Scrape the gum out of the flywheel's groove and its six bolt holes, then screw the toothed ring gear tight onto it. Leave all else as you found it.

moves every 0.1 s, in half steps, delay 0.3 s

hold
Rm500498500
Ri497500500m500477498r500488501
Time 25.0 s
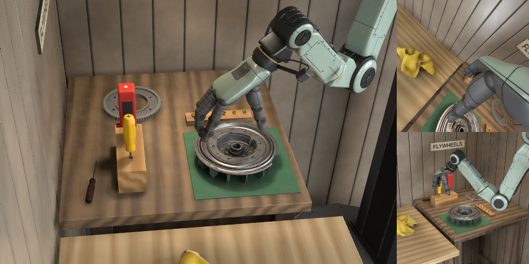C538 R523711522500600500404500473115t519487648i527625649m505626650r484626645e602707579

Ri495500500m501448482r500451492
Ri493500499m502435455r502429465
Rm502451449r503438437
Rm502478463r503470443
hold
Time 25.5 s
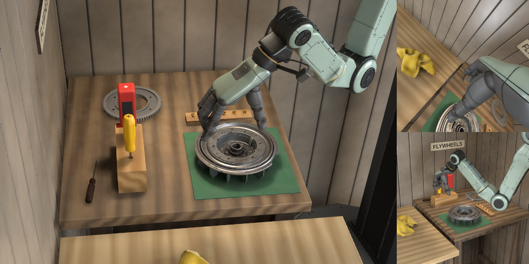C538 R523711522500600500404500473093t519487648i523624649m506575632r483578637e602707579

Rm501498492r500500491
Ri499500500m500500494r500500498
R498500517500504500500t500503501i500497500
R496502543499512502500t500507501i500494500
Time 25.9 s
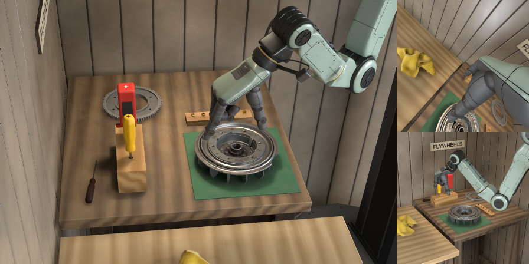C538 R523711522500600500404500473080t520487647i520621650m508552594r486548581e602707579

R493504571501518503500t500510501i500491500
R490504592501524503500t500511501i500490500
R488506604500528504500t500511500i500490500
R486506610500530504500t500511500i500489498
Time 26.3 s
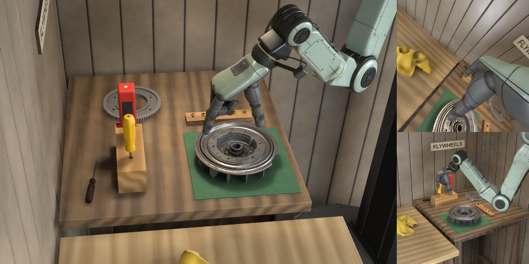C538 R522712531499600500402499481070t520494649i520614650m508553590r486548580e605708583

R486506612501530503500t500510500i500489492
R486506612503530504500t500508497i501490486
R487506606503528504500t500509491i502491483
R489506596503526504500t501510485i502491488
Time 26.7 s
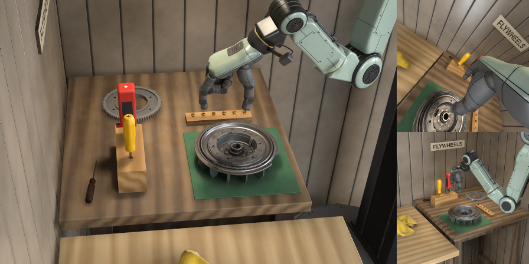C538 R519713555496600500400496503050t520507649i520599648m508553590r486548580e610710591

R491504579503522504500t502510483i501495494
R493504562501516503500t502509487i501496498
R496502538502510501500t501505494i501496500
Rt500503498
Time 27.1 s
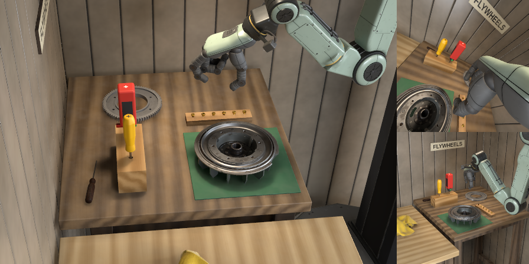C538 R516714576494600501403494522031t521520635i522588631m508553590r486548580e614711596

Ri500498500
Rt500502500
Rt500503500
Rt500502499i500498499m500500499r500500499
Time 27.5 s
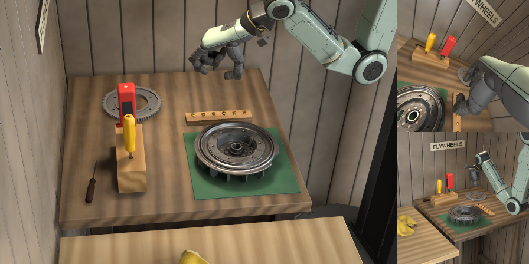C538 R516714581494600502404493527024t522525629i523584631m508553590r486548580e615711597

Rt501504499i501496499m500500496r500500497
Rt500501500i500501500m500499500r501500500
Ri500502501m500500501r500500501
Rm500500502
hold
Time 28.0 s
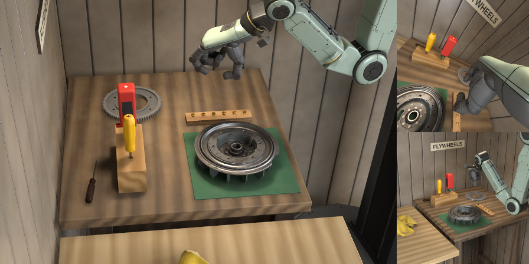C538 R516714581494600502404493527019t522529628i523581630m508553588r486548578e615711596

R486496493
R465488477503498499500
R443478459505498498500
R427472446506496497500
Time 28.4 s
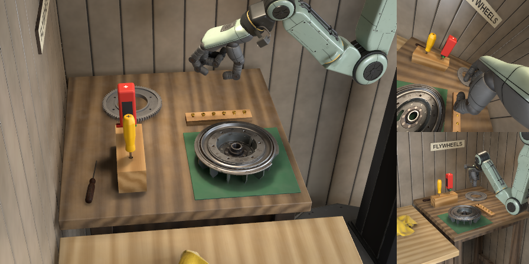C538 R516714581494600502404493527021t522528629i523584631m508553589r486548580e614711596

R415466438508494497500
R410464435507494499500
R409464437507496499500
R410464435507496499500
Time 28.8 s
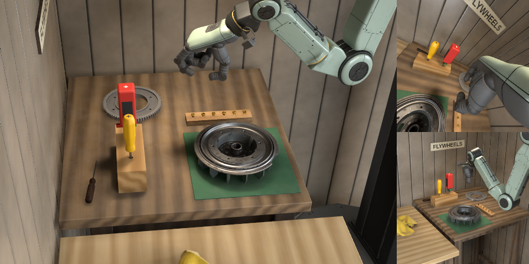C538 R502709571495600506403494524021t522528629i523584631m508553589r486548580e595706587

R410464435507494499500
R410464435505494498500
R411464438505494498500
R414466439506494501500
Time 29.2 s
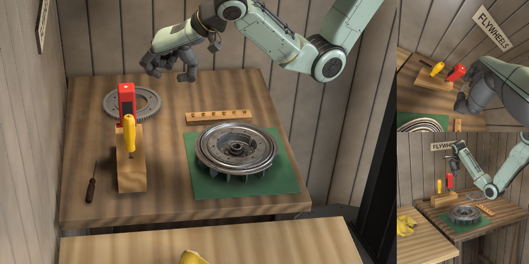C538 R482701557497599512402495520021t522528629i523584631m508553589r486548580e575694576

R421470443506496501500
R428472449504496500500
R432472453504496500500
R439476457504496500500
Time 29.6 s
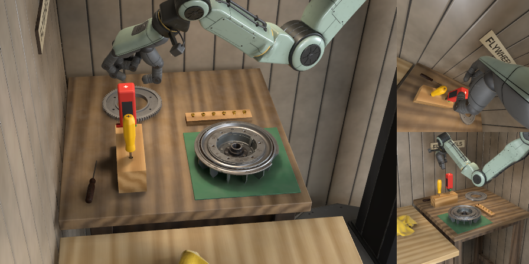C538 R463694543499598518401496516021t522528629i523584631m508553589r486548580e559677565

R446480461504496502500
R449482464502496501500
R453482469502496501500
R458484472
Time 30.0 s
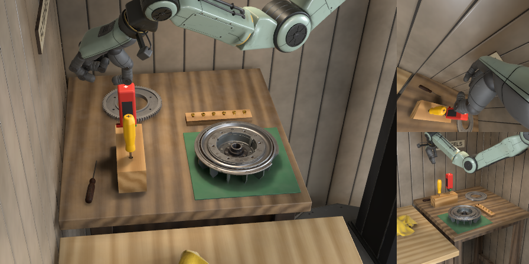C538 R448688532500597522401497513021t522528629i523584631m508553589r486548580e549660558

R473492482501498503500
hold
hold
hold
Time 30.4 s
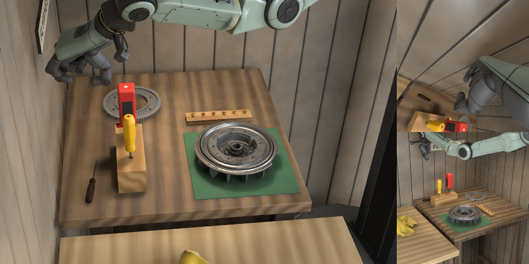C538 R439684525500597524401497511021t522528629i523584631m508553589r486548580e543644553

hold
hold
hold
R500506500e498502499
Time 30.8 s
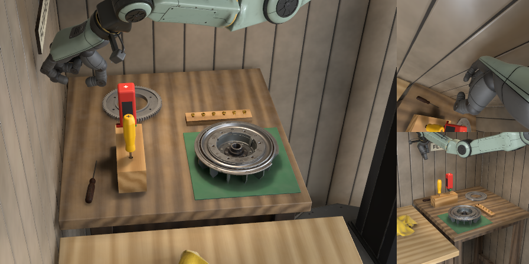C538 R438684525499597524401497511021t522528629i523584631m508553589r486548580e543645554

R500516500e498512499
R500526500e498524499
R500534500e498532499
R500542500e500536500
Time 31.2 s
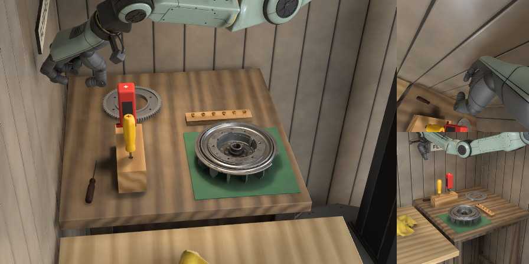C538 R438685525499597524401497511021t522528629i523584631m508553589r486548580e543646554

R500542500e500536500
R500536500e498534499
R500532500e498534499
R502534501e500536500
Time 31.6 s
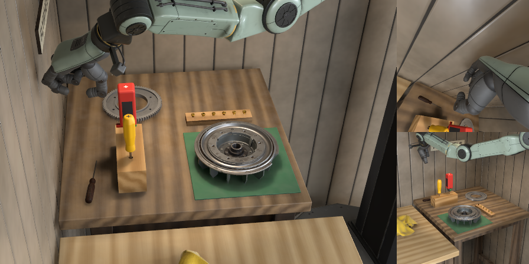C538 R438694525499597524401497511021t522528629i523584631m508553589r486548580e543654554

R502532501e498534499
R500530500e498532499
R499532502e498532499
R499534502e497532501
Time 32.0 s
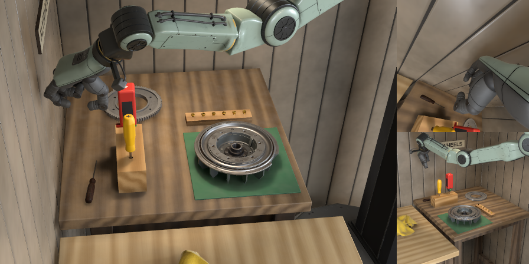C538 R438701525499597524401497511021t522528629i523584631m508553589r486548580e543662554

R500536500e498534499
R500532500e498534499
R500532500e498534499
R500534500e498534499
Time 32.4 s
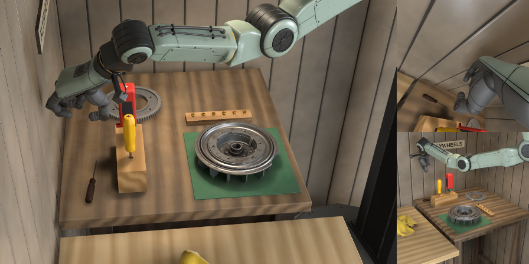C538 R438709525499597524401497511021t522528629i523584631m508553589r486548580e543669554

R500536500e500534500
R500532500e500534500
R502534501e498536499
R502534501e498536499
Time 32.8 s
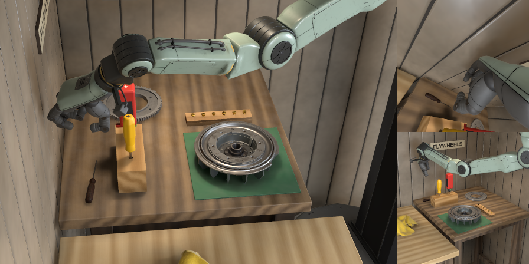C538 R438716525499597524401497511021t522528629i523584631m508553589r486548580e543677554

R500536500e498534499
R500534500e498532499
R500530500e498530499
R500530500e498530499
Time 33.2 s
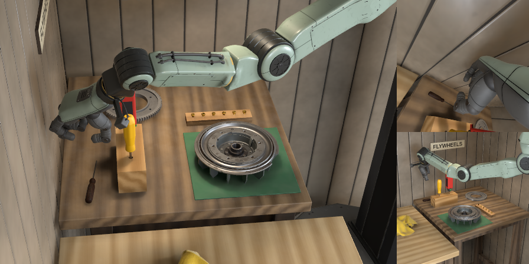C538 R438724525499597524401497511021t522528629i523584631m508553589r486548580e543685554

R500530500e498532499
R500534500e498534499
R500534500e500534500
R500534500e500534500
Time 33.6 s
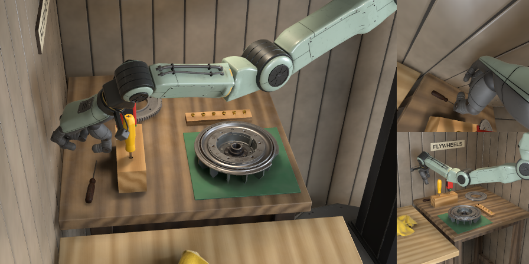C538 R438731525499597524401497511021t522528629i523584631m508553589r486548580e543692554

R502532501e498534499
R502532501e498532499
R500528500e498530499
R500528500e498530499
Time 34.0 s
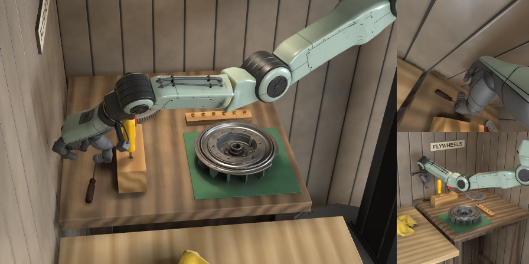C538 R438739525499597524401497511021t522528629i523584631m508553589r486548580e543699554

R500526500e498530499
R500518500e498526499
R500508500e496514498
hold
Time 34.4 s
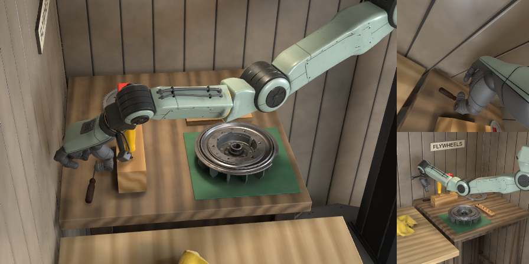C538 R438746525499597524401497511021t522528629i523584631m508553589r486548580e543706554

hold
hold
hold
R501526507500502500500
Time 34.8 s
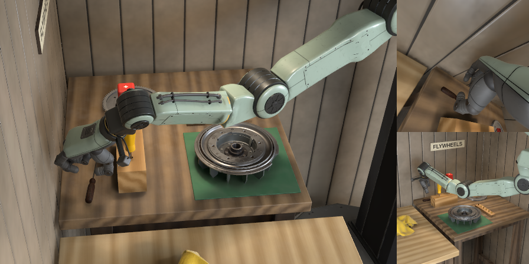C538 R438747525499597524401497511021t522528629i523584631m508553589r486548580e543708554

R502552514
R501566516499502497500
R499566515
R502556514500502500500
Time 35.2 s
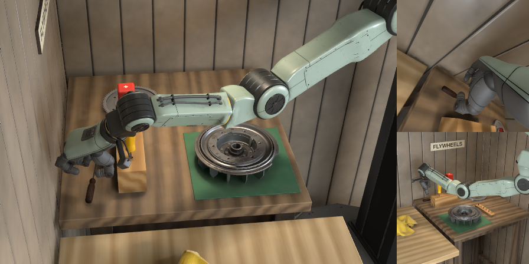C538 R439753527500597524401497512021t522528629i523584631m508553589r486548580e544711555

R502540510
R501526507
R500520504
R499510502
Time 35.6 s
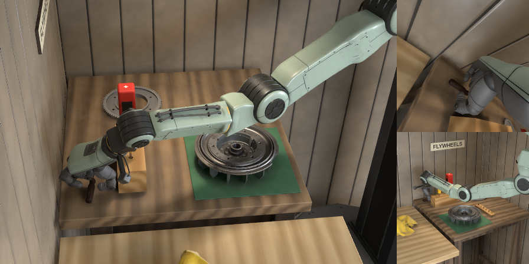C538 R439765530501597524401498513021t522528629i523584631m508553589r486548580e545715557

hold
hold
hold
Rt500502500i500499500
Rt500505500i500495500
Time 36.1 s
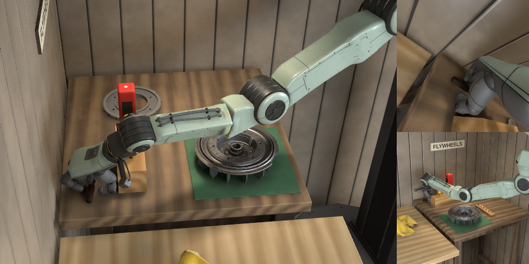C538 R438767530501597524401497513020t522528629i523584630m508553589r486548580e545716557

R500504500
Ri500495500
Rt500502500i500496501
Ri500496501
Rt500502500i500496500
Rt500503500i501495500
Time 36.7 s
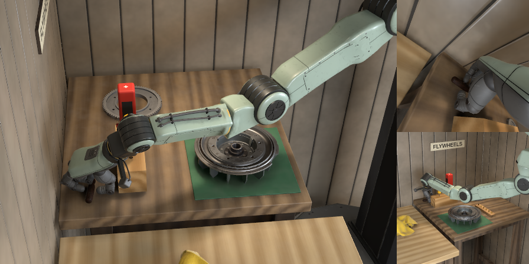C538 R438767530500597524401497513013t522533629i523579630m508553589r486548580e545716557

Rt500503500i500495500
Rt500503500
Rt500503500i500496501
R502506501t500499500i500500501
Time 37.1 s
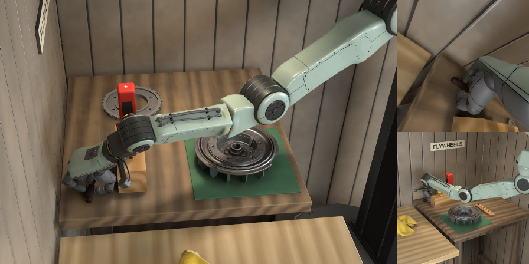C538 R438767530500597524401497513009t522536629i524575630m508553589r486548580e545716557

Rt501505497i501494497m500500498r500500498
R502506501t502513493i503487493m500500496r500500496
Rt502518491i503483490
Rm500500496r500500496
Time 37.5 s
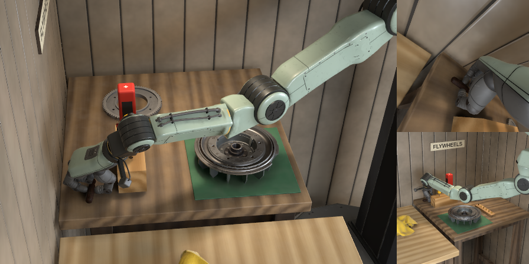C538 R438767530500597524401497513006t522537629i524572630m508553589r486548580e545716557

Rt502518492i503483492m500500496r500500497
Rm500500496r500500497
Rm500500496r500501497
R501506498i499484491m500500496r500501497
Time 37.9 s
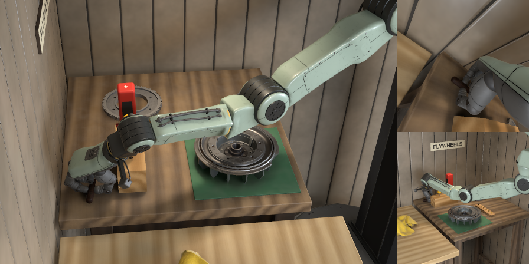C538 R438768530501597524401497513003t522539627i525570629m508553584r486549575e545716557

hold
Rt505517492m500500497r500501497
hold
R498498499m500501498r500501497
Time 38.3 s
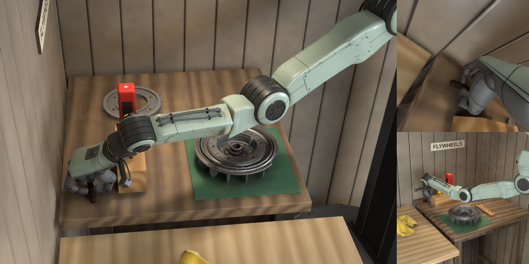C538 R438767530500597524401497513002t520540627i530569630m508553579r486550571e545716557

R498484495
R500468491t506516492i498485491m500501498r500501498
R501456489t505511495i497489493r500502498
R501458489t505507497i497493496m500501498
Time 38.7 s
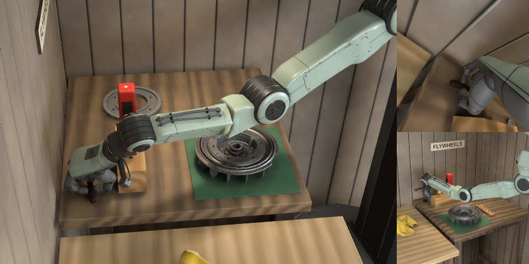C538 R438766530501597524401498513002t521540628i530569630m508554577r486551568e545715557

R501476494t503507497i501494496
Rt501507497i501494497r500500501
Rm500500501
Rt500509497i501492497
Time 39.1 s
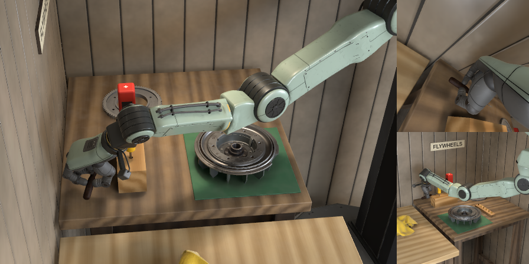C538 R439758528501597524401497513003t525539628i524569630m508555575r486553566e544712555

hold
R500494500
R500486500e500484500
R500474500e500470500
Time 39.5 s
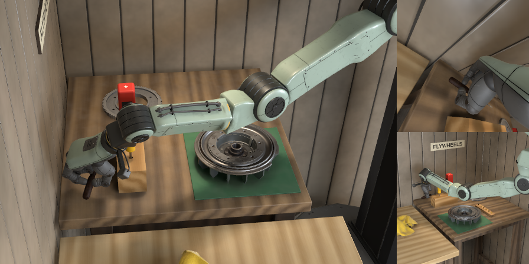C538 R439758528501597524401498513003t524540628i524569631m508555575r486552567e544712555

R500464500e500462500
R502458501e500460500
R500448500e500456500
R500448500e498456499
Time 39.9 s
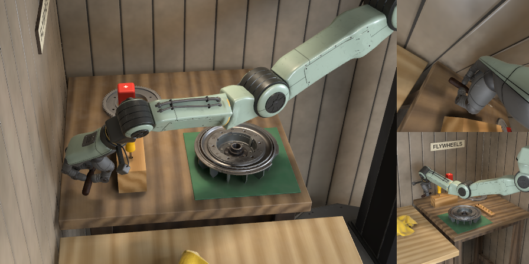C538 R438753528501597524401497513003t524540629i524569631m508555575r486552567e544707555

R500454500e500458500
R500460500e500460500
R500464500i502491495e500462500
R500466500e500464500
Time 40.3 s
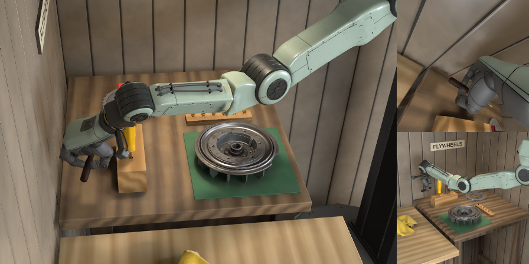C538 R438742528501597524401497513003t524540629i524569631m508555575r486552567e544697555

R502466501e500464500
R502460501e500460500
R500458500e500458500
R500458500e500458500
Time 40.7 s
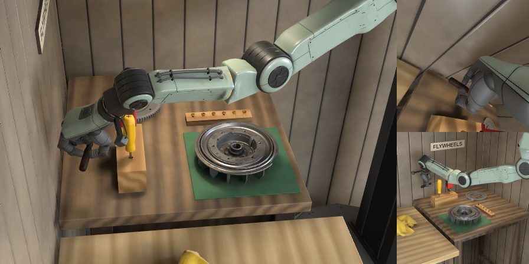C538 R438734528501597524401498513003t524540629i525569631m508555575r486552567e544689555

R500458500e500458500
R500458500e500458500
R500460500e500460500
R500460500e500460500
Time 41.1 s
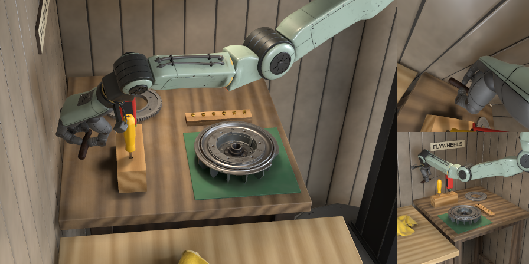C538 R438724528501597524401497513003t524540629i525569631m508555575r486552567e544679555

R500458500t499508497e500460500
R500460500e500462500
R502466501e500464500
R502466501e500462500
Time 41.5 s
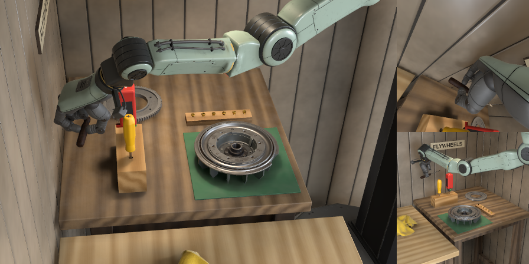C538 R438715528501597524401497513003t524540629i525569631m508555575r486552567e544670555

R499466502e500460500
R500472500e500464500
R500484500e500480500
hold
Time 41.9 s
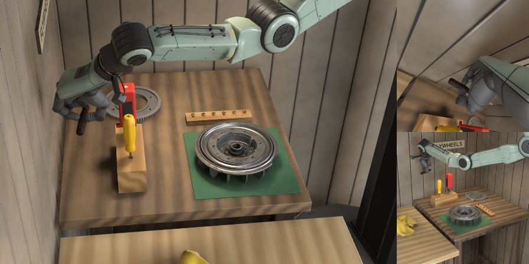C538 R438707528501597524401498513003t523540629i525569631m508555575r486552567e544662555

hold
hold
hold
hold
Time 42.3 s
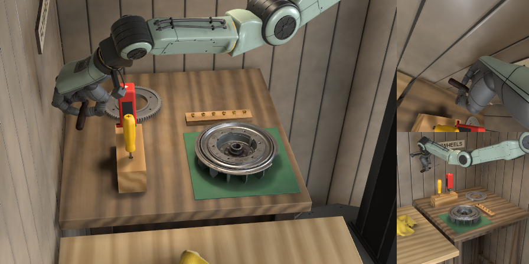C538 R439706528501597524401498513003t523540629i525569631m508555575r486552567e544659555

R513492505494498499500
R527488509488498498500
R534488513485498499500t501509496i502489494
R537486515483498498500t501512495i503487492r500499500
R543484518479498496500t501514494i503485491
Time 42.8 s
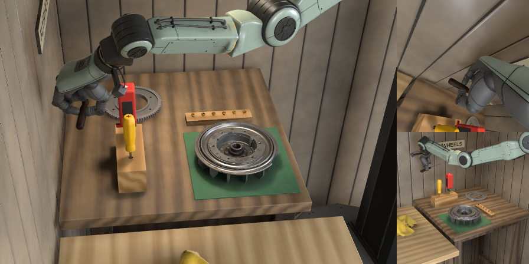C538 R440705528501598521401498512003t523540629i525569631m508555575r486552567e546665558

R547482518478498495500t501516492i502484489
R553482519476496494500t502518491i500482488
R560478523471496494500t503520490
R566476525469496495500t503519490i500482488
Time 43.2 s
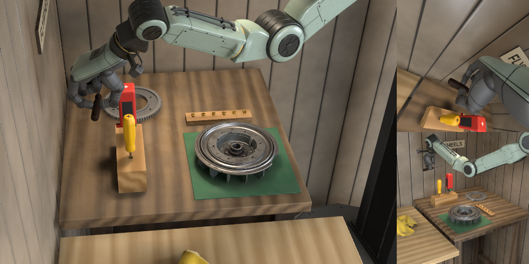C538 R449701531502600507401501511003t523540629i530568631m508555575r486552567e551678564

R571476528465494493500
R577478529461494493500
R577484529461494493500
R578494527461494493500
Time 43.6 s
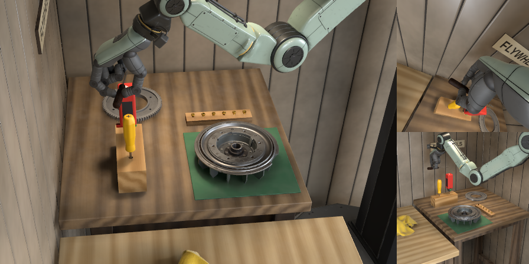C538 R463697535504599485400505506003t523540629i525569631m508555575r486551567e557690574

R575504525459494492500
R571514524459494492500
R568522522459492492500
R565528518459492492500
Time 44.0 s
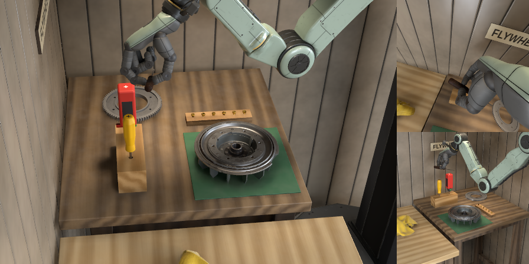C538 R480694540509590457400509500003t523540629i525569631m508555575r486551567e567702586

R563532517459494492500
R563534517459494492500
R563534517458494494500
R563534517460494495500
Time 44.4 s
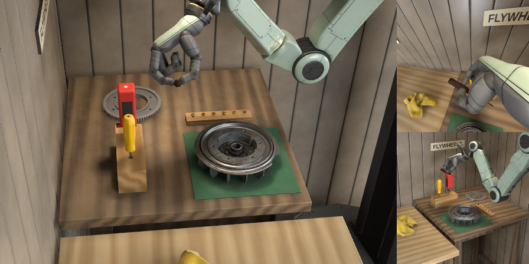C538 R495698543515572432401513491003t523540629i525569631m508555575r486551567e584713596

R562536515460494495500
R562536515460494495500
R562536515460494495500
R562536515460494495500
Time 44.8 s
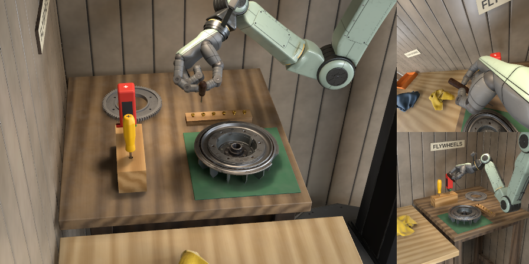C538 R509704547521548415402513483003t523540629i525569631m508555575r486551567e604720601

R557544512463494494500
R549554510469494495500
R533558506479496496500
R514556503492498498500
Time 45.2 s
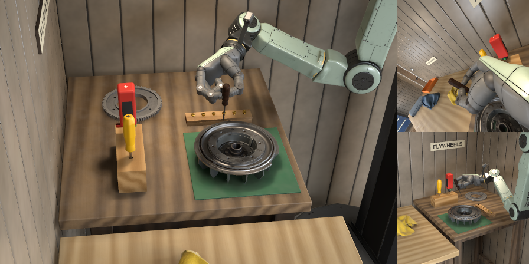C538 R524711549526519405404510475003t523540629i525569631m508555575r486551567e622723601

R502538501
R500516500
hold
Rt501515492i502486491r500501500
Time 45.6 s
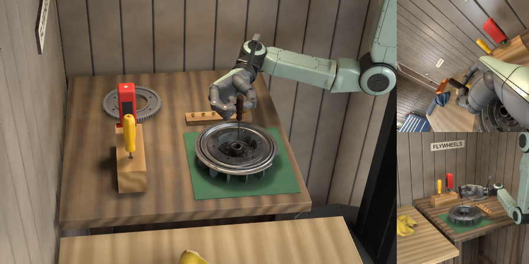C538 R530723551529506404404509472003t523540629i525569631m508555575r486551567e627723600

Rt501511495i502489494m500500499r500501499
Rt501509496i502491495
hold
hold
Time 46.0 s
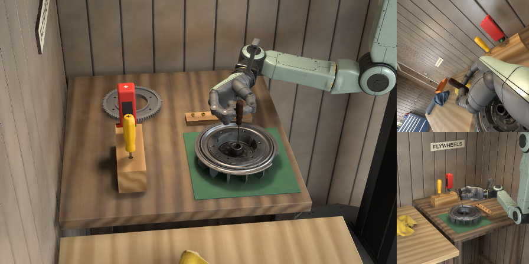C538 R530724551529506404404509472003t523539629i524569631m508555575r486552567e627723600

R496500498508500497500
R495506497518500496500
R497536501516500495500
R500562504509500496500
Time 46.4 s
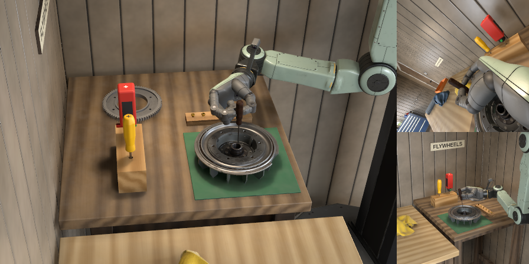C538 R529724551529507405405509472003t523539629i525569631m508555575r486552566e627723600

R501562507m500500501r500499501
R501546507502500501500t501511495i502489494
R500530504t501513494i502488493
R500518504t501515492i503486491
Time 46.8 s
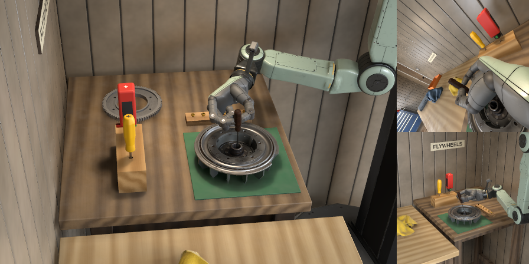C538 R529733551529515406405515473003t523539629i525569631m508555575r486552566e626723601

R501510503t501514493i503487492
Rt501509496i501490494m500500499r500501499
Rt500510496
Rt501512495i499488493
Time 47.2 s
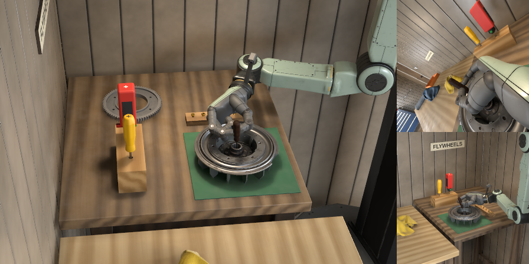C538 R529740552529515406405515473003t523540629i528569631m508555575r486551567e626723601

Rt501508497i501492496
Rt501503499i501497499
Rt501500500i501500500
Rt500499500i500501500
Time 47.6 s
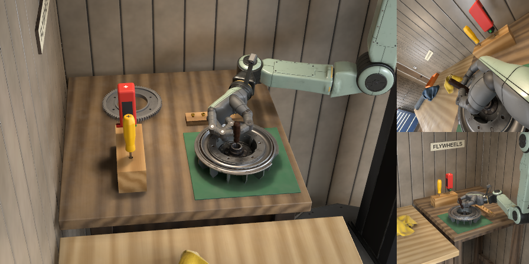C538 R529740552529516406405515473003t522539629i525569631m508555575r486552566e626723601

Ri501501499
Rt500498499i501501499
Rt500496500i500503500
Rt500494500i499508500m500499505r500498504
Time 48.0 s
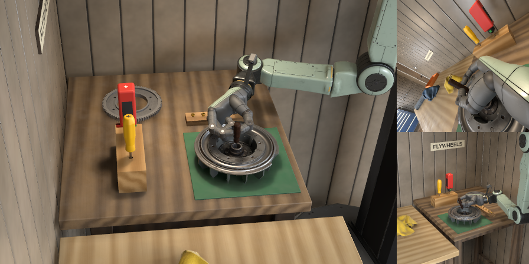C538 R529740552529516406405515473004t523539630i526570631m508555575r486552566e626723601

Rt500491502i498511500m500497508r500496507
Rt500494500i498509500m500498510r500497509
Rt500497499i498505500m500499509r500498508
Ri498502500m500501507r500500506
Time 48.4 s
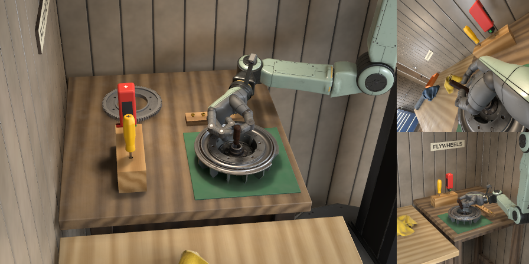C538 R529740552529516406405515473011t523534629i526575631m508554577r486551568e626723601

Rr500500504
hold
Rm500500501
hold
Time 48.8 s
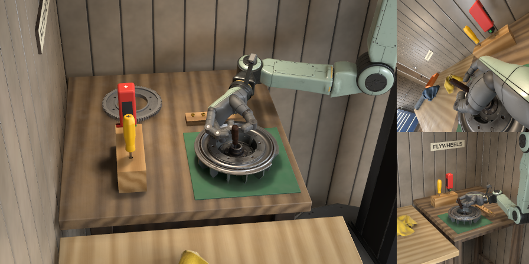C538 R529740552529516406405515473018t523530629i523582631m508552588r486549578e626723601

hold
R492496525
R485486551
R480462560
R483438554
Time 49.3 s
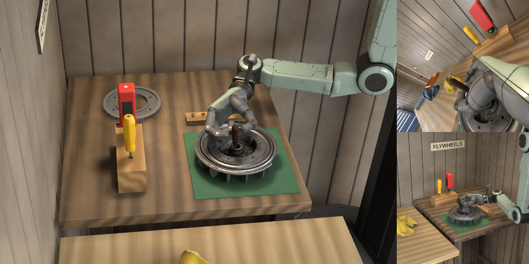C538 R529739554529516406405515473018t523530629i523582631m508553589r486549579e625723601

R488416523498496499500
R495410484496492500500
R499430436488488501500
R501458403485486499500
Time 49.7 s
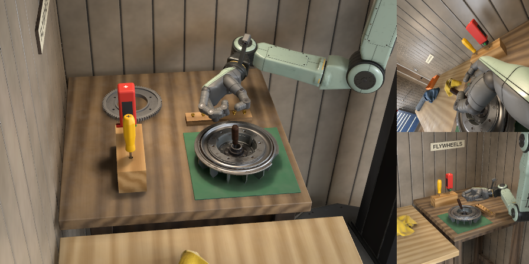C538 R525727564530515406405515472018t523530629i523582631m508553589r486549579e619722603

R501474390482484500500
R502478388482484500500
R503478386482484500500
R504478389484484501500
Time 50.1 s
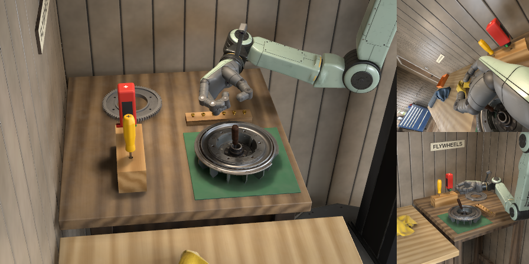C538 R525715546540506409409512461018t523530629i523582631m508553589r486549579e615722602

R504480398485486499500
R502484409488490498500
R502488427489492499500
R501492446493494501500
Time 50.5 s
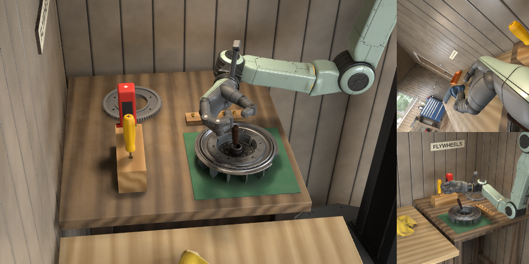C538 R527709522552495415415506448018t523530629i523582631m508553589r486549579e608721598

R500496473496498500500
R499500493
hold
hold
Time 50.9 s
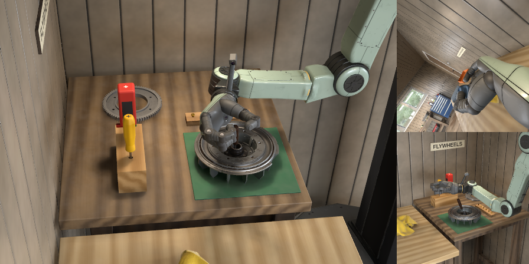C538 R527706511556490418418503443018t523530629i523582631m508553589r486549579e604720595

B500500499
B500500491
B500500477
B500500463
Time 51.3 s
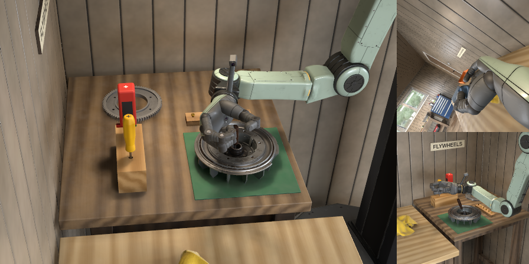C538 R527707511556490418417503444018t523530629i523582631m508553589r486549579e604720595

R498500504 B500500455
B500500456
B500500465
B500500480
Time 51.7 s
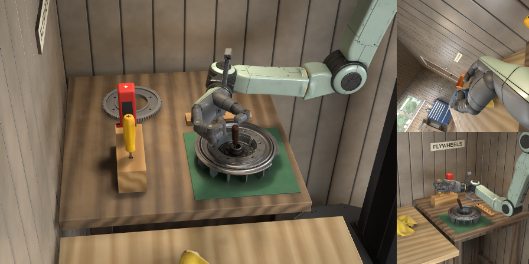C538 R518707523547490412412503452018t523530629i523582631m508553589r486549579e603720599

R502500496 B497500494
B487500500
B473500501
B461500501
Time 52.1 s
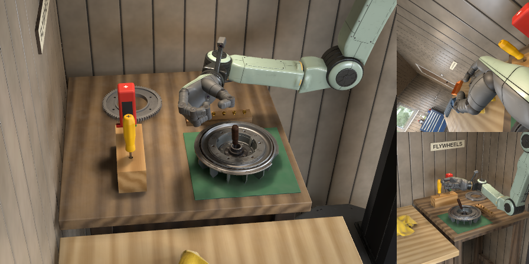C538 R513707532541490409409503459018t523530629i523582631m508553589r486549579e603720602

B456500501
B459500500
B468500500
R492504498 B482500500
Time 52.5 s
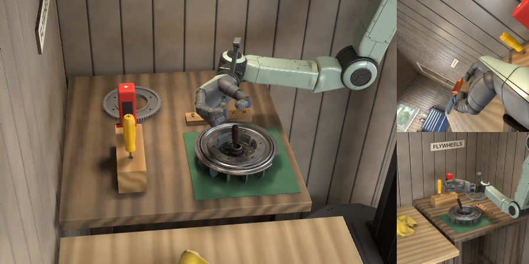C538 R529707534541490410409503458018t523530629i523582631m508553589r486549579e619720604

hold
hold
hold
hold
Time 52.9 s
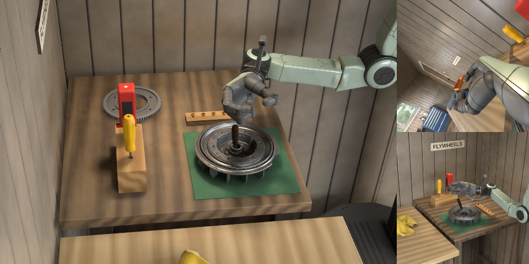C538 R539706534541490409409503459018t523530629i523582631m508553589r486549579e628720605

hold
hold
hold
hold
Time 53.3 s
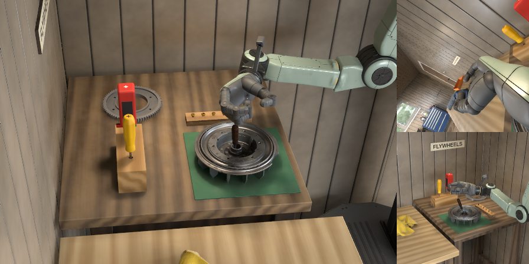C538 R538707534541490409409503458018t523530629i523582631m508553589r486549579e628720605

hold
hold
Rt504502501i500504502m500500501
Rt529516503i499521510m499499518r500499508
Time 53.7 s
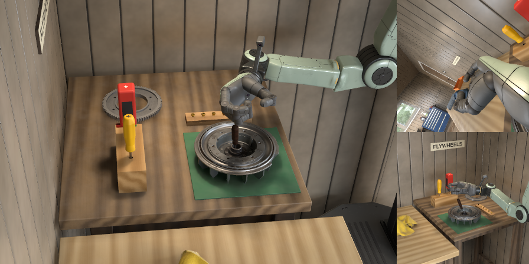C538 R538707534541490409409503458018t523530629i523582631m508553589r486549579e628720605

Rt551539495i501552508m497535554r498510540
Rt554560479i507575490m497597553r494559564
Rt530570463i511562480m499622518r491612539
Rt498562460i510534481m501594484r492615497
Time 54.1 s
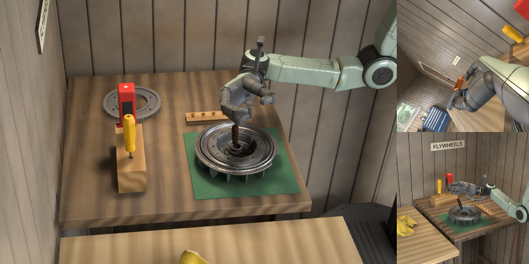C538 R538707534541490409409503458017t550543632i522605641m507553612r487547591e628720605

Rt486539473i506511491m501541478r497572472
Rt494515486i502500500m500510492r500525480
Rt496502500i500480511m500490506r501501498
Rt502496505i498453514m500462515r502476515
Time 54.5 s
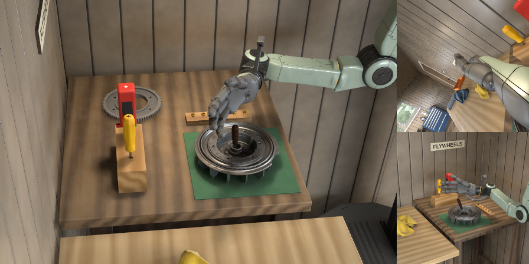C538 R538707534541490409409503458032t577620589i533666621m506675630r477667623e628720605

Rt502493508i497442504m501440509r504448517
Rt506493505i498453494m501440497r504439507
Ri499475492m500464492r503453495
Ri500490495r501474493
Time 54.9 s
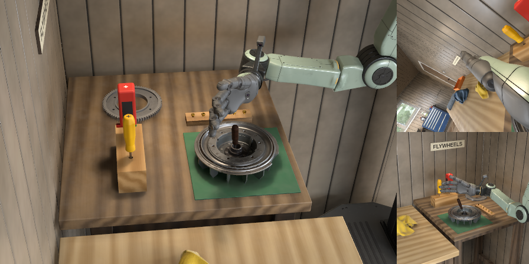C538 R538707534541490409409503458000t575620592i531623635m506640643r479647633e628720605

Rt501499501m500495497r501488497
Rr500493498
R498512504500504500500i499489495m500485493r501485492
R496536507500510500500t499500501i499484492m500482491r501482490
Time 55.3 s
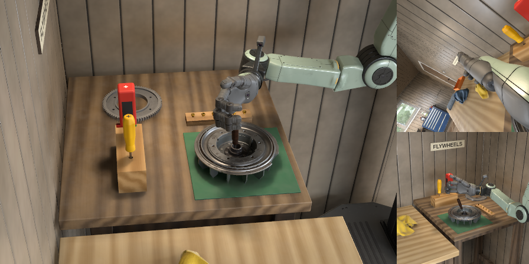C538 R538707534541490409409503458000t580615594i531597626m506604634r482598629e628720605

R496552512499510497500i499485491m500483491r501485491
R502558514499506497500i500490493m500489493r500490493
R503560515i500497498m500497498r500497498
R503562515t498501500i500497497m500496497r500497497
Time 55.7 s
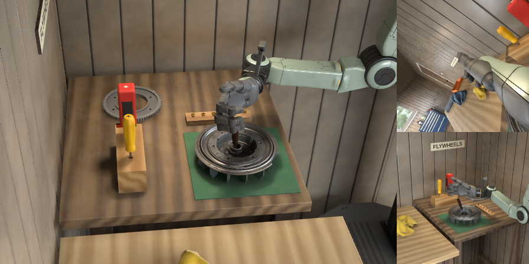C538 R537714536536489407407504463000t579615595i530582618m506586625r484580619e630721605

R504558513t497502499i500497497m500496497r500497497
R505552512t496502499i500496497m500496496r500496497
R504536509t496502499i500497497m500496496r500497497
Rt503498501i500499499m500499498
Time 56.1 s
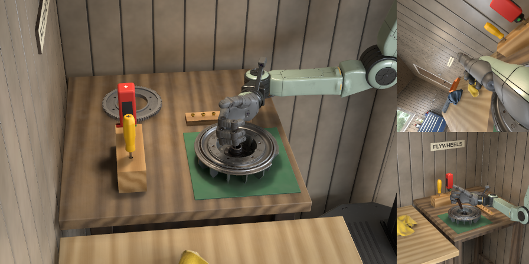C538 R538727539535489407407504464000t578615595i530577613m506580621r483575614e630721606

hold
R500500500i500497496m500497496r500497496
Ri500492488m500491487r501491487
Ri500492488m500491487r501492487
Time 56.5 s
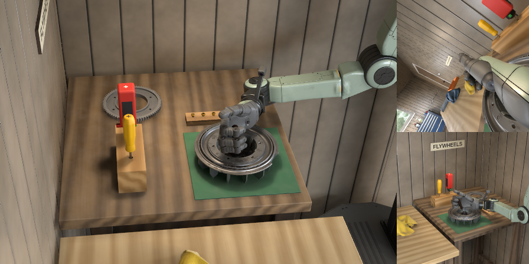C538 R538732540535489407407504464000t578615595i530575611m506577617r483572612e630720606

Ri499493488m501492487r501493487
Ri499493487m501492486r500493486
Ri500493487m500492486r500493486
Ri501501501m500493485r500493486
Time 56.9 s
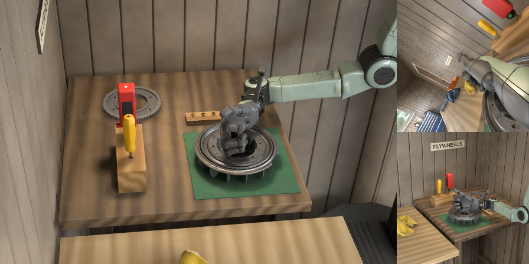C538 R538732540535489407407504464000t579614596i529567598m506567603r484563598e630720606

R501504503500500500500i501500500m499500500r500500501
Rt498501499i500500499m500501500r500501500
Rt497502499i499500499m500500499r499500500
Rt496502499i500500498m500500498r500500499
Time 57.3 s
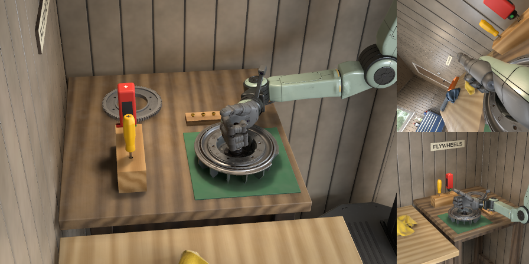C538 R538732540536490407407503464000t579614596i530563593m507559587r484555583e630720606

R501500498t495502499i500500499r500500499
Rt495502499m500500499r500500499
Rt495502499
Rt495502499i500500499
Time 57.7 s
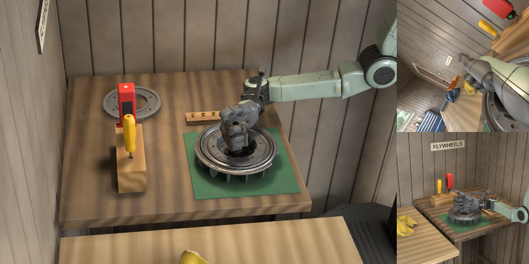C538 R538732540535489407407504464000t575617595i530562590m506560588r484557584e630720606

Rm500500499r500500499
Rm500500499
Rt498501500i500500499r500500499
Rm500500499r500500499
Rm500500499
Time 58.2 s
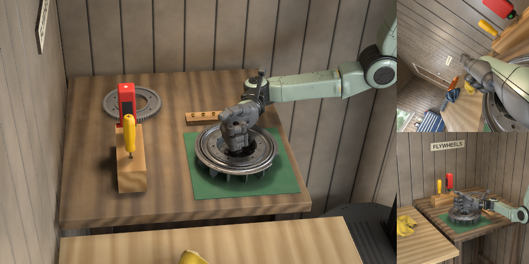C538 R538732540535489407407504464000t568619593i530562589m507560586r484556582e630720606

Ri500500499r500500499
Rm500500499r500500499
Rm500500499
Ri500500499r500500499
Rm500500499r500500499
Rm500500499
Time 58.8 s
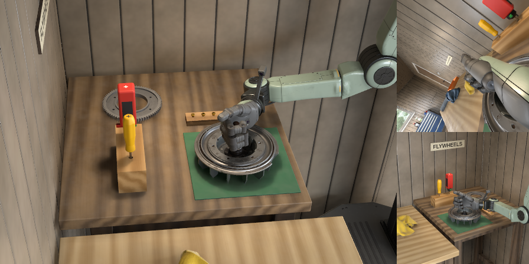C538 R538732540535489407407504464000t567620593i529561588m507560585r484556581e630720606

Ri500500499r500500499
Rm500500499
Ri500500499r500500499
Rm500500499r500500499
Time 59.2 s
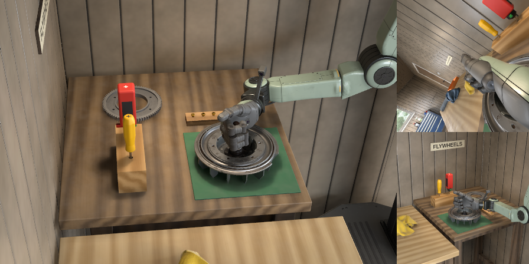C538 R538732540535489407407504464000t567620593i529561588m507560584r484557580e630720606

Ri500500499m500500499
Rr500500499
Rr500500501
hold
Rr500500501
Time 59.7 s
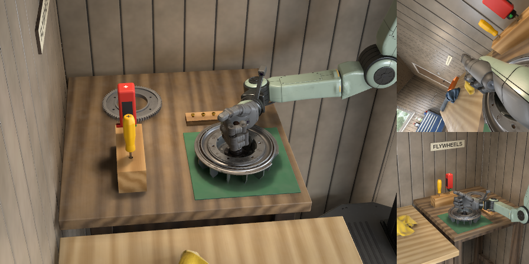C538 R538732540535489407407504464000t567620593i529561587m507560583r484557579e630720606

hold
Ri500500499m500500499r500500498
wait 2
R499480502i500500499m500500499r500500499
R499458502m500501500r500500501
R500450500r500501500
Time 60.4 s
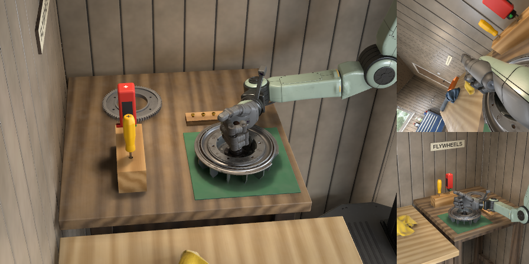C538 R538732540535489407407504464000t567620593i529561587m507559583r484557578e630720606

R502450501498500499500i500500499m500500499
R502454505494500499500m500500499
R503456511487500500500i500500498
R505458512480498499500m500500499r500500499
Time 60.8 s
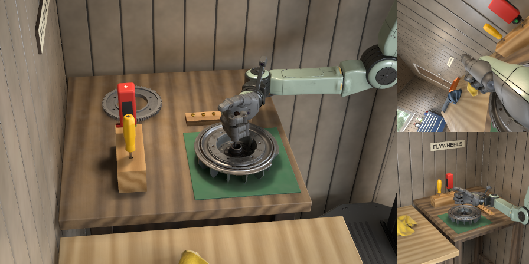C538 R538722540535489407407504464000t567620593i529561586m507560582r484557578e632721606

R507462504480498499500i500500497m500500497r500500497
R511478483488500498500
R515492463
R515500454500500500500i500500498m500500498r500500498
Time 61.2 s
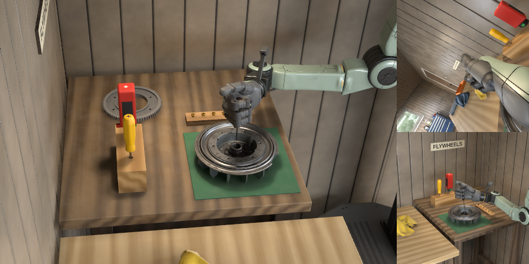C538 R539712542536478409407500463000t567620593i529560584m507559581r484558577e633721606

R513502453502500501500
R513504453502500501500m500500498
R515504454502500501500i500500498m500500498r500500498
R514502456502500501500
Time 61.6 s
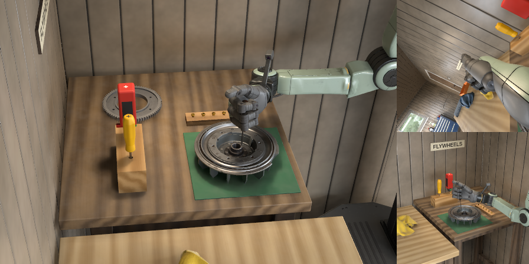C538 R543711533536476410407500463000t567620593i529559582m507558578r484557574e636721605

R514502456m500500498
R514502456502502501500i500500498r500500498
R512502455504502502500m500500498
R511508461
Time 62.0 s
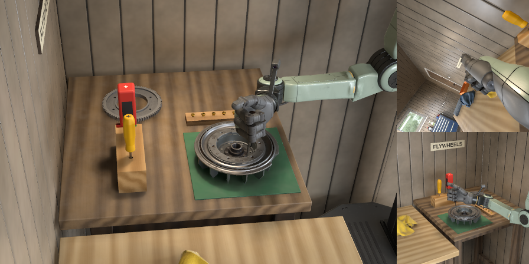C538 R546712523536477410407500463000t567620593i529558581m507557577r484557573e637722603

R509514469i500500498m500500498r500500498
R505510482i500501500m500501500r500500501
Ri500500498m500500498r500500498
hold
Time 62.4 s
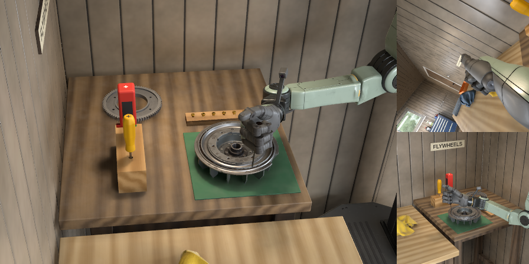C538 R549714514536479409407499463000t567620593i529558580m507557575r484556572e638722602

R502500501
Ri500500498m500500498
R500500500r500500498
hold
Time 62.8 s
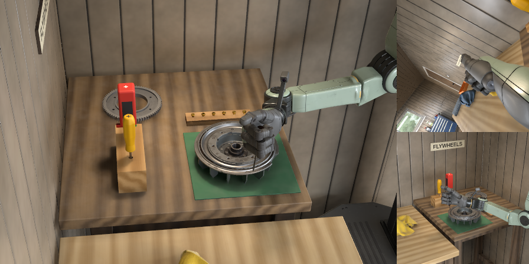C538 R549714513536479409407500464000t567620593i529557579m507556574r484555571e638722602

Ri500500498m500501498
hold
Rr500500498
Ri500500498m500501498
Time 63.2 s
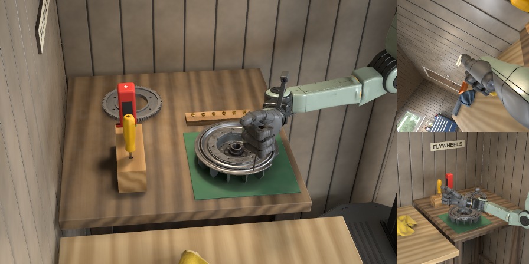C538 R549714513536479409407500464000t567620593i529556578m507555573r484555570e638722602

hold
hold
Ri500500498m500501498r500500498
hold
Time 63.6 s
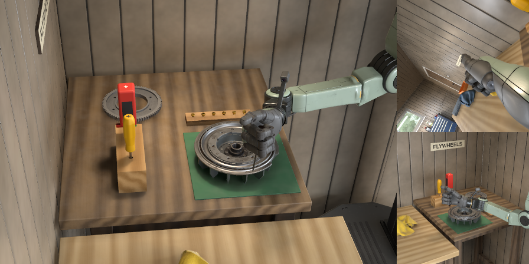C538 R549714513536479409407500464000t567620593i529555576m507555571r484554569e638722602

hold
Ri500500498m500501498
hold
Rr500501498
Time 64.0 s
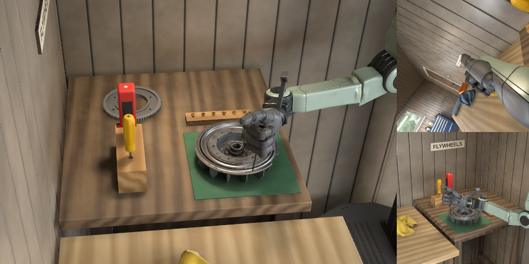C538 R549714513536479409407500464000t567620593i529554575m507554570r484553568e638722602

Ri500500498m500501498
hold
hold
Ri500500498m500501498r500501498
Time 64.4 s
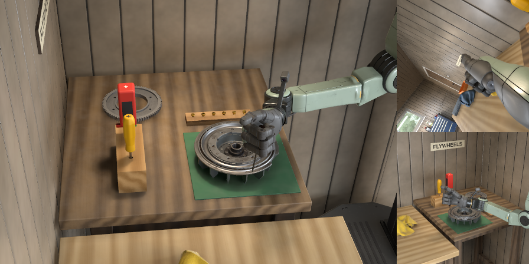C538 R549714513536479409407500464000t567620593i529554574m507554569r484553567e638722602

hold
hold
Ri500500498m500501498r500501498
hold
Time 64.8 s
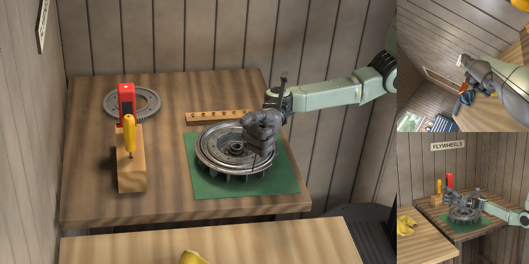C538 R549714513536479409407500464000t567620593i529553573m507553568r484553566e638722602

hold
Ri500501498m500501498r500501498
hold
hold
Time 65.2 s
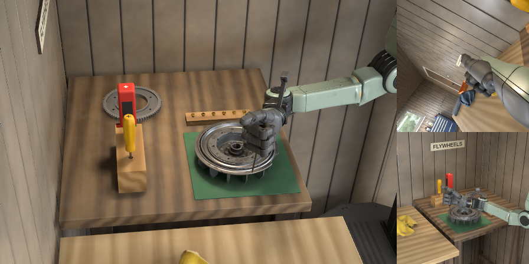C538 R549714513536479409407500464000t567620593i529552571m507553566r484552565e638722602

R502500522m500501498r500501498
R502500539i500501498
R500502534
R498504517i500501501m500501502r500500501
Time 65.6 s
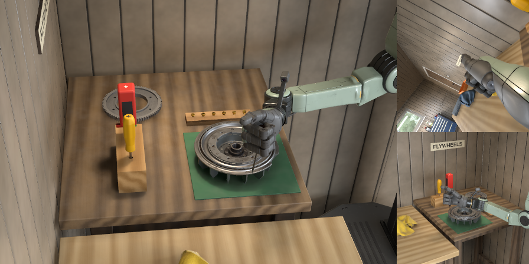C538 R549714515536479409407500464000t567620593i529552570m507552565r484552565e639722602

R498508504i500501499m500501500r500501499
R498510499m500501499
R500508500
R502508501i500501498
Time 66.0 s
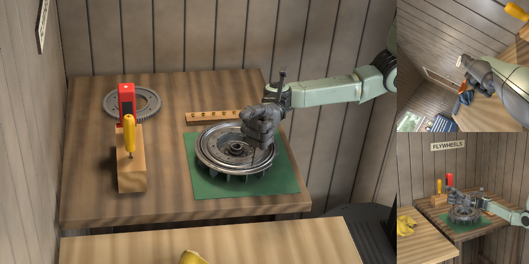C538 R549715520536479409407500464000t567620593i529552571m507552566r484552565e640722603

R502508501
R500510500i500501501m500501501r500500501
R498510499i500501500
hold
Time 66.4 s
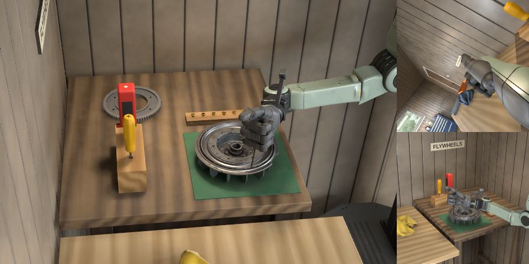C538 R549716520536479409407499464000t567620593i529552569m507552564r484552564e639722603

Ri500501500m500501501
Ri500501498m500502498r499501497
hold
R500498491498498495500
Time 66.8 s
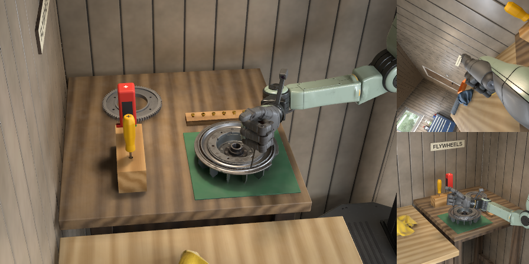C538 R549717520536481409407499464000t567620593i529552570m507552566r484551565e639722603

R499486479500498491500i500501498r500501498
R499482468500500491500r500501498
R501486464500500491500
R501494476
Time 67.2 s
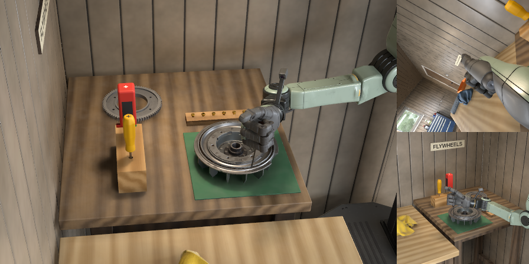C538 R549715518536480409407502463000t567620593i530552569m507552564r483551563e639722603

R500498491
R498500499m500501500
hold
hold
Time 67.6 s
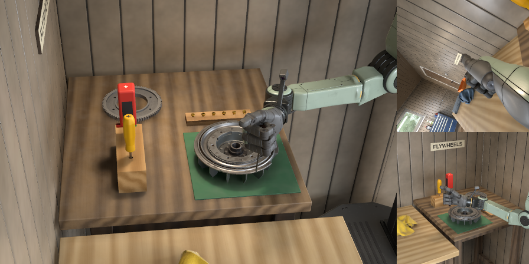C538 R549714512536479409407505463000t567620593i530552569m507552564r484551562e638722602

hold
R492498525
R484498548502500501500
R487500538
R493504517i500501501m500501502r500500501
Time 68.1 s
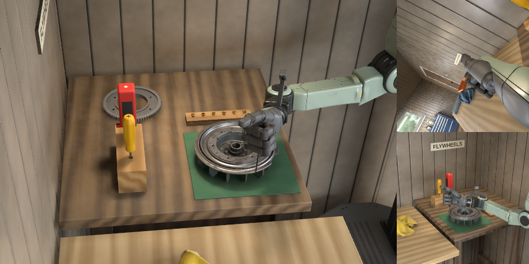C538 R548713514535479409407505463000t567620593i530552569m507552564r484551562e638722602

R498508504
R500508500i500501499m500502499r500501498
R500508500
R499508502
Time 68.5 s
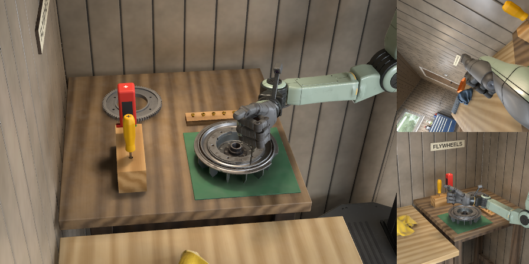C538 R546714520535480409407505463000t567620593i530552570m507552565r484551563e637722603

R499508502
R500506500
hold
hold
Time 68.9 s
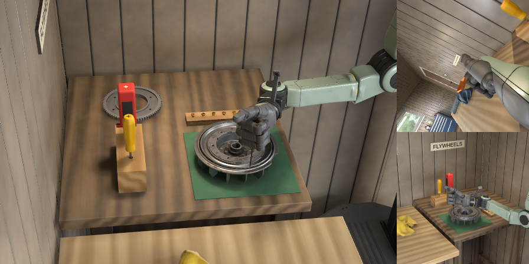C538 R546716520535480409407505463000t567620593i530551569m507552563r484551562e637722603

hold
R502504501
R500508500
R500506500
Ri500501501m500501502r500500501
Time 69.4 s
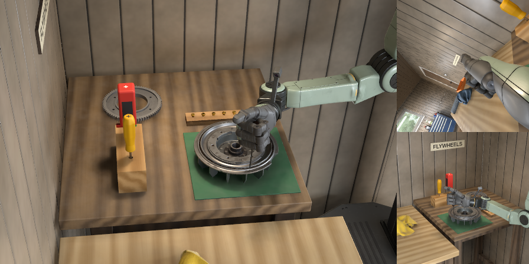C538 R546717520535480409407505463000t567620593i530551569m507552563r484551562e637722603

Rm500501501
Rr500501501
R504502502m500501501r500501501
R524502510i500502498m500502499r500501497
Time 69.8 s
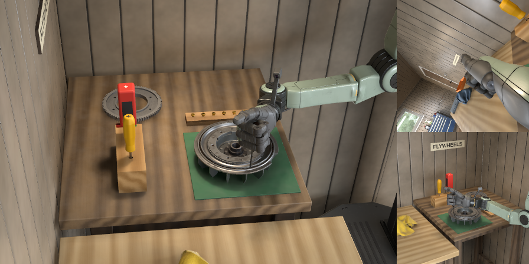C538 R546717520536480409407505463000t567620593i530551569m507552564r484551562e637722603

R543502522r500501496
R551502531m500502498
R549502539
R541504546
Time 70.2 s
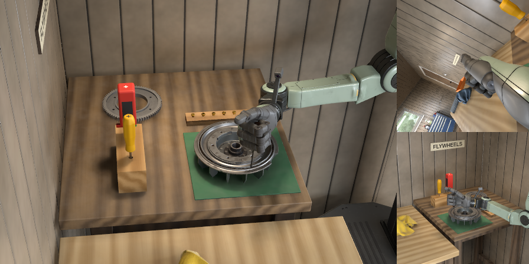C538 R549718521536480409407505463000t567620593i530552569m507552565r484551563e642722604

R533502549r500501498
R527502552
R520502558
R511502560
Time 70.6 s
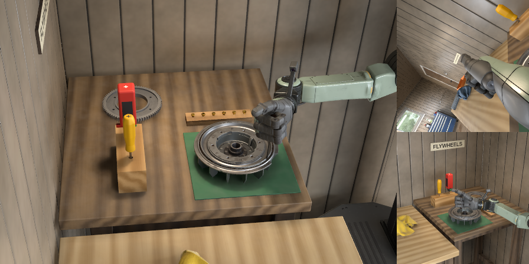C538 R559718530535480409407505463000t567620593i530552568m507552563r484551561e653723606

R503502560r500501498
R495502558
R486502558
R478502556
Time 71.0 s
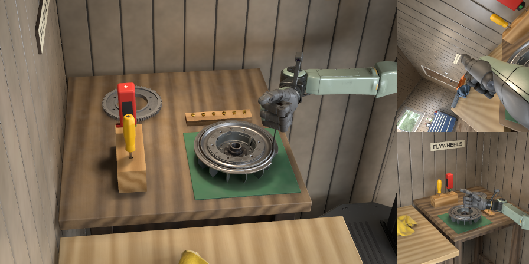C538 R563718543535480408407505463000t567620593i530552568m507552563r484551560e656723606

R472502553
R463502549
R457502543
R449502537
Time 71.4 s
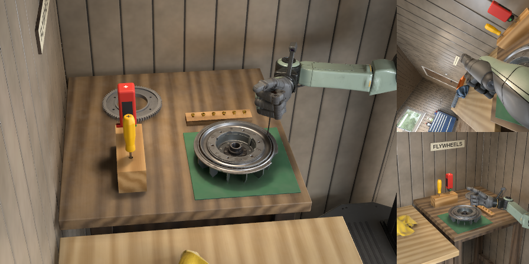C538 R559717555536480409407505463000t567620593i530552568m507552563r484551560e651723606

R446502530
R443500522
R441500514
R439500504
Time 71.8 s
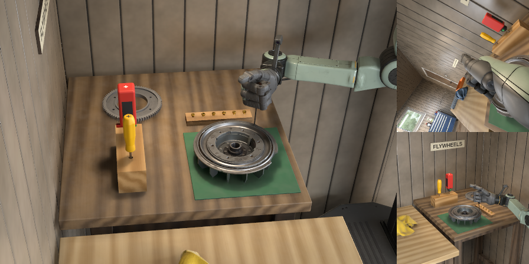C538 R549717564536480409407505463000t567620593i530552568m507552563r484551560e639722609

R439500495i500501501m500501501r500501501
R441500487i500501499m500502500r500501498
R448500482i500501501m500501501r500500501
R471500487m500501502r500500502
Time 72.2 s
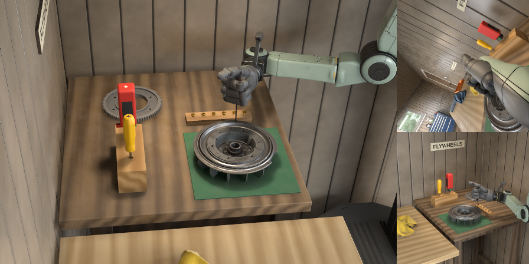C538 R536717566536479409407505462000t567620593i530552568m507552563r484550560e626719612

R491500495i500501499m500502500r499501498
Ri500501501m500501502r500500502
hold
R496500498i500501499m500501500r500501500
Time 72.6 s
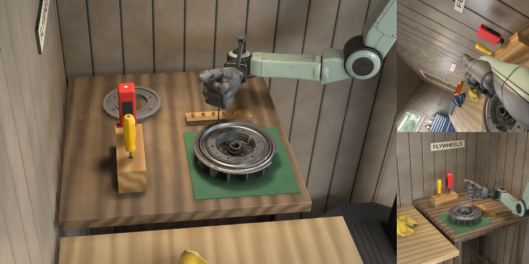C538 R527718563536480409408505462000t567620593i530552570m507551565r484550562e618717612

R477500483i500501497m500502498r500501496
R459498470
R456500459
R461500453i500501501m500501502r500500502
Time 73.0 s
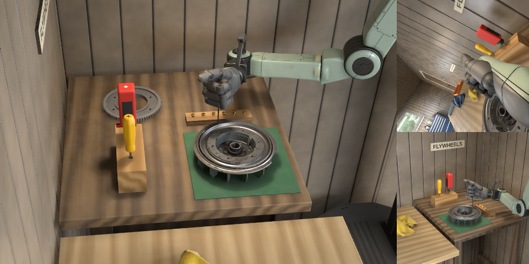C538 R526718563535480409407505463000t567620593i530552570m507551565r484550562e617717612

R471500447i500501501m500501501r500501501
R479500444
R487500443m500501501r500501501
R495500441i500502498m500502499r500501498
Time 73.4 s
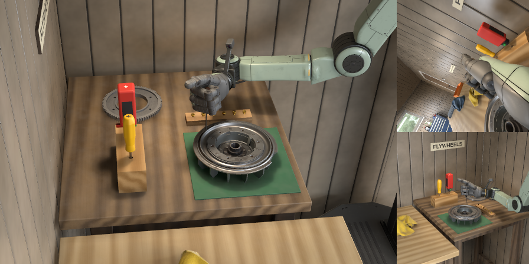C538 R517717553536480409408505462000t567620593i530552569m507551564r484550560e608713609

R505500439m500503499r499501497
R513500441
R520500445
R528500447499502497500
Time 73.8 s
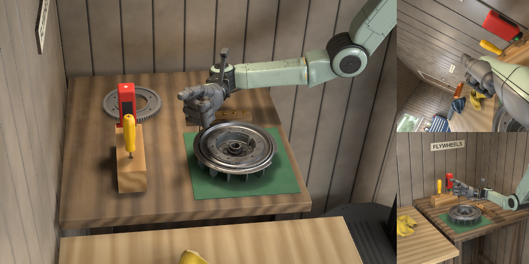C538 R515717540536480409408505462000t567620593i530552569m507551564r484551561e606712605

R537502451r500501498
R543502457
R549502462
R554502470
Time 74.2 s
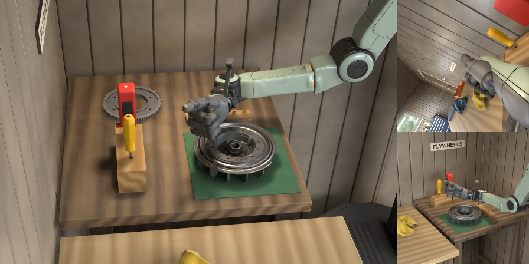C538 R519717528536480409408505462000t567620593i530552569m507552564r483550560e611715601

R559502479
R561502487
R561502496
R562502503
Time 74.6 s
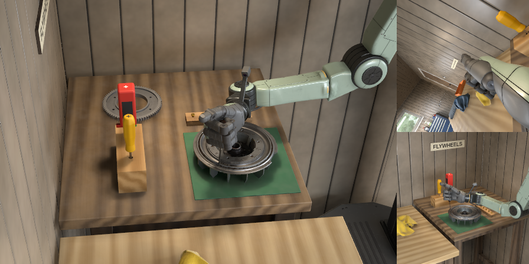C538 R530717520536480409407504462000t567620593i530552568m507552563r484550559e622718600

R562502512
R561502518
R556502527
R549502532
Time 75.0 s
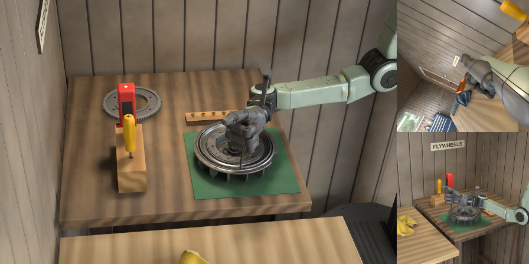C538 R543717519536480409407505463000t567620593i530552568m507552563r484550559e635721602

R530502520
R510502507r500501498
hold
hold
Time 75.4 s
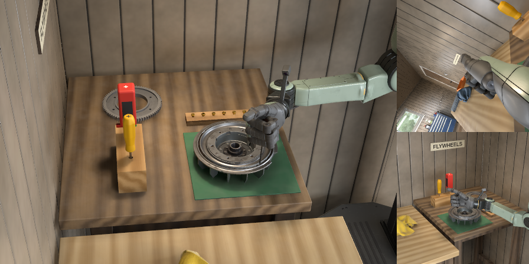C538 R554718525535480409407505463000t567620593i530552568m507552563r484550559e646723605

R480502487
R457502475
R446502474r500501498
R442502481
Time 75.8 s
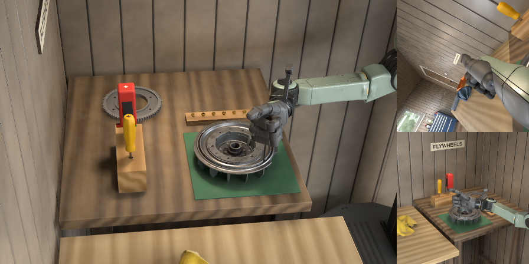C538 R554718524535480409407505463000t567620593i530552569m507552563r484550559e644722605

R440502489i500501500m499501501r500501501
R439502500
R439502509i500501499m499503500r500502498
R440502516
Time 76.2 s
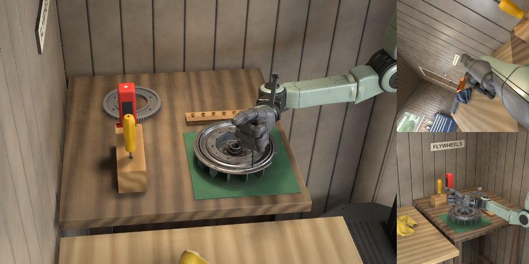C538 R542718519535479409407506463000t567620593i530552569m507551564r484550558e632721601

R442502524m500503499
R447502533
R452502540
R457502548
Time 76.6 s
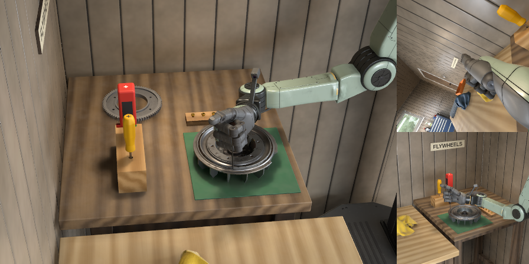C538 R529717520535479409407506463000t567620593i530552568m507551564r484550558e619717600

R463504553
R469504559
R479504561r500501497
R487504563
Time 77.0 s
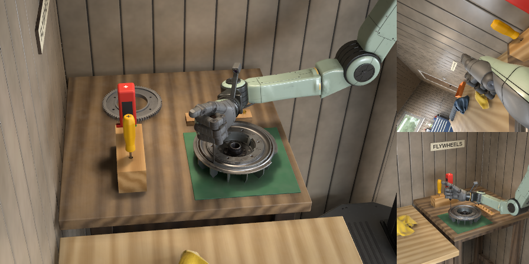C538 R519717529536478409407505462000t567620593i530552568m507551563r484550559e609714602

R497502566i500503500
R506502566
R516502565
R525502560
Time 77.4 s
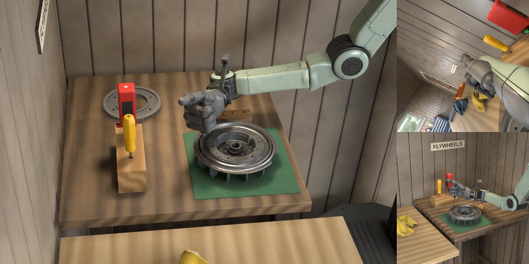C538 R514717541536478409408503462000t567620593i530551567m507551563r484550559e605712606

R533502553
R540502548
R546500542
R547500536
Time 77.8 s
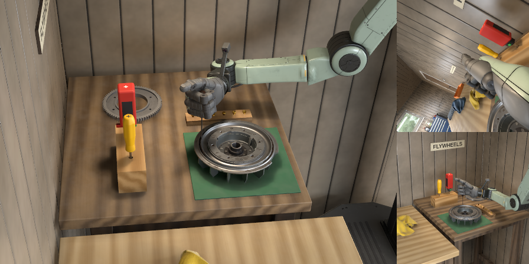C538 R517717555536480409407503462000t567620593i530552568m507552563r484550558e610714610

R532500521
hold
hold
hold
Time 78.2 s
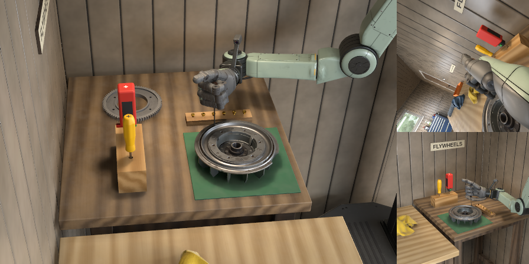C538 R526717563535480409407505463000t567620593i530552568m507552562r484550557e618717612

R529500509
R556498518i500501499m500502501
R564498515i500501501m500501502r500500502
R562500507
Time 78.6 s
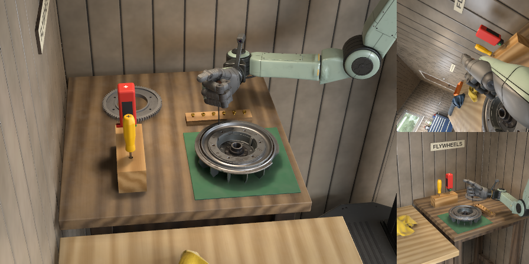C538 R527717564536480409407505463000t567620593i530552568m507552562r484550557e621718612

R560500497i500501500r500501501
R557500489i500501500r500501502
R555500481i500502498m500502500r500501496
R553500476
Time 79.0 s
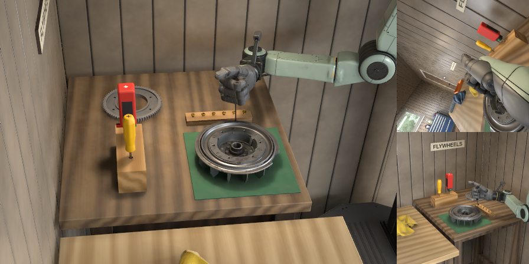C538 R541717566535480408407506463000t567620593i530552570m507551564r484550559e634721610

R549500467
R544502462i500501501m500501502r500500502
R538502457i500501501m500501502r500501501
R534502452i500501500r500501501
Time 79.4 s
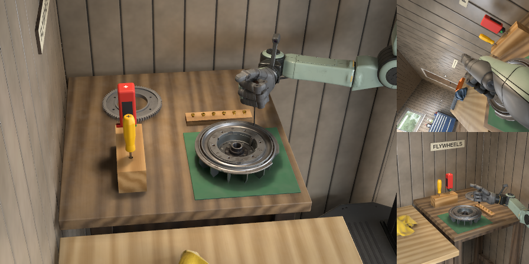C538 R553717562535479409407505463000t567620593i530551568m507551563r484550558e646723607

R526502446i500501500r500501501
R517502441i500503498m499503499r499501496
R508502441
R501502442
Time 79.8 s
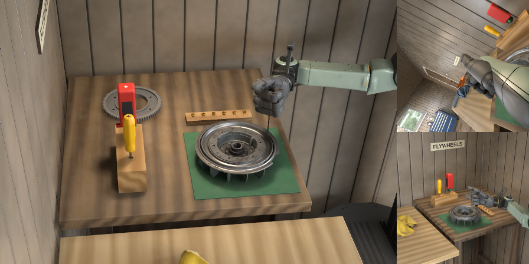C538 R561717552536479409407504462000t567620593i530551570m507551564r484550560e655723606

R493502440r500501497
R486502441
R478500443
R469500448
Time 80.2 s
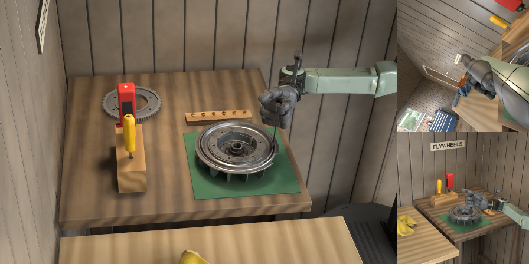C538 R562718539537480409408504462000t567620593i530552569m507552563r483550557e655723606

R461502453
R456502459
R451500465
R449500473
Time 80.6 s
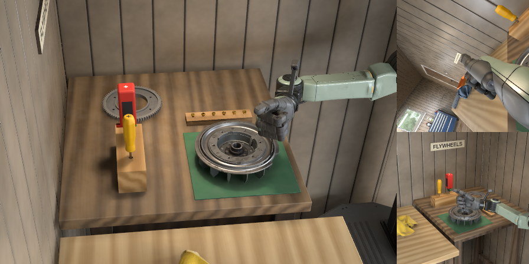C538 R557718527536480409408505462000t567620593i530552569m507552562r484550557e647723605

R467500485
R488500496m500502501
R500500500i500501500m500501501r500501502
hold
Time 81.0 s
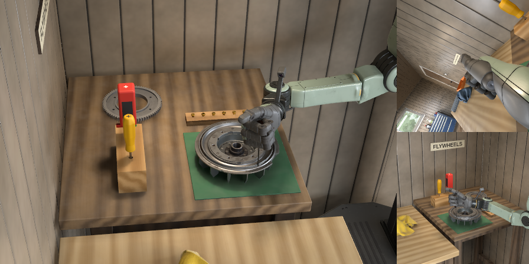C538 R547718520536479409407505462000t567620593i530552569m507552562r484550557e638722603

R504500502i500501499m500502501r500501498
R524502510
R545504521
R551502531i500501501m500501502r500500502
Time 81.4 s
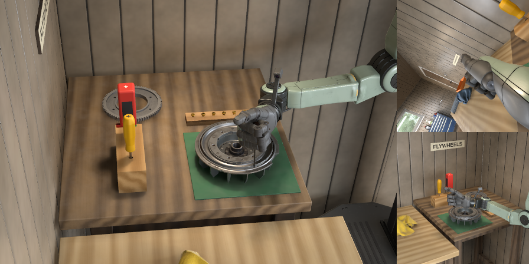C538 R546718520535480409407506463000t567620593i530552570m507551563r484550559e638722603

R549502537r500501502
R540502544i500501500m500501501
R534502547i500501500m500501501r500501501
R529502553i500502497m500502499r500501498
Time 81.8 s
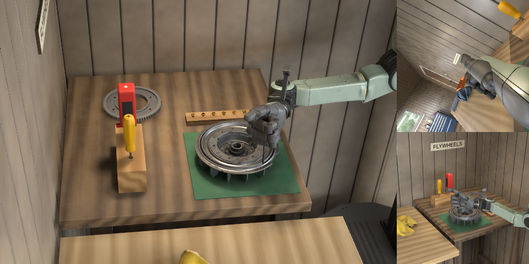C538 R555718525535480409407505463000t567620593i530552570m507551564r484550558e649723606

R522502557m500503499r500501496
R512502558
R503502558
R496502559
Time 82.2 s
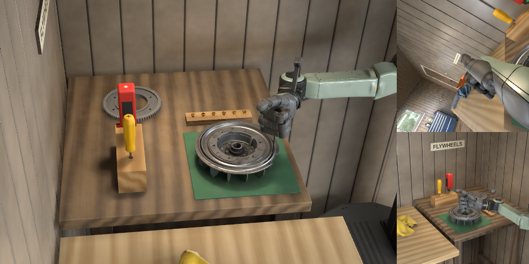C538 R562718537535480409407504463000t567620593i530551569m507551564r484550559e656723606

R489502560
R479502557
R470502552
R463502549
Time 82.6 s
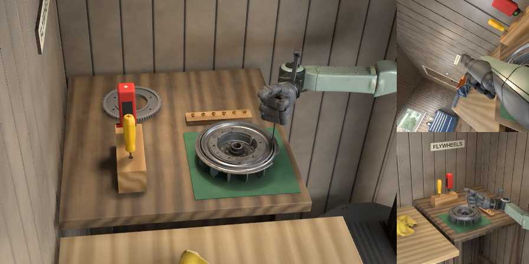C538 R562718549536480409407504463000t567620593i530551568m507551563r484550558e654723606

R456502545
R450502539
R446500530
R441500521
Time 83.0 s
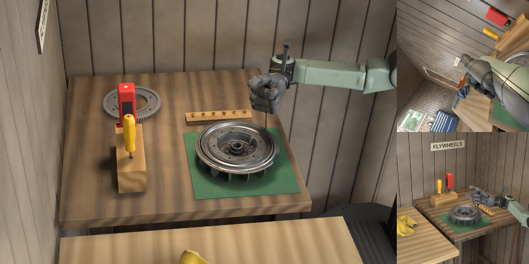C538 R555717560536479409407504462000t567620593i530552568m507551562r484550557e646722607

R441500514
R442500503
R440500494i500501501m499501502r500501502
R442498486m499501501
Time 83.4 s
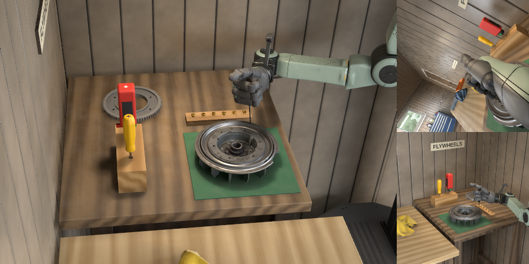C538 R543718566535479409407506463000t567620593i530552568m507551562r484550556e633721610

R447498481
R469500486i500501498m500503500r500502498
R492500494
hold
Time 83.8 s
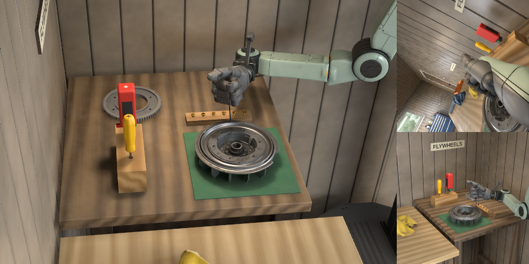C538 R530718565535480409407506463000t567620593i530552570m507551563r484550558e620718612

hold
hold
hold
R480500483
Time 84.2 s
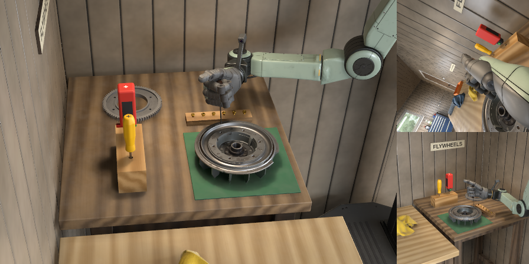C538 R528718564535480409407506463000t567620593i530552569m507551563r484550556e619717612

R459498465
R455498456i500501501m499501502r500501503
R461502450
R471500444
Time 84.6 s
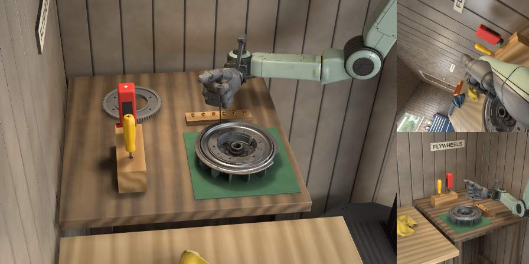C538 R525718561535480409407505463000t567620593i530552569m507551563r484550556e615716611

R480498442
R489500440i500502497m500503499r500502497
R497500437
R506500437
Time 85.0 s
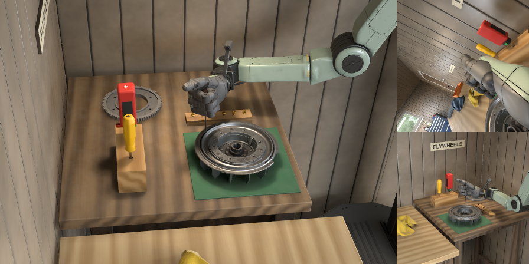C538 R517718551536480409408505462000t567620593i530552571m507551564r484550559e608713608

R512500438
R522500441
R531500444
R538502450
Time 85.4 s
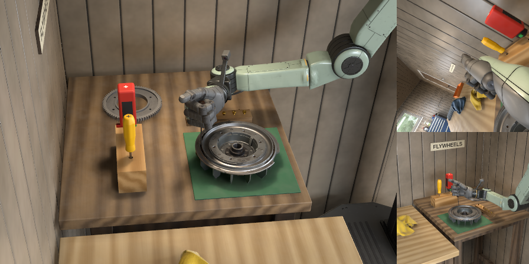C538 R516718538537480409408504462000t567620593i530552569m507551563r484550557e607713604

R544502455
R549502462
R554502470i500502499
R558502476
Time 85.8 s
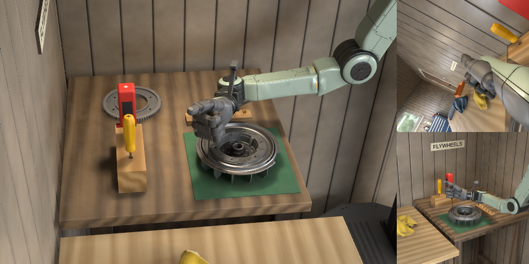C538 R522718526537480409408503462000t567620593i530552569m507551563r484550557e614716600

R560502484
R562502494
R562502503
R560502511
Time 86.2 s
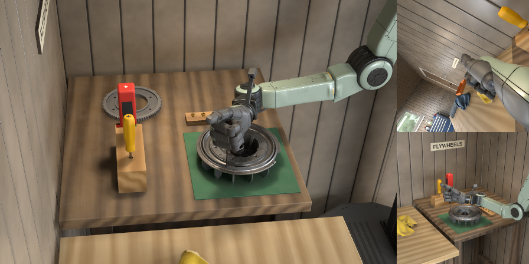C538 R534718519537480409408504462000t567620593i530552569m507551563r484550557e626719600

R558502519
R554502526
R548502529
R530502520
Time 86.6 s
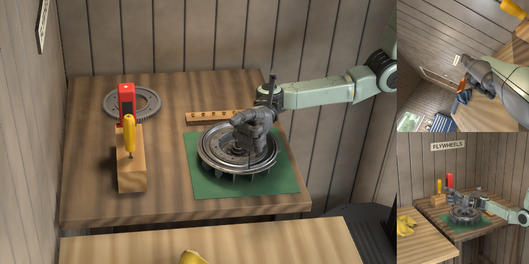C538 R547718520536479409407505463000t567620593i530552569m507551563r484550557e640722603

hold
hold
hold
R482502486
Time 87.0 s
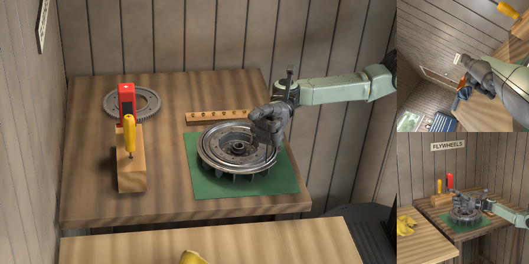C538 R556718525535480409407505463000t567620593i530552569m507551563r484550557e647723605

R466502475
R452502475
R443502479
R440502489i500501500m500501501r500501502
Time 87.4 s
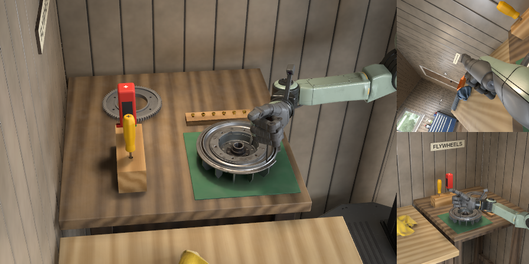C538 R553718523535480409407506463000t567620593i530552569m507551563r484550557e643722604

R440502498
R440500507i500501499m500503500r499501498
R439500513i500501498
R441502521
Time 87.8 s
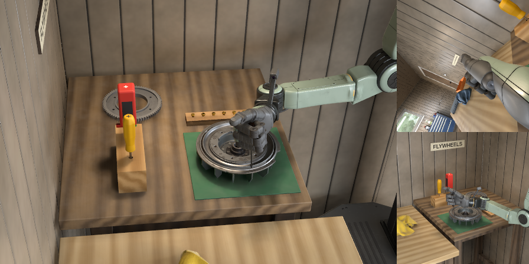C538 R541718519535480409407506463000t567620593i530553569m507551563r484550558e630720601

R446502530r500502498
R453502539
R458500546
R464500551
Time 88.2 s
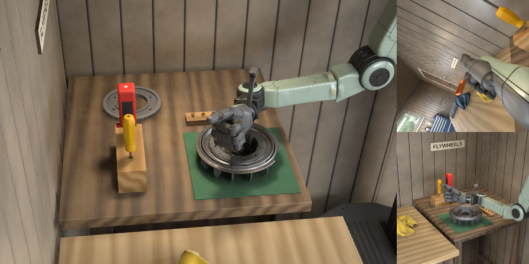C538 R528718522535479409407506463000t567620593i530552568m507551563r483550557e619717601

R469502556
R477502560
R487502563
R497500566t502499500
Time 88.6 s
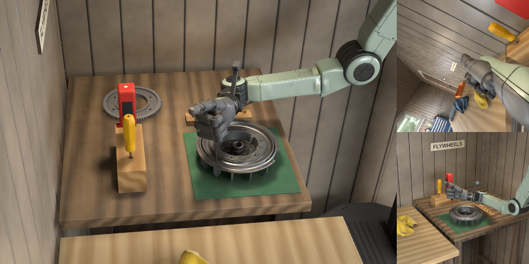C538 R519717532536478409407505462000t567620593i530552567m507551563r484550558e610714603

R506500566t506498501
R518500566t508496502
R526502563t510495502
R535504559t506497501
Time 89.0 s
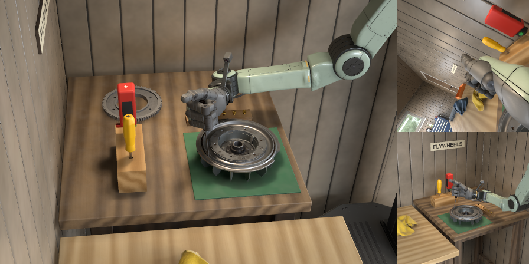C538 R516717544536477410407502462000t568619593i530551568m506550561r484551560e608713607

R542504554
R553504546
R551500536
R534502518
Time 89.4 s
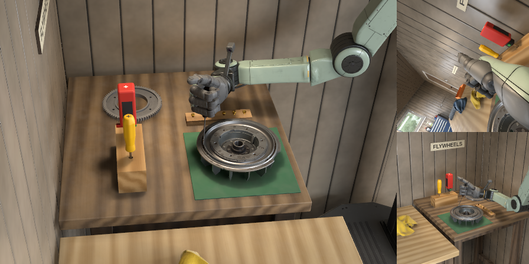C538 R520717557537479410407499462000t580614595i530550569m506550561r484551560e612715611

hold
Rt497502499
Rt494503499
R508498502
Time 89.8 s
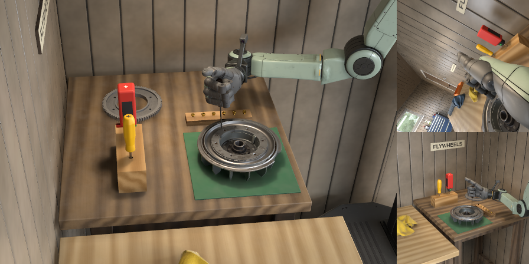C538 R529718564536480409407504463000t579614595i530552569m507551561r484550557e620718612

R530498516t494502499
R550500529t496502499
R560498523t497501499
R561498509
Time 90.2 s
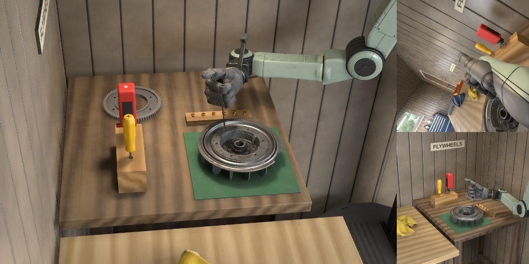C538 R530718564536480409407505463000t574617594i530552569m507551561r484550557e623719612

R559500499
R557500491t499500500
R555500481t497501500
R554502474i500501501m499501502r500500502
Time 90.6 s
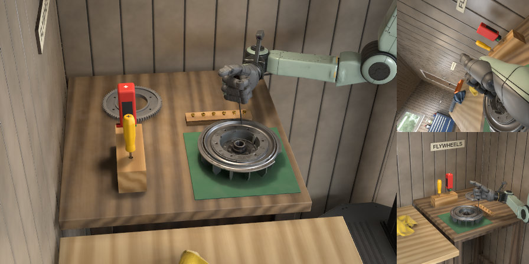C538 R543718568535480408407506463000t571618593i530552569m507551561r484550557e636721610

R551502468i500501500
R546502463t501500500r500501501
R538502457t504499501i500501500r500501501
R533502454t508497501i500502498m500503501r500501495
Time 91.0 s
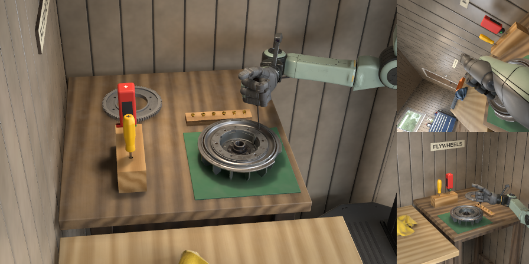C538 R555718564536479409407504463000t569619593i530552569m507551562r484550559e648723607

R520504470t509496502
Ri500503496
Rt499500500
Rt495502499
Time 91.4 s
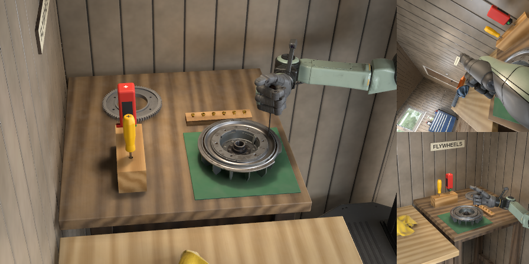C538 R562717555537481409407503462000t574617594i530551572m507551562r484550559e654723606

hold
R507502486t497502499
R515502463t496502499
R518502444t495502499
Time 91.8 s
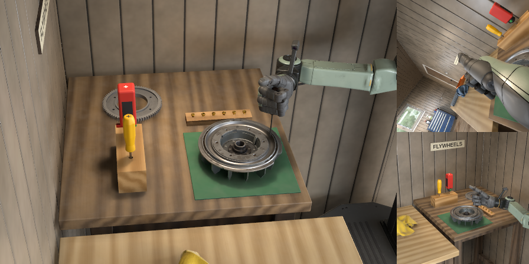C538 R563718555537482409408502462000t575616595i530551570m507551562r484550557e655723606

R511502436
R501502437t497501499
R493504440t498501500
R483504442
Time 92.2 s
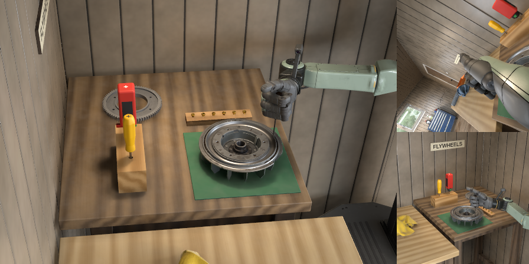C538 R565717546537482409408503462000t570618594i530551569m507551563r484550557e657722606

R475502444
R470502446
R462502451
R455502456
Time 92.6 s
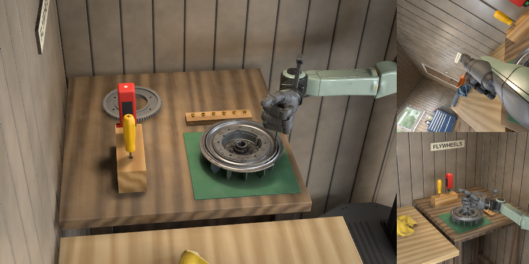C538 R562718534537482409408503462000t568619593i530551570m507551563r484550557e653723606

R449500464
R457500475
R476500485
hold
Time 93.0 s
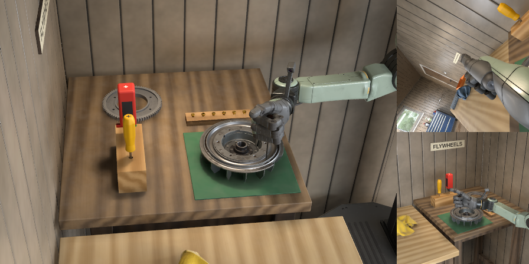C538 R553718524536481409408505462000t567620593i530551570m507551563r484550556e643722604

hold
R505484487
R511470474496500500500
R517478464
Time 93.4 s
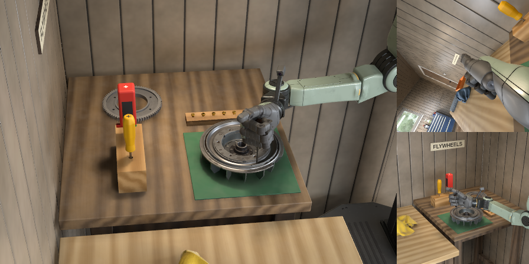C538 R549718522535481408407506463000t567620593i530551570m507551563r484550556e640722604

R519492463497500501500t499500500
R512498477m500503501
hold
hold
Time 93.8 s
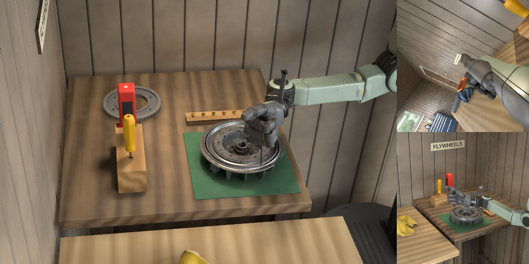C538 R552714516536480409407505463000t567620593i530551569m507551563r484550556e642722603

hold
hold
R483500520
R468500540
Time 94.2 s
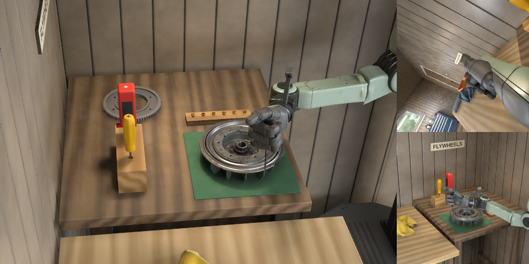C538 R552714515536480409407505463000t566620593i530551569m507551563r484550556e642722603

R474502532
R490504515
R498506504i500501501m499501502r500501503
R502508501i500501499m499501501r500501501
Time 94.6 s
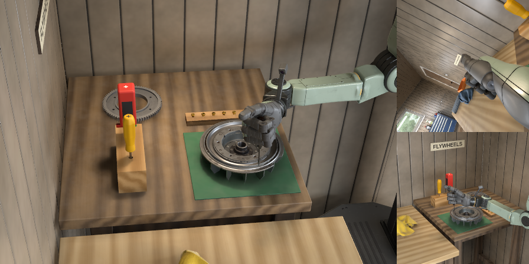C538 R548714520536480409407505463000t566620593i530551569m507551563r484550556e639722603

R500508500i500502498m499503500r500501498
R500510500m500503499
R500508500
R500506500
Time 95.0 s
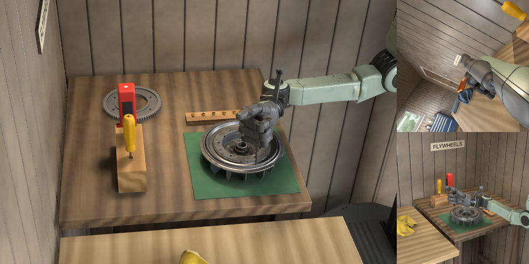C538 R548715521536480409407505463000t566620593i530551570m507550564r484550558e639722603

hold
hold
R500506500i500501501m500501502r500501503
R500508500
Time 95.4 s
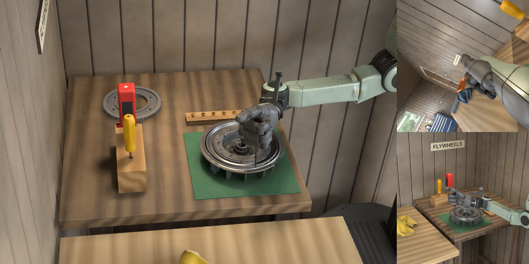C538 R548717521536480409407504463000t566620593i530551569m507550563r484550556e639722603

R500506500
Ri500501498m500501500r500501500
Ri500503496m500503499r500501496
hold
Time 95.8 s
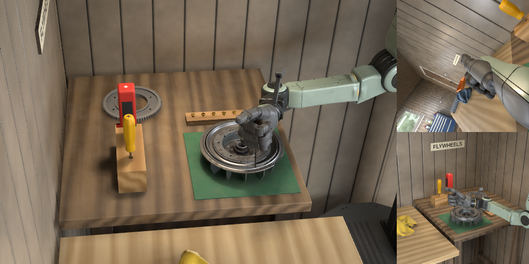C538 R547718521536480409407505463000t566620593i530551572m507550565r484550559e639722603

hold
R500502500
R500504500
Ri500501501m499501502r500501503
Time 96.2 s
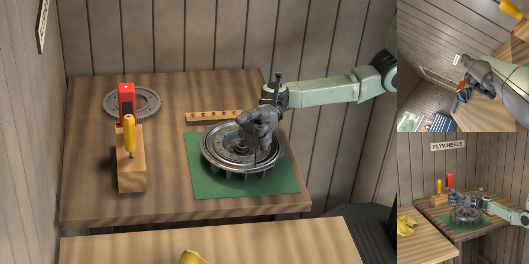C538 R547718521536480409407505463000t566620593i530551569m507550563r484550556e639722603

hold
Ri500501500r500501502
Ri500501500r500501501
R504502502i500502497m500502499r500501498
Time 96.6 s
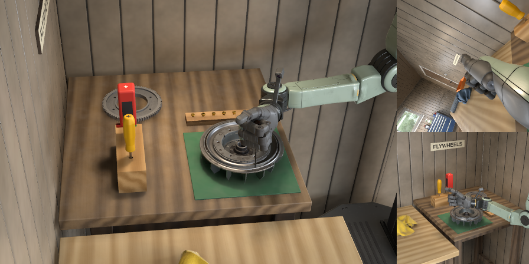C538 R547718521536480409407504463000t566620593i530551571m507550565r484550559e638722603

R522502509i500503496m500504498r500502496
R541504517
R548504525
R546504533
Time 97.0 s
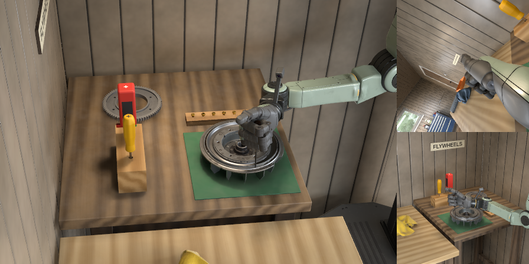C538 R549718522536481409407504463000t566620593i530551570m507551564r484550558e641722604

R540504536
R533504540
R529504544
R524504549
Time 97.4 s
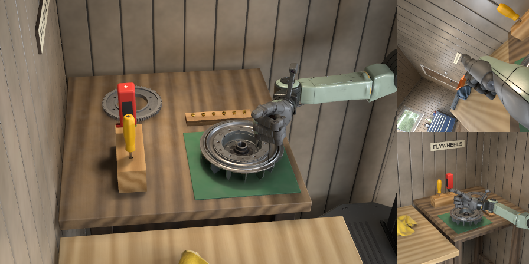C538 R559718528536481409407504463000t566620593i530551569m507551563r484550557e651723606

R518504552
R511504553
R502504553
R496504555
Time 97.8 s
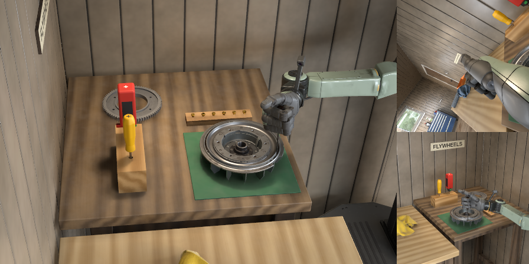C538 R564718539536481409407504463000t566620593i530551569m507551563r484550557e657722607

R490504554
R486504549
R489504530
hold
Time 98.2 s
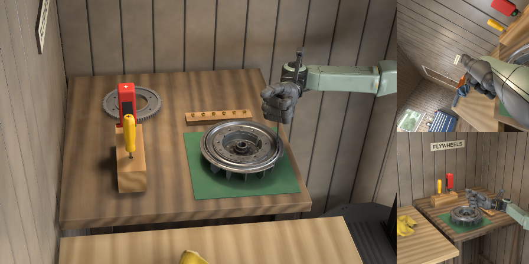C538 R564718550535480409407504463000t566620593i530551569m507551563r484550557e657722606

hold
R499504502
R497504505
R486504522
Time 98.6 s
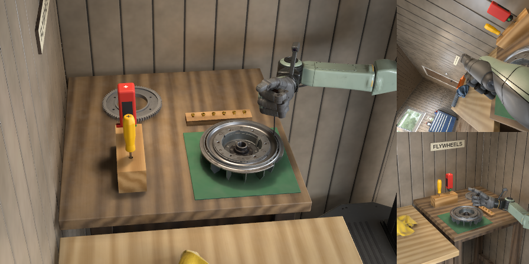C538 R562718554536480409407505463000t566620593i530551569m507551563r484550557e655723606

R473504538
R464504542
R459504540
R452502536t503499500
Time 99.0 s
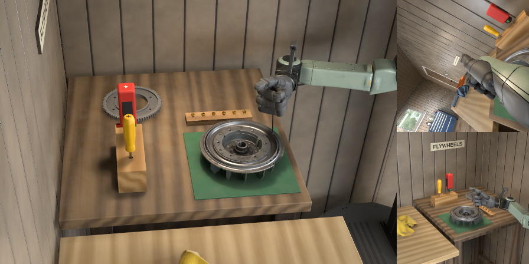C538 R560718558535480409407505463000t566620593i530551568m507551563r484550557e652723606

R445500532t507498501
R440498525503498504500t509496502
R438498515t507497501
R438498502t504498501
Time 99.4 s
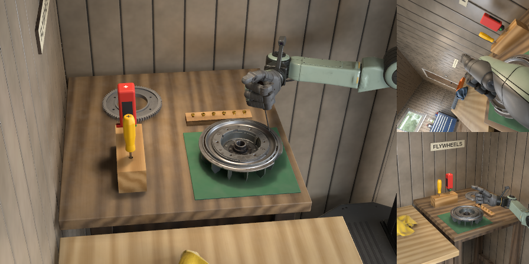C538 R552719566534478409407506464000t569619594i530552568m507550560r484549556e643722608

R438498490t499500500
R439498482t496502499r500503500
R439500475t494503499
R439502466t495502499
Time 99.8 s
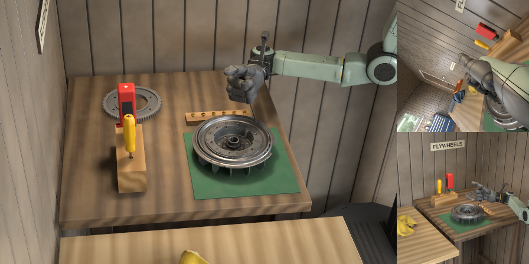C538 R540718569533481408407508465000t576616595i530553568m507550560r484548555e632721611

R443502461t496502499
R460504464t497501499
hold
Rt498500500
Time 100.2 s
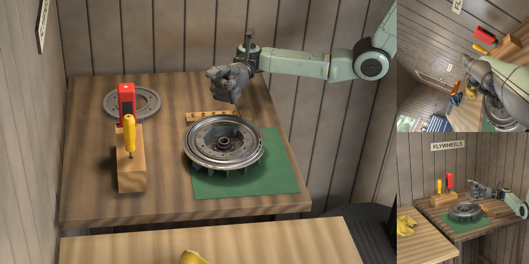C538 R529718567532484407406510466000t570619594i530553569m508550560r484547555e623718612

R495500479t499500500
R497498485
hold
R498494487
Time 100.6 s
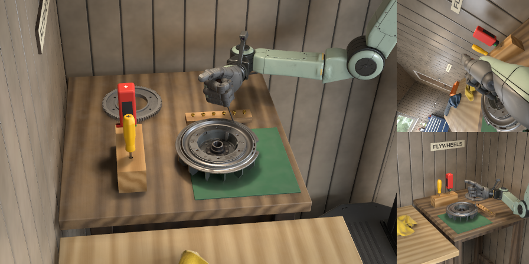C538 R527719565533483407407509465000t567619593i530553569m507550560r484548555e621718612

hold
hold
hold
R505494503
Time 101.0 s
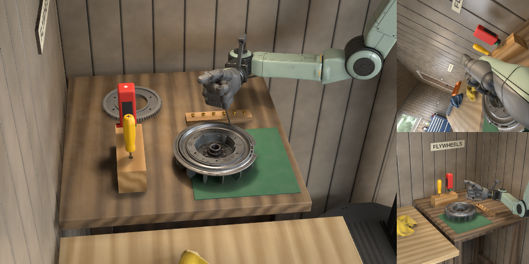C538 R527719564534481408407507464000t567619593i530553569m507550561r484549555e620718612

R510492514
R512492515
R510490514t499500500
R508486511m500503502
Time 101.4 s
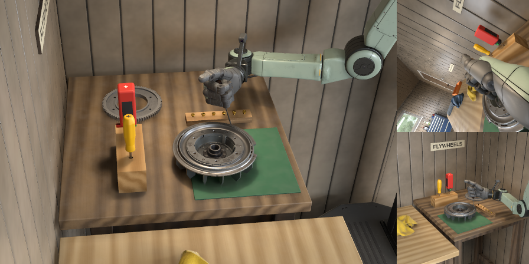C538 R528718565535481408407506463000t567619593i530553569m507550561r484550556e620718612

R506480505r500501499
R512480502
R517484502
R518490505
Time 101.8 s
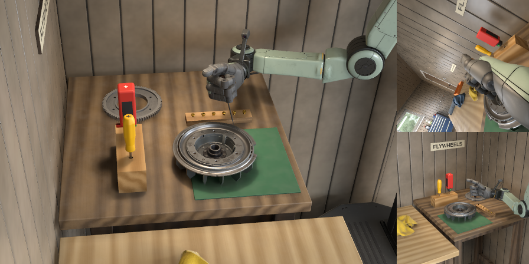C538 R530715568536480409407504463000t566619593i530553569m507551561r484550557e622718613

R517496507
R510500503
hold
hold
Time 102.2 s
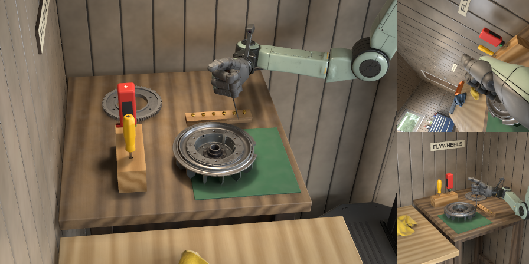C538 R534713569536480409407504463000t566619593i530553569m507551561r483549557e625719612

hold
R494502481502498505500
R488502462505498512500
R485502456506498514500i500501501m500501503r500501503
R485504456507498513500r500501502
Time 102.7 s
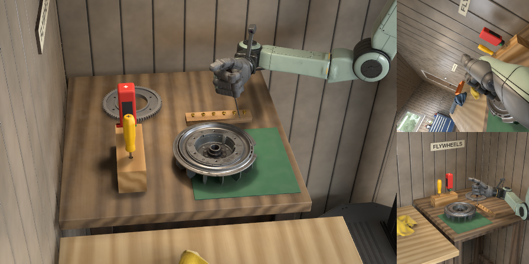C538 R534713568536480409407504463000t566619593i530553569m507551561r483549557e625719612

R487504455505498512500
R486502457504498513500i500501500r501501501
R486504457507498513500i500501497m500503500r500501498
R485504456507498513500i500502497m500504500r500502496
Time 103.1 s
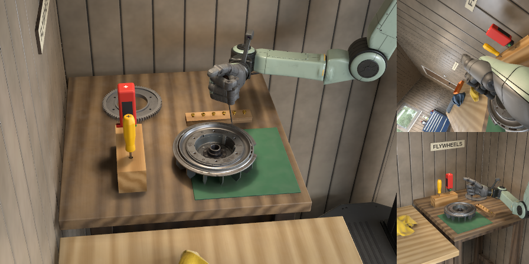C538 R531714558540488409408496461000t566619593i529553570m507550563r483550559e620718610

R485504456504498513500
R487506460505500512500i500501499m500503501
R491518470504500509500i500501501m500501502r501501502
R496532482
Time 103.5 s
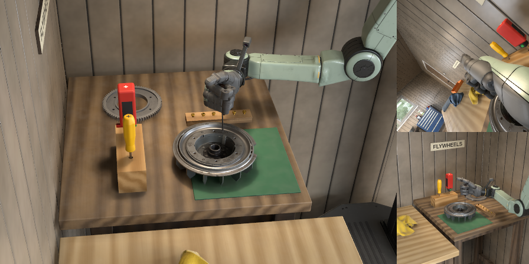C538 R528715548543495410410488458000t566619593i529553569m507551562r483550557e615716608

R498542495502500501500
R500544500i500501501m500501502r500500502
R508538502
R517532502i500501499m500501500r500501500
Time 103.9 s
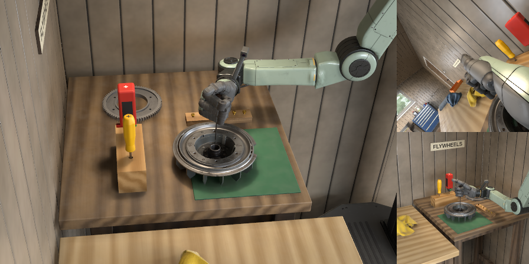C538 R526721543543499410411484457000t566619593i529553570m507550563r484550559e612715606

R532518503i500501496m500503499r500502495
R543504504
R548500503i500501501m500501502r500500501
R550500504i501501501m500501502r500501501
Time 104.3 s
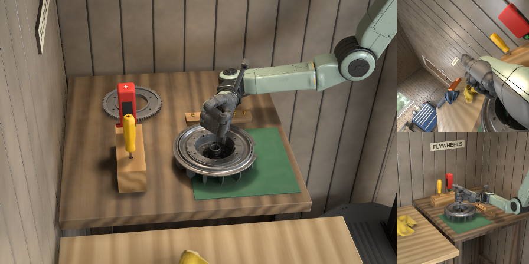C538 R529729543543500410411484457000t566619593i529553571m507550564r484550560e615716607

R551500506
R546500506i500501500r500501501
R533504506i501506498m500502500r500500497
R519504503m500503499r500500492
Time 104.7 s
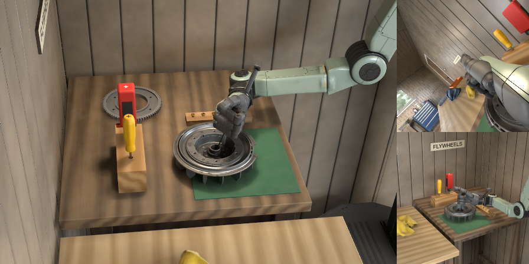C538 R539729543545501410412481456000t566619593i529549569m507551564r484551562e623719607

hold
hold
R512504502505510487500
hold
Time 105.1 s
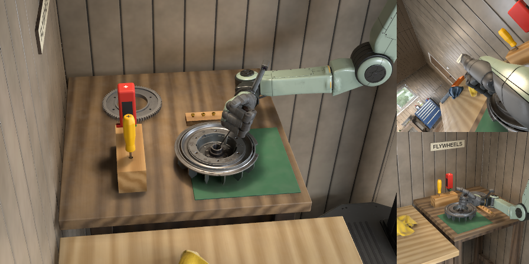C538 R542728544547501412414478454000t566619593i529548568m507552563r484551561e625719607

hold
hold
hold
R505506503
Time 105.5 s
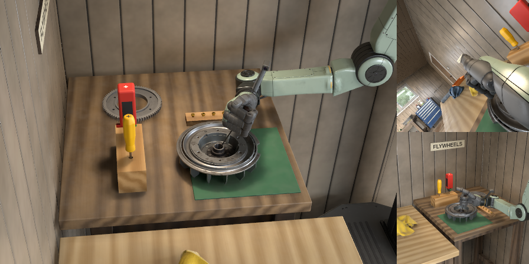C538 R543728544547501412414478454000t566619593i530549567m507552562r484551559e625719607

hold
hold
hold
hold
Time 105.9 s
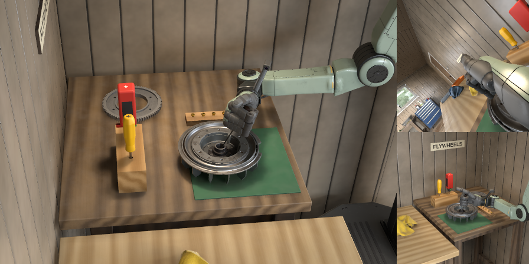C538 R543728544546501411413479455000t566619593i530549568m507552562r484550559e626720607

hold
hold
hold
hold
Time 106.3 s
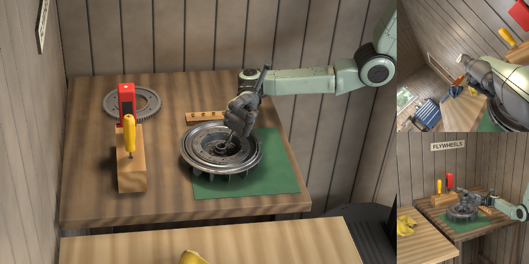C538 R543728544546502411413480455000t566619593i530550568m507552562r484550559e627720607

hold
hold
hold
hold
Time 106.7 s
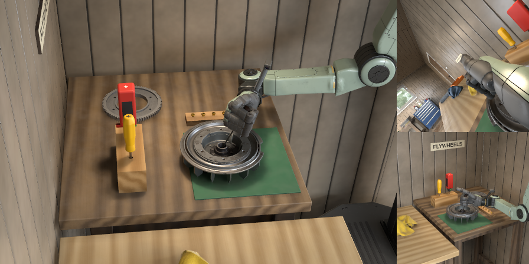C538 R543729544545502411413481455000t566619593i530550568m507552562r484550558e627720607

hold
hold
hold
hold
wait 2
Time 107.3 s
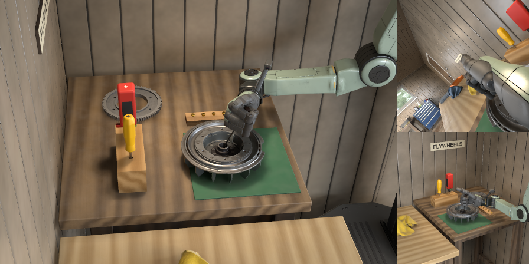C538 R543729544545501411412481456000t566619593i530550568m507552562r484550558e627720607

hold
R516502499
R530502498
R539502495
R540502496
R530504500
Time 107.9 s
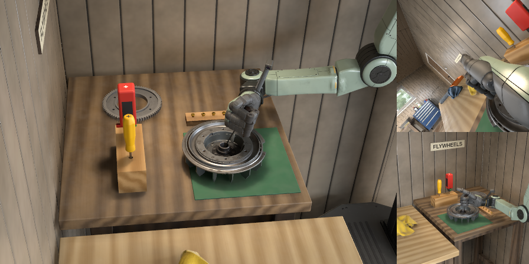C538 R545729544545501411412481456000t566619593i530550568m507552562r484550558e630720607

R518502500
R499502493
R483500489
R484488492
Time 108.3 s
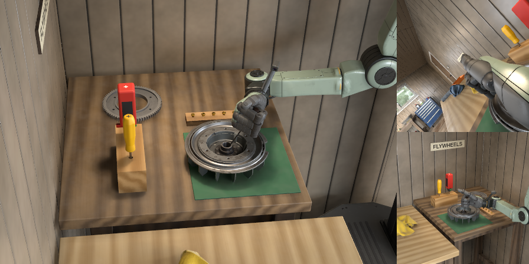C538 R549729544547502412414478454000t566619593i530549568m507552562r484550558e632721607

R488472496
R496462498
R503458499500504496500m499502501
R504460502i499501501m499501502r500500502
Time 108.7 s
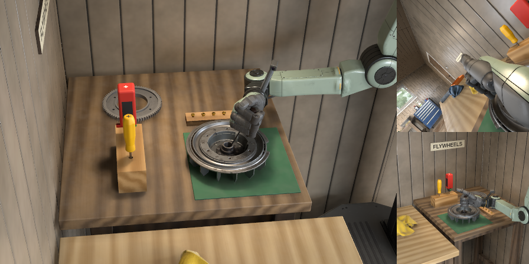C538 R546726542544501410412482456000t566619593i530551569m507552562r484550557e632721606

R502464501
R500478500
Ri500501500m500501501r500501501
Ri500502498m500501500r500500498
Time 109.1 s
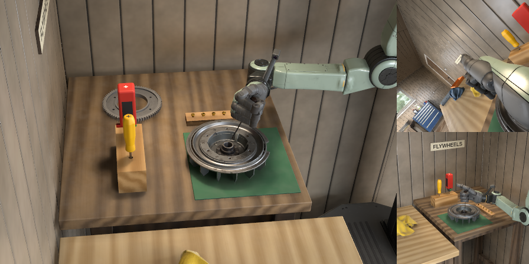C538 R547718542543501410411484458000t566619593i530550570m507551563r484550559e634721606

Ri500504497m500502499r500501495
hold
Rm500502500
R496500503
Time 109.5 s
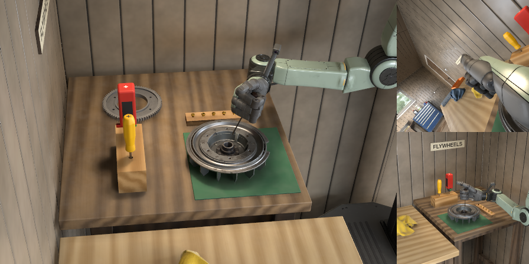C538 R547716542543500409411485458000t566619593i530550570m507551564r484550560e634721606

R476498512497500496500
R450496523496500491500
R431496532495500488500
R422498536493500487500
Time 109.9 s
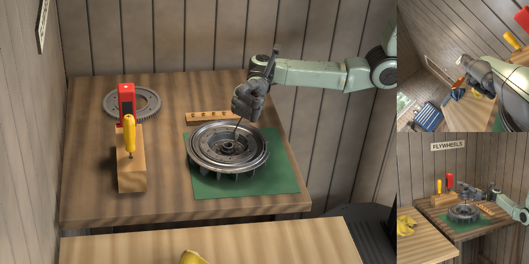C538 R546716543543500410411485458000t566619593i530551569m507551563r484550557e632721606

R422498538493500487500i500501501m500501502r500500502
R422496538494502486500
R422496536494502486500
R425496535495502488500i500501500r500501501
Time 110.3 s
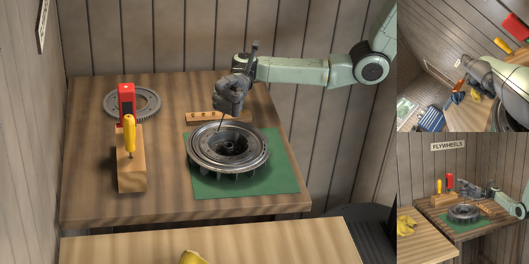C538 R530715550542491410410491458000t566619593i530551569m507551563r484550557e616716609

R435496529497502489500r500501501
R450498523496502491500i500503497m499502499r500501498
R473498513i500504496m499503499r499501495
Ri500504497
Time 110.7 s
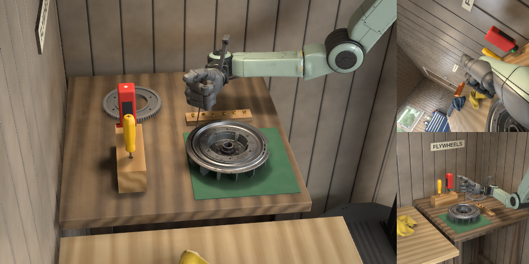C538 R513714558540482410409498459000t566619593i530550571m507551564r484550560e599708612

Rm500502500
hold
Rr500501498
hold
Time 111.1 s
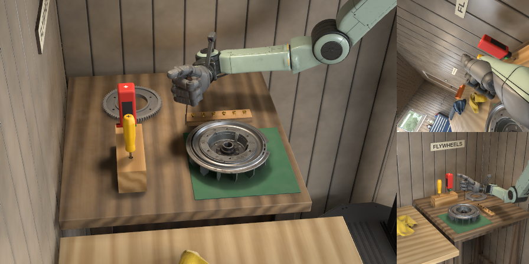C538 R508713560539479410408500460000t566619593i530551569m507551563r483550558e596706613

R504500497
R523500487
R538502479
R532504483i500501501m500501502r500500502
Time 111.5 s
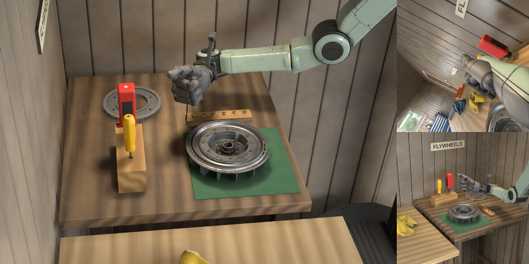C538 R508713560539479410408500460000t566619593i530551569m507551563r483550557e596706613

R515506492
R504508497i500503498m500502500r500501497
R500510500r500501496
R500508500
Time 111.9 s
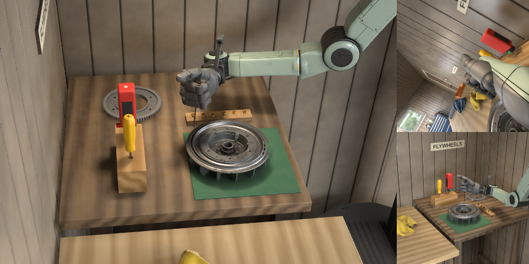C538 R514714557539480410408500460000t566619593i530550570m507551564r483550559e603711611

R500506500
R500506500
R500506500
R500504500
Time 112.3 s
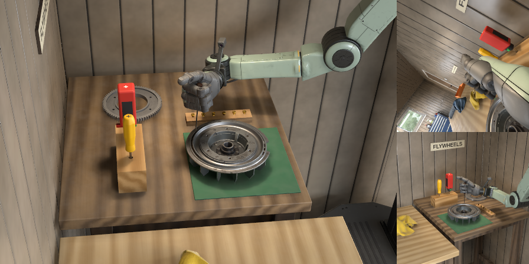C538 R514716556539479410408500460000t566619593i530551569m507551563r484550557e603710611

hold
hold
R502504501
R500508500
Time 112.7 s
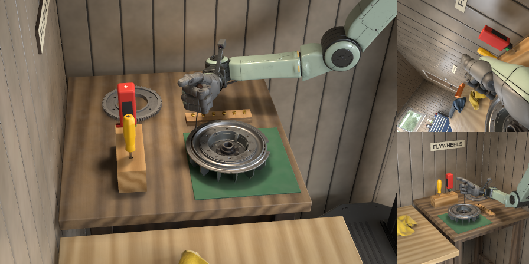C538 R514717556539479410408500460000t566619593i530551569m507551563r484550557e602710611

hold
hold
hold
R502502501
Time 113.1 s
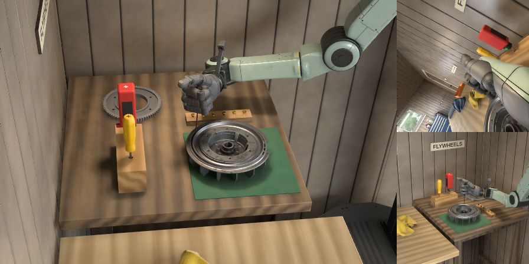C538 R514718556539479410408500460000t566619593i530551569m507551563r484550557e602710611

R502504501
hold
hold
hold
R500502500
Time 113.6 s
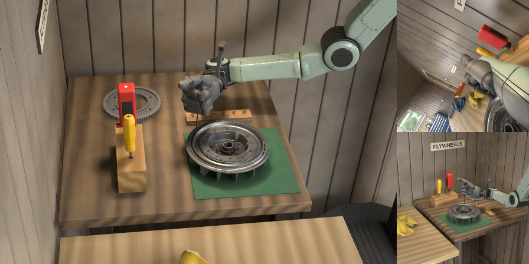C538 R514719557539479410408500460000t566619593i530551569m507551563r484550557e602710611

R500504500
hold
Ri500501501m499501502r500501502
hold
Rm500501501
R501504503m500501501r500501501
R510504519i500504497m500503499r500501496
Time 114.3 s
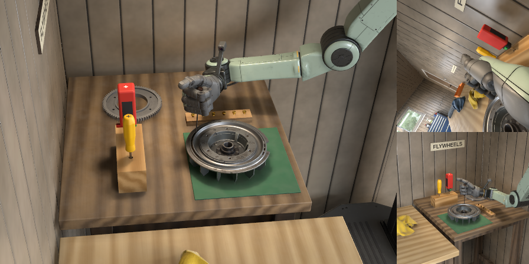C538 R514719556539480410408500460000t566619593i530550570m507551563r484550558e602710611

R521504533
R530504538499500497500
R533504535
R538504531
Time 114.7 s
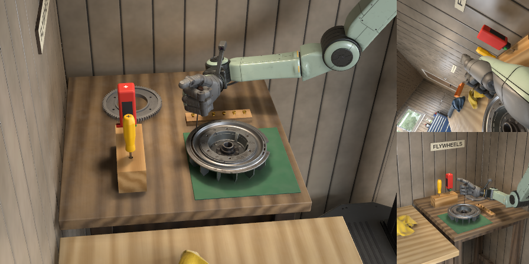C538 R516719559539480410408500460000t566619593i530551569m507551564r484550559e604711612

R541504526
R543504520
R545504517
R547504513
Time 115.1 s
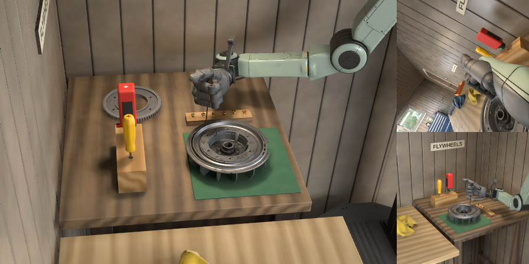C538 R524719566539480410408500460000t566619593i530551568m507551563r484550558e612715614

R548502507
R549502501
R547502495
R546502490
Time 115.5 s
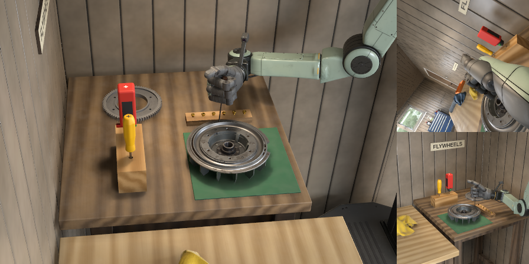C538 R534719569539480410408500460000t566619593i530551568m507551563r484550558e623718613

R543502486
R528502490
hold
hold
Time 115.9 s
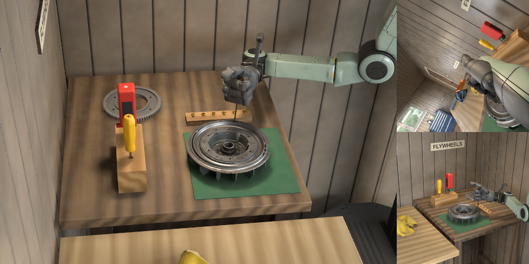C538 R544719568539480410408500460000t566619593i530551569m507551563r484550558e633721611

hold
R519502490
R537502476
R543502470
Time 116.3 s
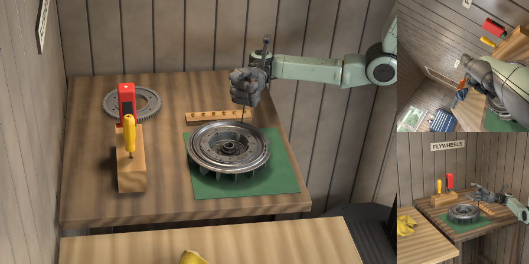C538 R546719567539480410408500460000t566619593i530551569m507551563r484550558e634721610

R538502466
R530502464
R527502462
R522502457
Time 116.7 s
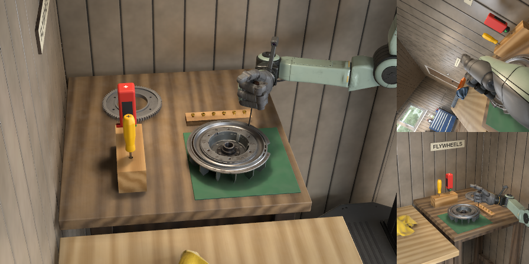C538 R553719562539480410408500460000t566619593i530551569m507551563r484550557e643722608

R520502454
R513502453
R507502452
R502502454
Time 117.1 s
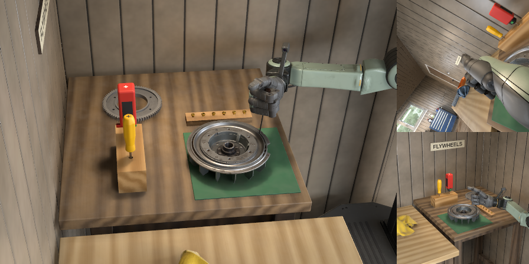C538 R558719553539481410408500460000t566619593i530551569m507551563r484550557e649723606

R497502453
R491502452
R487502452
R480502456
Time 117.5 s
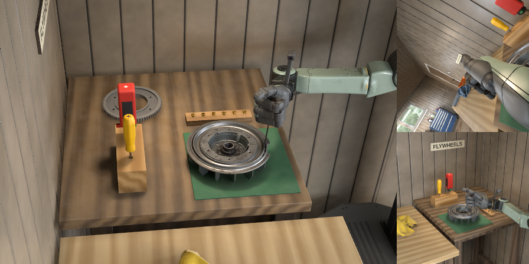C538 R560719543539480410408500460000t566619593i530551569m507551563r484550557e650723606

R477502461
R485502476
hold
hold
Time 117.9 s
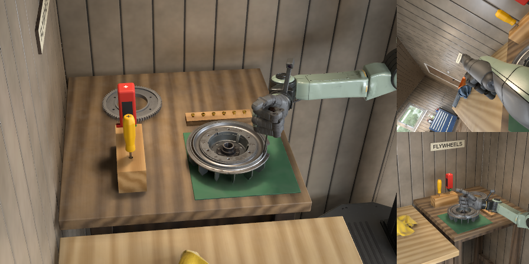C538 R556719533539480410409500460000t566619593i530551569m507551563r484550557e646723606

hold
R509502514
R518502530
R520502540
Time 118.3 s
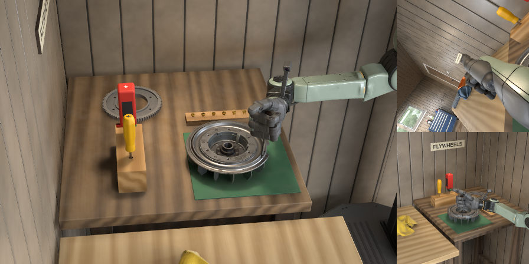C538 R555719531539480410408501460000t566619593i530551569m507551563r484550557e645722605

R517502545
R512502547
R505502546
R500502547
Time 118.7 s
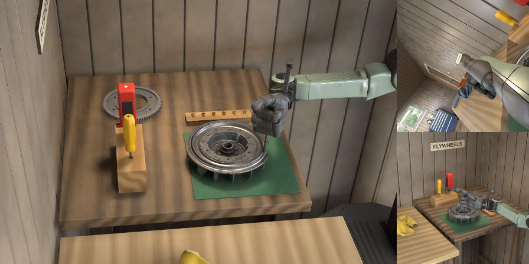C538 R558719538539480410408500460000t566619593i530551569m507551563r484550557e649723606

R497502548
R491502547
R487502547
R481502544
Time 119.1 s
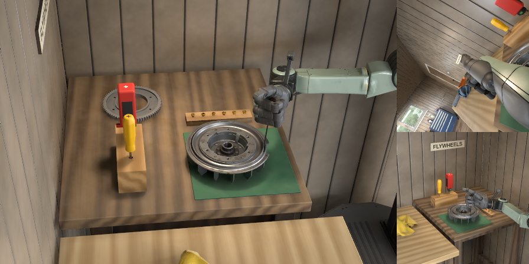C538 R559719548539480410408500460000t566619593i530551569m507551563r484550557e649723606

R476504542
R472504540
R467504537
R462504534
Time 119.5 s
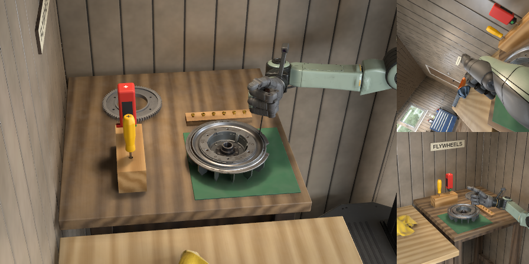C538 R556719557539480410408500460000t566619593i530551569m507551563r484550557e644722607

R459504531
R458504525
R456504520
R453504516
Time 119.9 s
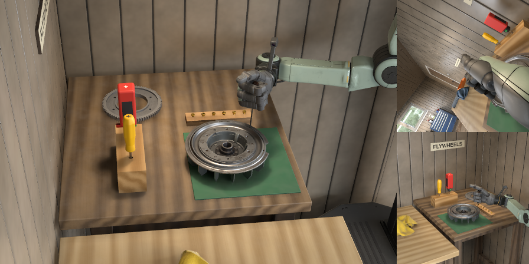C538 R549719565539479410408500460000t566619593i530551568m507551563r484550558e636721610

R452504511
R450504505
R454504501
R471504499
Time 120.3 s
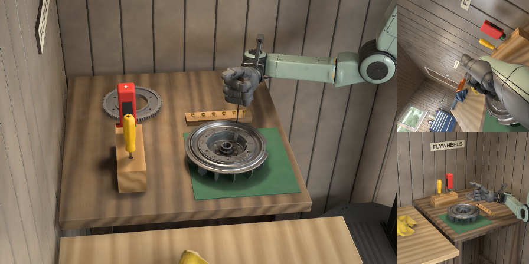C538 R539719568539480410408500460000t566619593i530551569m507551563r484550557e625719612

hold
hold
hold
R473504495
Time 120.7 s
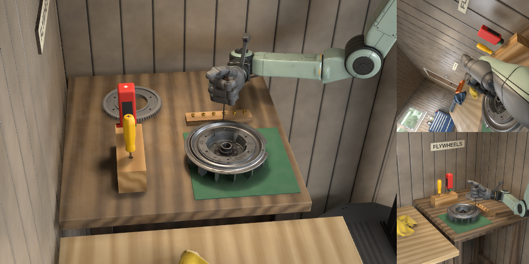C538 R531719568539480410408501460000t566619593i530551569m507551563r484550557e620717613

R451504490
R447504486
R452504479
R459504474
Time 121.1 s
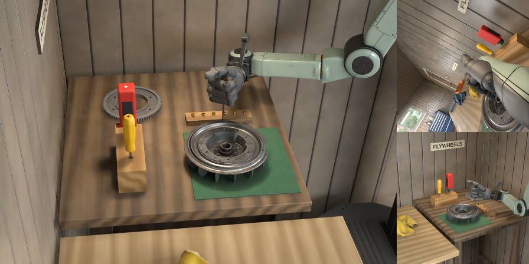C538 R528719567539480410408501460000t566619593i530551569m507551563r484550557e615716614

R464504470
R466504466
R468502463
R474504459
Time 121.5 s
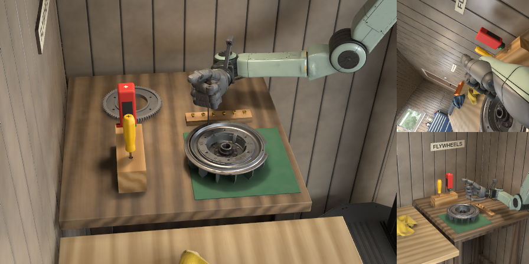C538 R519719562539480410408501460000t566619593i530551569m507551563r484550557e605712613

R480504456
R484502453
R488502453
R493502453
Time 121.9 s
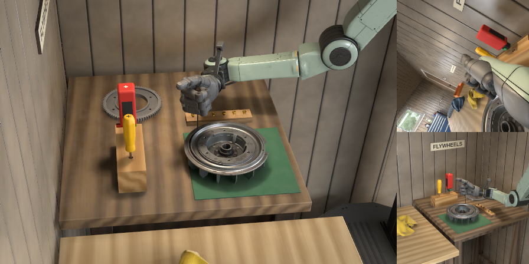C538 R512719554539481410408502460000t566619593i530552570m507550563r484550556e600709610

R500502453
R505502451
R512502452
R515502454
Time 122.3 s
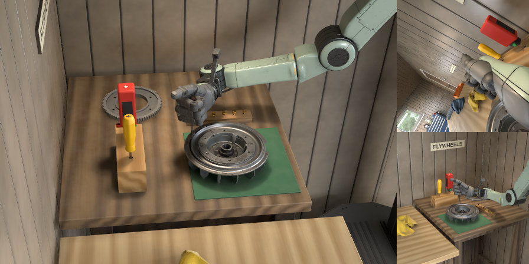C538 R510719544539481410408501460000t566619593i530552570m507551563r484550556e597707606

R521500455
R527500458
R532502460
R536502465
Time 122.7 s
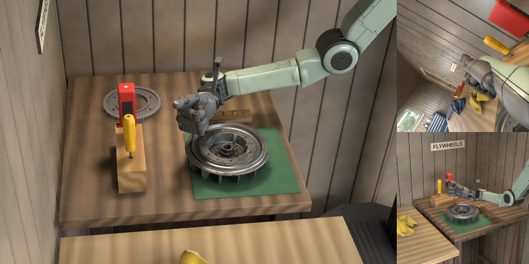C538 R512719534540481410409500459000t566619593i530551569m507551563r484550556e600709602

R537502472
R526502484
hold
hold
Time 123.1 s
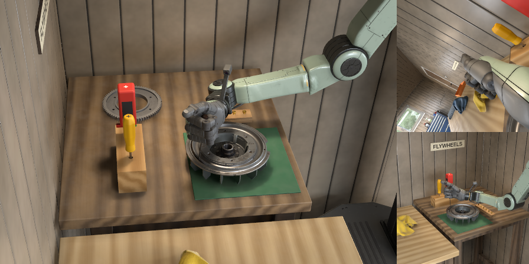C538 R519719526541481411409498459000t566619593i530551569m507551563r484550557e606712600

hold
hold
hold
hold
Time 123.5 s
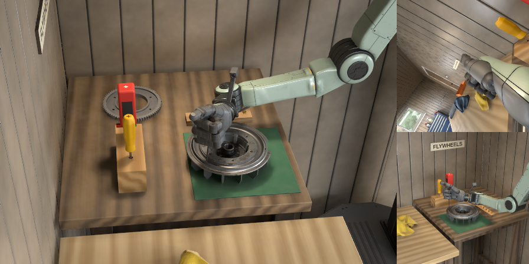C538 R521719524540480411409499459000t566619593i530551568m507551563r484550557e608713600

hold
hold
hold
hold
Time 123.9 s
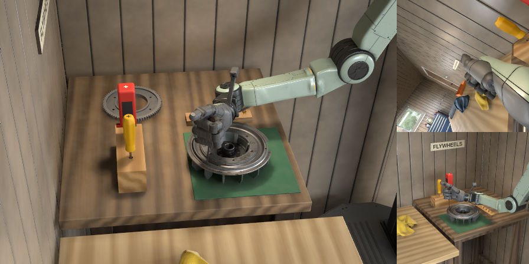C538 R521719524540480411409499459000t566619593i530551569m507551563r484550557e608713600

R504504493
R506504485
R515504483
R522504484
R516502490
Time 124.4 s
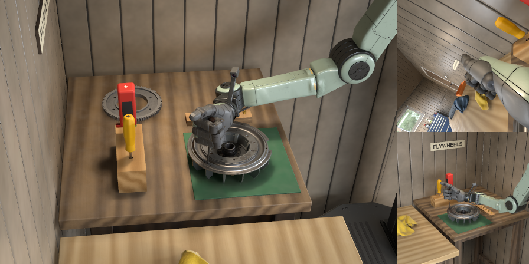C538 R521719523540480410408500460000t566619593i530552569m507551563r484550557e609713599

R504502497
R484502510
R467502521
R462502530
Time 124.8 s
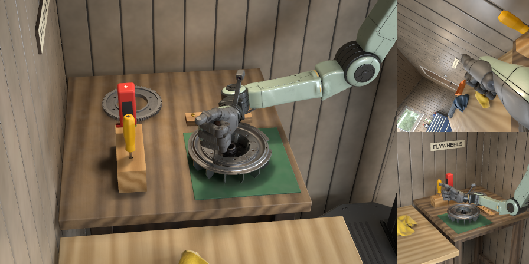C538 R524719521539481410408500460000t566619593i530552569m507551563r484550557e612715599

R464504535
R469504538
R472504542
R477504544
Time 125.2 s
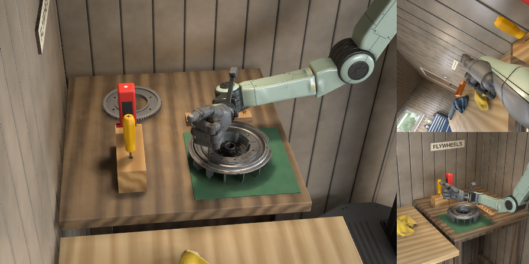C538 R518719525539480410408501460000t566619593i530552569m507551563r484550557e605711600

R482504547
R488504550
R492504550
R496504550
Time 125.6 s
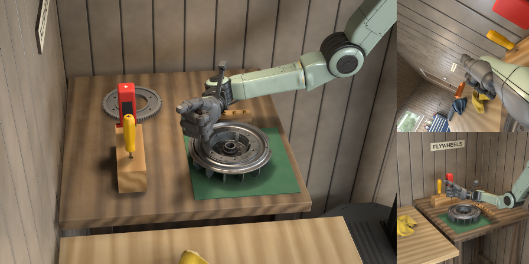C538 R513719534539480410408501460000t566619593i530552569m507551563r484550557e600709603

R504504549
R508504549
R513504549
R519504546
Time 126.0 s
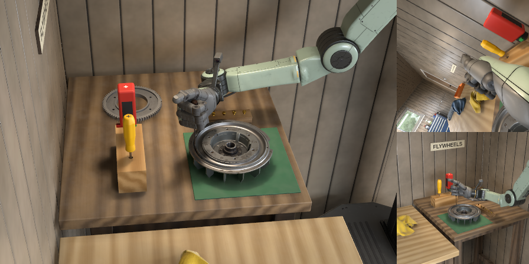C538 R511719544539480410408501460000t566619593i530552568m507551563r484550557e599708607

R524504544
R528504542
R532502537
R537502533
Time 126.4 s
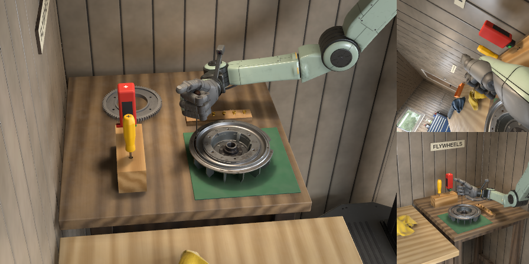C538 R514719554539480410408500460000t566619593i530552568m507552563r484550557e603710611

R542502528
R544502523
R544502516
R529502509
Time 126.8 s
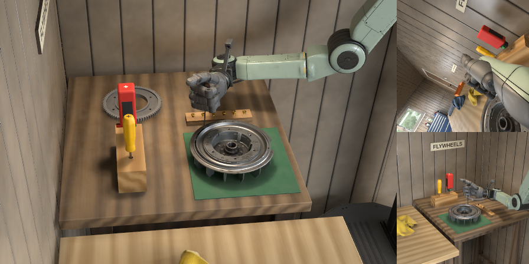C538 R521719562539481410408500460000t566619593i530552568m507552563r484550557e611714613

hold
R503500499
hold
R506500501
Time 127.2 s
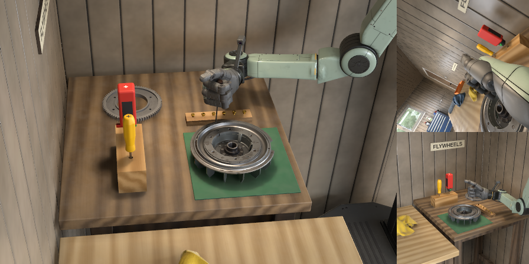C538 R528719565539481410408500460000t566619593i530552569m507552563r484550557e616716613

R522500509
R536502517
R544500514
R548502507
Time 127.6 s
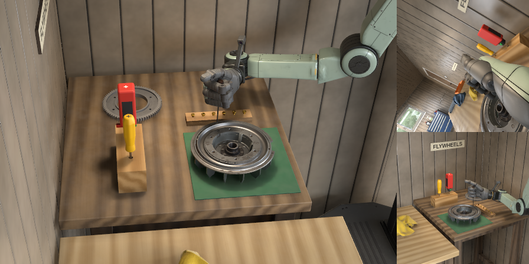C538 R529719566539481410408500460000t566619593i530552569m507552563r484550557e618717613

R547502500
R546502495
R546502490
R545502487
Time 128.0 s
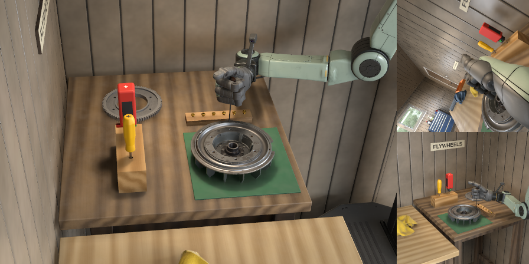C538 R539719568539480410408500460000t566619593i530552568m507552563r484550557e628720611

R541502481
R540500476
R538500470
R535502468
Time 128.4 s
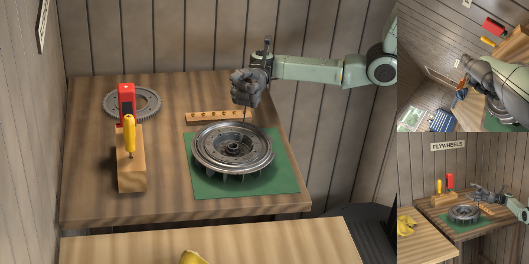C538 R549719565539480410408500460000t566619593i530552568m507552563r484550557e638722609

R530502464
R526502459
R521502459
R516502456
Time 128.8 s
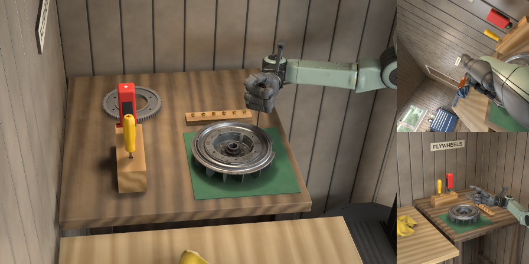C538 R557719559540480410408500460000t566619593i530552568m507552563r484550557e647723607

R511502454
R507500456
R503500472
hold
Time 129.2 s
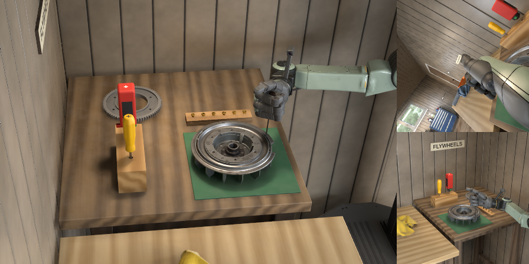C538 R561719549540481410409500460000t566619593i530552569m507552563r484550557e651723606

hold
hold
R500502478
R499502454
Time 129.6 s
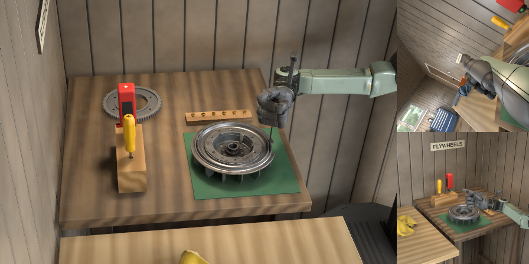C538 R562719545539480410408500460000t566619593i530552569m507552563r484550557e652723606

R495502450
R488502453
R484502458
R478502459
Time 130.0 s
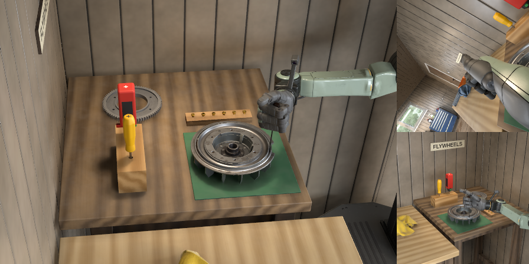C538 R561719537539480410408500460000t566619593i530552569m507552563r484550557e651723606

R473502461
R471502465
R467502467
R464502470
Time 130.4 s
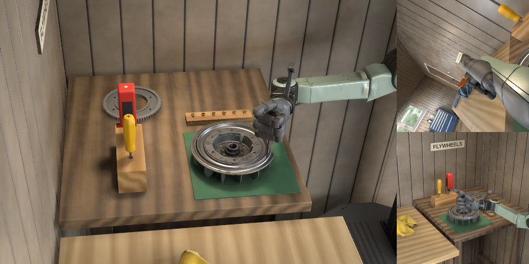C538 R557719528539480410408501460000t566619593i530552569m507551563r484550557e646723605

R459502474
R457502480
R456502486
R454502489
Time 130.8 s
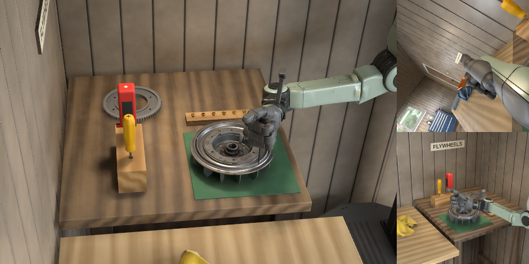C538 R549719522539480410408501460000t566619593i530552569m507551563r484550556e638722603

R452502493
R452502497
R453502505
R454504510
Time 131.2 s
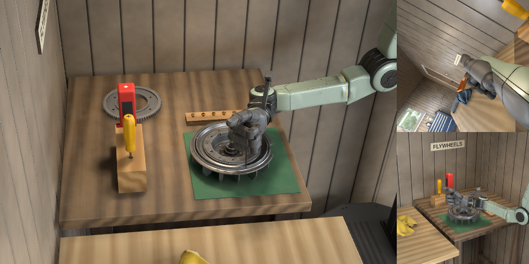C538 R539719519539480410408502460000t566619593i530553569m507551563r484550556e628720601

R454504514
R459504519
R473504513
hold
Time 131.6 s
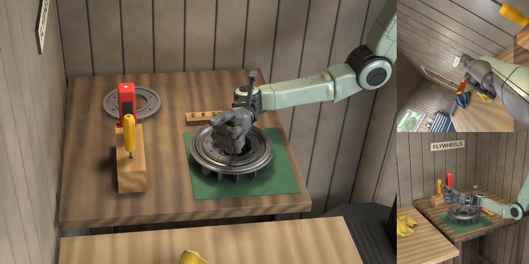C538 R530719521539480410408501460000t566619593i530552569m507551563r484550557e618717600

hold
hold
hold
R476504517
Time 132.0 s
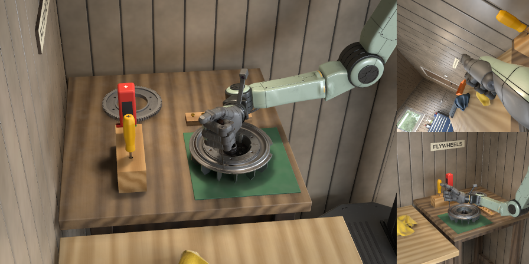C538 R527719522539480410408501460000t566619593i530552569m507551563r484550557e615716600

R456504533
R455504539t501500500
R461504540t504499501
R469502542t507498501
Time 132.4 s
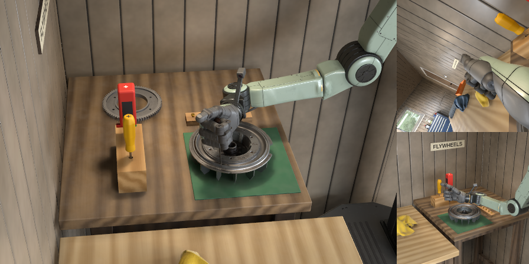C538 R522719525539480410408501460000t567619593i530552569m507551563r484550557e610714600

R474502545t509496502
R480502546t508496501
R485500551
R491500552
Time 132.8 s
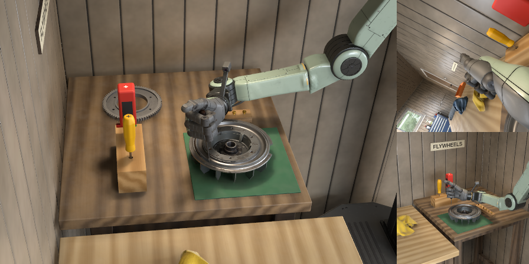C538 R515719534539479410408501460000t574617594i530552568m507552563r484550558e603710603

R497500553
R505500555
R512502554
R518504552
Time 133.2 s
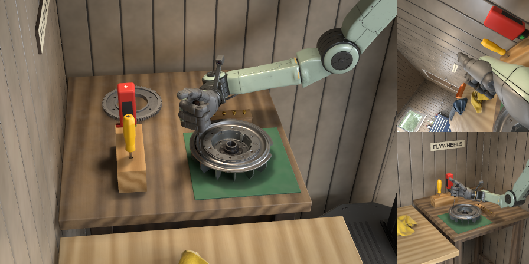C538 R512719544540478411409498460000t579614595i530551567m506552563r484551560e599708606

R523504550
R530504547t499501500
R533502540t496503500
R525502522t493504499
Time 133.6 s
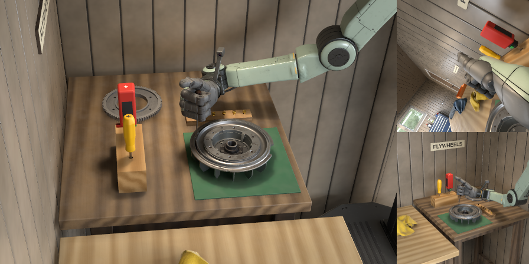C538 R515719555541479411409496459000t579614595i529550567m507552563r484551560e600709611

Rt492504499
Rt495502499
Rt496501499
hold
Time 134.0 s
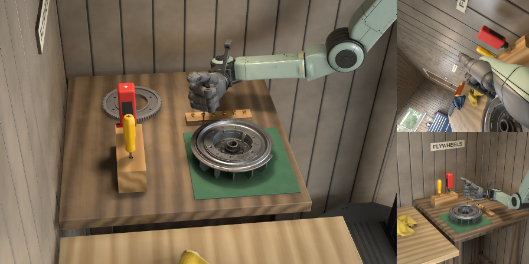C538 R519719561540480410408499460000t573617594i530551569m507552562r484550557e606712612

Rt498501500
R495502493t498501500
R482504482
R475504469
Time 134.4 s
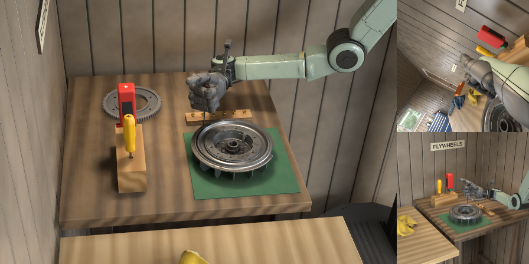C538 R519719560540480410408500460000t569618593i530551569m507552562r484550557e606712612

R479504462
R485502460
R488502458
R493502458
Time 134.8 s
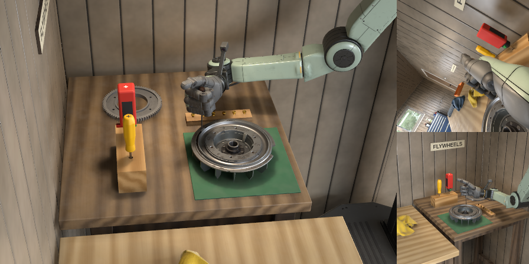C538 R515720555539480410408501460000t568619593i530552569m507551563r484550556e603710611

R498502456t499500500
R503502456
R506502458
R510502460
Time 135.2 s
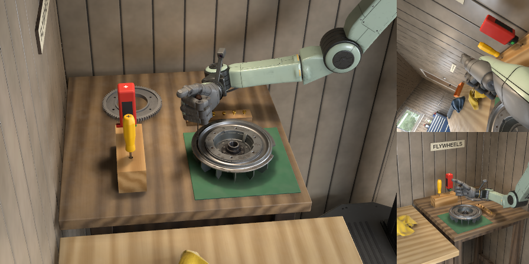C538 R514720546539481410408501460000t568619593i530552569m507551562r484550556e602710607

R514502460
R519502460
R522500462
R520500470
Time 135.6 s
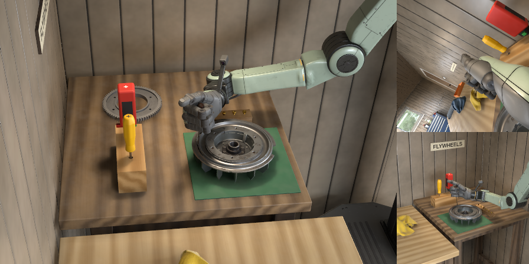C538 R516720537539481410408501460000t567619593i530552569m507551562r484550556e604711604

hold
R504502497
hold
hold
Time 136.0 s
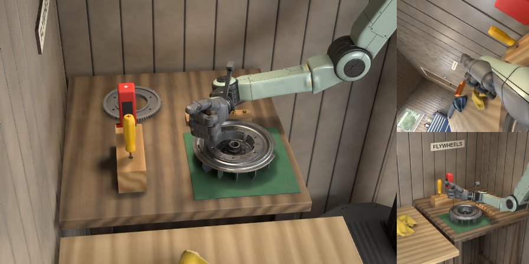C538 R519720531540481410409500460000t567619593i530552569m507552562r484550556e607713602

R493504517
R485504533
R481504540
R483504541t502499500
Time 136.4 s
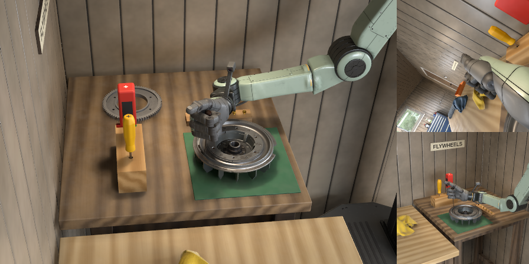C538 R519720533540480410408500460000t567619593i530552569m507552563r484550557e607712603

R488504541t505498501
R490504540t508497501
R495504540t508497501
R499504540t505498501
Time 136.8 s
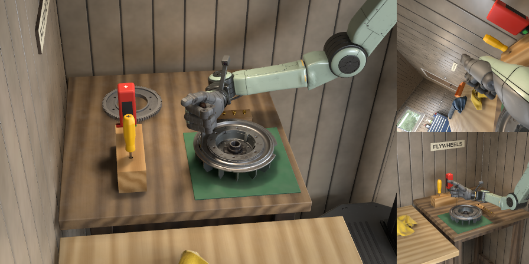C538 R516719541539480410408500460000t569618594i530552569m507552563r484550557e604711605

R503504542
R505504539
R504504522
R500504509t501500500
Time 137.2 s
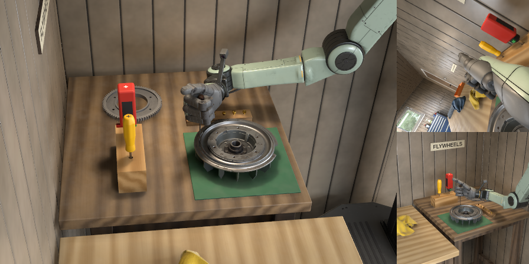C538 R516719550539480410408500460000t577615595i530552568m507552563r484550557e603711609

Rt502499500
hold
R499504506
R505504521
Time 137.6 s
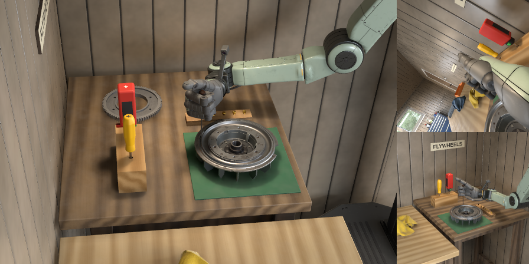C538 R516719553539480410408500460000t578615595i530552568m507552563r484550557e604711610

R511504535
R518504543
R523504543
R526504541
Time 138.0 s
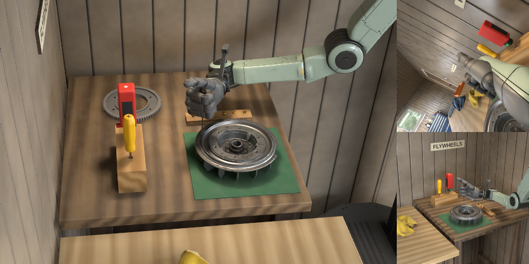C538 R518719556539480410408500460000t579614595i530552568m507552563r484550557e605712611

R530504538
R534504534
R539504529
R542504524
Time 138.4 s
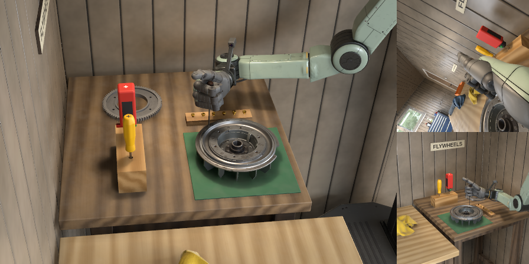C538 R523719565539480410408500460000t579614595i530552568m507552563r484550557e611714613

R543502520
R544502516
R544502511
R547502504
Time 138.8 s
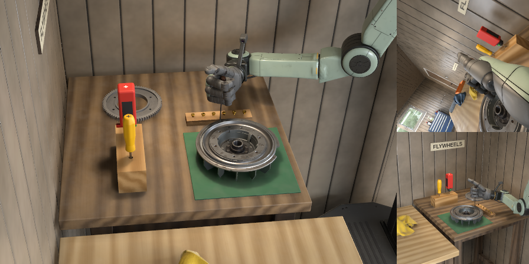C538 R533719570539480410408500460000t579614595i530552568m507552563r484550557e620718614

R547502500
R546502495
R546502490
R544502485
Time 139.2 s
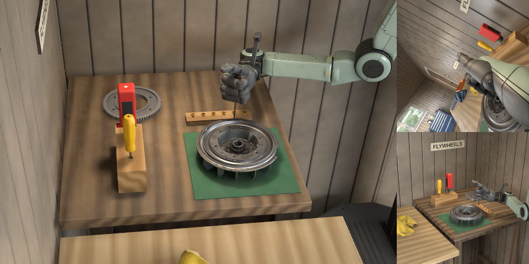C538 R543719571539480410408500460000t579614595i530552568m507552563r484550557e630720612

R542502479
R541502474
R536502469t496502500
R532502465t493503499
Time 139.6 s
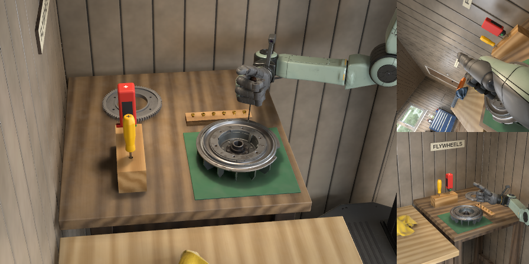C538 R552719568539480410408500460000t579614595i530552568m507552563r484550557e640722609

R527500465t493503499
R517500477t494503499
Rt495502499
hold
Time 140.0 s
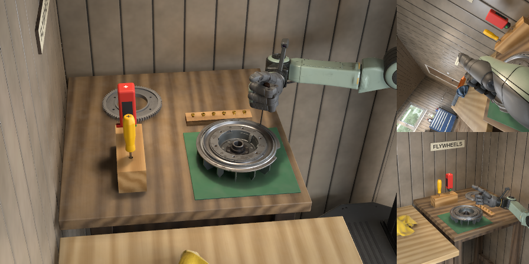C538 R559720560539481410408500460000t573617594i530552569m507552563r484550557e648723607

hold
R511500483
R522502466
R522502457t499500500
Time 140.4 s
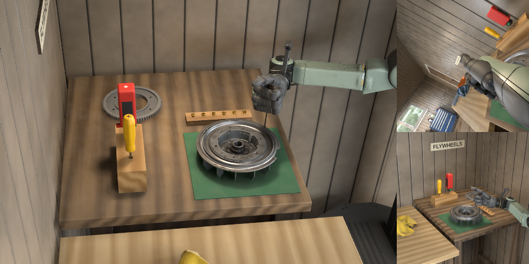C538 R560720560539480410408501460000t569619593i530552569m507552563r484550557e649723607

R514502456
R506502454
R501500460
R501500494
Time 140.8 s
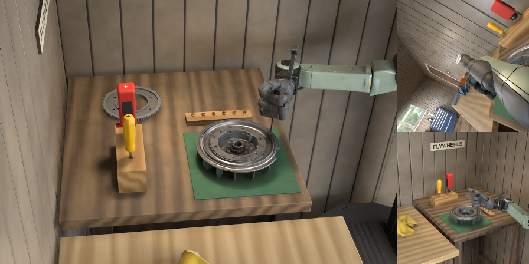C538 R564720551539481410408500460000t568619593i530552569m507552563r484550557e654723606

R499500531
R493502548
R488502550
R482502547
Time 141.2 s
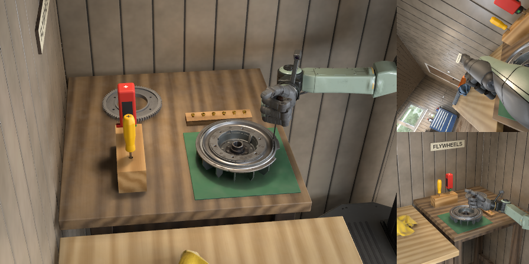C538 R564719550539480410408501460000t568619593i530552569m507552563r484550557e655723606

R477502544t502499500
R472502544t506498501
R467502541t509497502
R463502537t509497502
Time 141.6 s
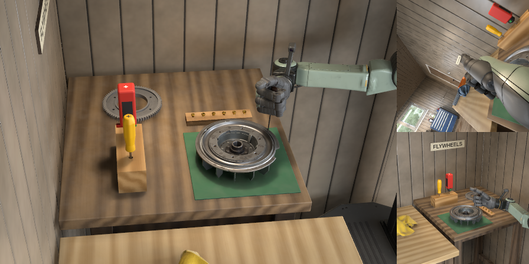C538 R561719560539480410408500460000t568619593i530552568m507552563r484550557e650723606

R460502533t506497501
R456504529t502499500
R452504522
R451504517
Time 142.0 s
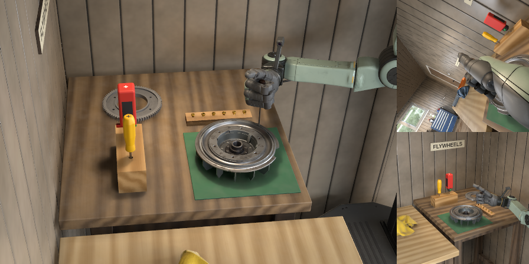C538 R553719567539479411408500460000t579615595i530552568m507552563r484550557e641722609

R448502513
R447502506
R451502499
R470500498
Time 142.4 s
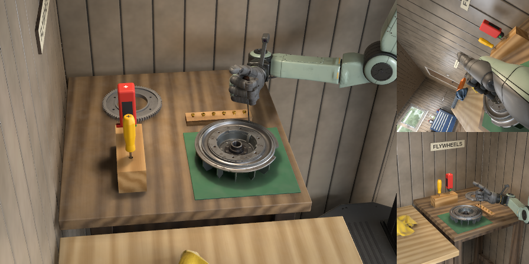C538 R543719571539479410408501460000t580614595i530552568m507551563r484550557e630720612

hold
hold
hold
R491486495499500502500
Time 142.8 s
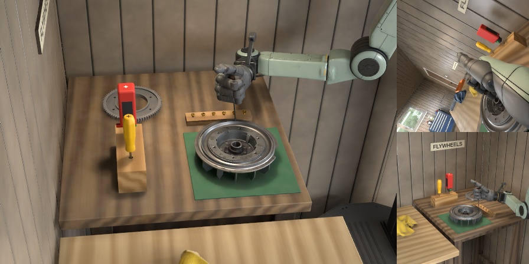C538 R536720571539480410408501460000t580614595i530552569m507551563r484550556e624719613

R478474491500500504500
R456482484502500510500
R440496477504500513500
R432504474506500514500
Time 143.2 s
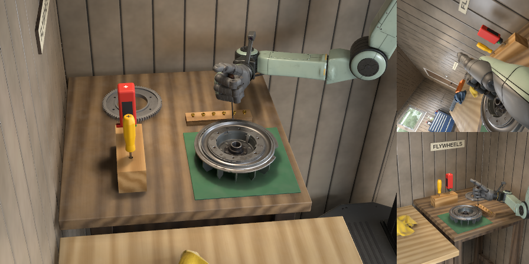C538 R534717570539481410408500460000t580614595i530552568m507551563r484550557e622718613

R434506475507502513500i500501501m500501502r500501502
R446504478506502510500m500501501
R461502484504502509500i500501500
R480500492i500501498m500502500r500501497
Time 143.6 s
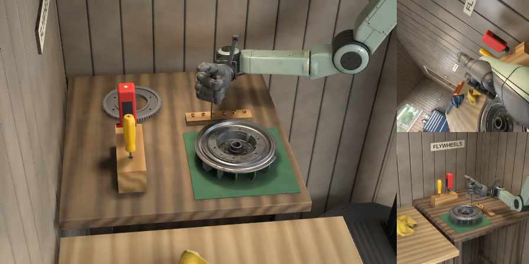C538 R520717564541488410409492460000t580614595i530552569m507551563r484550557e607712614

Ri500502498m500503499
hold
R500500500502500501500m500502500
hold
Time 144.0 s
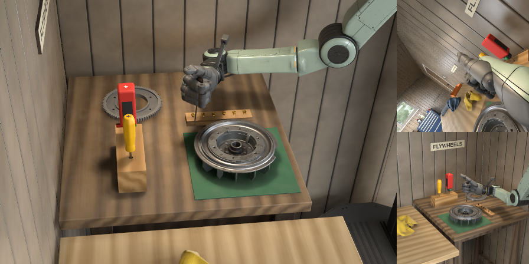C538 R515718562541491409409489460000t580614595i530552569m507551563r484550558e601709614

hold
R513498493499508497500
R529494484497516494500
R542492477496522491500i500501501m500501502r500500502
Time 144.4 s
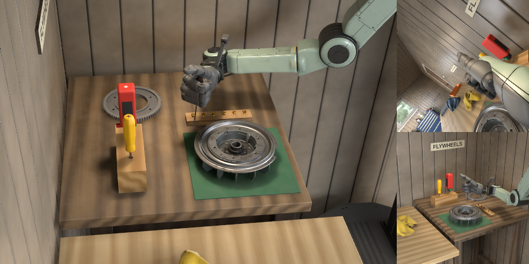C538 R515718562541492409409489460000t580614595i530552569m507551563r484550557e601709614

R542494475496524491500
R533502479495518493500m500501501
R523508487496512495500m500501501r500501501
R510506494496506498500i500501498m500502499r500501498
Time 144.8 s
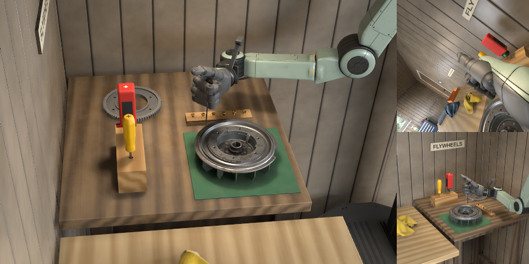C538 R521716557526488404404494474000t580614595i530552570m507551564r484550559e620718610

Ri500502497m500503499r500501496
hold
Rm500502500
Ri500502499
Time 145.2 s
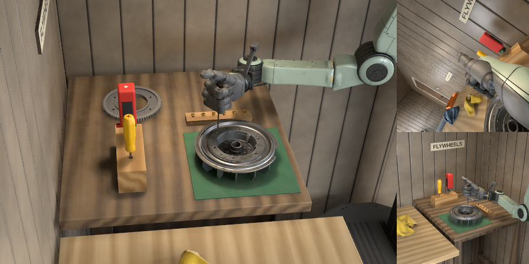C538 R524717555520485403402495480000t580614595i530552569m507552564r484550558e627720608

R501502498
R499506497
R498510499
R500510500
hold
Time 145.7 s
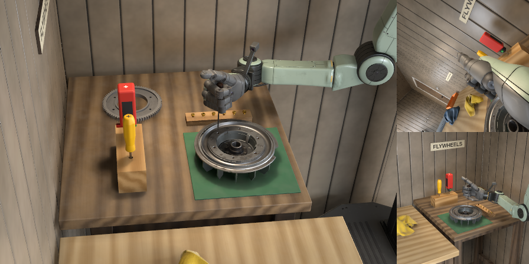C538 R524718555521485403402495480000t580614595i530552568m507551563r484550557e627720608

hold
hold
R500506500
R500514500
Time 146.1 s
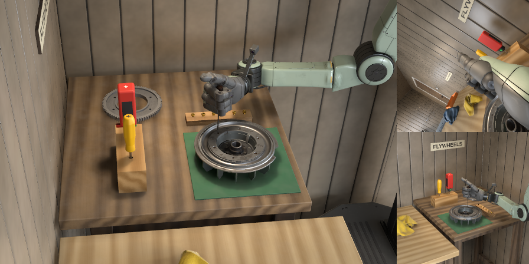C538 R524719555521485403402495480000t580614595i530552568m507551563r484550557e626720608

R500514500
R500510500
R500508500i500501501m500501502r500500502
hold
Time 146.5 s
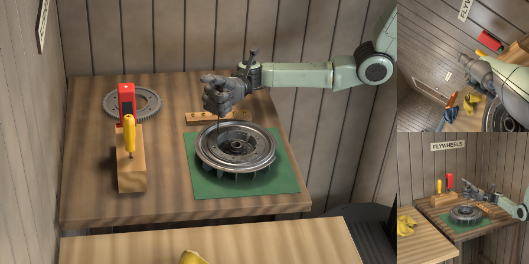C538 R524721555521485403402495480000t580614595i530552568m507551563r484550557e626719608

hold
Rr500501501
R502506501498498499500i500501498m500502499r499501498
R508508502498486499500i500502497m500503499r499502496
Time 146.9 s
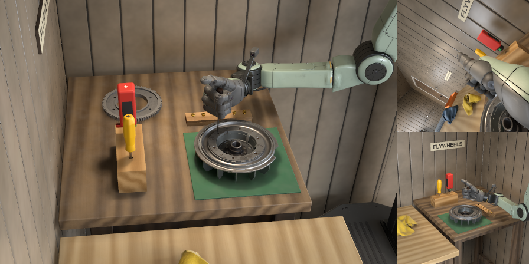C538 R524721555521486403402495480000t580614595i530552570m507551564r484550559e626719608

R512508504496472498500
R511508508497464496500
R511508510499462497500
R512508511496462498500m499503500
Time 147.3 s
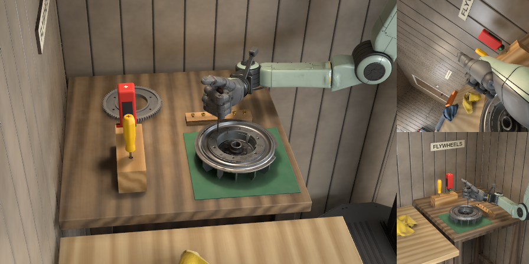C538 R526722555528487405404494473000t580614595i530552569m507551564r483550557e621718609

R511508508496466498500
R501508503499492497500
R491508495497520496500
R489508492496534498500
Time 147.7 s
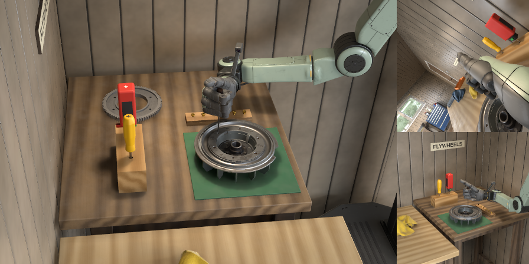C538 R530722558552487416415495448000t580614595i530553569m507551563r483550557e606712612

R487508491496536498500
R484508492495536497500
R484506496495534497500
R491496500496522498500
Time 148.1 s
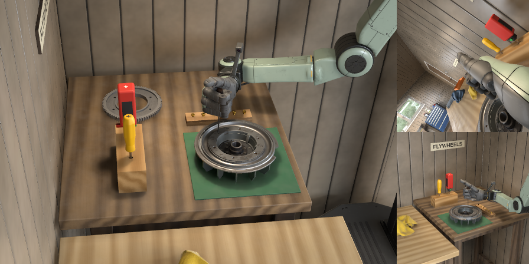C538 R528722556539487409408495461000t580614595i530553568m507551563r483550557e617717610

R496486498496510498500
R496474487
R495472470499500502500
R495482450501500503500r500501499
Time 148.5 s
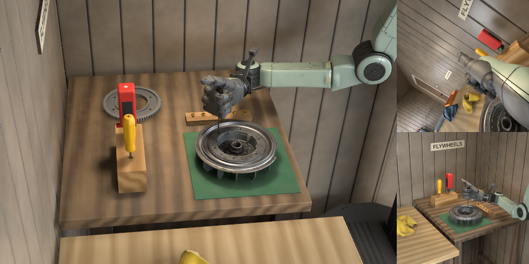C538 R524721555521486403402495480000t580614595i530553568m507551563r483550556e626720608

R491496435503500504500m500502500
R492506442i500501501m500501502r500501502
R494510461501502503500
R497508480m500501501
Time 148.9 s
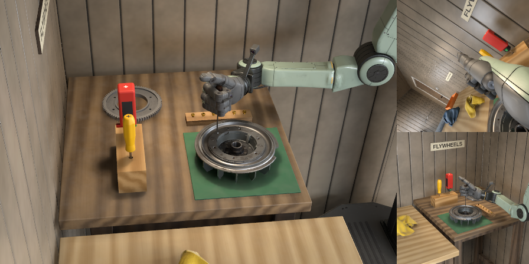C538 R523716547520487403402494480000t580614595i530552568m507551563r483550557e625719606

Ri500501501m500501502r500500502
Ri500501498m500502499r500501496
hold
hold
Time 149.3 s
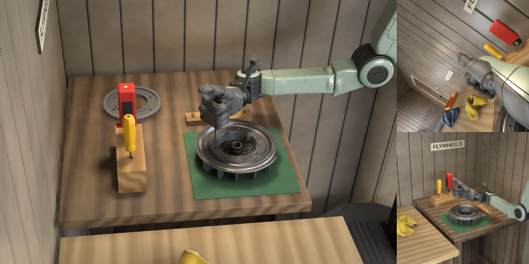C538 R522718539520488403402492480000t580614595i530552570m507551564r483550559e624719605

R502504501
R502506501
R502508501
R500508500
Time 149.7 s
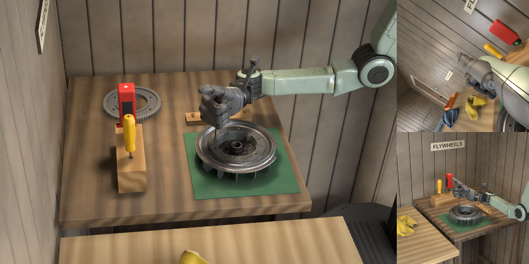C538 R522718539520488403402492481000t580614595i530552569m507551563r483550556e625719605

R500506500
hold
hold
R500508500
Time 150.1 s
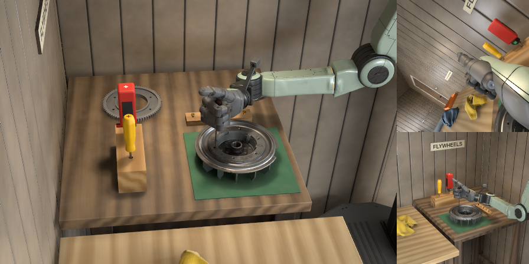C538 R522720539520488403402492481000t580614595i530552569m507551563r483550556e625719605

R500514500
R500514500
R500510500502498501500
R507510504503484499500i500501501m500501502r500501503
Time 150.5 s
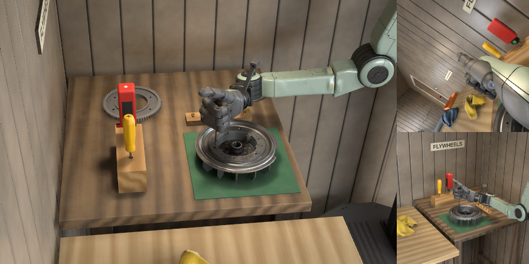C538 R522721539520488403402492481000t580614595i530552569m507551563r483550556e624719605

R511508508499470497500m500501501
R511508510497464496500r500501502
R513508509499462497500m500501501r500501501
R514508512498462499500i500502497m499503499r500501496
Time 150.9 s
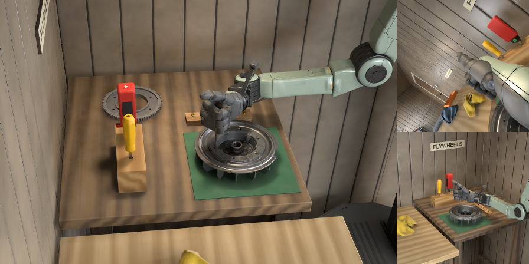C538 R524722540528489405404492473000t580614595i530552569m507551564r484550558e619717605

R512506511496468498500
R502506501497494496500
R490508493499520497500
R489508490498532499500m500503500
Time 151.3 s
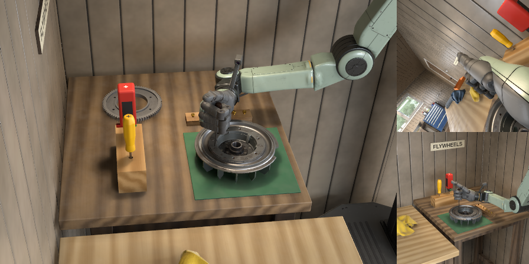C538 R528722542552490415415492448000t580614595i530552569m507551564r484550558e605712606

R487506491496536498500
R484506492497538496500
R485504494497536496500
R492496498496524498500
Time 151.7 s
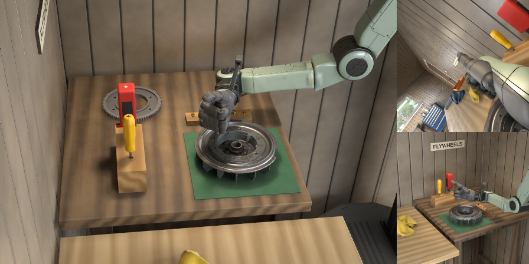C538 R526722541540490409408492461000t580614595i530552568m507551563r484550557e615716605

R498484499
R508474493
R521472482m500502500
R538482466i499501501m500501502r500501502
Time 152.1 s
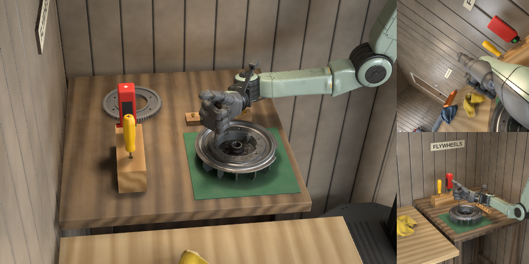C538 R522721539521489403402492480000t580614595i530552568m507551563r484550557e624719605

R548494455
R543504461501500498500i500501499m500502500r500501498
R529510475
R514508487i500501501m500501502r500500502
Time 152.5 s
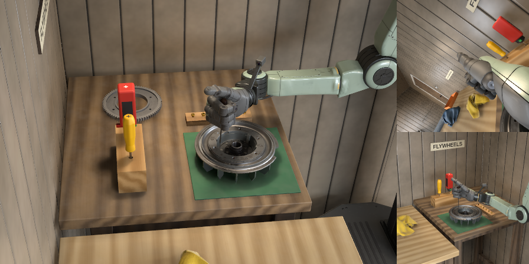C538 R528717534520489403402492481000t580614595i530552569m507551564r484550558e632721604

Ri500501499m500501500r500501500
Ri500502499m500503500r500501498
hold
hold
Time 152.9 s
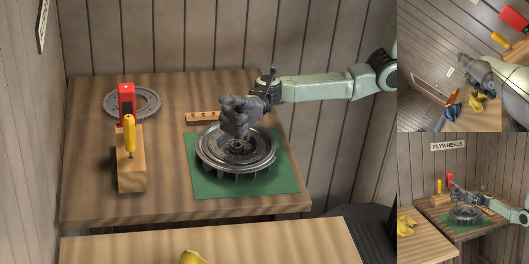C538 R534718529520489403402493481000t580614595i530552570m507551564r484550558e636721604

R500502500
R500506500
R500510500
R500510500
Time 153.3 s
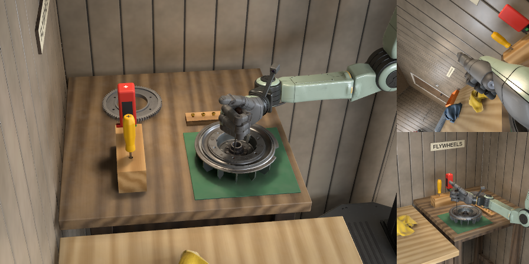C538 R534718529520489403402493480000t580614595i530552569m507551563r484550556e636721604

R500506500
Ri500501501m500501502r500501503
Rm500501501
Rr500501502
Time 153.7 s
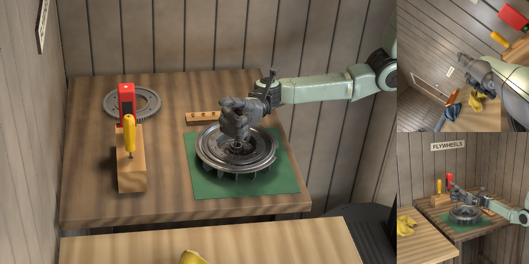C538 R534720529520489403402493480000t580614595i530552569m507551563r484550556e635721604

Rm500501501r500501501
R500496500i500502497m500503499r500501496
R500492500
R500492500
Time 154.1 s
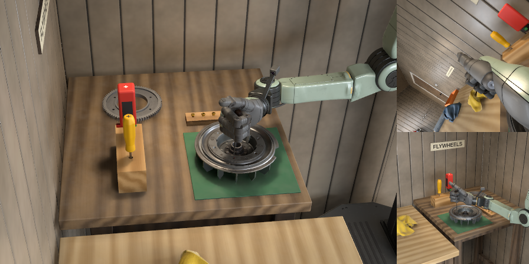C538 R534720529520490403402493480000t580614595i530552570m507551564r484550559e636721604

Ri500501499
hold
hold
hold
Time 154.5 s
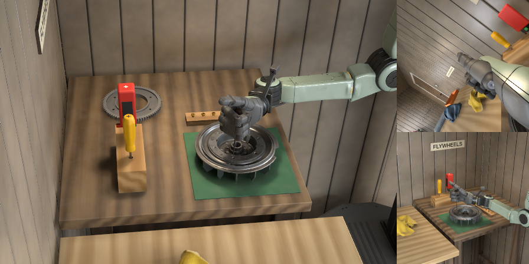C538 R534719529520489403402493480000t580614595i530553569m507551563r484550557e636721604

R499502502
R499506502
R500510500
R500510500
R500508500i499501501m499501502r500501502
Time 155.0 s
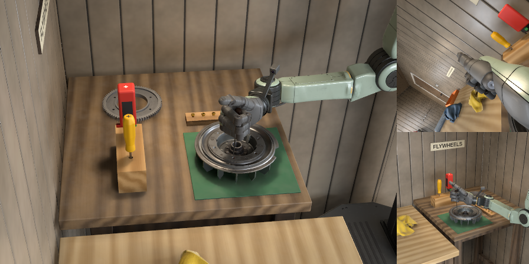C538 R534719529520489403402493480000t580614595i530552569m507551563r484550557e636721604

hold
hold
Ri500501500r500501501
R504504497498498499500i500501497m500502499r499501498
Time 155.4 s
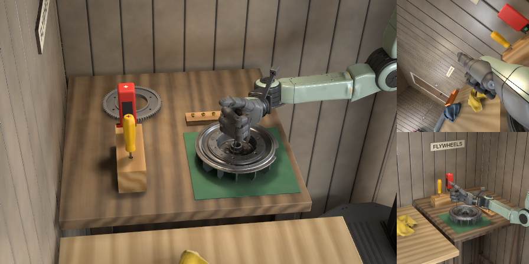C538 R534720529520490403402493480000t580614595i530552570m507551564r484550558e635721604

R516498486496492498500i500502497m500503499r499501496
R530490473496488498500
R545488461498482499500
R556492453500476500500
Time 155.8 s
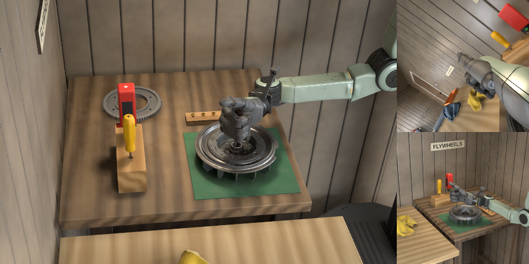C538 R535720528523490403403493478000t580614595i530552569m507551564r483550558e636721604

R551496454500478500500i500501499m500502500
R538498466500484500500i500501501m500501502r500501502
R521500482
Ri500501499m500502501r500501499
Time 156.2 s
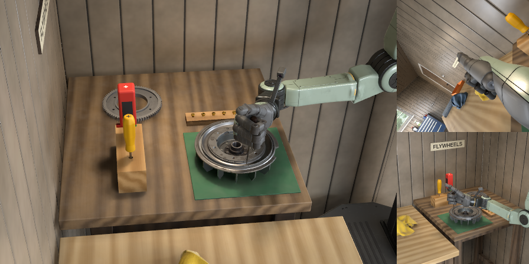C538 R547718518537490408407493464000t580614595i530552569m507551563r483550557e637722603

Rm500502499r500501497
R499500502502498501500
hold
R500500500500500500500i500502499
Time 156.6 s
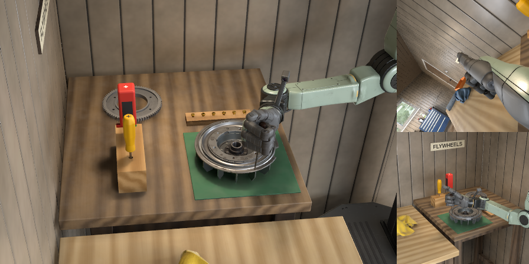C538 R550718516540489409408494461000t580614595i530552569m507551564r483550558e637722602

R496498503498502499500
R479496518497508494500
R459494535496516491500
R447492545493520487500
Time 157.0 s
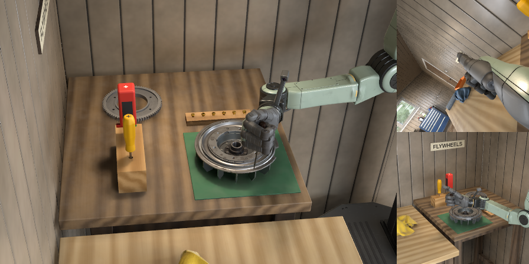C538 R550718516540490409408494460000t580614595i530552569m507551563r483550557e637722602

R444492547492522485500
R453498539493518487500i500501501m500501502r500501502
R467504528496514491500
R481504515
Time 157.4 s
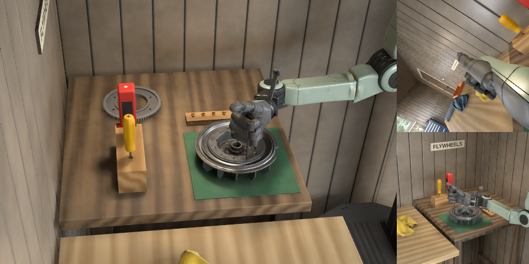C538 R538716525526482405404501474000t580614595i530552569m507551563r483550557e637722603

Ri500501498m500501500r500501498
Ri500502498m500502499r500501496
hold
hold
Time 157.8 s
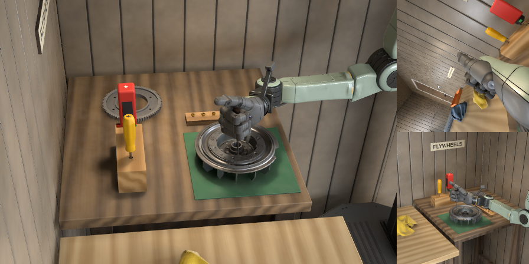C538 R533717529519479404402505480000t580614595i530552570m507551564r484550559e636722604

R501502498
R501506498
R501510498
R500510500
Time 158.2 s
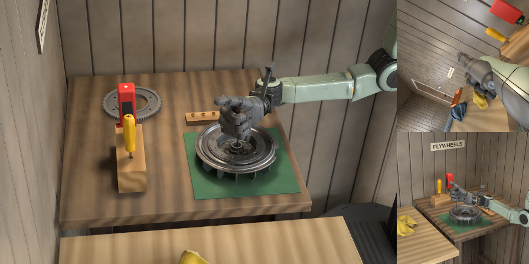C538 R533717529519479404402505480000t580614595i530552569m507551563r484550556e636722604

Ri500501501m500501502r500501503
hold
R500506500r500501502
Rr500501501
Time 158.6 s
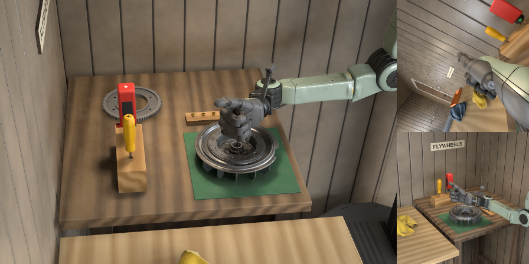C538 R533718529519480404402504480000t580614595i530552569m507551563r484550557e636721604

R504504497i500501497m499502499r500501498
R516496486496494498500i500502497m499503499r500501496
R532490474496488498500
R546490459498482499500
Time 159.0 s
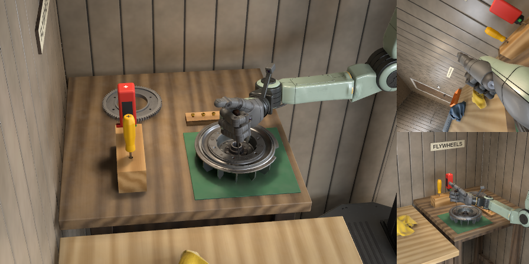C538 R533718529519480404402504480000t580614595i530552570m507551565r484550559e636722604

R556494453500476500500i500501499m500502500
R552496457498478499500i500501501m500501502r500500502
R540498467498484499500r500501502
R521500482500490500500
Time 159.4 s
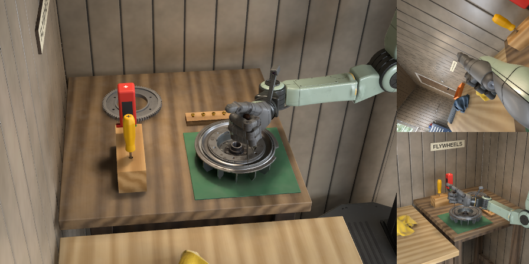C538 R544716521531480407406505467000t580614595i530552569m506551563r484550557e638722603

Ri500501498m500501499r500501498
Ri500501501m500501502r500500502
Ri500501499m500501500r500501500
Ri500502498m500502500r500501497
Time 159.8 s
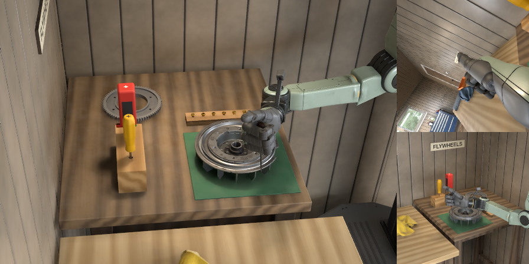C538 R549716516539479410409505459000t580614595i530552570m507551564r484550559e638722602

hold
R498498504499502502500m500502499
R482498518500508504500
R464498535502516505500
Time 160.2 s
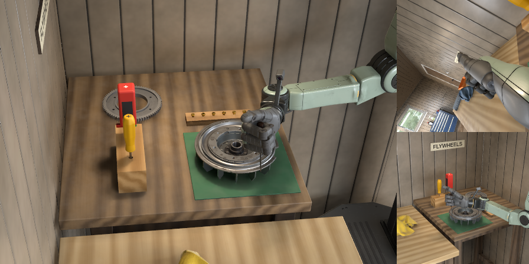C538 R549716516539479410409505459000t580614595i530552569m507551564r484550558e637722602

R449498546503522508500
R445502548502522510500i500501501m500501502r500500502
R454506541503520508500
R469510529502514505500
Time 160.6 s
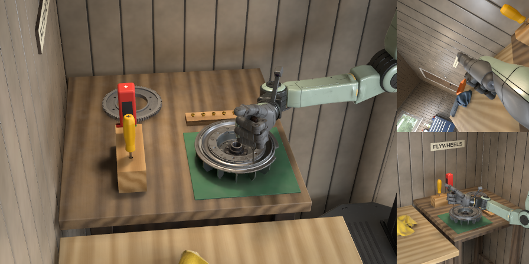C538 R542716523530481406405501470000t580614595i530552568m507551563r484550557e637722603

R485508515501508503500i500501501r500500502
Rm500501502
Ri500502498m500502499r499501496
R501500498t498501500
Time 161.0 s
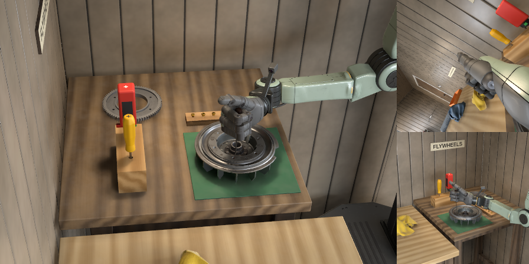C538 R534718529520483403402497480000t580614595i530552570m507551565r484550559e636721604

Rt495502499
R500502500i500501498r500501498
R500506500t495502499
R500510500
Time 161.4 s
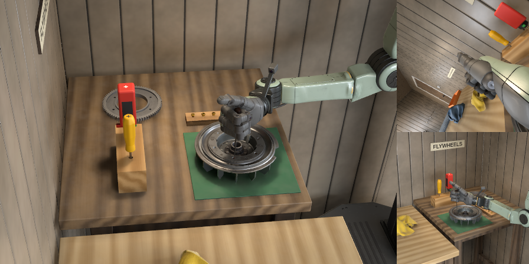C538 R534718529520483403402497480000t578615595i530552569m507551563r483550557e636722604

R500510500
R500510500i500501501m500501502r500501502
hold
Rt501500501i500501500m500501501
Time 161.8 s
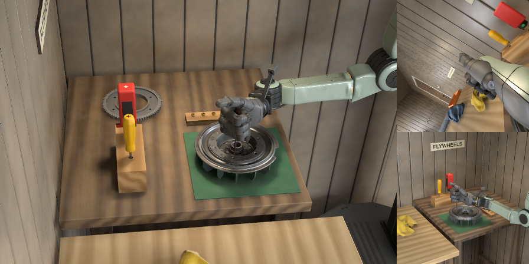C538 R534719529520484403402497480000t574617594i530552568m507551563r484550556e636721604

Ri500501500m500501501r500501501
R503506499496498498500i500502497m500503499r500502497
R516498486496494498500t502499500
R531492471496488498500t504498501
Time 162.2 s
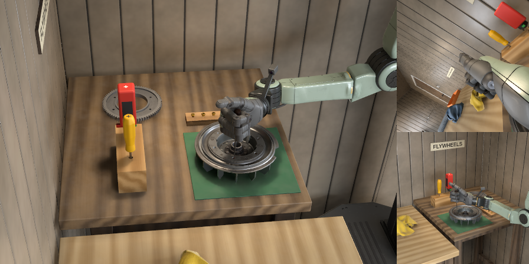C538 R533719529520485403402497480000t575617595i530552570m507551565r484550559e636721604

R546490459498480499500r500501498
R556492453500476500500i500501499
R553494455500480500500
R539496464500484500500i500501501m500501502r500501502
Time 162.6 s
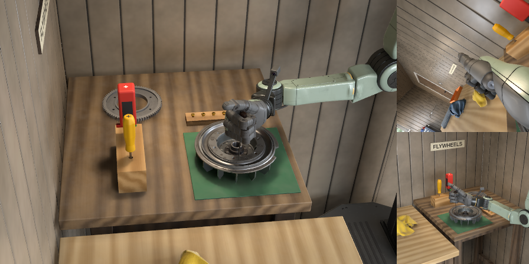C538 R540718524529484405404497471000t579614595i530553568m507552563r484550557e637722603

R521500482
R505500496502496501500
Ri500501498m500501499r500501498
R499498502500500500500m500502499r500501496
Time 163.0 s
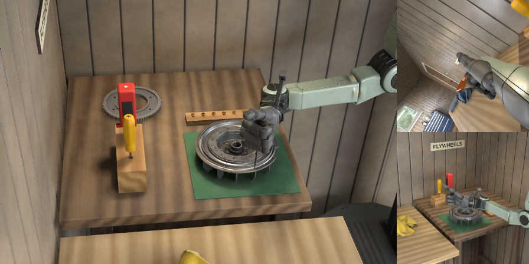C538 R550717516539484409408497461000t581614596i530552570m507551564r484550559e637722602

R500500500
hold
R497500501
R485498512498504495500
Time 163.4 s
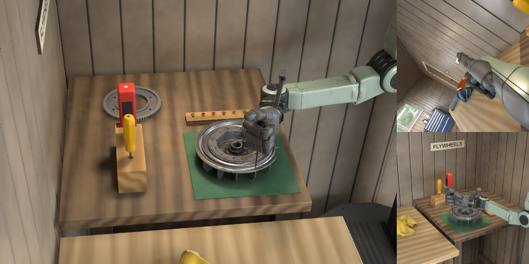C538 R550717516540485410408497460000t580614596i530552569m507551563r484550557e637722602

R471494525495510488500
R462492534494514486500
R455492539492516485500
R454492541492516485500
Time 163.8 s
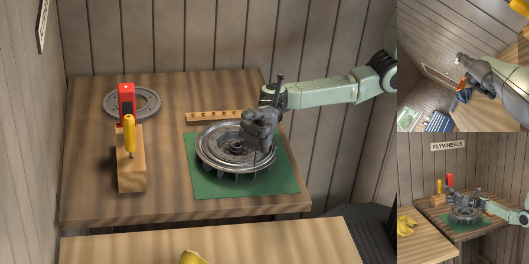C538 R546716519536482408407501463000t580614596i530552569m507551563r484550557e637722603

R456494536495516484500i500501501m499501502r500501502
R466500527496512487500
R479506518496508491500
R490504511i500501501m500501502r500500502
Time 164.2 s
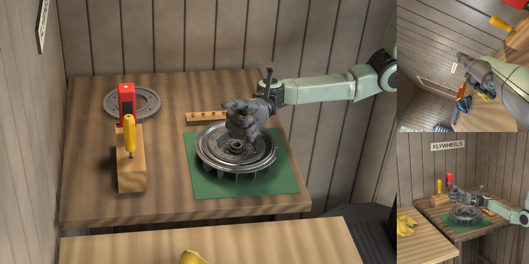C538 R535714527522473406404511474000t580614596i530552569m507551563r484550557e637722604

R496502503i500501498m500501499r500500498
Ri500501497m500502498r500501496
Rm500502498
hold
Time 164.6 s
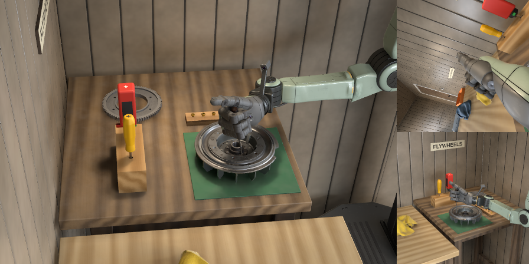C538 R532715530518471406404514478000t580614596i530552571m506551565r484550560e636722604

R504500500502502510500
R509500500504502518500
R511500501504502522500
R511500501505502525500
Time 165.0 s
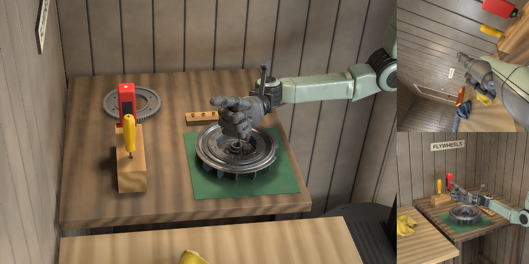C538 R532715530518472406403511478000t580614596i530552569m507551563r484550556e636722604

R509504500504502522500
R506506501503502515500
R502504501501500507500
hold
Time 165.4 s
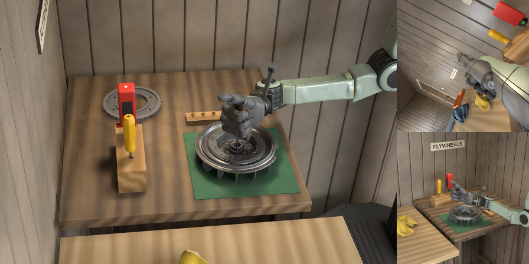C538 R535716530521478405402495480000t580614596i530552569m507551563r484550556e636722604

hold
hold
R502500496
R501502494
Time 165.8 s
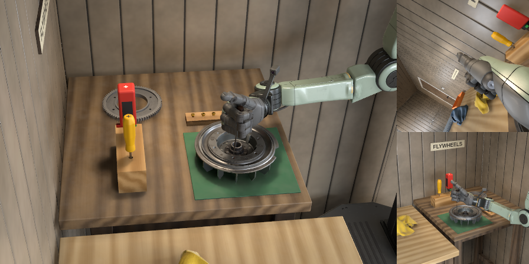C538 R535716530521479405402492480000t580614596i530552569m507551563r484550556e636721604

R500504496
hold
R500504500
R500506500
R500506500
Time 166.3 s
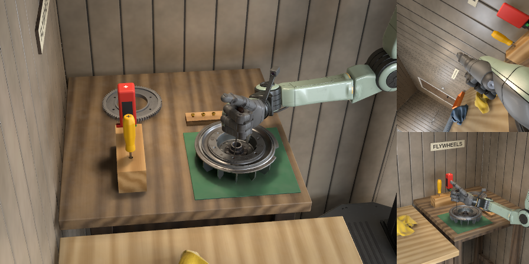C538 R535717529521479405402492480000t580614596i530552569m507551563r484550556e636721604

R500506500
hold
hold
hold
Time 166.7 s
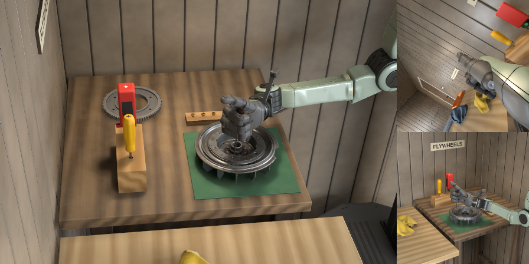C538 R535718529521479405402492480000t580614596i530552569m507551563r484550556e635721603

R502506501
R502512501
R500512500
R500508500502498501500
R505506503502484501500
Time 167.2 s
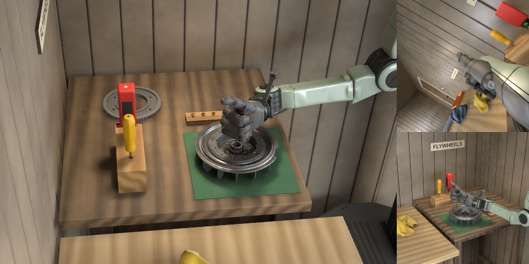C538 R535719529521479405402492480000t580614596i530552569m507551563r484550556e635721603

R511506508500470500500i500501501m500501502r500501503
R512504511498464499500m500501501r500501502
R512504511499464497500i500501500
R512504511501462498500i500501500m500501501r500501501
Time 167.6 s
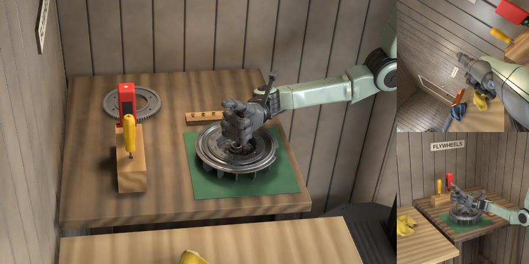C538 R537721530529480406404491472000t580614596i530552569m507551563r484550556e630720603

R511504510500466500500i500502497m500503499r499501496
R501504503498492499500
R490504493498522499500
R490504488499534497500
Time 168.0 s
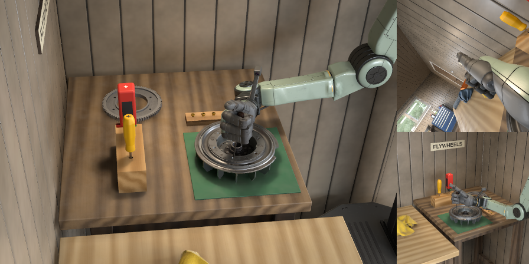C538 R541721533553481417415492448000t580614596i530552570m507551564r484550559e617717603

R488504489499536497500
R485504490498538499500r500502499
R484502492496536498500
R491492495496522498500
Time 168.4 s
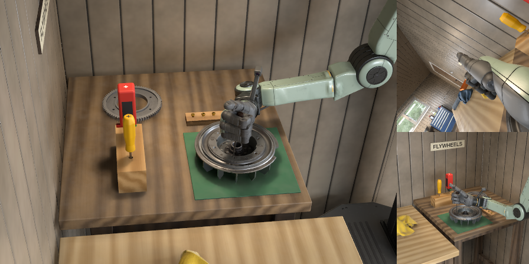C538 R539721531540481410408491461000t580614596i530552569m507552563r483550556e627720603

R500482500
R512474506
R528472512i500501499m500502501r500501499
R549480519496500500500i500501501m500501502r500501503
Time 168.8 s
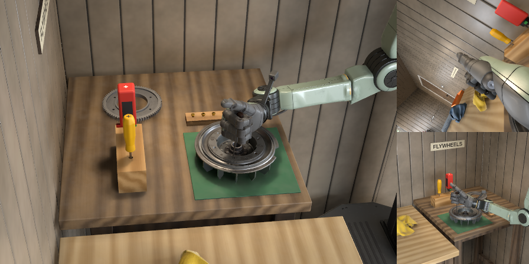C538 R535719529522480404403491480000t580614596i530552569m507552563r483550556e635721603

R562492523
R555504520496500500500r500501502
R538508513r500501501
R517508507i500501498m500501499r500501498
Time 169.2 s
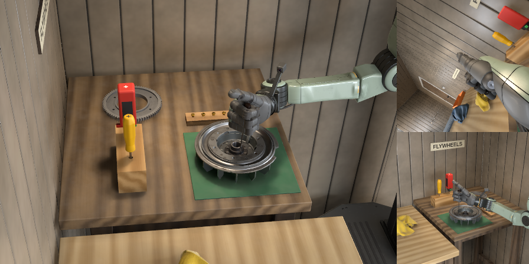C538 R543715533521478405402491480000t580614596i530552570m507552564r484550558e646723605

Ri500501497m500502499r500501496
hold
hold
R502502501
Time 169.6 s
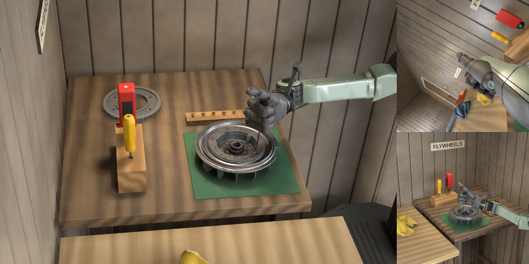C538 R550716535521477405402491481000t580614596i530552570m507552564r484550559e651723606

R503504499
R501508498
R500510500
R500506500
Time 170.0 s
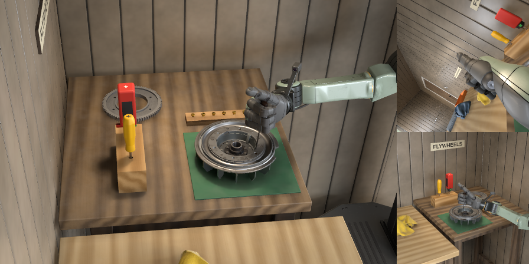C538 R550716535521477405402491480000t580614596i530552569m507552563r484550557e651723606

hold
hold
R500508500
R500514500
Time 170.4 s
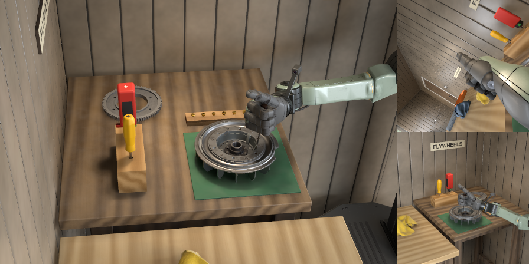C538 R550718535521477405402491480000t580614596i530552569m507552563r484550557e651723606

R500512500
R500508500500498500500
R505504503500484500500
R510504507500470500500i500501501m500501502r500501502
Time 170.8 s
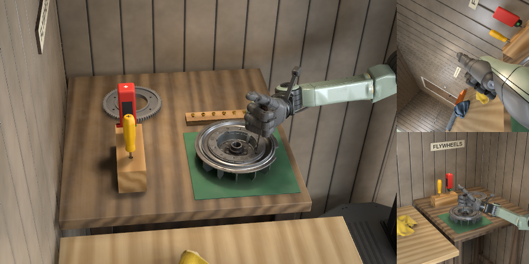C538 R550720535521477405402491480000t580614596i530552569m507552563r484550557e651723606

R511504510500464500500
R510504512500464500500i500501500
R511502513500462500500i500501500r500501501
R510502512498466499500i500502497m499503499r500501496
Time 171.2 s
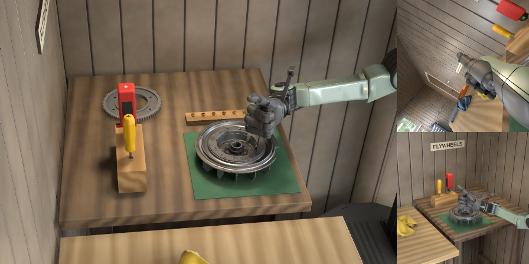C538 R553720536535477409406490466000t580614596i530552570m507551564r484550558e642722605

R501502503498492499500
R493502492501522498500
R491502486499534497500
R490502488498536499500
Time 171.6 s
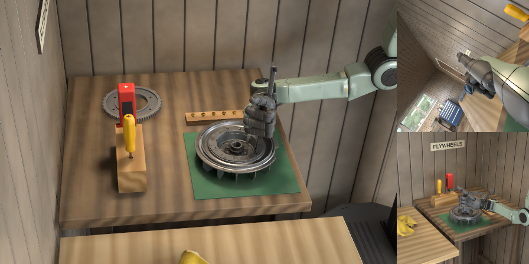C538 R555720539555478420417490445000t580614596i530553570m507552564r484550558e633721605

R485502490498538499500
R484500492498536499500
R493492496498522499500
R499482502
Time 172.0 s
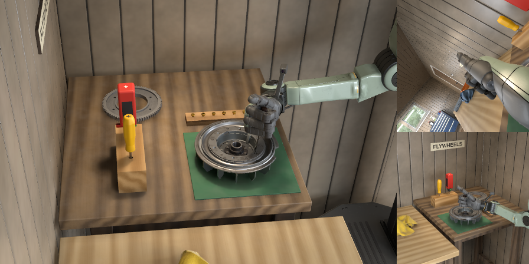C538 R552720536534478409406490467000t580614596i530553569m506552563r484550556e646723606

R502472513499502497500m500502500
R505472530i500501499
R510482550498500499500i500501501m500501502r500501503
R512494563
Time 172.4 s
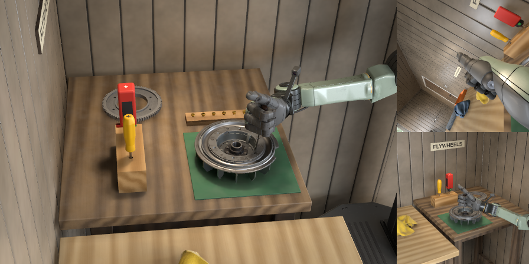C538 R550717536522477405403490480000t580614596i530553569m506552563r484550556e651723606

R510504555m500501501r500501502
R507510538498498499500m500501501r500501501
R504508518i500501497m500502499r500501498
Ri500502497r500501496
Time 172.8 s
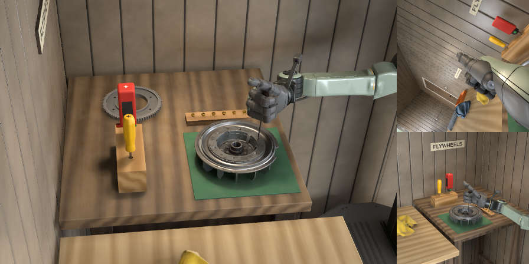C538 R552714547521477405402491480000t580614596i530552570m507552564r484550559e655723606

hold
Ri500501499
R499500502i500501499
R501502503
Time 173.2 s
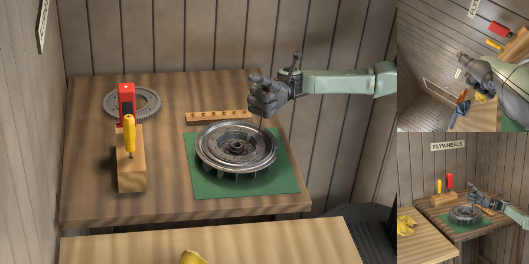C538 R553716550522476405402492480000t580614596i530553569m507552563r484550557e655723606

R501506503
R502508501
R500508500
R500506500
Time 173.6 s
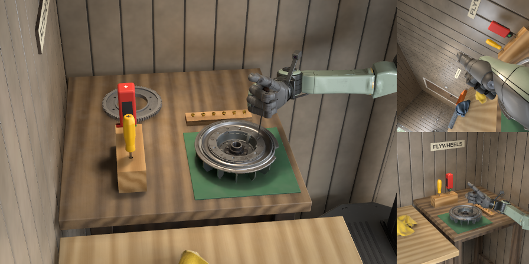C538 R553716551522476405402492480000t580614596i530552569m507552563r484550557e654723606

hold
hold
R500508500
R500514500
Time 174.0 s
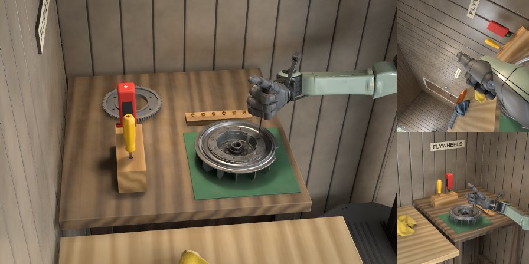C538 R553718551522476406402492480000t580614596i530552569m507552563r484550557e654723606

R500512500
R500508500502498501500
R505506503502484501500
R511504508500470500500i500501501m500501502r500501502
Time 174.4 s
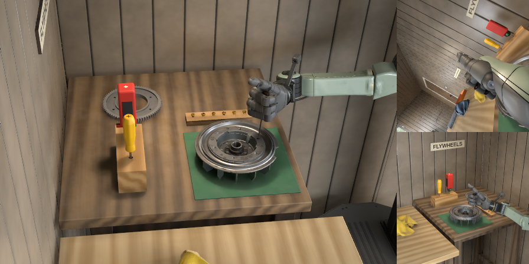C538 R553719551522476406402492480000t580614596i530552569m507552563r484550557e654723606

R511504510500464500500m500501501
R510504512501464498500i500501500
R510502512499464497500i500501500m500501501r500501501
R510502512498468499500i500502497m500503499r499501496
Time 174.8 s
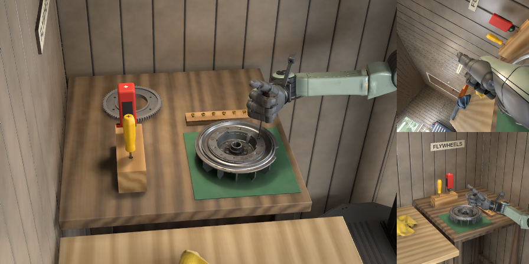C538 R556720552536477410407491465000t580614596i530552570m507551564r484550558e645722607

R501502503498492499500
R493502492501520498500
R490504488501534498500
R489502490498536499500
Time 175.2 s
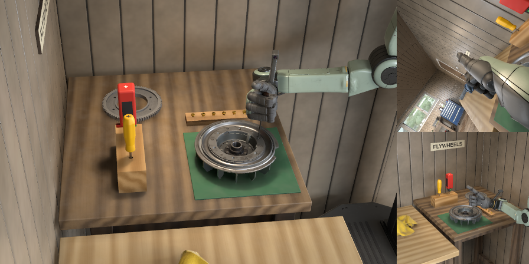C538 R558720555555477420417491445000t580614596i530553570m507552564r484550558e636722608

R487502491498538499500
R486502493499536497500
R491492495499522497500
R496482500
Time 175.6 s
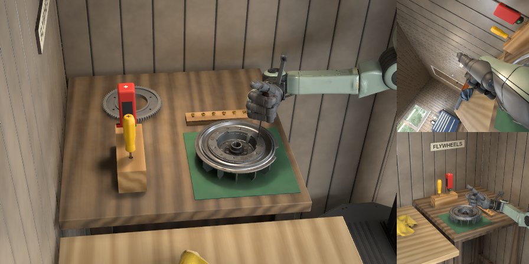C538 R555720552535477409406491466000t580614596i530553569m507552563r483550556e649723606

R487474511m500502500
R477472522i500501499
R462480534500502500500i500501501m500501502r500501503
R452494540501502498500i500500499m500501501r500501501
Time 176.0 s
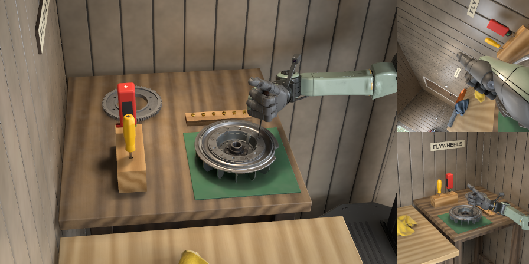C538 R553718551523476406403492479000t580614596i530553569m507552563r483550556e653723606

R458504537i500501499m500502500r500501499
R471510525i500501501m500501502r500500502
R485506512i500501501r500500502
Ri500502498m500502500r500501498
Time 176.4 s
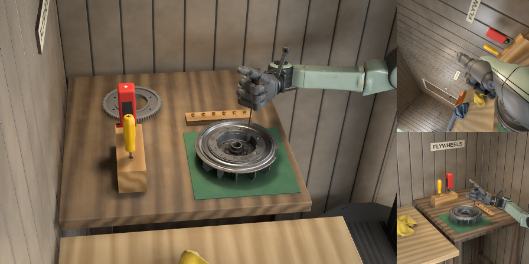C538 R544714559521476405402493480000t580614596i530552569m507552564r483550558e645722607

Ri500501501m500501502r500500502
Ri500501499m500501500r500501500
R500502500i500501498m500502499r500501497
R503506499
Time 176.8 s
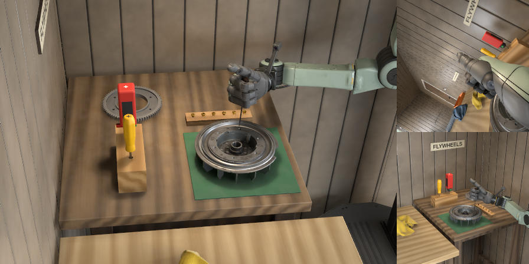C538 R541715561521476405402492480000t580614596i530553570m507552564r483550558e642722608

R503508499
R503510499
R500510500
hold
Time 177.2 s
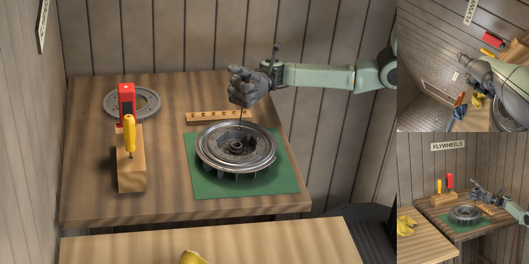C538 R541716561521476405402493480000t580614596i530552569m507552563r483550557e642722608

R500504500i500501501m500501502r500501503
hold
Rr500501502
Rr500501501
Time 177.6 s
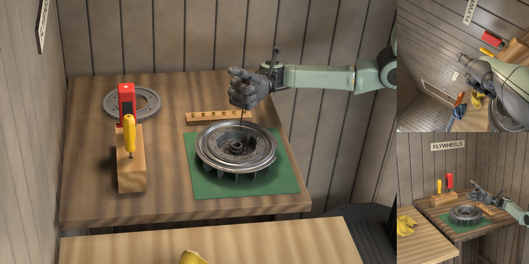C538 R542717561521477405402492480000t580614596i530552569m507551563r483550556e642722608

R500496500i500501497m499501499r500501498
R500492500m499502499r500501496
R501494498
R499498497
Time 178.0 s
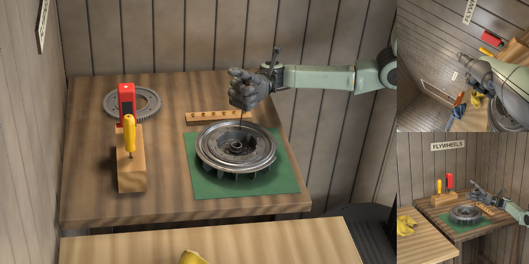C538 R541718561521477405402493480000t580614596i530552570m507552565r484550560e642722608

R499502497m500502500
R498506499
R500508500
R500508500
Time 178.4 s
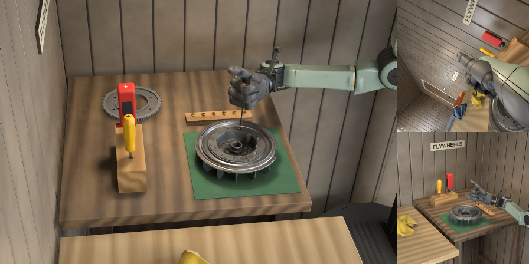C538 R541717561521476405402493480000t580614596i530552569m506551563r484550557e642722607

hold
hold
hold
R500506500
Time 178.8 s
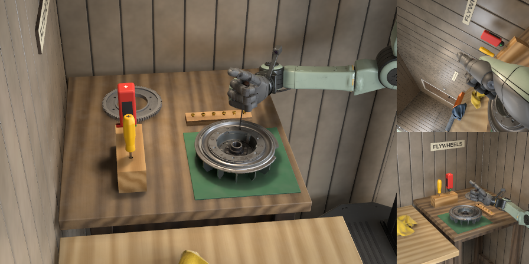C538 R541719560521476405402493480000t580614596i530552569m507551563r484550557e642722608

R500512500
R500512500
R502510501500498500500
R507510504500484500500i500501501m500501502r500501502
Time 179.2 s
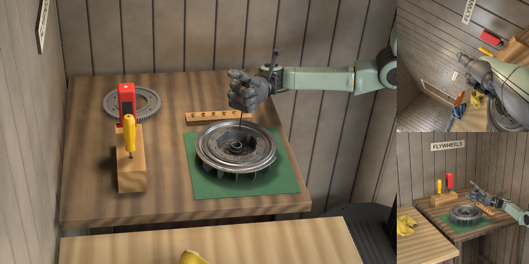C538 R541720560521476405402493480000t580614596i530552569m507551563r484550557e642722608

R510510507499470497500m500501501
R509508509497464496500i500501500
R510508512497464496500i500501500m500501501r500501501
R511508513497462496500i500502497m500503499r500501496
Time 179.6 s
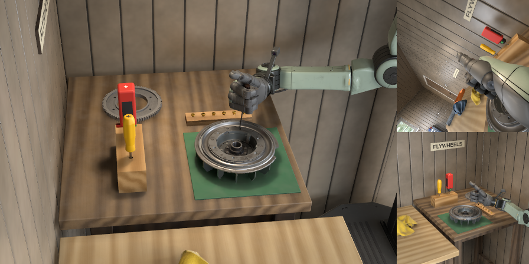C538 R544720561532478408405492469000t580614596i530552570m507551564r484550558e636721609

R510506512496466498500
R499506502496492498500
R490506493499520497500
R489506490499534497500
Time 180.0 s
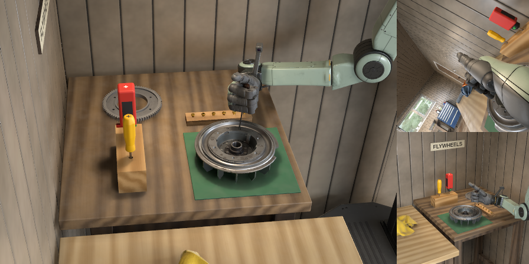C538 R547721564555478419417492445000t580614596i530553570m507552564r484550557e623718611

R487506491496538498500
R484506492496538498500
R486504493497534496500
R491496495497522496500
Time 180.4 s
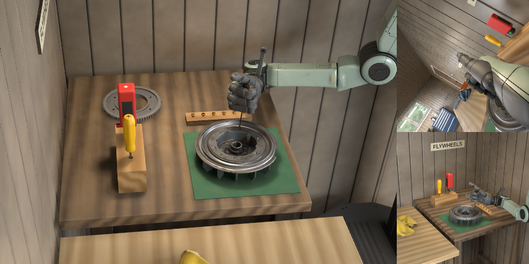C538 R544721562537478410407491464000t580614596i530553569m507552563r484550556e633721609

R496484500
R499472502
R502470501498502499500m500502500
R502482501
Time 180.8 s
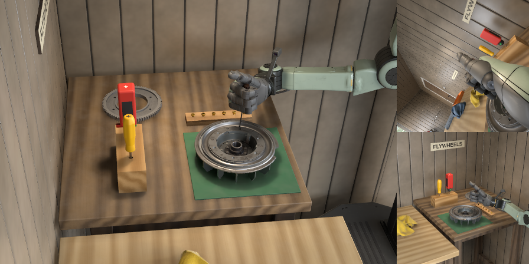C538 R541719560522477405402492479000t580614596i530553569m507552563r484550556e641722608

R500494500
hold
hold
R491500477505500496500
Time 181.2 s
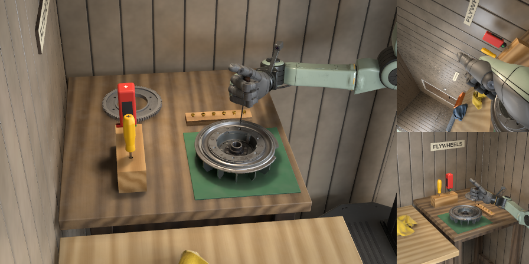C538 R542715560521476405402492480000t580614596i530553569m507552563r484550556e643722607

R483500455511498492500
R477502436515498488500i500501501m500501502r500501503
R474506425517500484500
R474516428516500486500
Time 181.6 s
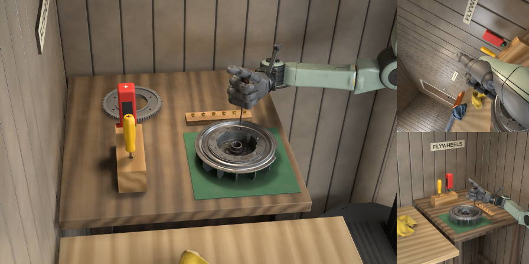C538 R540715555521479405402496479000t580614596i530553569m507552563r484550556e642722607

R477530441514500490500r500501501
R487548468510500494500i500501497m500501499r500501498
R498560495i500502497m500502499r500501496
R504552505501502498500
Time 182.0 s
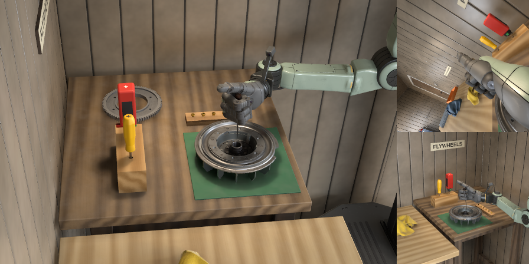C538 R534719540521488403403508478000t580614596i530553571m507552565r484550559e638722606

R504536505i500501500m500501501r500501501
R503526504
R501518503i500501499m500501500r500501499
R499510502i500501498m500502499r500501497
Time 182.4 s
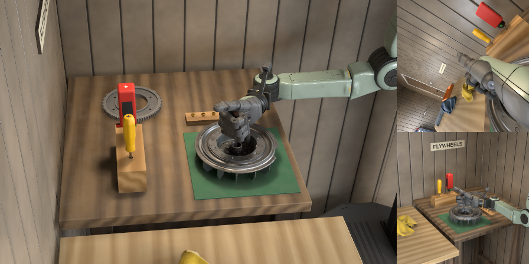C538 R534730540520489403403510479000t580614596i530553569m507552564r484550557e637722606

hold
R500500500502500501500
hold
R501500498500500500500i500500497m500501498r499501498
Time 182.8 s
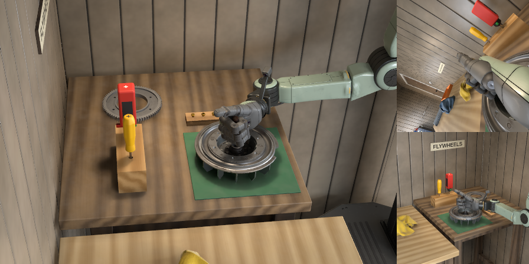C538 R534733540520489403403510479000t580614596i530552569m507552563r484550557e637722606

Ri499500508m500497512r500497512
R500500500i499510537m499506542r501503541
Ri500537552m499537565r500531565
Ri500544546m500548556r499542556
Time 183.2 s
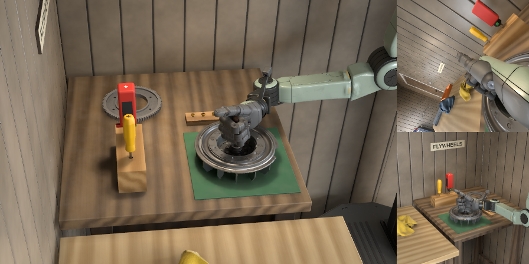C538 R534733540520490403403510479000t580614596i530551570m507550564r484549557e637722606

Ri500533521
Ri502516506m500520508
Ri501507501m500511502r499510503
Rr499508502
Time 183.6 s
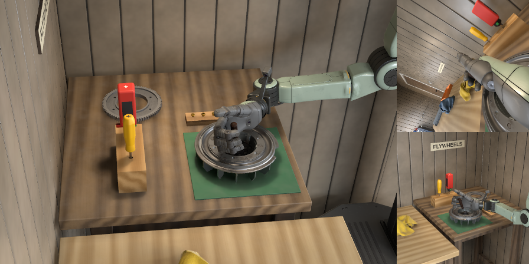C538 R534733540520490403403510479000t580614596i529590624m507591631r484583624e637722606

R500494500
R497472494502500501500
R494444486503498504500
R491414479504498505500
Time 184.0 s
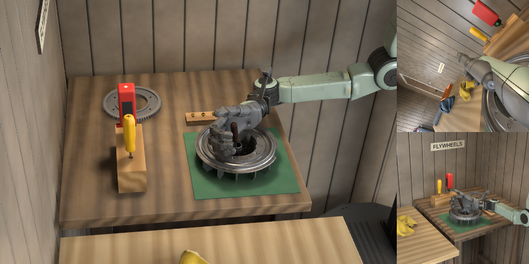C538 R534732540520490403403510479000t580614596i530597625m507601633r482594627e637722606

R488400480509498505500
R489426503525496504500
R489468530543496504500
R488502550553496503500
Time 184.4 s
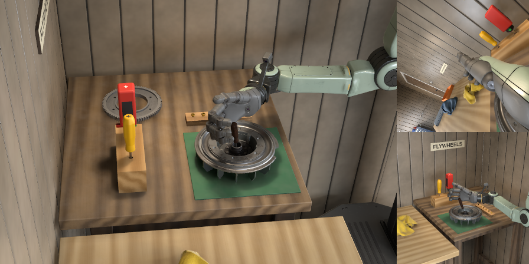C538 R532715536522495403403508478000t579614596i530597625m507602633r482595627e635721605

R488520557557494503500
R490530558557494503500
R492532554557494503500
R493532553559494504500
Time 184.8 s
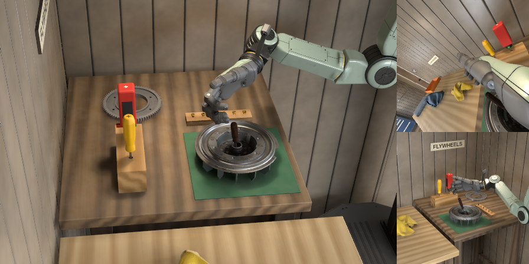C538 R530715546525532408403514479000t579614596i530597625m507602633r482595627e628720606

R493532553559492504500
R493534553559492504500
R492536550559492504500
R493536548558492501500
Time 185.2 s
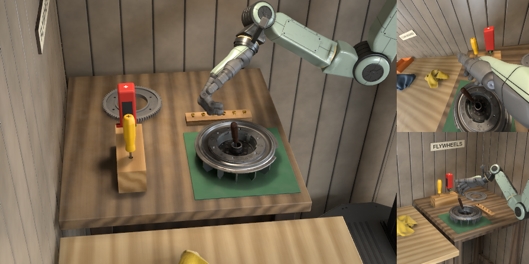C538 R528724559526568432404520483000t579614596i530597625m507602633r482595627e620718606

R493536548558492501500
R495536545555492504500
R495532540550494504500
R497528532542494502500
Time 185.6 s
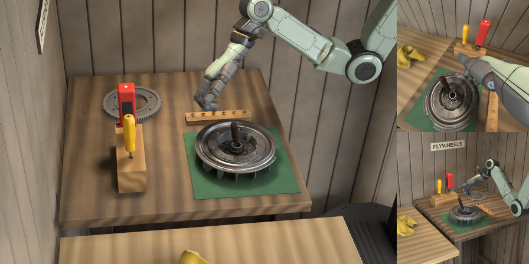C538 R526733573527591469404525489000t579614596i530597625m507602633r482595627e615716604

R497522523531494501500
R498514512517496502500
R499504502506498501500
hold
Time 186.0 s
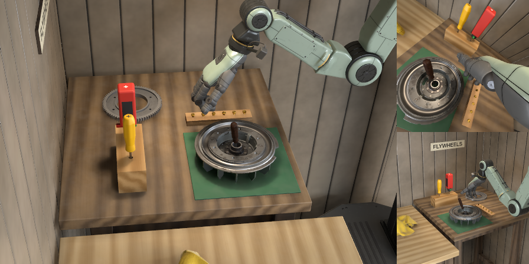C538 R525739582526596499404526494000t579614596i530597625m507602633r482595627e614716600

hold
hold
hold
hold
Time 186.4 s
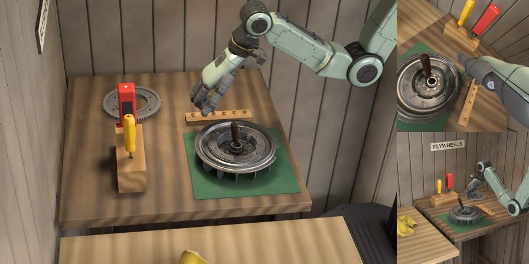C538 R525739582526597502404526494000t579614596i530597625m507602633r482595627e614716600

Rt502498501i500500503
Rt512479514i500505513m500502504r500496498
Rt509443536i500516521m500509509r501479491
Rt480409550i500524520m501516513r503461473
Rt436400540i500522510m501516511r503462464
Rt437425520m501515508r503475464
Rt459460502i500501500
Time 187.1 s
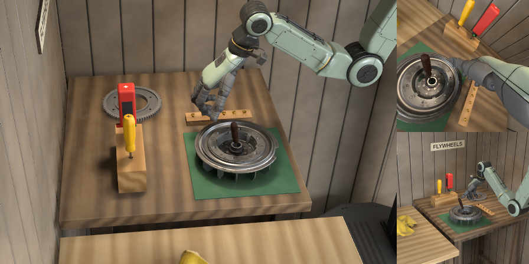C538 R525739582526597502404526494028t589565629i531615647m507611642r483574617e614716600

Rt488482496i500499500
Rt490492497r501499496
hold
Ri500501500
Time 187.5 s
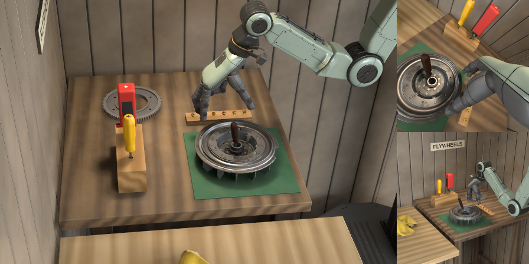C538 R525739582526597502404526494115t527491649i531624649m508626650r486549582e614716600

hold
hold
hold
hold
hold
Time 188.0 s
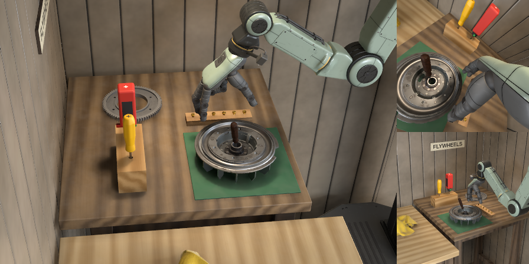C538 R525739582526597502404526494115t519487647i531626649m508626650r487548580e614716600

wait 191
R499498497487502500500t500509502i500494501m501497500
R498496495474504498500t500512502i500490501m501493500
R498494495463506497500t500514502i500488501m500490500
R497494492454506497500t500512500i500489500m500489500
R498494490448506496500t500510500i500490500m500489500
R499494488446508495500t500509500i500489500m500489500
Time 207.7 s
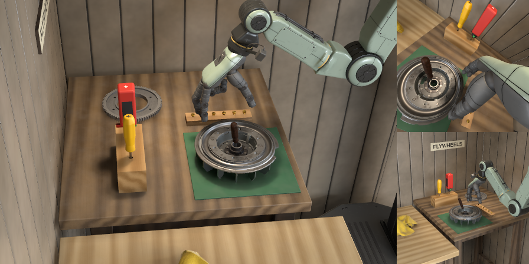C538 R525739580527596489404526492104t519496649i530617650m508621650r487548580e614716603

R499496488446508495500t500509500i500489500m500489500
R498498487446508495500t500510500i500489500m500489500
R498498486446508495500t500509500i500489500m500489500
R498498486446508495500t500509500i500489500m500489500
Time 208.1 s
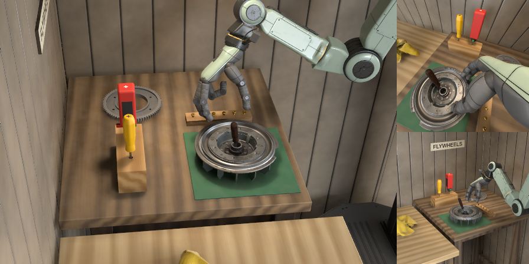C538 R525737576529583452404526487078t519509649i530604650m508608650r487548580e617717609

R498498486448508496500t500509500i500489500m500489500
R500500482448508496500t500509500i500495500m500488500
R505504469454508497500t500508500i500495500m500494500
R510508455463508497500t500503500m500495500
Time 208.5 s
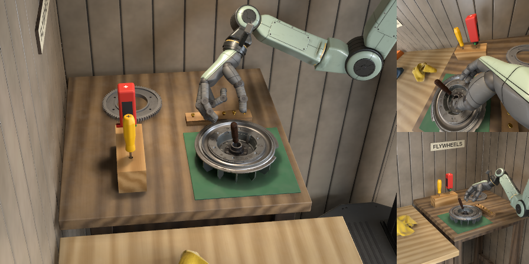C538 R524735572529555422405524482053t519520649i530590650m508594650r487548580e620718612

R512512450479504498500i500498500
R513514453t501505499i500496499m500495499r500500499
R510510460t500502500i500499500m500499500r499500500
R509508471
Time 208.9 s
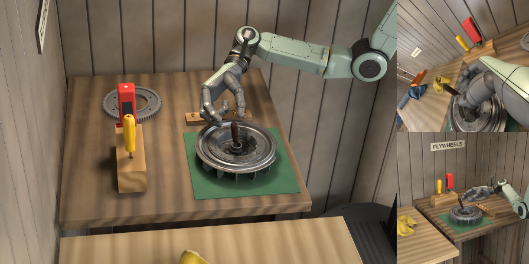C538 R526735563526527407404521479038t519527649i530584650m508585650r487548580e626719610

R506504485t500499500
Rm500501500
hold
Rr501500500
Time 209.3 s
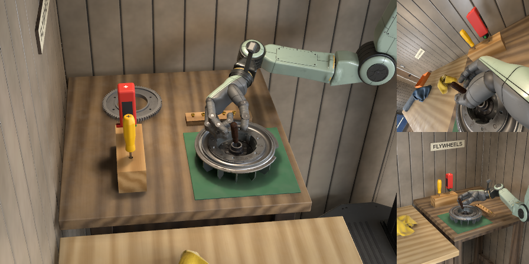C538 R528737556526526407404521479034t519529649i530583650m508583650r486548580e628720608

Rt500502500i500498500m500498500
Rt500505500i500494500m500495500
Rm500495500
Rt500505500i500494500m500494500
Rt500504500i500494500m500494500
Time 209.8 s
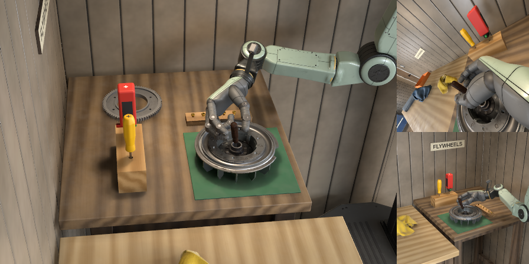C538 R528737555526526407404521479031t520531649i530581650m508582650r487548580e628720608

Rt500504500i500494500m500494500
Rt500504500i500494500m500494500
Rt500504500i500494500m500494500
Rt500499500m500494500
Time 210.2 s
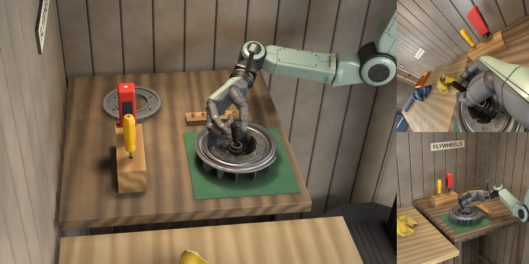C538 R528737555526526407404521479018t520536649i531573650m508574650r487548580e628720608

Rt500504499i500497499m500498499
Rt501510497i499496498m500497497r500500497
Rt501517495i499495497m499496496r500500496
Rm499494497
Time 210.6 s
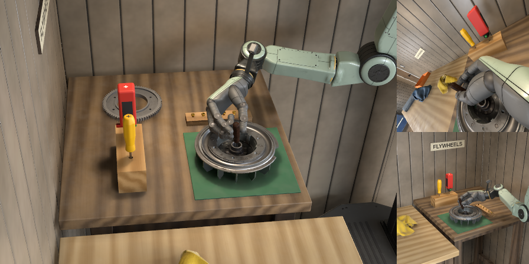C538 R528737555526526407404521479014t520536649i531569651m508570651r487548580e628720608

Ri499493497m499493497r500500496
Ri499492498
Rt502513497r500500497
Rr500500497
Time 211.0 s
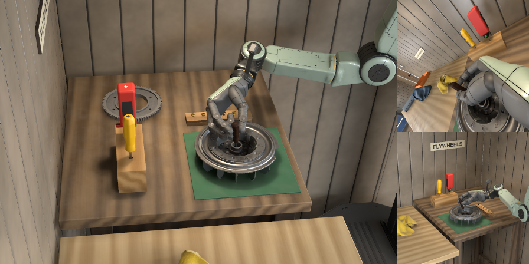C538 R528737555526526407404521479012t519539648i531570650m508571650r487548576e628720608

R498496499
R496472491r500501497
R491442482
R489414478r500501497
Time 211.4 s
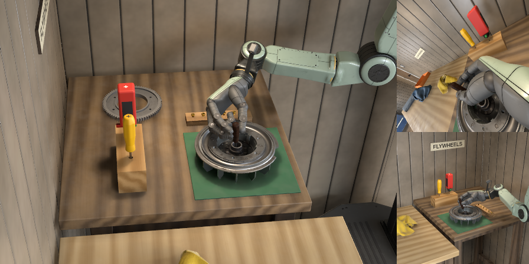C538 R528737555526526407404521479012t519539648i531570650m508571650r487549572e628720608

R484396478504500502500
R462410473522504505500r499501498
R436436467541506508500
R421454461551508511500
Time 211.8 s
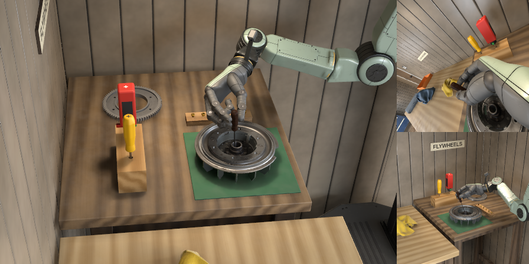C538 R525719551525528407404520480012t520539649i531570650m508571650r487550569e624719608

R416466458554508513500i498492497r500501500
R417470457556508513500
R417470457557510512500
R415470456557510512500
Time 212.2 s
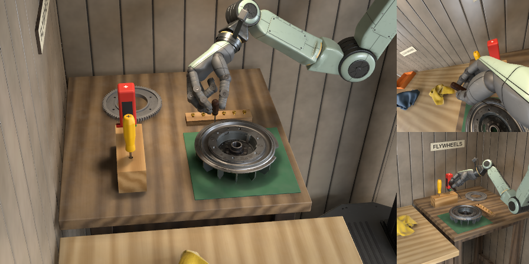C538 R508710543517560422402518492012t520539649i531570650m508571650r486551568e605712601

R416474454558510514500
R418478455556510513500
R424478456554508513500
R433480460548508512500
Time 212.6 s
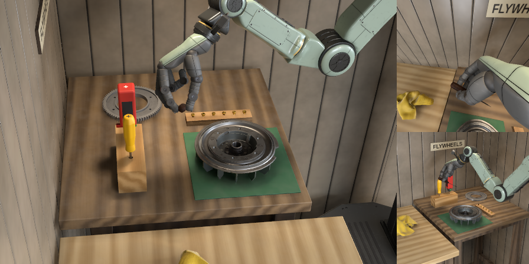C538 R489704535506589454401509505012t519539649i531570650m508571650r486551568e587697586

R439484466542508511500
R446488470538506509500
R455492474532504508500
R467496481523502508500
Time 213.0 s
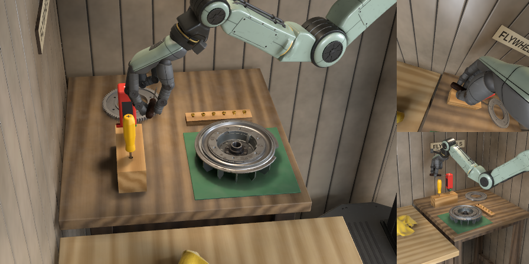C538 R473700527497599488401498513012t520539649i531570650m508571650r486551568e576679569

R486500493513500505500
R497504501504500502500
hold
R501502503
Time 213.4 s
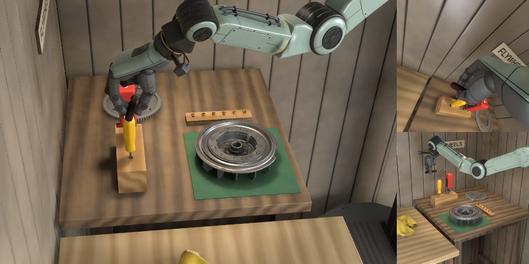C538 R466698524492599507401491514012t520539649i531570650m508571650r486551568e572668561

B502500500
B512500500
B526500499
B538500499
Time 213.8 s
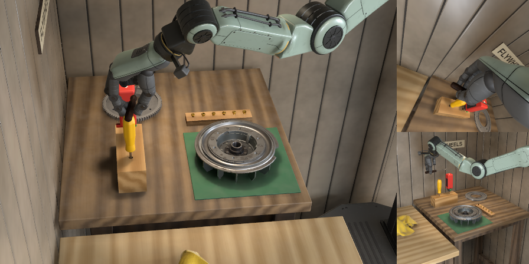C538 R466698524492599506401491514012t520539649i531570650m508571650r486551568e572668561

B544500499
B544500498
B538500498
B527500499
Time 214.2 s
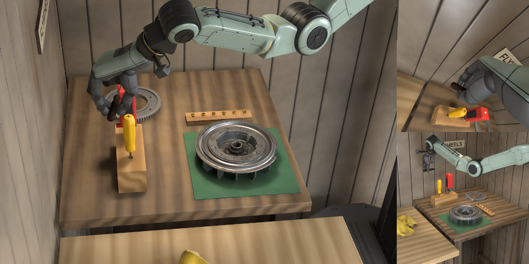C538 R450699523492599506401491515012t520539649i531570650m508571650r486551568e557668560

B513500500
hold
hold
hold
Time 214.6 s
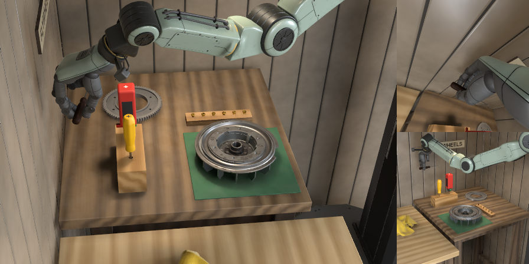C538 R437699523492600506401492515012t520539649i531570650m508571650r486551568e545668559

hold
hold
R498502499
R502508501e500510500
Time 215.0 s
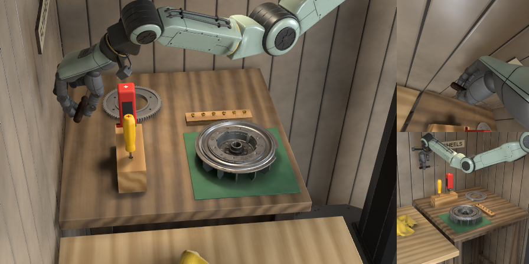C538 R438698523492599506402491515012t520539649i531570650m508571650r486551568e545668559

R502522501e500526500
R500538500e500540500
R498550499e502546501
R500554500e502546501
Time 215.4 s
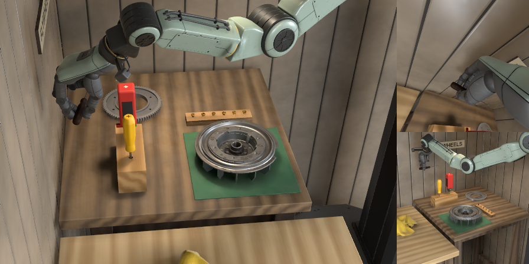C538 R438702523492599506402491515012t520539649i531570650m508571650r486551568e545671559

R502546501e502542501
R502534501t502514496m500494498e500538500
R500536500e500538500
R500538500e500538500
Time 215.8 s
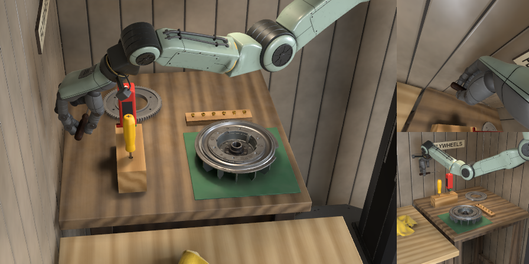C538 R438713522492599506402491515012t520539649i531570650m508571650r486551568e545681559

R500536500e500538500
R500536500e500538500
R500538500e500538500
R500534500e500538500
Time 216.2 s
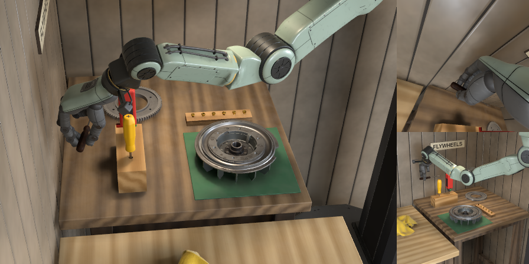C538 R438721522492599506402491515012t520539649i531570650m508571650r486551568e545689559

R500524500e498534499
R500510500e498518499
hold
hold
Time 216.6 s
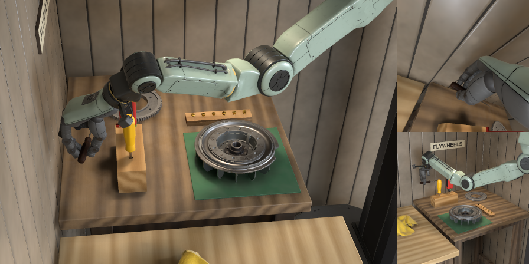C538 R438728522492599506402491515012t520539649i531570650m508571650r486551568e545698559

hold
hold
R501530498
R504560497
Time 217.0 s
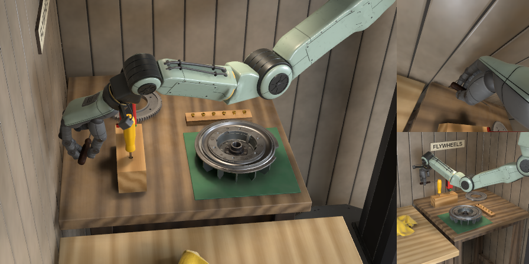C538 R438728522492599506402491515012t520539649i531570650m508571650r486551568e545698559

R505582496
R505592496
R504592497
R503584499
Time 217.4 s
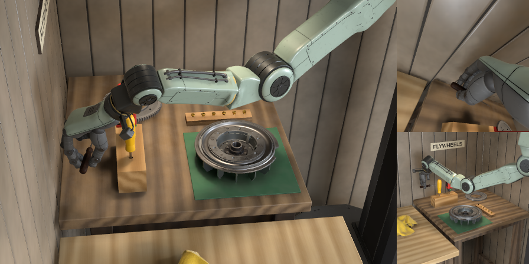C538 R438740522492599506402491515012t520539649i531570650m508571650r486551568e547702560

R500562500
R500542500500498500500
R500528500
R502520501
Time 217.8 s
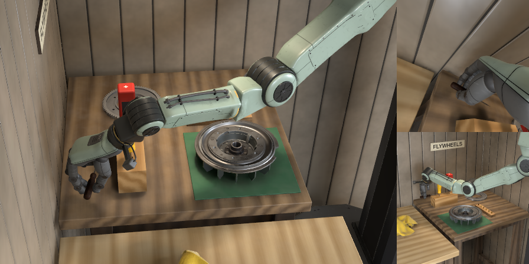C538 R439758521492599506402491515012t520539649i531570650m508571650r486551568e549705560

R500510500
hold
hold
Rt502510497i499494498m500495498
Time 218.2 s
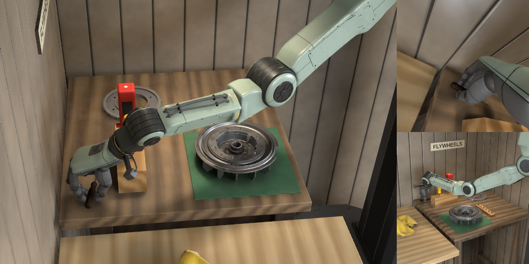C538 R439762521492599506401491514012t519539648i531570650m508571650r486551568e548705561

Rt501503499i500498499m500498499
Rt500499500i500501500m500501500
hold
Rt500499500i500501500m500501500
Rt500498500
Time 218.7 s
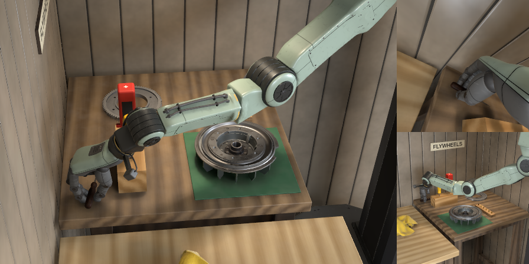C538 R439762521492599506401491514013t520539648i531571650m509572650r486551568e548705561

Rt500496500i500503499m500503499
Rt500491500i500508499m500508499r500499503
Rt500487501i499511500m500509500r500498507
Rt500486501i500508500r500497508
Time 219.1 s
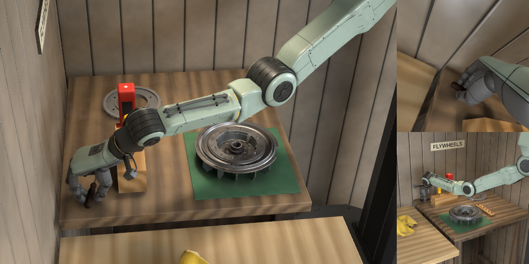C538 R439762521492600506401492514015t519538648i531572650m509574650r486551568e548705561

Rt500488501r500498508
hold
Rr500500503
Rr500500502
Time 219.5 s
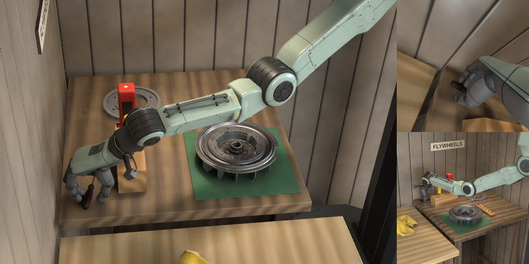C538 R439762521492599506401491514035t519528648i531582650m509582650r486548576e548704561

R502504501
hold
Rt501497501
R500500500t500498501
R500476500
R500444500t500500501
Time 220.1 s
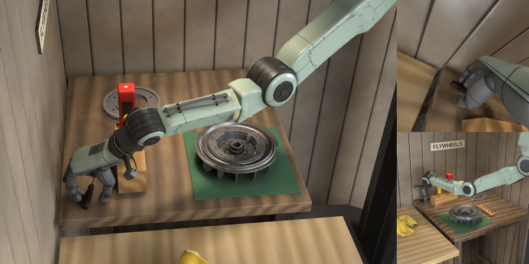C538 R439762521492600506401492514038t519525648i531582650m509582650r486548580e548705561

R500410500t500504500
R503388499t500506499
R504378500
R504376500
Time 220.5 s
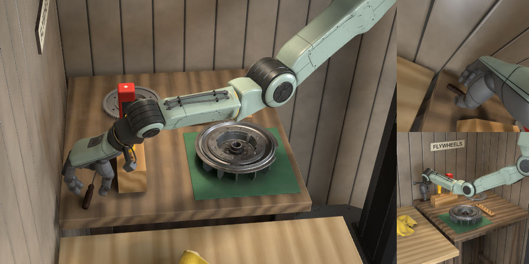C538 R439751521492599506401491514039t520525650i531582650m509582650r486548580e548704561

R503376499
R503376499t500501500
R504384500
R504396500
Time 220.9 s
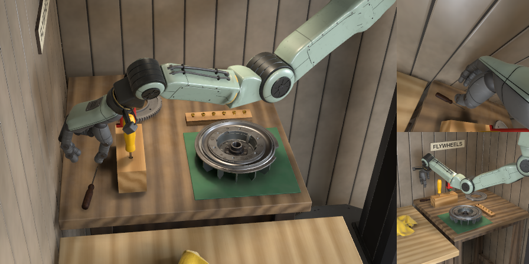C538 R440724521492599506401491514034t520529648i531582650m509583650r486548580e545698558

R504418500
R503442499
R502470501
R500490500
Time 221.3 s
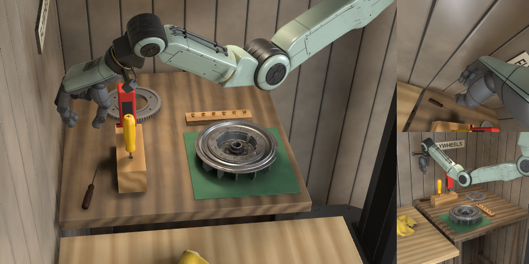C538 R441701521492599506401491514033t520530649i531582650m509583650r486548580e541688556

hold
hold
hold
Rt499495501i499506502m499495497
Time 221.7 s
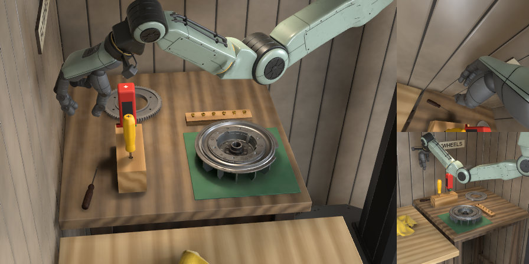C538 R441697521492599507401491514033t520530649i531582650m509583650r486548580e541685555

Rt499483502i496520503m498480483
Rt500469502i494529502m498470460
Rt501465499i492531498m500478454
Rt501473497i493524496m501490459
Ri494514496m501498480
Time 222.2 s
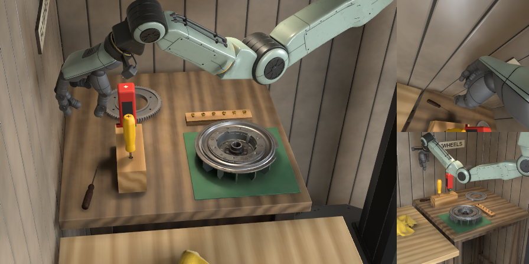C538 R441697521492599507401491514048t519514651i527601653m507562632r486548580e541685555

Rt500494498i497506498m501498492
Rm500500496
hold
R500500513t500507501i500492502
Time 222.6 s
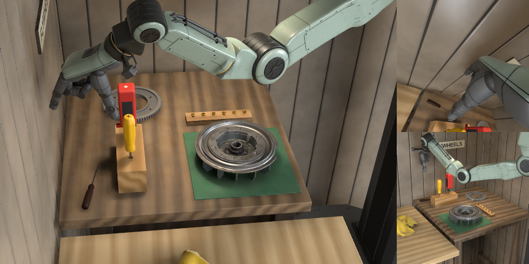C538 R441697521492599507401491514081t520488648i520625648m508552593r486548580e541685555

R499500540500496500500t500510501i500489501
R501502572499490497500t500513501i500487501
R500504599497488496500t499512500i500489500
R500504613497486496500t499511500i500489500
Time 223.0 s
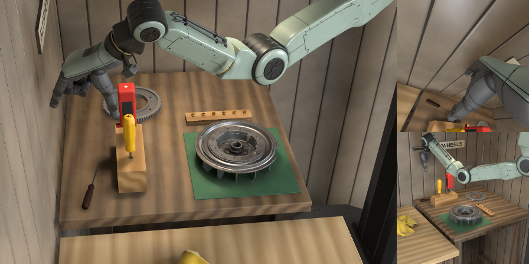C538 R441697525492599507401491513073t520493648i520618650m508552590r486548580e540687558

R502504618497486496500t500510499i500489496
R501506620499486497500t500510495i500489491
R501512620500484496500t501511487i501490486
R502522618498484495500t502511483i501496492
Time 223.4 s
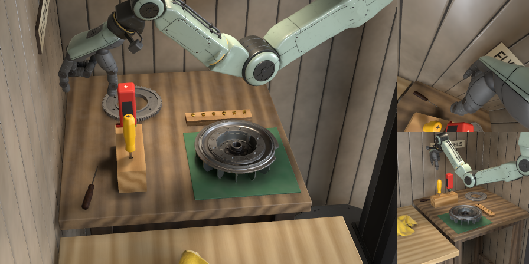C538 R441698549494600504400493503051t519507648i520603649m508552590r486548580e538697573

R502540614498486495500t501506488i501496492
R502556605497488496500t500505492i501496493
R503574594499488497500t500501497i501497494
R503584585499490497500i500500498
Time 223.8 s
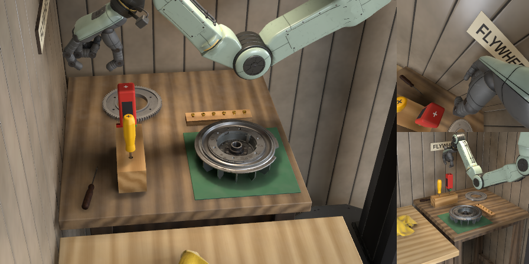C538 R441703575496600503401496491033t521521633i521593637m508552590r486548580e537703591

R501590580499490497500
R502590578499490497500
R502590578498490499500
R503588576498492499500
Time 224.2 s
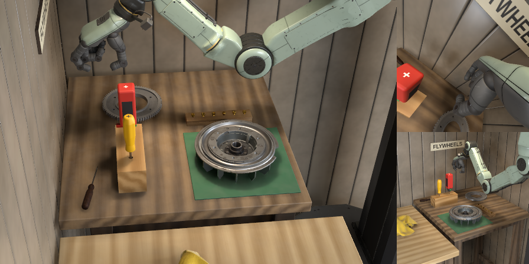C538 R442721595498600501402498482030t521522630i522591631m508552590r486548580e543713604

R504582570499492497500
R503568560500492500500
R501554546500494500500
R500536530
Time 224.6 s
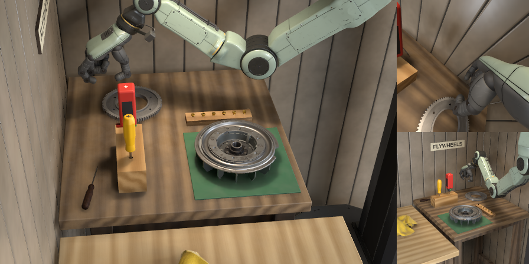C538 R442741612500600500403500475030t521522630i521591632m508552590r486548580e548718614

R500514513
R501502503500500500500
hold
hold
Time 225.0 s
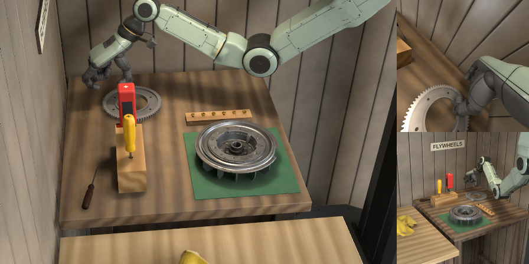C538 R442749619500600500404500472030t521522630i521591632m508552590r486548580e550720617

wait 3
R501522498
R500546500
R500560500
R499560502
R502548501
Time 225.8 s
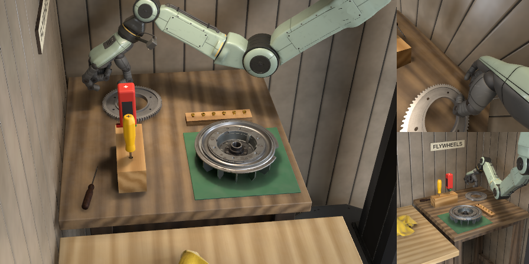C538 R442753618500600500404500472030t521522630i521591632m508552590r486548580e551721617

R502534501
R500524500
R500518500
hold
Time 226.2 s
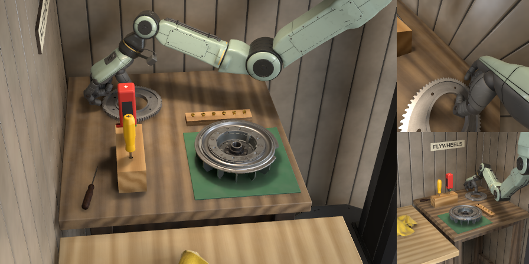C538 R442764619500600500404500472030t521522630i521591632m508552590r486548580e553723617

R500502500
hold
hold
Rt501503499i501496499
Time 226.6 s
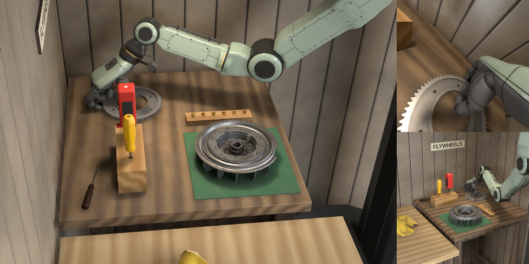C538 R442767619500600500404500472030t521522630i522591631m508552590r486548580e553723617

Rt501505499i501495499
hold
Ri500496500
Rt500504500i500500499
hold
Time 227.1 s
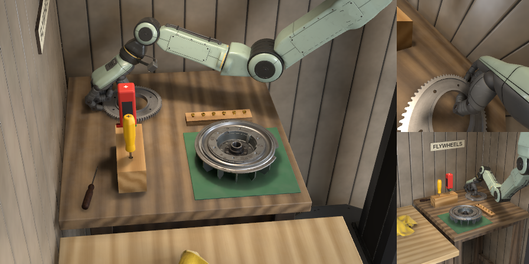C538 R442768619500600500404500472024t522526629i522587631m508552590r486548580e553723617

Rt500499500i500499500
R500502500t500505498i501491498m500500498r500501498
R500504500t501512496i503484495m500499496r500500496
R500506500t502518494i504480492
Rm500500496r500500496
R501506498t502519494i503481493m501500496r500500497
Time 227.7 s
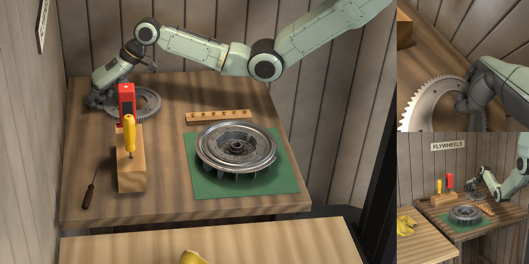C538 R442768619500600500404500472021t522528628i522585630m508553589r486549579e553723617

Rm501500496r500500497
Rm500500496r500501497
Ri503481492m500500496r500501497
hold
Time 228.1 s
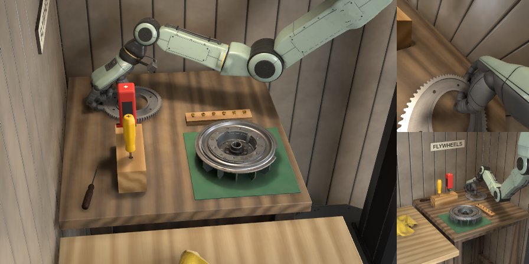C538 R442768619500600500404500472020t523529628i523584630m508552584r486548574e553723617

Rm500500496r500501497
hold
hold
Rt502519493m500502498r500501498
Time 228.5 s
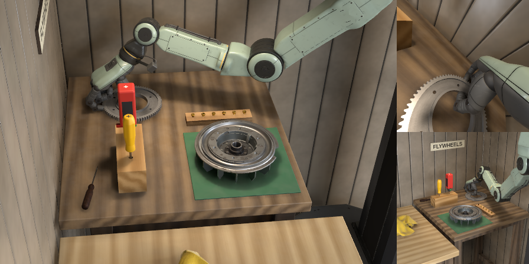C538 R442768619500600500404500472020t523529629i523584630m508552579r486549571e553723617

hold
hold
R502496501498500504500
R504492502497498510500
R504484502497498514500
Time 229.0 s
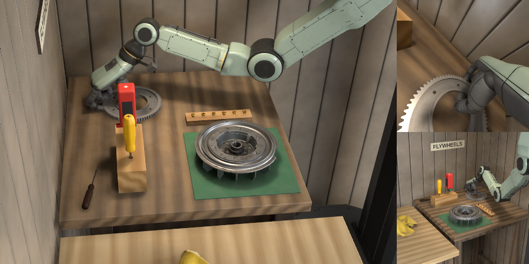C538 R442768619500600500404500472021t523529628i524584630m508554576r486551567e553723617

R504476502495500518500
R506470501492500523500
R508464502492500528500
R512458504491500529500
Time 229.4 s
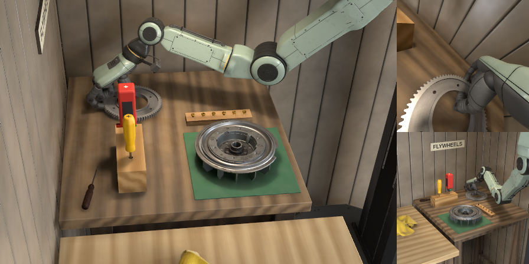C538 R442765619492600498405491472021t523529629i524584630m508554576r486551567e557727617

R515454506491500531500
R520456506490498533500
R521460507490498533500
R523462508490500533500
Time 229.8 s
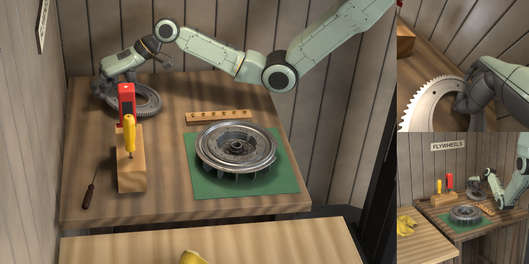C538 R444756619471595492409470473021t523529629i524584630m508554576r486551567e567734617

R526462507491500531500
R528466508491500531500
R529468509490500533500
R531468509490498533500
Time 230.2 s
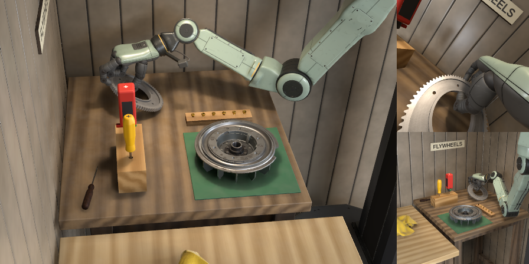C538 R448747620449584485419447476021t522529629i524584630m508554576r486551567e579741617

R532470508491498531500
R533474510491500531500
R536476510490500533500
R537478510490498533500
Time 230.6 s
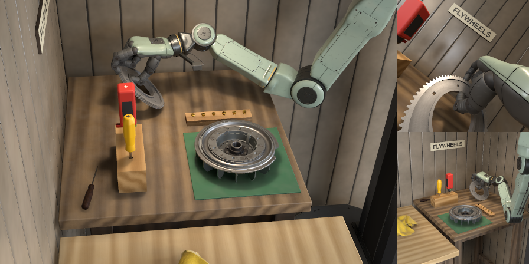C538 R454740622430568480435427480021t522529629i524584630m508554576r486551567e590746616

R537480510491498531500
R537484510489500530500
R537484510489500530500
R536476510491498529500
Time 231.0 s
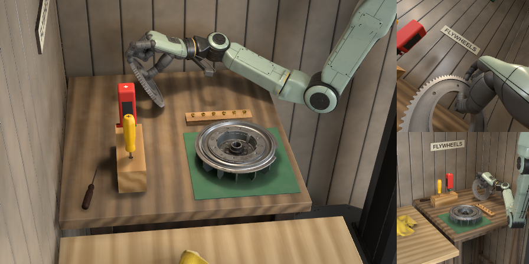C538 R461734624416548475454412485021t522529629i524584630m508554576r486551567e599749614

R535464511492498528500t503520492i502482493r500501500
R534448509492500528500
R534436509492500528500t503521491i502485495
R532432508492498523500
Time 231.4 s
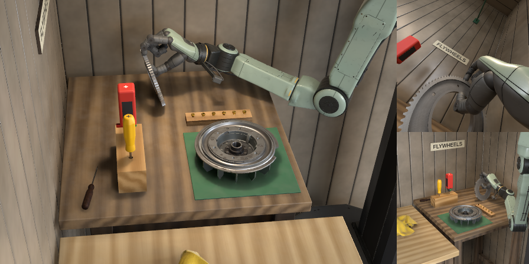C538 R469728627408527473474404492021t523527630i524582629m508554576r486551567e605750613

R527440505493498519500
R514462503496500512500
R504486500
hold
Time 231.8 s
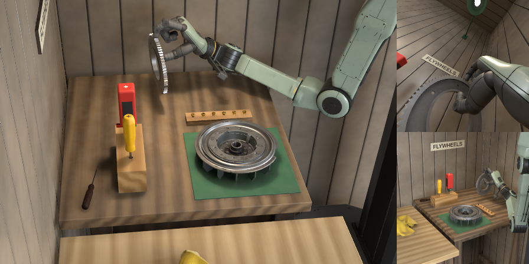C538 R475715629404508472492400498021t524527630i523582630m508554576r486552567e607751612

hold
hold
hold
R503494499
hold
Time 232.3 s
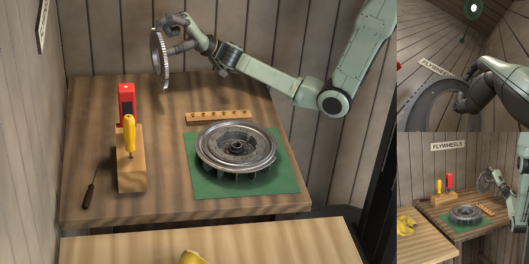C538 R476713629404507472494400498021t524527630i523582630m508554576r486552567e607751612

hold
R503496499
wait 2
R504468497501498498500
R509442491501496498500
R530446464501484498500
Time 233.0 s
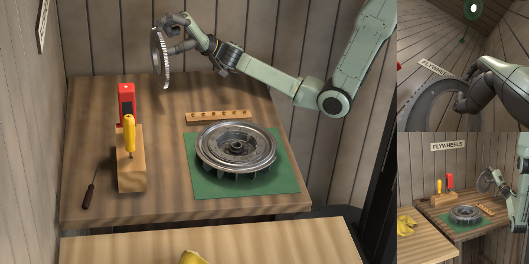C538 R476713629404507472494400498021t524527630i523582630m508554576r486552567e607751612

R552472430501470498500
R564486412501462498500
R567492406501460498500
R568496405501458498500
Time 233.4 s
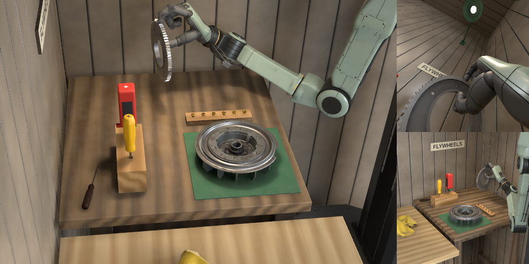C538 R480704623407508463493400496021t523527630i523582630m508554576r486552567e609751611

R568498405501458498500t500521491
R567498406502458496500
R567496406502458496500
R562496411501460498500
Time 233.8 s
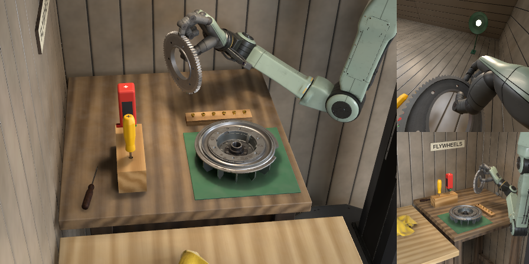C538 R496703601423510438493400493021t524527630i523582630m508554576r486552567e615752607

R555496420501464498500
R544496437501470498500
R532498456501478498500
R517498477
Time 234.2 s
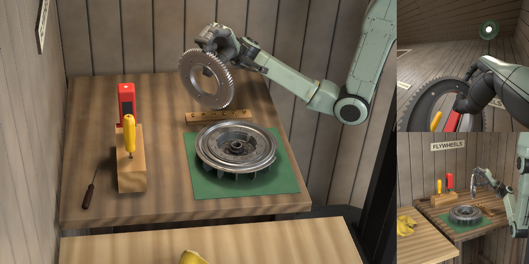C538 R511704580444512418494401490021t523527630i523582630m508554576r486552567e618752605

R505496494500496500500
hold
hold
hold
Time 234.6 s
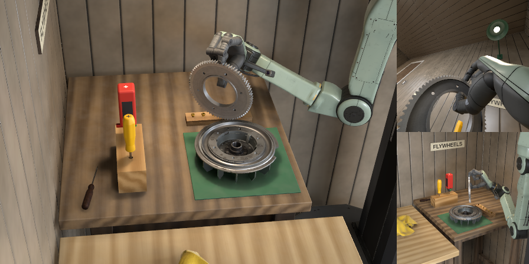C538 R517704571455512411494401489021t523527630i523582630m508554576r486552567e619752605

hold
B496500500
B485500500
B471500500
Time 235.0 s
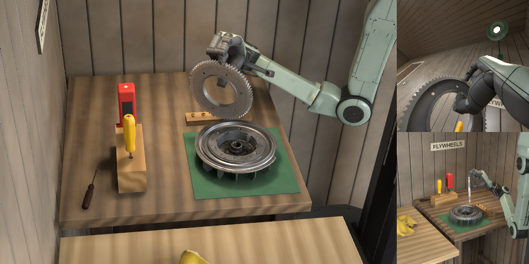C538 R517704571456512411494401489021t523527630i523582630m508554576r486552567e618752605

B462500500
Rt502521490i502485495 B461500500
B470500500
B485500500
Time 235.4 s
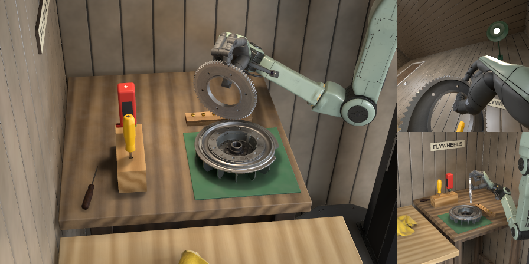C538 R525704572456512411494401489021t523527630i523582630m508554576r486552567e629752606

hold
hold
hold
hold
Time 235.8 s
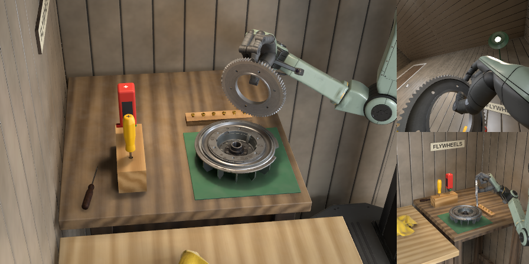C538 R537703573455512411495401489021t524527629i523582630m508554576r486552567e638752607

hold
hold
hold
hold
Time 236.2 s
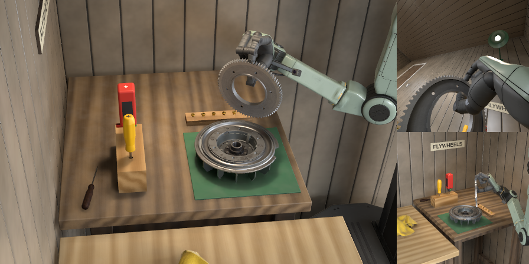C538 R536703573456512411495401489021t523528629i523582630m508554576r486552567e638752607

hold
R502510501
R500526500
R500530500
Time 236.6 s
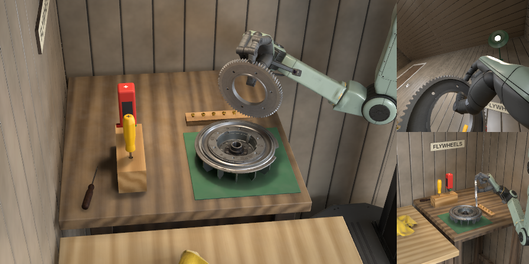C538 R536704573456512411494401489021t523528629i523582630m508554576r486552567e638752607

R500524500
hold
R503500499
hold
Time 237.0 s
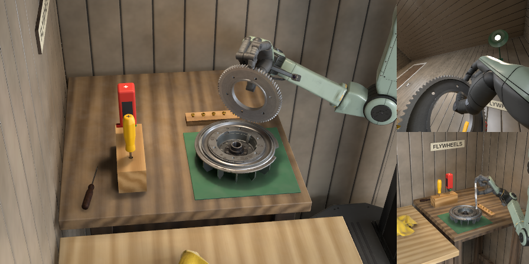C538 R536709573456512411495401490021t523528629i523582630m508554576r486552567e639752606

hold
hold
R501506503500498500500
R500512504499496497500
R497512501
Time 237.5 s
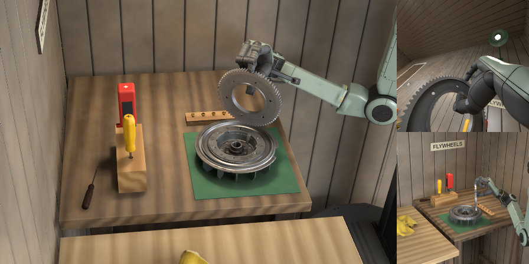C538 R536710573456512411495401489021t523528629i523582630m508554576r486552567e639752606

R497508496504498497500
R496504487510498494500
R491502479515500492500
R486500470523500490500
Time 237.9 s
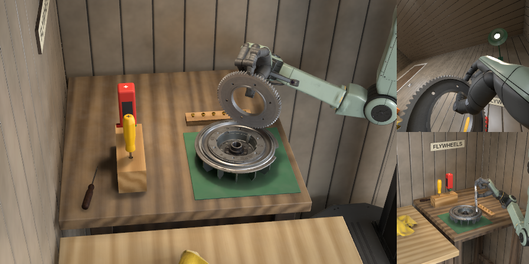C538 R536713573458512410493401490021t523528629i523582630m508554576r486552567e638752607

R483502464528500485500
R482504461531500484500
R481506463533500484500
R483510464533502484500
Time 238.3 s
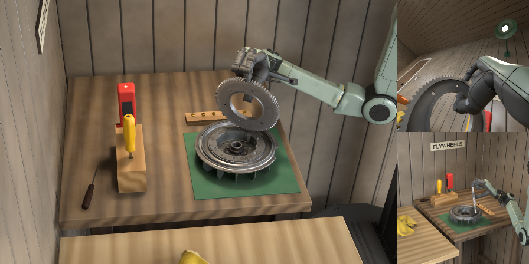C538 R533715567460527413487404476021t523528629i523582630m508554576r486552567e635752607

R483514464532502483500
R482516466532500483500
R484518467531500484500
R484522467532502485500
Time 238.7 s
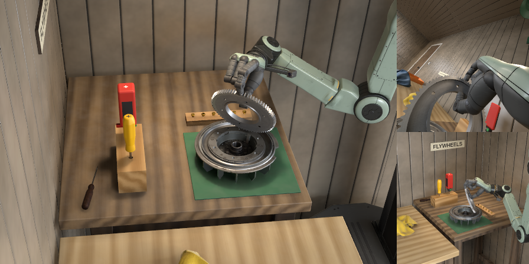C538 R529719559464552422476414454021t523528629i523582630m508554576r486552567e628751607

R484526469533500484500
R485526472532500483500
R487530473532500483500t501521489i502485495
R489532474532500485500
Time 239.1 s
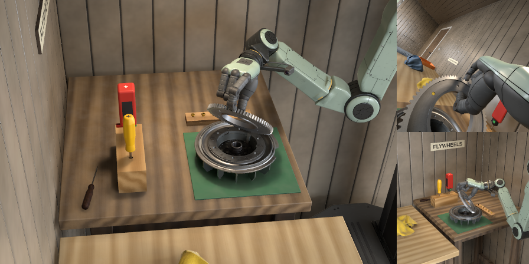C538 R525726551471572437467431436021t523528629i523583630m508554576r486552567e619750606

R488532476532500485500
R489532478531500484500
R490534481531502484500
R493532487530502486500
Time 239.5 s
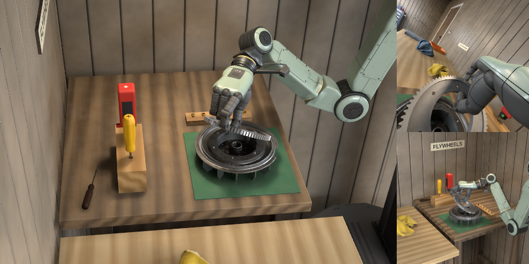C538 R522734546481588456460453422021t523528629i523583631m508554576r486552567e610747602

R498526495525500486500
R502522501522500489500i503482494
R503520506518500491500
R506516510514500494500
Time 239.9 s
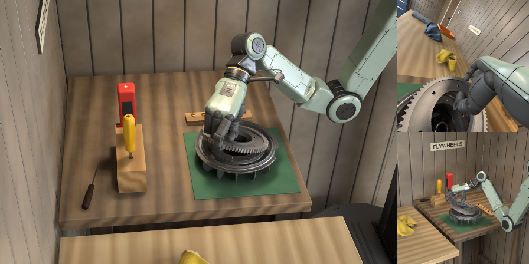C538 R521743543492597477455476414020t523529629i522584631m508554576r486552567e603744597

R508510511512500495500
R506508510509500496500
R504506509506498497500
hold
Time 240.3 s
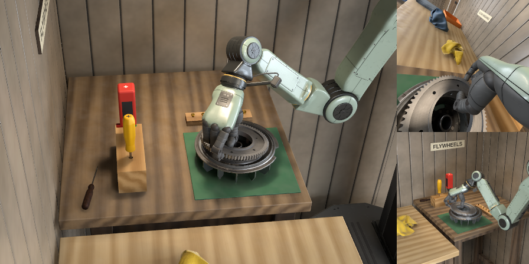C538 R522748545498599490454490412020t523530629i522585632m508554576r486552567e601743596

R501496503500500500500
hold
hold
hold
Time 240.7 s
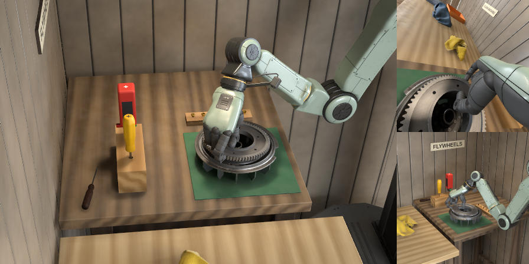C538 R522750546500600494454494411020t523530628i522585632m508554576r486552567e601743596

R503498504503500499500
R503500506505502498500
R503506504509502496500t501518491i504480492
R503510504512500495500
R502508501509500496500
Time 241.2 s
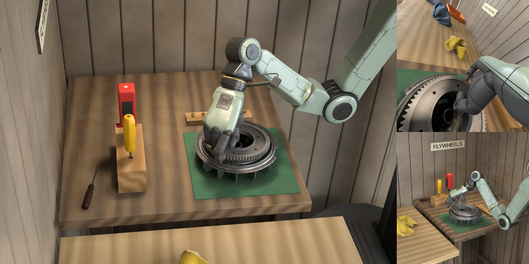C538 R523750547500600495454495411020t523530628i522585632m508554576r486552567e601743595

R500506500506500497500
hold
R500498500
R500498500
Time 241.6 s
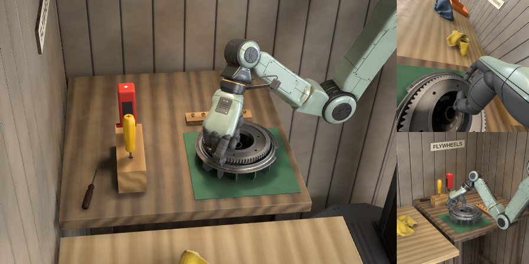C538 R523753547503600502453503412020t523530628i523585632m508554576r486552567e599742594

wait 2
R500500500t500510496i501490496
Rt499500500i500499500
Rt500499500i500501500
hold
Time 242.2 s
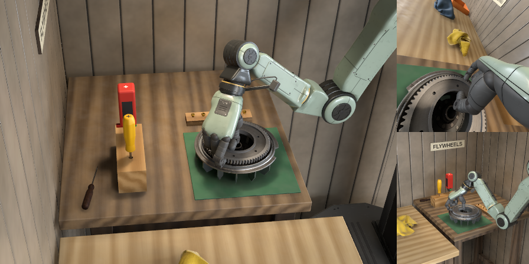C538 R523753547504600503454504412020t523530628i523585632m508554576r486552567e599742594

Rt500499500i500501500
Rt500498500i500501500
Rt500495500i500505500m500500501r500500501
Rt499494501i499507500m500499506r500498505
Ri498507500m500499507r500499506
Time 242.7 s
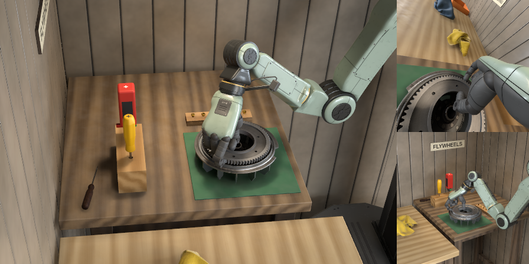C538 R523753547504600503454504412023t523528629i523586632m508554576r486552567e599742594

Rm500500507r500499506
Ri499500500m500500507r500499506
Ri500498499m500500506r500499505
R500500500i500497499m500499505r500498505
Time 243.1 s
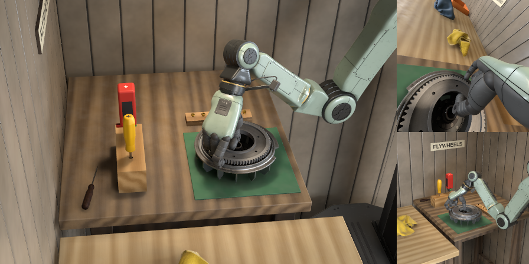C538 R523753547504600502454504412032t522522630i522594632m508553582r486551573e599742594

Ri500498500
hold
Rm500500501
hold
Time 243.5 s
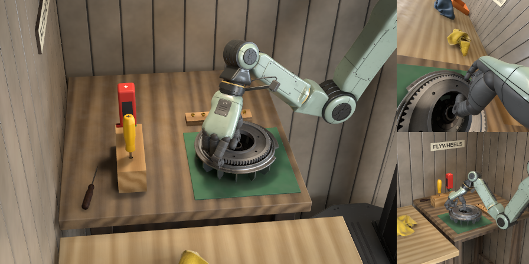C538 R523753547504600503454504412030t522522630i521591631m508552589r486548579e599742594

R499500502
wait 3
R500498500
R500490500i500499499e500490500
R500478500e500476500
R500466500e500466500
R500458500e498460499
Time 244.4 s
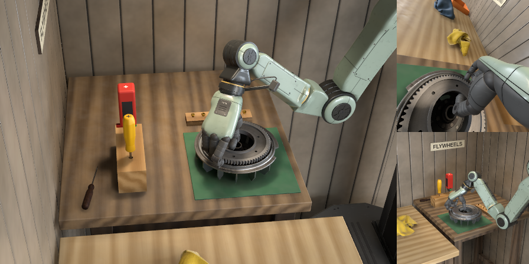C538 R523753547504600503454504412030t522522630i521591632m508552590r486548579e599741594

R500450500e496456498
R500448500e496456498
R500454500e498458499
R500462500e500460500
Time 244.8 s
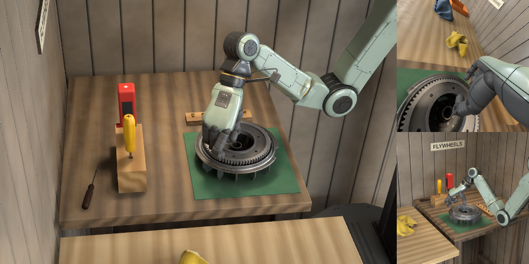C538 R523744547504600503454504412030t522522630i522590631m508552590r486548579e599733594

R500462500e500460500
R500462500e502460501
R500462500e502460501
R502460501e500460500
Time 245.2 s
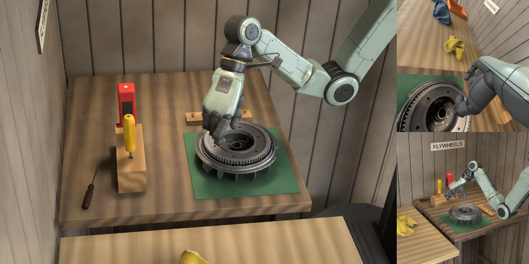C538 R523734547504600503454504412030t522522630i522590631m508552590r486548579e598723594

R500458500e500460500
R500460500e500460500
R500462500e500460500
R500460500e500460500
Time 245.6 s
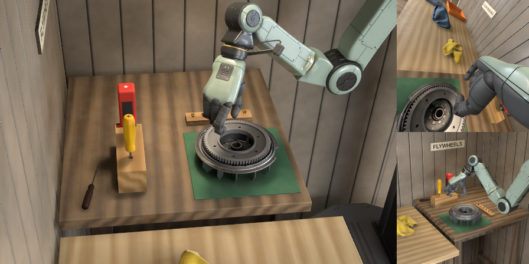C538 R523725547504600503454504412030t522522630i522590631m508552590r486548579e598714594

R500460500e500460500
R500460500e500460500
R500460500e500460500
R500464500e502462501
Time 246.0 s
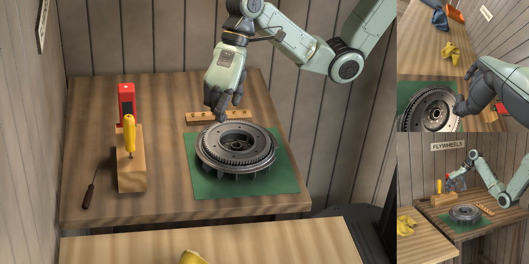C538 R523716547504600503454504412030t522522630i522590631m508552590r486548579e598705594

R500472500e506464501
R500482500e506474501
hold
hold
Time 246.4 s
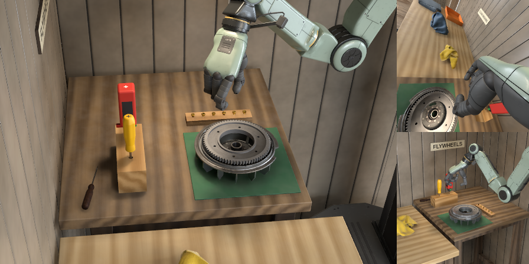C538 R523708547504600503454504412030t522522630i522590631m508552590r486548579e599697594

hold
hold
hold
R505508512500512500500t500502499i500498499
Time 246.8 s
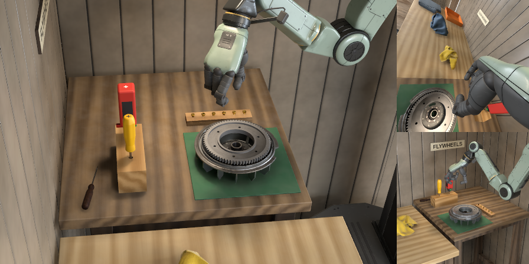C538 R523707547504600503454504412030t522522630i522590631m508552590r486548579e599695594

R509518525500526500500t500505499i501495499
R512526538502538501500t500508499i501492499
R514532546501546503500t500510500i501490500
R517538549501550503500t500508500i500497500
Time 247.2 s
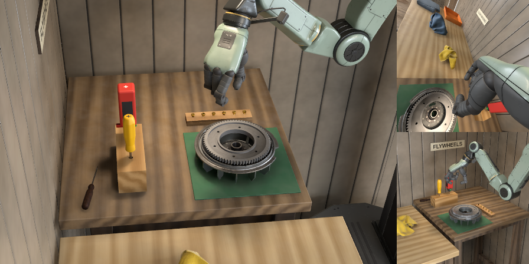C538 R523708549504600502448504415028t522523629i522589630m508552590r486548580e603697595

R517540549502552501500t501502499i501497499m500500499r500500499
R517538549502554501500t500495500i500499500m499500500r501500500
R516538551502554501500t500497500i500496501m499500500
R516540551501554503500t500502500i500496501m500500501r500500501
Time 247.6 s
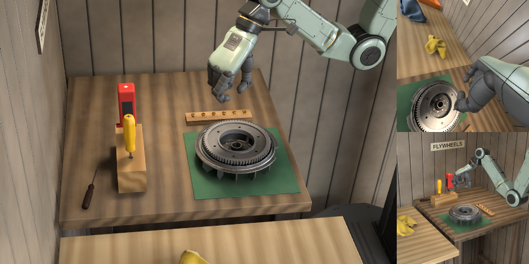C538 R526715559504600501421504439014t522533629i523581630m508552590r486548579e618703599

R517540549503554504500t500504500
R519540550504554502500t500505500
R517538549502554501500t500502500i500498499
R514538550502552501500t500507498i501492497m500500497r500500498
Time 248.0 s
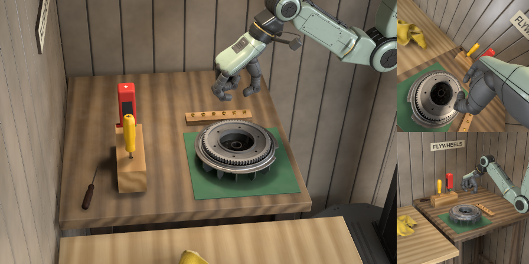C538 R530724571503600500403503476014t522532629i523577631m508552590r487548580e632705602

R516540551502552501500t500499500i500500501m500500499r500500499
R517540549502554501500t500499500i500501500r500501500
R517540549502554501500t500499501i499504501m500500502r500500501
R517540549502554501500
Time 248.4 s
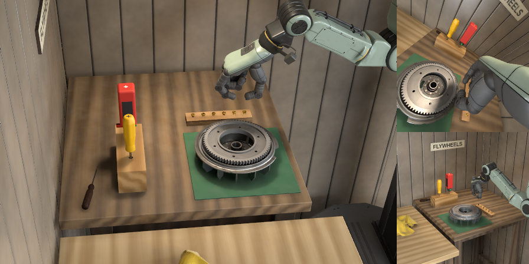C538 R533733582502600499402502517006t522537628i524573629m508552588r486548579e640706605

R516540551503554499500
R516540551503554499500
R516538551504552502500
R514536546502548501500
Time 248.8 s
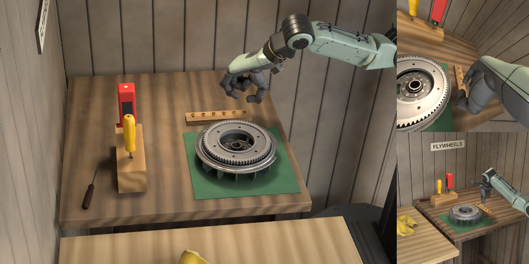C538 R537742594501600499417502556008t522536629i524576630m508552590r487548580e644706606

R514532539503544499500
R511524531503534499500
R506518523500524500500
R502510513500514500500
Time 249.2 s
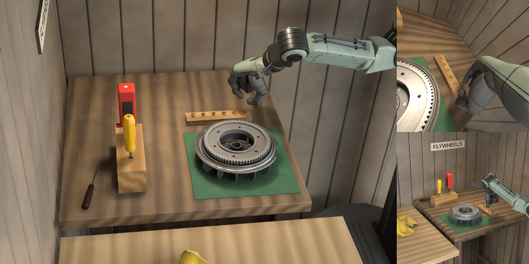C538 R540750604500600499445501583008t522537629i524576630m508552590r487548580e642706605

hold
hold
hold
hold
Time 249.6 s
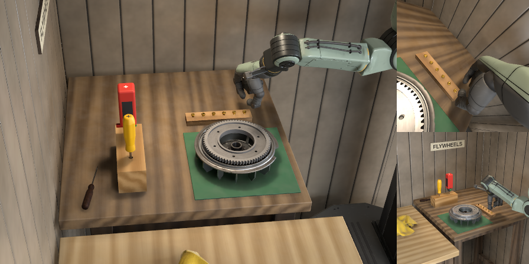C538 R542753609500600500459500591008t522537629i524576630m508552590r487548580e641706605

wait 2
R498522499
R494542499
R494540499
R498530499
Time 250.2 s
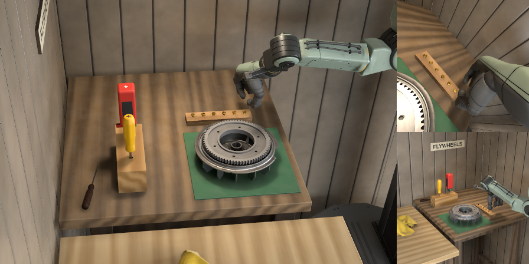C538 R542754609500600500458500591008t522537629i524576630m508552590r487548580e641706605

R500522500
R502516501
R500508500
hold
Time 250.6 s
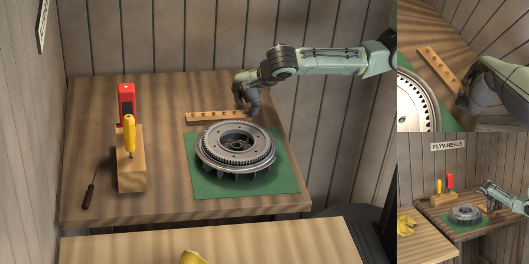C538 R541762608500600500458500591008t522537629i524576630m508552590r487548580e640706605

Ri500501501
hold
R503502499
R503494499
R500486500
R500488500
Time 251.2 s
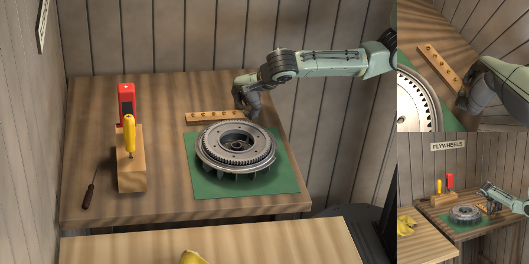C538 R541763608500600500458500591008t522537628i524576630m508552590r487548580e641706605

R500494500
hold
hold
hold
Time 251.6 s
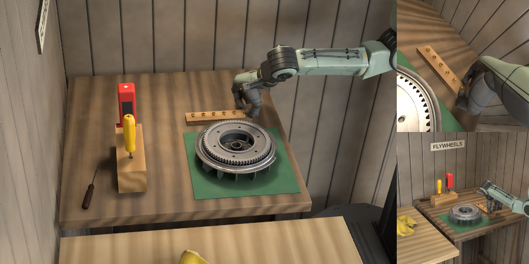C538 R541761608500600500458500591009t522536629i524577631m508552590r487548580e641706605

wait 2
R498502499
Rt500501500i500498500
Rt500505500i500495500
hold
Rt500503500i501495500
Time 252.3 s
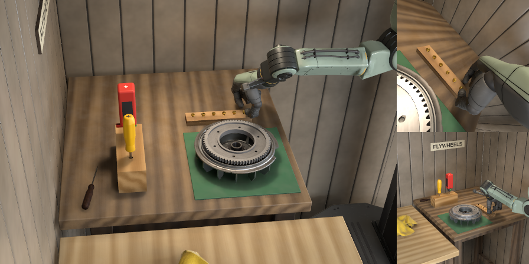C538 R541761608500600500458500591008t522537629i524576631m508552590r487548580e640706605

Rt500501500i501495500
Rt500501500i501495500
Rt500502500i500495500
Rt500504500i500495500
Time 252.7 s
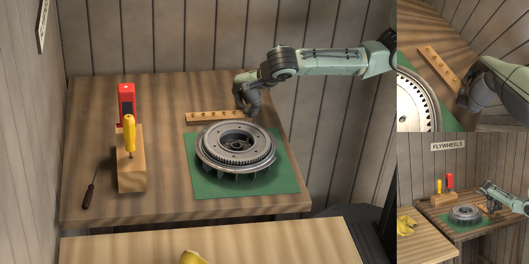C538 R541761608500600500458500591001t522541629i524570631m508552590r487548580e640706605

Rt500504500i501495500
Rt500499500i500499500
Rt500502498i500497498m500500499r500500499
Rt501505496i501495496m500500496r500500496
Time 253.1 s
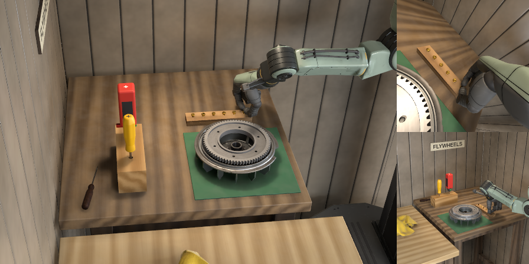C538 R541761608500600500458500591000t522543629i525566632m508552590r487548580e640706605

Rt501508496i501493496
Rm500500496r500500496
Rt501509496m500500496r500500497
Rm500500496r500500497
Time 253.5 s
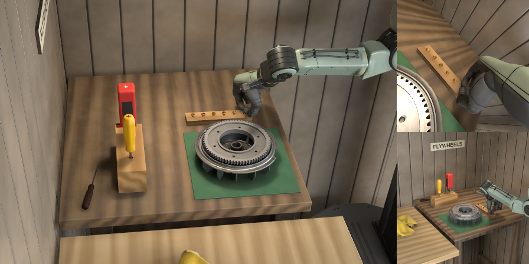C538 R541761608500600500458500591000t522542629i525565631m508552587r487548577e640706605

Rm500500496r500501497
R500496500m500500496r500501497
R500474500
R497446501m500500496r500501497
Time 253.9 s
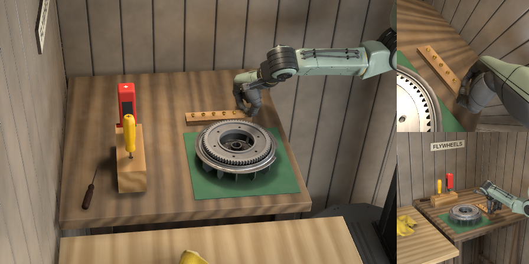C538 R541761608500600500458500591000t522543629i525565631m508552582r487549573e640706605

R485422499500498500500
R467410494501494498500
R444414487501490498500i502492495m500501498r500501498
R426428477500488500500
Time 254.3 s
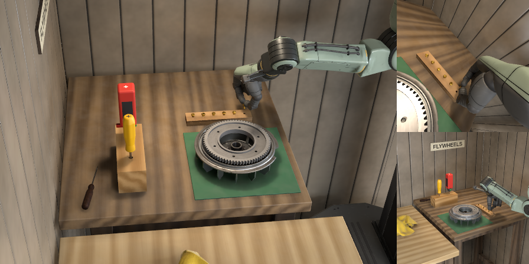C538 R539750608499600500458500591000t522543629i525565631m508553578r486550569e639706604

R433458447500490500500
R451488413501490498500
R467508395500492500500
R479520390499494502500
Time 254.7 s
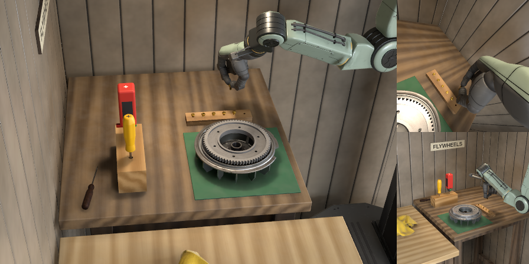C538 R526735602500600500451500587000t522543629i525565631m508553576r486551568e623704600

R483526390499494502500
R480524391498494499500
R480522399498494499500
R485522413497494501500
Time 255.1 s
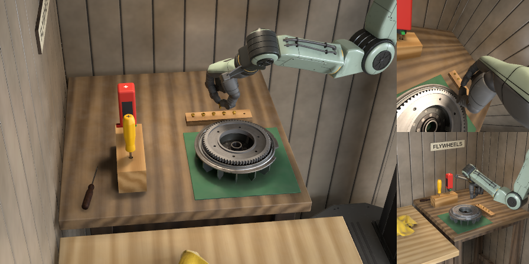C538 R520739577500600501446499584000t522543629i525565631m508553576r486551568e615701591

R491530443
R497534471
R499524493
R500506500
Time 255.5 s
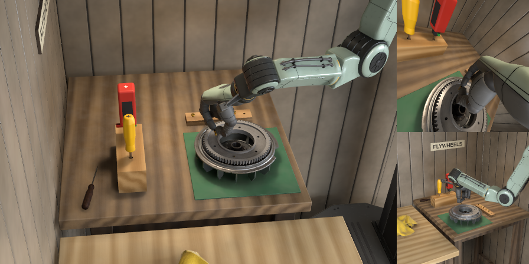C538 R517745559500600501443499582000t522543629i525565631m508553576r486551568e609697583

hold
hold
hold
hold
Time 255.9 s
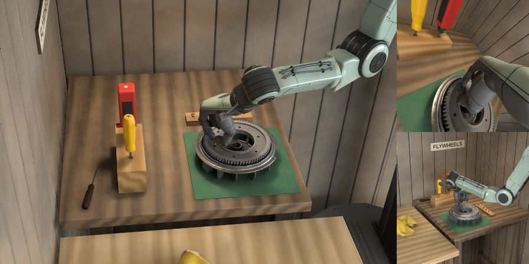C538 R517747558500600500443500582000t522543629i525565631m508553576r486551568e609697583

hold
R498504504
R498506504
R501506503
R501506503
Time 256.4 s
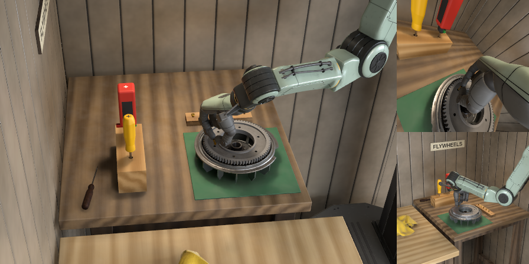C538 R517748558500600500443500582000t522543629i525565631m508553576r486551568e609697583

R500506500
R500506500
R500504500
hold
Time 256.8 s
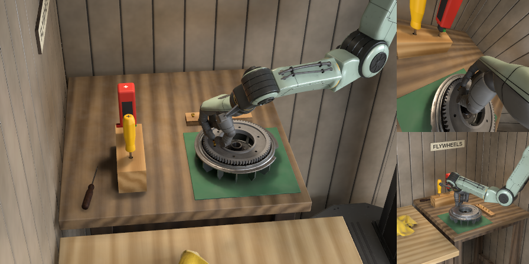C538 R517749558500600500443500582000t522543629i525565631m508553576r486551568e609697583

hold
R500502500
R500506500
R501506498
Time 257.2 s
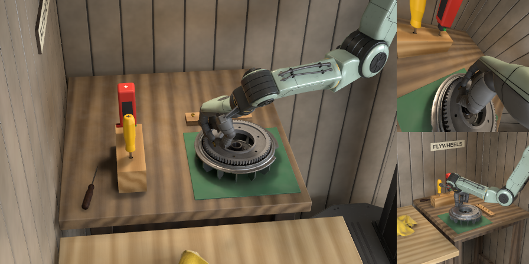C538 R516750558500600500443500582000t522543629i525565631m508553576r486551568e609697583

R501504498
hold
hold
Rt500505498i500496498
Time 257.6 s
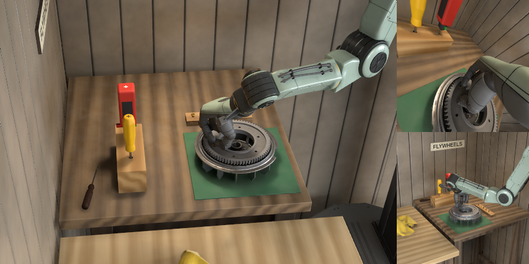C538 R517751558500600500443500582000t522542629i526565631m508553576r486551568e609697583

Rt499500500i500499500
Rt500499500i500501500
R500502500
Rt500498500i500502500
Rt500498500i500502500
Rt500495500i499506500m500500502r500499502
Rt501493500i499510500m500499507r500498506
Rt500495500r500497508
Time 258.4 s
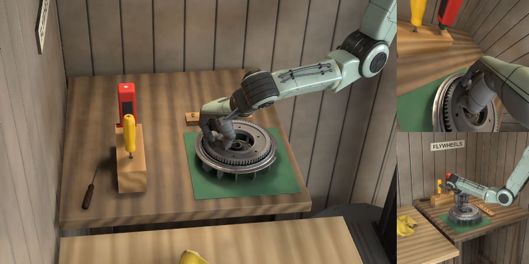C538 R517751558500600500443500582000t522541629i525566631m508553576r486551568e609697583

Rt500499500i499505500m500500507r500498508
Rm500500507r500500506
Rm500500506
Rr500500502
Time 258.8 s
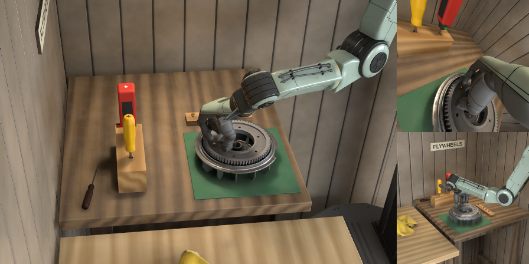C538 R517751558500600500443500582010t522534629i524576631m508552582r487548574e609697583

Rm500500502
Rt500501500r500500501
hold
hold
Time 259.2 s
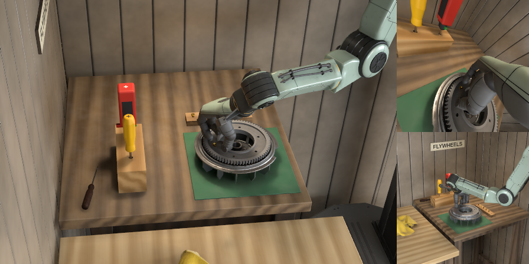C538 R517751558500600500443500582009t522536629i524576631m508552589r487548579e609697583

R502474505
R507450517
R518450552500504500500
R529462587501510498500
R536474604501512498500
R537486610500510500500
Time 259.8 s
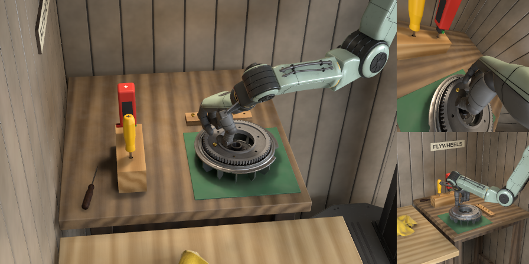C538 R518744561500600500443500582008t522536629i524576631m508552589r487549580e611699586

R537514607500510500500
R537540603503510499500
R532552591503510499500
R526552579502510501500
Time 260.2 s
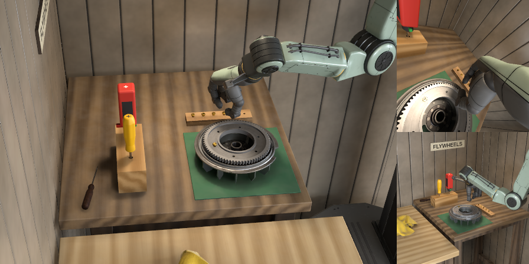C538 R525739584500600499450501587008t522537629i524576631m508552589r487549580e622703596

R521542563502508501500
R515530544
R509516523
R503506506
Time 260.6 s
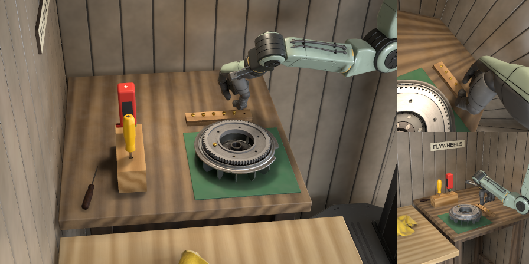C538 R532750603500600499457501590008t522537629i524576631m508552589r487549580e631705602

hold
hold
hold
hold
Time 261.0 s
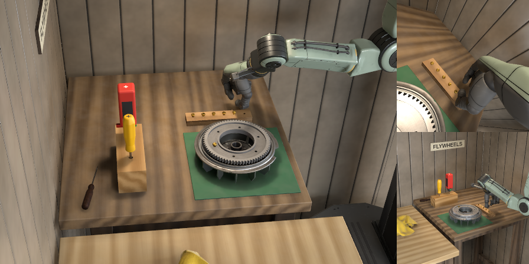C538 R533753608500600500457500590008t522537629i524576631m508552589r487549580e633705603

hold
R500516500500502500500
R500530500
R500532500
R500524500
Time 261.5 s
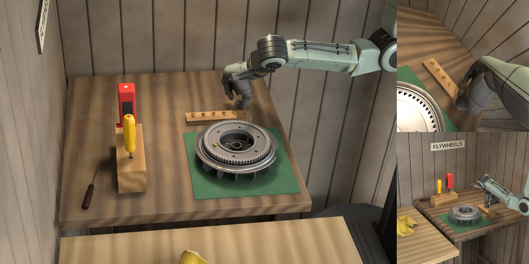C538 R533755608500600500458500591008t522537629i524576631m508552589r487549580e633705603

R500518500
R500512500
R500506500
hold
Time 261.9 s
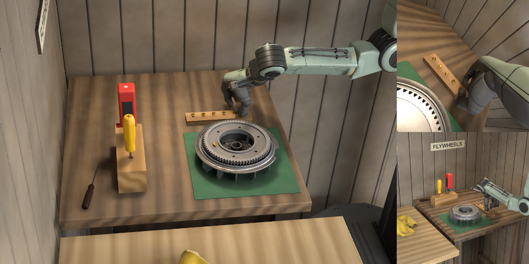C538 R533761608500600500458500591008t522537629i524576631m508552589r487549580e633705603

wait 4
R503500499t500501500i500498500
Rt500504500i500495500
hold
Ri501495500
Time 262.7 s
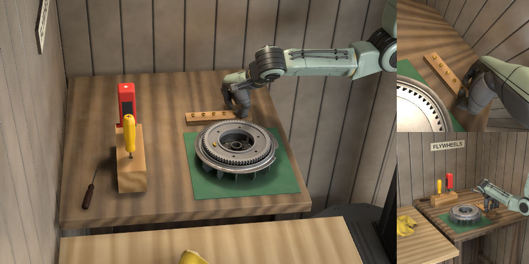C538 R533761607500600500458500591008t522537629i524576631m508552589r487549580e633705603

Rt500502500i501495500
Rt500502500i501495500
Rt500503500i500495500
Rt500504500i500495500
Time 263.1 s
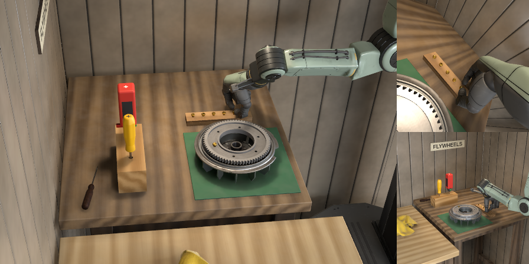C538 R533761607500600500458500591002t522540629i524571631m508552589r487549580e633705603

Rt500505500i500496500
Rt500500499i500499499
Rt501503497i501497497m500500499r500500499
Rt501506496i501494496m500500496r500500496
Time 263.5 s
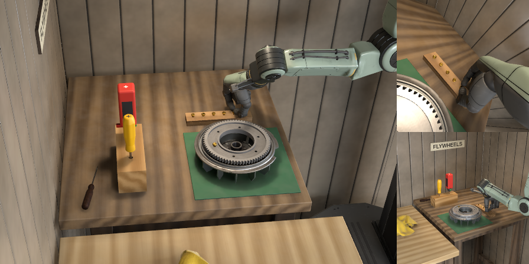C538 R533761607500600500458500591000t522543630i525565631m508552589r487549580e633705603

Rt501508496i501493496
Rm500500496r500500496
Rm500500496r500500497
Rm500500496r500500497
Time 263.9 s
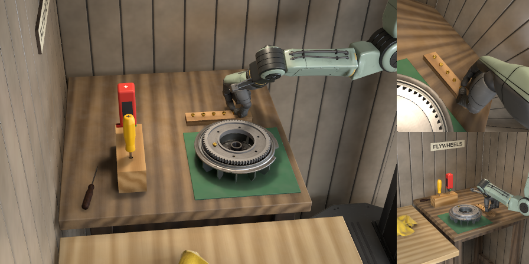C538 R533761607500600500458500591000t522542629i525565631m508552587r487549577e633705603

Rm500500496r500501497
R500496500m500500496r500501497
R500478500
R499454497m500500497r500501497
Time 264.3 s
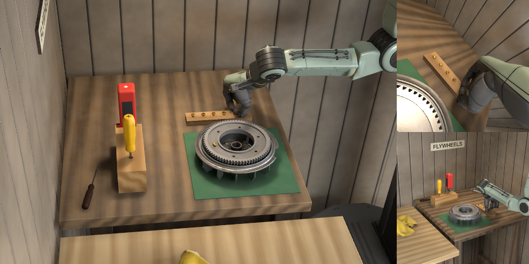C538 R533761607500600500458500591000t522543629i525565631m508553582r487549573e633705603

R494436486
R487432468m500501497r500501497
R474452441
R463476415
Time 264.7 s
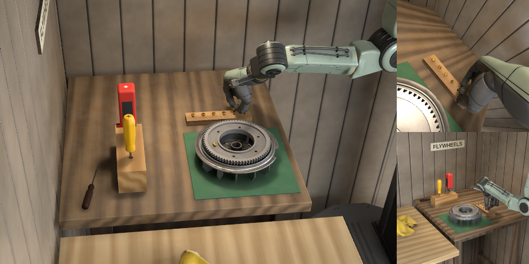C538 R533754607500600500458500591000t522543629i525565631m508553578r486550570e632705603

R460488404
R461490405
R466490414
R472494429
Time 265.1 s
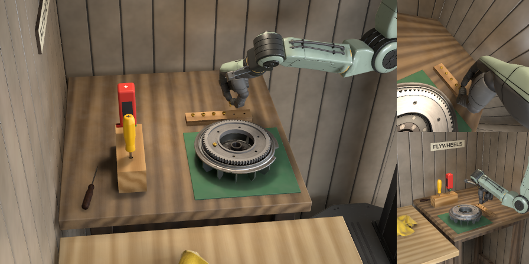C538 R527745592500600500458499591000t522543629i525565631m508554576r486551568e621703596

R483512455
R491526479
R497520494
hold
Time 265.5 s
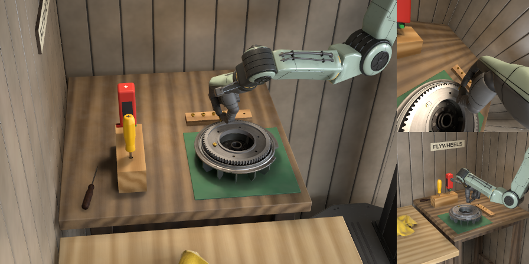C538 R520744574500600501458499591000t522543629i525565631m508554576r486551568e612699588

hold
hold
hold
hold
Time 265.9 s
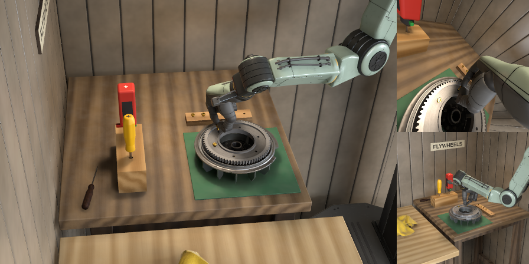C538 R520747573500600500458500591000t522543629i525565631m508554576r486551568e611699588

hold
R502502501
R502504501
R500506500
R500506500
R500506500
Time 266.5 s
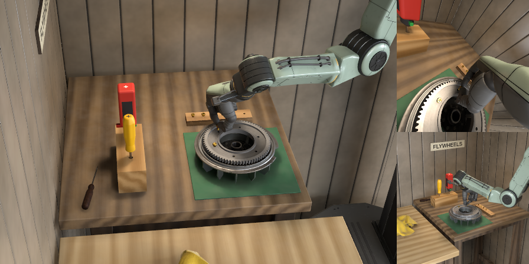C538 R520748573500600500458500591000t522543629i525565631m508554576r486551568e612699588

R500508500
hold
hold
hold
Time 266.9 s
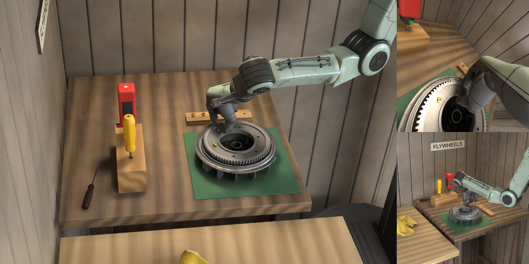C538 R520749573500600500458500591000t522543629i525565631m508554576r486551568e612699588

R500502500
R500506500
R500506500
R501504498
R500502500
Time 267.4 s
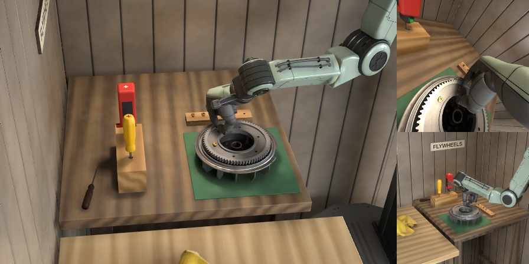C538 R520750573500600500458500591000t522543629i525565631m508554576r486551568e612699588

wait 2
Rt501505498i501496499
Rt500499500i500499500
Ri500501500
hold
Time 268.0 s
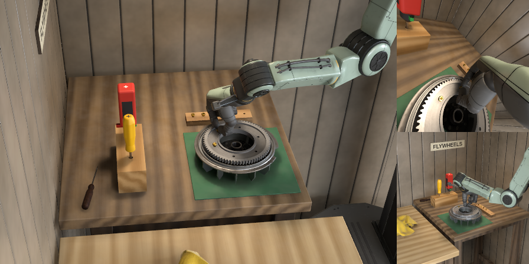C538 R520751573500600500458500591000t522542629i525565631m508554576r486551568e612699588

Rt500498500i500502500
Rt500498500i500502500
Rt500494500i499506500m500500501r500500501
Rt500493500i498510500m500499506r500498506
Rt500496500i499508500m500499507r500499506
Rt500500499m499501508r500499507
Rm499500507r500499507
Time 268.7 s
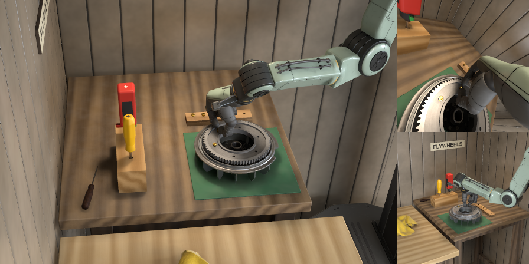C538 R520751573500600500458500591007t522536629i524571631m508553577r487550569e612700588

Rt500501500m500500506
Rm500499504
hold
Rm500500501r500500501
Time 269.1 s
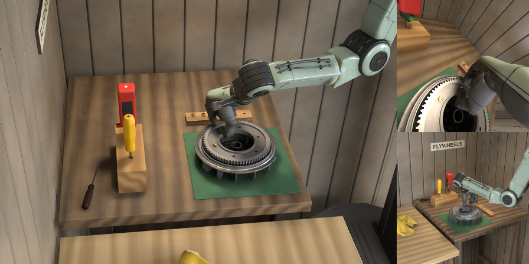C538 R520751573500600500458500591009t522536628i524576631m508553587r487548578e612699588

Rm500500501
hold
R501486503
R502462505
R506448528
R512450563
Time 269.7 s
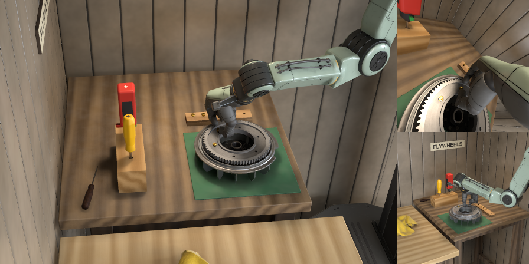C538 R520750573500600500458500591009t522536629i524576631m508552589r487548580e612700588

R518472591
R519502602500502500500
R518532595
R514552577
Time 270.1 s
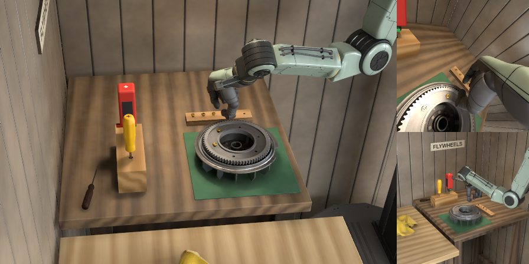C538 R522740585500600500458500591009t522536629i524576631m508552589r487548580e616701593

R511556557
R509546543
R506528528
R502512513
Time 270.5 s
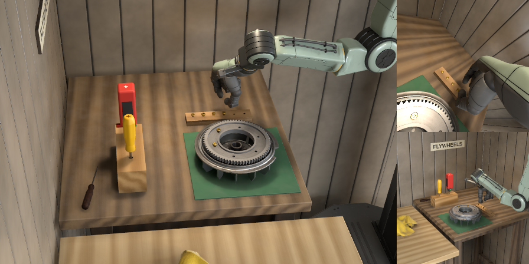C538 R525750603500600499459501591009t522536629i524576631m508552589r487548580e624704600

hold
R501500498
hold
R500500500
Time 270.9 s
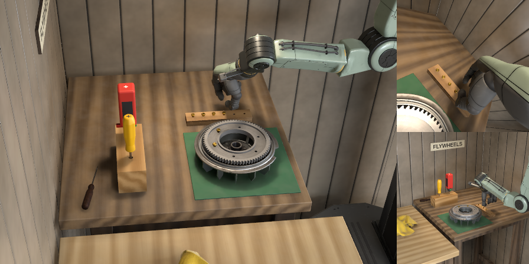C538 R526753607500600500459500591009t522536629i524576631m508552589r487548580e626704601

hold
hold
R500516500
R500530500
R500532500
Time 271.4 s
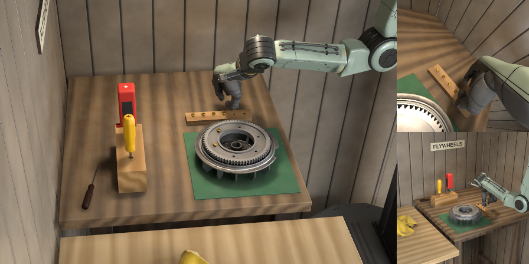C538 R526753607500600500459500591009t522536629i524576631m508552589r487548580e626704601

R500524500
R500518500
R500512500
R500506500
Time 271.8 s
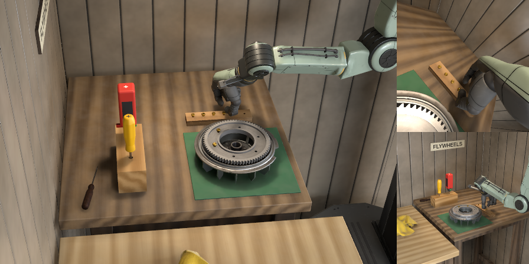C538 R526760607500600500459500591009t522536629i524576631m508552589r487548580e626704601

hold
hold
hold
hold
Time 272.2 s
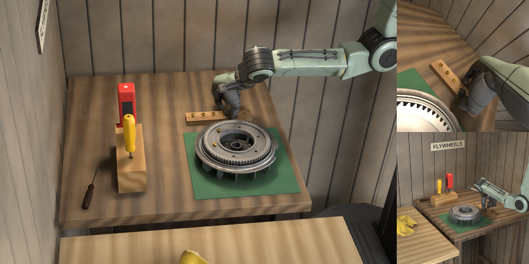C538 R526761607500600500459500591009t522536629i524576631m508552589r487548580e626704601

Rt500503500i500496500
Rt500505500i500495500
Ri500495500
Ri500495500
Ri500495500
Rt500502500i500495500
Rt500503500i501495500
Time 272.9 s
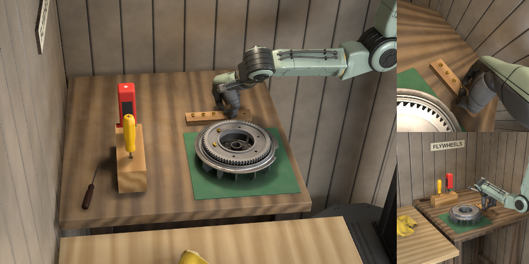C538 R526761607500600500459500591001t522541629i524571631m508552589r487548580e626704601

Rt500504500i501495500
Rt500505500
Rt500501499i500498499
Rt501504497i501495497m500500498r500500498
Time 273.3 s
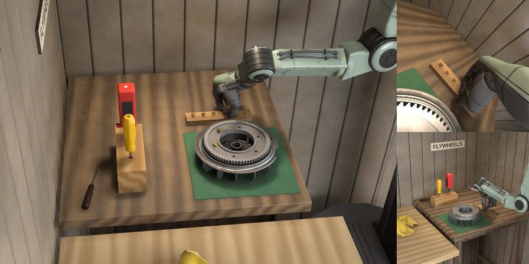C538 R526761607500600500459500591000t522543629i525566632m508552589r487548580e626704601

Rt501507495i501493495m500500496r500500496
Ri501493495
Rt501509495i501492495m500500496r500500496
Rt502509496m500500496r500500497
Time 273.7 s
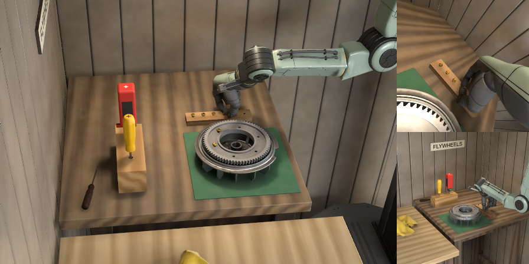C538 R526761607500600500459500591000t522543629i525565631m508552588r487548578e626704601

Rm500500496r500500497
Rm500500496r500501497
R500484500
R500456500m500500496r500501497
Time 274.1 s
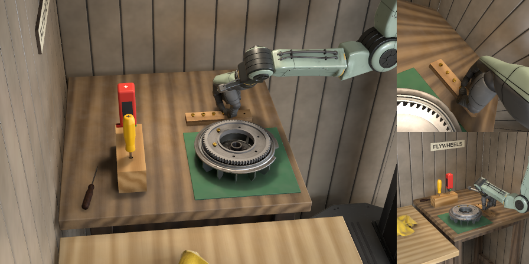C538 R526761607500600500459500591000t522543629i525565631m508552582r487548574e626704601

R501432485500496500500
R502416461500492500500m500501497r500501497
R502418431500488500500
R501434403501484498500
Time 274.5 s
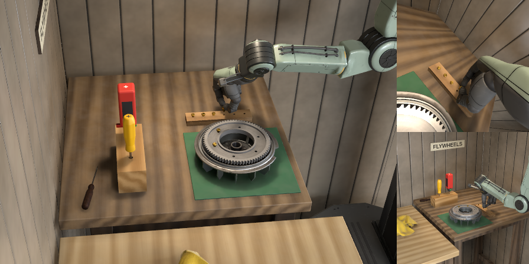C538 R526752605500600500458500591000t522543629i525565631m508553578r487549570e626704601

R502450388501482498500m500501499r500502499
R502462384498480499500
R503484382498480499500
R504514380498480499500
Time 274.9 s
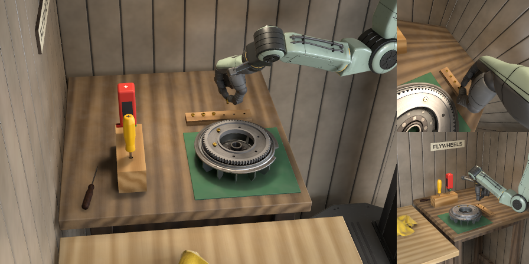C538 R527737586499600501448499585000t522543629i525565631m508554577r487551568e622703596

R502534384498480499500
R502538393498480499500
R502540418498486499500
R501544451498492499500
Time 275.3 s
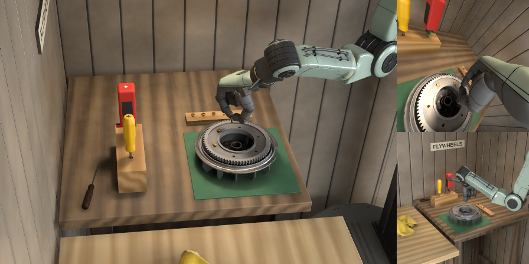C538 R528738560500600500436499576000t522543629i525565631m508554576r487552568e619701588

R500536478
R501516494497498501500
hold
R500500500
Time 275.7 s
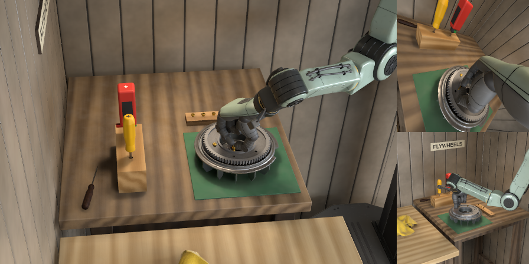C538 R528747548501600501430500572000t522543629i525565631m508554576r487552568e617700584

hold
hold
hold
hold
R499502502
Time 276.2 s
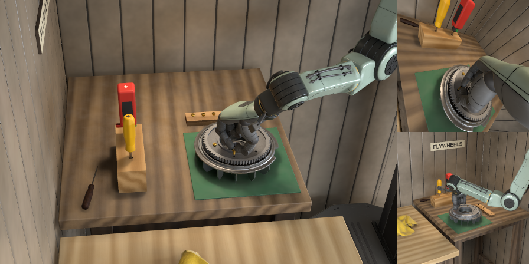C538 R528747547500600500430500571000t522543629i525565631m508554576r487552568e618700584

R499506502
R500508500
R500506500
R500506500
R500508500
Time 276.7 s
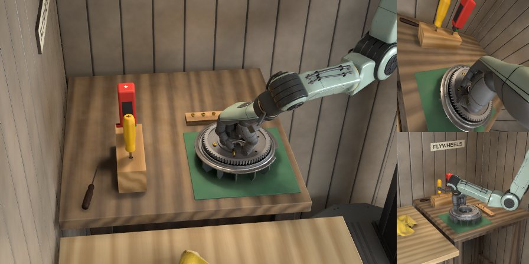C538 R528748548500600500430500571000t522543629i525565631m508554576r487552568e618700584

hold
hold
hold
R500502500
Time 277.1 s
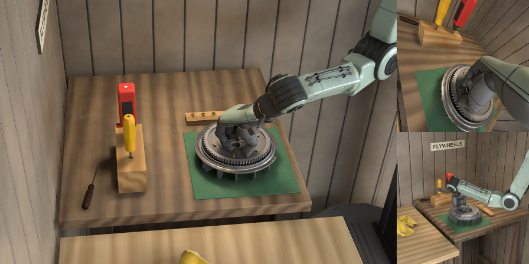C538 R528750548500600500430500571000t522543629i525565631m508554576r487552568e618700584

R500504500
R500506500
hold
R500502500
hold
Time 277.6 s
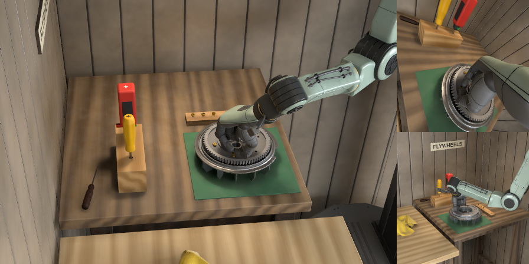C538 R528750548500600500430500571000t522543630i525565631m508554576r487552568e618700584

hold
Rt501505497i501496498
Rt499500500i500499500
Rt500499500i500501500
hold
Rt500498500i500502500
Rt500498500
Rt500495500i499506500m500499502r500499502
Rt501493500i499510500m500499506r500498506
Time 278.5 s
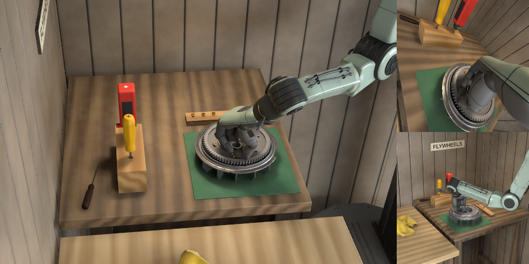C538 R528751548500600500430500571001t522541630i525566631m508554576r487552568e618701584

Rt501495499m500498509r500497508
Rt500498499m500499509r500498508
Rt500501499m500500507r500499506
Ri500500499m500500505
Rt500501500
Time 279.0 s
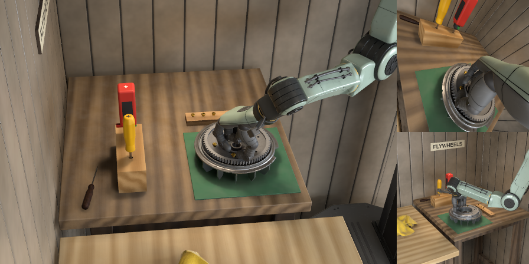C538 R528751548500600500430500571010t523535629i524576631m508552584r487549576e618701584

Rr500500501
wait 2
R498476504
R498454512500502500500
R494454546500508500500
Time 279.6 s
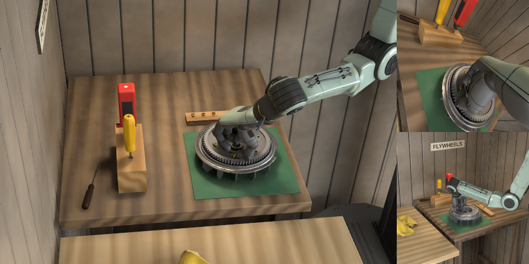C538 R528751548500600500430500571008t522536629i524576630m508552589r487549579e618701584

R488466579500514500500
R485472598501516498500
R484476604503518499500
R483492606502520501500
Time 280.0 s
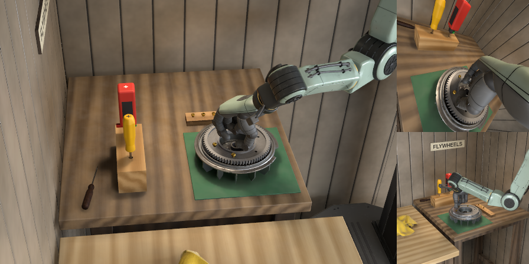C538 R527742555500600499433500574008t522536629i524576630m508552589r487549579e618701587

R486512605502518501500
R486532601502516501500
R487546595502516501500
R487550586502516501500
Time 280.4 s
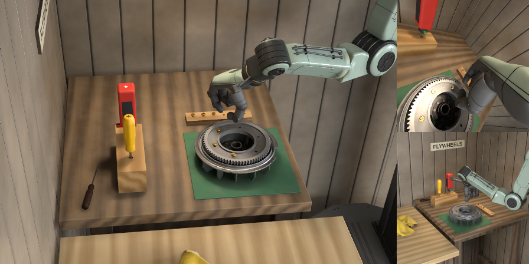C538 R523739578500600499444500583008t522536629i524576630m508552589r487549579e618702594

R489546573502514501500
R493536557502510501500
R494526542502508501500
R495514522
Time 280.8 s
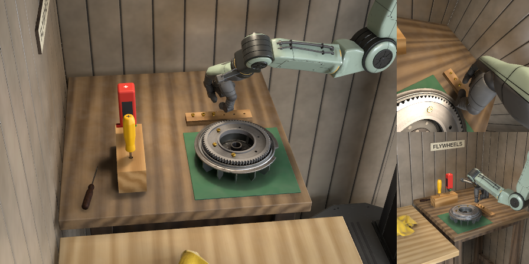C538 R520749598500600499454500589008t522536629i524576630m508552589r487549579e619703599

hold
hold
R501500498
hold
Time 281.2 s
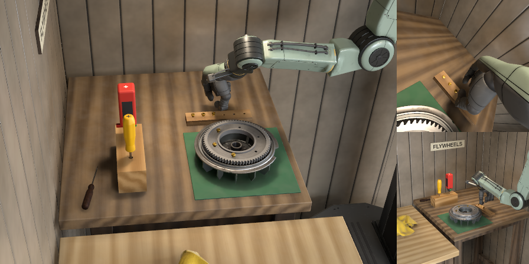C538 R518753606500600500459500591008t522536629i524576630m508552589r487549579e619703600

hold
hold
R500516500
R500530500
R502532501
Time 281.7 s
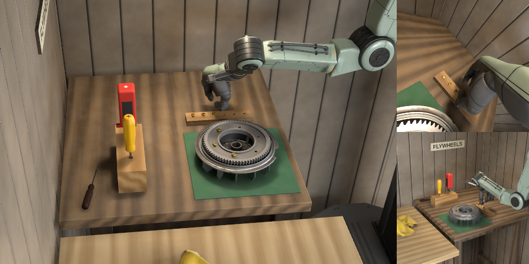C538 R518753606500600500458500591008t522536629i524576630m508552589r487549579e619703600

R500524500
R500518500
R500512500
hold
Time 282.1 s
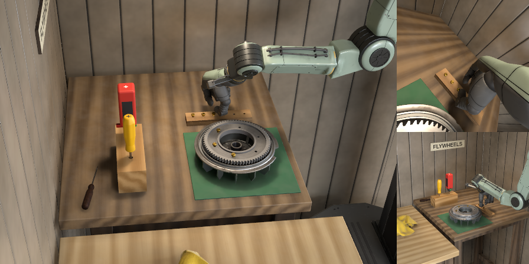C538 R519759606500600500458500591008t522536629i524576630m508552589r487549579e619703600

R500502500
hold
hold
hold
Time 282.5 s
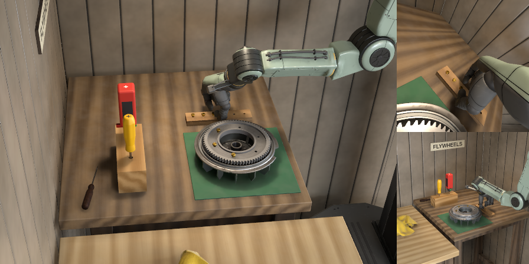C538 R518761606500600500458500591008t522536629i524576630m508552589r487549579e619703600

Rt500503500i500497500
Rt500504500i500495500
Rt500504500
Ri501495500
Ri501495500
Rt500502500
Rt500503500i500495500
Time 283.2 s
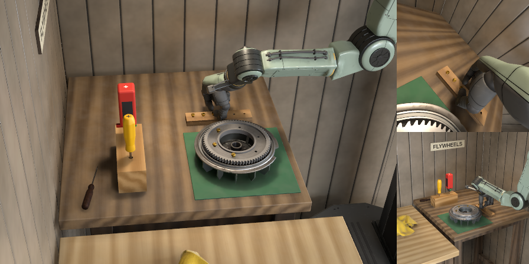C538 R518761606500600500458500591003t522540629i524572630m508552589r487549579e619703600

Rt500504500i500495500
Rt500504500
Rt500500499i500499499
Rt501503498i501497498m500500498r500500499
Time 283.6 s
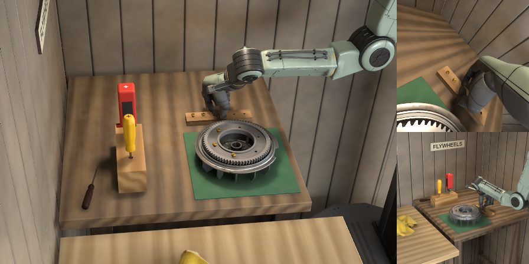C538 R518761606500600500458500591000t522542629i525566631m508552589r487549579e619703600

Rt501506496i501494496m500500496r500500496
Rt501508496
Ri501493496m500500496r500500496
Rm500500496r500500497
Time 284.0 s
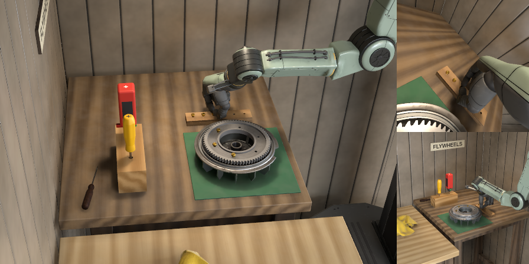C538 R518761606500600500458500591000t523542629i525565631m508552588r487549579e619703600

Rm500500496r500500497
Rm500500496r500501497
R500486500
R500460500m500500496r500501497
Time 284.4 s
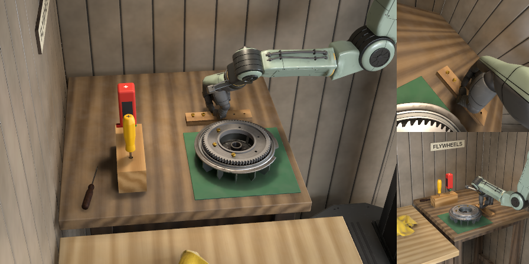C538 R519761606500600500458500591000t523543629i525565631m508552583r487549574e619703600

R504432497500498500500
R513412493498492499500m500501497r500501497
R524406481499484497500
R539410464501474498500
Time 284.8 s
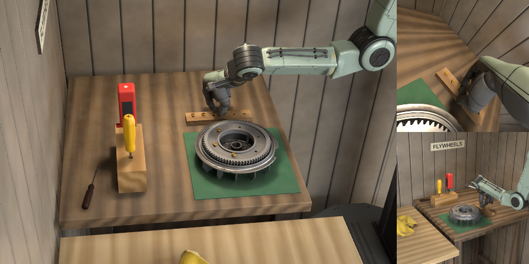C538 R519755606500600500458500591000t523543629i525565631m508552579r487550571e619703600

R548438439501474498500m500501499r500501499
R544482412500480500500
R538512396500486500500
R536522392499488497500
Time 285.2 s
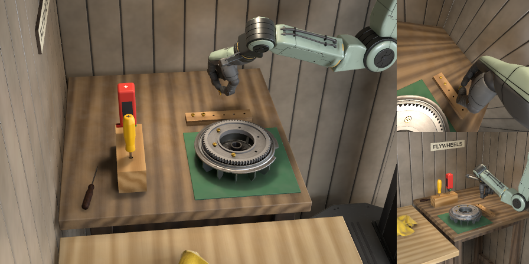C538 R525736600500600500446500584000t522543629i525565631m508553577r487551568e625704600

R536526392499488497500
R536526392498488499500
R533524398498490499500
R531520406498490499500
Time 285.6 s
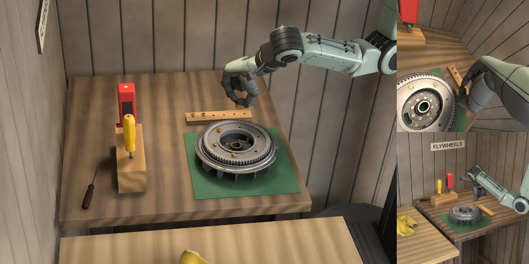C538 R534737577500600501437499577000t522543629i525565631m508554576r487552568e629704597

R525524427498492499500
R513536457
R505532482498498499500
R503514495
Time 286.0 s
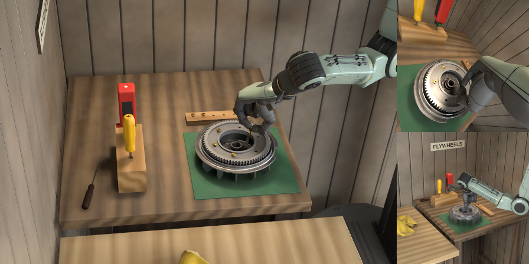C538 R541742556499600501431499572000t522543629i525565631m508554576r487552568e628704592

hold
R500500500498500499500
hold
hold
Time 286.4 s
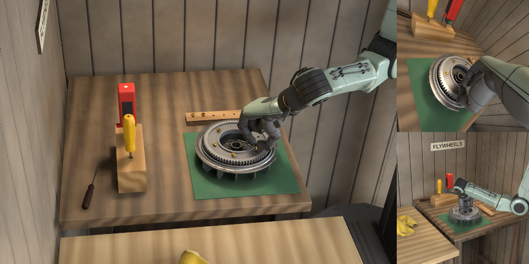C538 R542747552500600500430499571000t522543629i525565631m508554576r487552568e629704592

hold
R502500501
hold
hold
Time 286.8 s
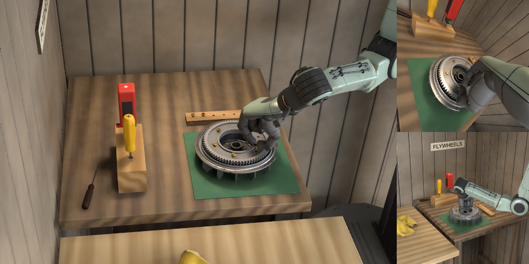C538 R542747552500600500430500572000t522543629i525565631m508554576r487552568e629704592

hold
R500504500
R501508503
R501508503
R500506500
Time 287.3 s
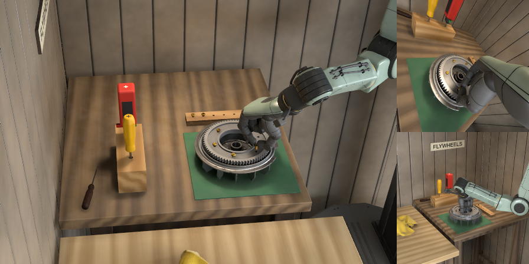C538 R543748552500600500430500571000t522543629i525565631m508554576r487552568e629704592

R500506500
R500508500
hold
hold
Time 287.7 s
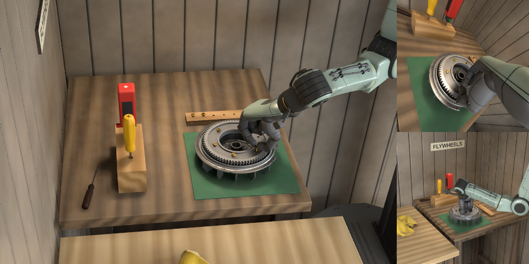C538 R543749553500600500430500571000t522543629i525565631m508554576r487552568e629704592

hold
R500502500
R501504498
R499506497
hold
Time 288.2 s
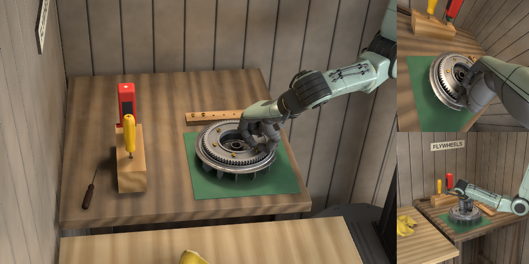C538 R543750553500600500430500572000t522543629i525565631m508554576r487552568e629704592

R500502500
hold
hold
Rt501504498i501496498
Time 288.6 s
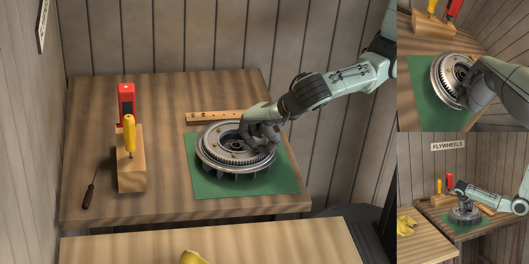C538 R543751552500600500430500571000t522542629i525566631m508554576r487552568e629704592

Rt500501500i500499500
Rt500499500i500501500
hold
Rt500498500i500502500
Rt500498500i500503500m500500501r500499501
R500500500t500495500i499508500m500499506r500498506
Rt500494500i499509500m500500507
Rt500496500m500500507r500499507
Rm500500507r500499506
Rm500499506r500499505
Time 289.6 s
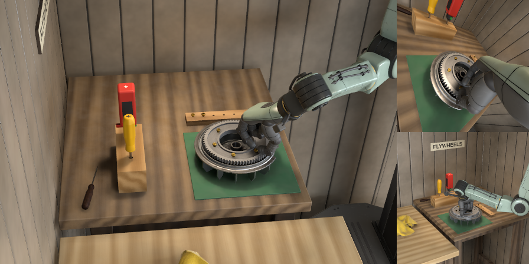C538 R543751552500600500430500572006t522538629i524573631m508553581r487550572e629704592

Rr500499504
Rm500499502
hold
hold
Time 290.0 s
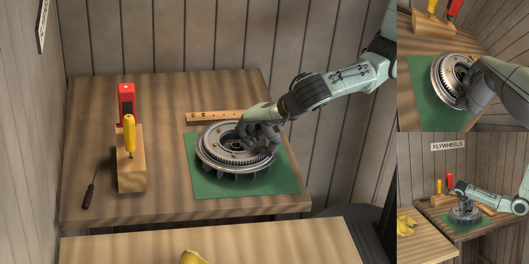C538 R543751552500600500430500572009t522536629i524576631m508553588r487548579e629704592

R498476504
R491452513500502500500
R473454542500508500500
R458466573500514500500
R447472588500516500500
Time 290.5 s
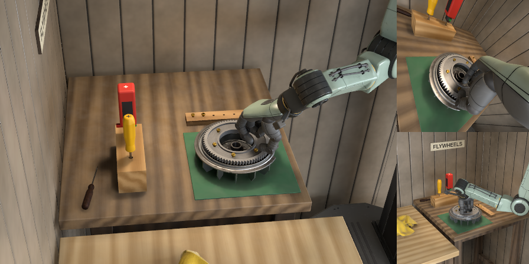C538 R542746554500600500431500572009t522536629i524576631m508552589r487548580e628704592

R443476592500518500500
R444490595502518501500
R444510595502518501500
R446532591502518501500
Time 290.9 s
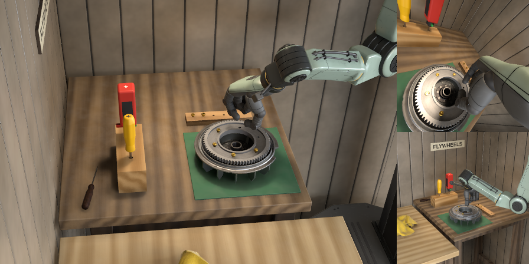C538 R531739572500600499439501580009t522536629i524576631m508552589r487548580e624703594

R448546586504516502500
R453548577504514502500
R460544567502514501500
R470536552502510501500
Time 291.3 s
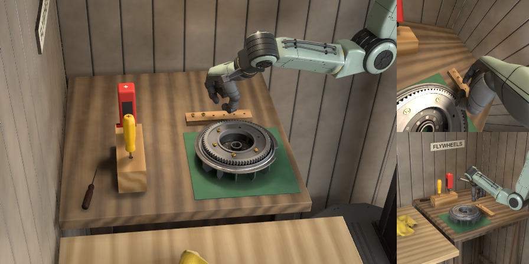C538 R519745592501600499450501587009t522536629i524576631m508552589r487548580e617702596

R476526537501508503500
R487514520
hold
hold
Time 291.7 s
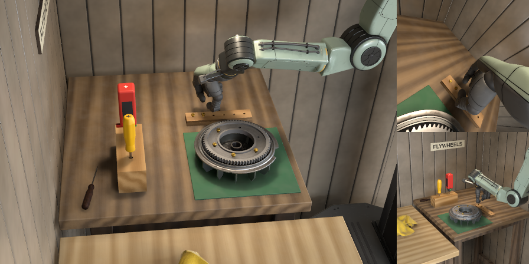C538 R511753604501600500458501591009t522536629i524576631m508552589r487548580e611701598

hold
hold
hold
hold
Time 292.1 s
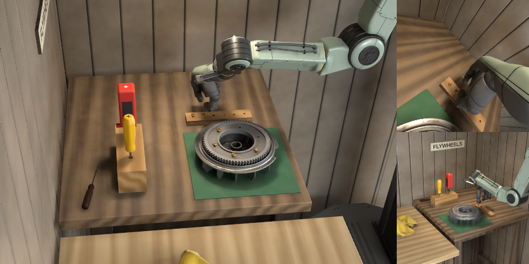C538 R511753605500600500458500591009t522536629i524576631m508552589r487548580e611701598

R500516500
R500530500
R500530500
R500524500
R500518500
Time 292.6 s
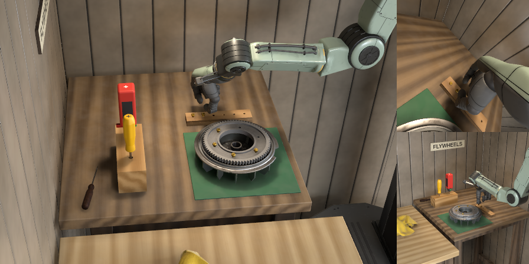C538 R511757605500600500458500591009t522536629i524576631m508552589r487548580e611701598

R500512500
R500506500
R500502500
hold
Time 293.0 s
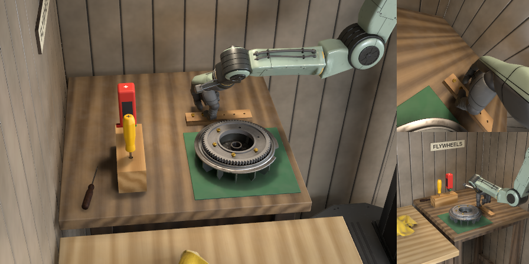C538 R511761605500600500458500591009t522536629i524576631m508552589r487548580e611701598

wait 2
Rt500503500i500496500
Rt500505500i500495500
Ri500495500
Ri501495500
Ri501495500
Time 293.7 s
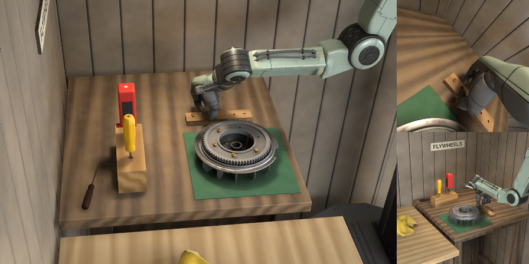C538 R511761605500600500458500591007t522537629i524574631m508552589r487548580e611701598

Rt500502500i501495500
Rt500503500i500495500
Rt500504500i500495500
Rt500505500
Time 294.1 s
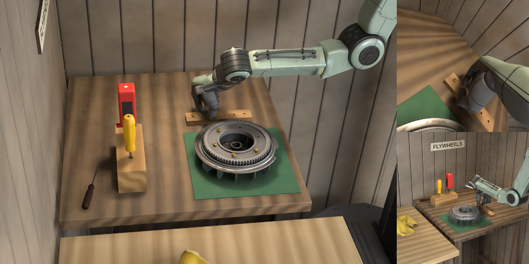C538 R511761605500600500458500591000t522541629i525568631m508552589r487548580e611701598

Rt500502498i500498498
Rt501504497i501495497m500500498r500500497
Rt501507495i502493495m500500496r500500496
hold
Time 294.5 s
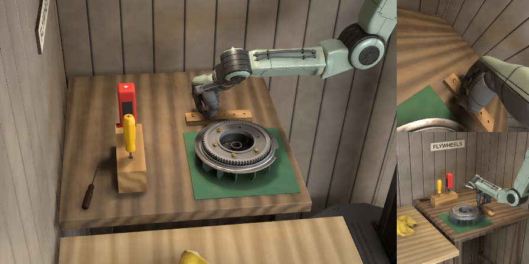C538 R511761605500600500458500591000t522543630i525565632m508552589r487548580e611701598

Rt501509496i501492496m500500496r500500496
Rm500500496
Rm500500496r500500497
Rm500500496r500501497
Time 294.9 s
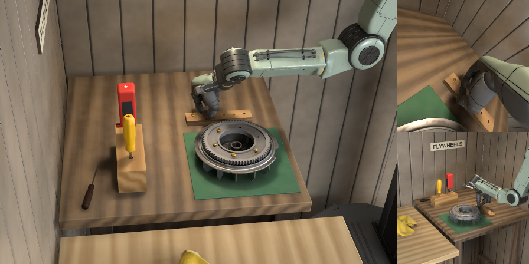C538 R511761605500600500458500591000t522542629i526565631m508552585r487548576e611701598

R500486500
R500460500m500500496r500501497
R512440504500496500500
R536432510500488500500i502492495m500501497r500501497
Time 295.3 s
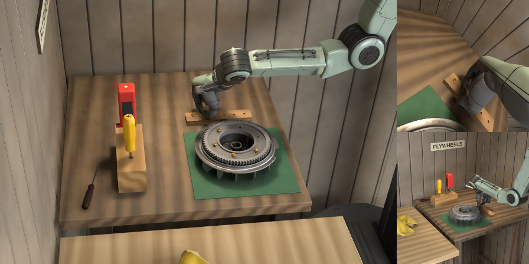C538 R511761605500600500458500591000t522542629i525565631m508552580r487549572e611701598

R562440503501480498500
R582464482501474498500
R585484454500472500500m500501499r500502499
R570494422500478500500
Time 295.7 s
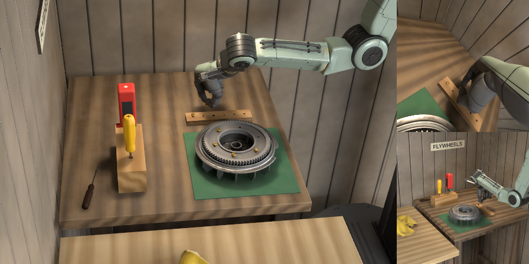C538 R516748606500600500453500588000t522542629i525565631m508553577r487550569e620703600

R556498401501486498500
R551498394499488497500
R549498397499488497500
R546498407498488499500
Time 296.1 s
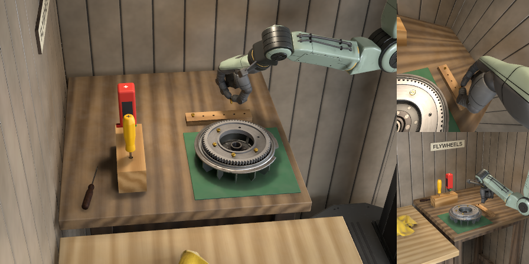C538 R533744593499600501438499578000t522542629i525565631m508554576r487552568e634705602

R539504426498490499500
R524522454
R509528478
R504516493497498496500
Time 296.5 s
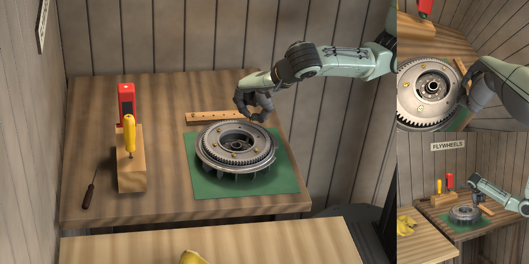C538 R543743572499600501431499573000t522542629i525565631m508554576r487552567e636706601

R501504498
hold
hold
hold
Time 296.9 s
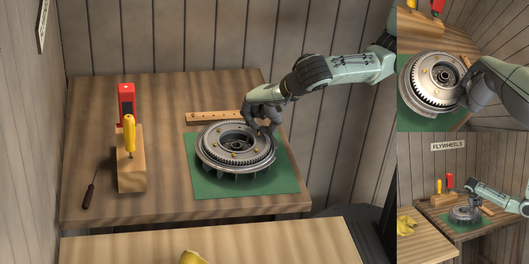C538 R546747568501600500430500571000t522542629i525565631m508554576r487552567e637706601

hold
hold
R500502500
R498504499
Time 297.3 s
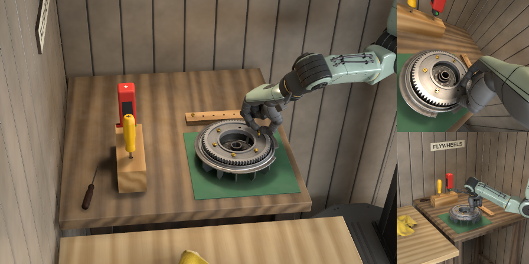C538 R546748568501600500430501571000t522542629i525565631m508554576r487552567e637706601

R498504499
R500506500
R500508500
R500508500
hold
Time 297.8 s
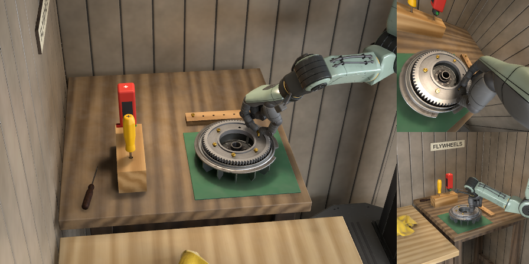C538 R545748567501600500430501571000t522542629i525565631m508554576r487552567e637706601

hold
R500500500
hold
hold
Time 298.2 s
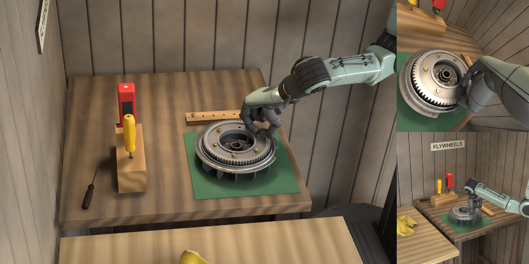C538 R545750567501600500430501571000t522542629i525565631m508554576r487552567e637706601

R500502500
R500504500
R501506498
hold
R500502500
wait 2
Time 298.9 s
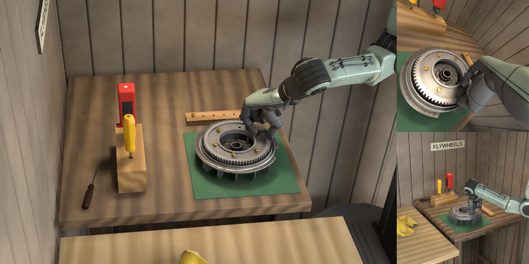C538 R545751567501600500430500571000t522542629i526565631m508554576r487552567e637706601

Rt500505498i500496498
Rt500499500i500499500
Ri500501500
hold
Rt500498500i500502500
Rt500496500i499507500m500499506r500498505
Rt500494499i498509499m500498509r500499506
Rt500494500i498509500m500499510r500499506
Rt500497500i499505500m499500507r500499506
Rt501500500m499500505r500498505
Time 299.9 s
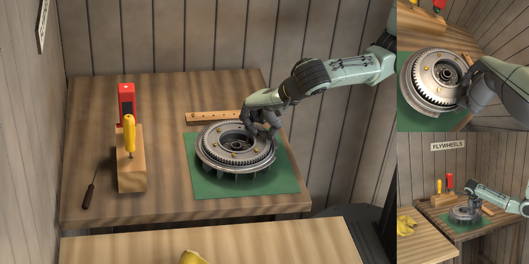C538 R545751567501600500430501571003t522539629i525569631m508553578r487551570e637706601

Rr500498505
Rm500500502
Rt500501500
hold
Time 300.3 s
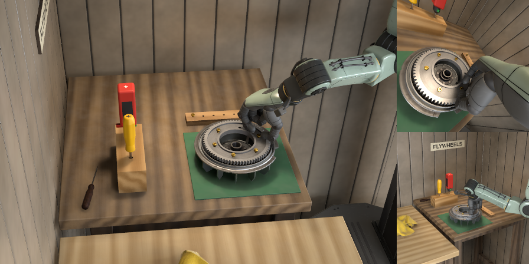C538 R545751567501600500430501571009t522536629i524576631m508552588r487549577e637706601

hold
R495474506m500500501
R484448514502504501500
R456448538499512502500
R428462564500518500500
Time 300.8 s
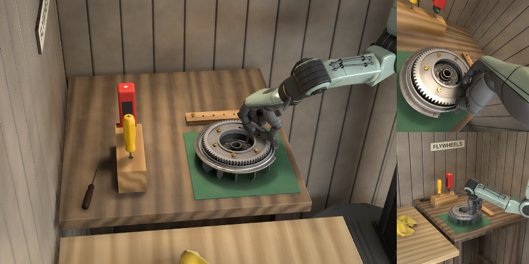C538 R545749568501600500430500571008t523537629i524576631m508552589r487548579e637706601

R415474577500520500500
R409486579502522501500
R411512580502522501500
R415538575502520501500
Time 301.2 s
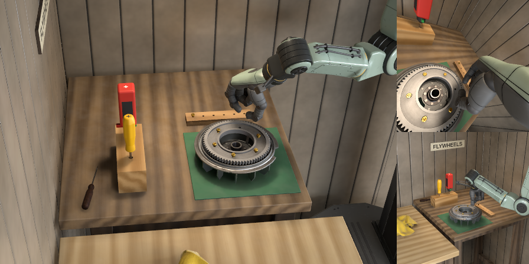C538 R531739580500600499439501579008t523537629i524576631m508552590r487548579e627704597

R424552568501518503500
R433552560501516503500
R448544547501514503500
R462532534501510503500
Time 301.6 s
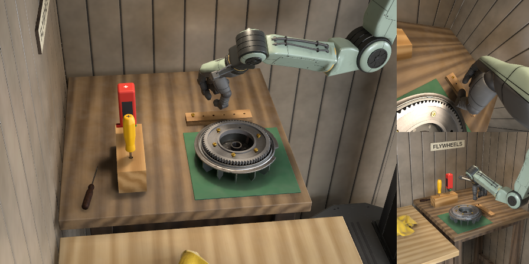C538 R512746596501600499452501588008t523537629i524576631m508552590r487548579e612701596

R480516517
hold
R501500498
hold
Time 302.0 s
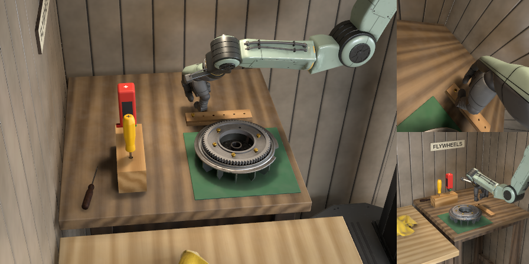C538 R503753604500600500458500591008t523537629i524576631m508552590r487548579e604698597

R500502500
hold
hold
hold
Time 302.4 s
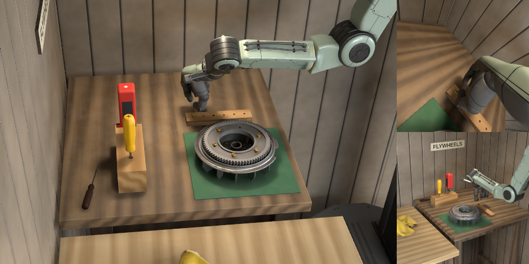C538 R503753604499600500458500591008t523537629i524576631m508552590r487548579e604698597

R500516500
R500532500
R500532500
R500524500
R500518500
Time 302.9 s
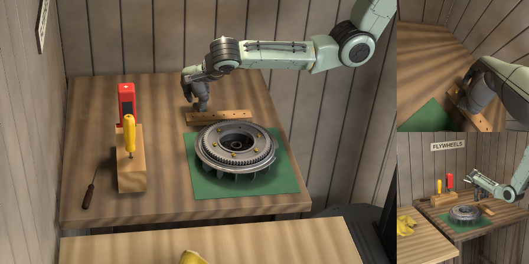C538 R503756604500600500458500591008t523537629i524576631m508552590r487548579e604698597

R500514500
hold
hold
hold
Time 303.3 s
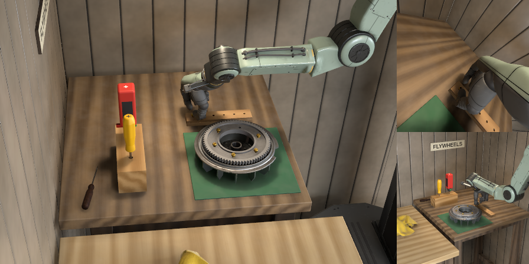C538 R503761604500600500458500591008t523537629i524576631m508552590r487548579e604698597

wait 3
R502502501t500501500i500498500
Rt500504500i501494500
hold
Ri501494500
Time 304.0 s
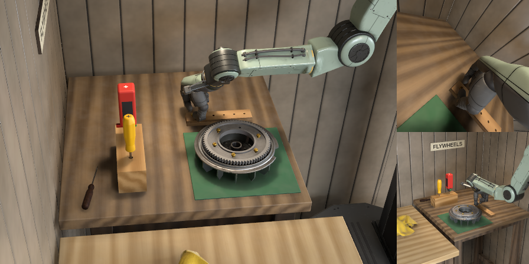C538 R503761604499600500458500591008t523537629i524576631m508552590r487548579e604698597

Ri501494500
Rt499502500i500494500
Rt499503500i500494500
Rt500504500
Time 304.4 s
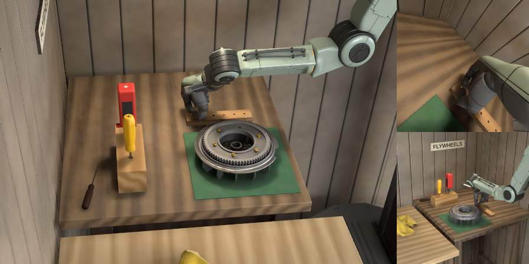C538 R504762604499600500458500591001t523541629i525569631m508552590r487548579e604698597

Rt500500499i500499499
Rt501503498i501497498m500500499r500500499
Rt501504497i501496497m500500496r500500497
Rt501506497i501495497r500500496
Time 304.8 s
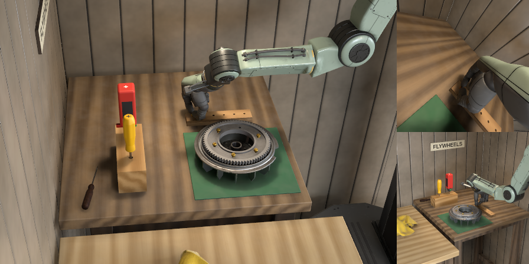C538 R504761604499600500458500591000t522542630i525565632m508552590r487548579e604698597

Ri501494497m500500496
Rm500500496r500500497
Rt501504498i501496498m500500496r500500497
R501496498m500500496r500500497
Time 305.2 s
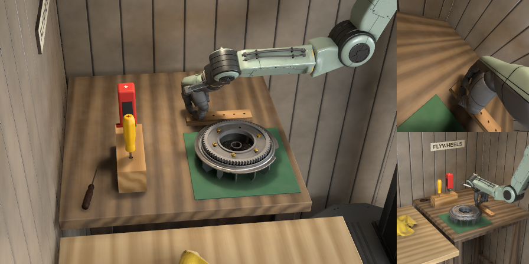C538 R504761604499600500458500591000t522542629i525565631m508552586r487549576e604698597

R501476498m500500496r500501497
R502452496
R514434487500498500500
R532430474501496498500m500501499r500501498
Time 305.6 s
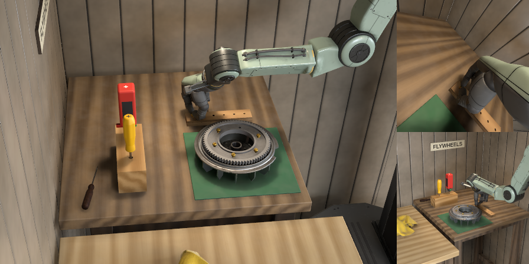C538 R504759604499600500458500591000t522542629i525565631m508552581r487549572e605698597

R556454453501492498500t500505498i500495498m500501498
R573480434501488498500t501506497i501494497r500501498
R583490428501486498500t501507497m500501498r500501498
R582492430501486498500t501508497i501493496
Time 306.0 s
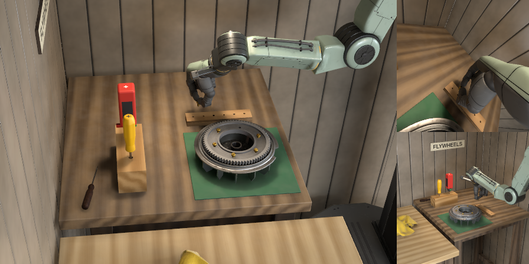C538 R511746598499600500455500589000t522542629i525565631m508553579r487550570e611700596

R574494435499488497500t501508496i501492495
R563498445499490497500m500500499
R541514465499494497500r500501499
R521528482498496499500
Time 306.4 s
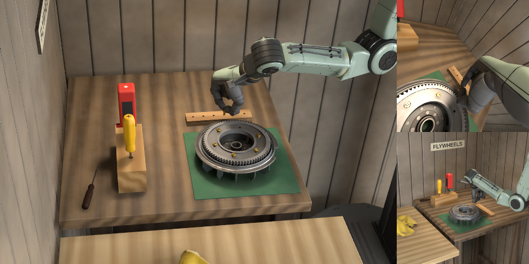C538 R528744583499600501446499584000t522542629i525564631m508554577r487551568e624704596

R508522493t501507496i501493496
Rt501505498i501495498
Rt501504498i501496498m500500501r500499501
Rm500500502r500499502
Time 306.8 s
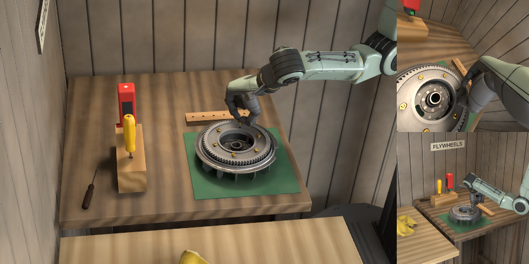C538 R534747577500600500443499582000t522542629i525564631m508554576r487552567e629705597

hold
Rm500499502
hold
hold
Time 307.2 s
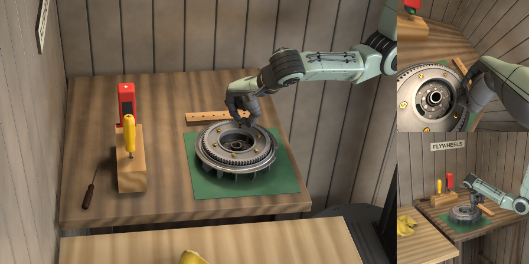C538 R534747577500600500443500582000t522542629i525564632m508554578r487551569e629705597

R499502502
R498504504
R498504504
R499506502
R500508500
R500508500
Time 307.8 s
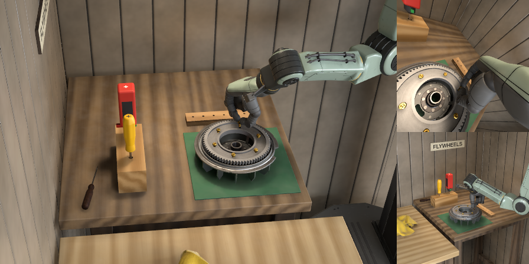C538 R534748578500600500443500582000t522542629i525564632m508553579r487551569e629705597

hold
hold
hold
R502502501
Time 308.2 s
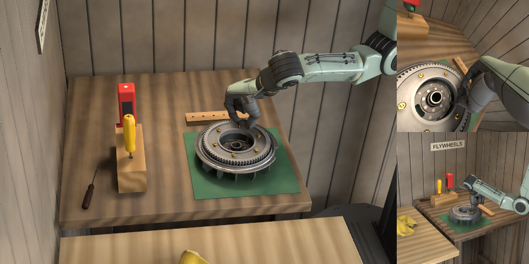C538 R534750578500600500443500582000t522542629i525564632m508553579r487551569e629705597

R502504501
R501506498
R501506498
Rr500499501
Ri501496497
Rt501506497i501495497m500501499r500500499
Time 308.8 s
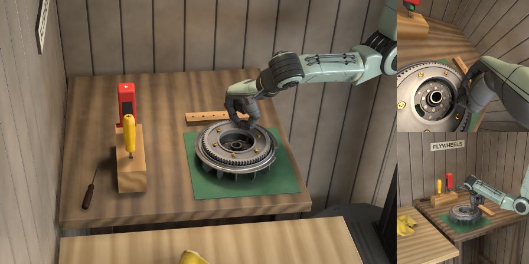C538 R534751578500600500443500582000t522541629i525564631m508553579r487551569e629705598

Rm500501498
Rt500505498
Rt500502499i500498499m500499500r500500501
Rt500499500i500501500m500499502
hold
Rt500498500i500502500m500500501
Rt500497500i499505500m500500503r500499503
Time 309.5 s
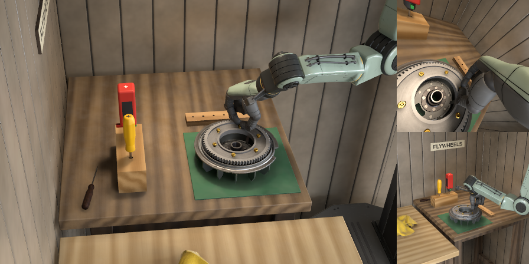C538 R534751578500600500443500582000t522541629i525564631m508553577r487551569e629705598

Rt500494500i499509500m500499507r500498506
Rt500493501i498510500m500500507r500499507
Rt500496500m500500507r500499506
Rt500500499r500499504
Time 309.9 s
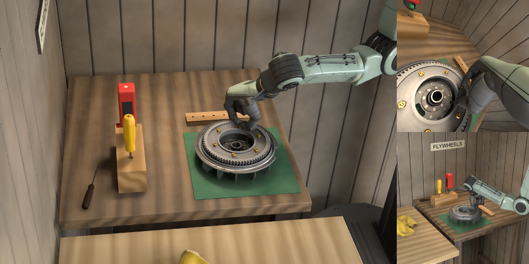C538 R534751578500600500443500582002t522539629i525568631m508553580r487550571e629705598

Rt500502499r500499503
Rt500502500m500500502
hold
Rt500501500
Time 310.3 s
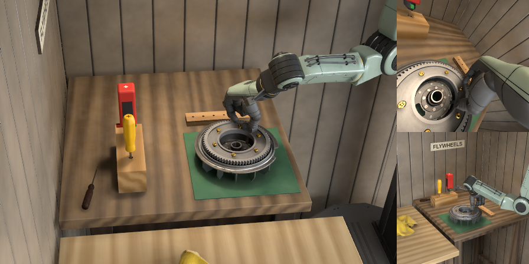C538 R534751578500600500443500582010t522535629i523576631m508552588r487548579e629705598

hold
R500496500
R500476500
R500454500
R500438500
R500434500
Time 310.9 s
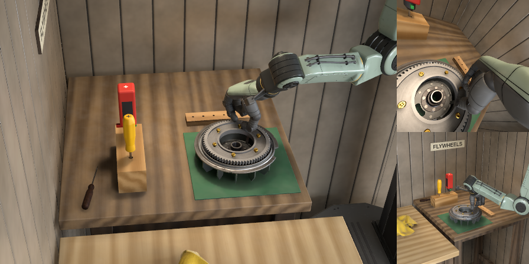C538 R534749578500600500443500582009t522537629i523577631m508552589r487548580e629705597

R498440499
R498454499
R500476500
hold
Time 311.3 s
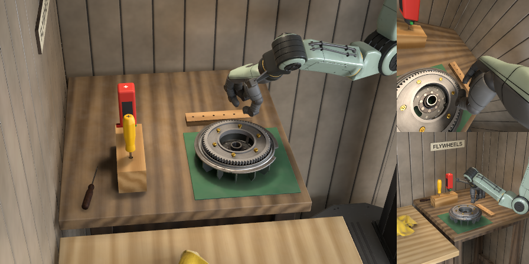C538 R534735578500600500443500582009t522537629i523577631m508552589r487548580e626704596

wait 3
Rt500499502i500501502m500500501
Rt501491510i499511512m499501510
Rt501476519i499527519m498515539
Rt502460517i503541515m499551556
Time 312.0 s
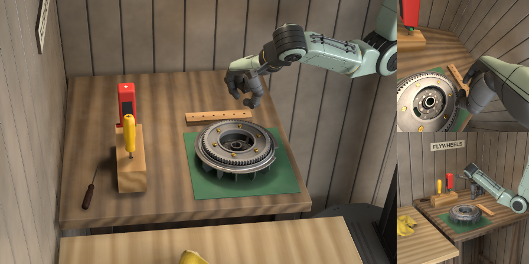C538 R534732578500600500443500582009t522536629i523577631m508552590r487548580e625704595

Rt500463510i505536506m501568548
Rt498473501i507521499m502559522
Rt496488498i506508498m502527502
Ri504502500m501511499
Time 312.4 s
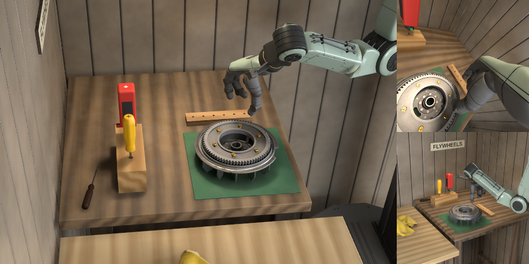C538 R534732578500600500443500582087t524499649i525617651m506594647r487548580e625704595

Ri502501500
R492492498502496501500t499506501i500494501m500496500
R473478495503484504500t500510501i500490501m500490500
R454462489503472508500t500513501i500488500m500488500
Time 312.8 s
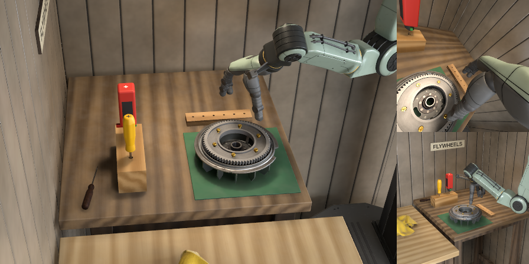C538 R534732578500600500443500582115t520488647i531626649m508625650r487548580e625704595

R439448486503462511500t500512500i500489500m500489500
R429440485506454514500t500511500i500489500m500489500
R424434485505450516500t500511500i500489500m500489500
R422434484505448516500t500507500i500495500m500495500
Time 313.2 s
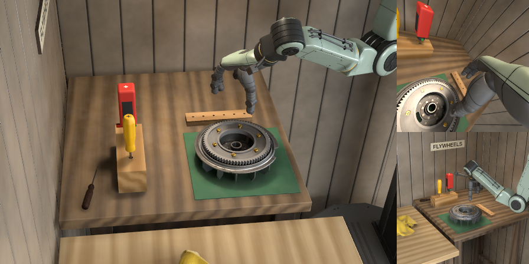C538 R525724576495600502428495569092t520501649i531612650m508613650r487548580e622703594

R421432483505448516500t500505500i500496500m500495500
R420432485505450516500i500499500m500499500
R420432485505450516500t500506500i500496500m500496500r500500498
R420434485505448516500t500501500i500498500m500498500r500501500
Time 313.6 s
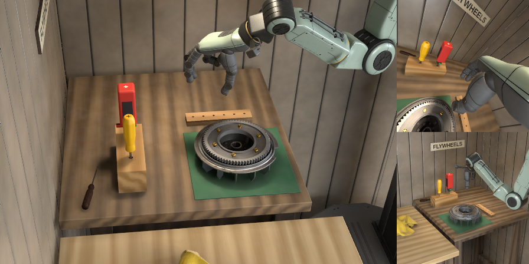C538 R507709572483599502408483536073t520511649i531603650m508603650r487548580e614701593

R420436485503448515500t500504500i500498500m500497500
R415450485503456508500t500498500m500499500r500500501
R411482485503472495500
R409508484504484484500m500501500
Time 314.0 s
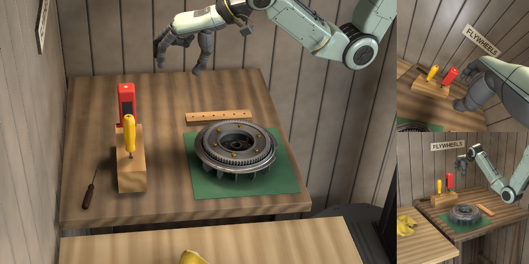C538 R488694568473596497404472498066t520514649i531600650m508600650r487549579e601696594

R421526483503496477500
R435536486503504477500
R446538490503508477500
R453534491502508479500
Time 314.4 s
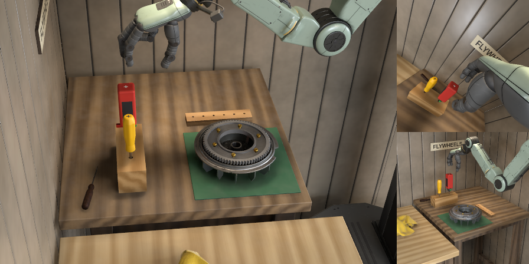C538 R470695565484599497403483484068t520513649i531599650m508600650r487548580e582684592

R465526493502506483500
R484514496
hold
hold
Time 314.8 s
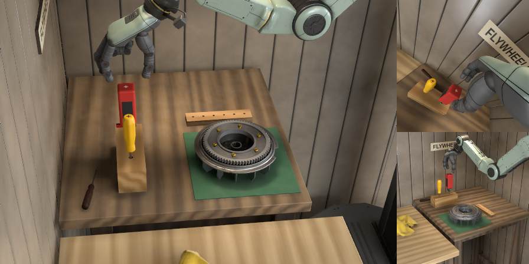C538 R460702563500600500401500488068t520513649i531599650m508600650r487548580e569672589

hold
hold
hold
hold
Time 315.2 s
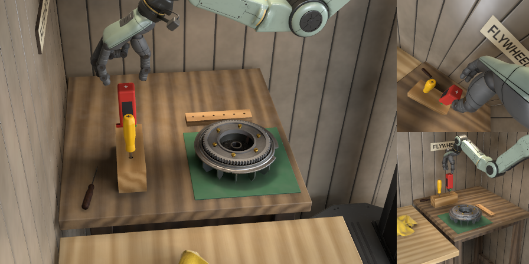C538 R460702563500600500401500488068t520513649i531599650m508600650r487548580e569672589

hold
hold
R500526500
R500556500
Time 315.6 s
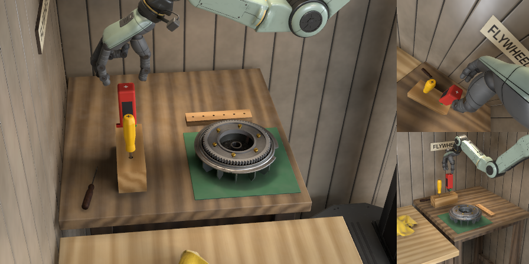C538 R460702563500600500401500488068t520513649i531599650m508600650r487548580e569672589

R500580500
R500588500
R503584499
R502568501
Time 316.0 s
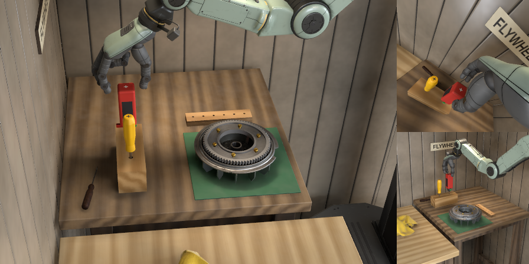C538 R460713563501600500401501488068t520513649i531599650m508600650r487548580e571674589

R502550501
R500534500
R500516500
hold
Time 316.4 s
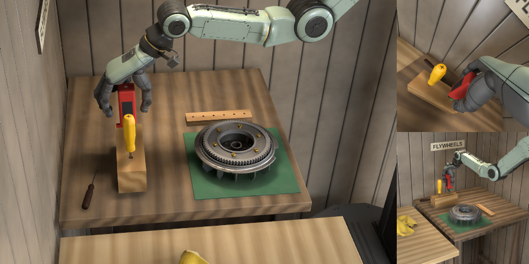C538 R460729563501600500401501488068t520513649i531599650m508600650r487548580e573676590

hold
R500500500
Rt500504500i500497500m500497500
Rt500505500i500495500m500495500
Rt500505500i500495500
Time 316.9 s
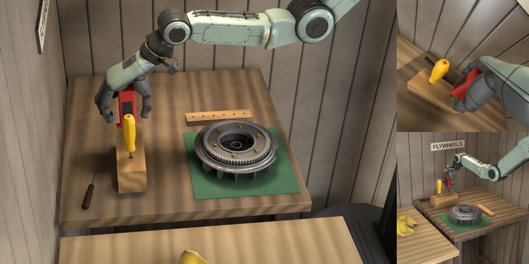C538 R460731563500600500401500488068t520513649i531599650m508600650r487548580e573677590

Rt500504500i500495500m500495500
Rt500504500i500495500m500495500
Ri500495500m500495500
Rt500504500i500495500m500495500
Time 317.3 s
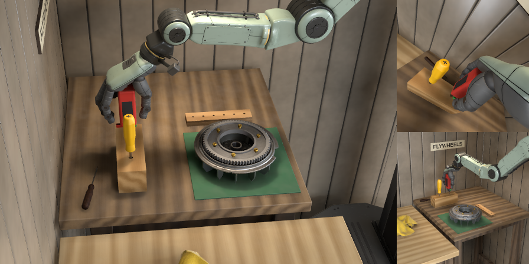C538 R460731563500600500401500488059t520517649i530595650m508596650r487548580e573677590

Rt499504500i500495500m500495500
Ri500495500m500495500
Rt500504500i500495500m500495500
Rt500504500i500495500m500495500
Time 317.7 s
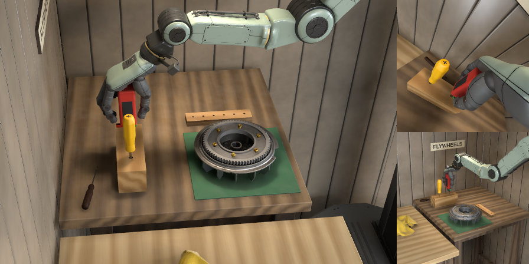C538 R460731563500600500401500488049t520521649i530589650m508590650r487548580e573677590

Rt500504500i500495500m500495500
Rt500499500i500499500m500495500
Rt500506499i500497499m500498499
Rt502520496i499491498m500493497r500500497
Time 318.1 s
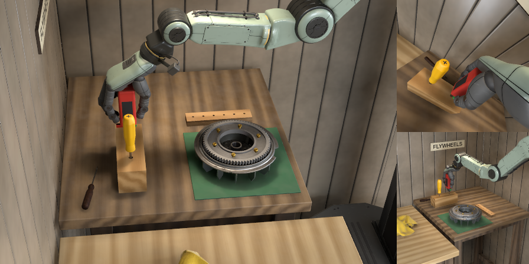C538 R460731563500600500401500488040t519524649i531583650m508584650r487548580e573677590

Rt503533491i498485496m499487495r500500496
Rt503535489i498483495m499485494
Ri498482495m499484494r500500497
Rt503534490r500500497
Rm499483494r500500497
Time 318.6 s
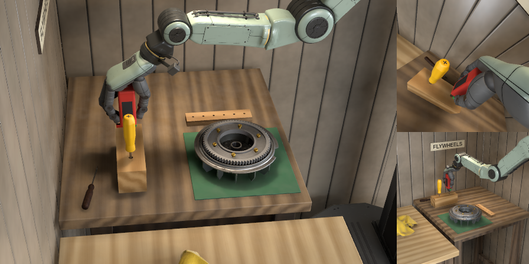C538 R460731563500600500401500488036t519527648i530582650m508582649r487548576e573677590

Rr500501497
Rr500501497
hold
R500486500r500501497
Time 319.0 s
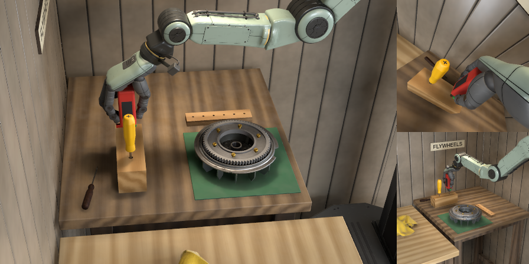C538 R460731563500600500401500488036t519527648i530582650m508582650r487549573e573677590

R500462500
R500432500
R501406498r500501498
R520406497500496500500
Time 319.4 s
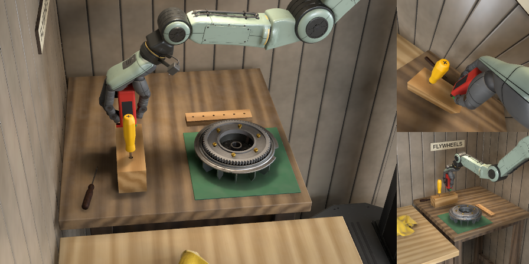C538 R460729563501600500401501488036t519527648i530582650m508582650r487550570e573677590

R551430493500488500500
R577458491501480498500
R597478487501474498500
R607492486501470498500
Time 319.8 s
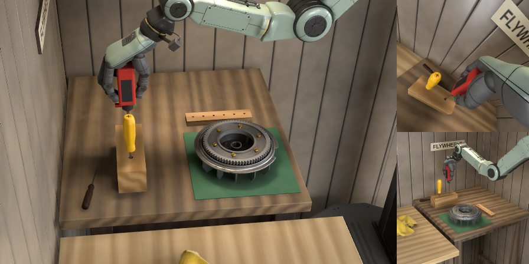C538 R463711562500600500401500486035t519527648i530582650m508582650r487551567e575678590

R612496484501468498500
R612496484499468497500
R611498486499470497500
R606498488499472497500
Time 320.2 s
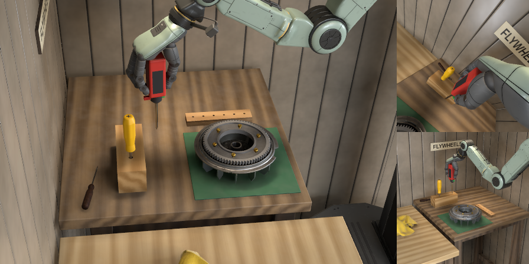C538 R484707559499600500406499467035t519527649i530582650m508582650r487551567e589689592

R597502487499474497500
R575514490502478496500
R539532494
R512536499499496497500
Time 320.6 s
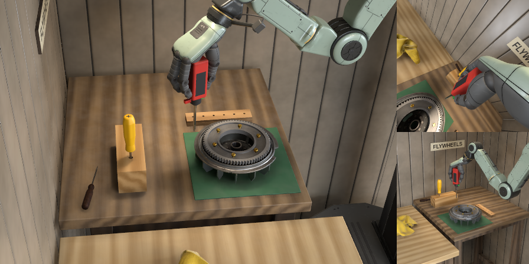C538 R508706557499600500415499447035t519527649i530582650m508582650r487551567e603697595

R502522501
hold
hold
hold
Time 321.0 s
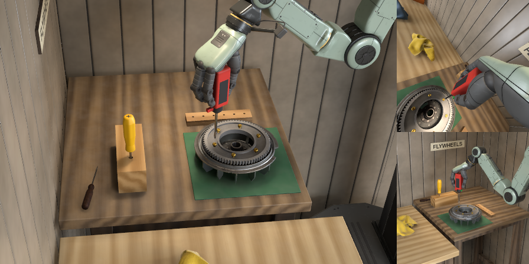C538 R516712556500600500420500440035t519527649i530582650m508582650r487551567e608699596

hold
hold
hold
R500500500
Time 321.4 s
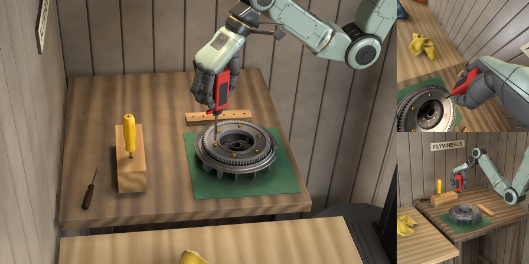C538 R516713556500600500420500440035t519527649i530582650m508582650r487551567e608699596

R500504500
R500508500
R500512500
R502512501
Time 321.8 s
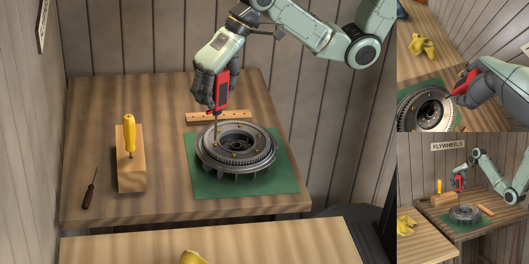C538 R516713556500600500420500440035t519527649i530582650m508582650r487551567e609700596

R502510501
R502512501
R502518501
R500522500
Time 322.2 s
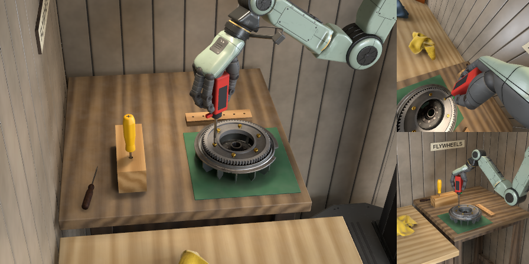C538 R516715556500600500420500440035t519527648i530582650m508582650r487551567e610700597

R500526500
hold
R502528501
hold
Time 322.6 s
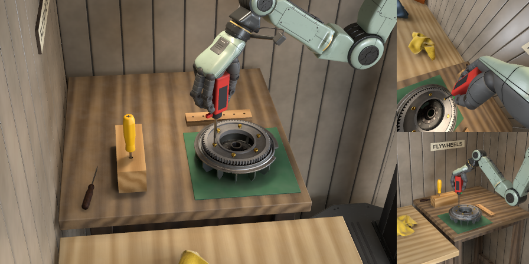C538 R516716556499600500420499440035t519527648i530582650m508582650r487551567e610700597

R502530501
hold
hold
hold
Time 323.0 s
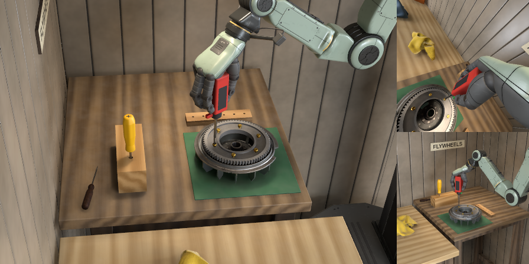C538 R516716556499600500420499440035t519527648i530582650m508582649r487551567e610700597

hold
R502530501
hold
hold
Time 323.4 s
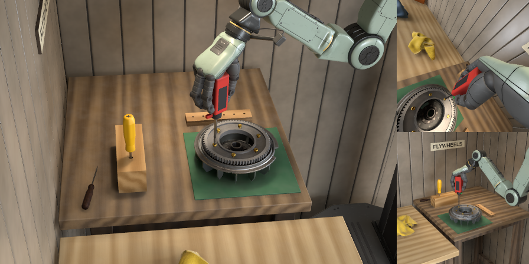C538 R515716556499600500420499440035t519527648i530582650m508582649r487551567e610700597

hold
R500530500
hold
R502530501
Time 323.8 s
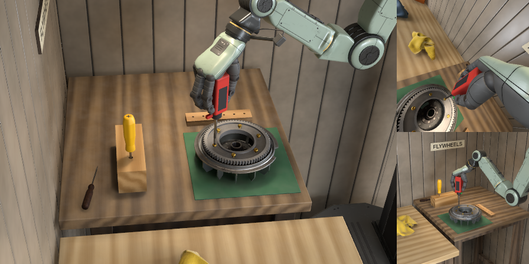C538 R516716556499600500420499440035t519527648i530582650m508582649r487551567e610700597

hold
hold
hold
R502530501
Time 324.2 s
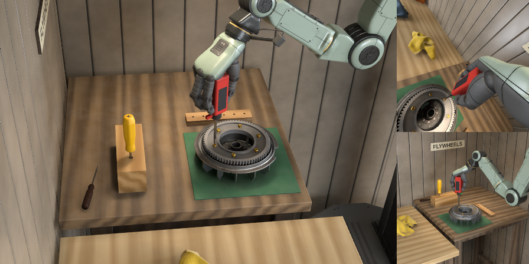C538 R516717556499600500420499440035t519527648i530582650m508582649r487551567e610700597

hold
hold
hold
R499528502
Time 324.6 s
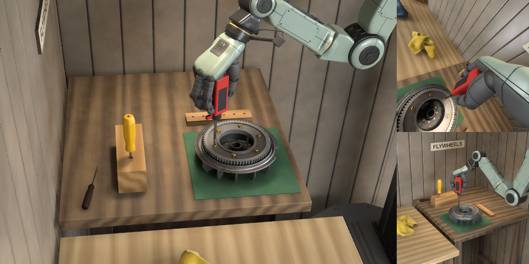C538 R516717556499600500420499440035t519527648i530582650m508582649r487551567e610700597

hold
hold
hold
R501528503503492499500
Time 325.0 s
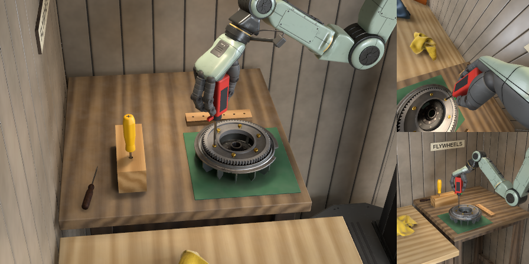C538 R516717555500600499421499439035t513527648i531579650m509583650r486552567e610700597

R501528503503480499500
R498528504503478499500
R499524502503478499500
R502518501
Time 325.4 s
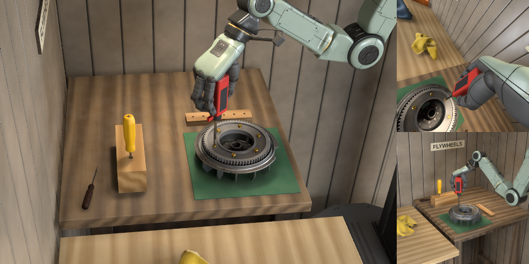C538 R516717555499600499425499434035t514527648i531580650m508583649r486552567e609700597

R502510501501496498500
R502496501
R499486502
R499484502
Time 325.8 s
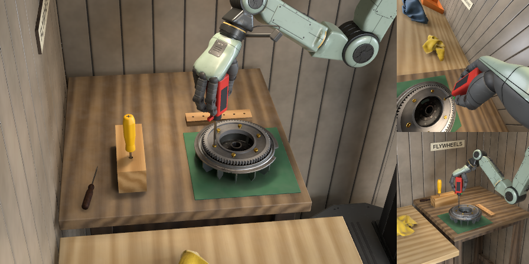C538 R516717556499600500434499425035t518527648i530581650m508582649r487551567e607699598

hold
hold
hold
hold
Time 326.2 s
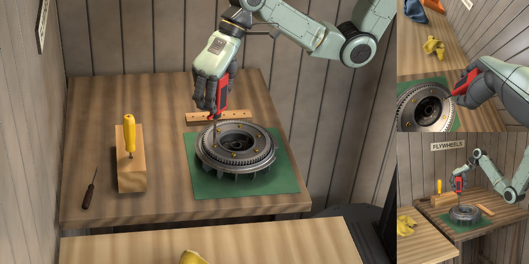C538 R516715556500600500434500425035t518527648i530581650m508582650r487551567e606699598

hold
R512484504500502500500
R526472507500506500500
R546480515500510500500
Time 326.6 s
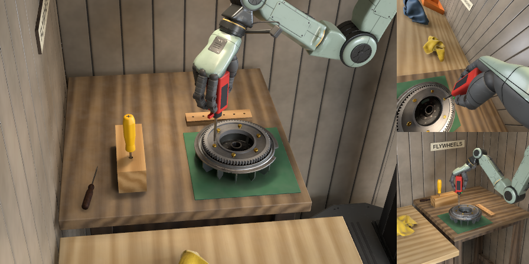C538 R516715556500600500434500425035t518527648i530581650m508582650r487551567e606699598

R564492520500512500500
R572498522500514500500
R574500523501514498500
R571500524501514498500
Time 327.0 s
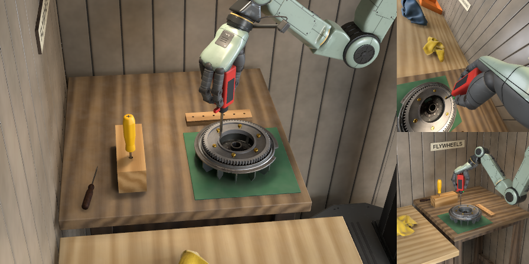C538 R523712558500600500430500429035t518527648i530581650m508582650r487551567e614701599

R564500520501514498500
R551504515501510498500
R533508510501506498500
R515506506
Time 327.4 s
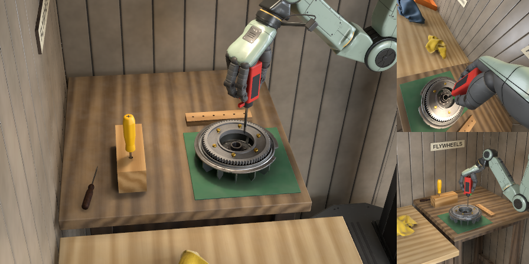C538 R539712563500600500422499437035t518527648i530581650m508582650r487551567e629705602

R504502502
R500500500500500500500
hold
hold
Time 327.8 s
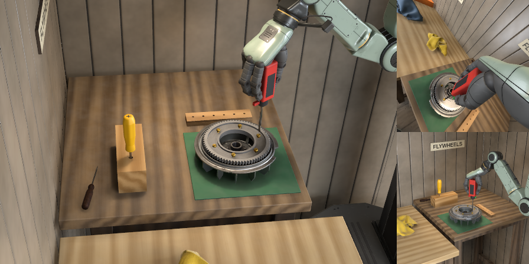C538 R545713565500600500420500440035t518527648i530581650m508582650r487551567e634705603

hold
R500502500
R499506502499500502500
R499510502
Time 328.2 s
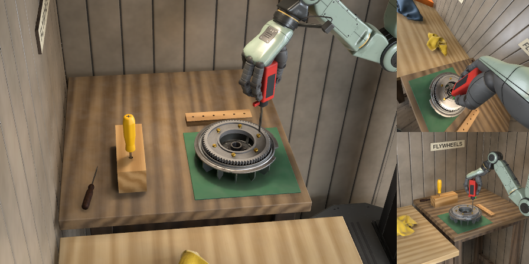C538 R545713565500600500420500440035t518527648i530581650m508582650r487551567e635706604

R500512500499500502500
R500512500
R502512501
R500516500
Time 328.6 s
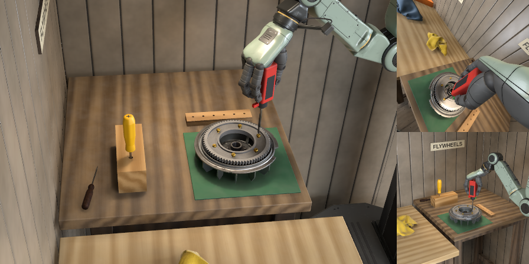C538 R545715565499600499420499440035t518527648i530581650m508582650r487551567e637706604

R500520500
R500522500
R500522500
R500524500
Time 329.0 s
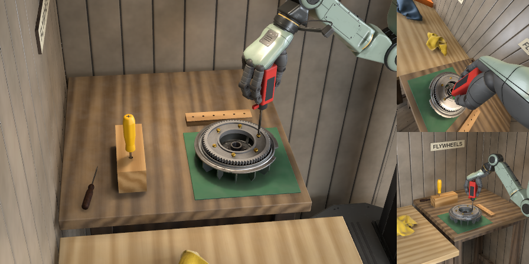C538 R545716565498600499420498440035t518527648i530581650m508582650r487551567e637706604

hold
hold
R500524500
hold
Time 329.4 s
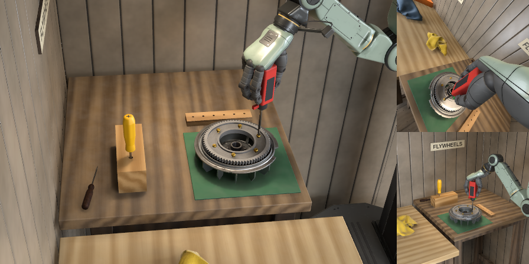C538 R545716565498600499420498440035t518527648i530581650m508582650r487551567e637706604

R500524500
hold
hold
R500524500
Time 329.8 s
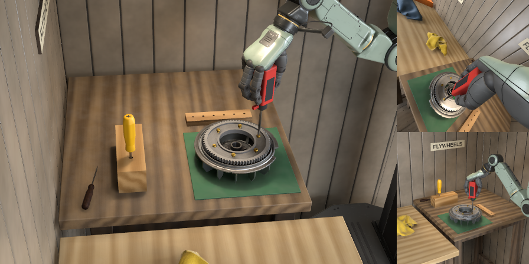C538 R545716565498600499420498440035t518527648i530581650m508582650r487551567e638706604

hold
hold
R500524500
R500524500
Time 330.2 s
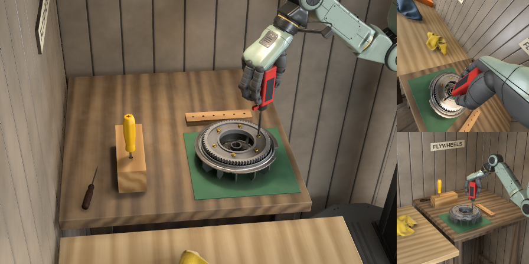C538 R545716565498600499420498440035t518527648i530581650m508582650r487551567e638706604

R500524500
R500524500
R500524500
R500524500
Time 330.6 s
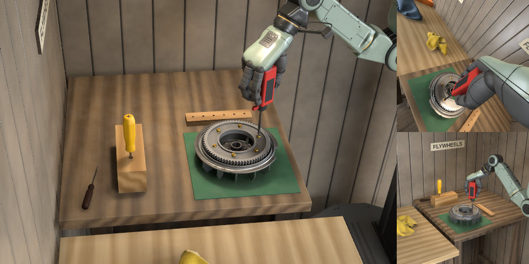C538 R545717565498600499420498440035t518527648i530581650m508582650r487551567e638706604

R500524500
R500524500
R500524500
hold
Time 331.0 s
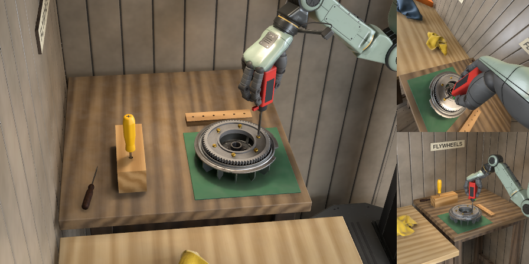C538 R545717565498600499420498440035t518527648i530581650m508582650r487551567e638706604

R498524504
hold
R498524504
hold
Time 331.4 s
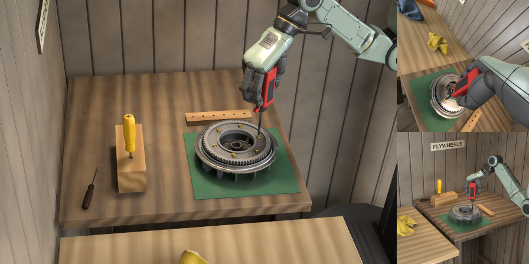C538 R545717565499600498421498439035t513527648i531579649m509583650r486552567e638706604

hold
R498524504503492499500
R498526504503480499500
R499524502502476501500
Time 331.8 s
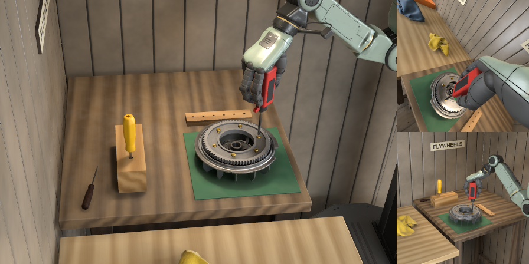C538 R545717565499600498421498438035t513527648i531579649m509583650r486552567e638706604

R499520502502478501500
R499514502501486498500
R500506500
R501494498
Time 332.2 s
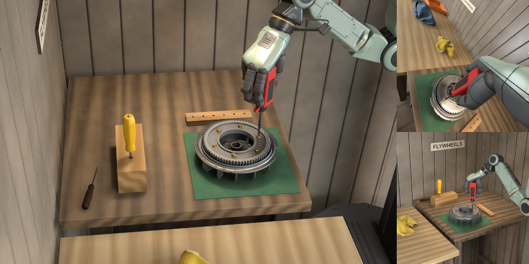C538 R545717565498600499434498425035t517527648i531581650m508582649r486551567e634705604

R500482500
R500482500
hold
hold
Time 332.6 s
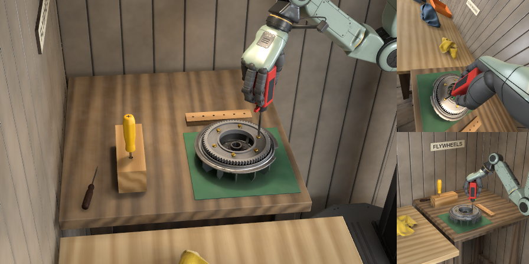C538 R545716565499600499435499424035t518527648i530581650m508582650r487551567e633705604

R500498500
R498496499
R489488487500504500500
R477480475500508500500
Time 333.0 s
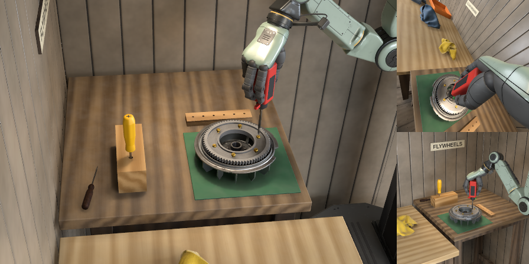C538 R545715565499600499435498424035t518527648i530581650m508582650r487551567e632705604

R461484457500514500500
R448494444500518500500
R447498438499520502500
R449498442499520502500
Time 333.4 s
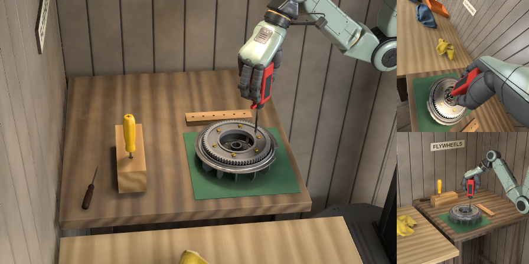C538 R540712560499600499430499428035t518527648i530581650m508582650r487551567e626704602

R460502456499516502500
R473508470499510502500
R486506484
hold
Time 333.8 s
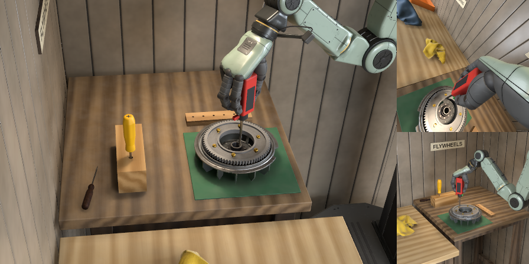C538 R529712547499600499421499439035t518527648i530581650m508582650r487551567e618702596

hold
hold
hold
hold
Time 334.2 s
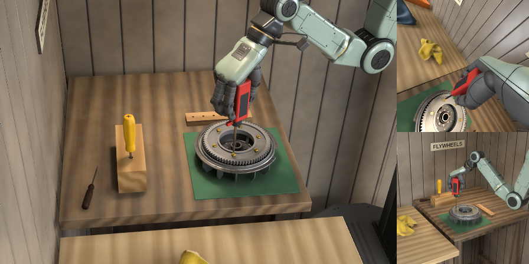C538 R527713545499600499420498440035t518527648i530581650m508582650r487551567e617702595

R499502502
R501506503502500501500t503535490r500501500
R502510501
R500512500
R500512500
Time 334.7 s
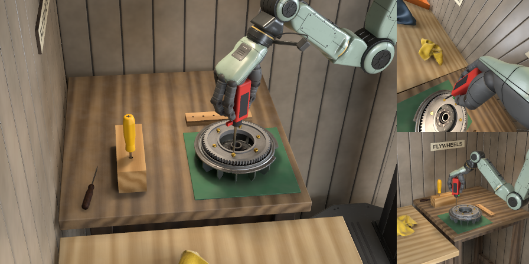C538 R527714545499600499420498440035t518527648i530581650m508582650r487551567e618702595

R500514500
R500520500
R499524502
R499524502t505534489
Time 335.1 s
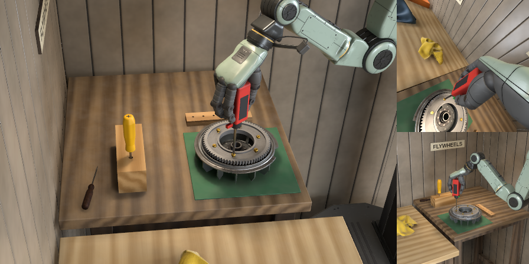C538 R527716545498600499420498440035t517527648i530581650m508582650r487552567e618702596

R500526500
R500528500
hold
R501528503
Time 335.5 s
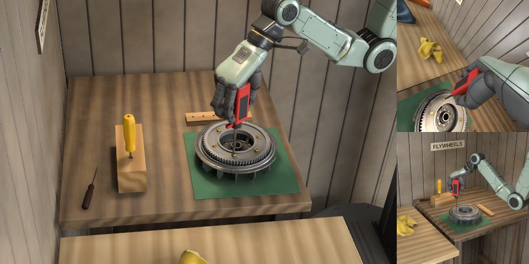C538 R527716545498600499420497440035t517527648i530581650m508582650r487552567e618702596

hold
R502528501
R500530500
hold
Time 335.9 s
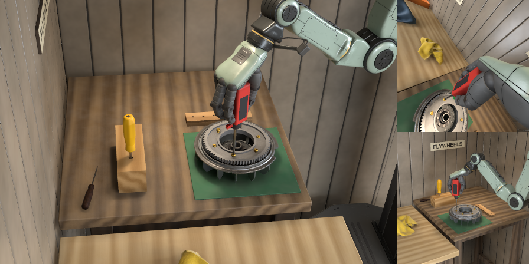C538 R527716545497600499420497440035t517527648i530581650m508582649r487552567e619702596

hold
hold
hold
R502530501
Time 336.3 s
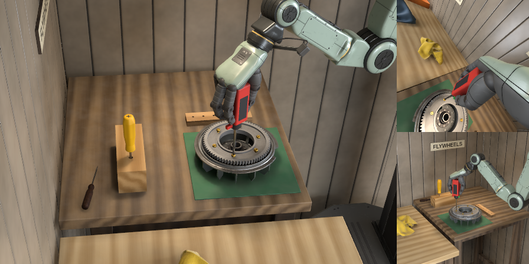C538 R527716545497600499420497440035t517527648i530581650m508582649r487552567e619702596

hold
hold
R501530503
hold
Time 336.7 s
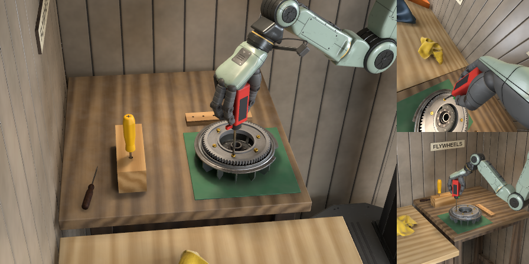C538 R527717545497600499420497440035t517527648i530581650m508582649r487552567e619702596

hold
R502530501
hold
R500530500
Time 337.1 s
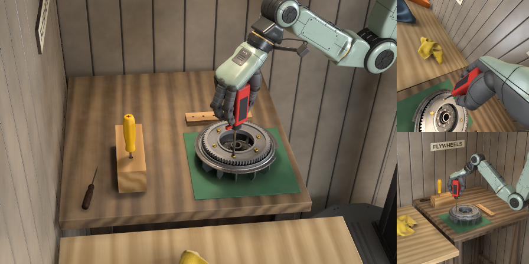C538 R527717545497600499420497440035t517527648i530581650m508582649r486552567e619703596

hold
R501530503
hold
hold
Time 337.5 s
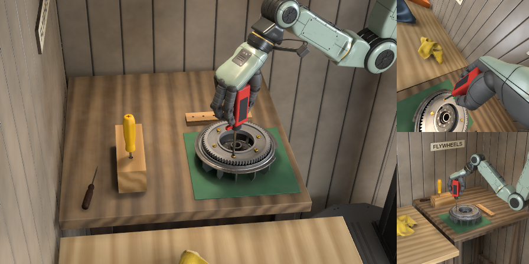C538 R527717545497600499420497440035t515526648i531579649m508582650r486552567e619703596

hold
R498530504504490497500
R501530503504474497500
R501528503503468499500
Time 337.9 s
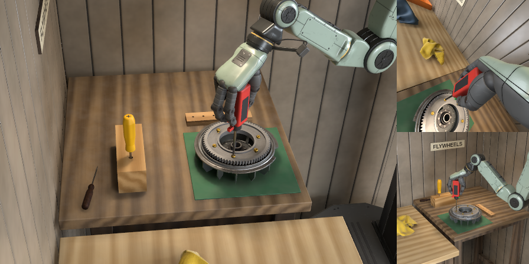C538 R527717545498600498421497438035t513527647i531579649m509583650r486553567e619703596

R501526503503470499500
R501518503503482499500
R502510501
R501498498
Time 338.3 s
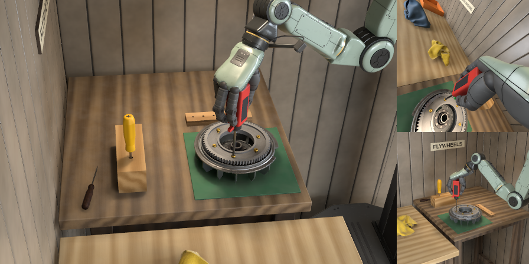C538 R527718545498600498436497424035t517527647i530580650m508582650r486552567e615702596

R500488500
R500486500
R502490501
hold
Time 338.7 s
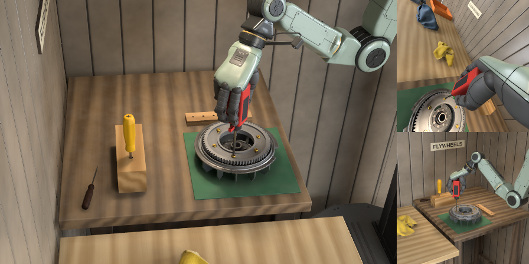C538 R527717545499600499439499420036t518527648i530581650m508582650r487552567e614701596

hold
R502482510501502498500
R504468522501506498500
R508476545498512499500
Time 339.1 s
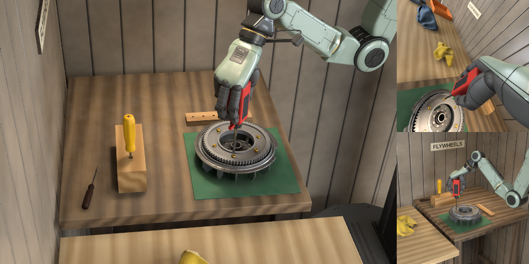C538 R527716545498600499439498420036t518527648i530581650m508582650r487552567e614701596

R515492566498518499500
R519498575500520500500
R517498575500520500500
R515500571501520498500
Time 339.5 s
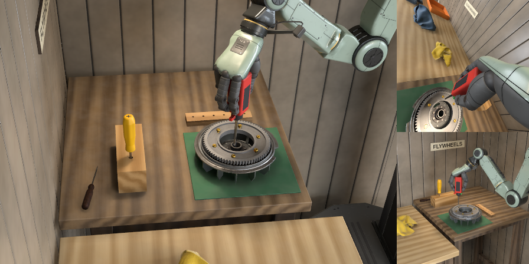C538 R529711553499600499434499425036t518527648i530581650m508582650r487552567e616702599

R513500566503518499500
R511504553503514499500
R508508536501508498500
R504508518500504500500
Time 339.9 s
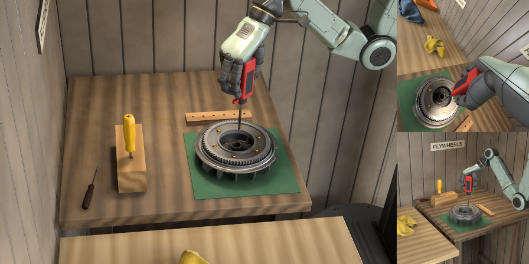C538 R532711569499600499423499436036t518527648i530581650m508582650r487552567e623704603

hold
hold
R501498498503500499500
hold
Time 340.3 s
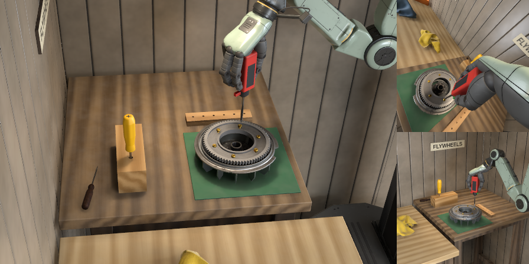C538 R534713576499600499420499441036t518527648i530581650m508582650r487552567e626704604

R500498500500500500500
hold
hold
hold
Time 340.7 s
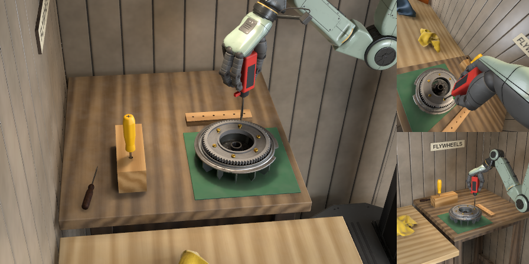C538 R534713576500600499420499441036t518527648i530581650m508582650r487552567e626704604

R500502500499500502500
R501508503501500503500
R501512503501500503500
R500512500
R500512500
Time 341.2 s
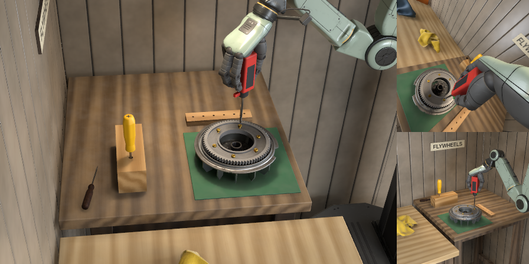C538 R533714576498600500420498441036t518527648i530581650m508582650r487552567e627705604

R500512500
R500514500
R500518500
R500522500
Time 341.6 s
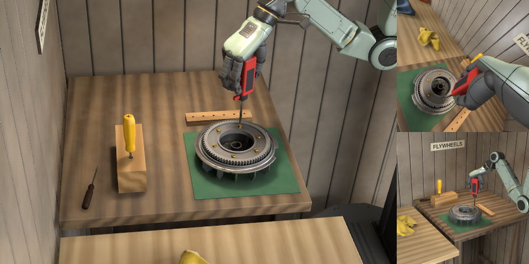C538 R533716576498600499420498441035t518527648i530581650m508582650r487552567e629705604

R500524500
hold
R500524500
R500526500
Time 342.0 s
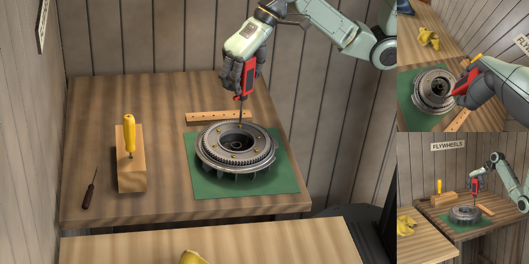C538 R533716576497600499420497441035t518527648i530581650m508582650r487552567e629705604

hold
hold
hold
R500526500
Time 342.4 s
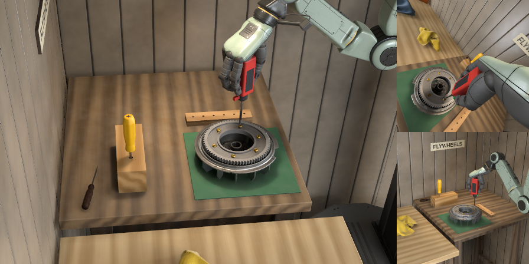C538 R533717576497600499420497441035t518527648i530581650m508582650r487552567e629705604

hold
hold
R500526500
hold
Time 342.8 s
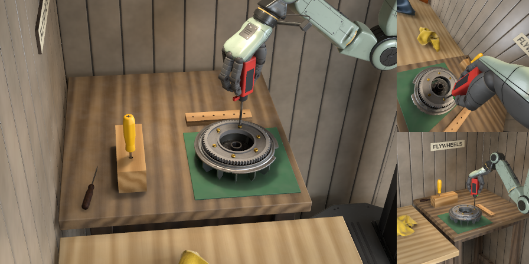C538 R533717576497600499420497441035t518527648i530581650m508582650r487552567e629705604

hold
R502526501
hold
R500526500
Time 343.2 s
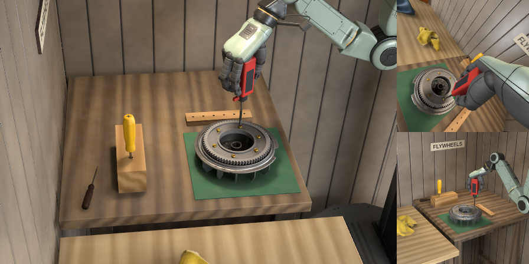C538 R533717576497600499420497441035t518527648i530581650m508582650r487552567e629705604

hold
R501526498
hold
R502526501
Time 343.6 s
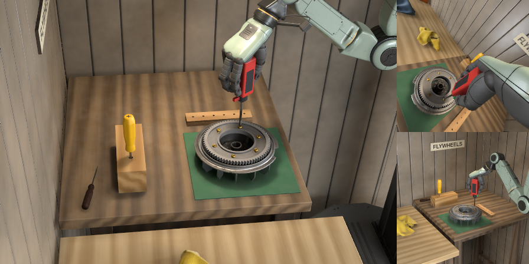C538 R533717576497600499420497440035t518527648i530581650m508582650r487552567e629705604

hold
R500526500
R499526502
hold
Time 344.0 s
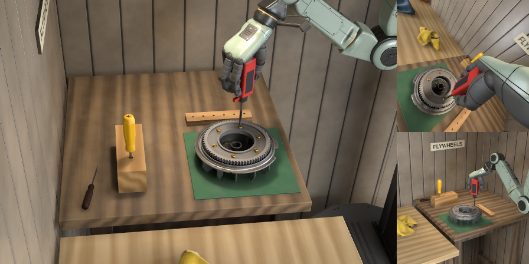C538 R534718575497600499420497440035t514527647i531579649m509583650r486553567e630705604

hold
R498528504501492498500
R499528502503478499500
R499526502503476499500
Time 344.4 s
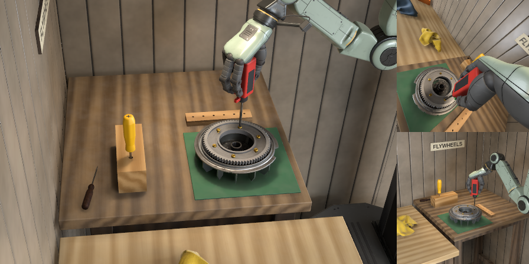C538 R534718575497600499421497439035t513527647i531579649m509583650r486553567e629705604

R501524503501478498500
R502516501501486498500
R500508500
R501496498
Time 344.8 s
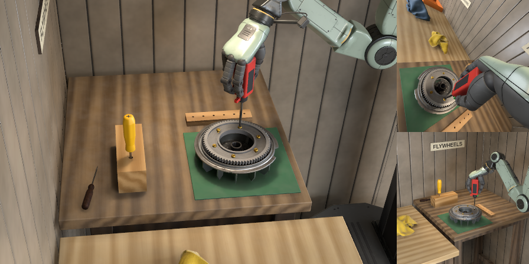C538 R533718576497600499433497426035t517527647i530580650m508582650r486552567e625704605

R500486500
R500484500
hold
hold
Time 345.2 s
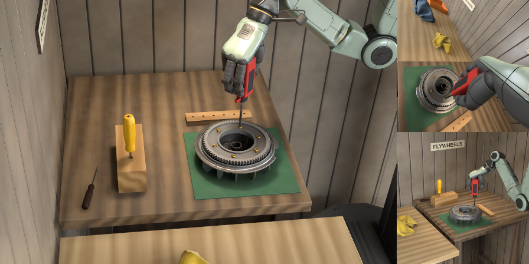C538 R533716576498600499435498424036t518527648i530581650m508582650r487552567e624704605

hold
R505484487500504500500
R509472469500508500500
R517478446500512500500
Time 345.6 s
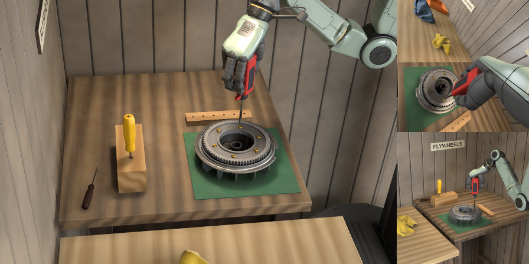C538 R534715576498600499435498424036t518527648i530581650m508582650r487552567e623704605

R525492425500518500500
R528498420499520502500
R526498424497518501500
R520502440498514499500
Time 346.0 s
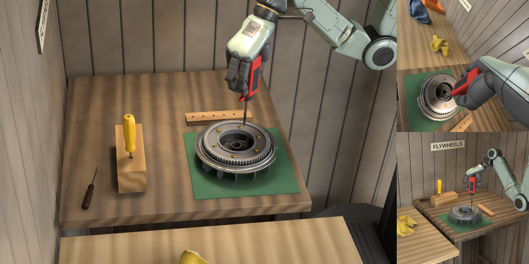C538 R537712564498600500427499431036t518527648i530581650m508582650r487552567e626704602

R514508460500510500500
R506508480
R503502495
hold
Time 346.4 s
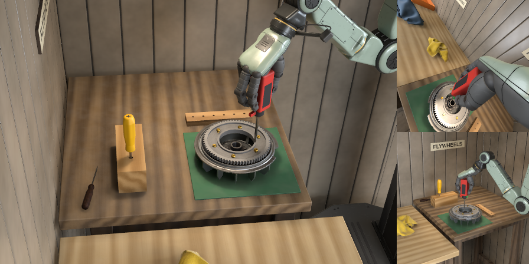C538 R542713551498600500420498440036t518527648i530581650m508582650r487552567e629705600

hold
hold
R498502499
R498506499
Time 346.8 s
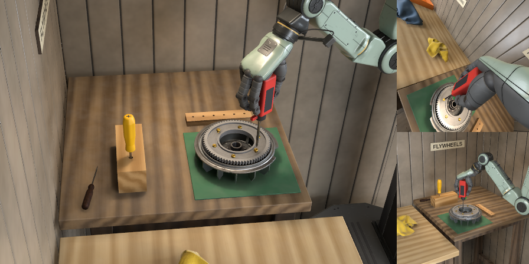C538 R542713550498600500420498440036t518527648i530581650m508582650r487552567e630705600

R499510502498500499500
R499512502
R500512500
R500510500
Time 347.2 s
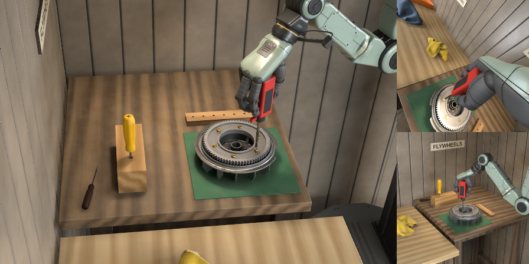C538 R542715550498600499420498440036t518527648i530581650m508582650r487552567e631705600

R502514501
R500520500
R500522500
R500524500
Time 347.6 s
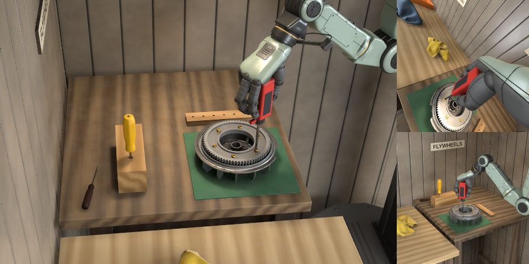C538 R542716550498600499420497440035t518527648i530581650m508582650r487552567e631705601

hold
R501526498
hold
R502526501
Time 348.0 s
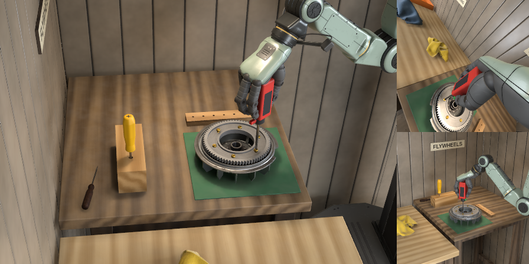C538 R542716550497600498420497440035t517527648i530581650m508582650r487552567e631705601

hold
R500526500
R500526500
R500526500
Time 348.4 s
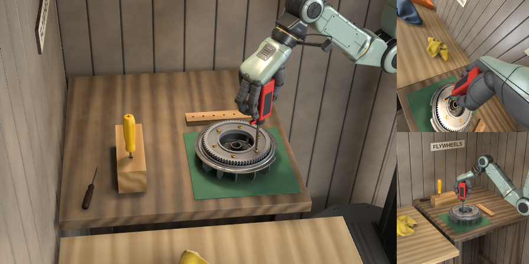C538 R542716550497600499420497440035t517527647i530581650m508582650r487552567e632705601

hold
R500526500
hold
R502526501
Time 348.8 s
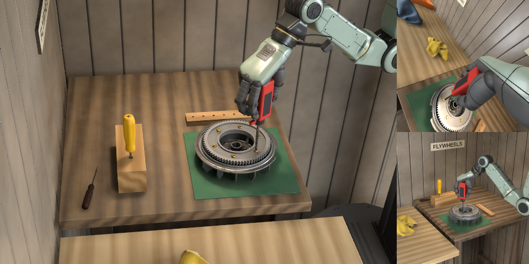C538 R542717550497600499420497440035t517527647i530581650m508582650r487552567e632705601

hold
R500526500
R500526500
R500526500
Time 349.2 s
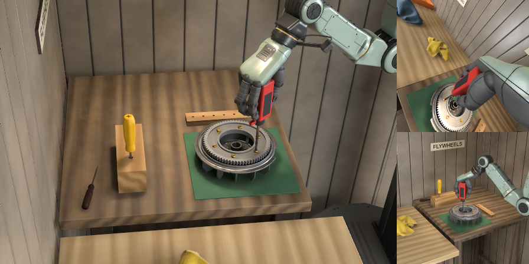C538 R542717550497600498420497440035t517527647i530581650m508582650r487552567e632705601

hold
R500526500
hold
R502526501
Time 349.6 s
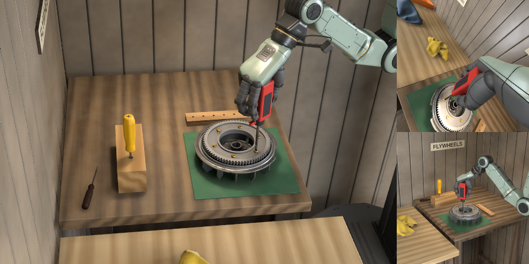C538 R542717550497600498420497440035t517527647i530581650m508582650r487552567e632705601

hold
R500528500
hold
hold
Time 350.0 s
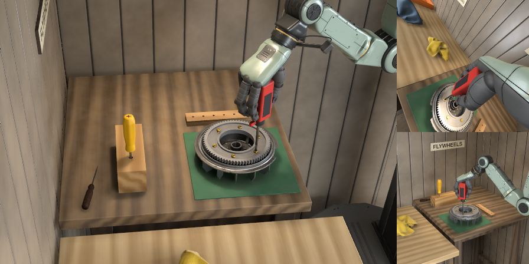C538 R542718550498600498420497440035t514527647i531579649m508583650r486552567e632705601

R498526504502492501500
R499526502502480501500
R499524502503476499500
R499522502503478499500
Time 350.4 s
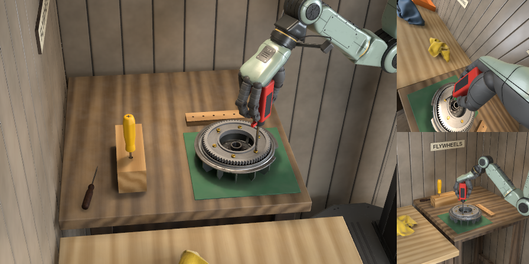C538 R542718550498600498424497436035t513527647i531579649m509583650r486553567e632705601

R500516500501486498500
R500506500
R500494500
R500484500
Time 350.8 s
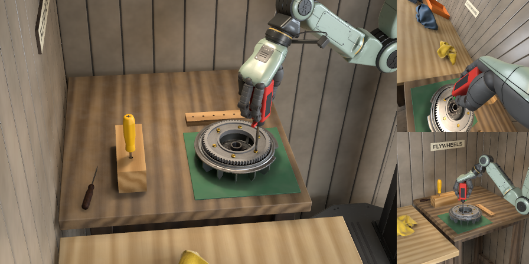C538 R542718550498600498435497424035t517527647i530580650m508582650r486552567e629705601

R500482500
hold
hold
hold
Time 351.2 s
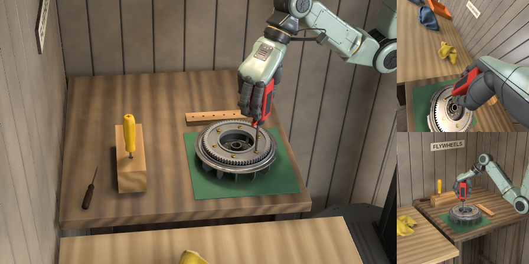C538 R542715550499600498435498424035t517527648i530580650m508582650r487552567e627705600

R492486507502502501500
R482474518502506501500
R465480533500510500500
R451492547500514500500
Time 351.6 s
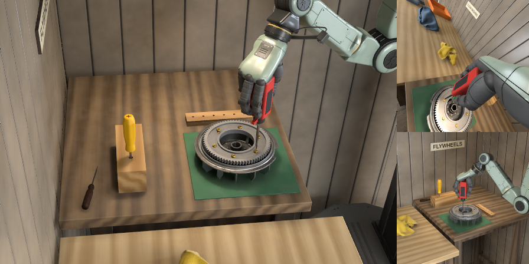C538 R541714551498600499434498425035t518527648i530580650m508582650r487552567e627704600

R446498551500516500500
R446498551502516501500
R447498549502514501500
R449498546501514503500
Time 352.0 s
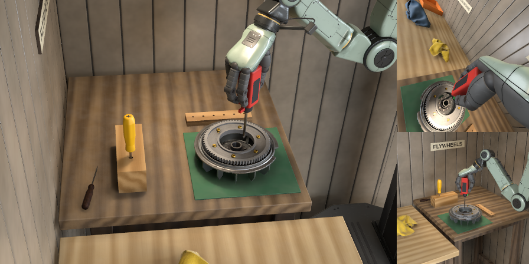C538 R531712560498600499427498432035t518527648i530580650m508582650r487552567e620703600

R461504536502512501500
R476508524500508500500
R489504512
hold
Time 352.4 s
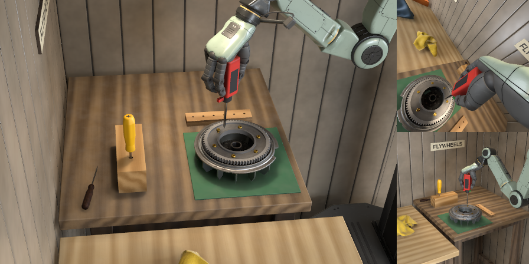C538 R520712569498600500420498439035t518527648i530580650m508582650r487552567e614702602

hold
hold
R500498500502500501500
hold
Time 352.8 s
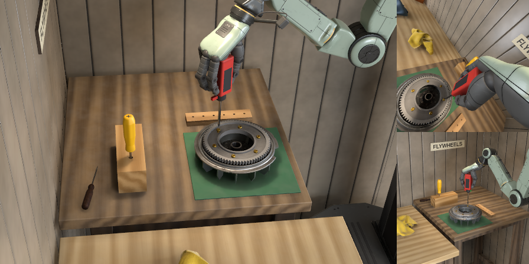C538 R519713571498600499420498441035t518527648i530580650m508582650r487552567e614702602

hold
R502500501t503534490
R500504500
R500510500499500502500
R500512500
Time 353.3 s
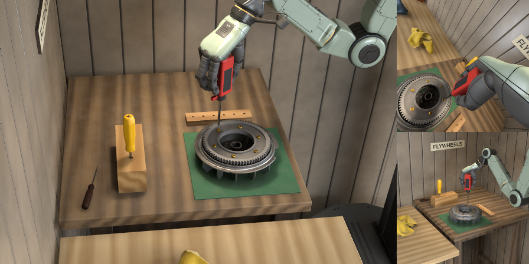C538 R519713571498600500420498441035t518527648i530580650m508582650r487552567e614702602

R502512501
R500510500
R500516500
R500520500
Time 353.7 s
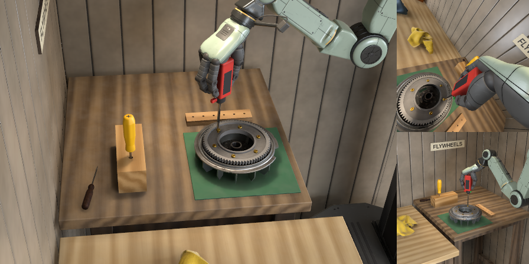C538 R519715571497600500420497441035t517527648i530580650m508582650r487552567e616702602

R500524500
R500526500t506534490
R498526499
R498528499
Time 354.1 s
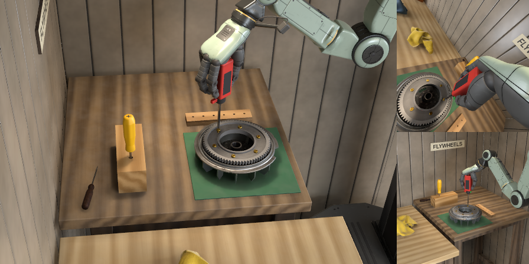C538 R519716571496600500420497441035t517527647i530580650m508582650r487552567e616702602

hold
R502528501
R502528501
R500528500
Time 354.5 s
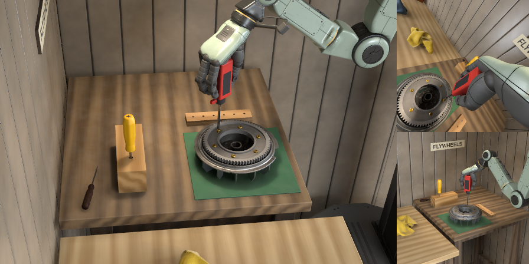C538 R518716571496600499420496441035t517527648i530580650m508582650r487552567e616702602

hold
R501530503
hold
R500528500
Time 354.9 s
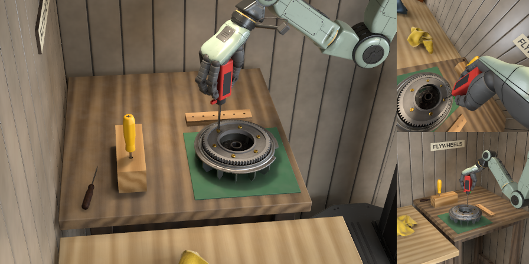C538 R519716571496600499420496441035t518527647i530581650m508582650r487552567e616702602

hold
R502530501
R502530501
hold
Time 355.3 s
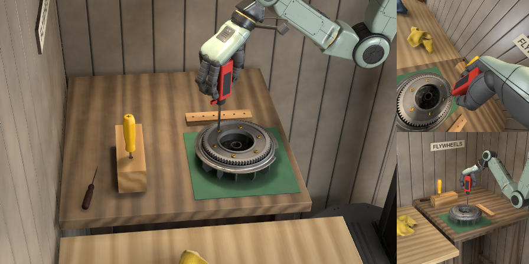C538 R518716571496600499420496441035t518527647i530581650m508582650r487552567e616702602

hold
hold
R502530501
hold
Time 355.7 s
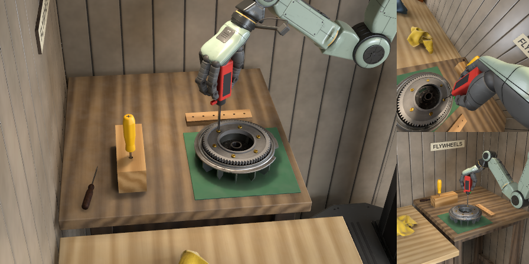C538 R519717571496600499420496441035t518527647i530581650m508582650r487552567e616702602

hold
hold
R502530501
hold
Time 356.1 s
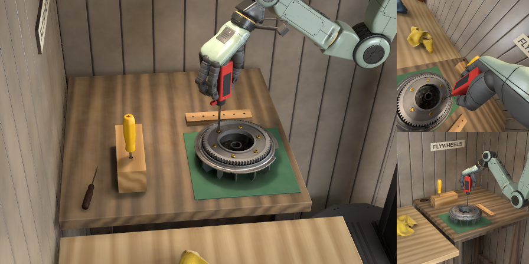C538 R519717571496600499420496441035t518527647i530581650m508582650r487552567e617702602

hold
hold
R502532501
R500532500
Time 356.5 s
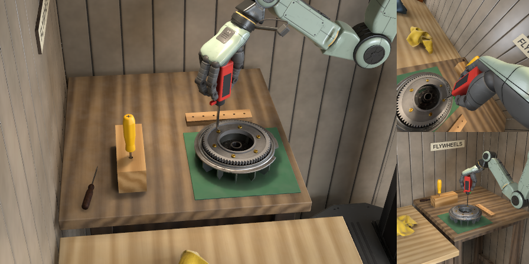C538 R518717571495600499420496441035t518527647i530581650m508582650r487552567e617702602

hold
hold
R502534501
hold
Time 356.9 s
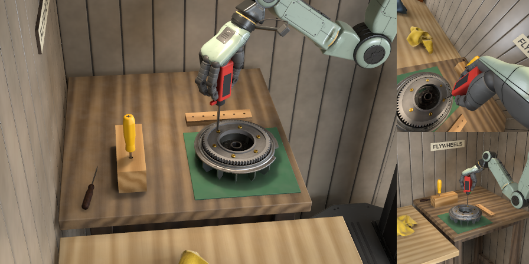C538 R518717571495600499420496441035t518527647i530581650m508582650r487552567e617702602

hold
hold
hold
R501532503
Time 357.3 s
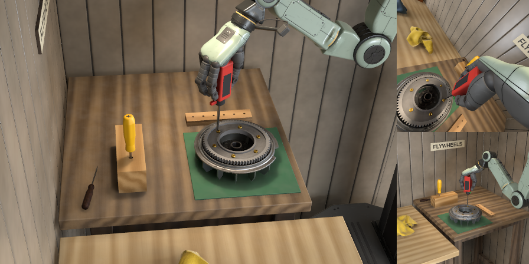C538 R519717571495600499420496441035t518527647i530581650m508582650r487552567e617702602

hold
hold
hold
hold
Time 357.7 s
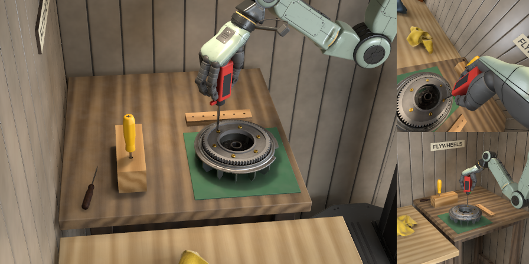C538 R518717571495600499420496441035t518527647i530581650m508582650r487552567e617702602

hold
R502534501
hold
hold
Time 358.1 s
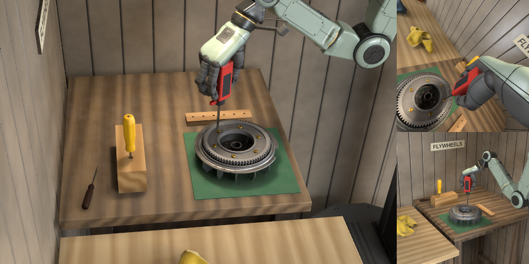C538 R518717571495600499420496441035t518527647i530581650m508582650r487552567e617702602

hold
hold
hold
hold
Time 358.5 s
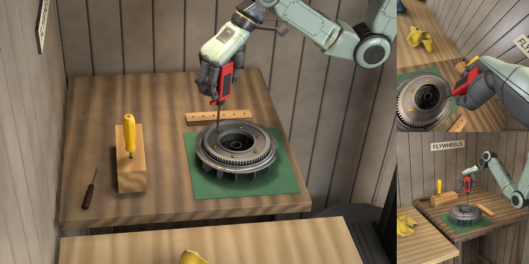C538 R518717571495600499420496441035t518527647i530581650m508582650r487552567e617702602

R502532501
hold
hold
R502534501500496496500
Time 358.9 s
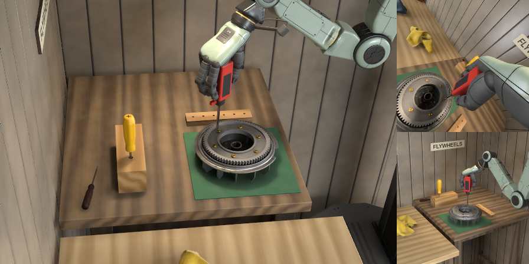C538 R519717571495600499420496441035t518527647i530581650m508582650r487552567e617702602

R502534501500492496500
R502532501502490496500
R502530501502492496500
R501524503
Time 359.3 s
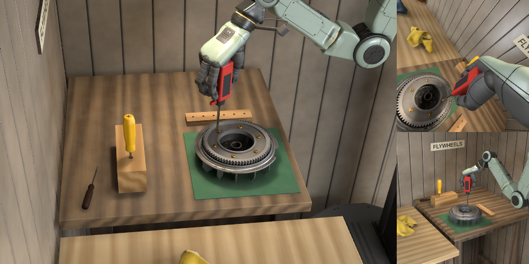C538 R519717571495600499421496439035t518527647i530581650m508582649r487552567e616702602

R501514503500498496500
R500502500
R500492500
R502490501
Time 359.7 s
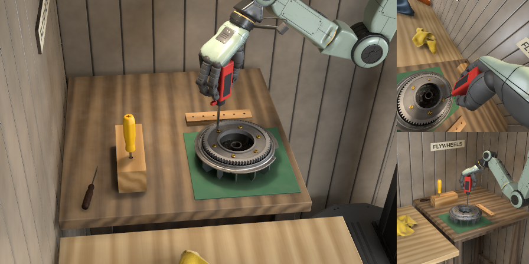C538 R519717571496600499424496435035t518527648i530581650m508582650r487552567e615702603

hold
hold
hold
R498490499500508500500
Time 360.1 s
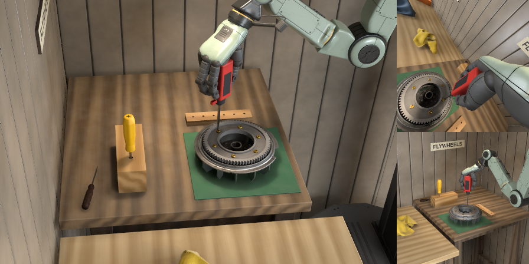C538 R519716571497600499424498435036t518527648i530581650m508582650r487552567e614702602

R497482501500514500500
R500484500500510500500
hold
hold
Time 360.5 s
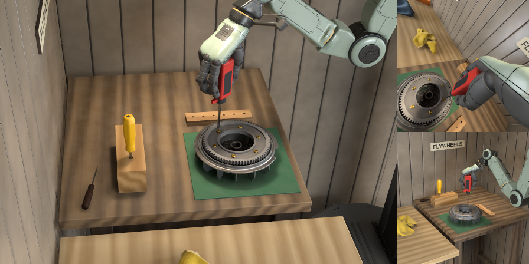C538 R519714571497600499421497438036t518527648i530581650m508582650r487552567e614702602

hold
hold
R502502501
R502506501
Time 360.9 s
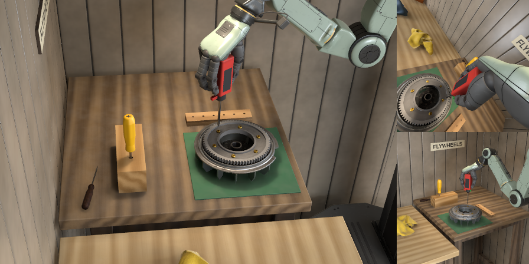C538 R519713571497600499420497441036t518527648i530581650m508582650r487552567e614702602

R503510499
R501512498
R500512500
R500512500
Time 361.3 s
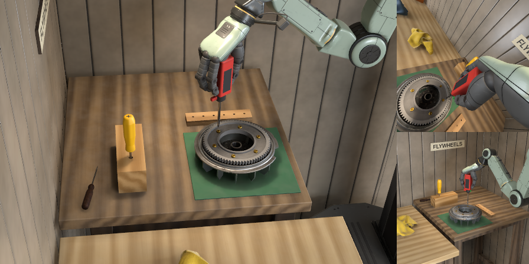C538 R519714571497600499420497440036t518527648i530581650m508582650r487552567e615702602

R500512500
R500512500
R500514500
R500518500
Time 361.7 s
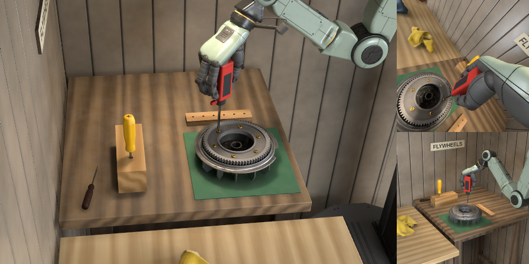C538 R519717571497600499420498440036t518527648i530581650m508582650r487552567e616702602

R500522500
R500524500
R499526502
R499528502
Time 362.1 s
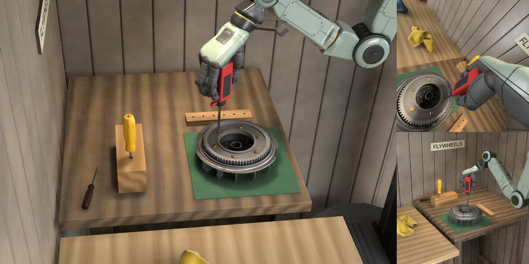C538 R519718571497600499420497440035t517527648i530580650m508582650r487552567e616702602

hold
hold
hold
hold
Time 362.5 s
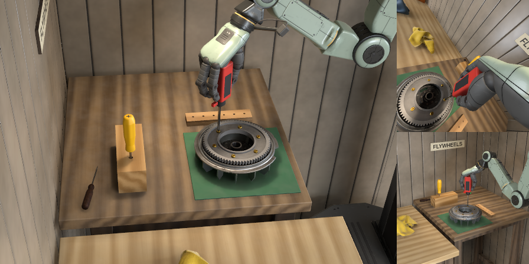C538 R519718570497600499421497439035t513527647i531579649m509583650r486553567e616702602

hold
hold
hold
R498530504
hold
R498528504
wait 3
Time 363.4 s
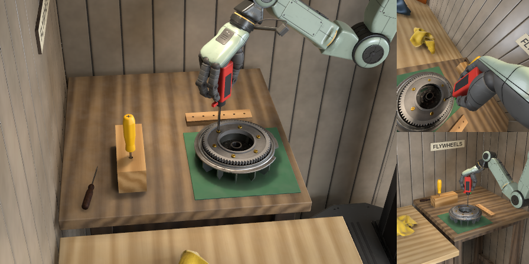C538 R519718570497600499421497439035t513527647i531579649m509583650r486553567e616702602

hold
hold
R498530504
hold
hold
R498528504
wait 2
R498530504503494499500
R498530504503482499500
R499528502500480500500
R499526502500482500500
R499518502501490498500
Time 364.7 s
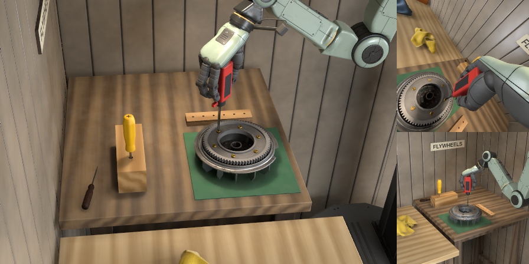C538 R519718570497600499425497434035t514527647i531579649m509583650r486553567e614702603

R500510500
R500498500
R502486501500500500500
R500486500
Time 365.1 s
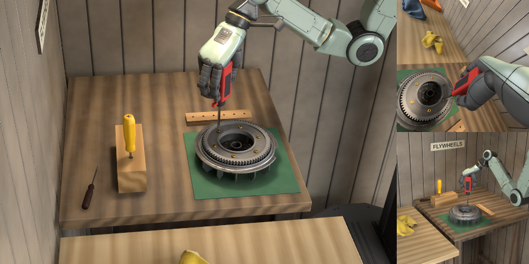C538 R519718571497600499432497426035t517527648i530580650m508582650r486552567e612701603

R500488500
hold
R502498501
R499496502
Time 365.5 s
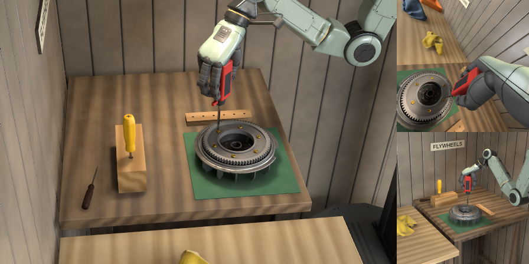C538 R518716571498600499432498426036t518527648i530580650m508582650r487552567e612701603

R494476499500502500500
R483456498500508500500
R449462494500520500500
R415480490500532500500
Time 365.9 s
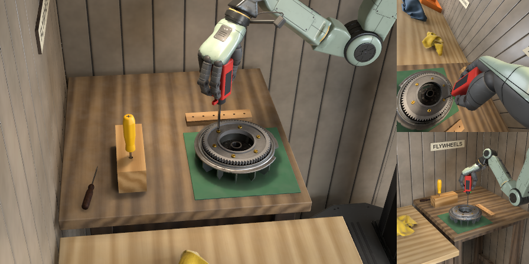C538 R518715571498600499432498427036t518526648i530580650m508582650r487552567e610701603

R395490486500540500500
R390492486502544501500
R391490484501544503500t503535490m500484494
R391488484500544504500
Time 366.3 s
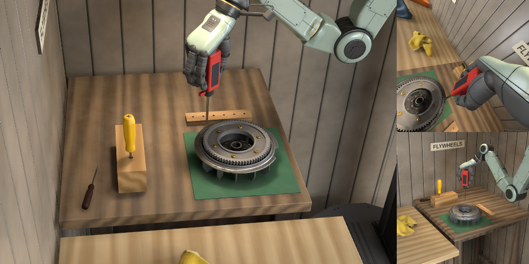C538 R505708569498600499420498440036t518526648i530580650m508582650r487552567e598695600

R390488486500544504500
R390490486501542503500
R401498487501538503500
R418506489500532504500
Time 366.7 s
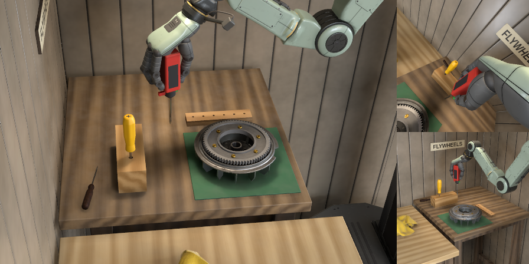C538 R480707566498600500405498470035t518527648i531581650m509582650r487552567e583686593

R454522494500520504500
R485534499
R500526500
hold
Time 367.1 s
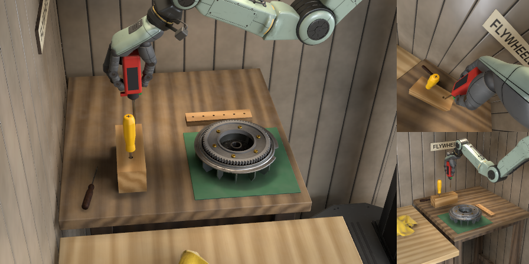C538 R460708563498600501400498496035t518527648i531581650m509583650r487552567e572675588

hold
hold
hold
hold
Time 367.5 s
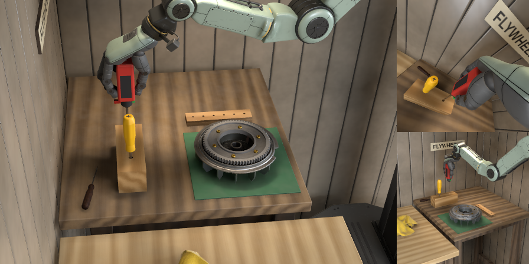C538 R460712563497600501400497497035t518527648i531581650m509582650r487552567e573676588

hold
R504500502
R504504502501500498500
R502508501
R500508500
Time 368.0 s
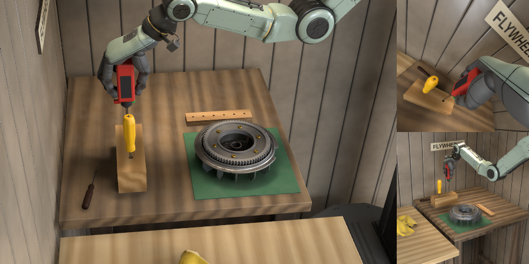C538 R460713563497600501400497497035t518527648i531581650m509582650r487552567e573676588

R503510499
R503512499
R502514501
R500512500
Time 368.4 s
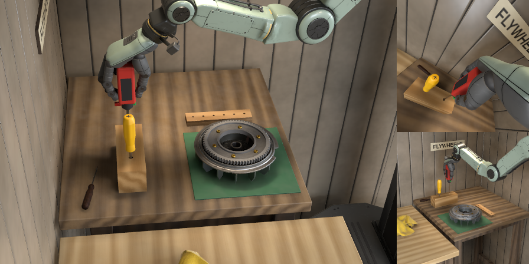C538 R460715563498600501400498497035t518527648i531581650m509582650r487552567e573676588

R500506500
hold
hold
hold
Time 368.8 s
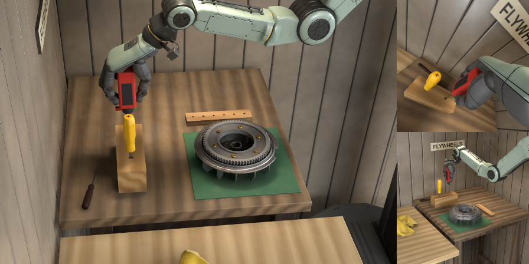C538 R460718563498600501400498497035t518527648i531581650m509582650r487552567e574677588

hold
R500512500
R500528500
R502538501
R502536501
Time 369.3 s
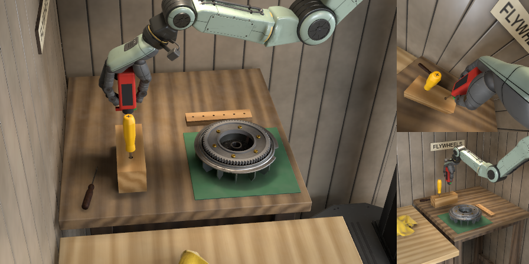C538 R460719563498600501400498497035t518527648i531581650m509582650r487552567e574677588

R502532501
R500526500
R502520501
R502512501
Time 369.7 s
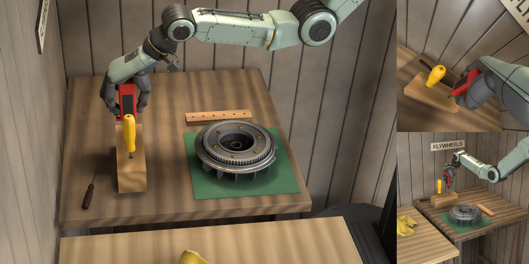C538 R460728563498600501400498497035t518527648i531581650m509582650r487552567e575678588

hold
R500498500
hold
hold
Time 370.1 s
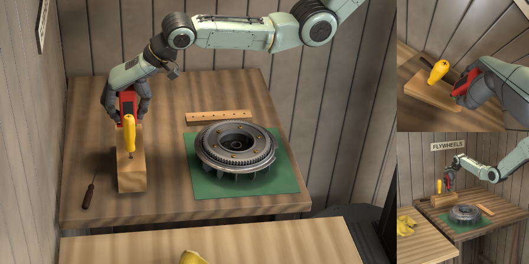C538 R460731563498600501400498497035t518527648i531581650m509582650r487552567e575678589

hold
R500498500t501526493i499488496m499487495
Rt500509499i500496499m500495499
Rt500499500i500501500m500501500
hold
Ri500501500m500501500
Rt500500499i500501500
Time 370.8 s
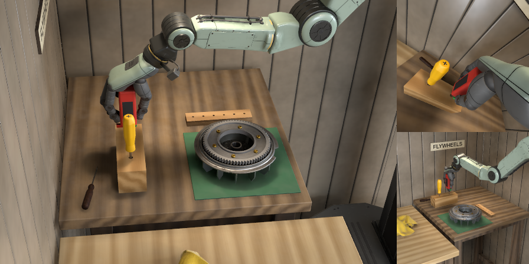C538 R460731563498600501400498497037t517526648i531581650m509583650r487552567e575678588

Rt500498500i500503500m500503500
Rt501495500i499508500m500507499r500498503
Rt502492500i500510500m500510499r500497507
Rt502491501i500511500m499510500r500497508
Rt501491500i500510500m499509500r500498508
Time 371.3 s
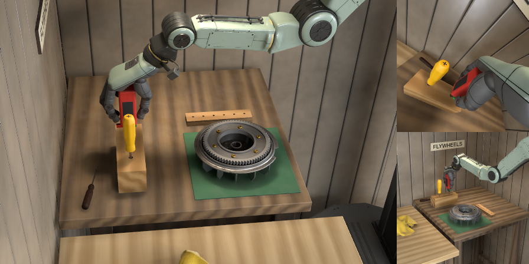C538 R460731563497600501400498497045t518523648i531586650m509587650r487552568e575678588

Rt500495500r500499506
Rt500498500m500503500
Rr500500502
hold
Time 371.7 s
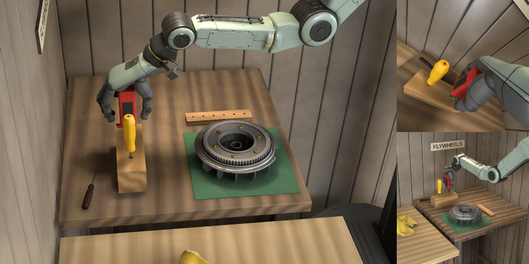C538 R460731563498600501400498497067t519513648i531598650m508599650r487548577e575678588

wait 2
R500474500t500497500i500504500m500503500
R500446500t500494500i500507500m500507500
R500424500t500490500i500510500m500510500
R503412499t500491500i500509500m500509500
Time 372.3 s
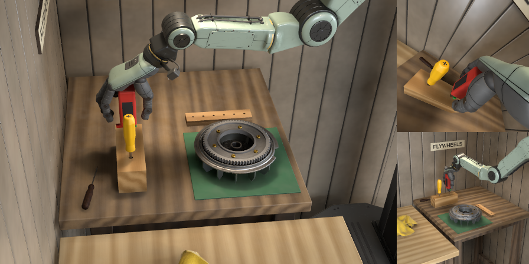C538 R460729563498600501400498497069t519512649i530600650m508600650r487548579e575678588

R500404500
R504406500
R529424506
R557444512
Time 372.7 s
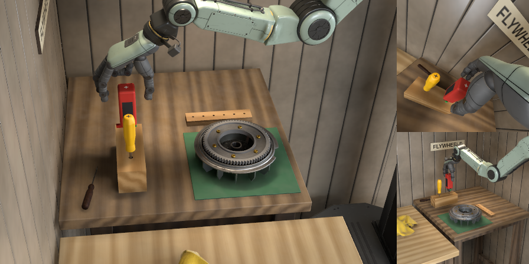C538 R460710563497600501400497497090t519502649i531611650m508611650r487548579e573676588

R576462515
R579472517
R567482515
R547490509
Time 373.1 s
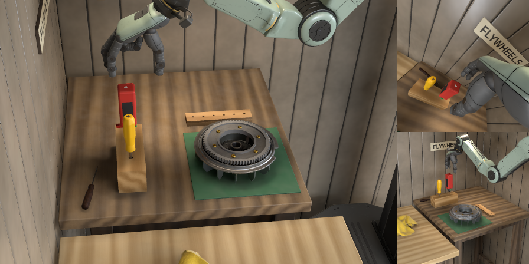C538 R471697565497600501400497497091t519501649i531612650m508611650r487548579e577680589

R525496504
hold
hold
hold
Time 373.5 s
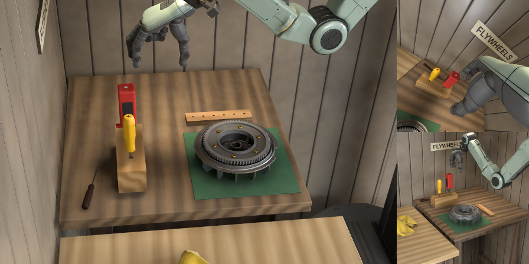C538 R482693567497600501400497497091t519501649i531612650m508611650r487548579e583685590

hold
hold
hold
hold
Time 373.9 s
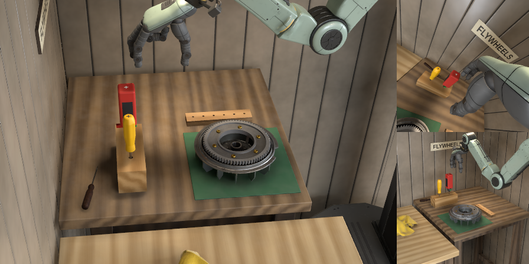C538 R482694567497600501400498497091t519501649i531612650m508611650r487548579e583685590

hold
hold
hold
hold
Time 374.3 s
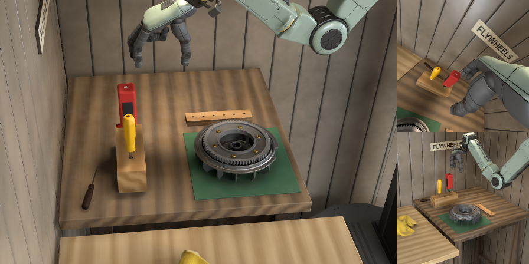C538 R482694567498600501400498497091t519501649i531612650m508611650r487548579e583685590

hold
hold
hold
hold
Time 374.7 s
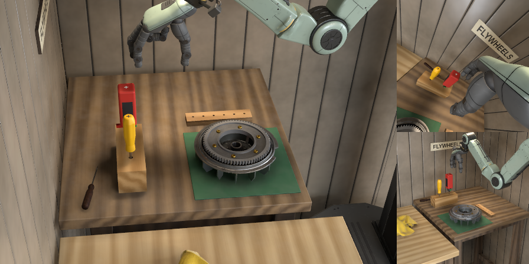C538 R482694567498600501400498497091t519501649i531612650m508611650r487548579e583685590

done
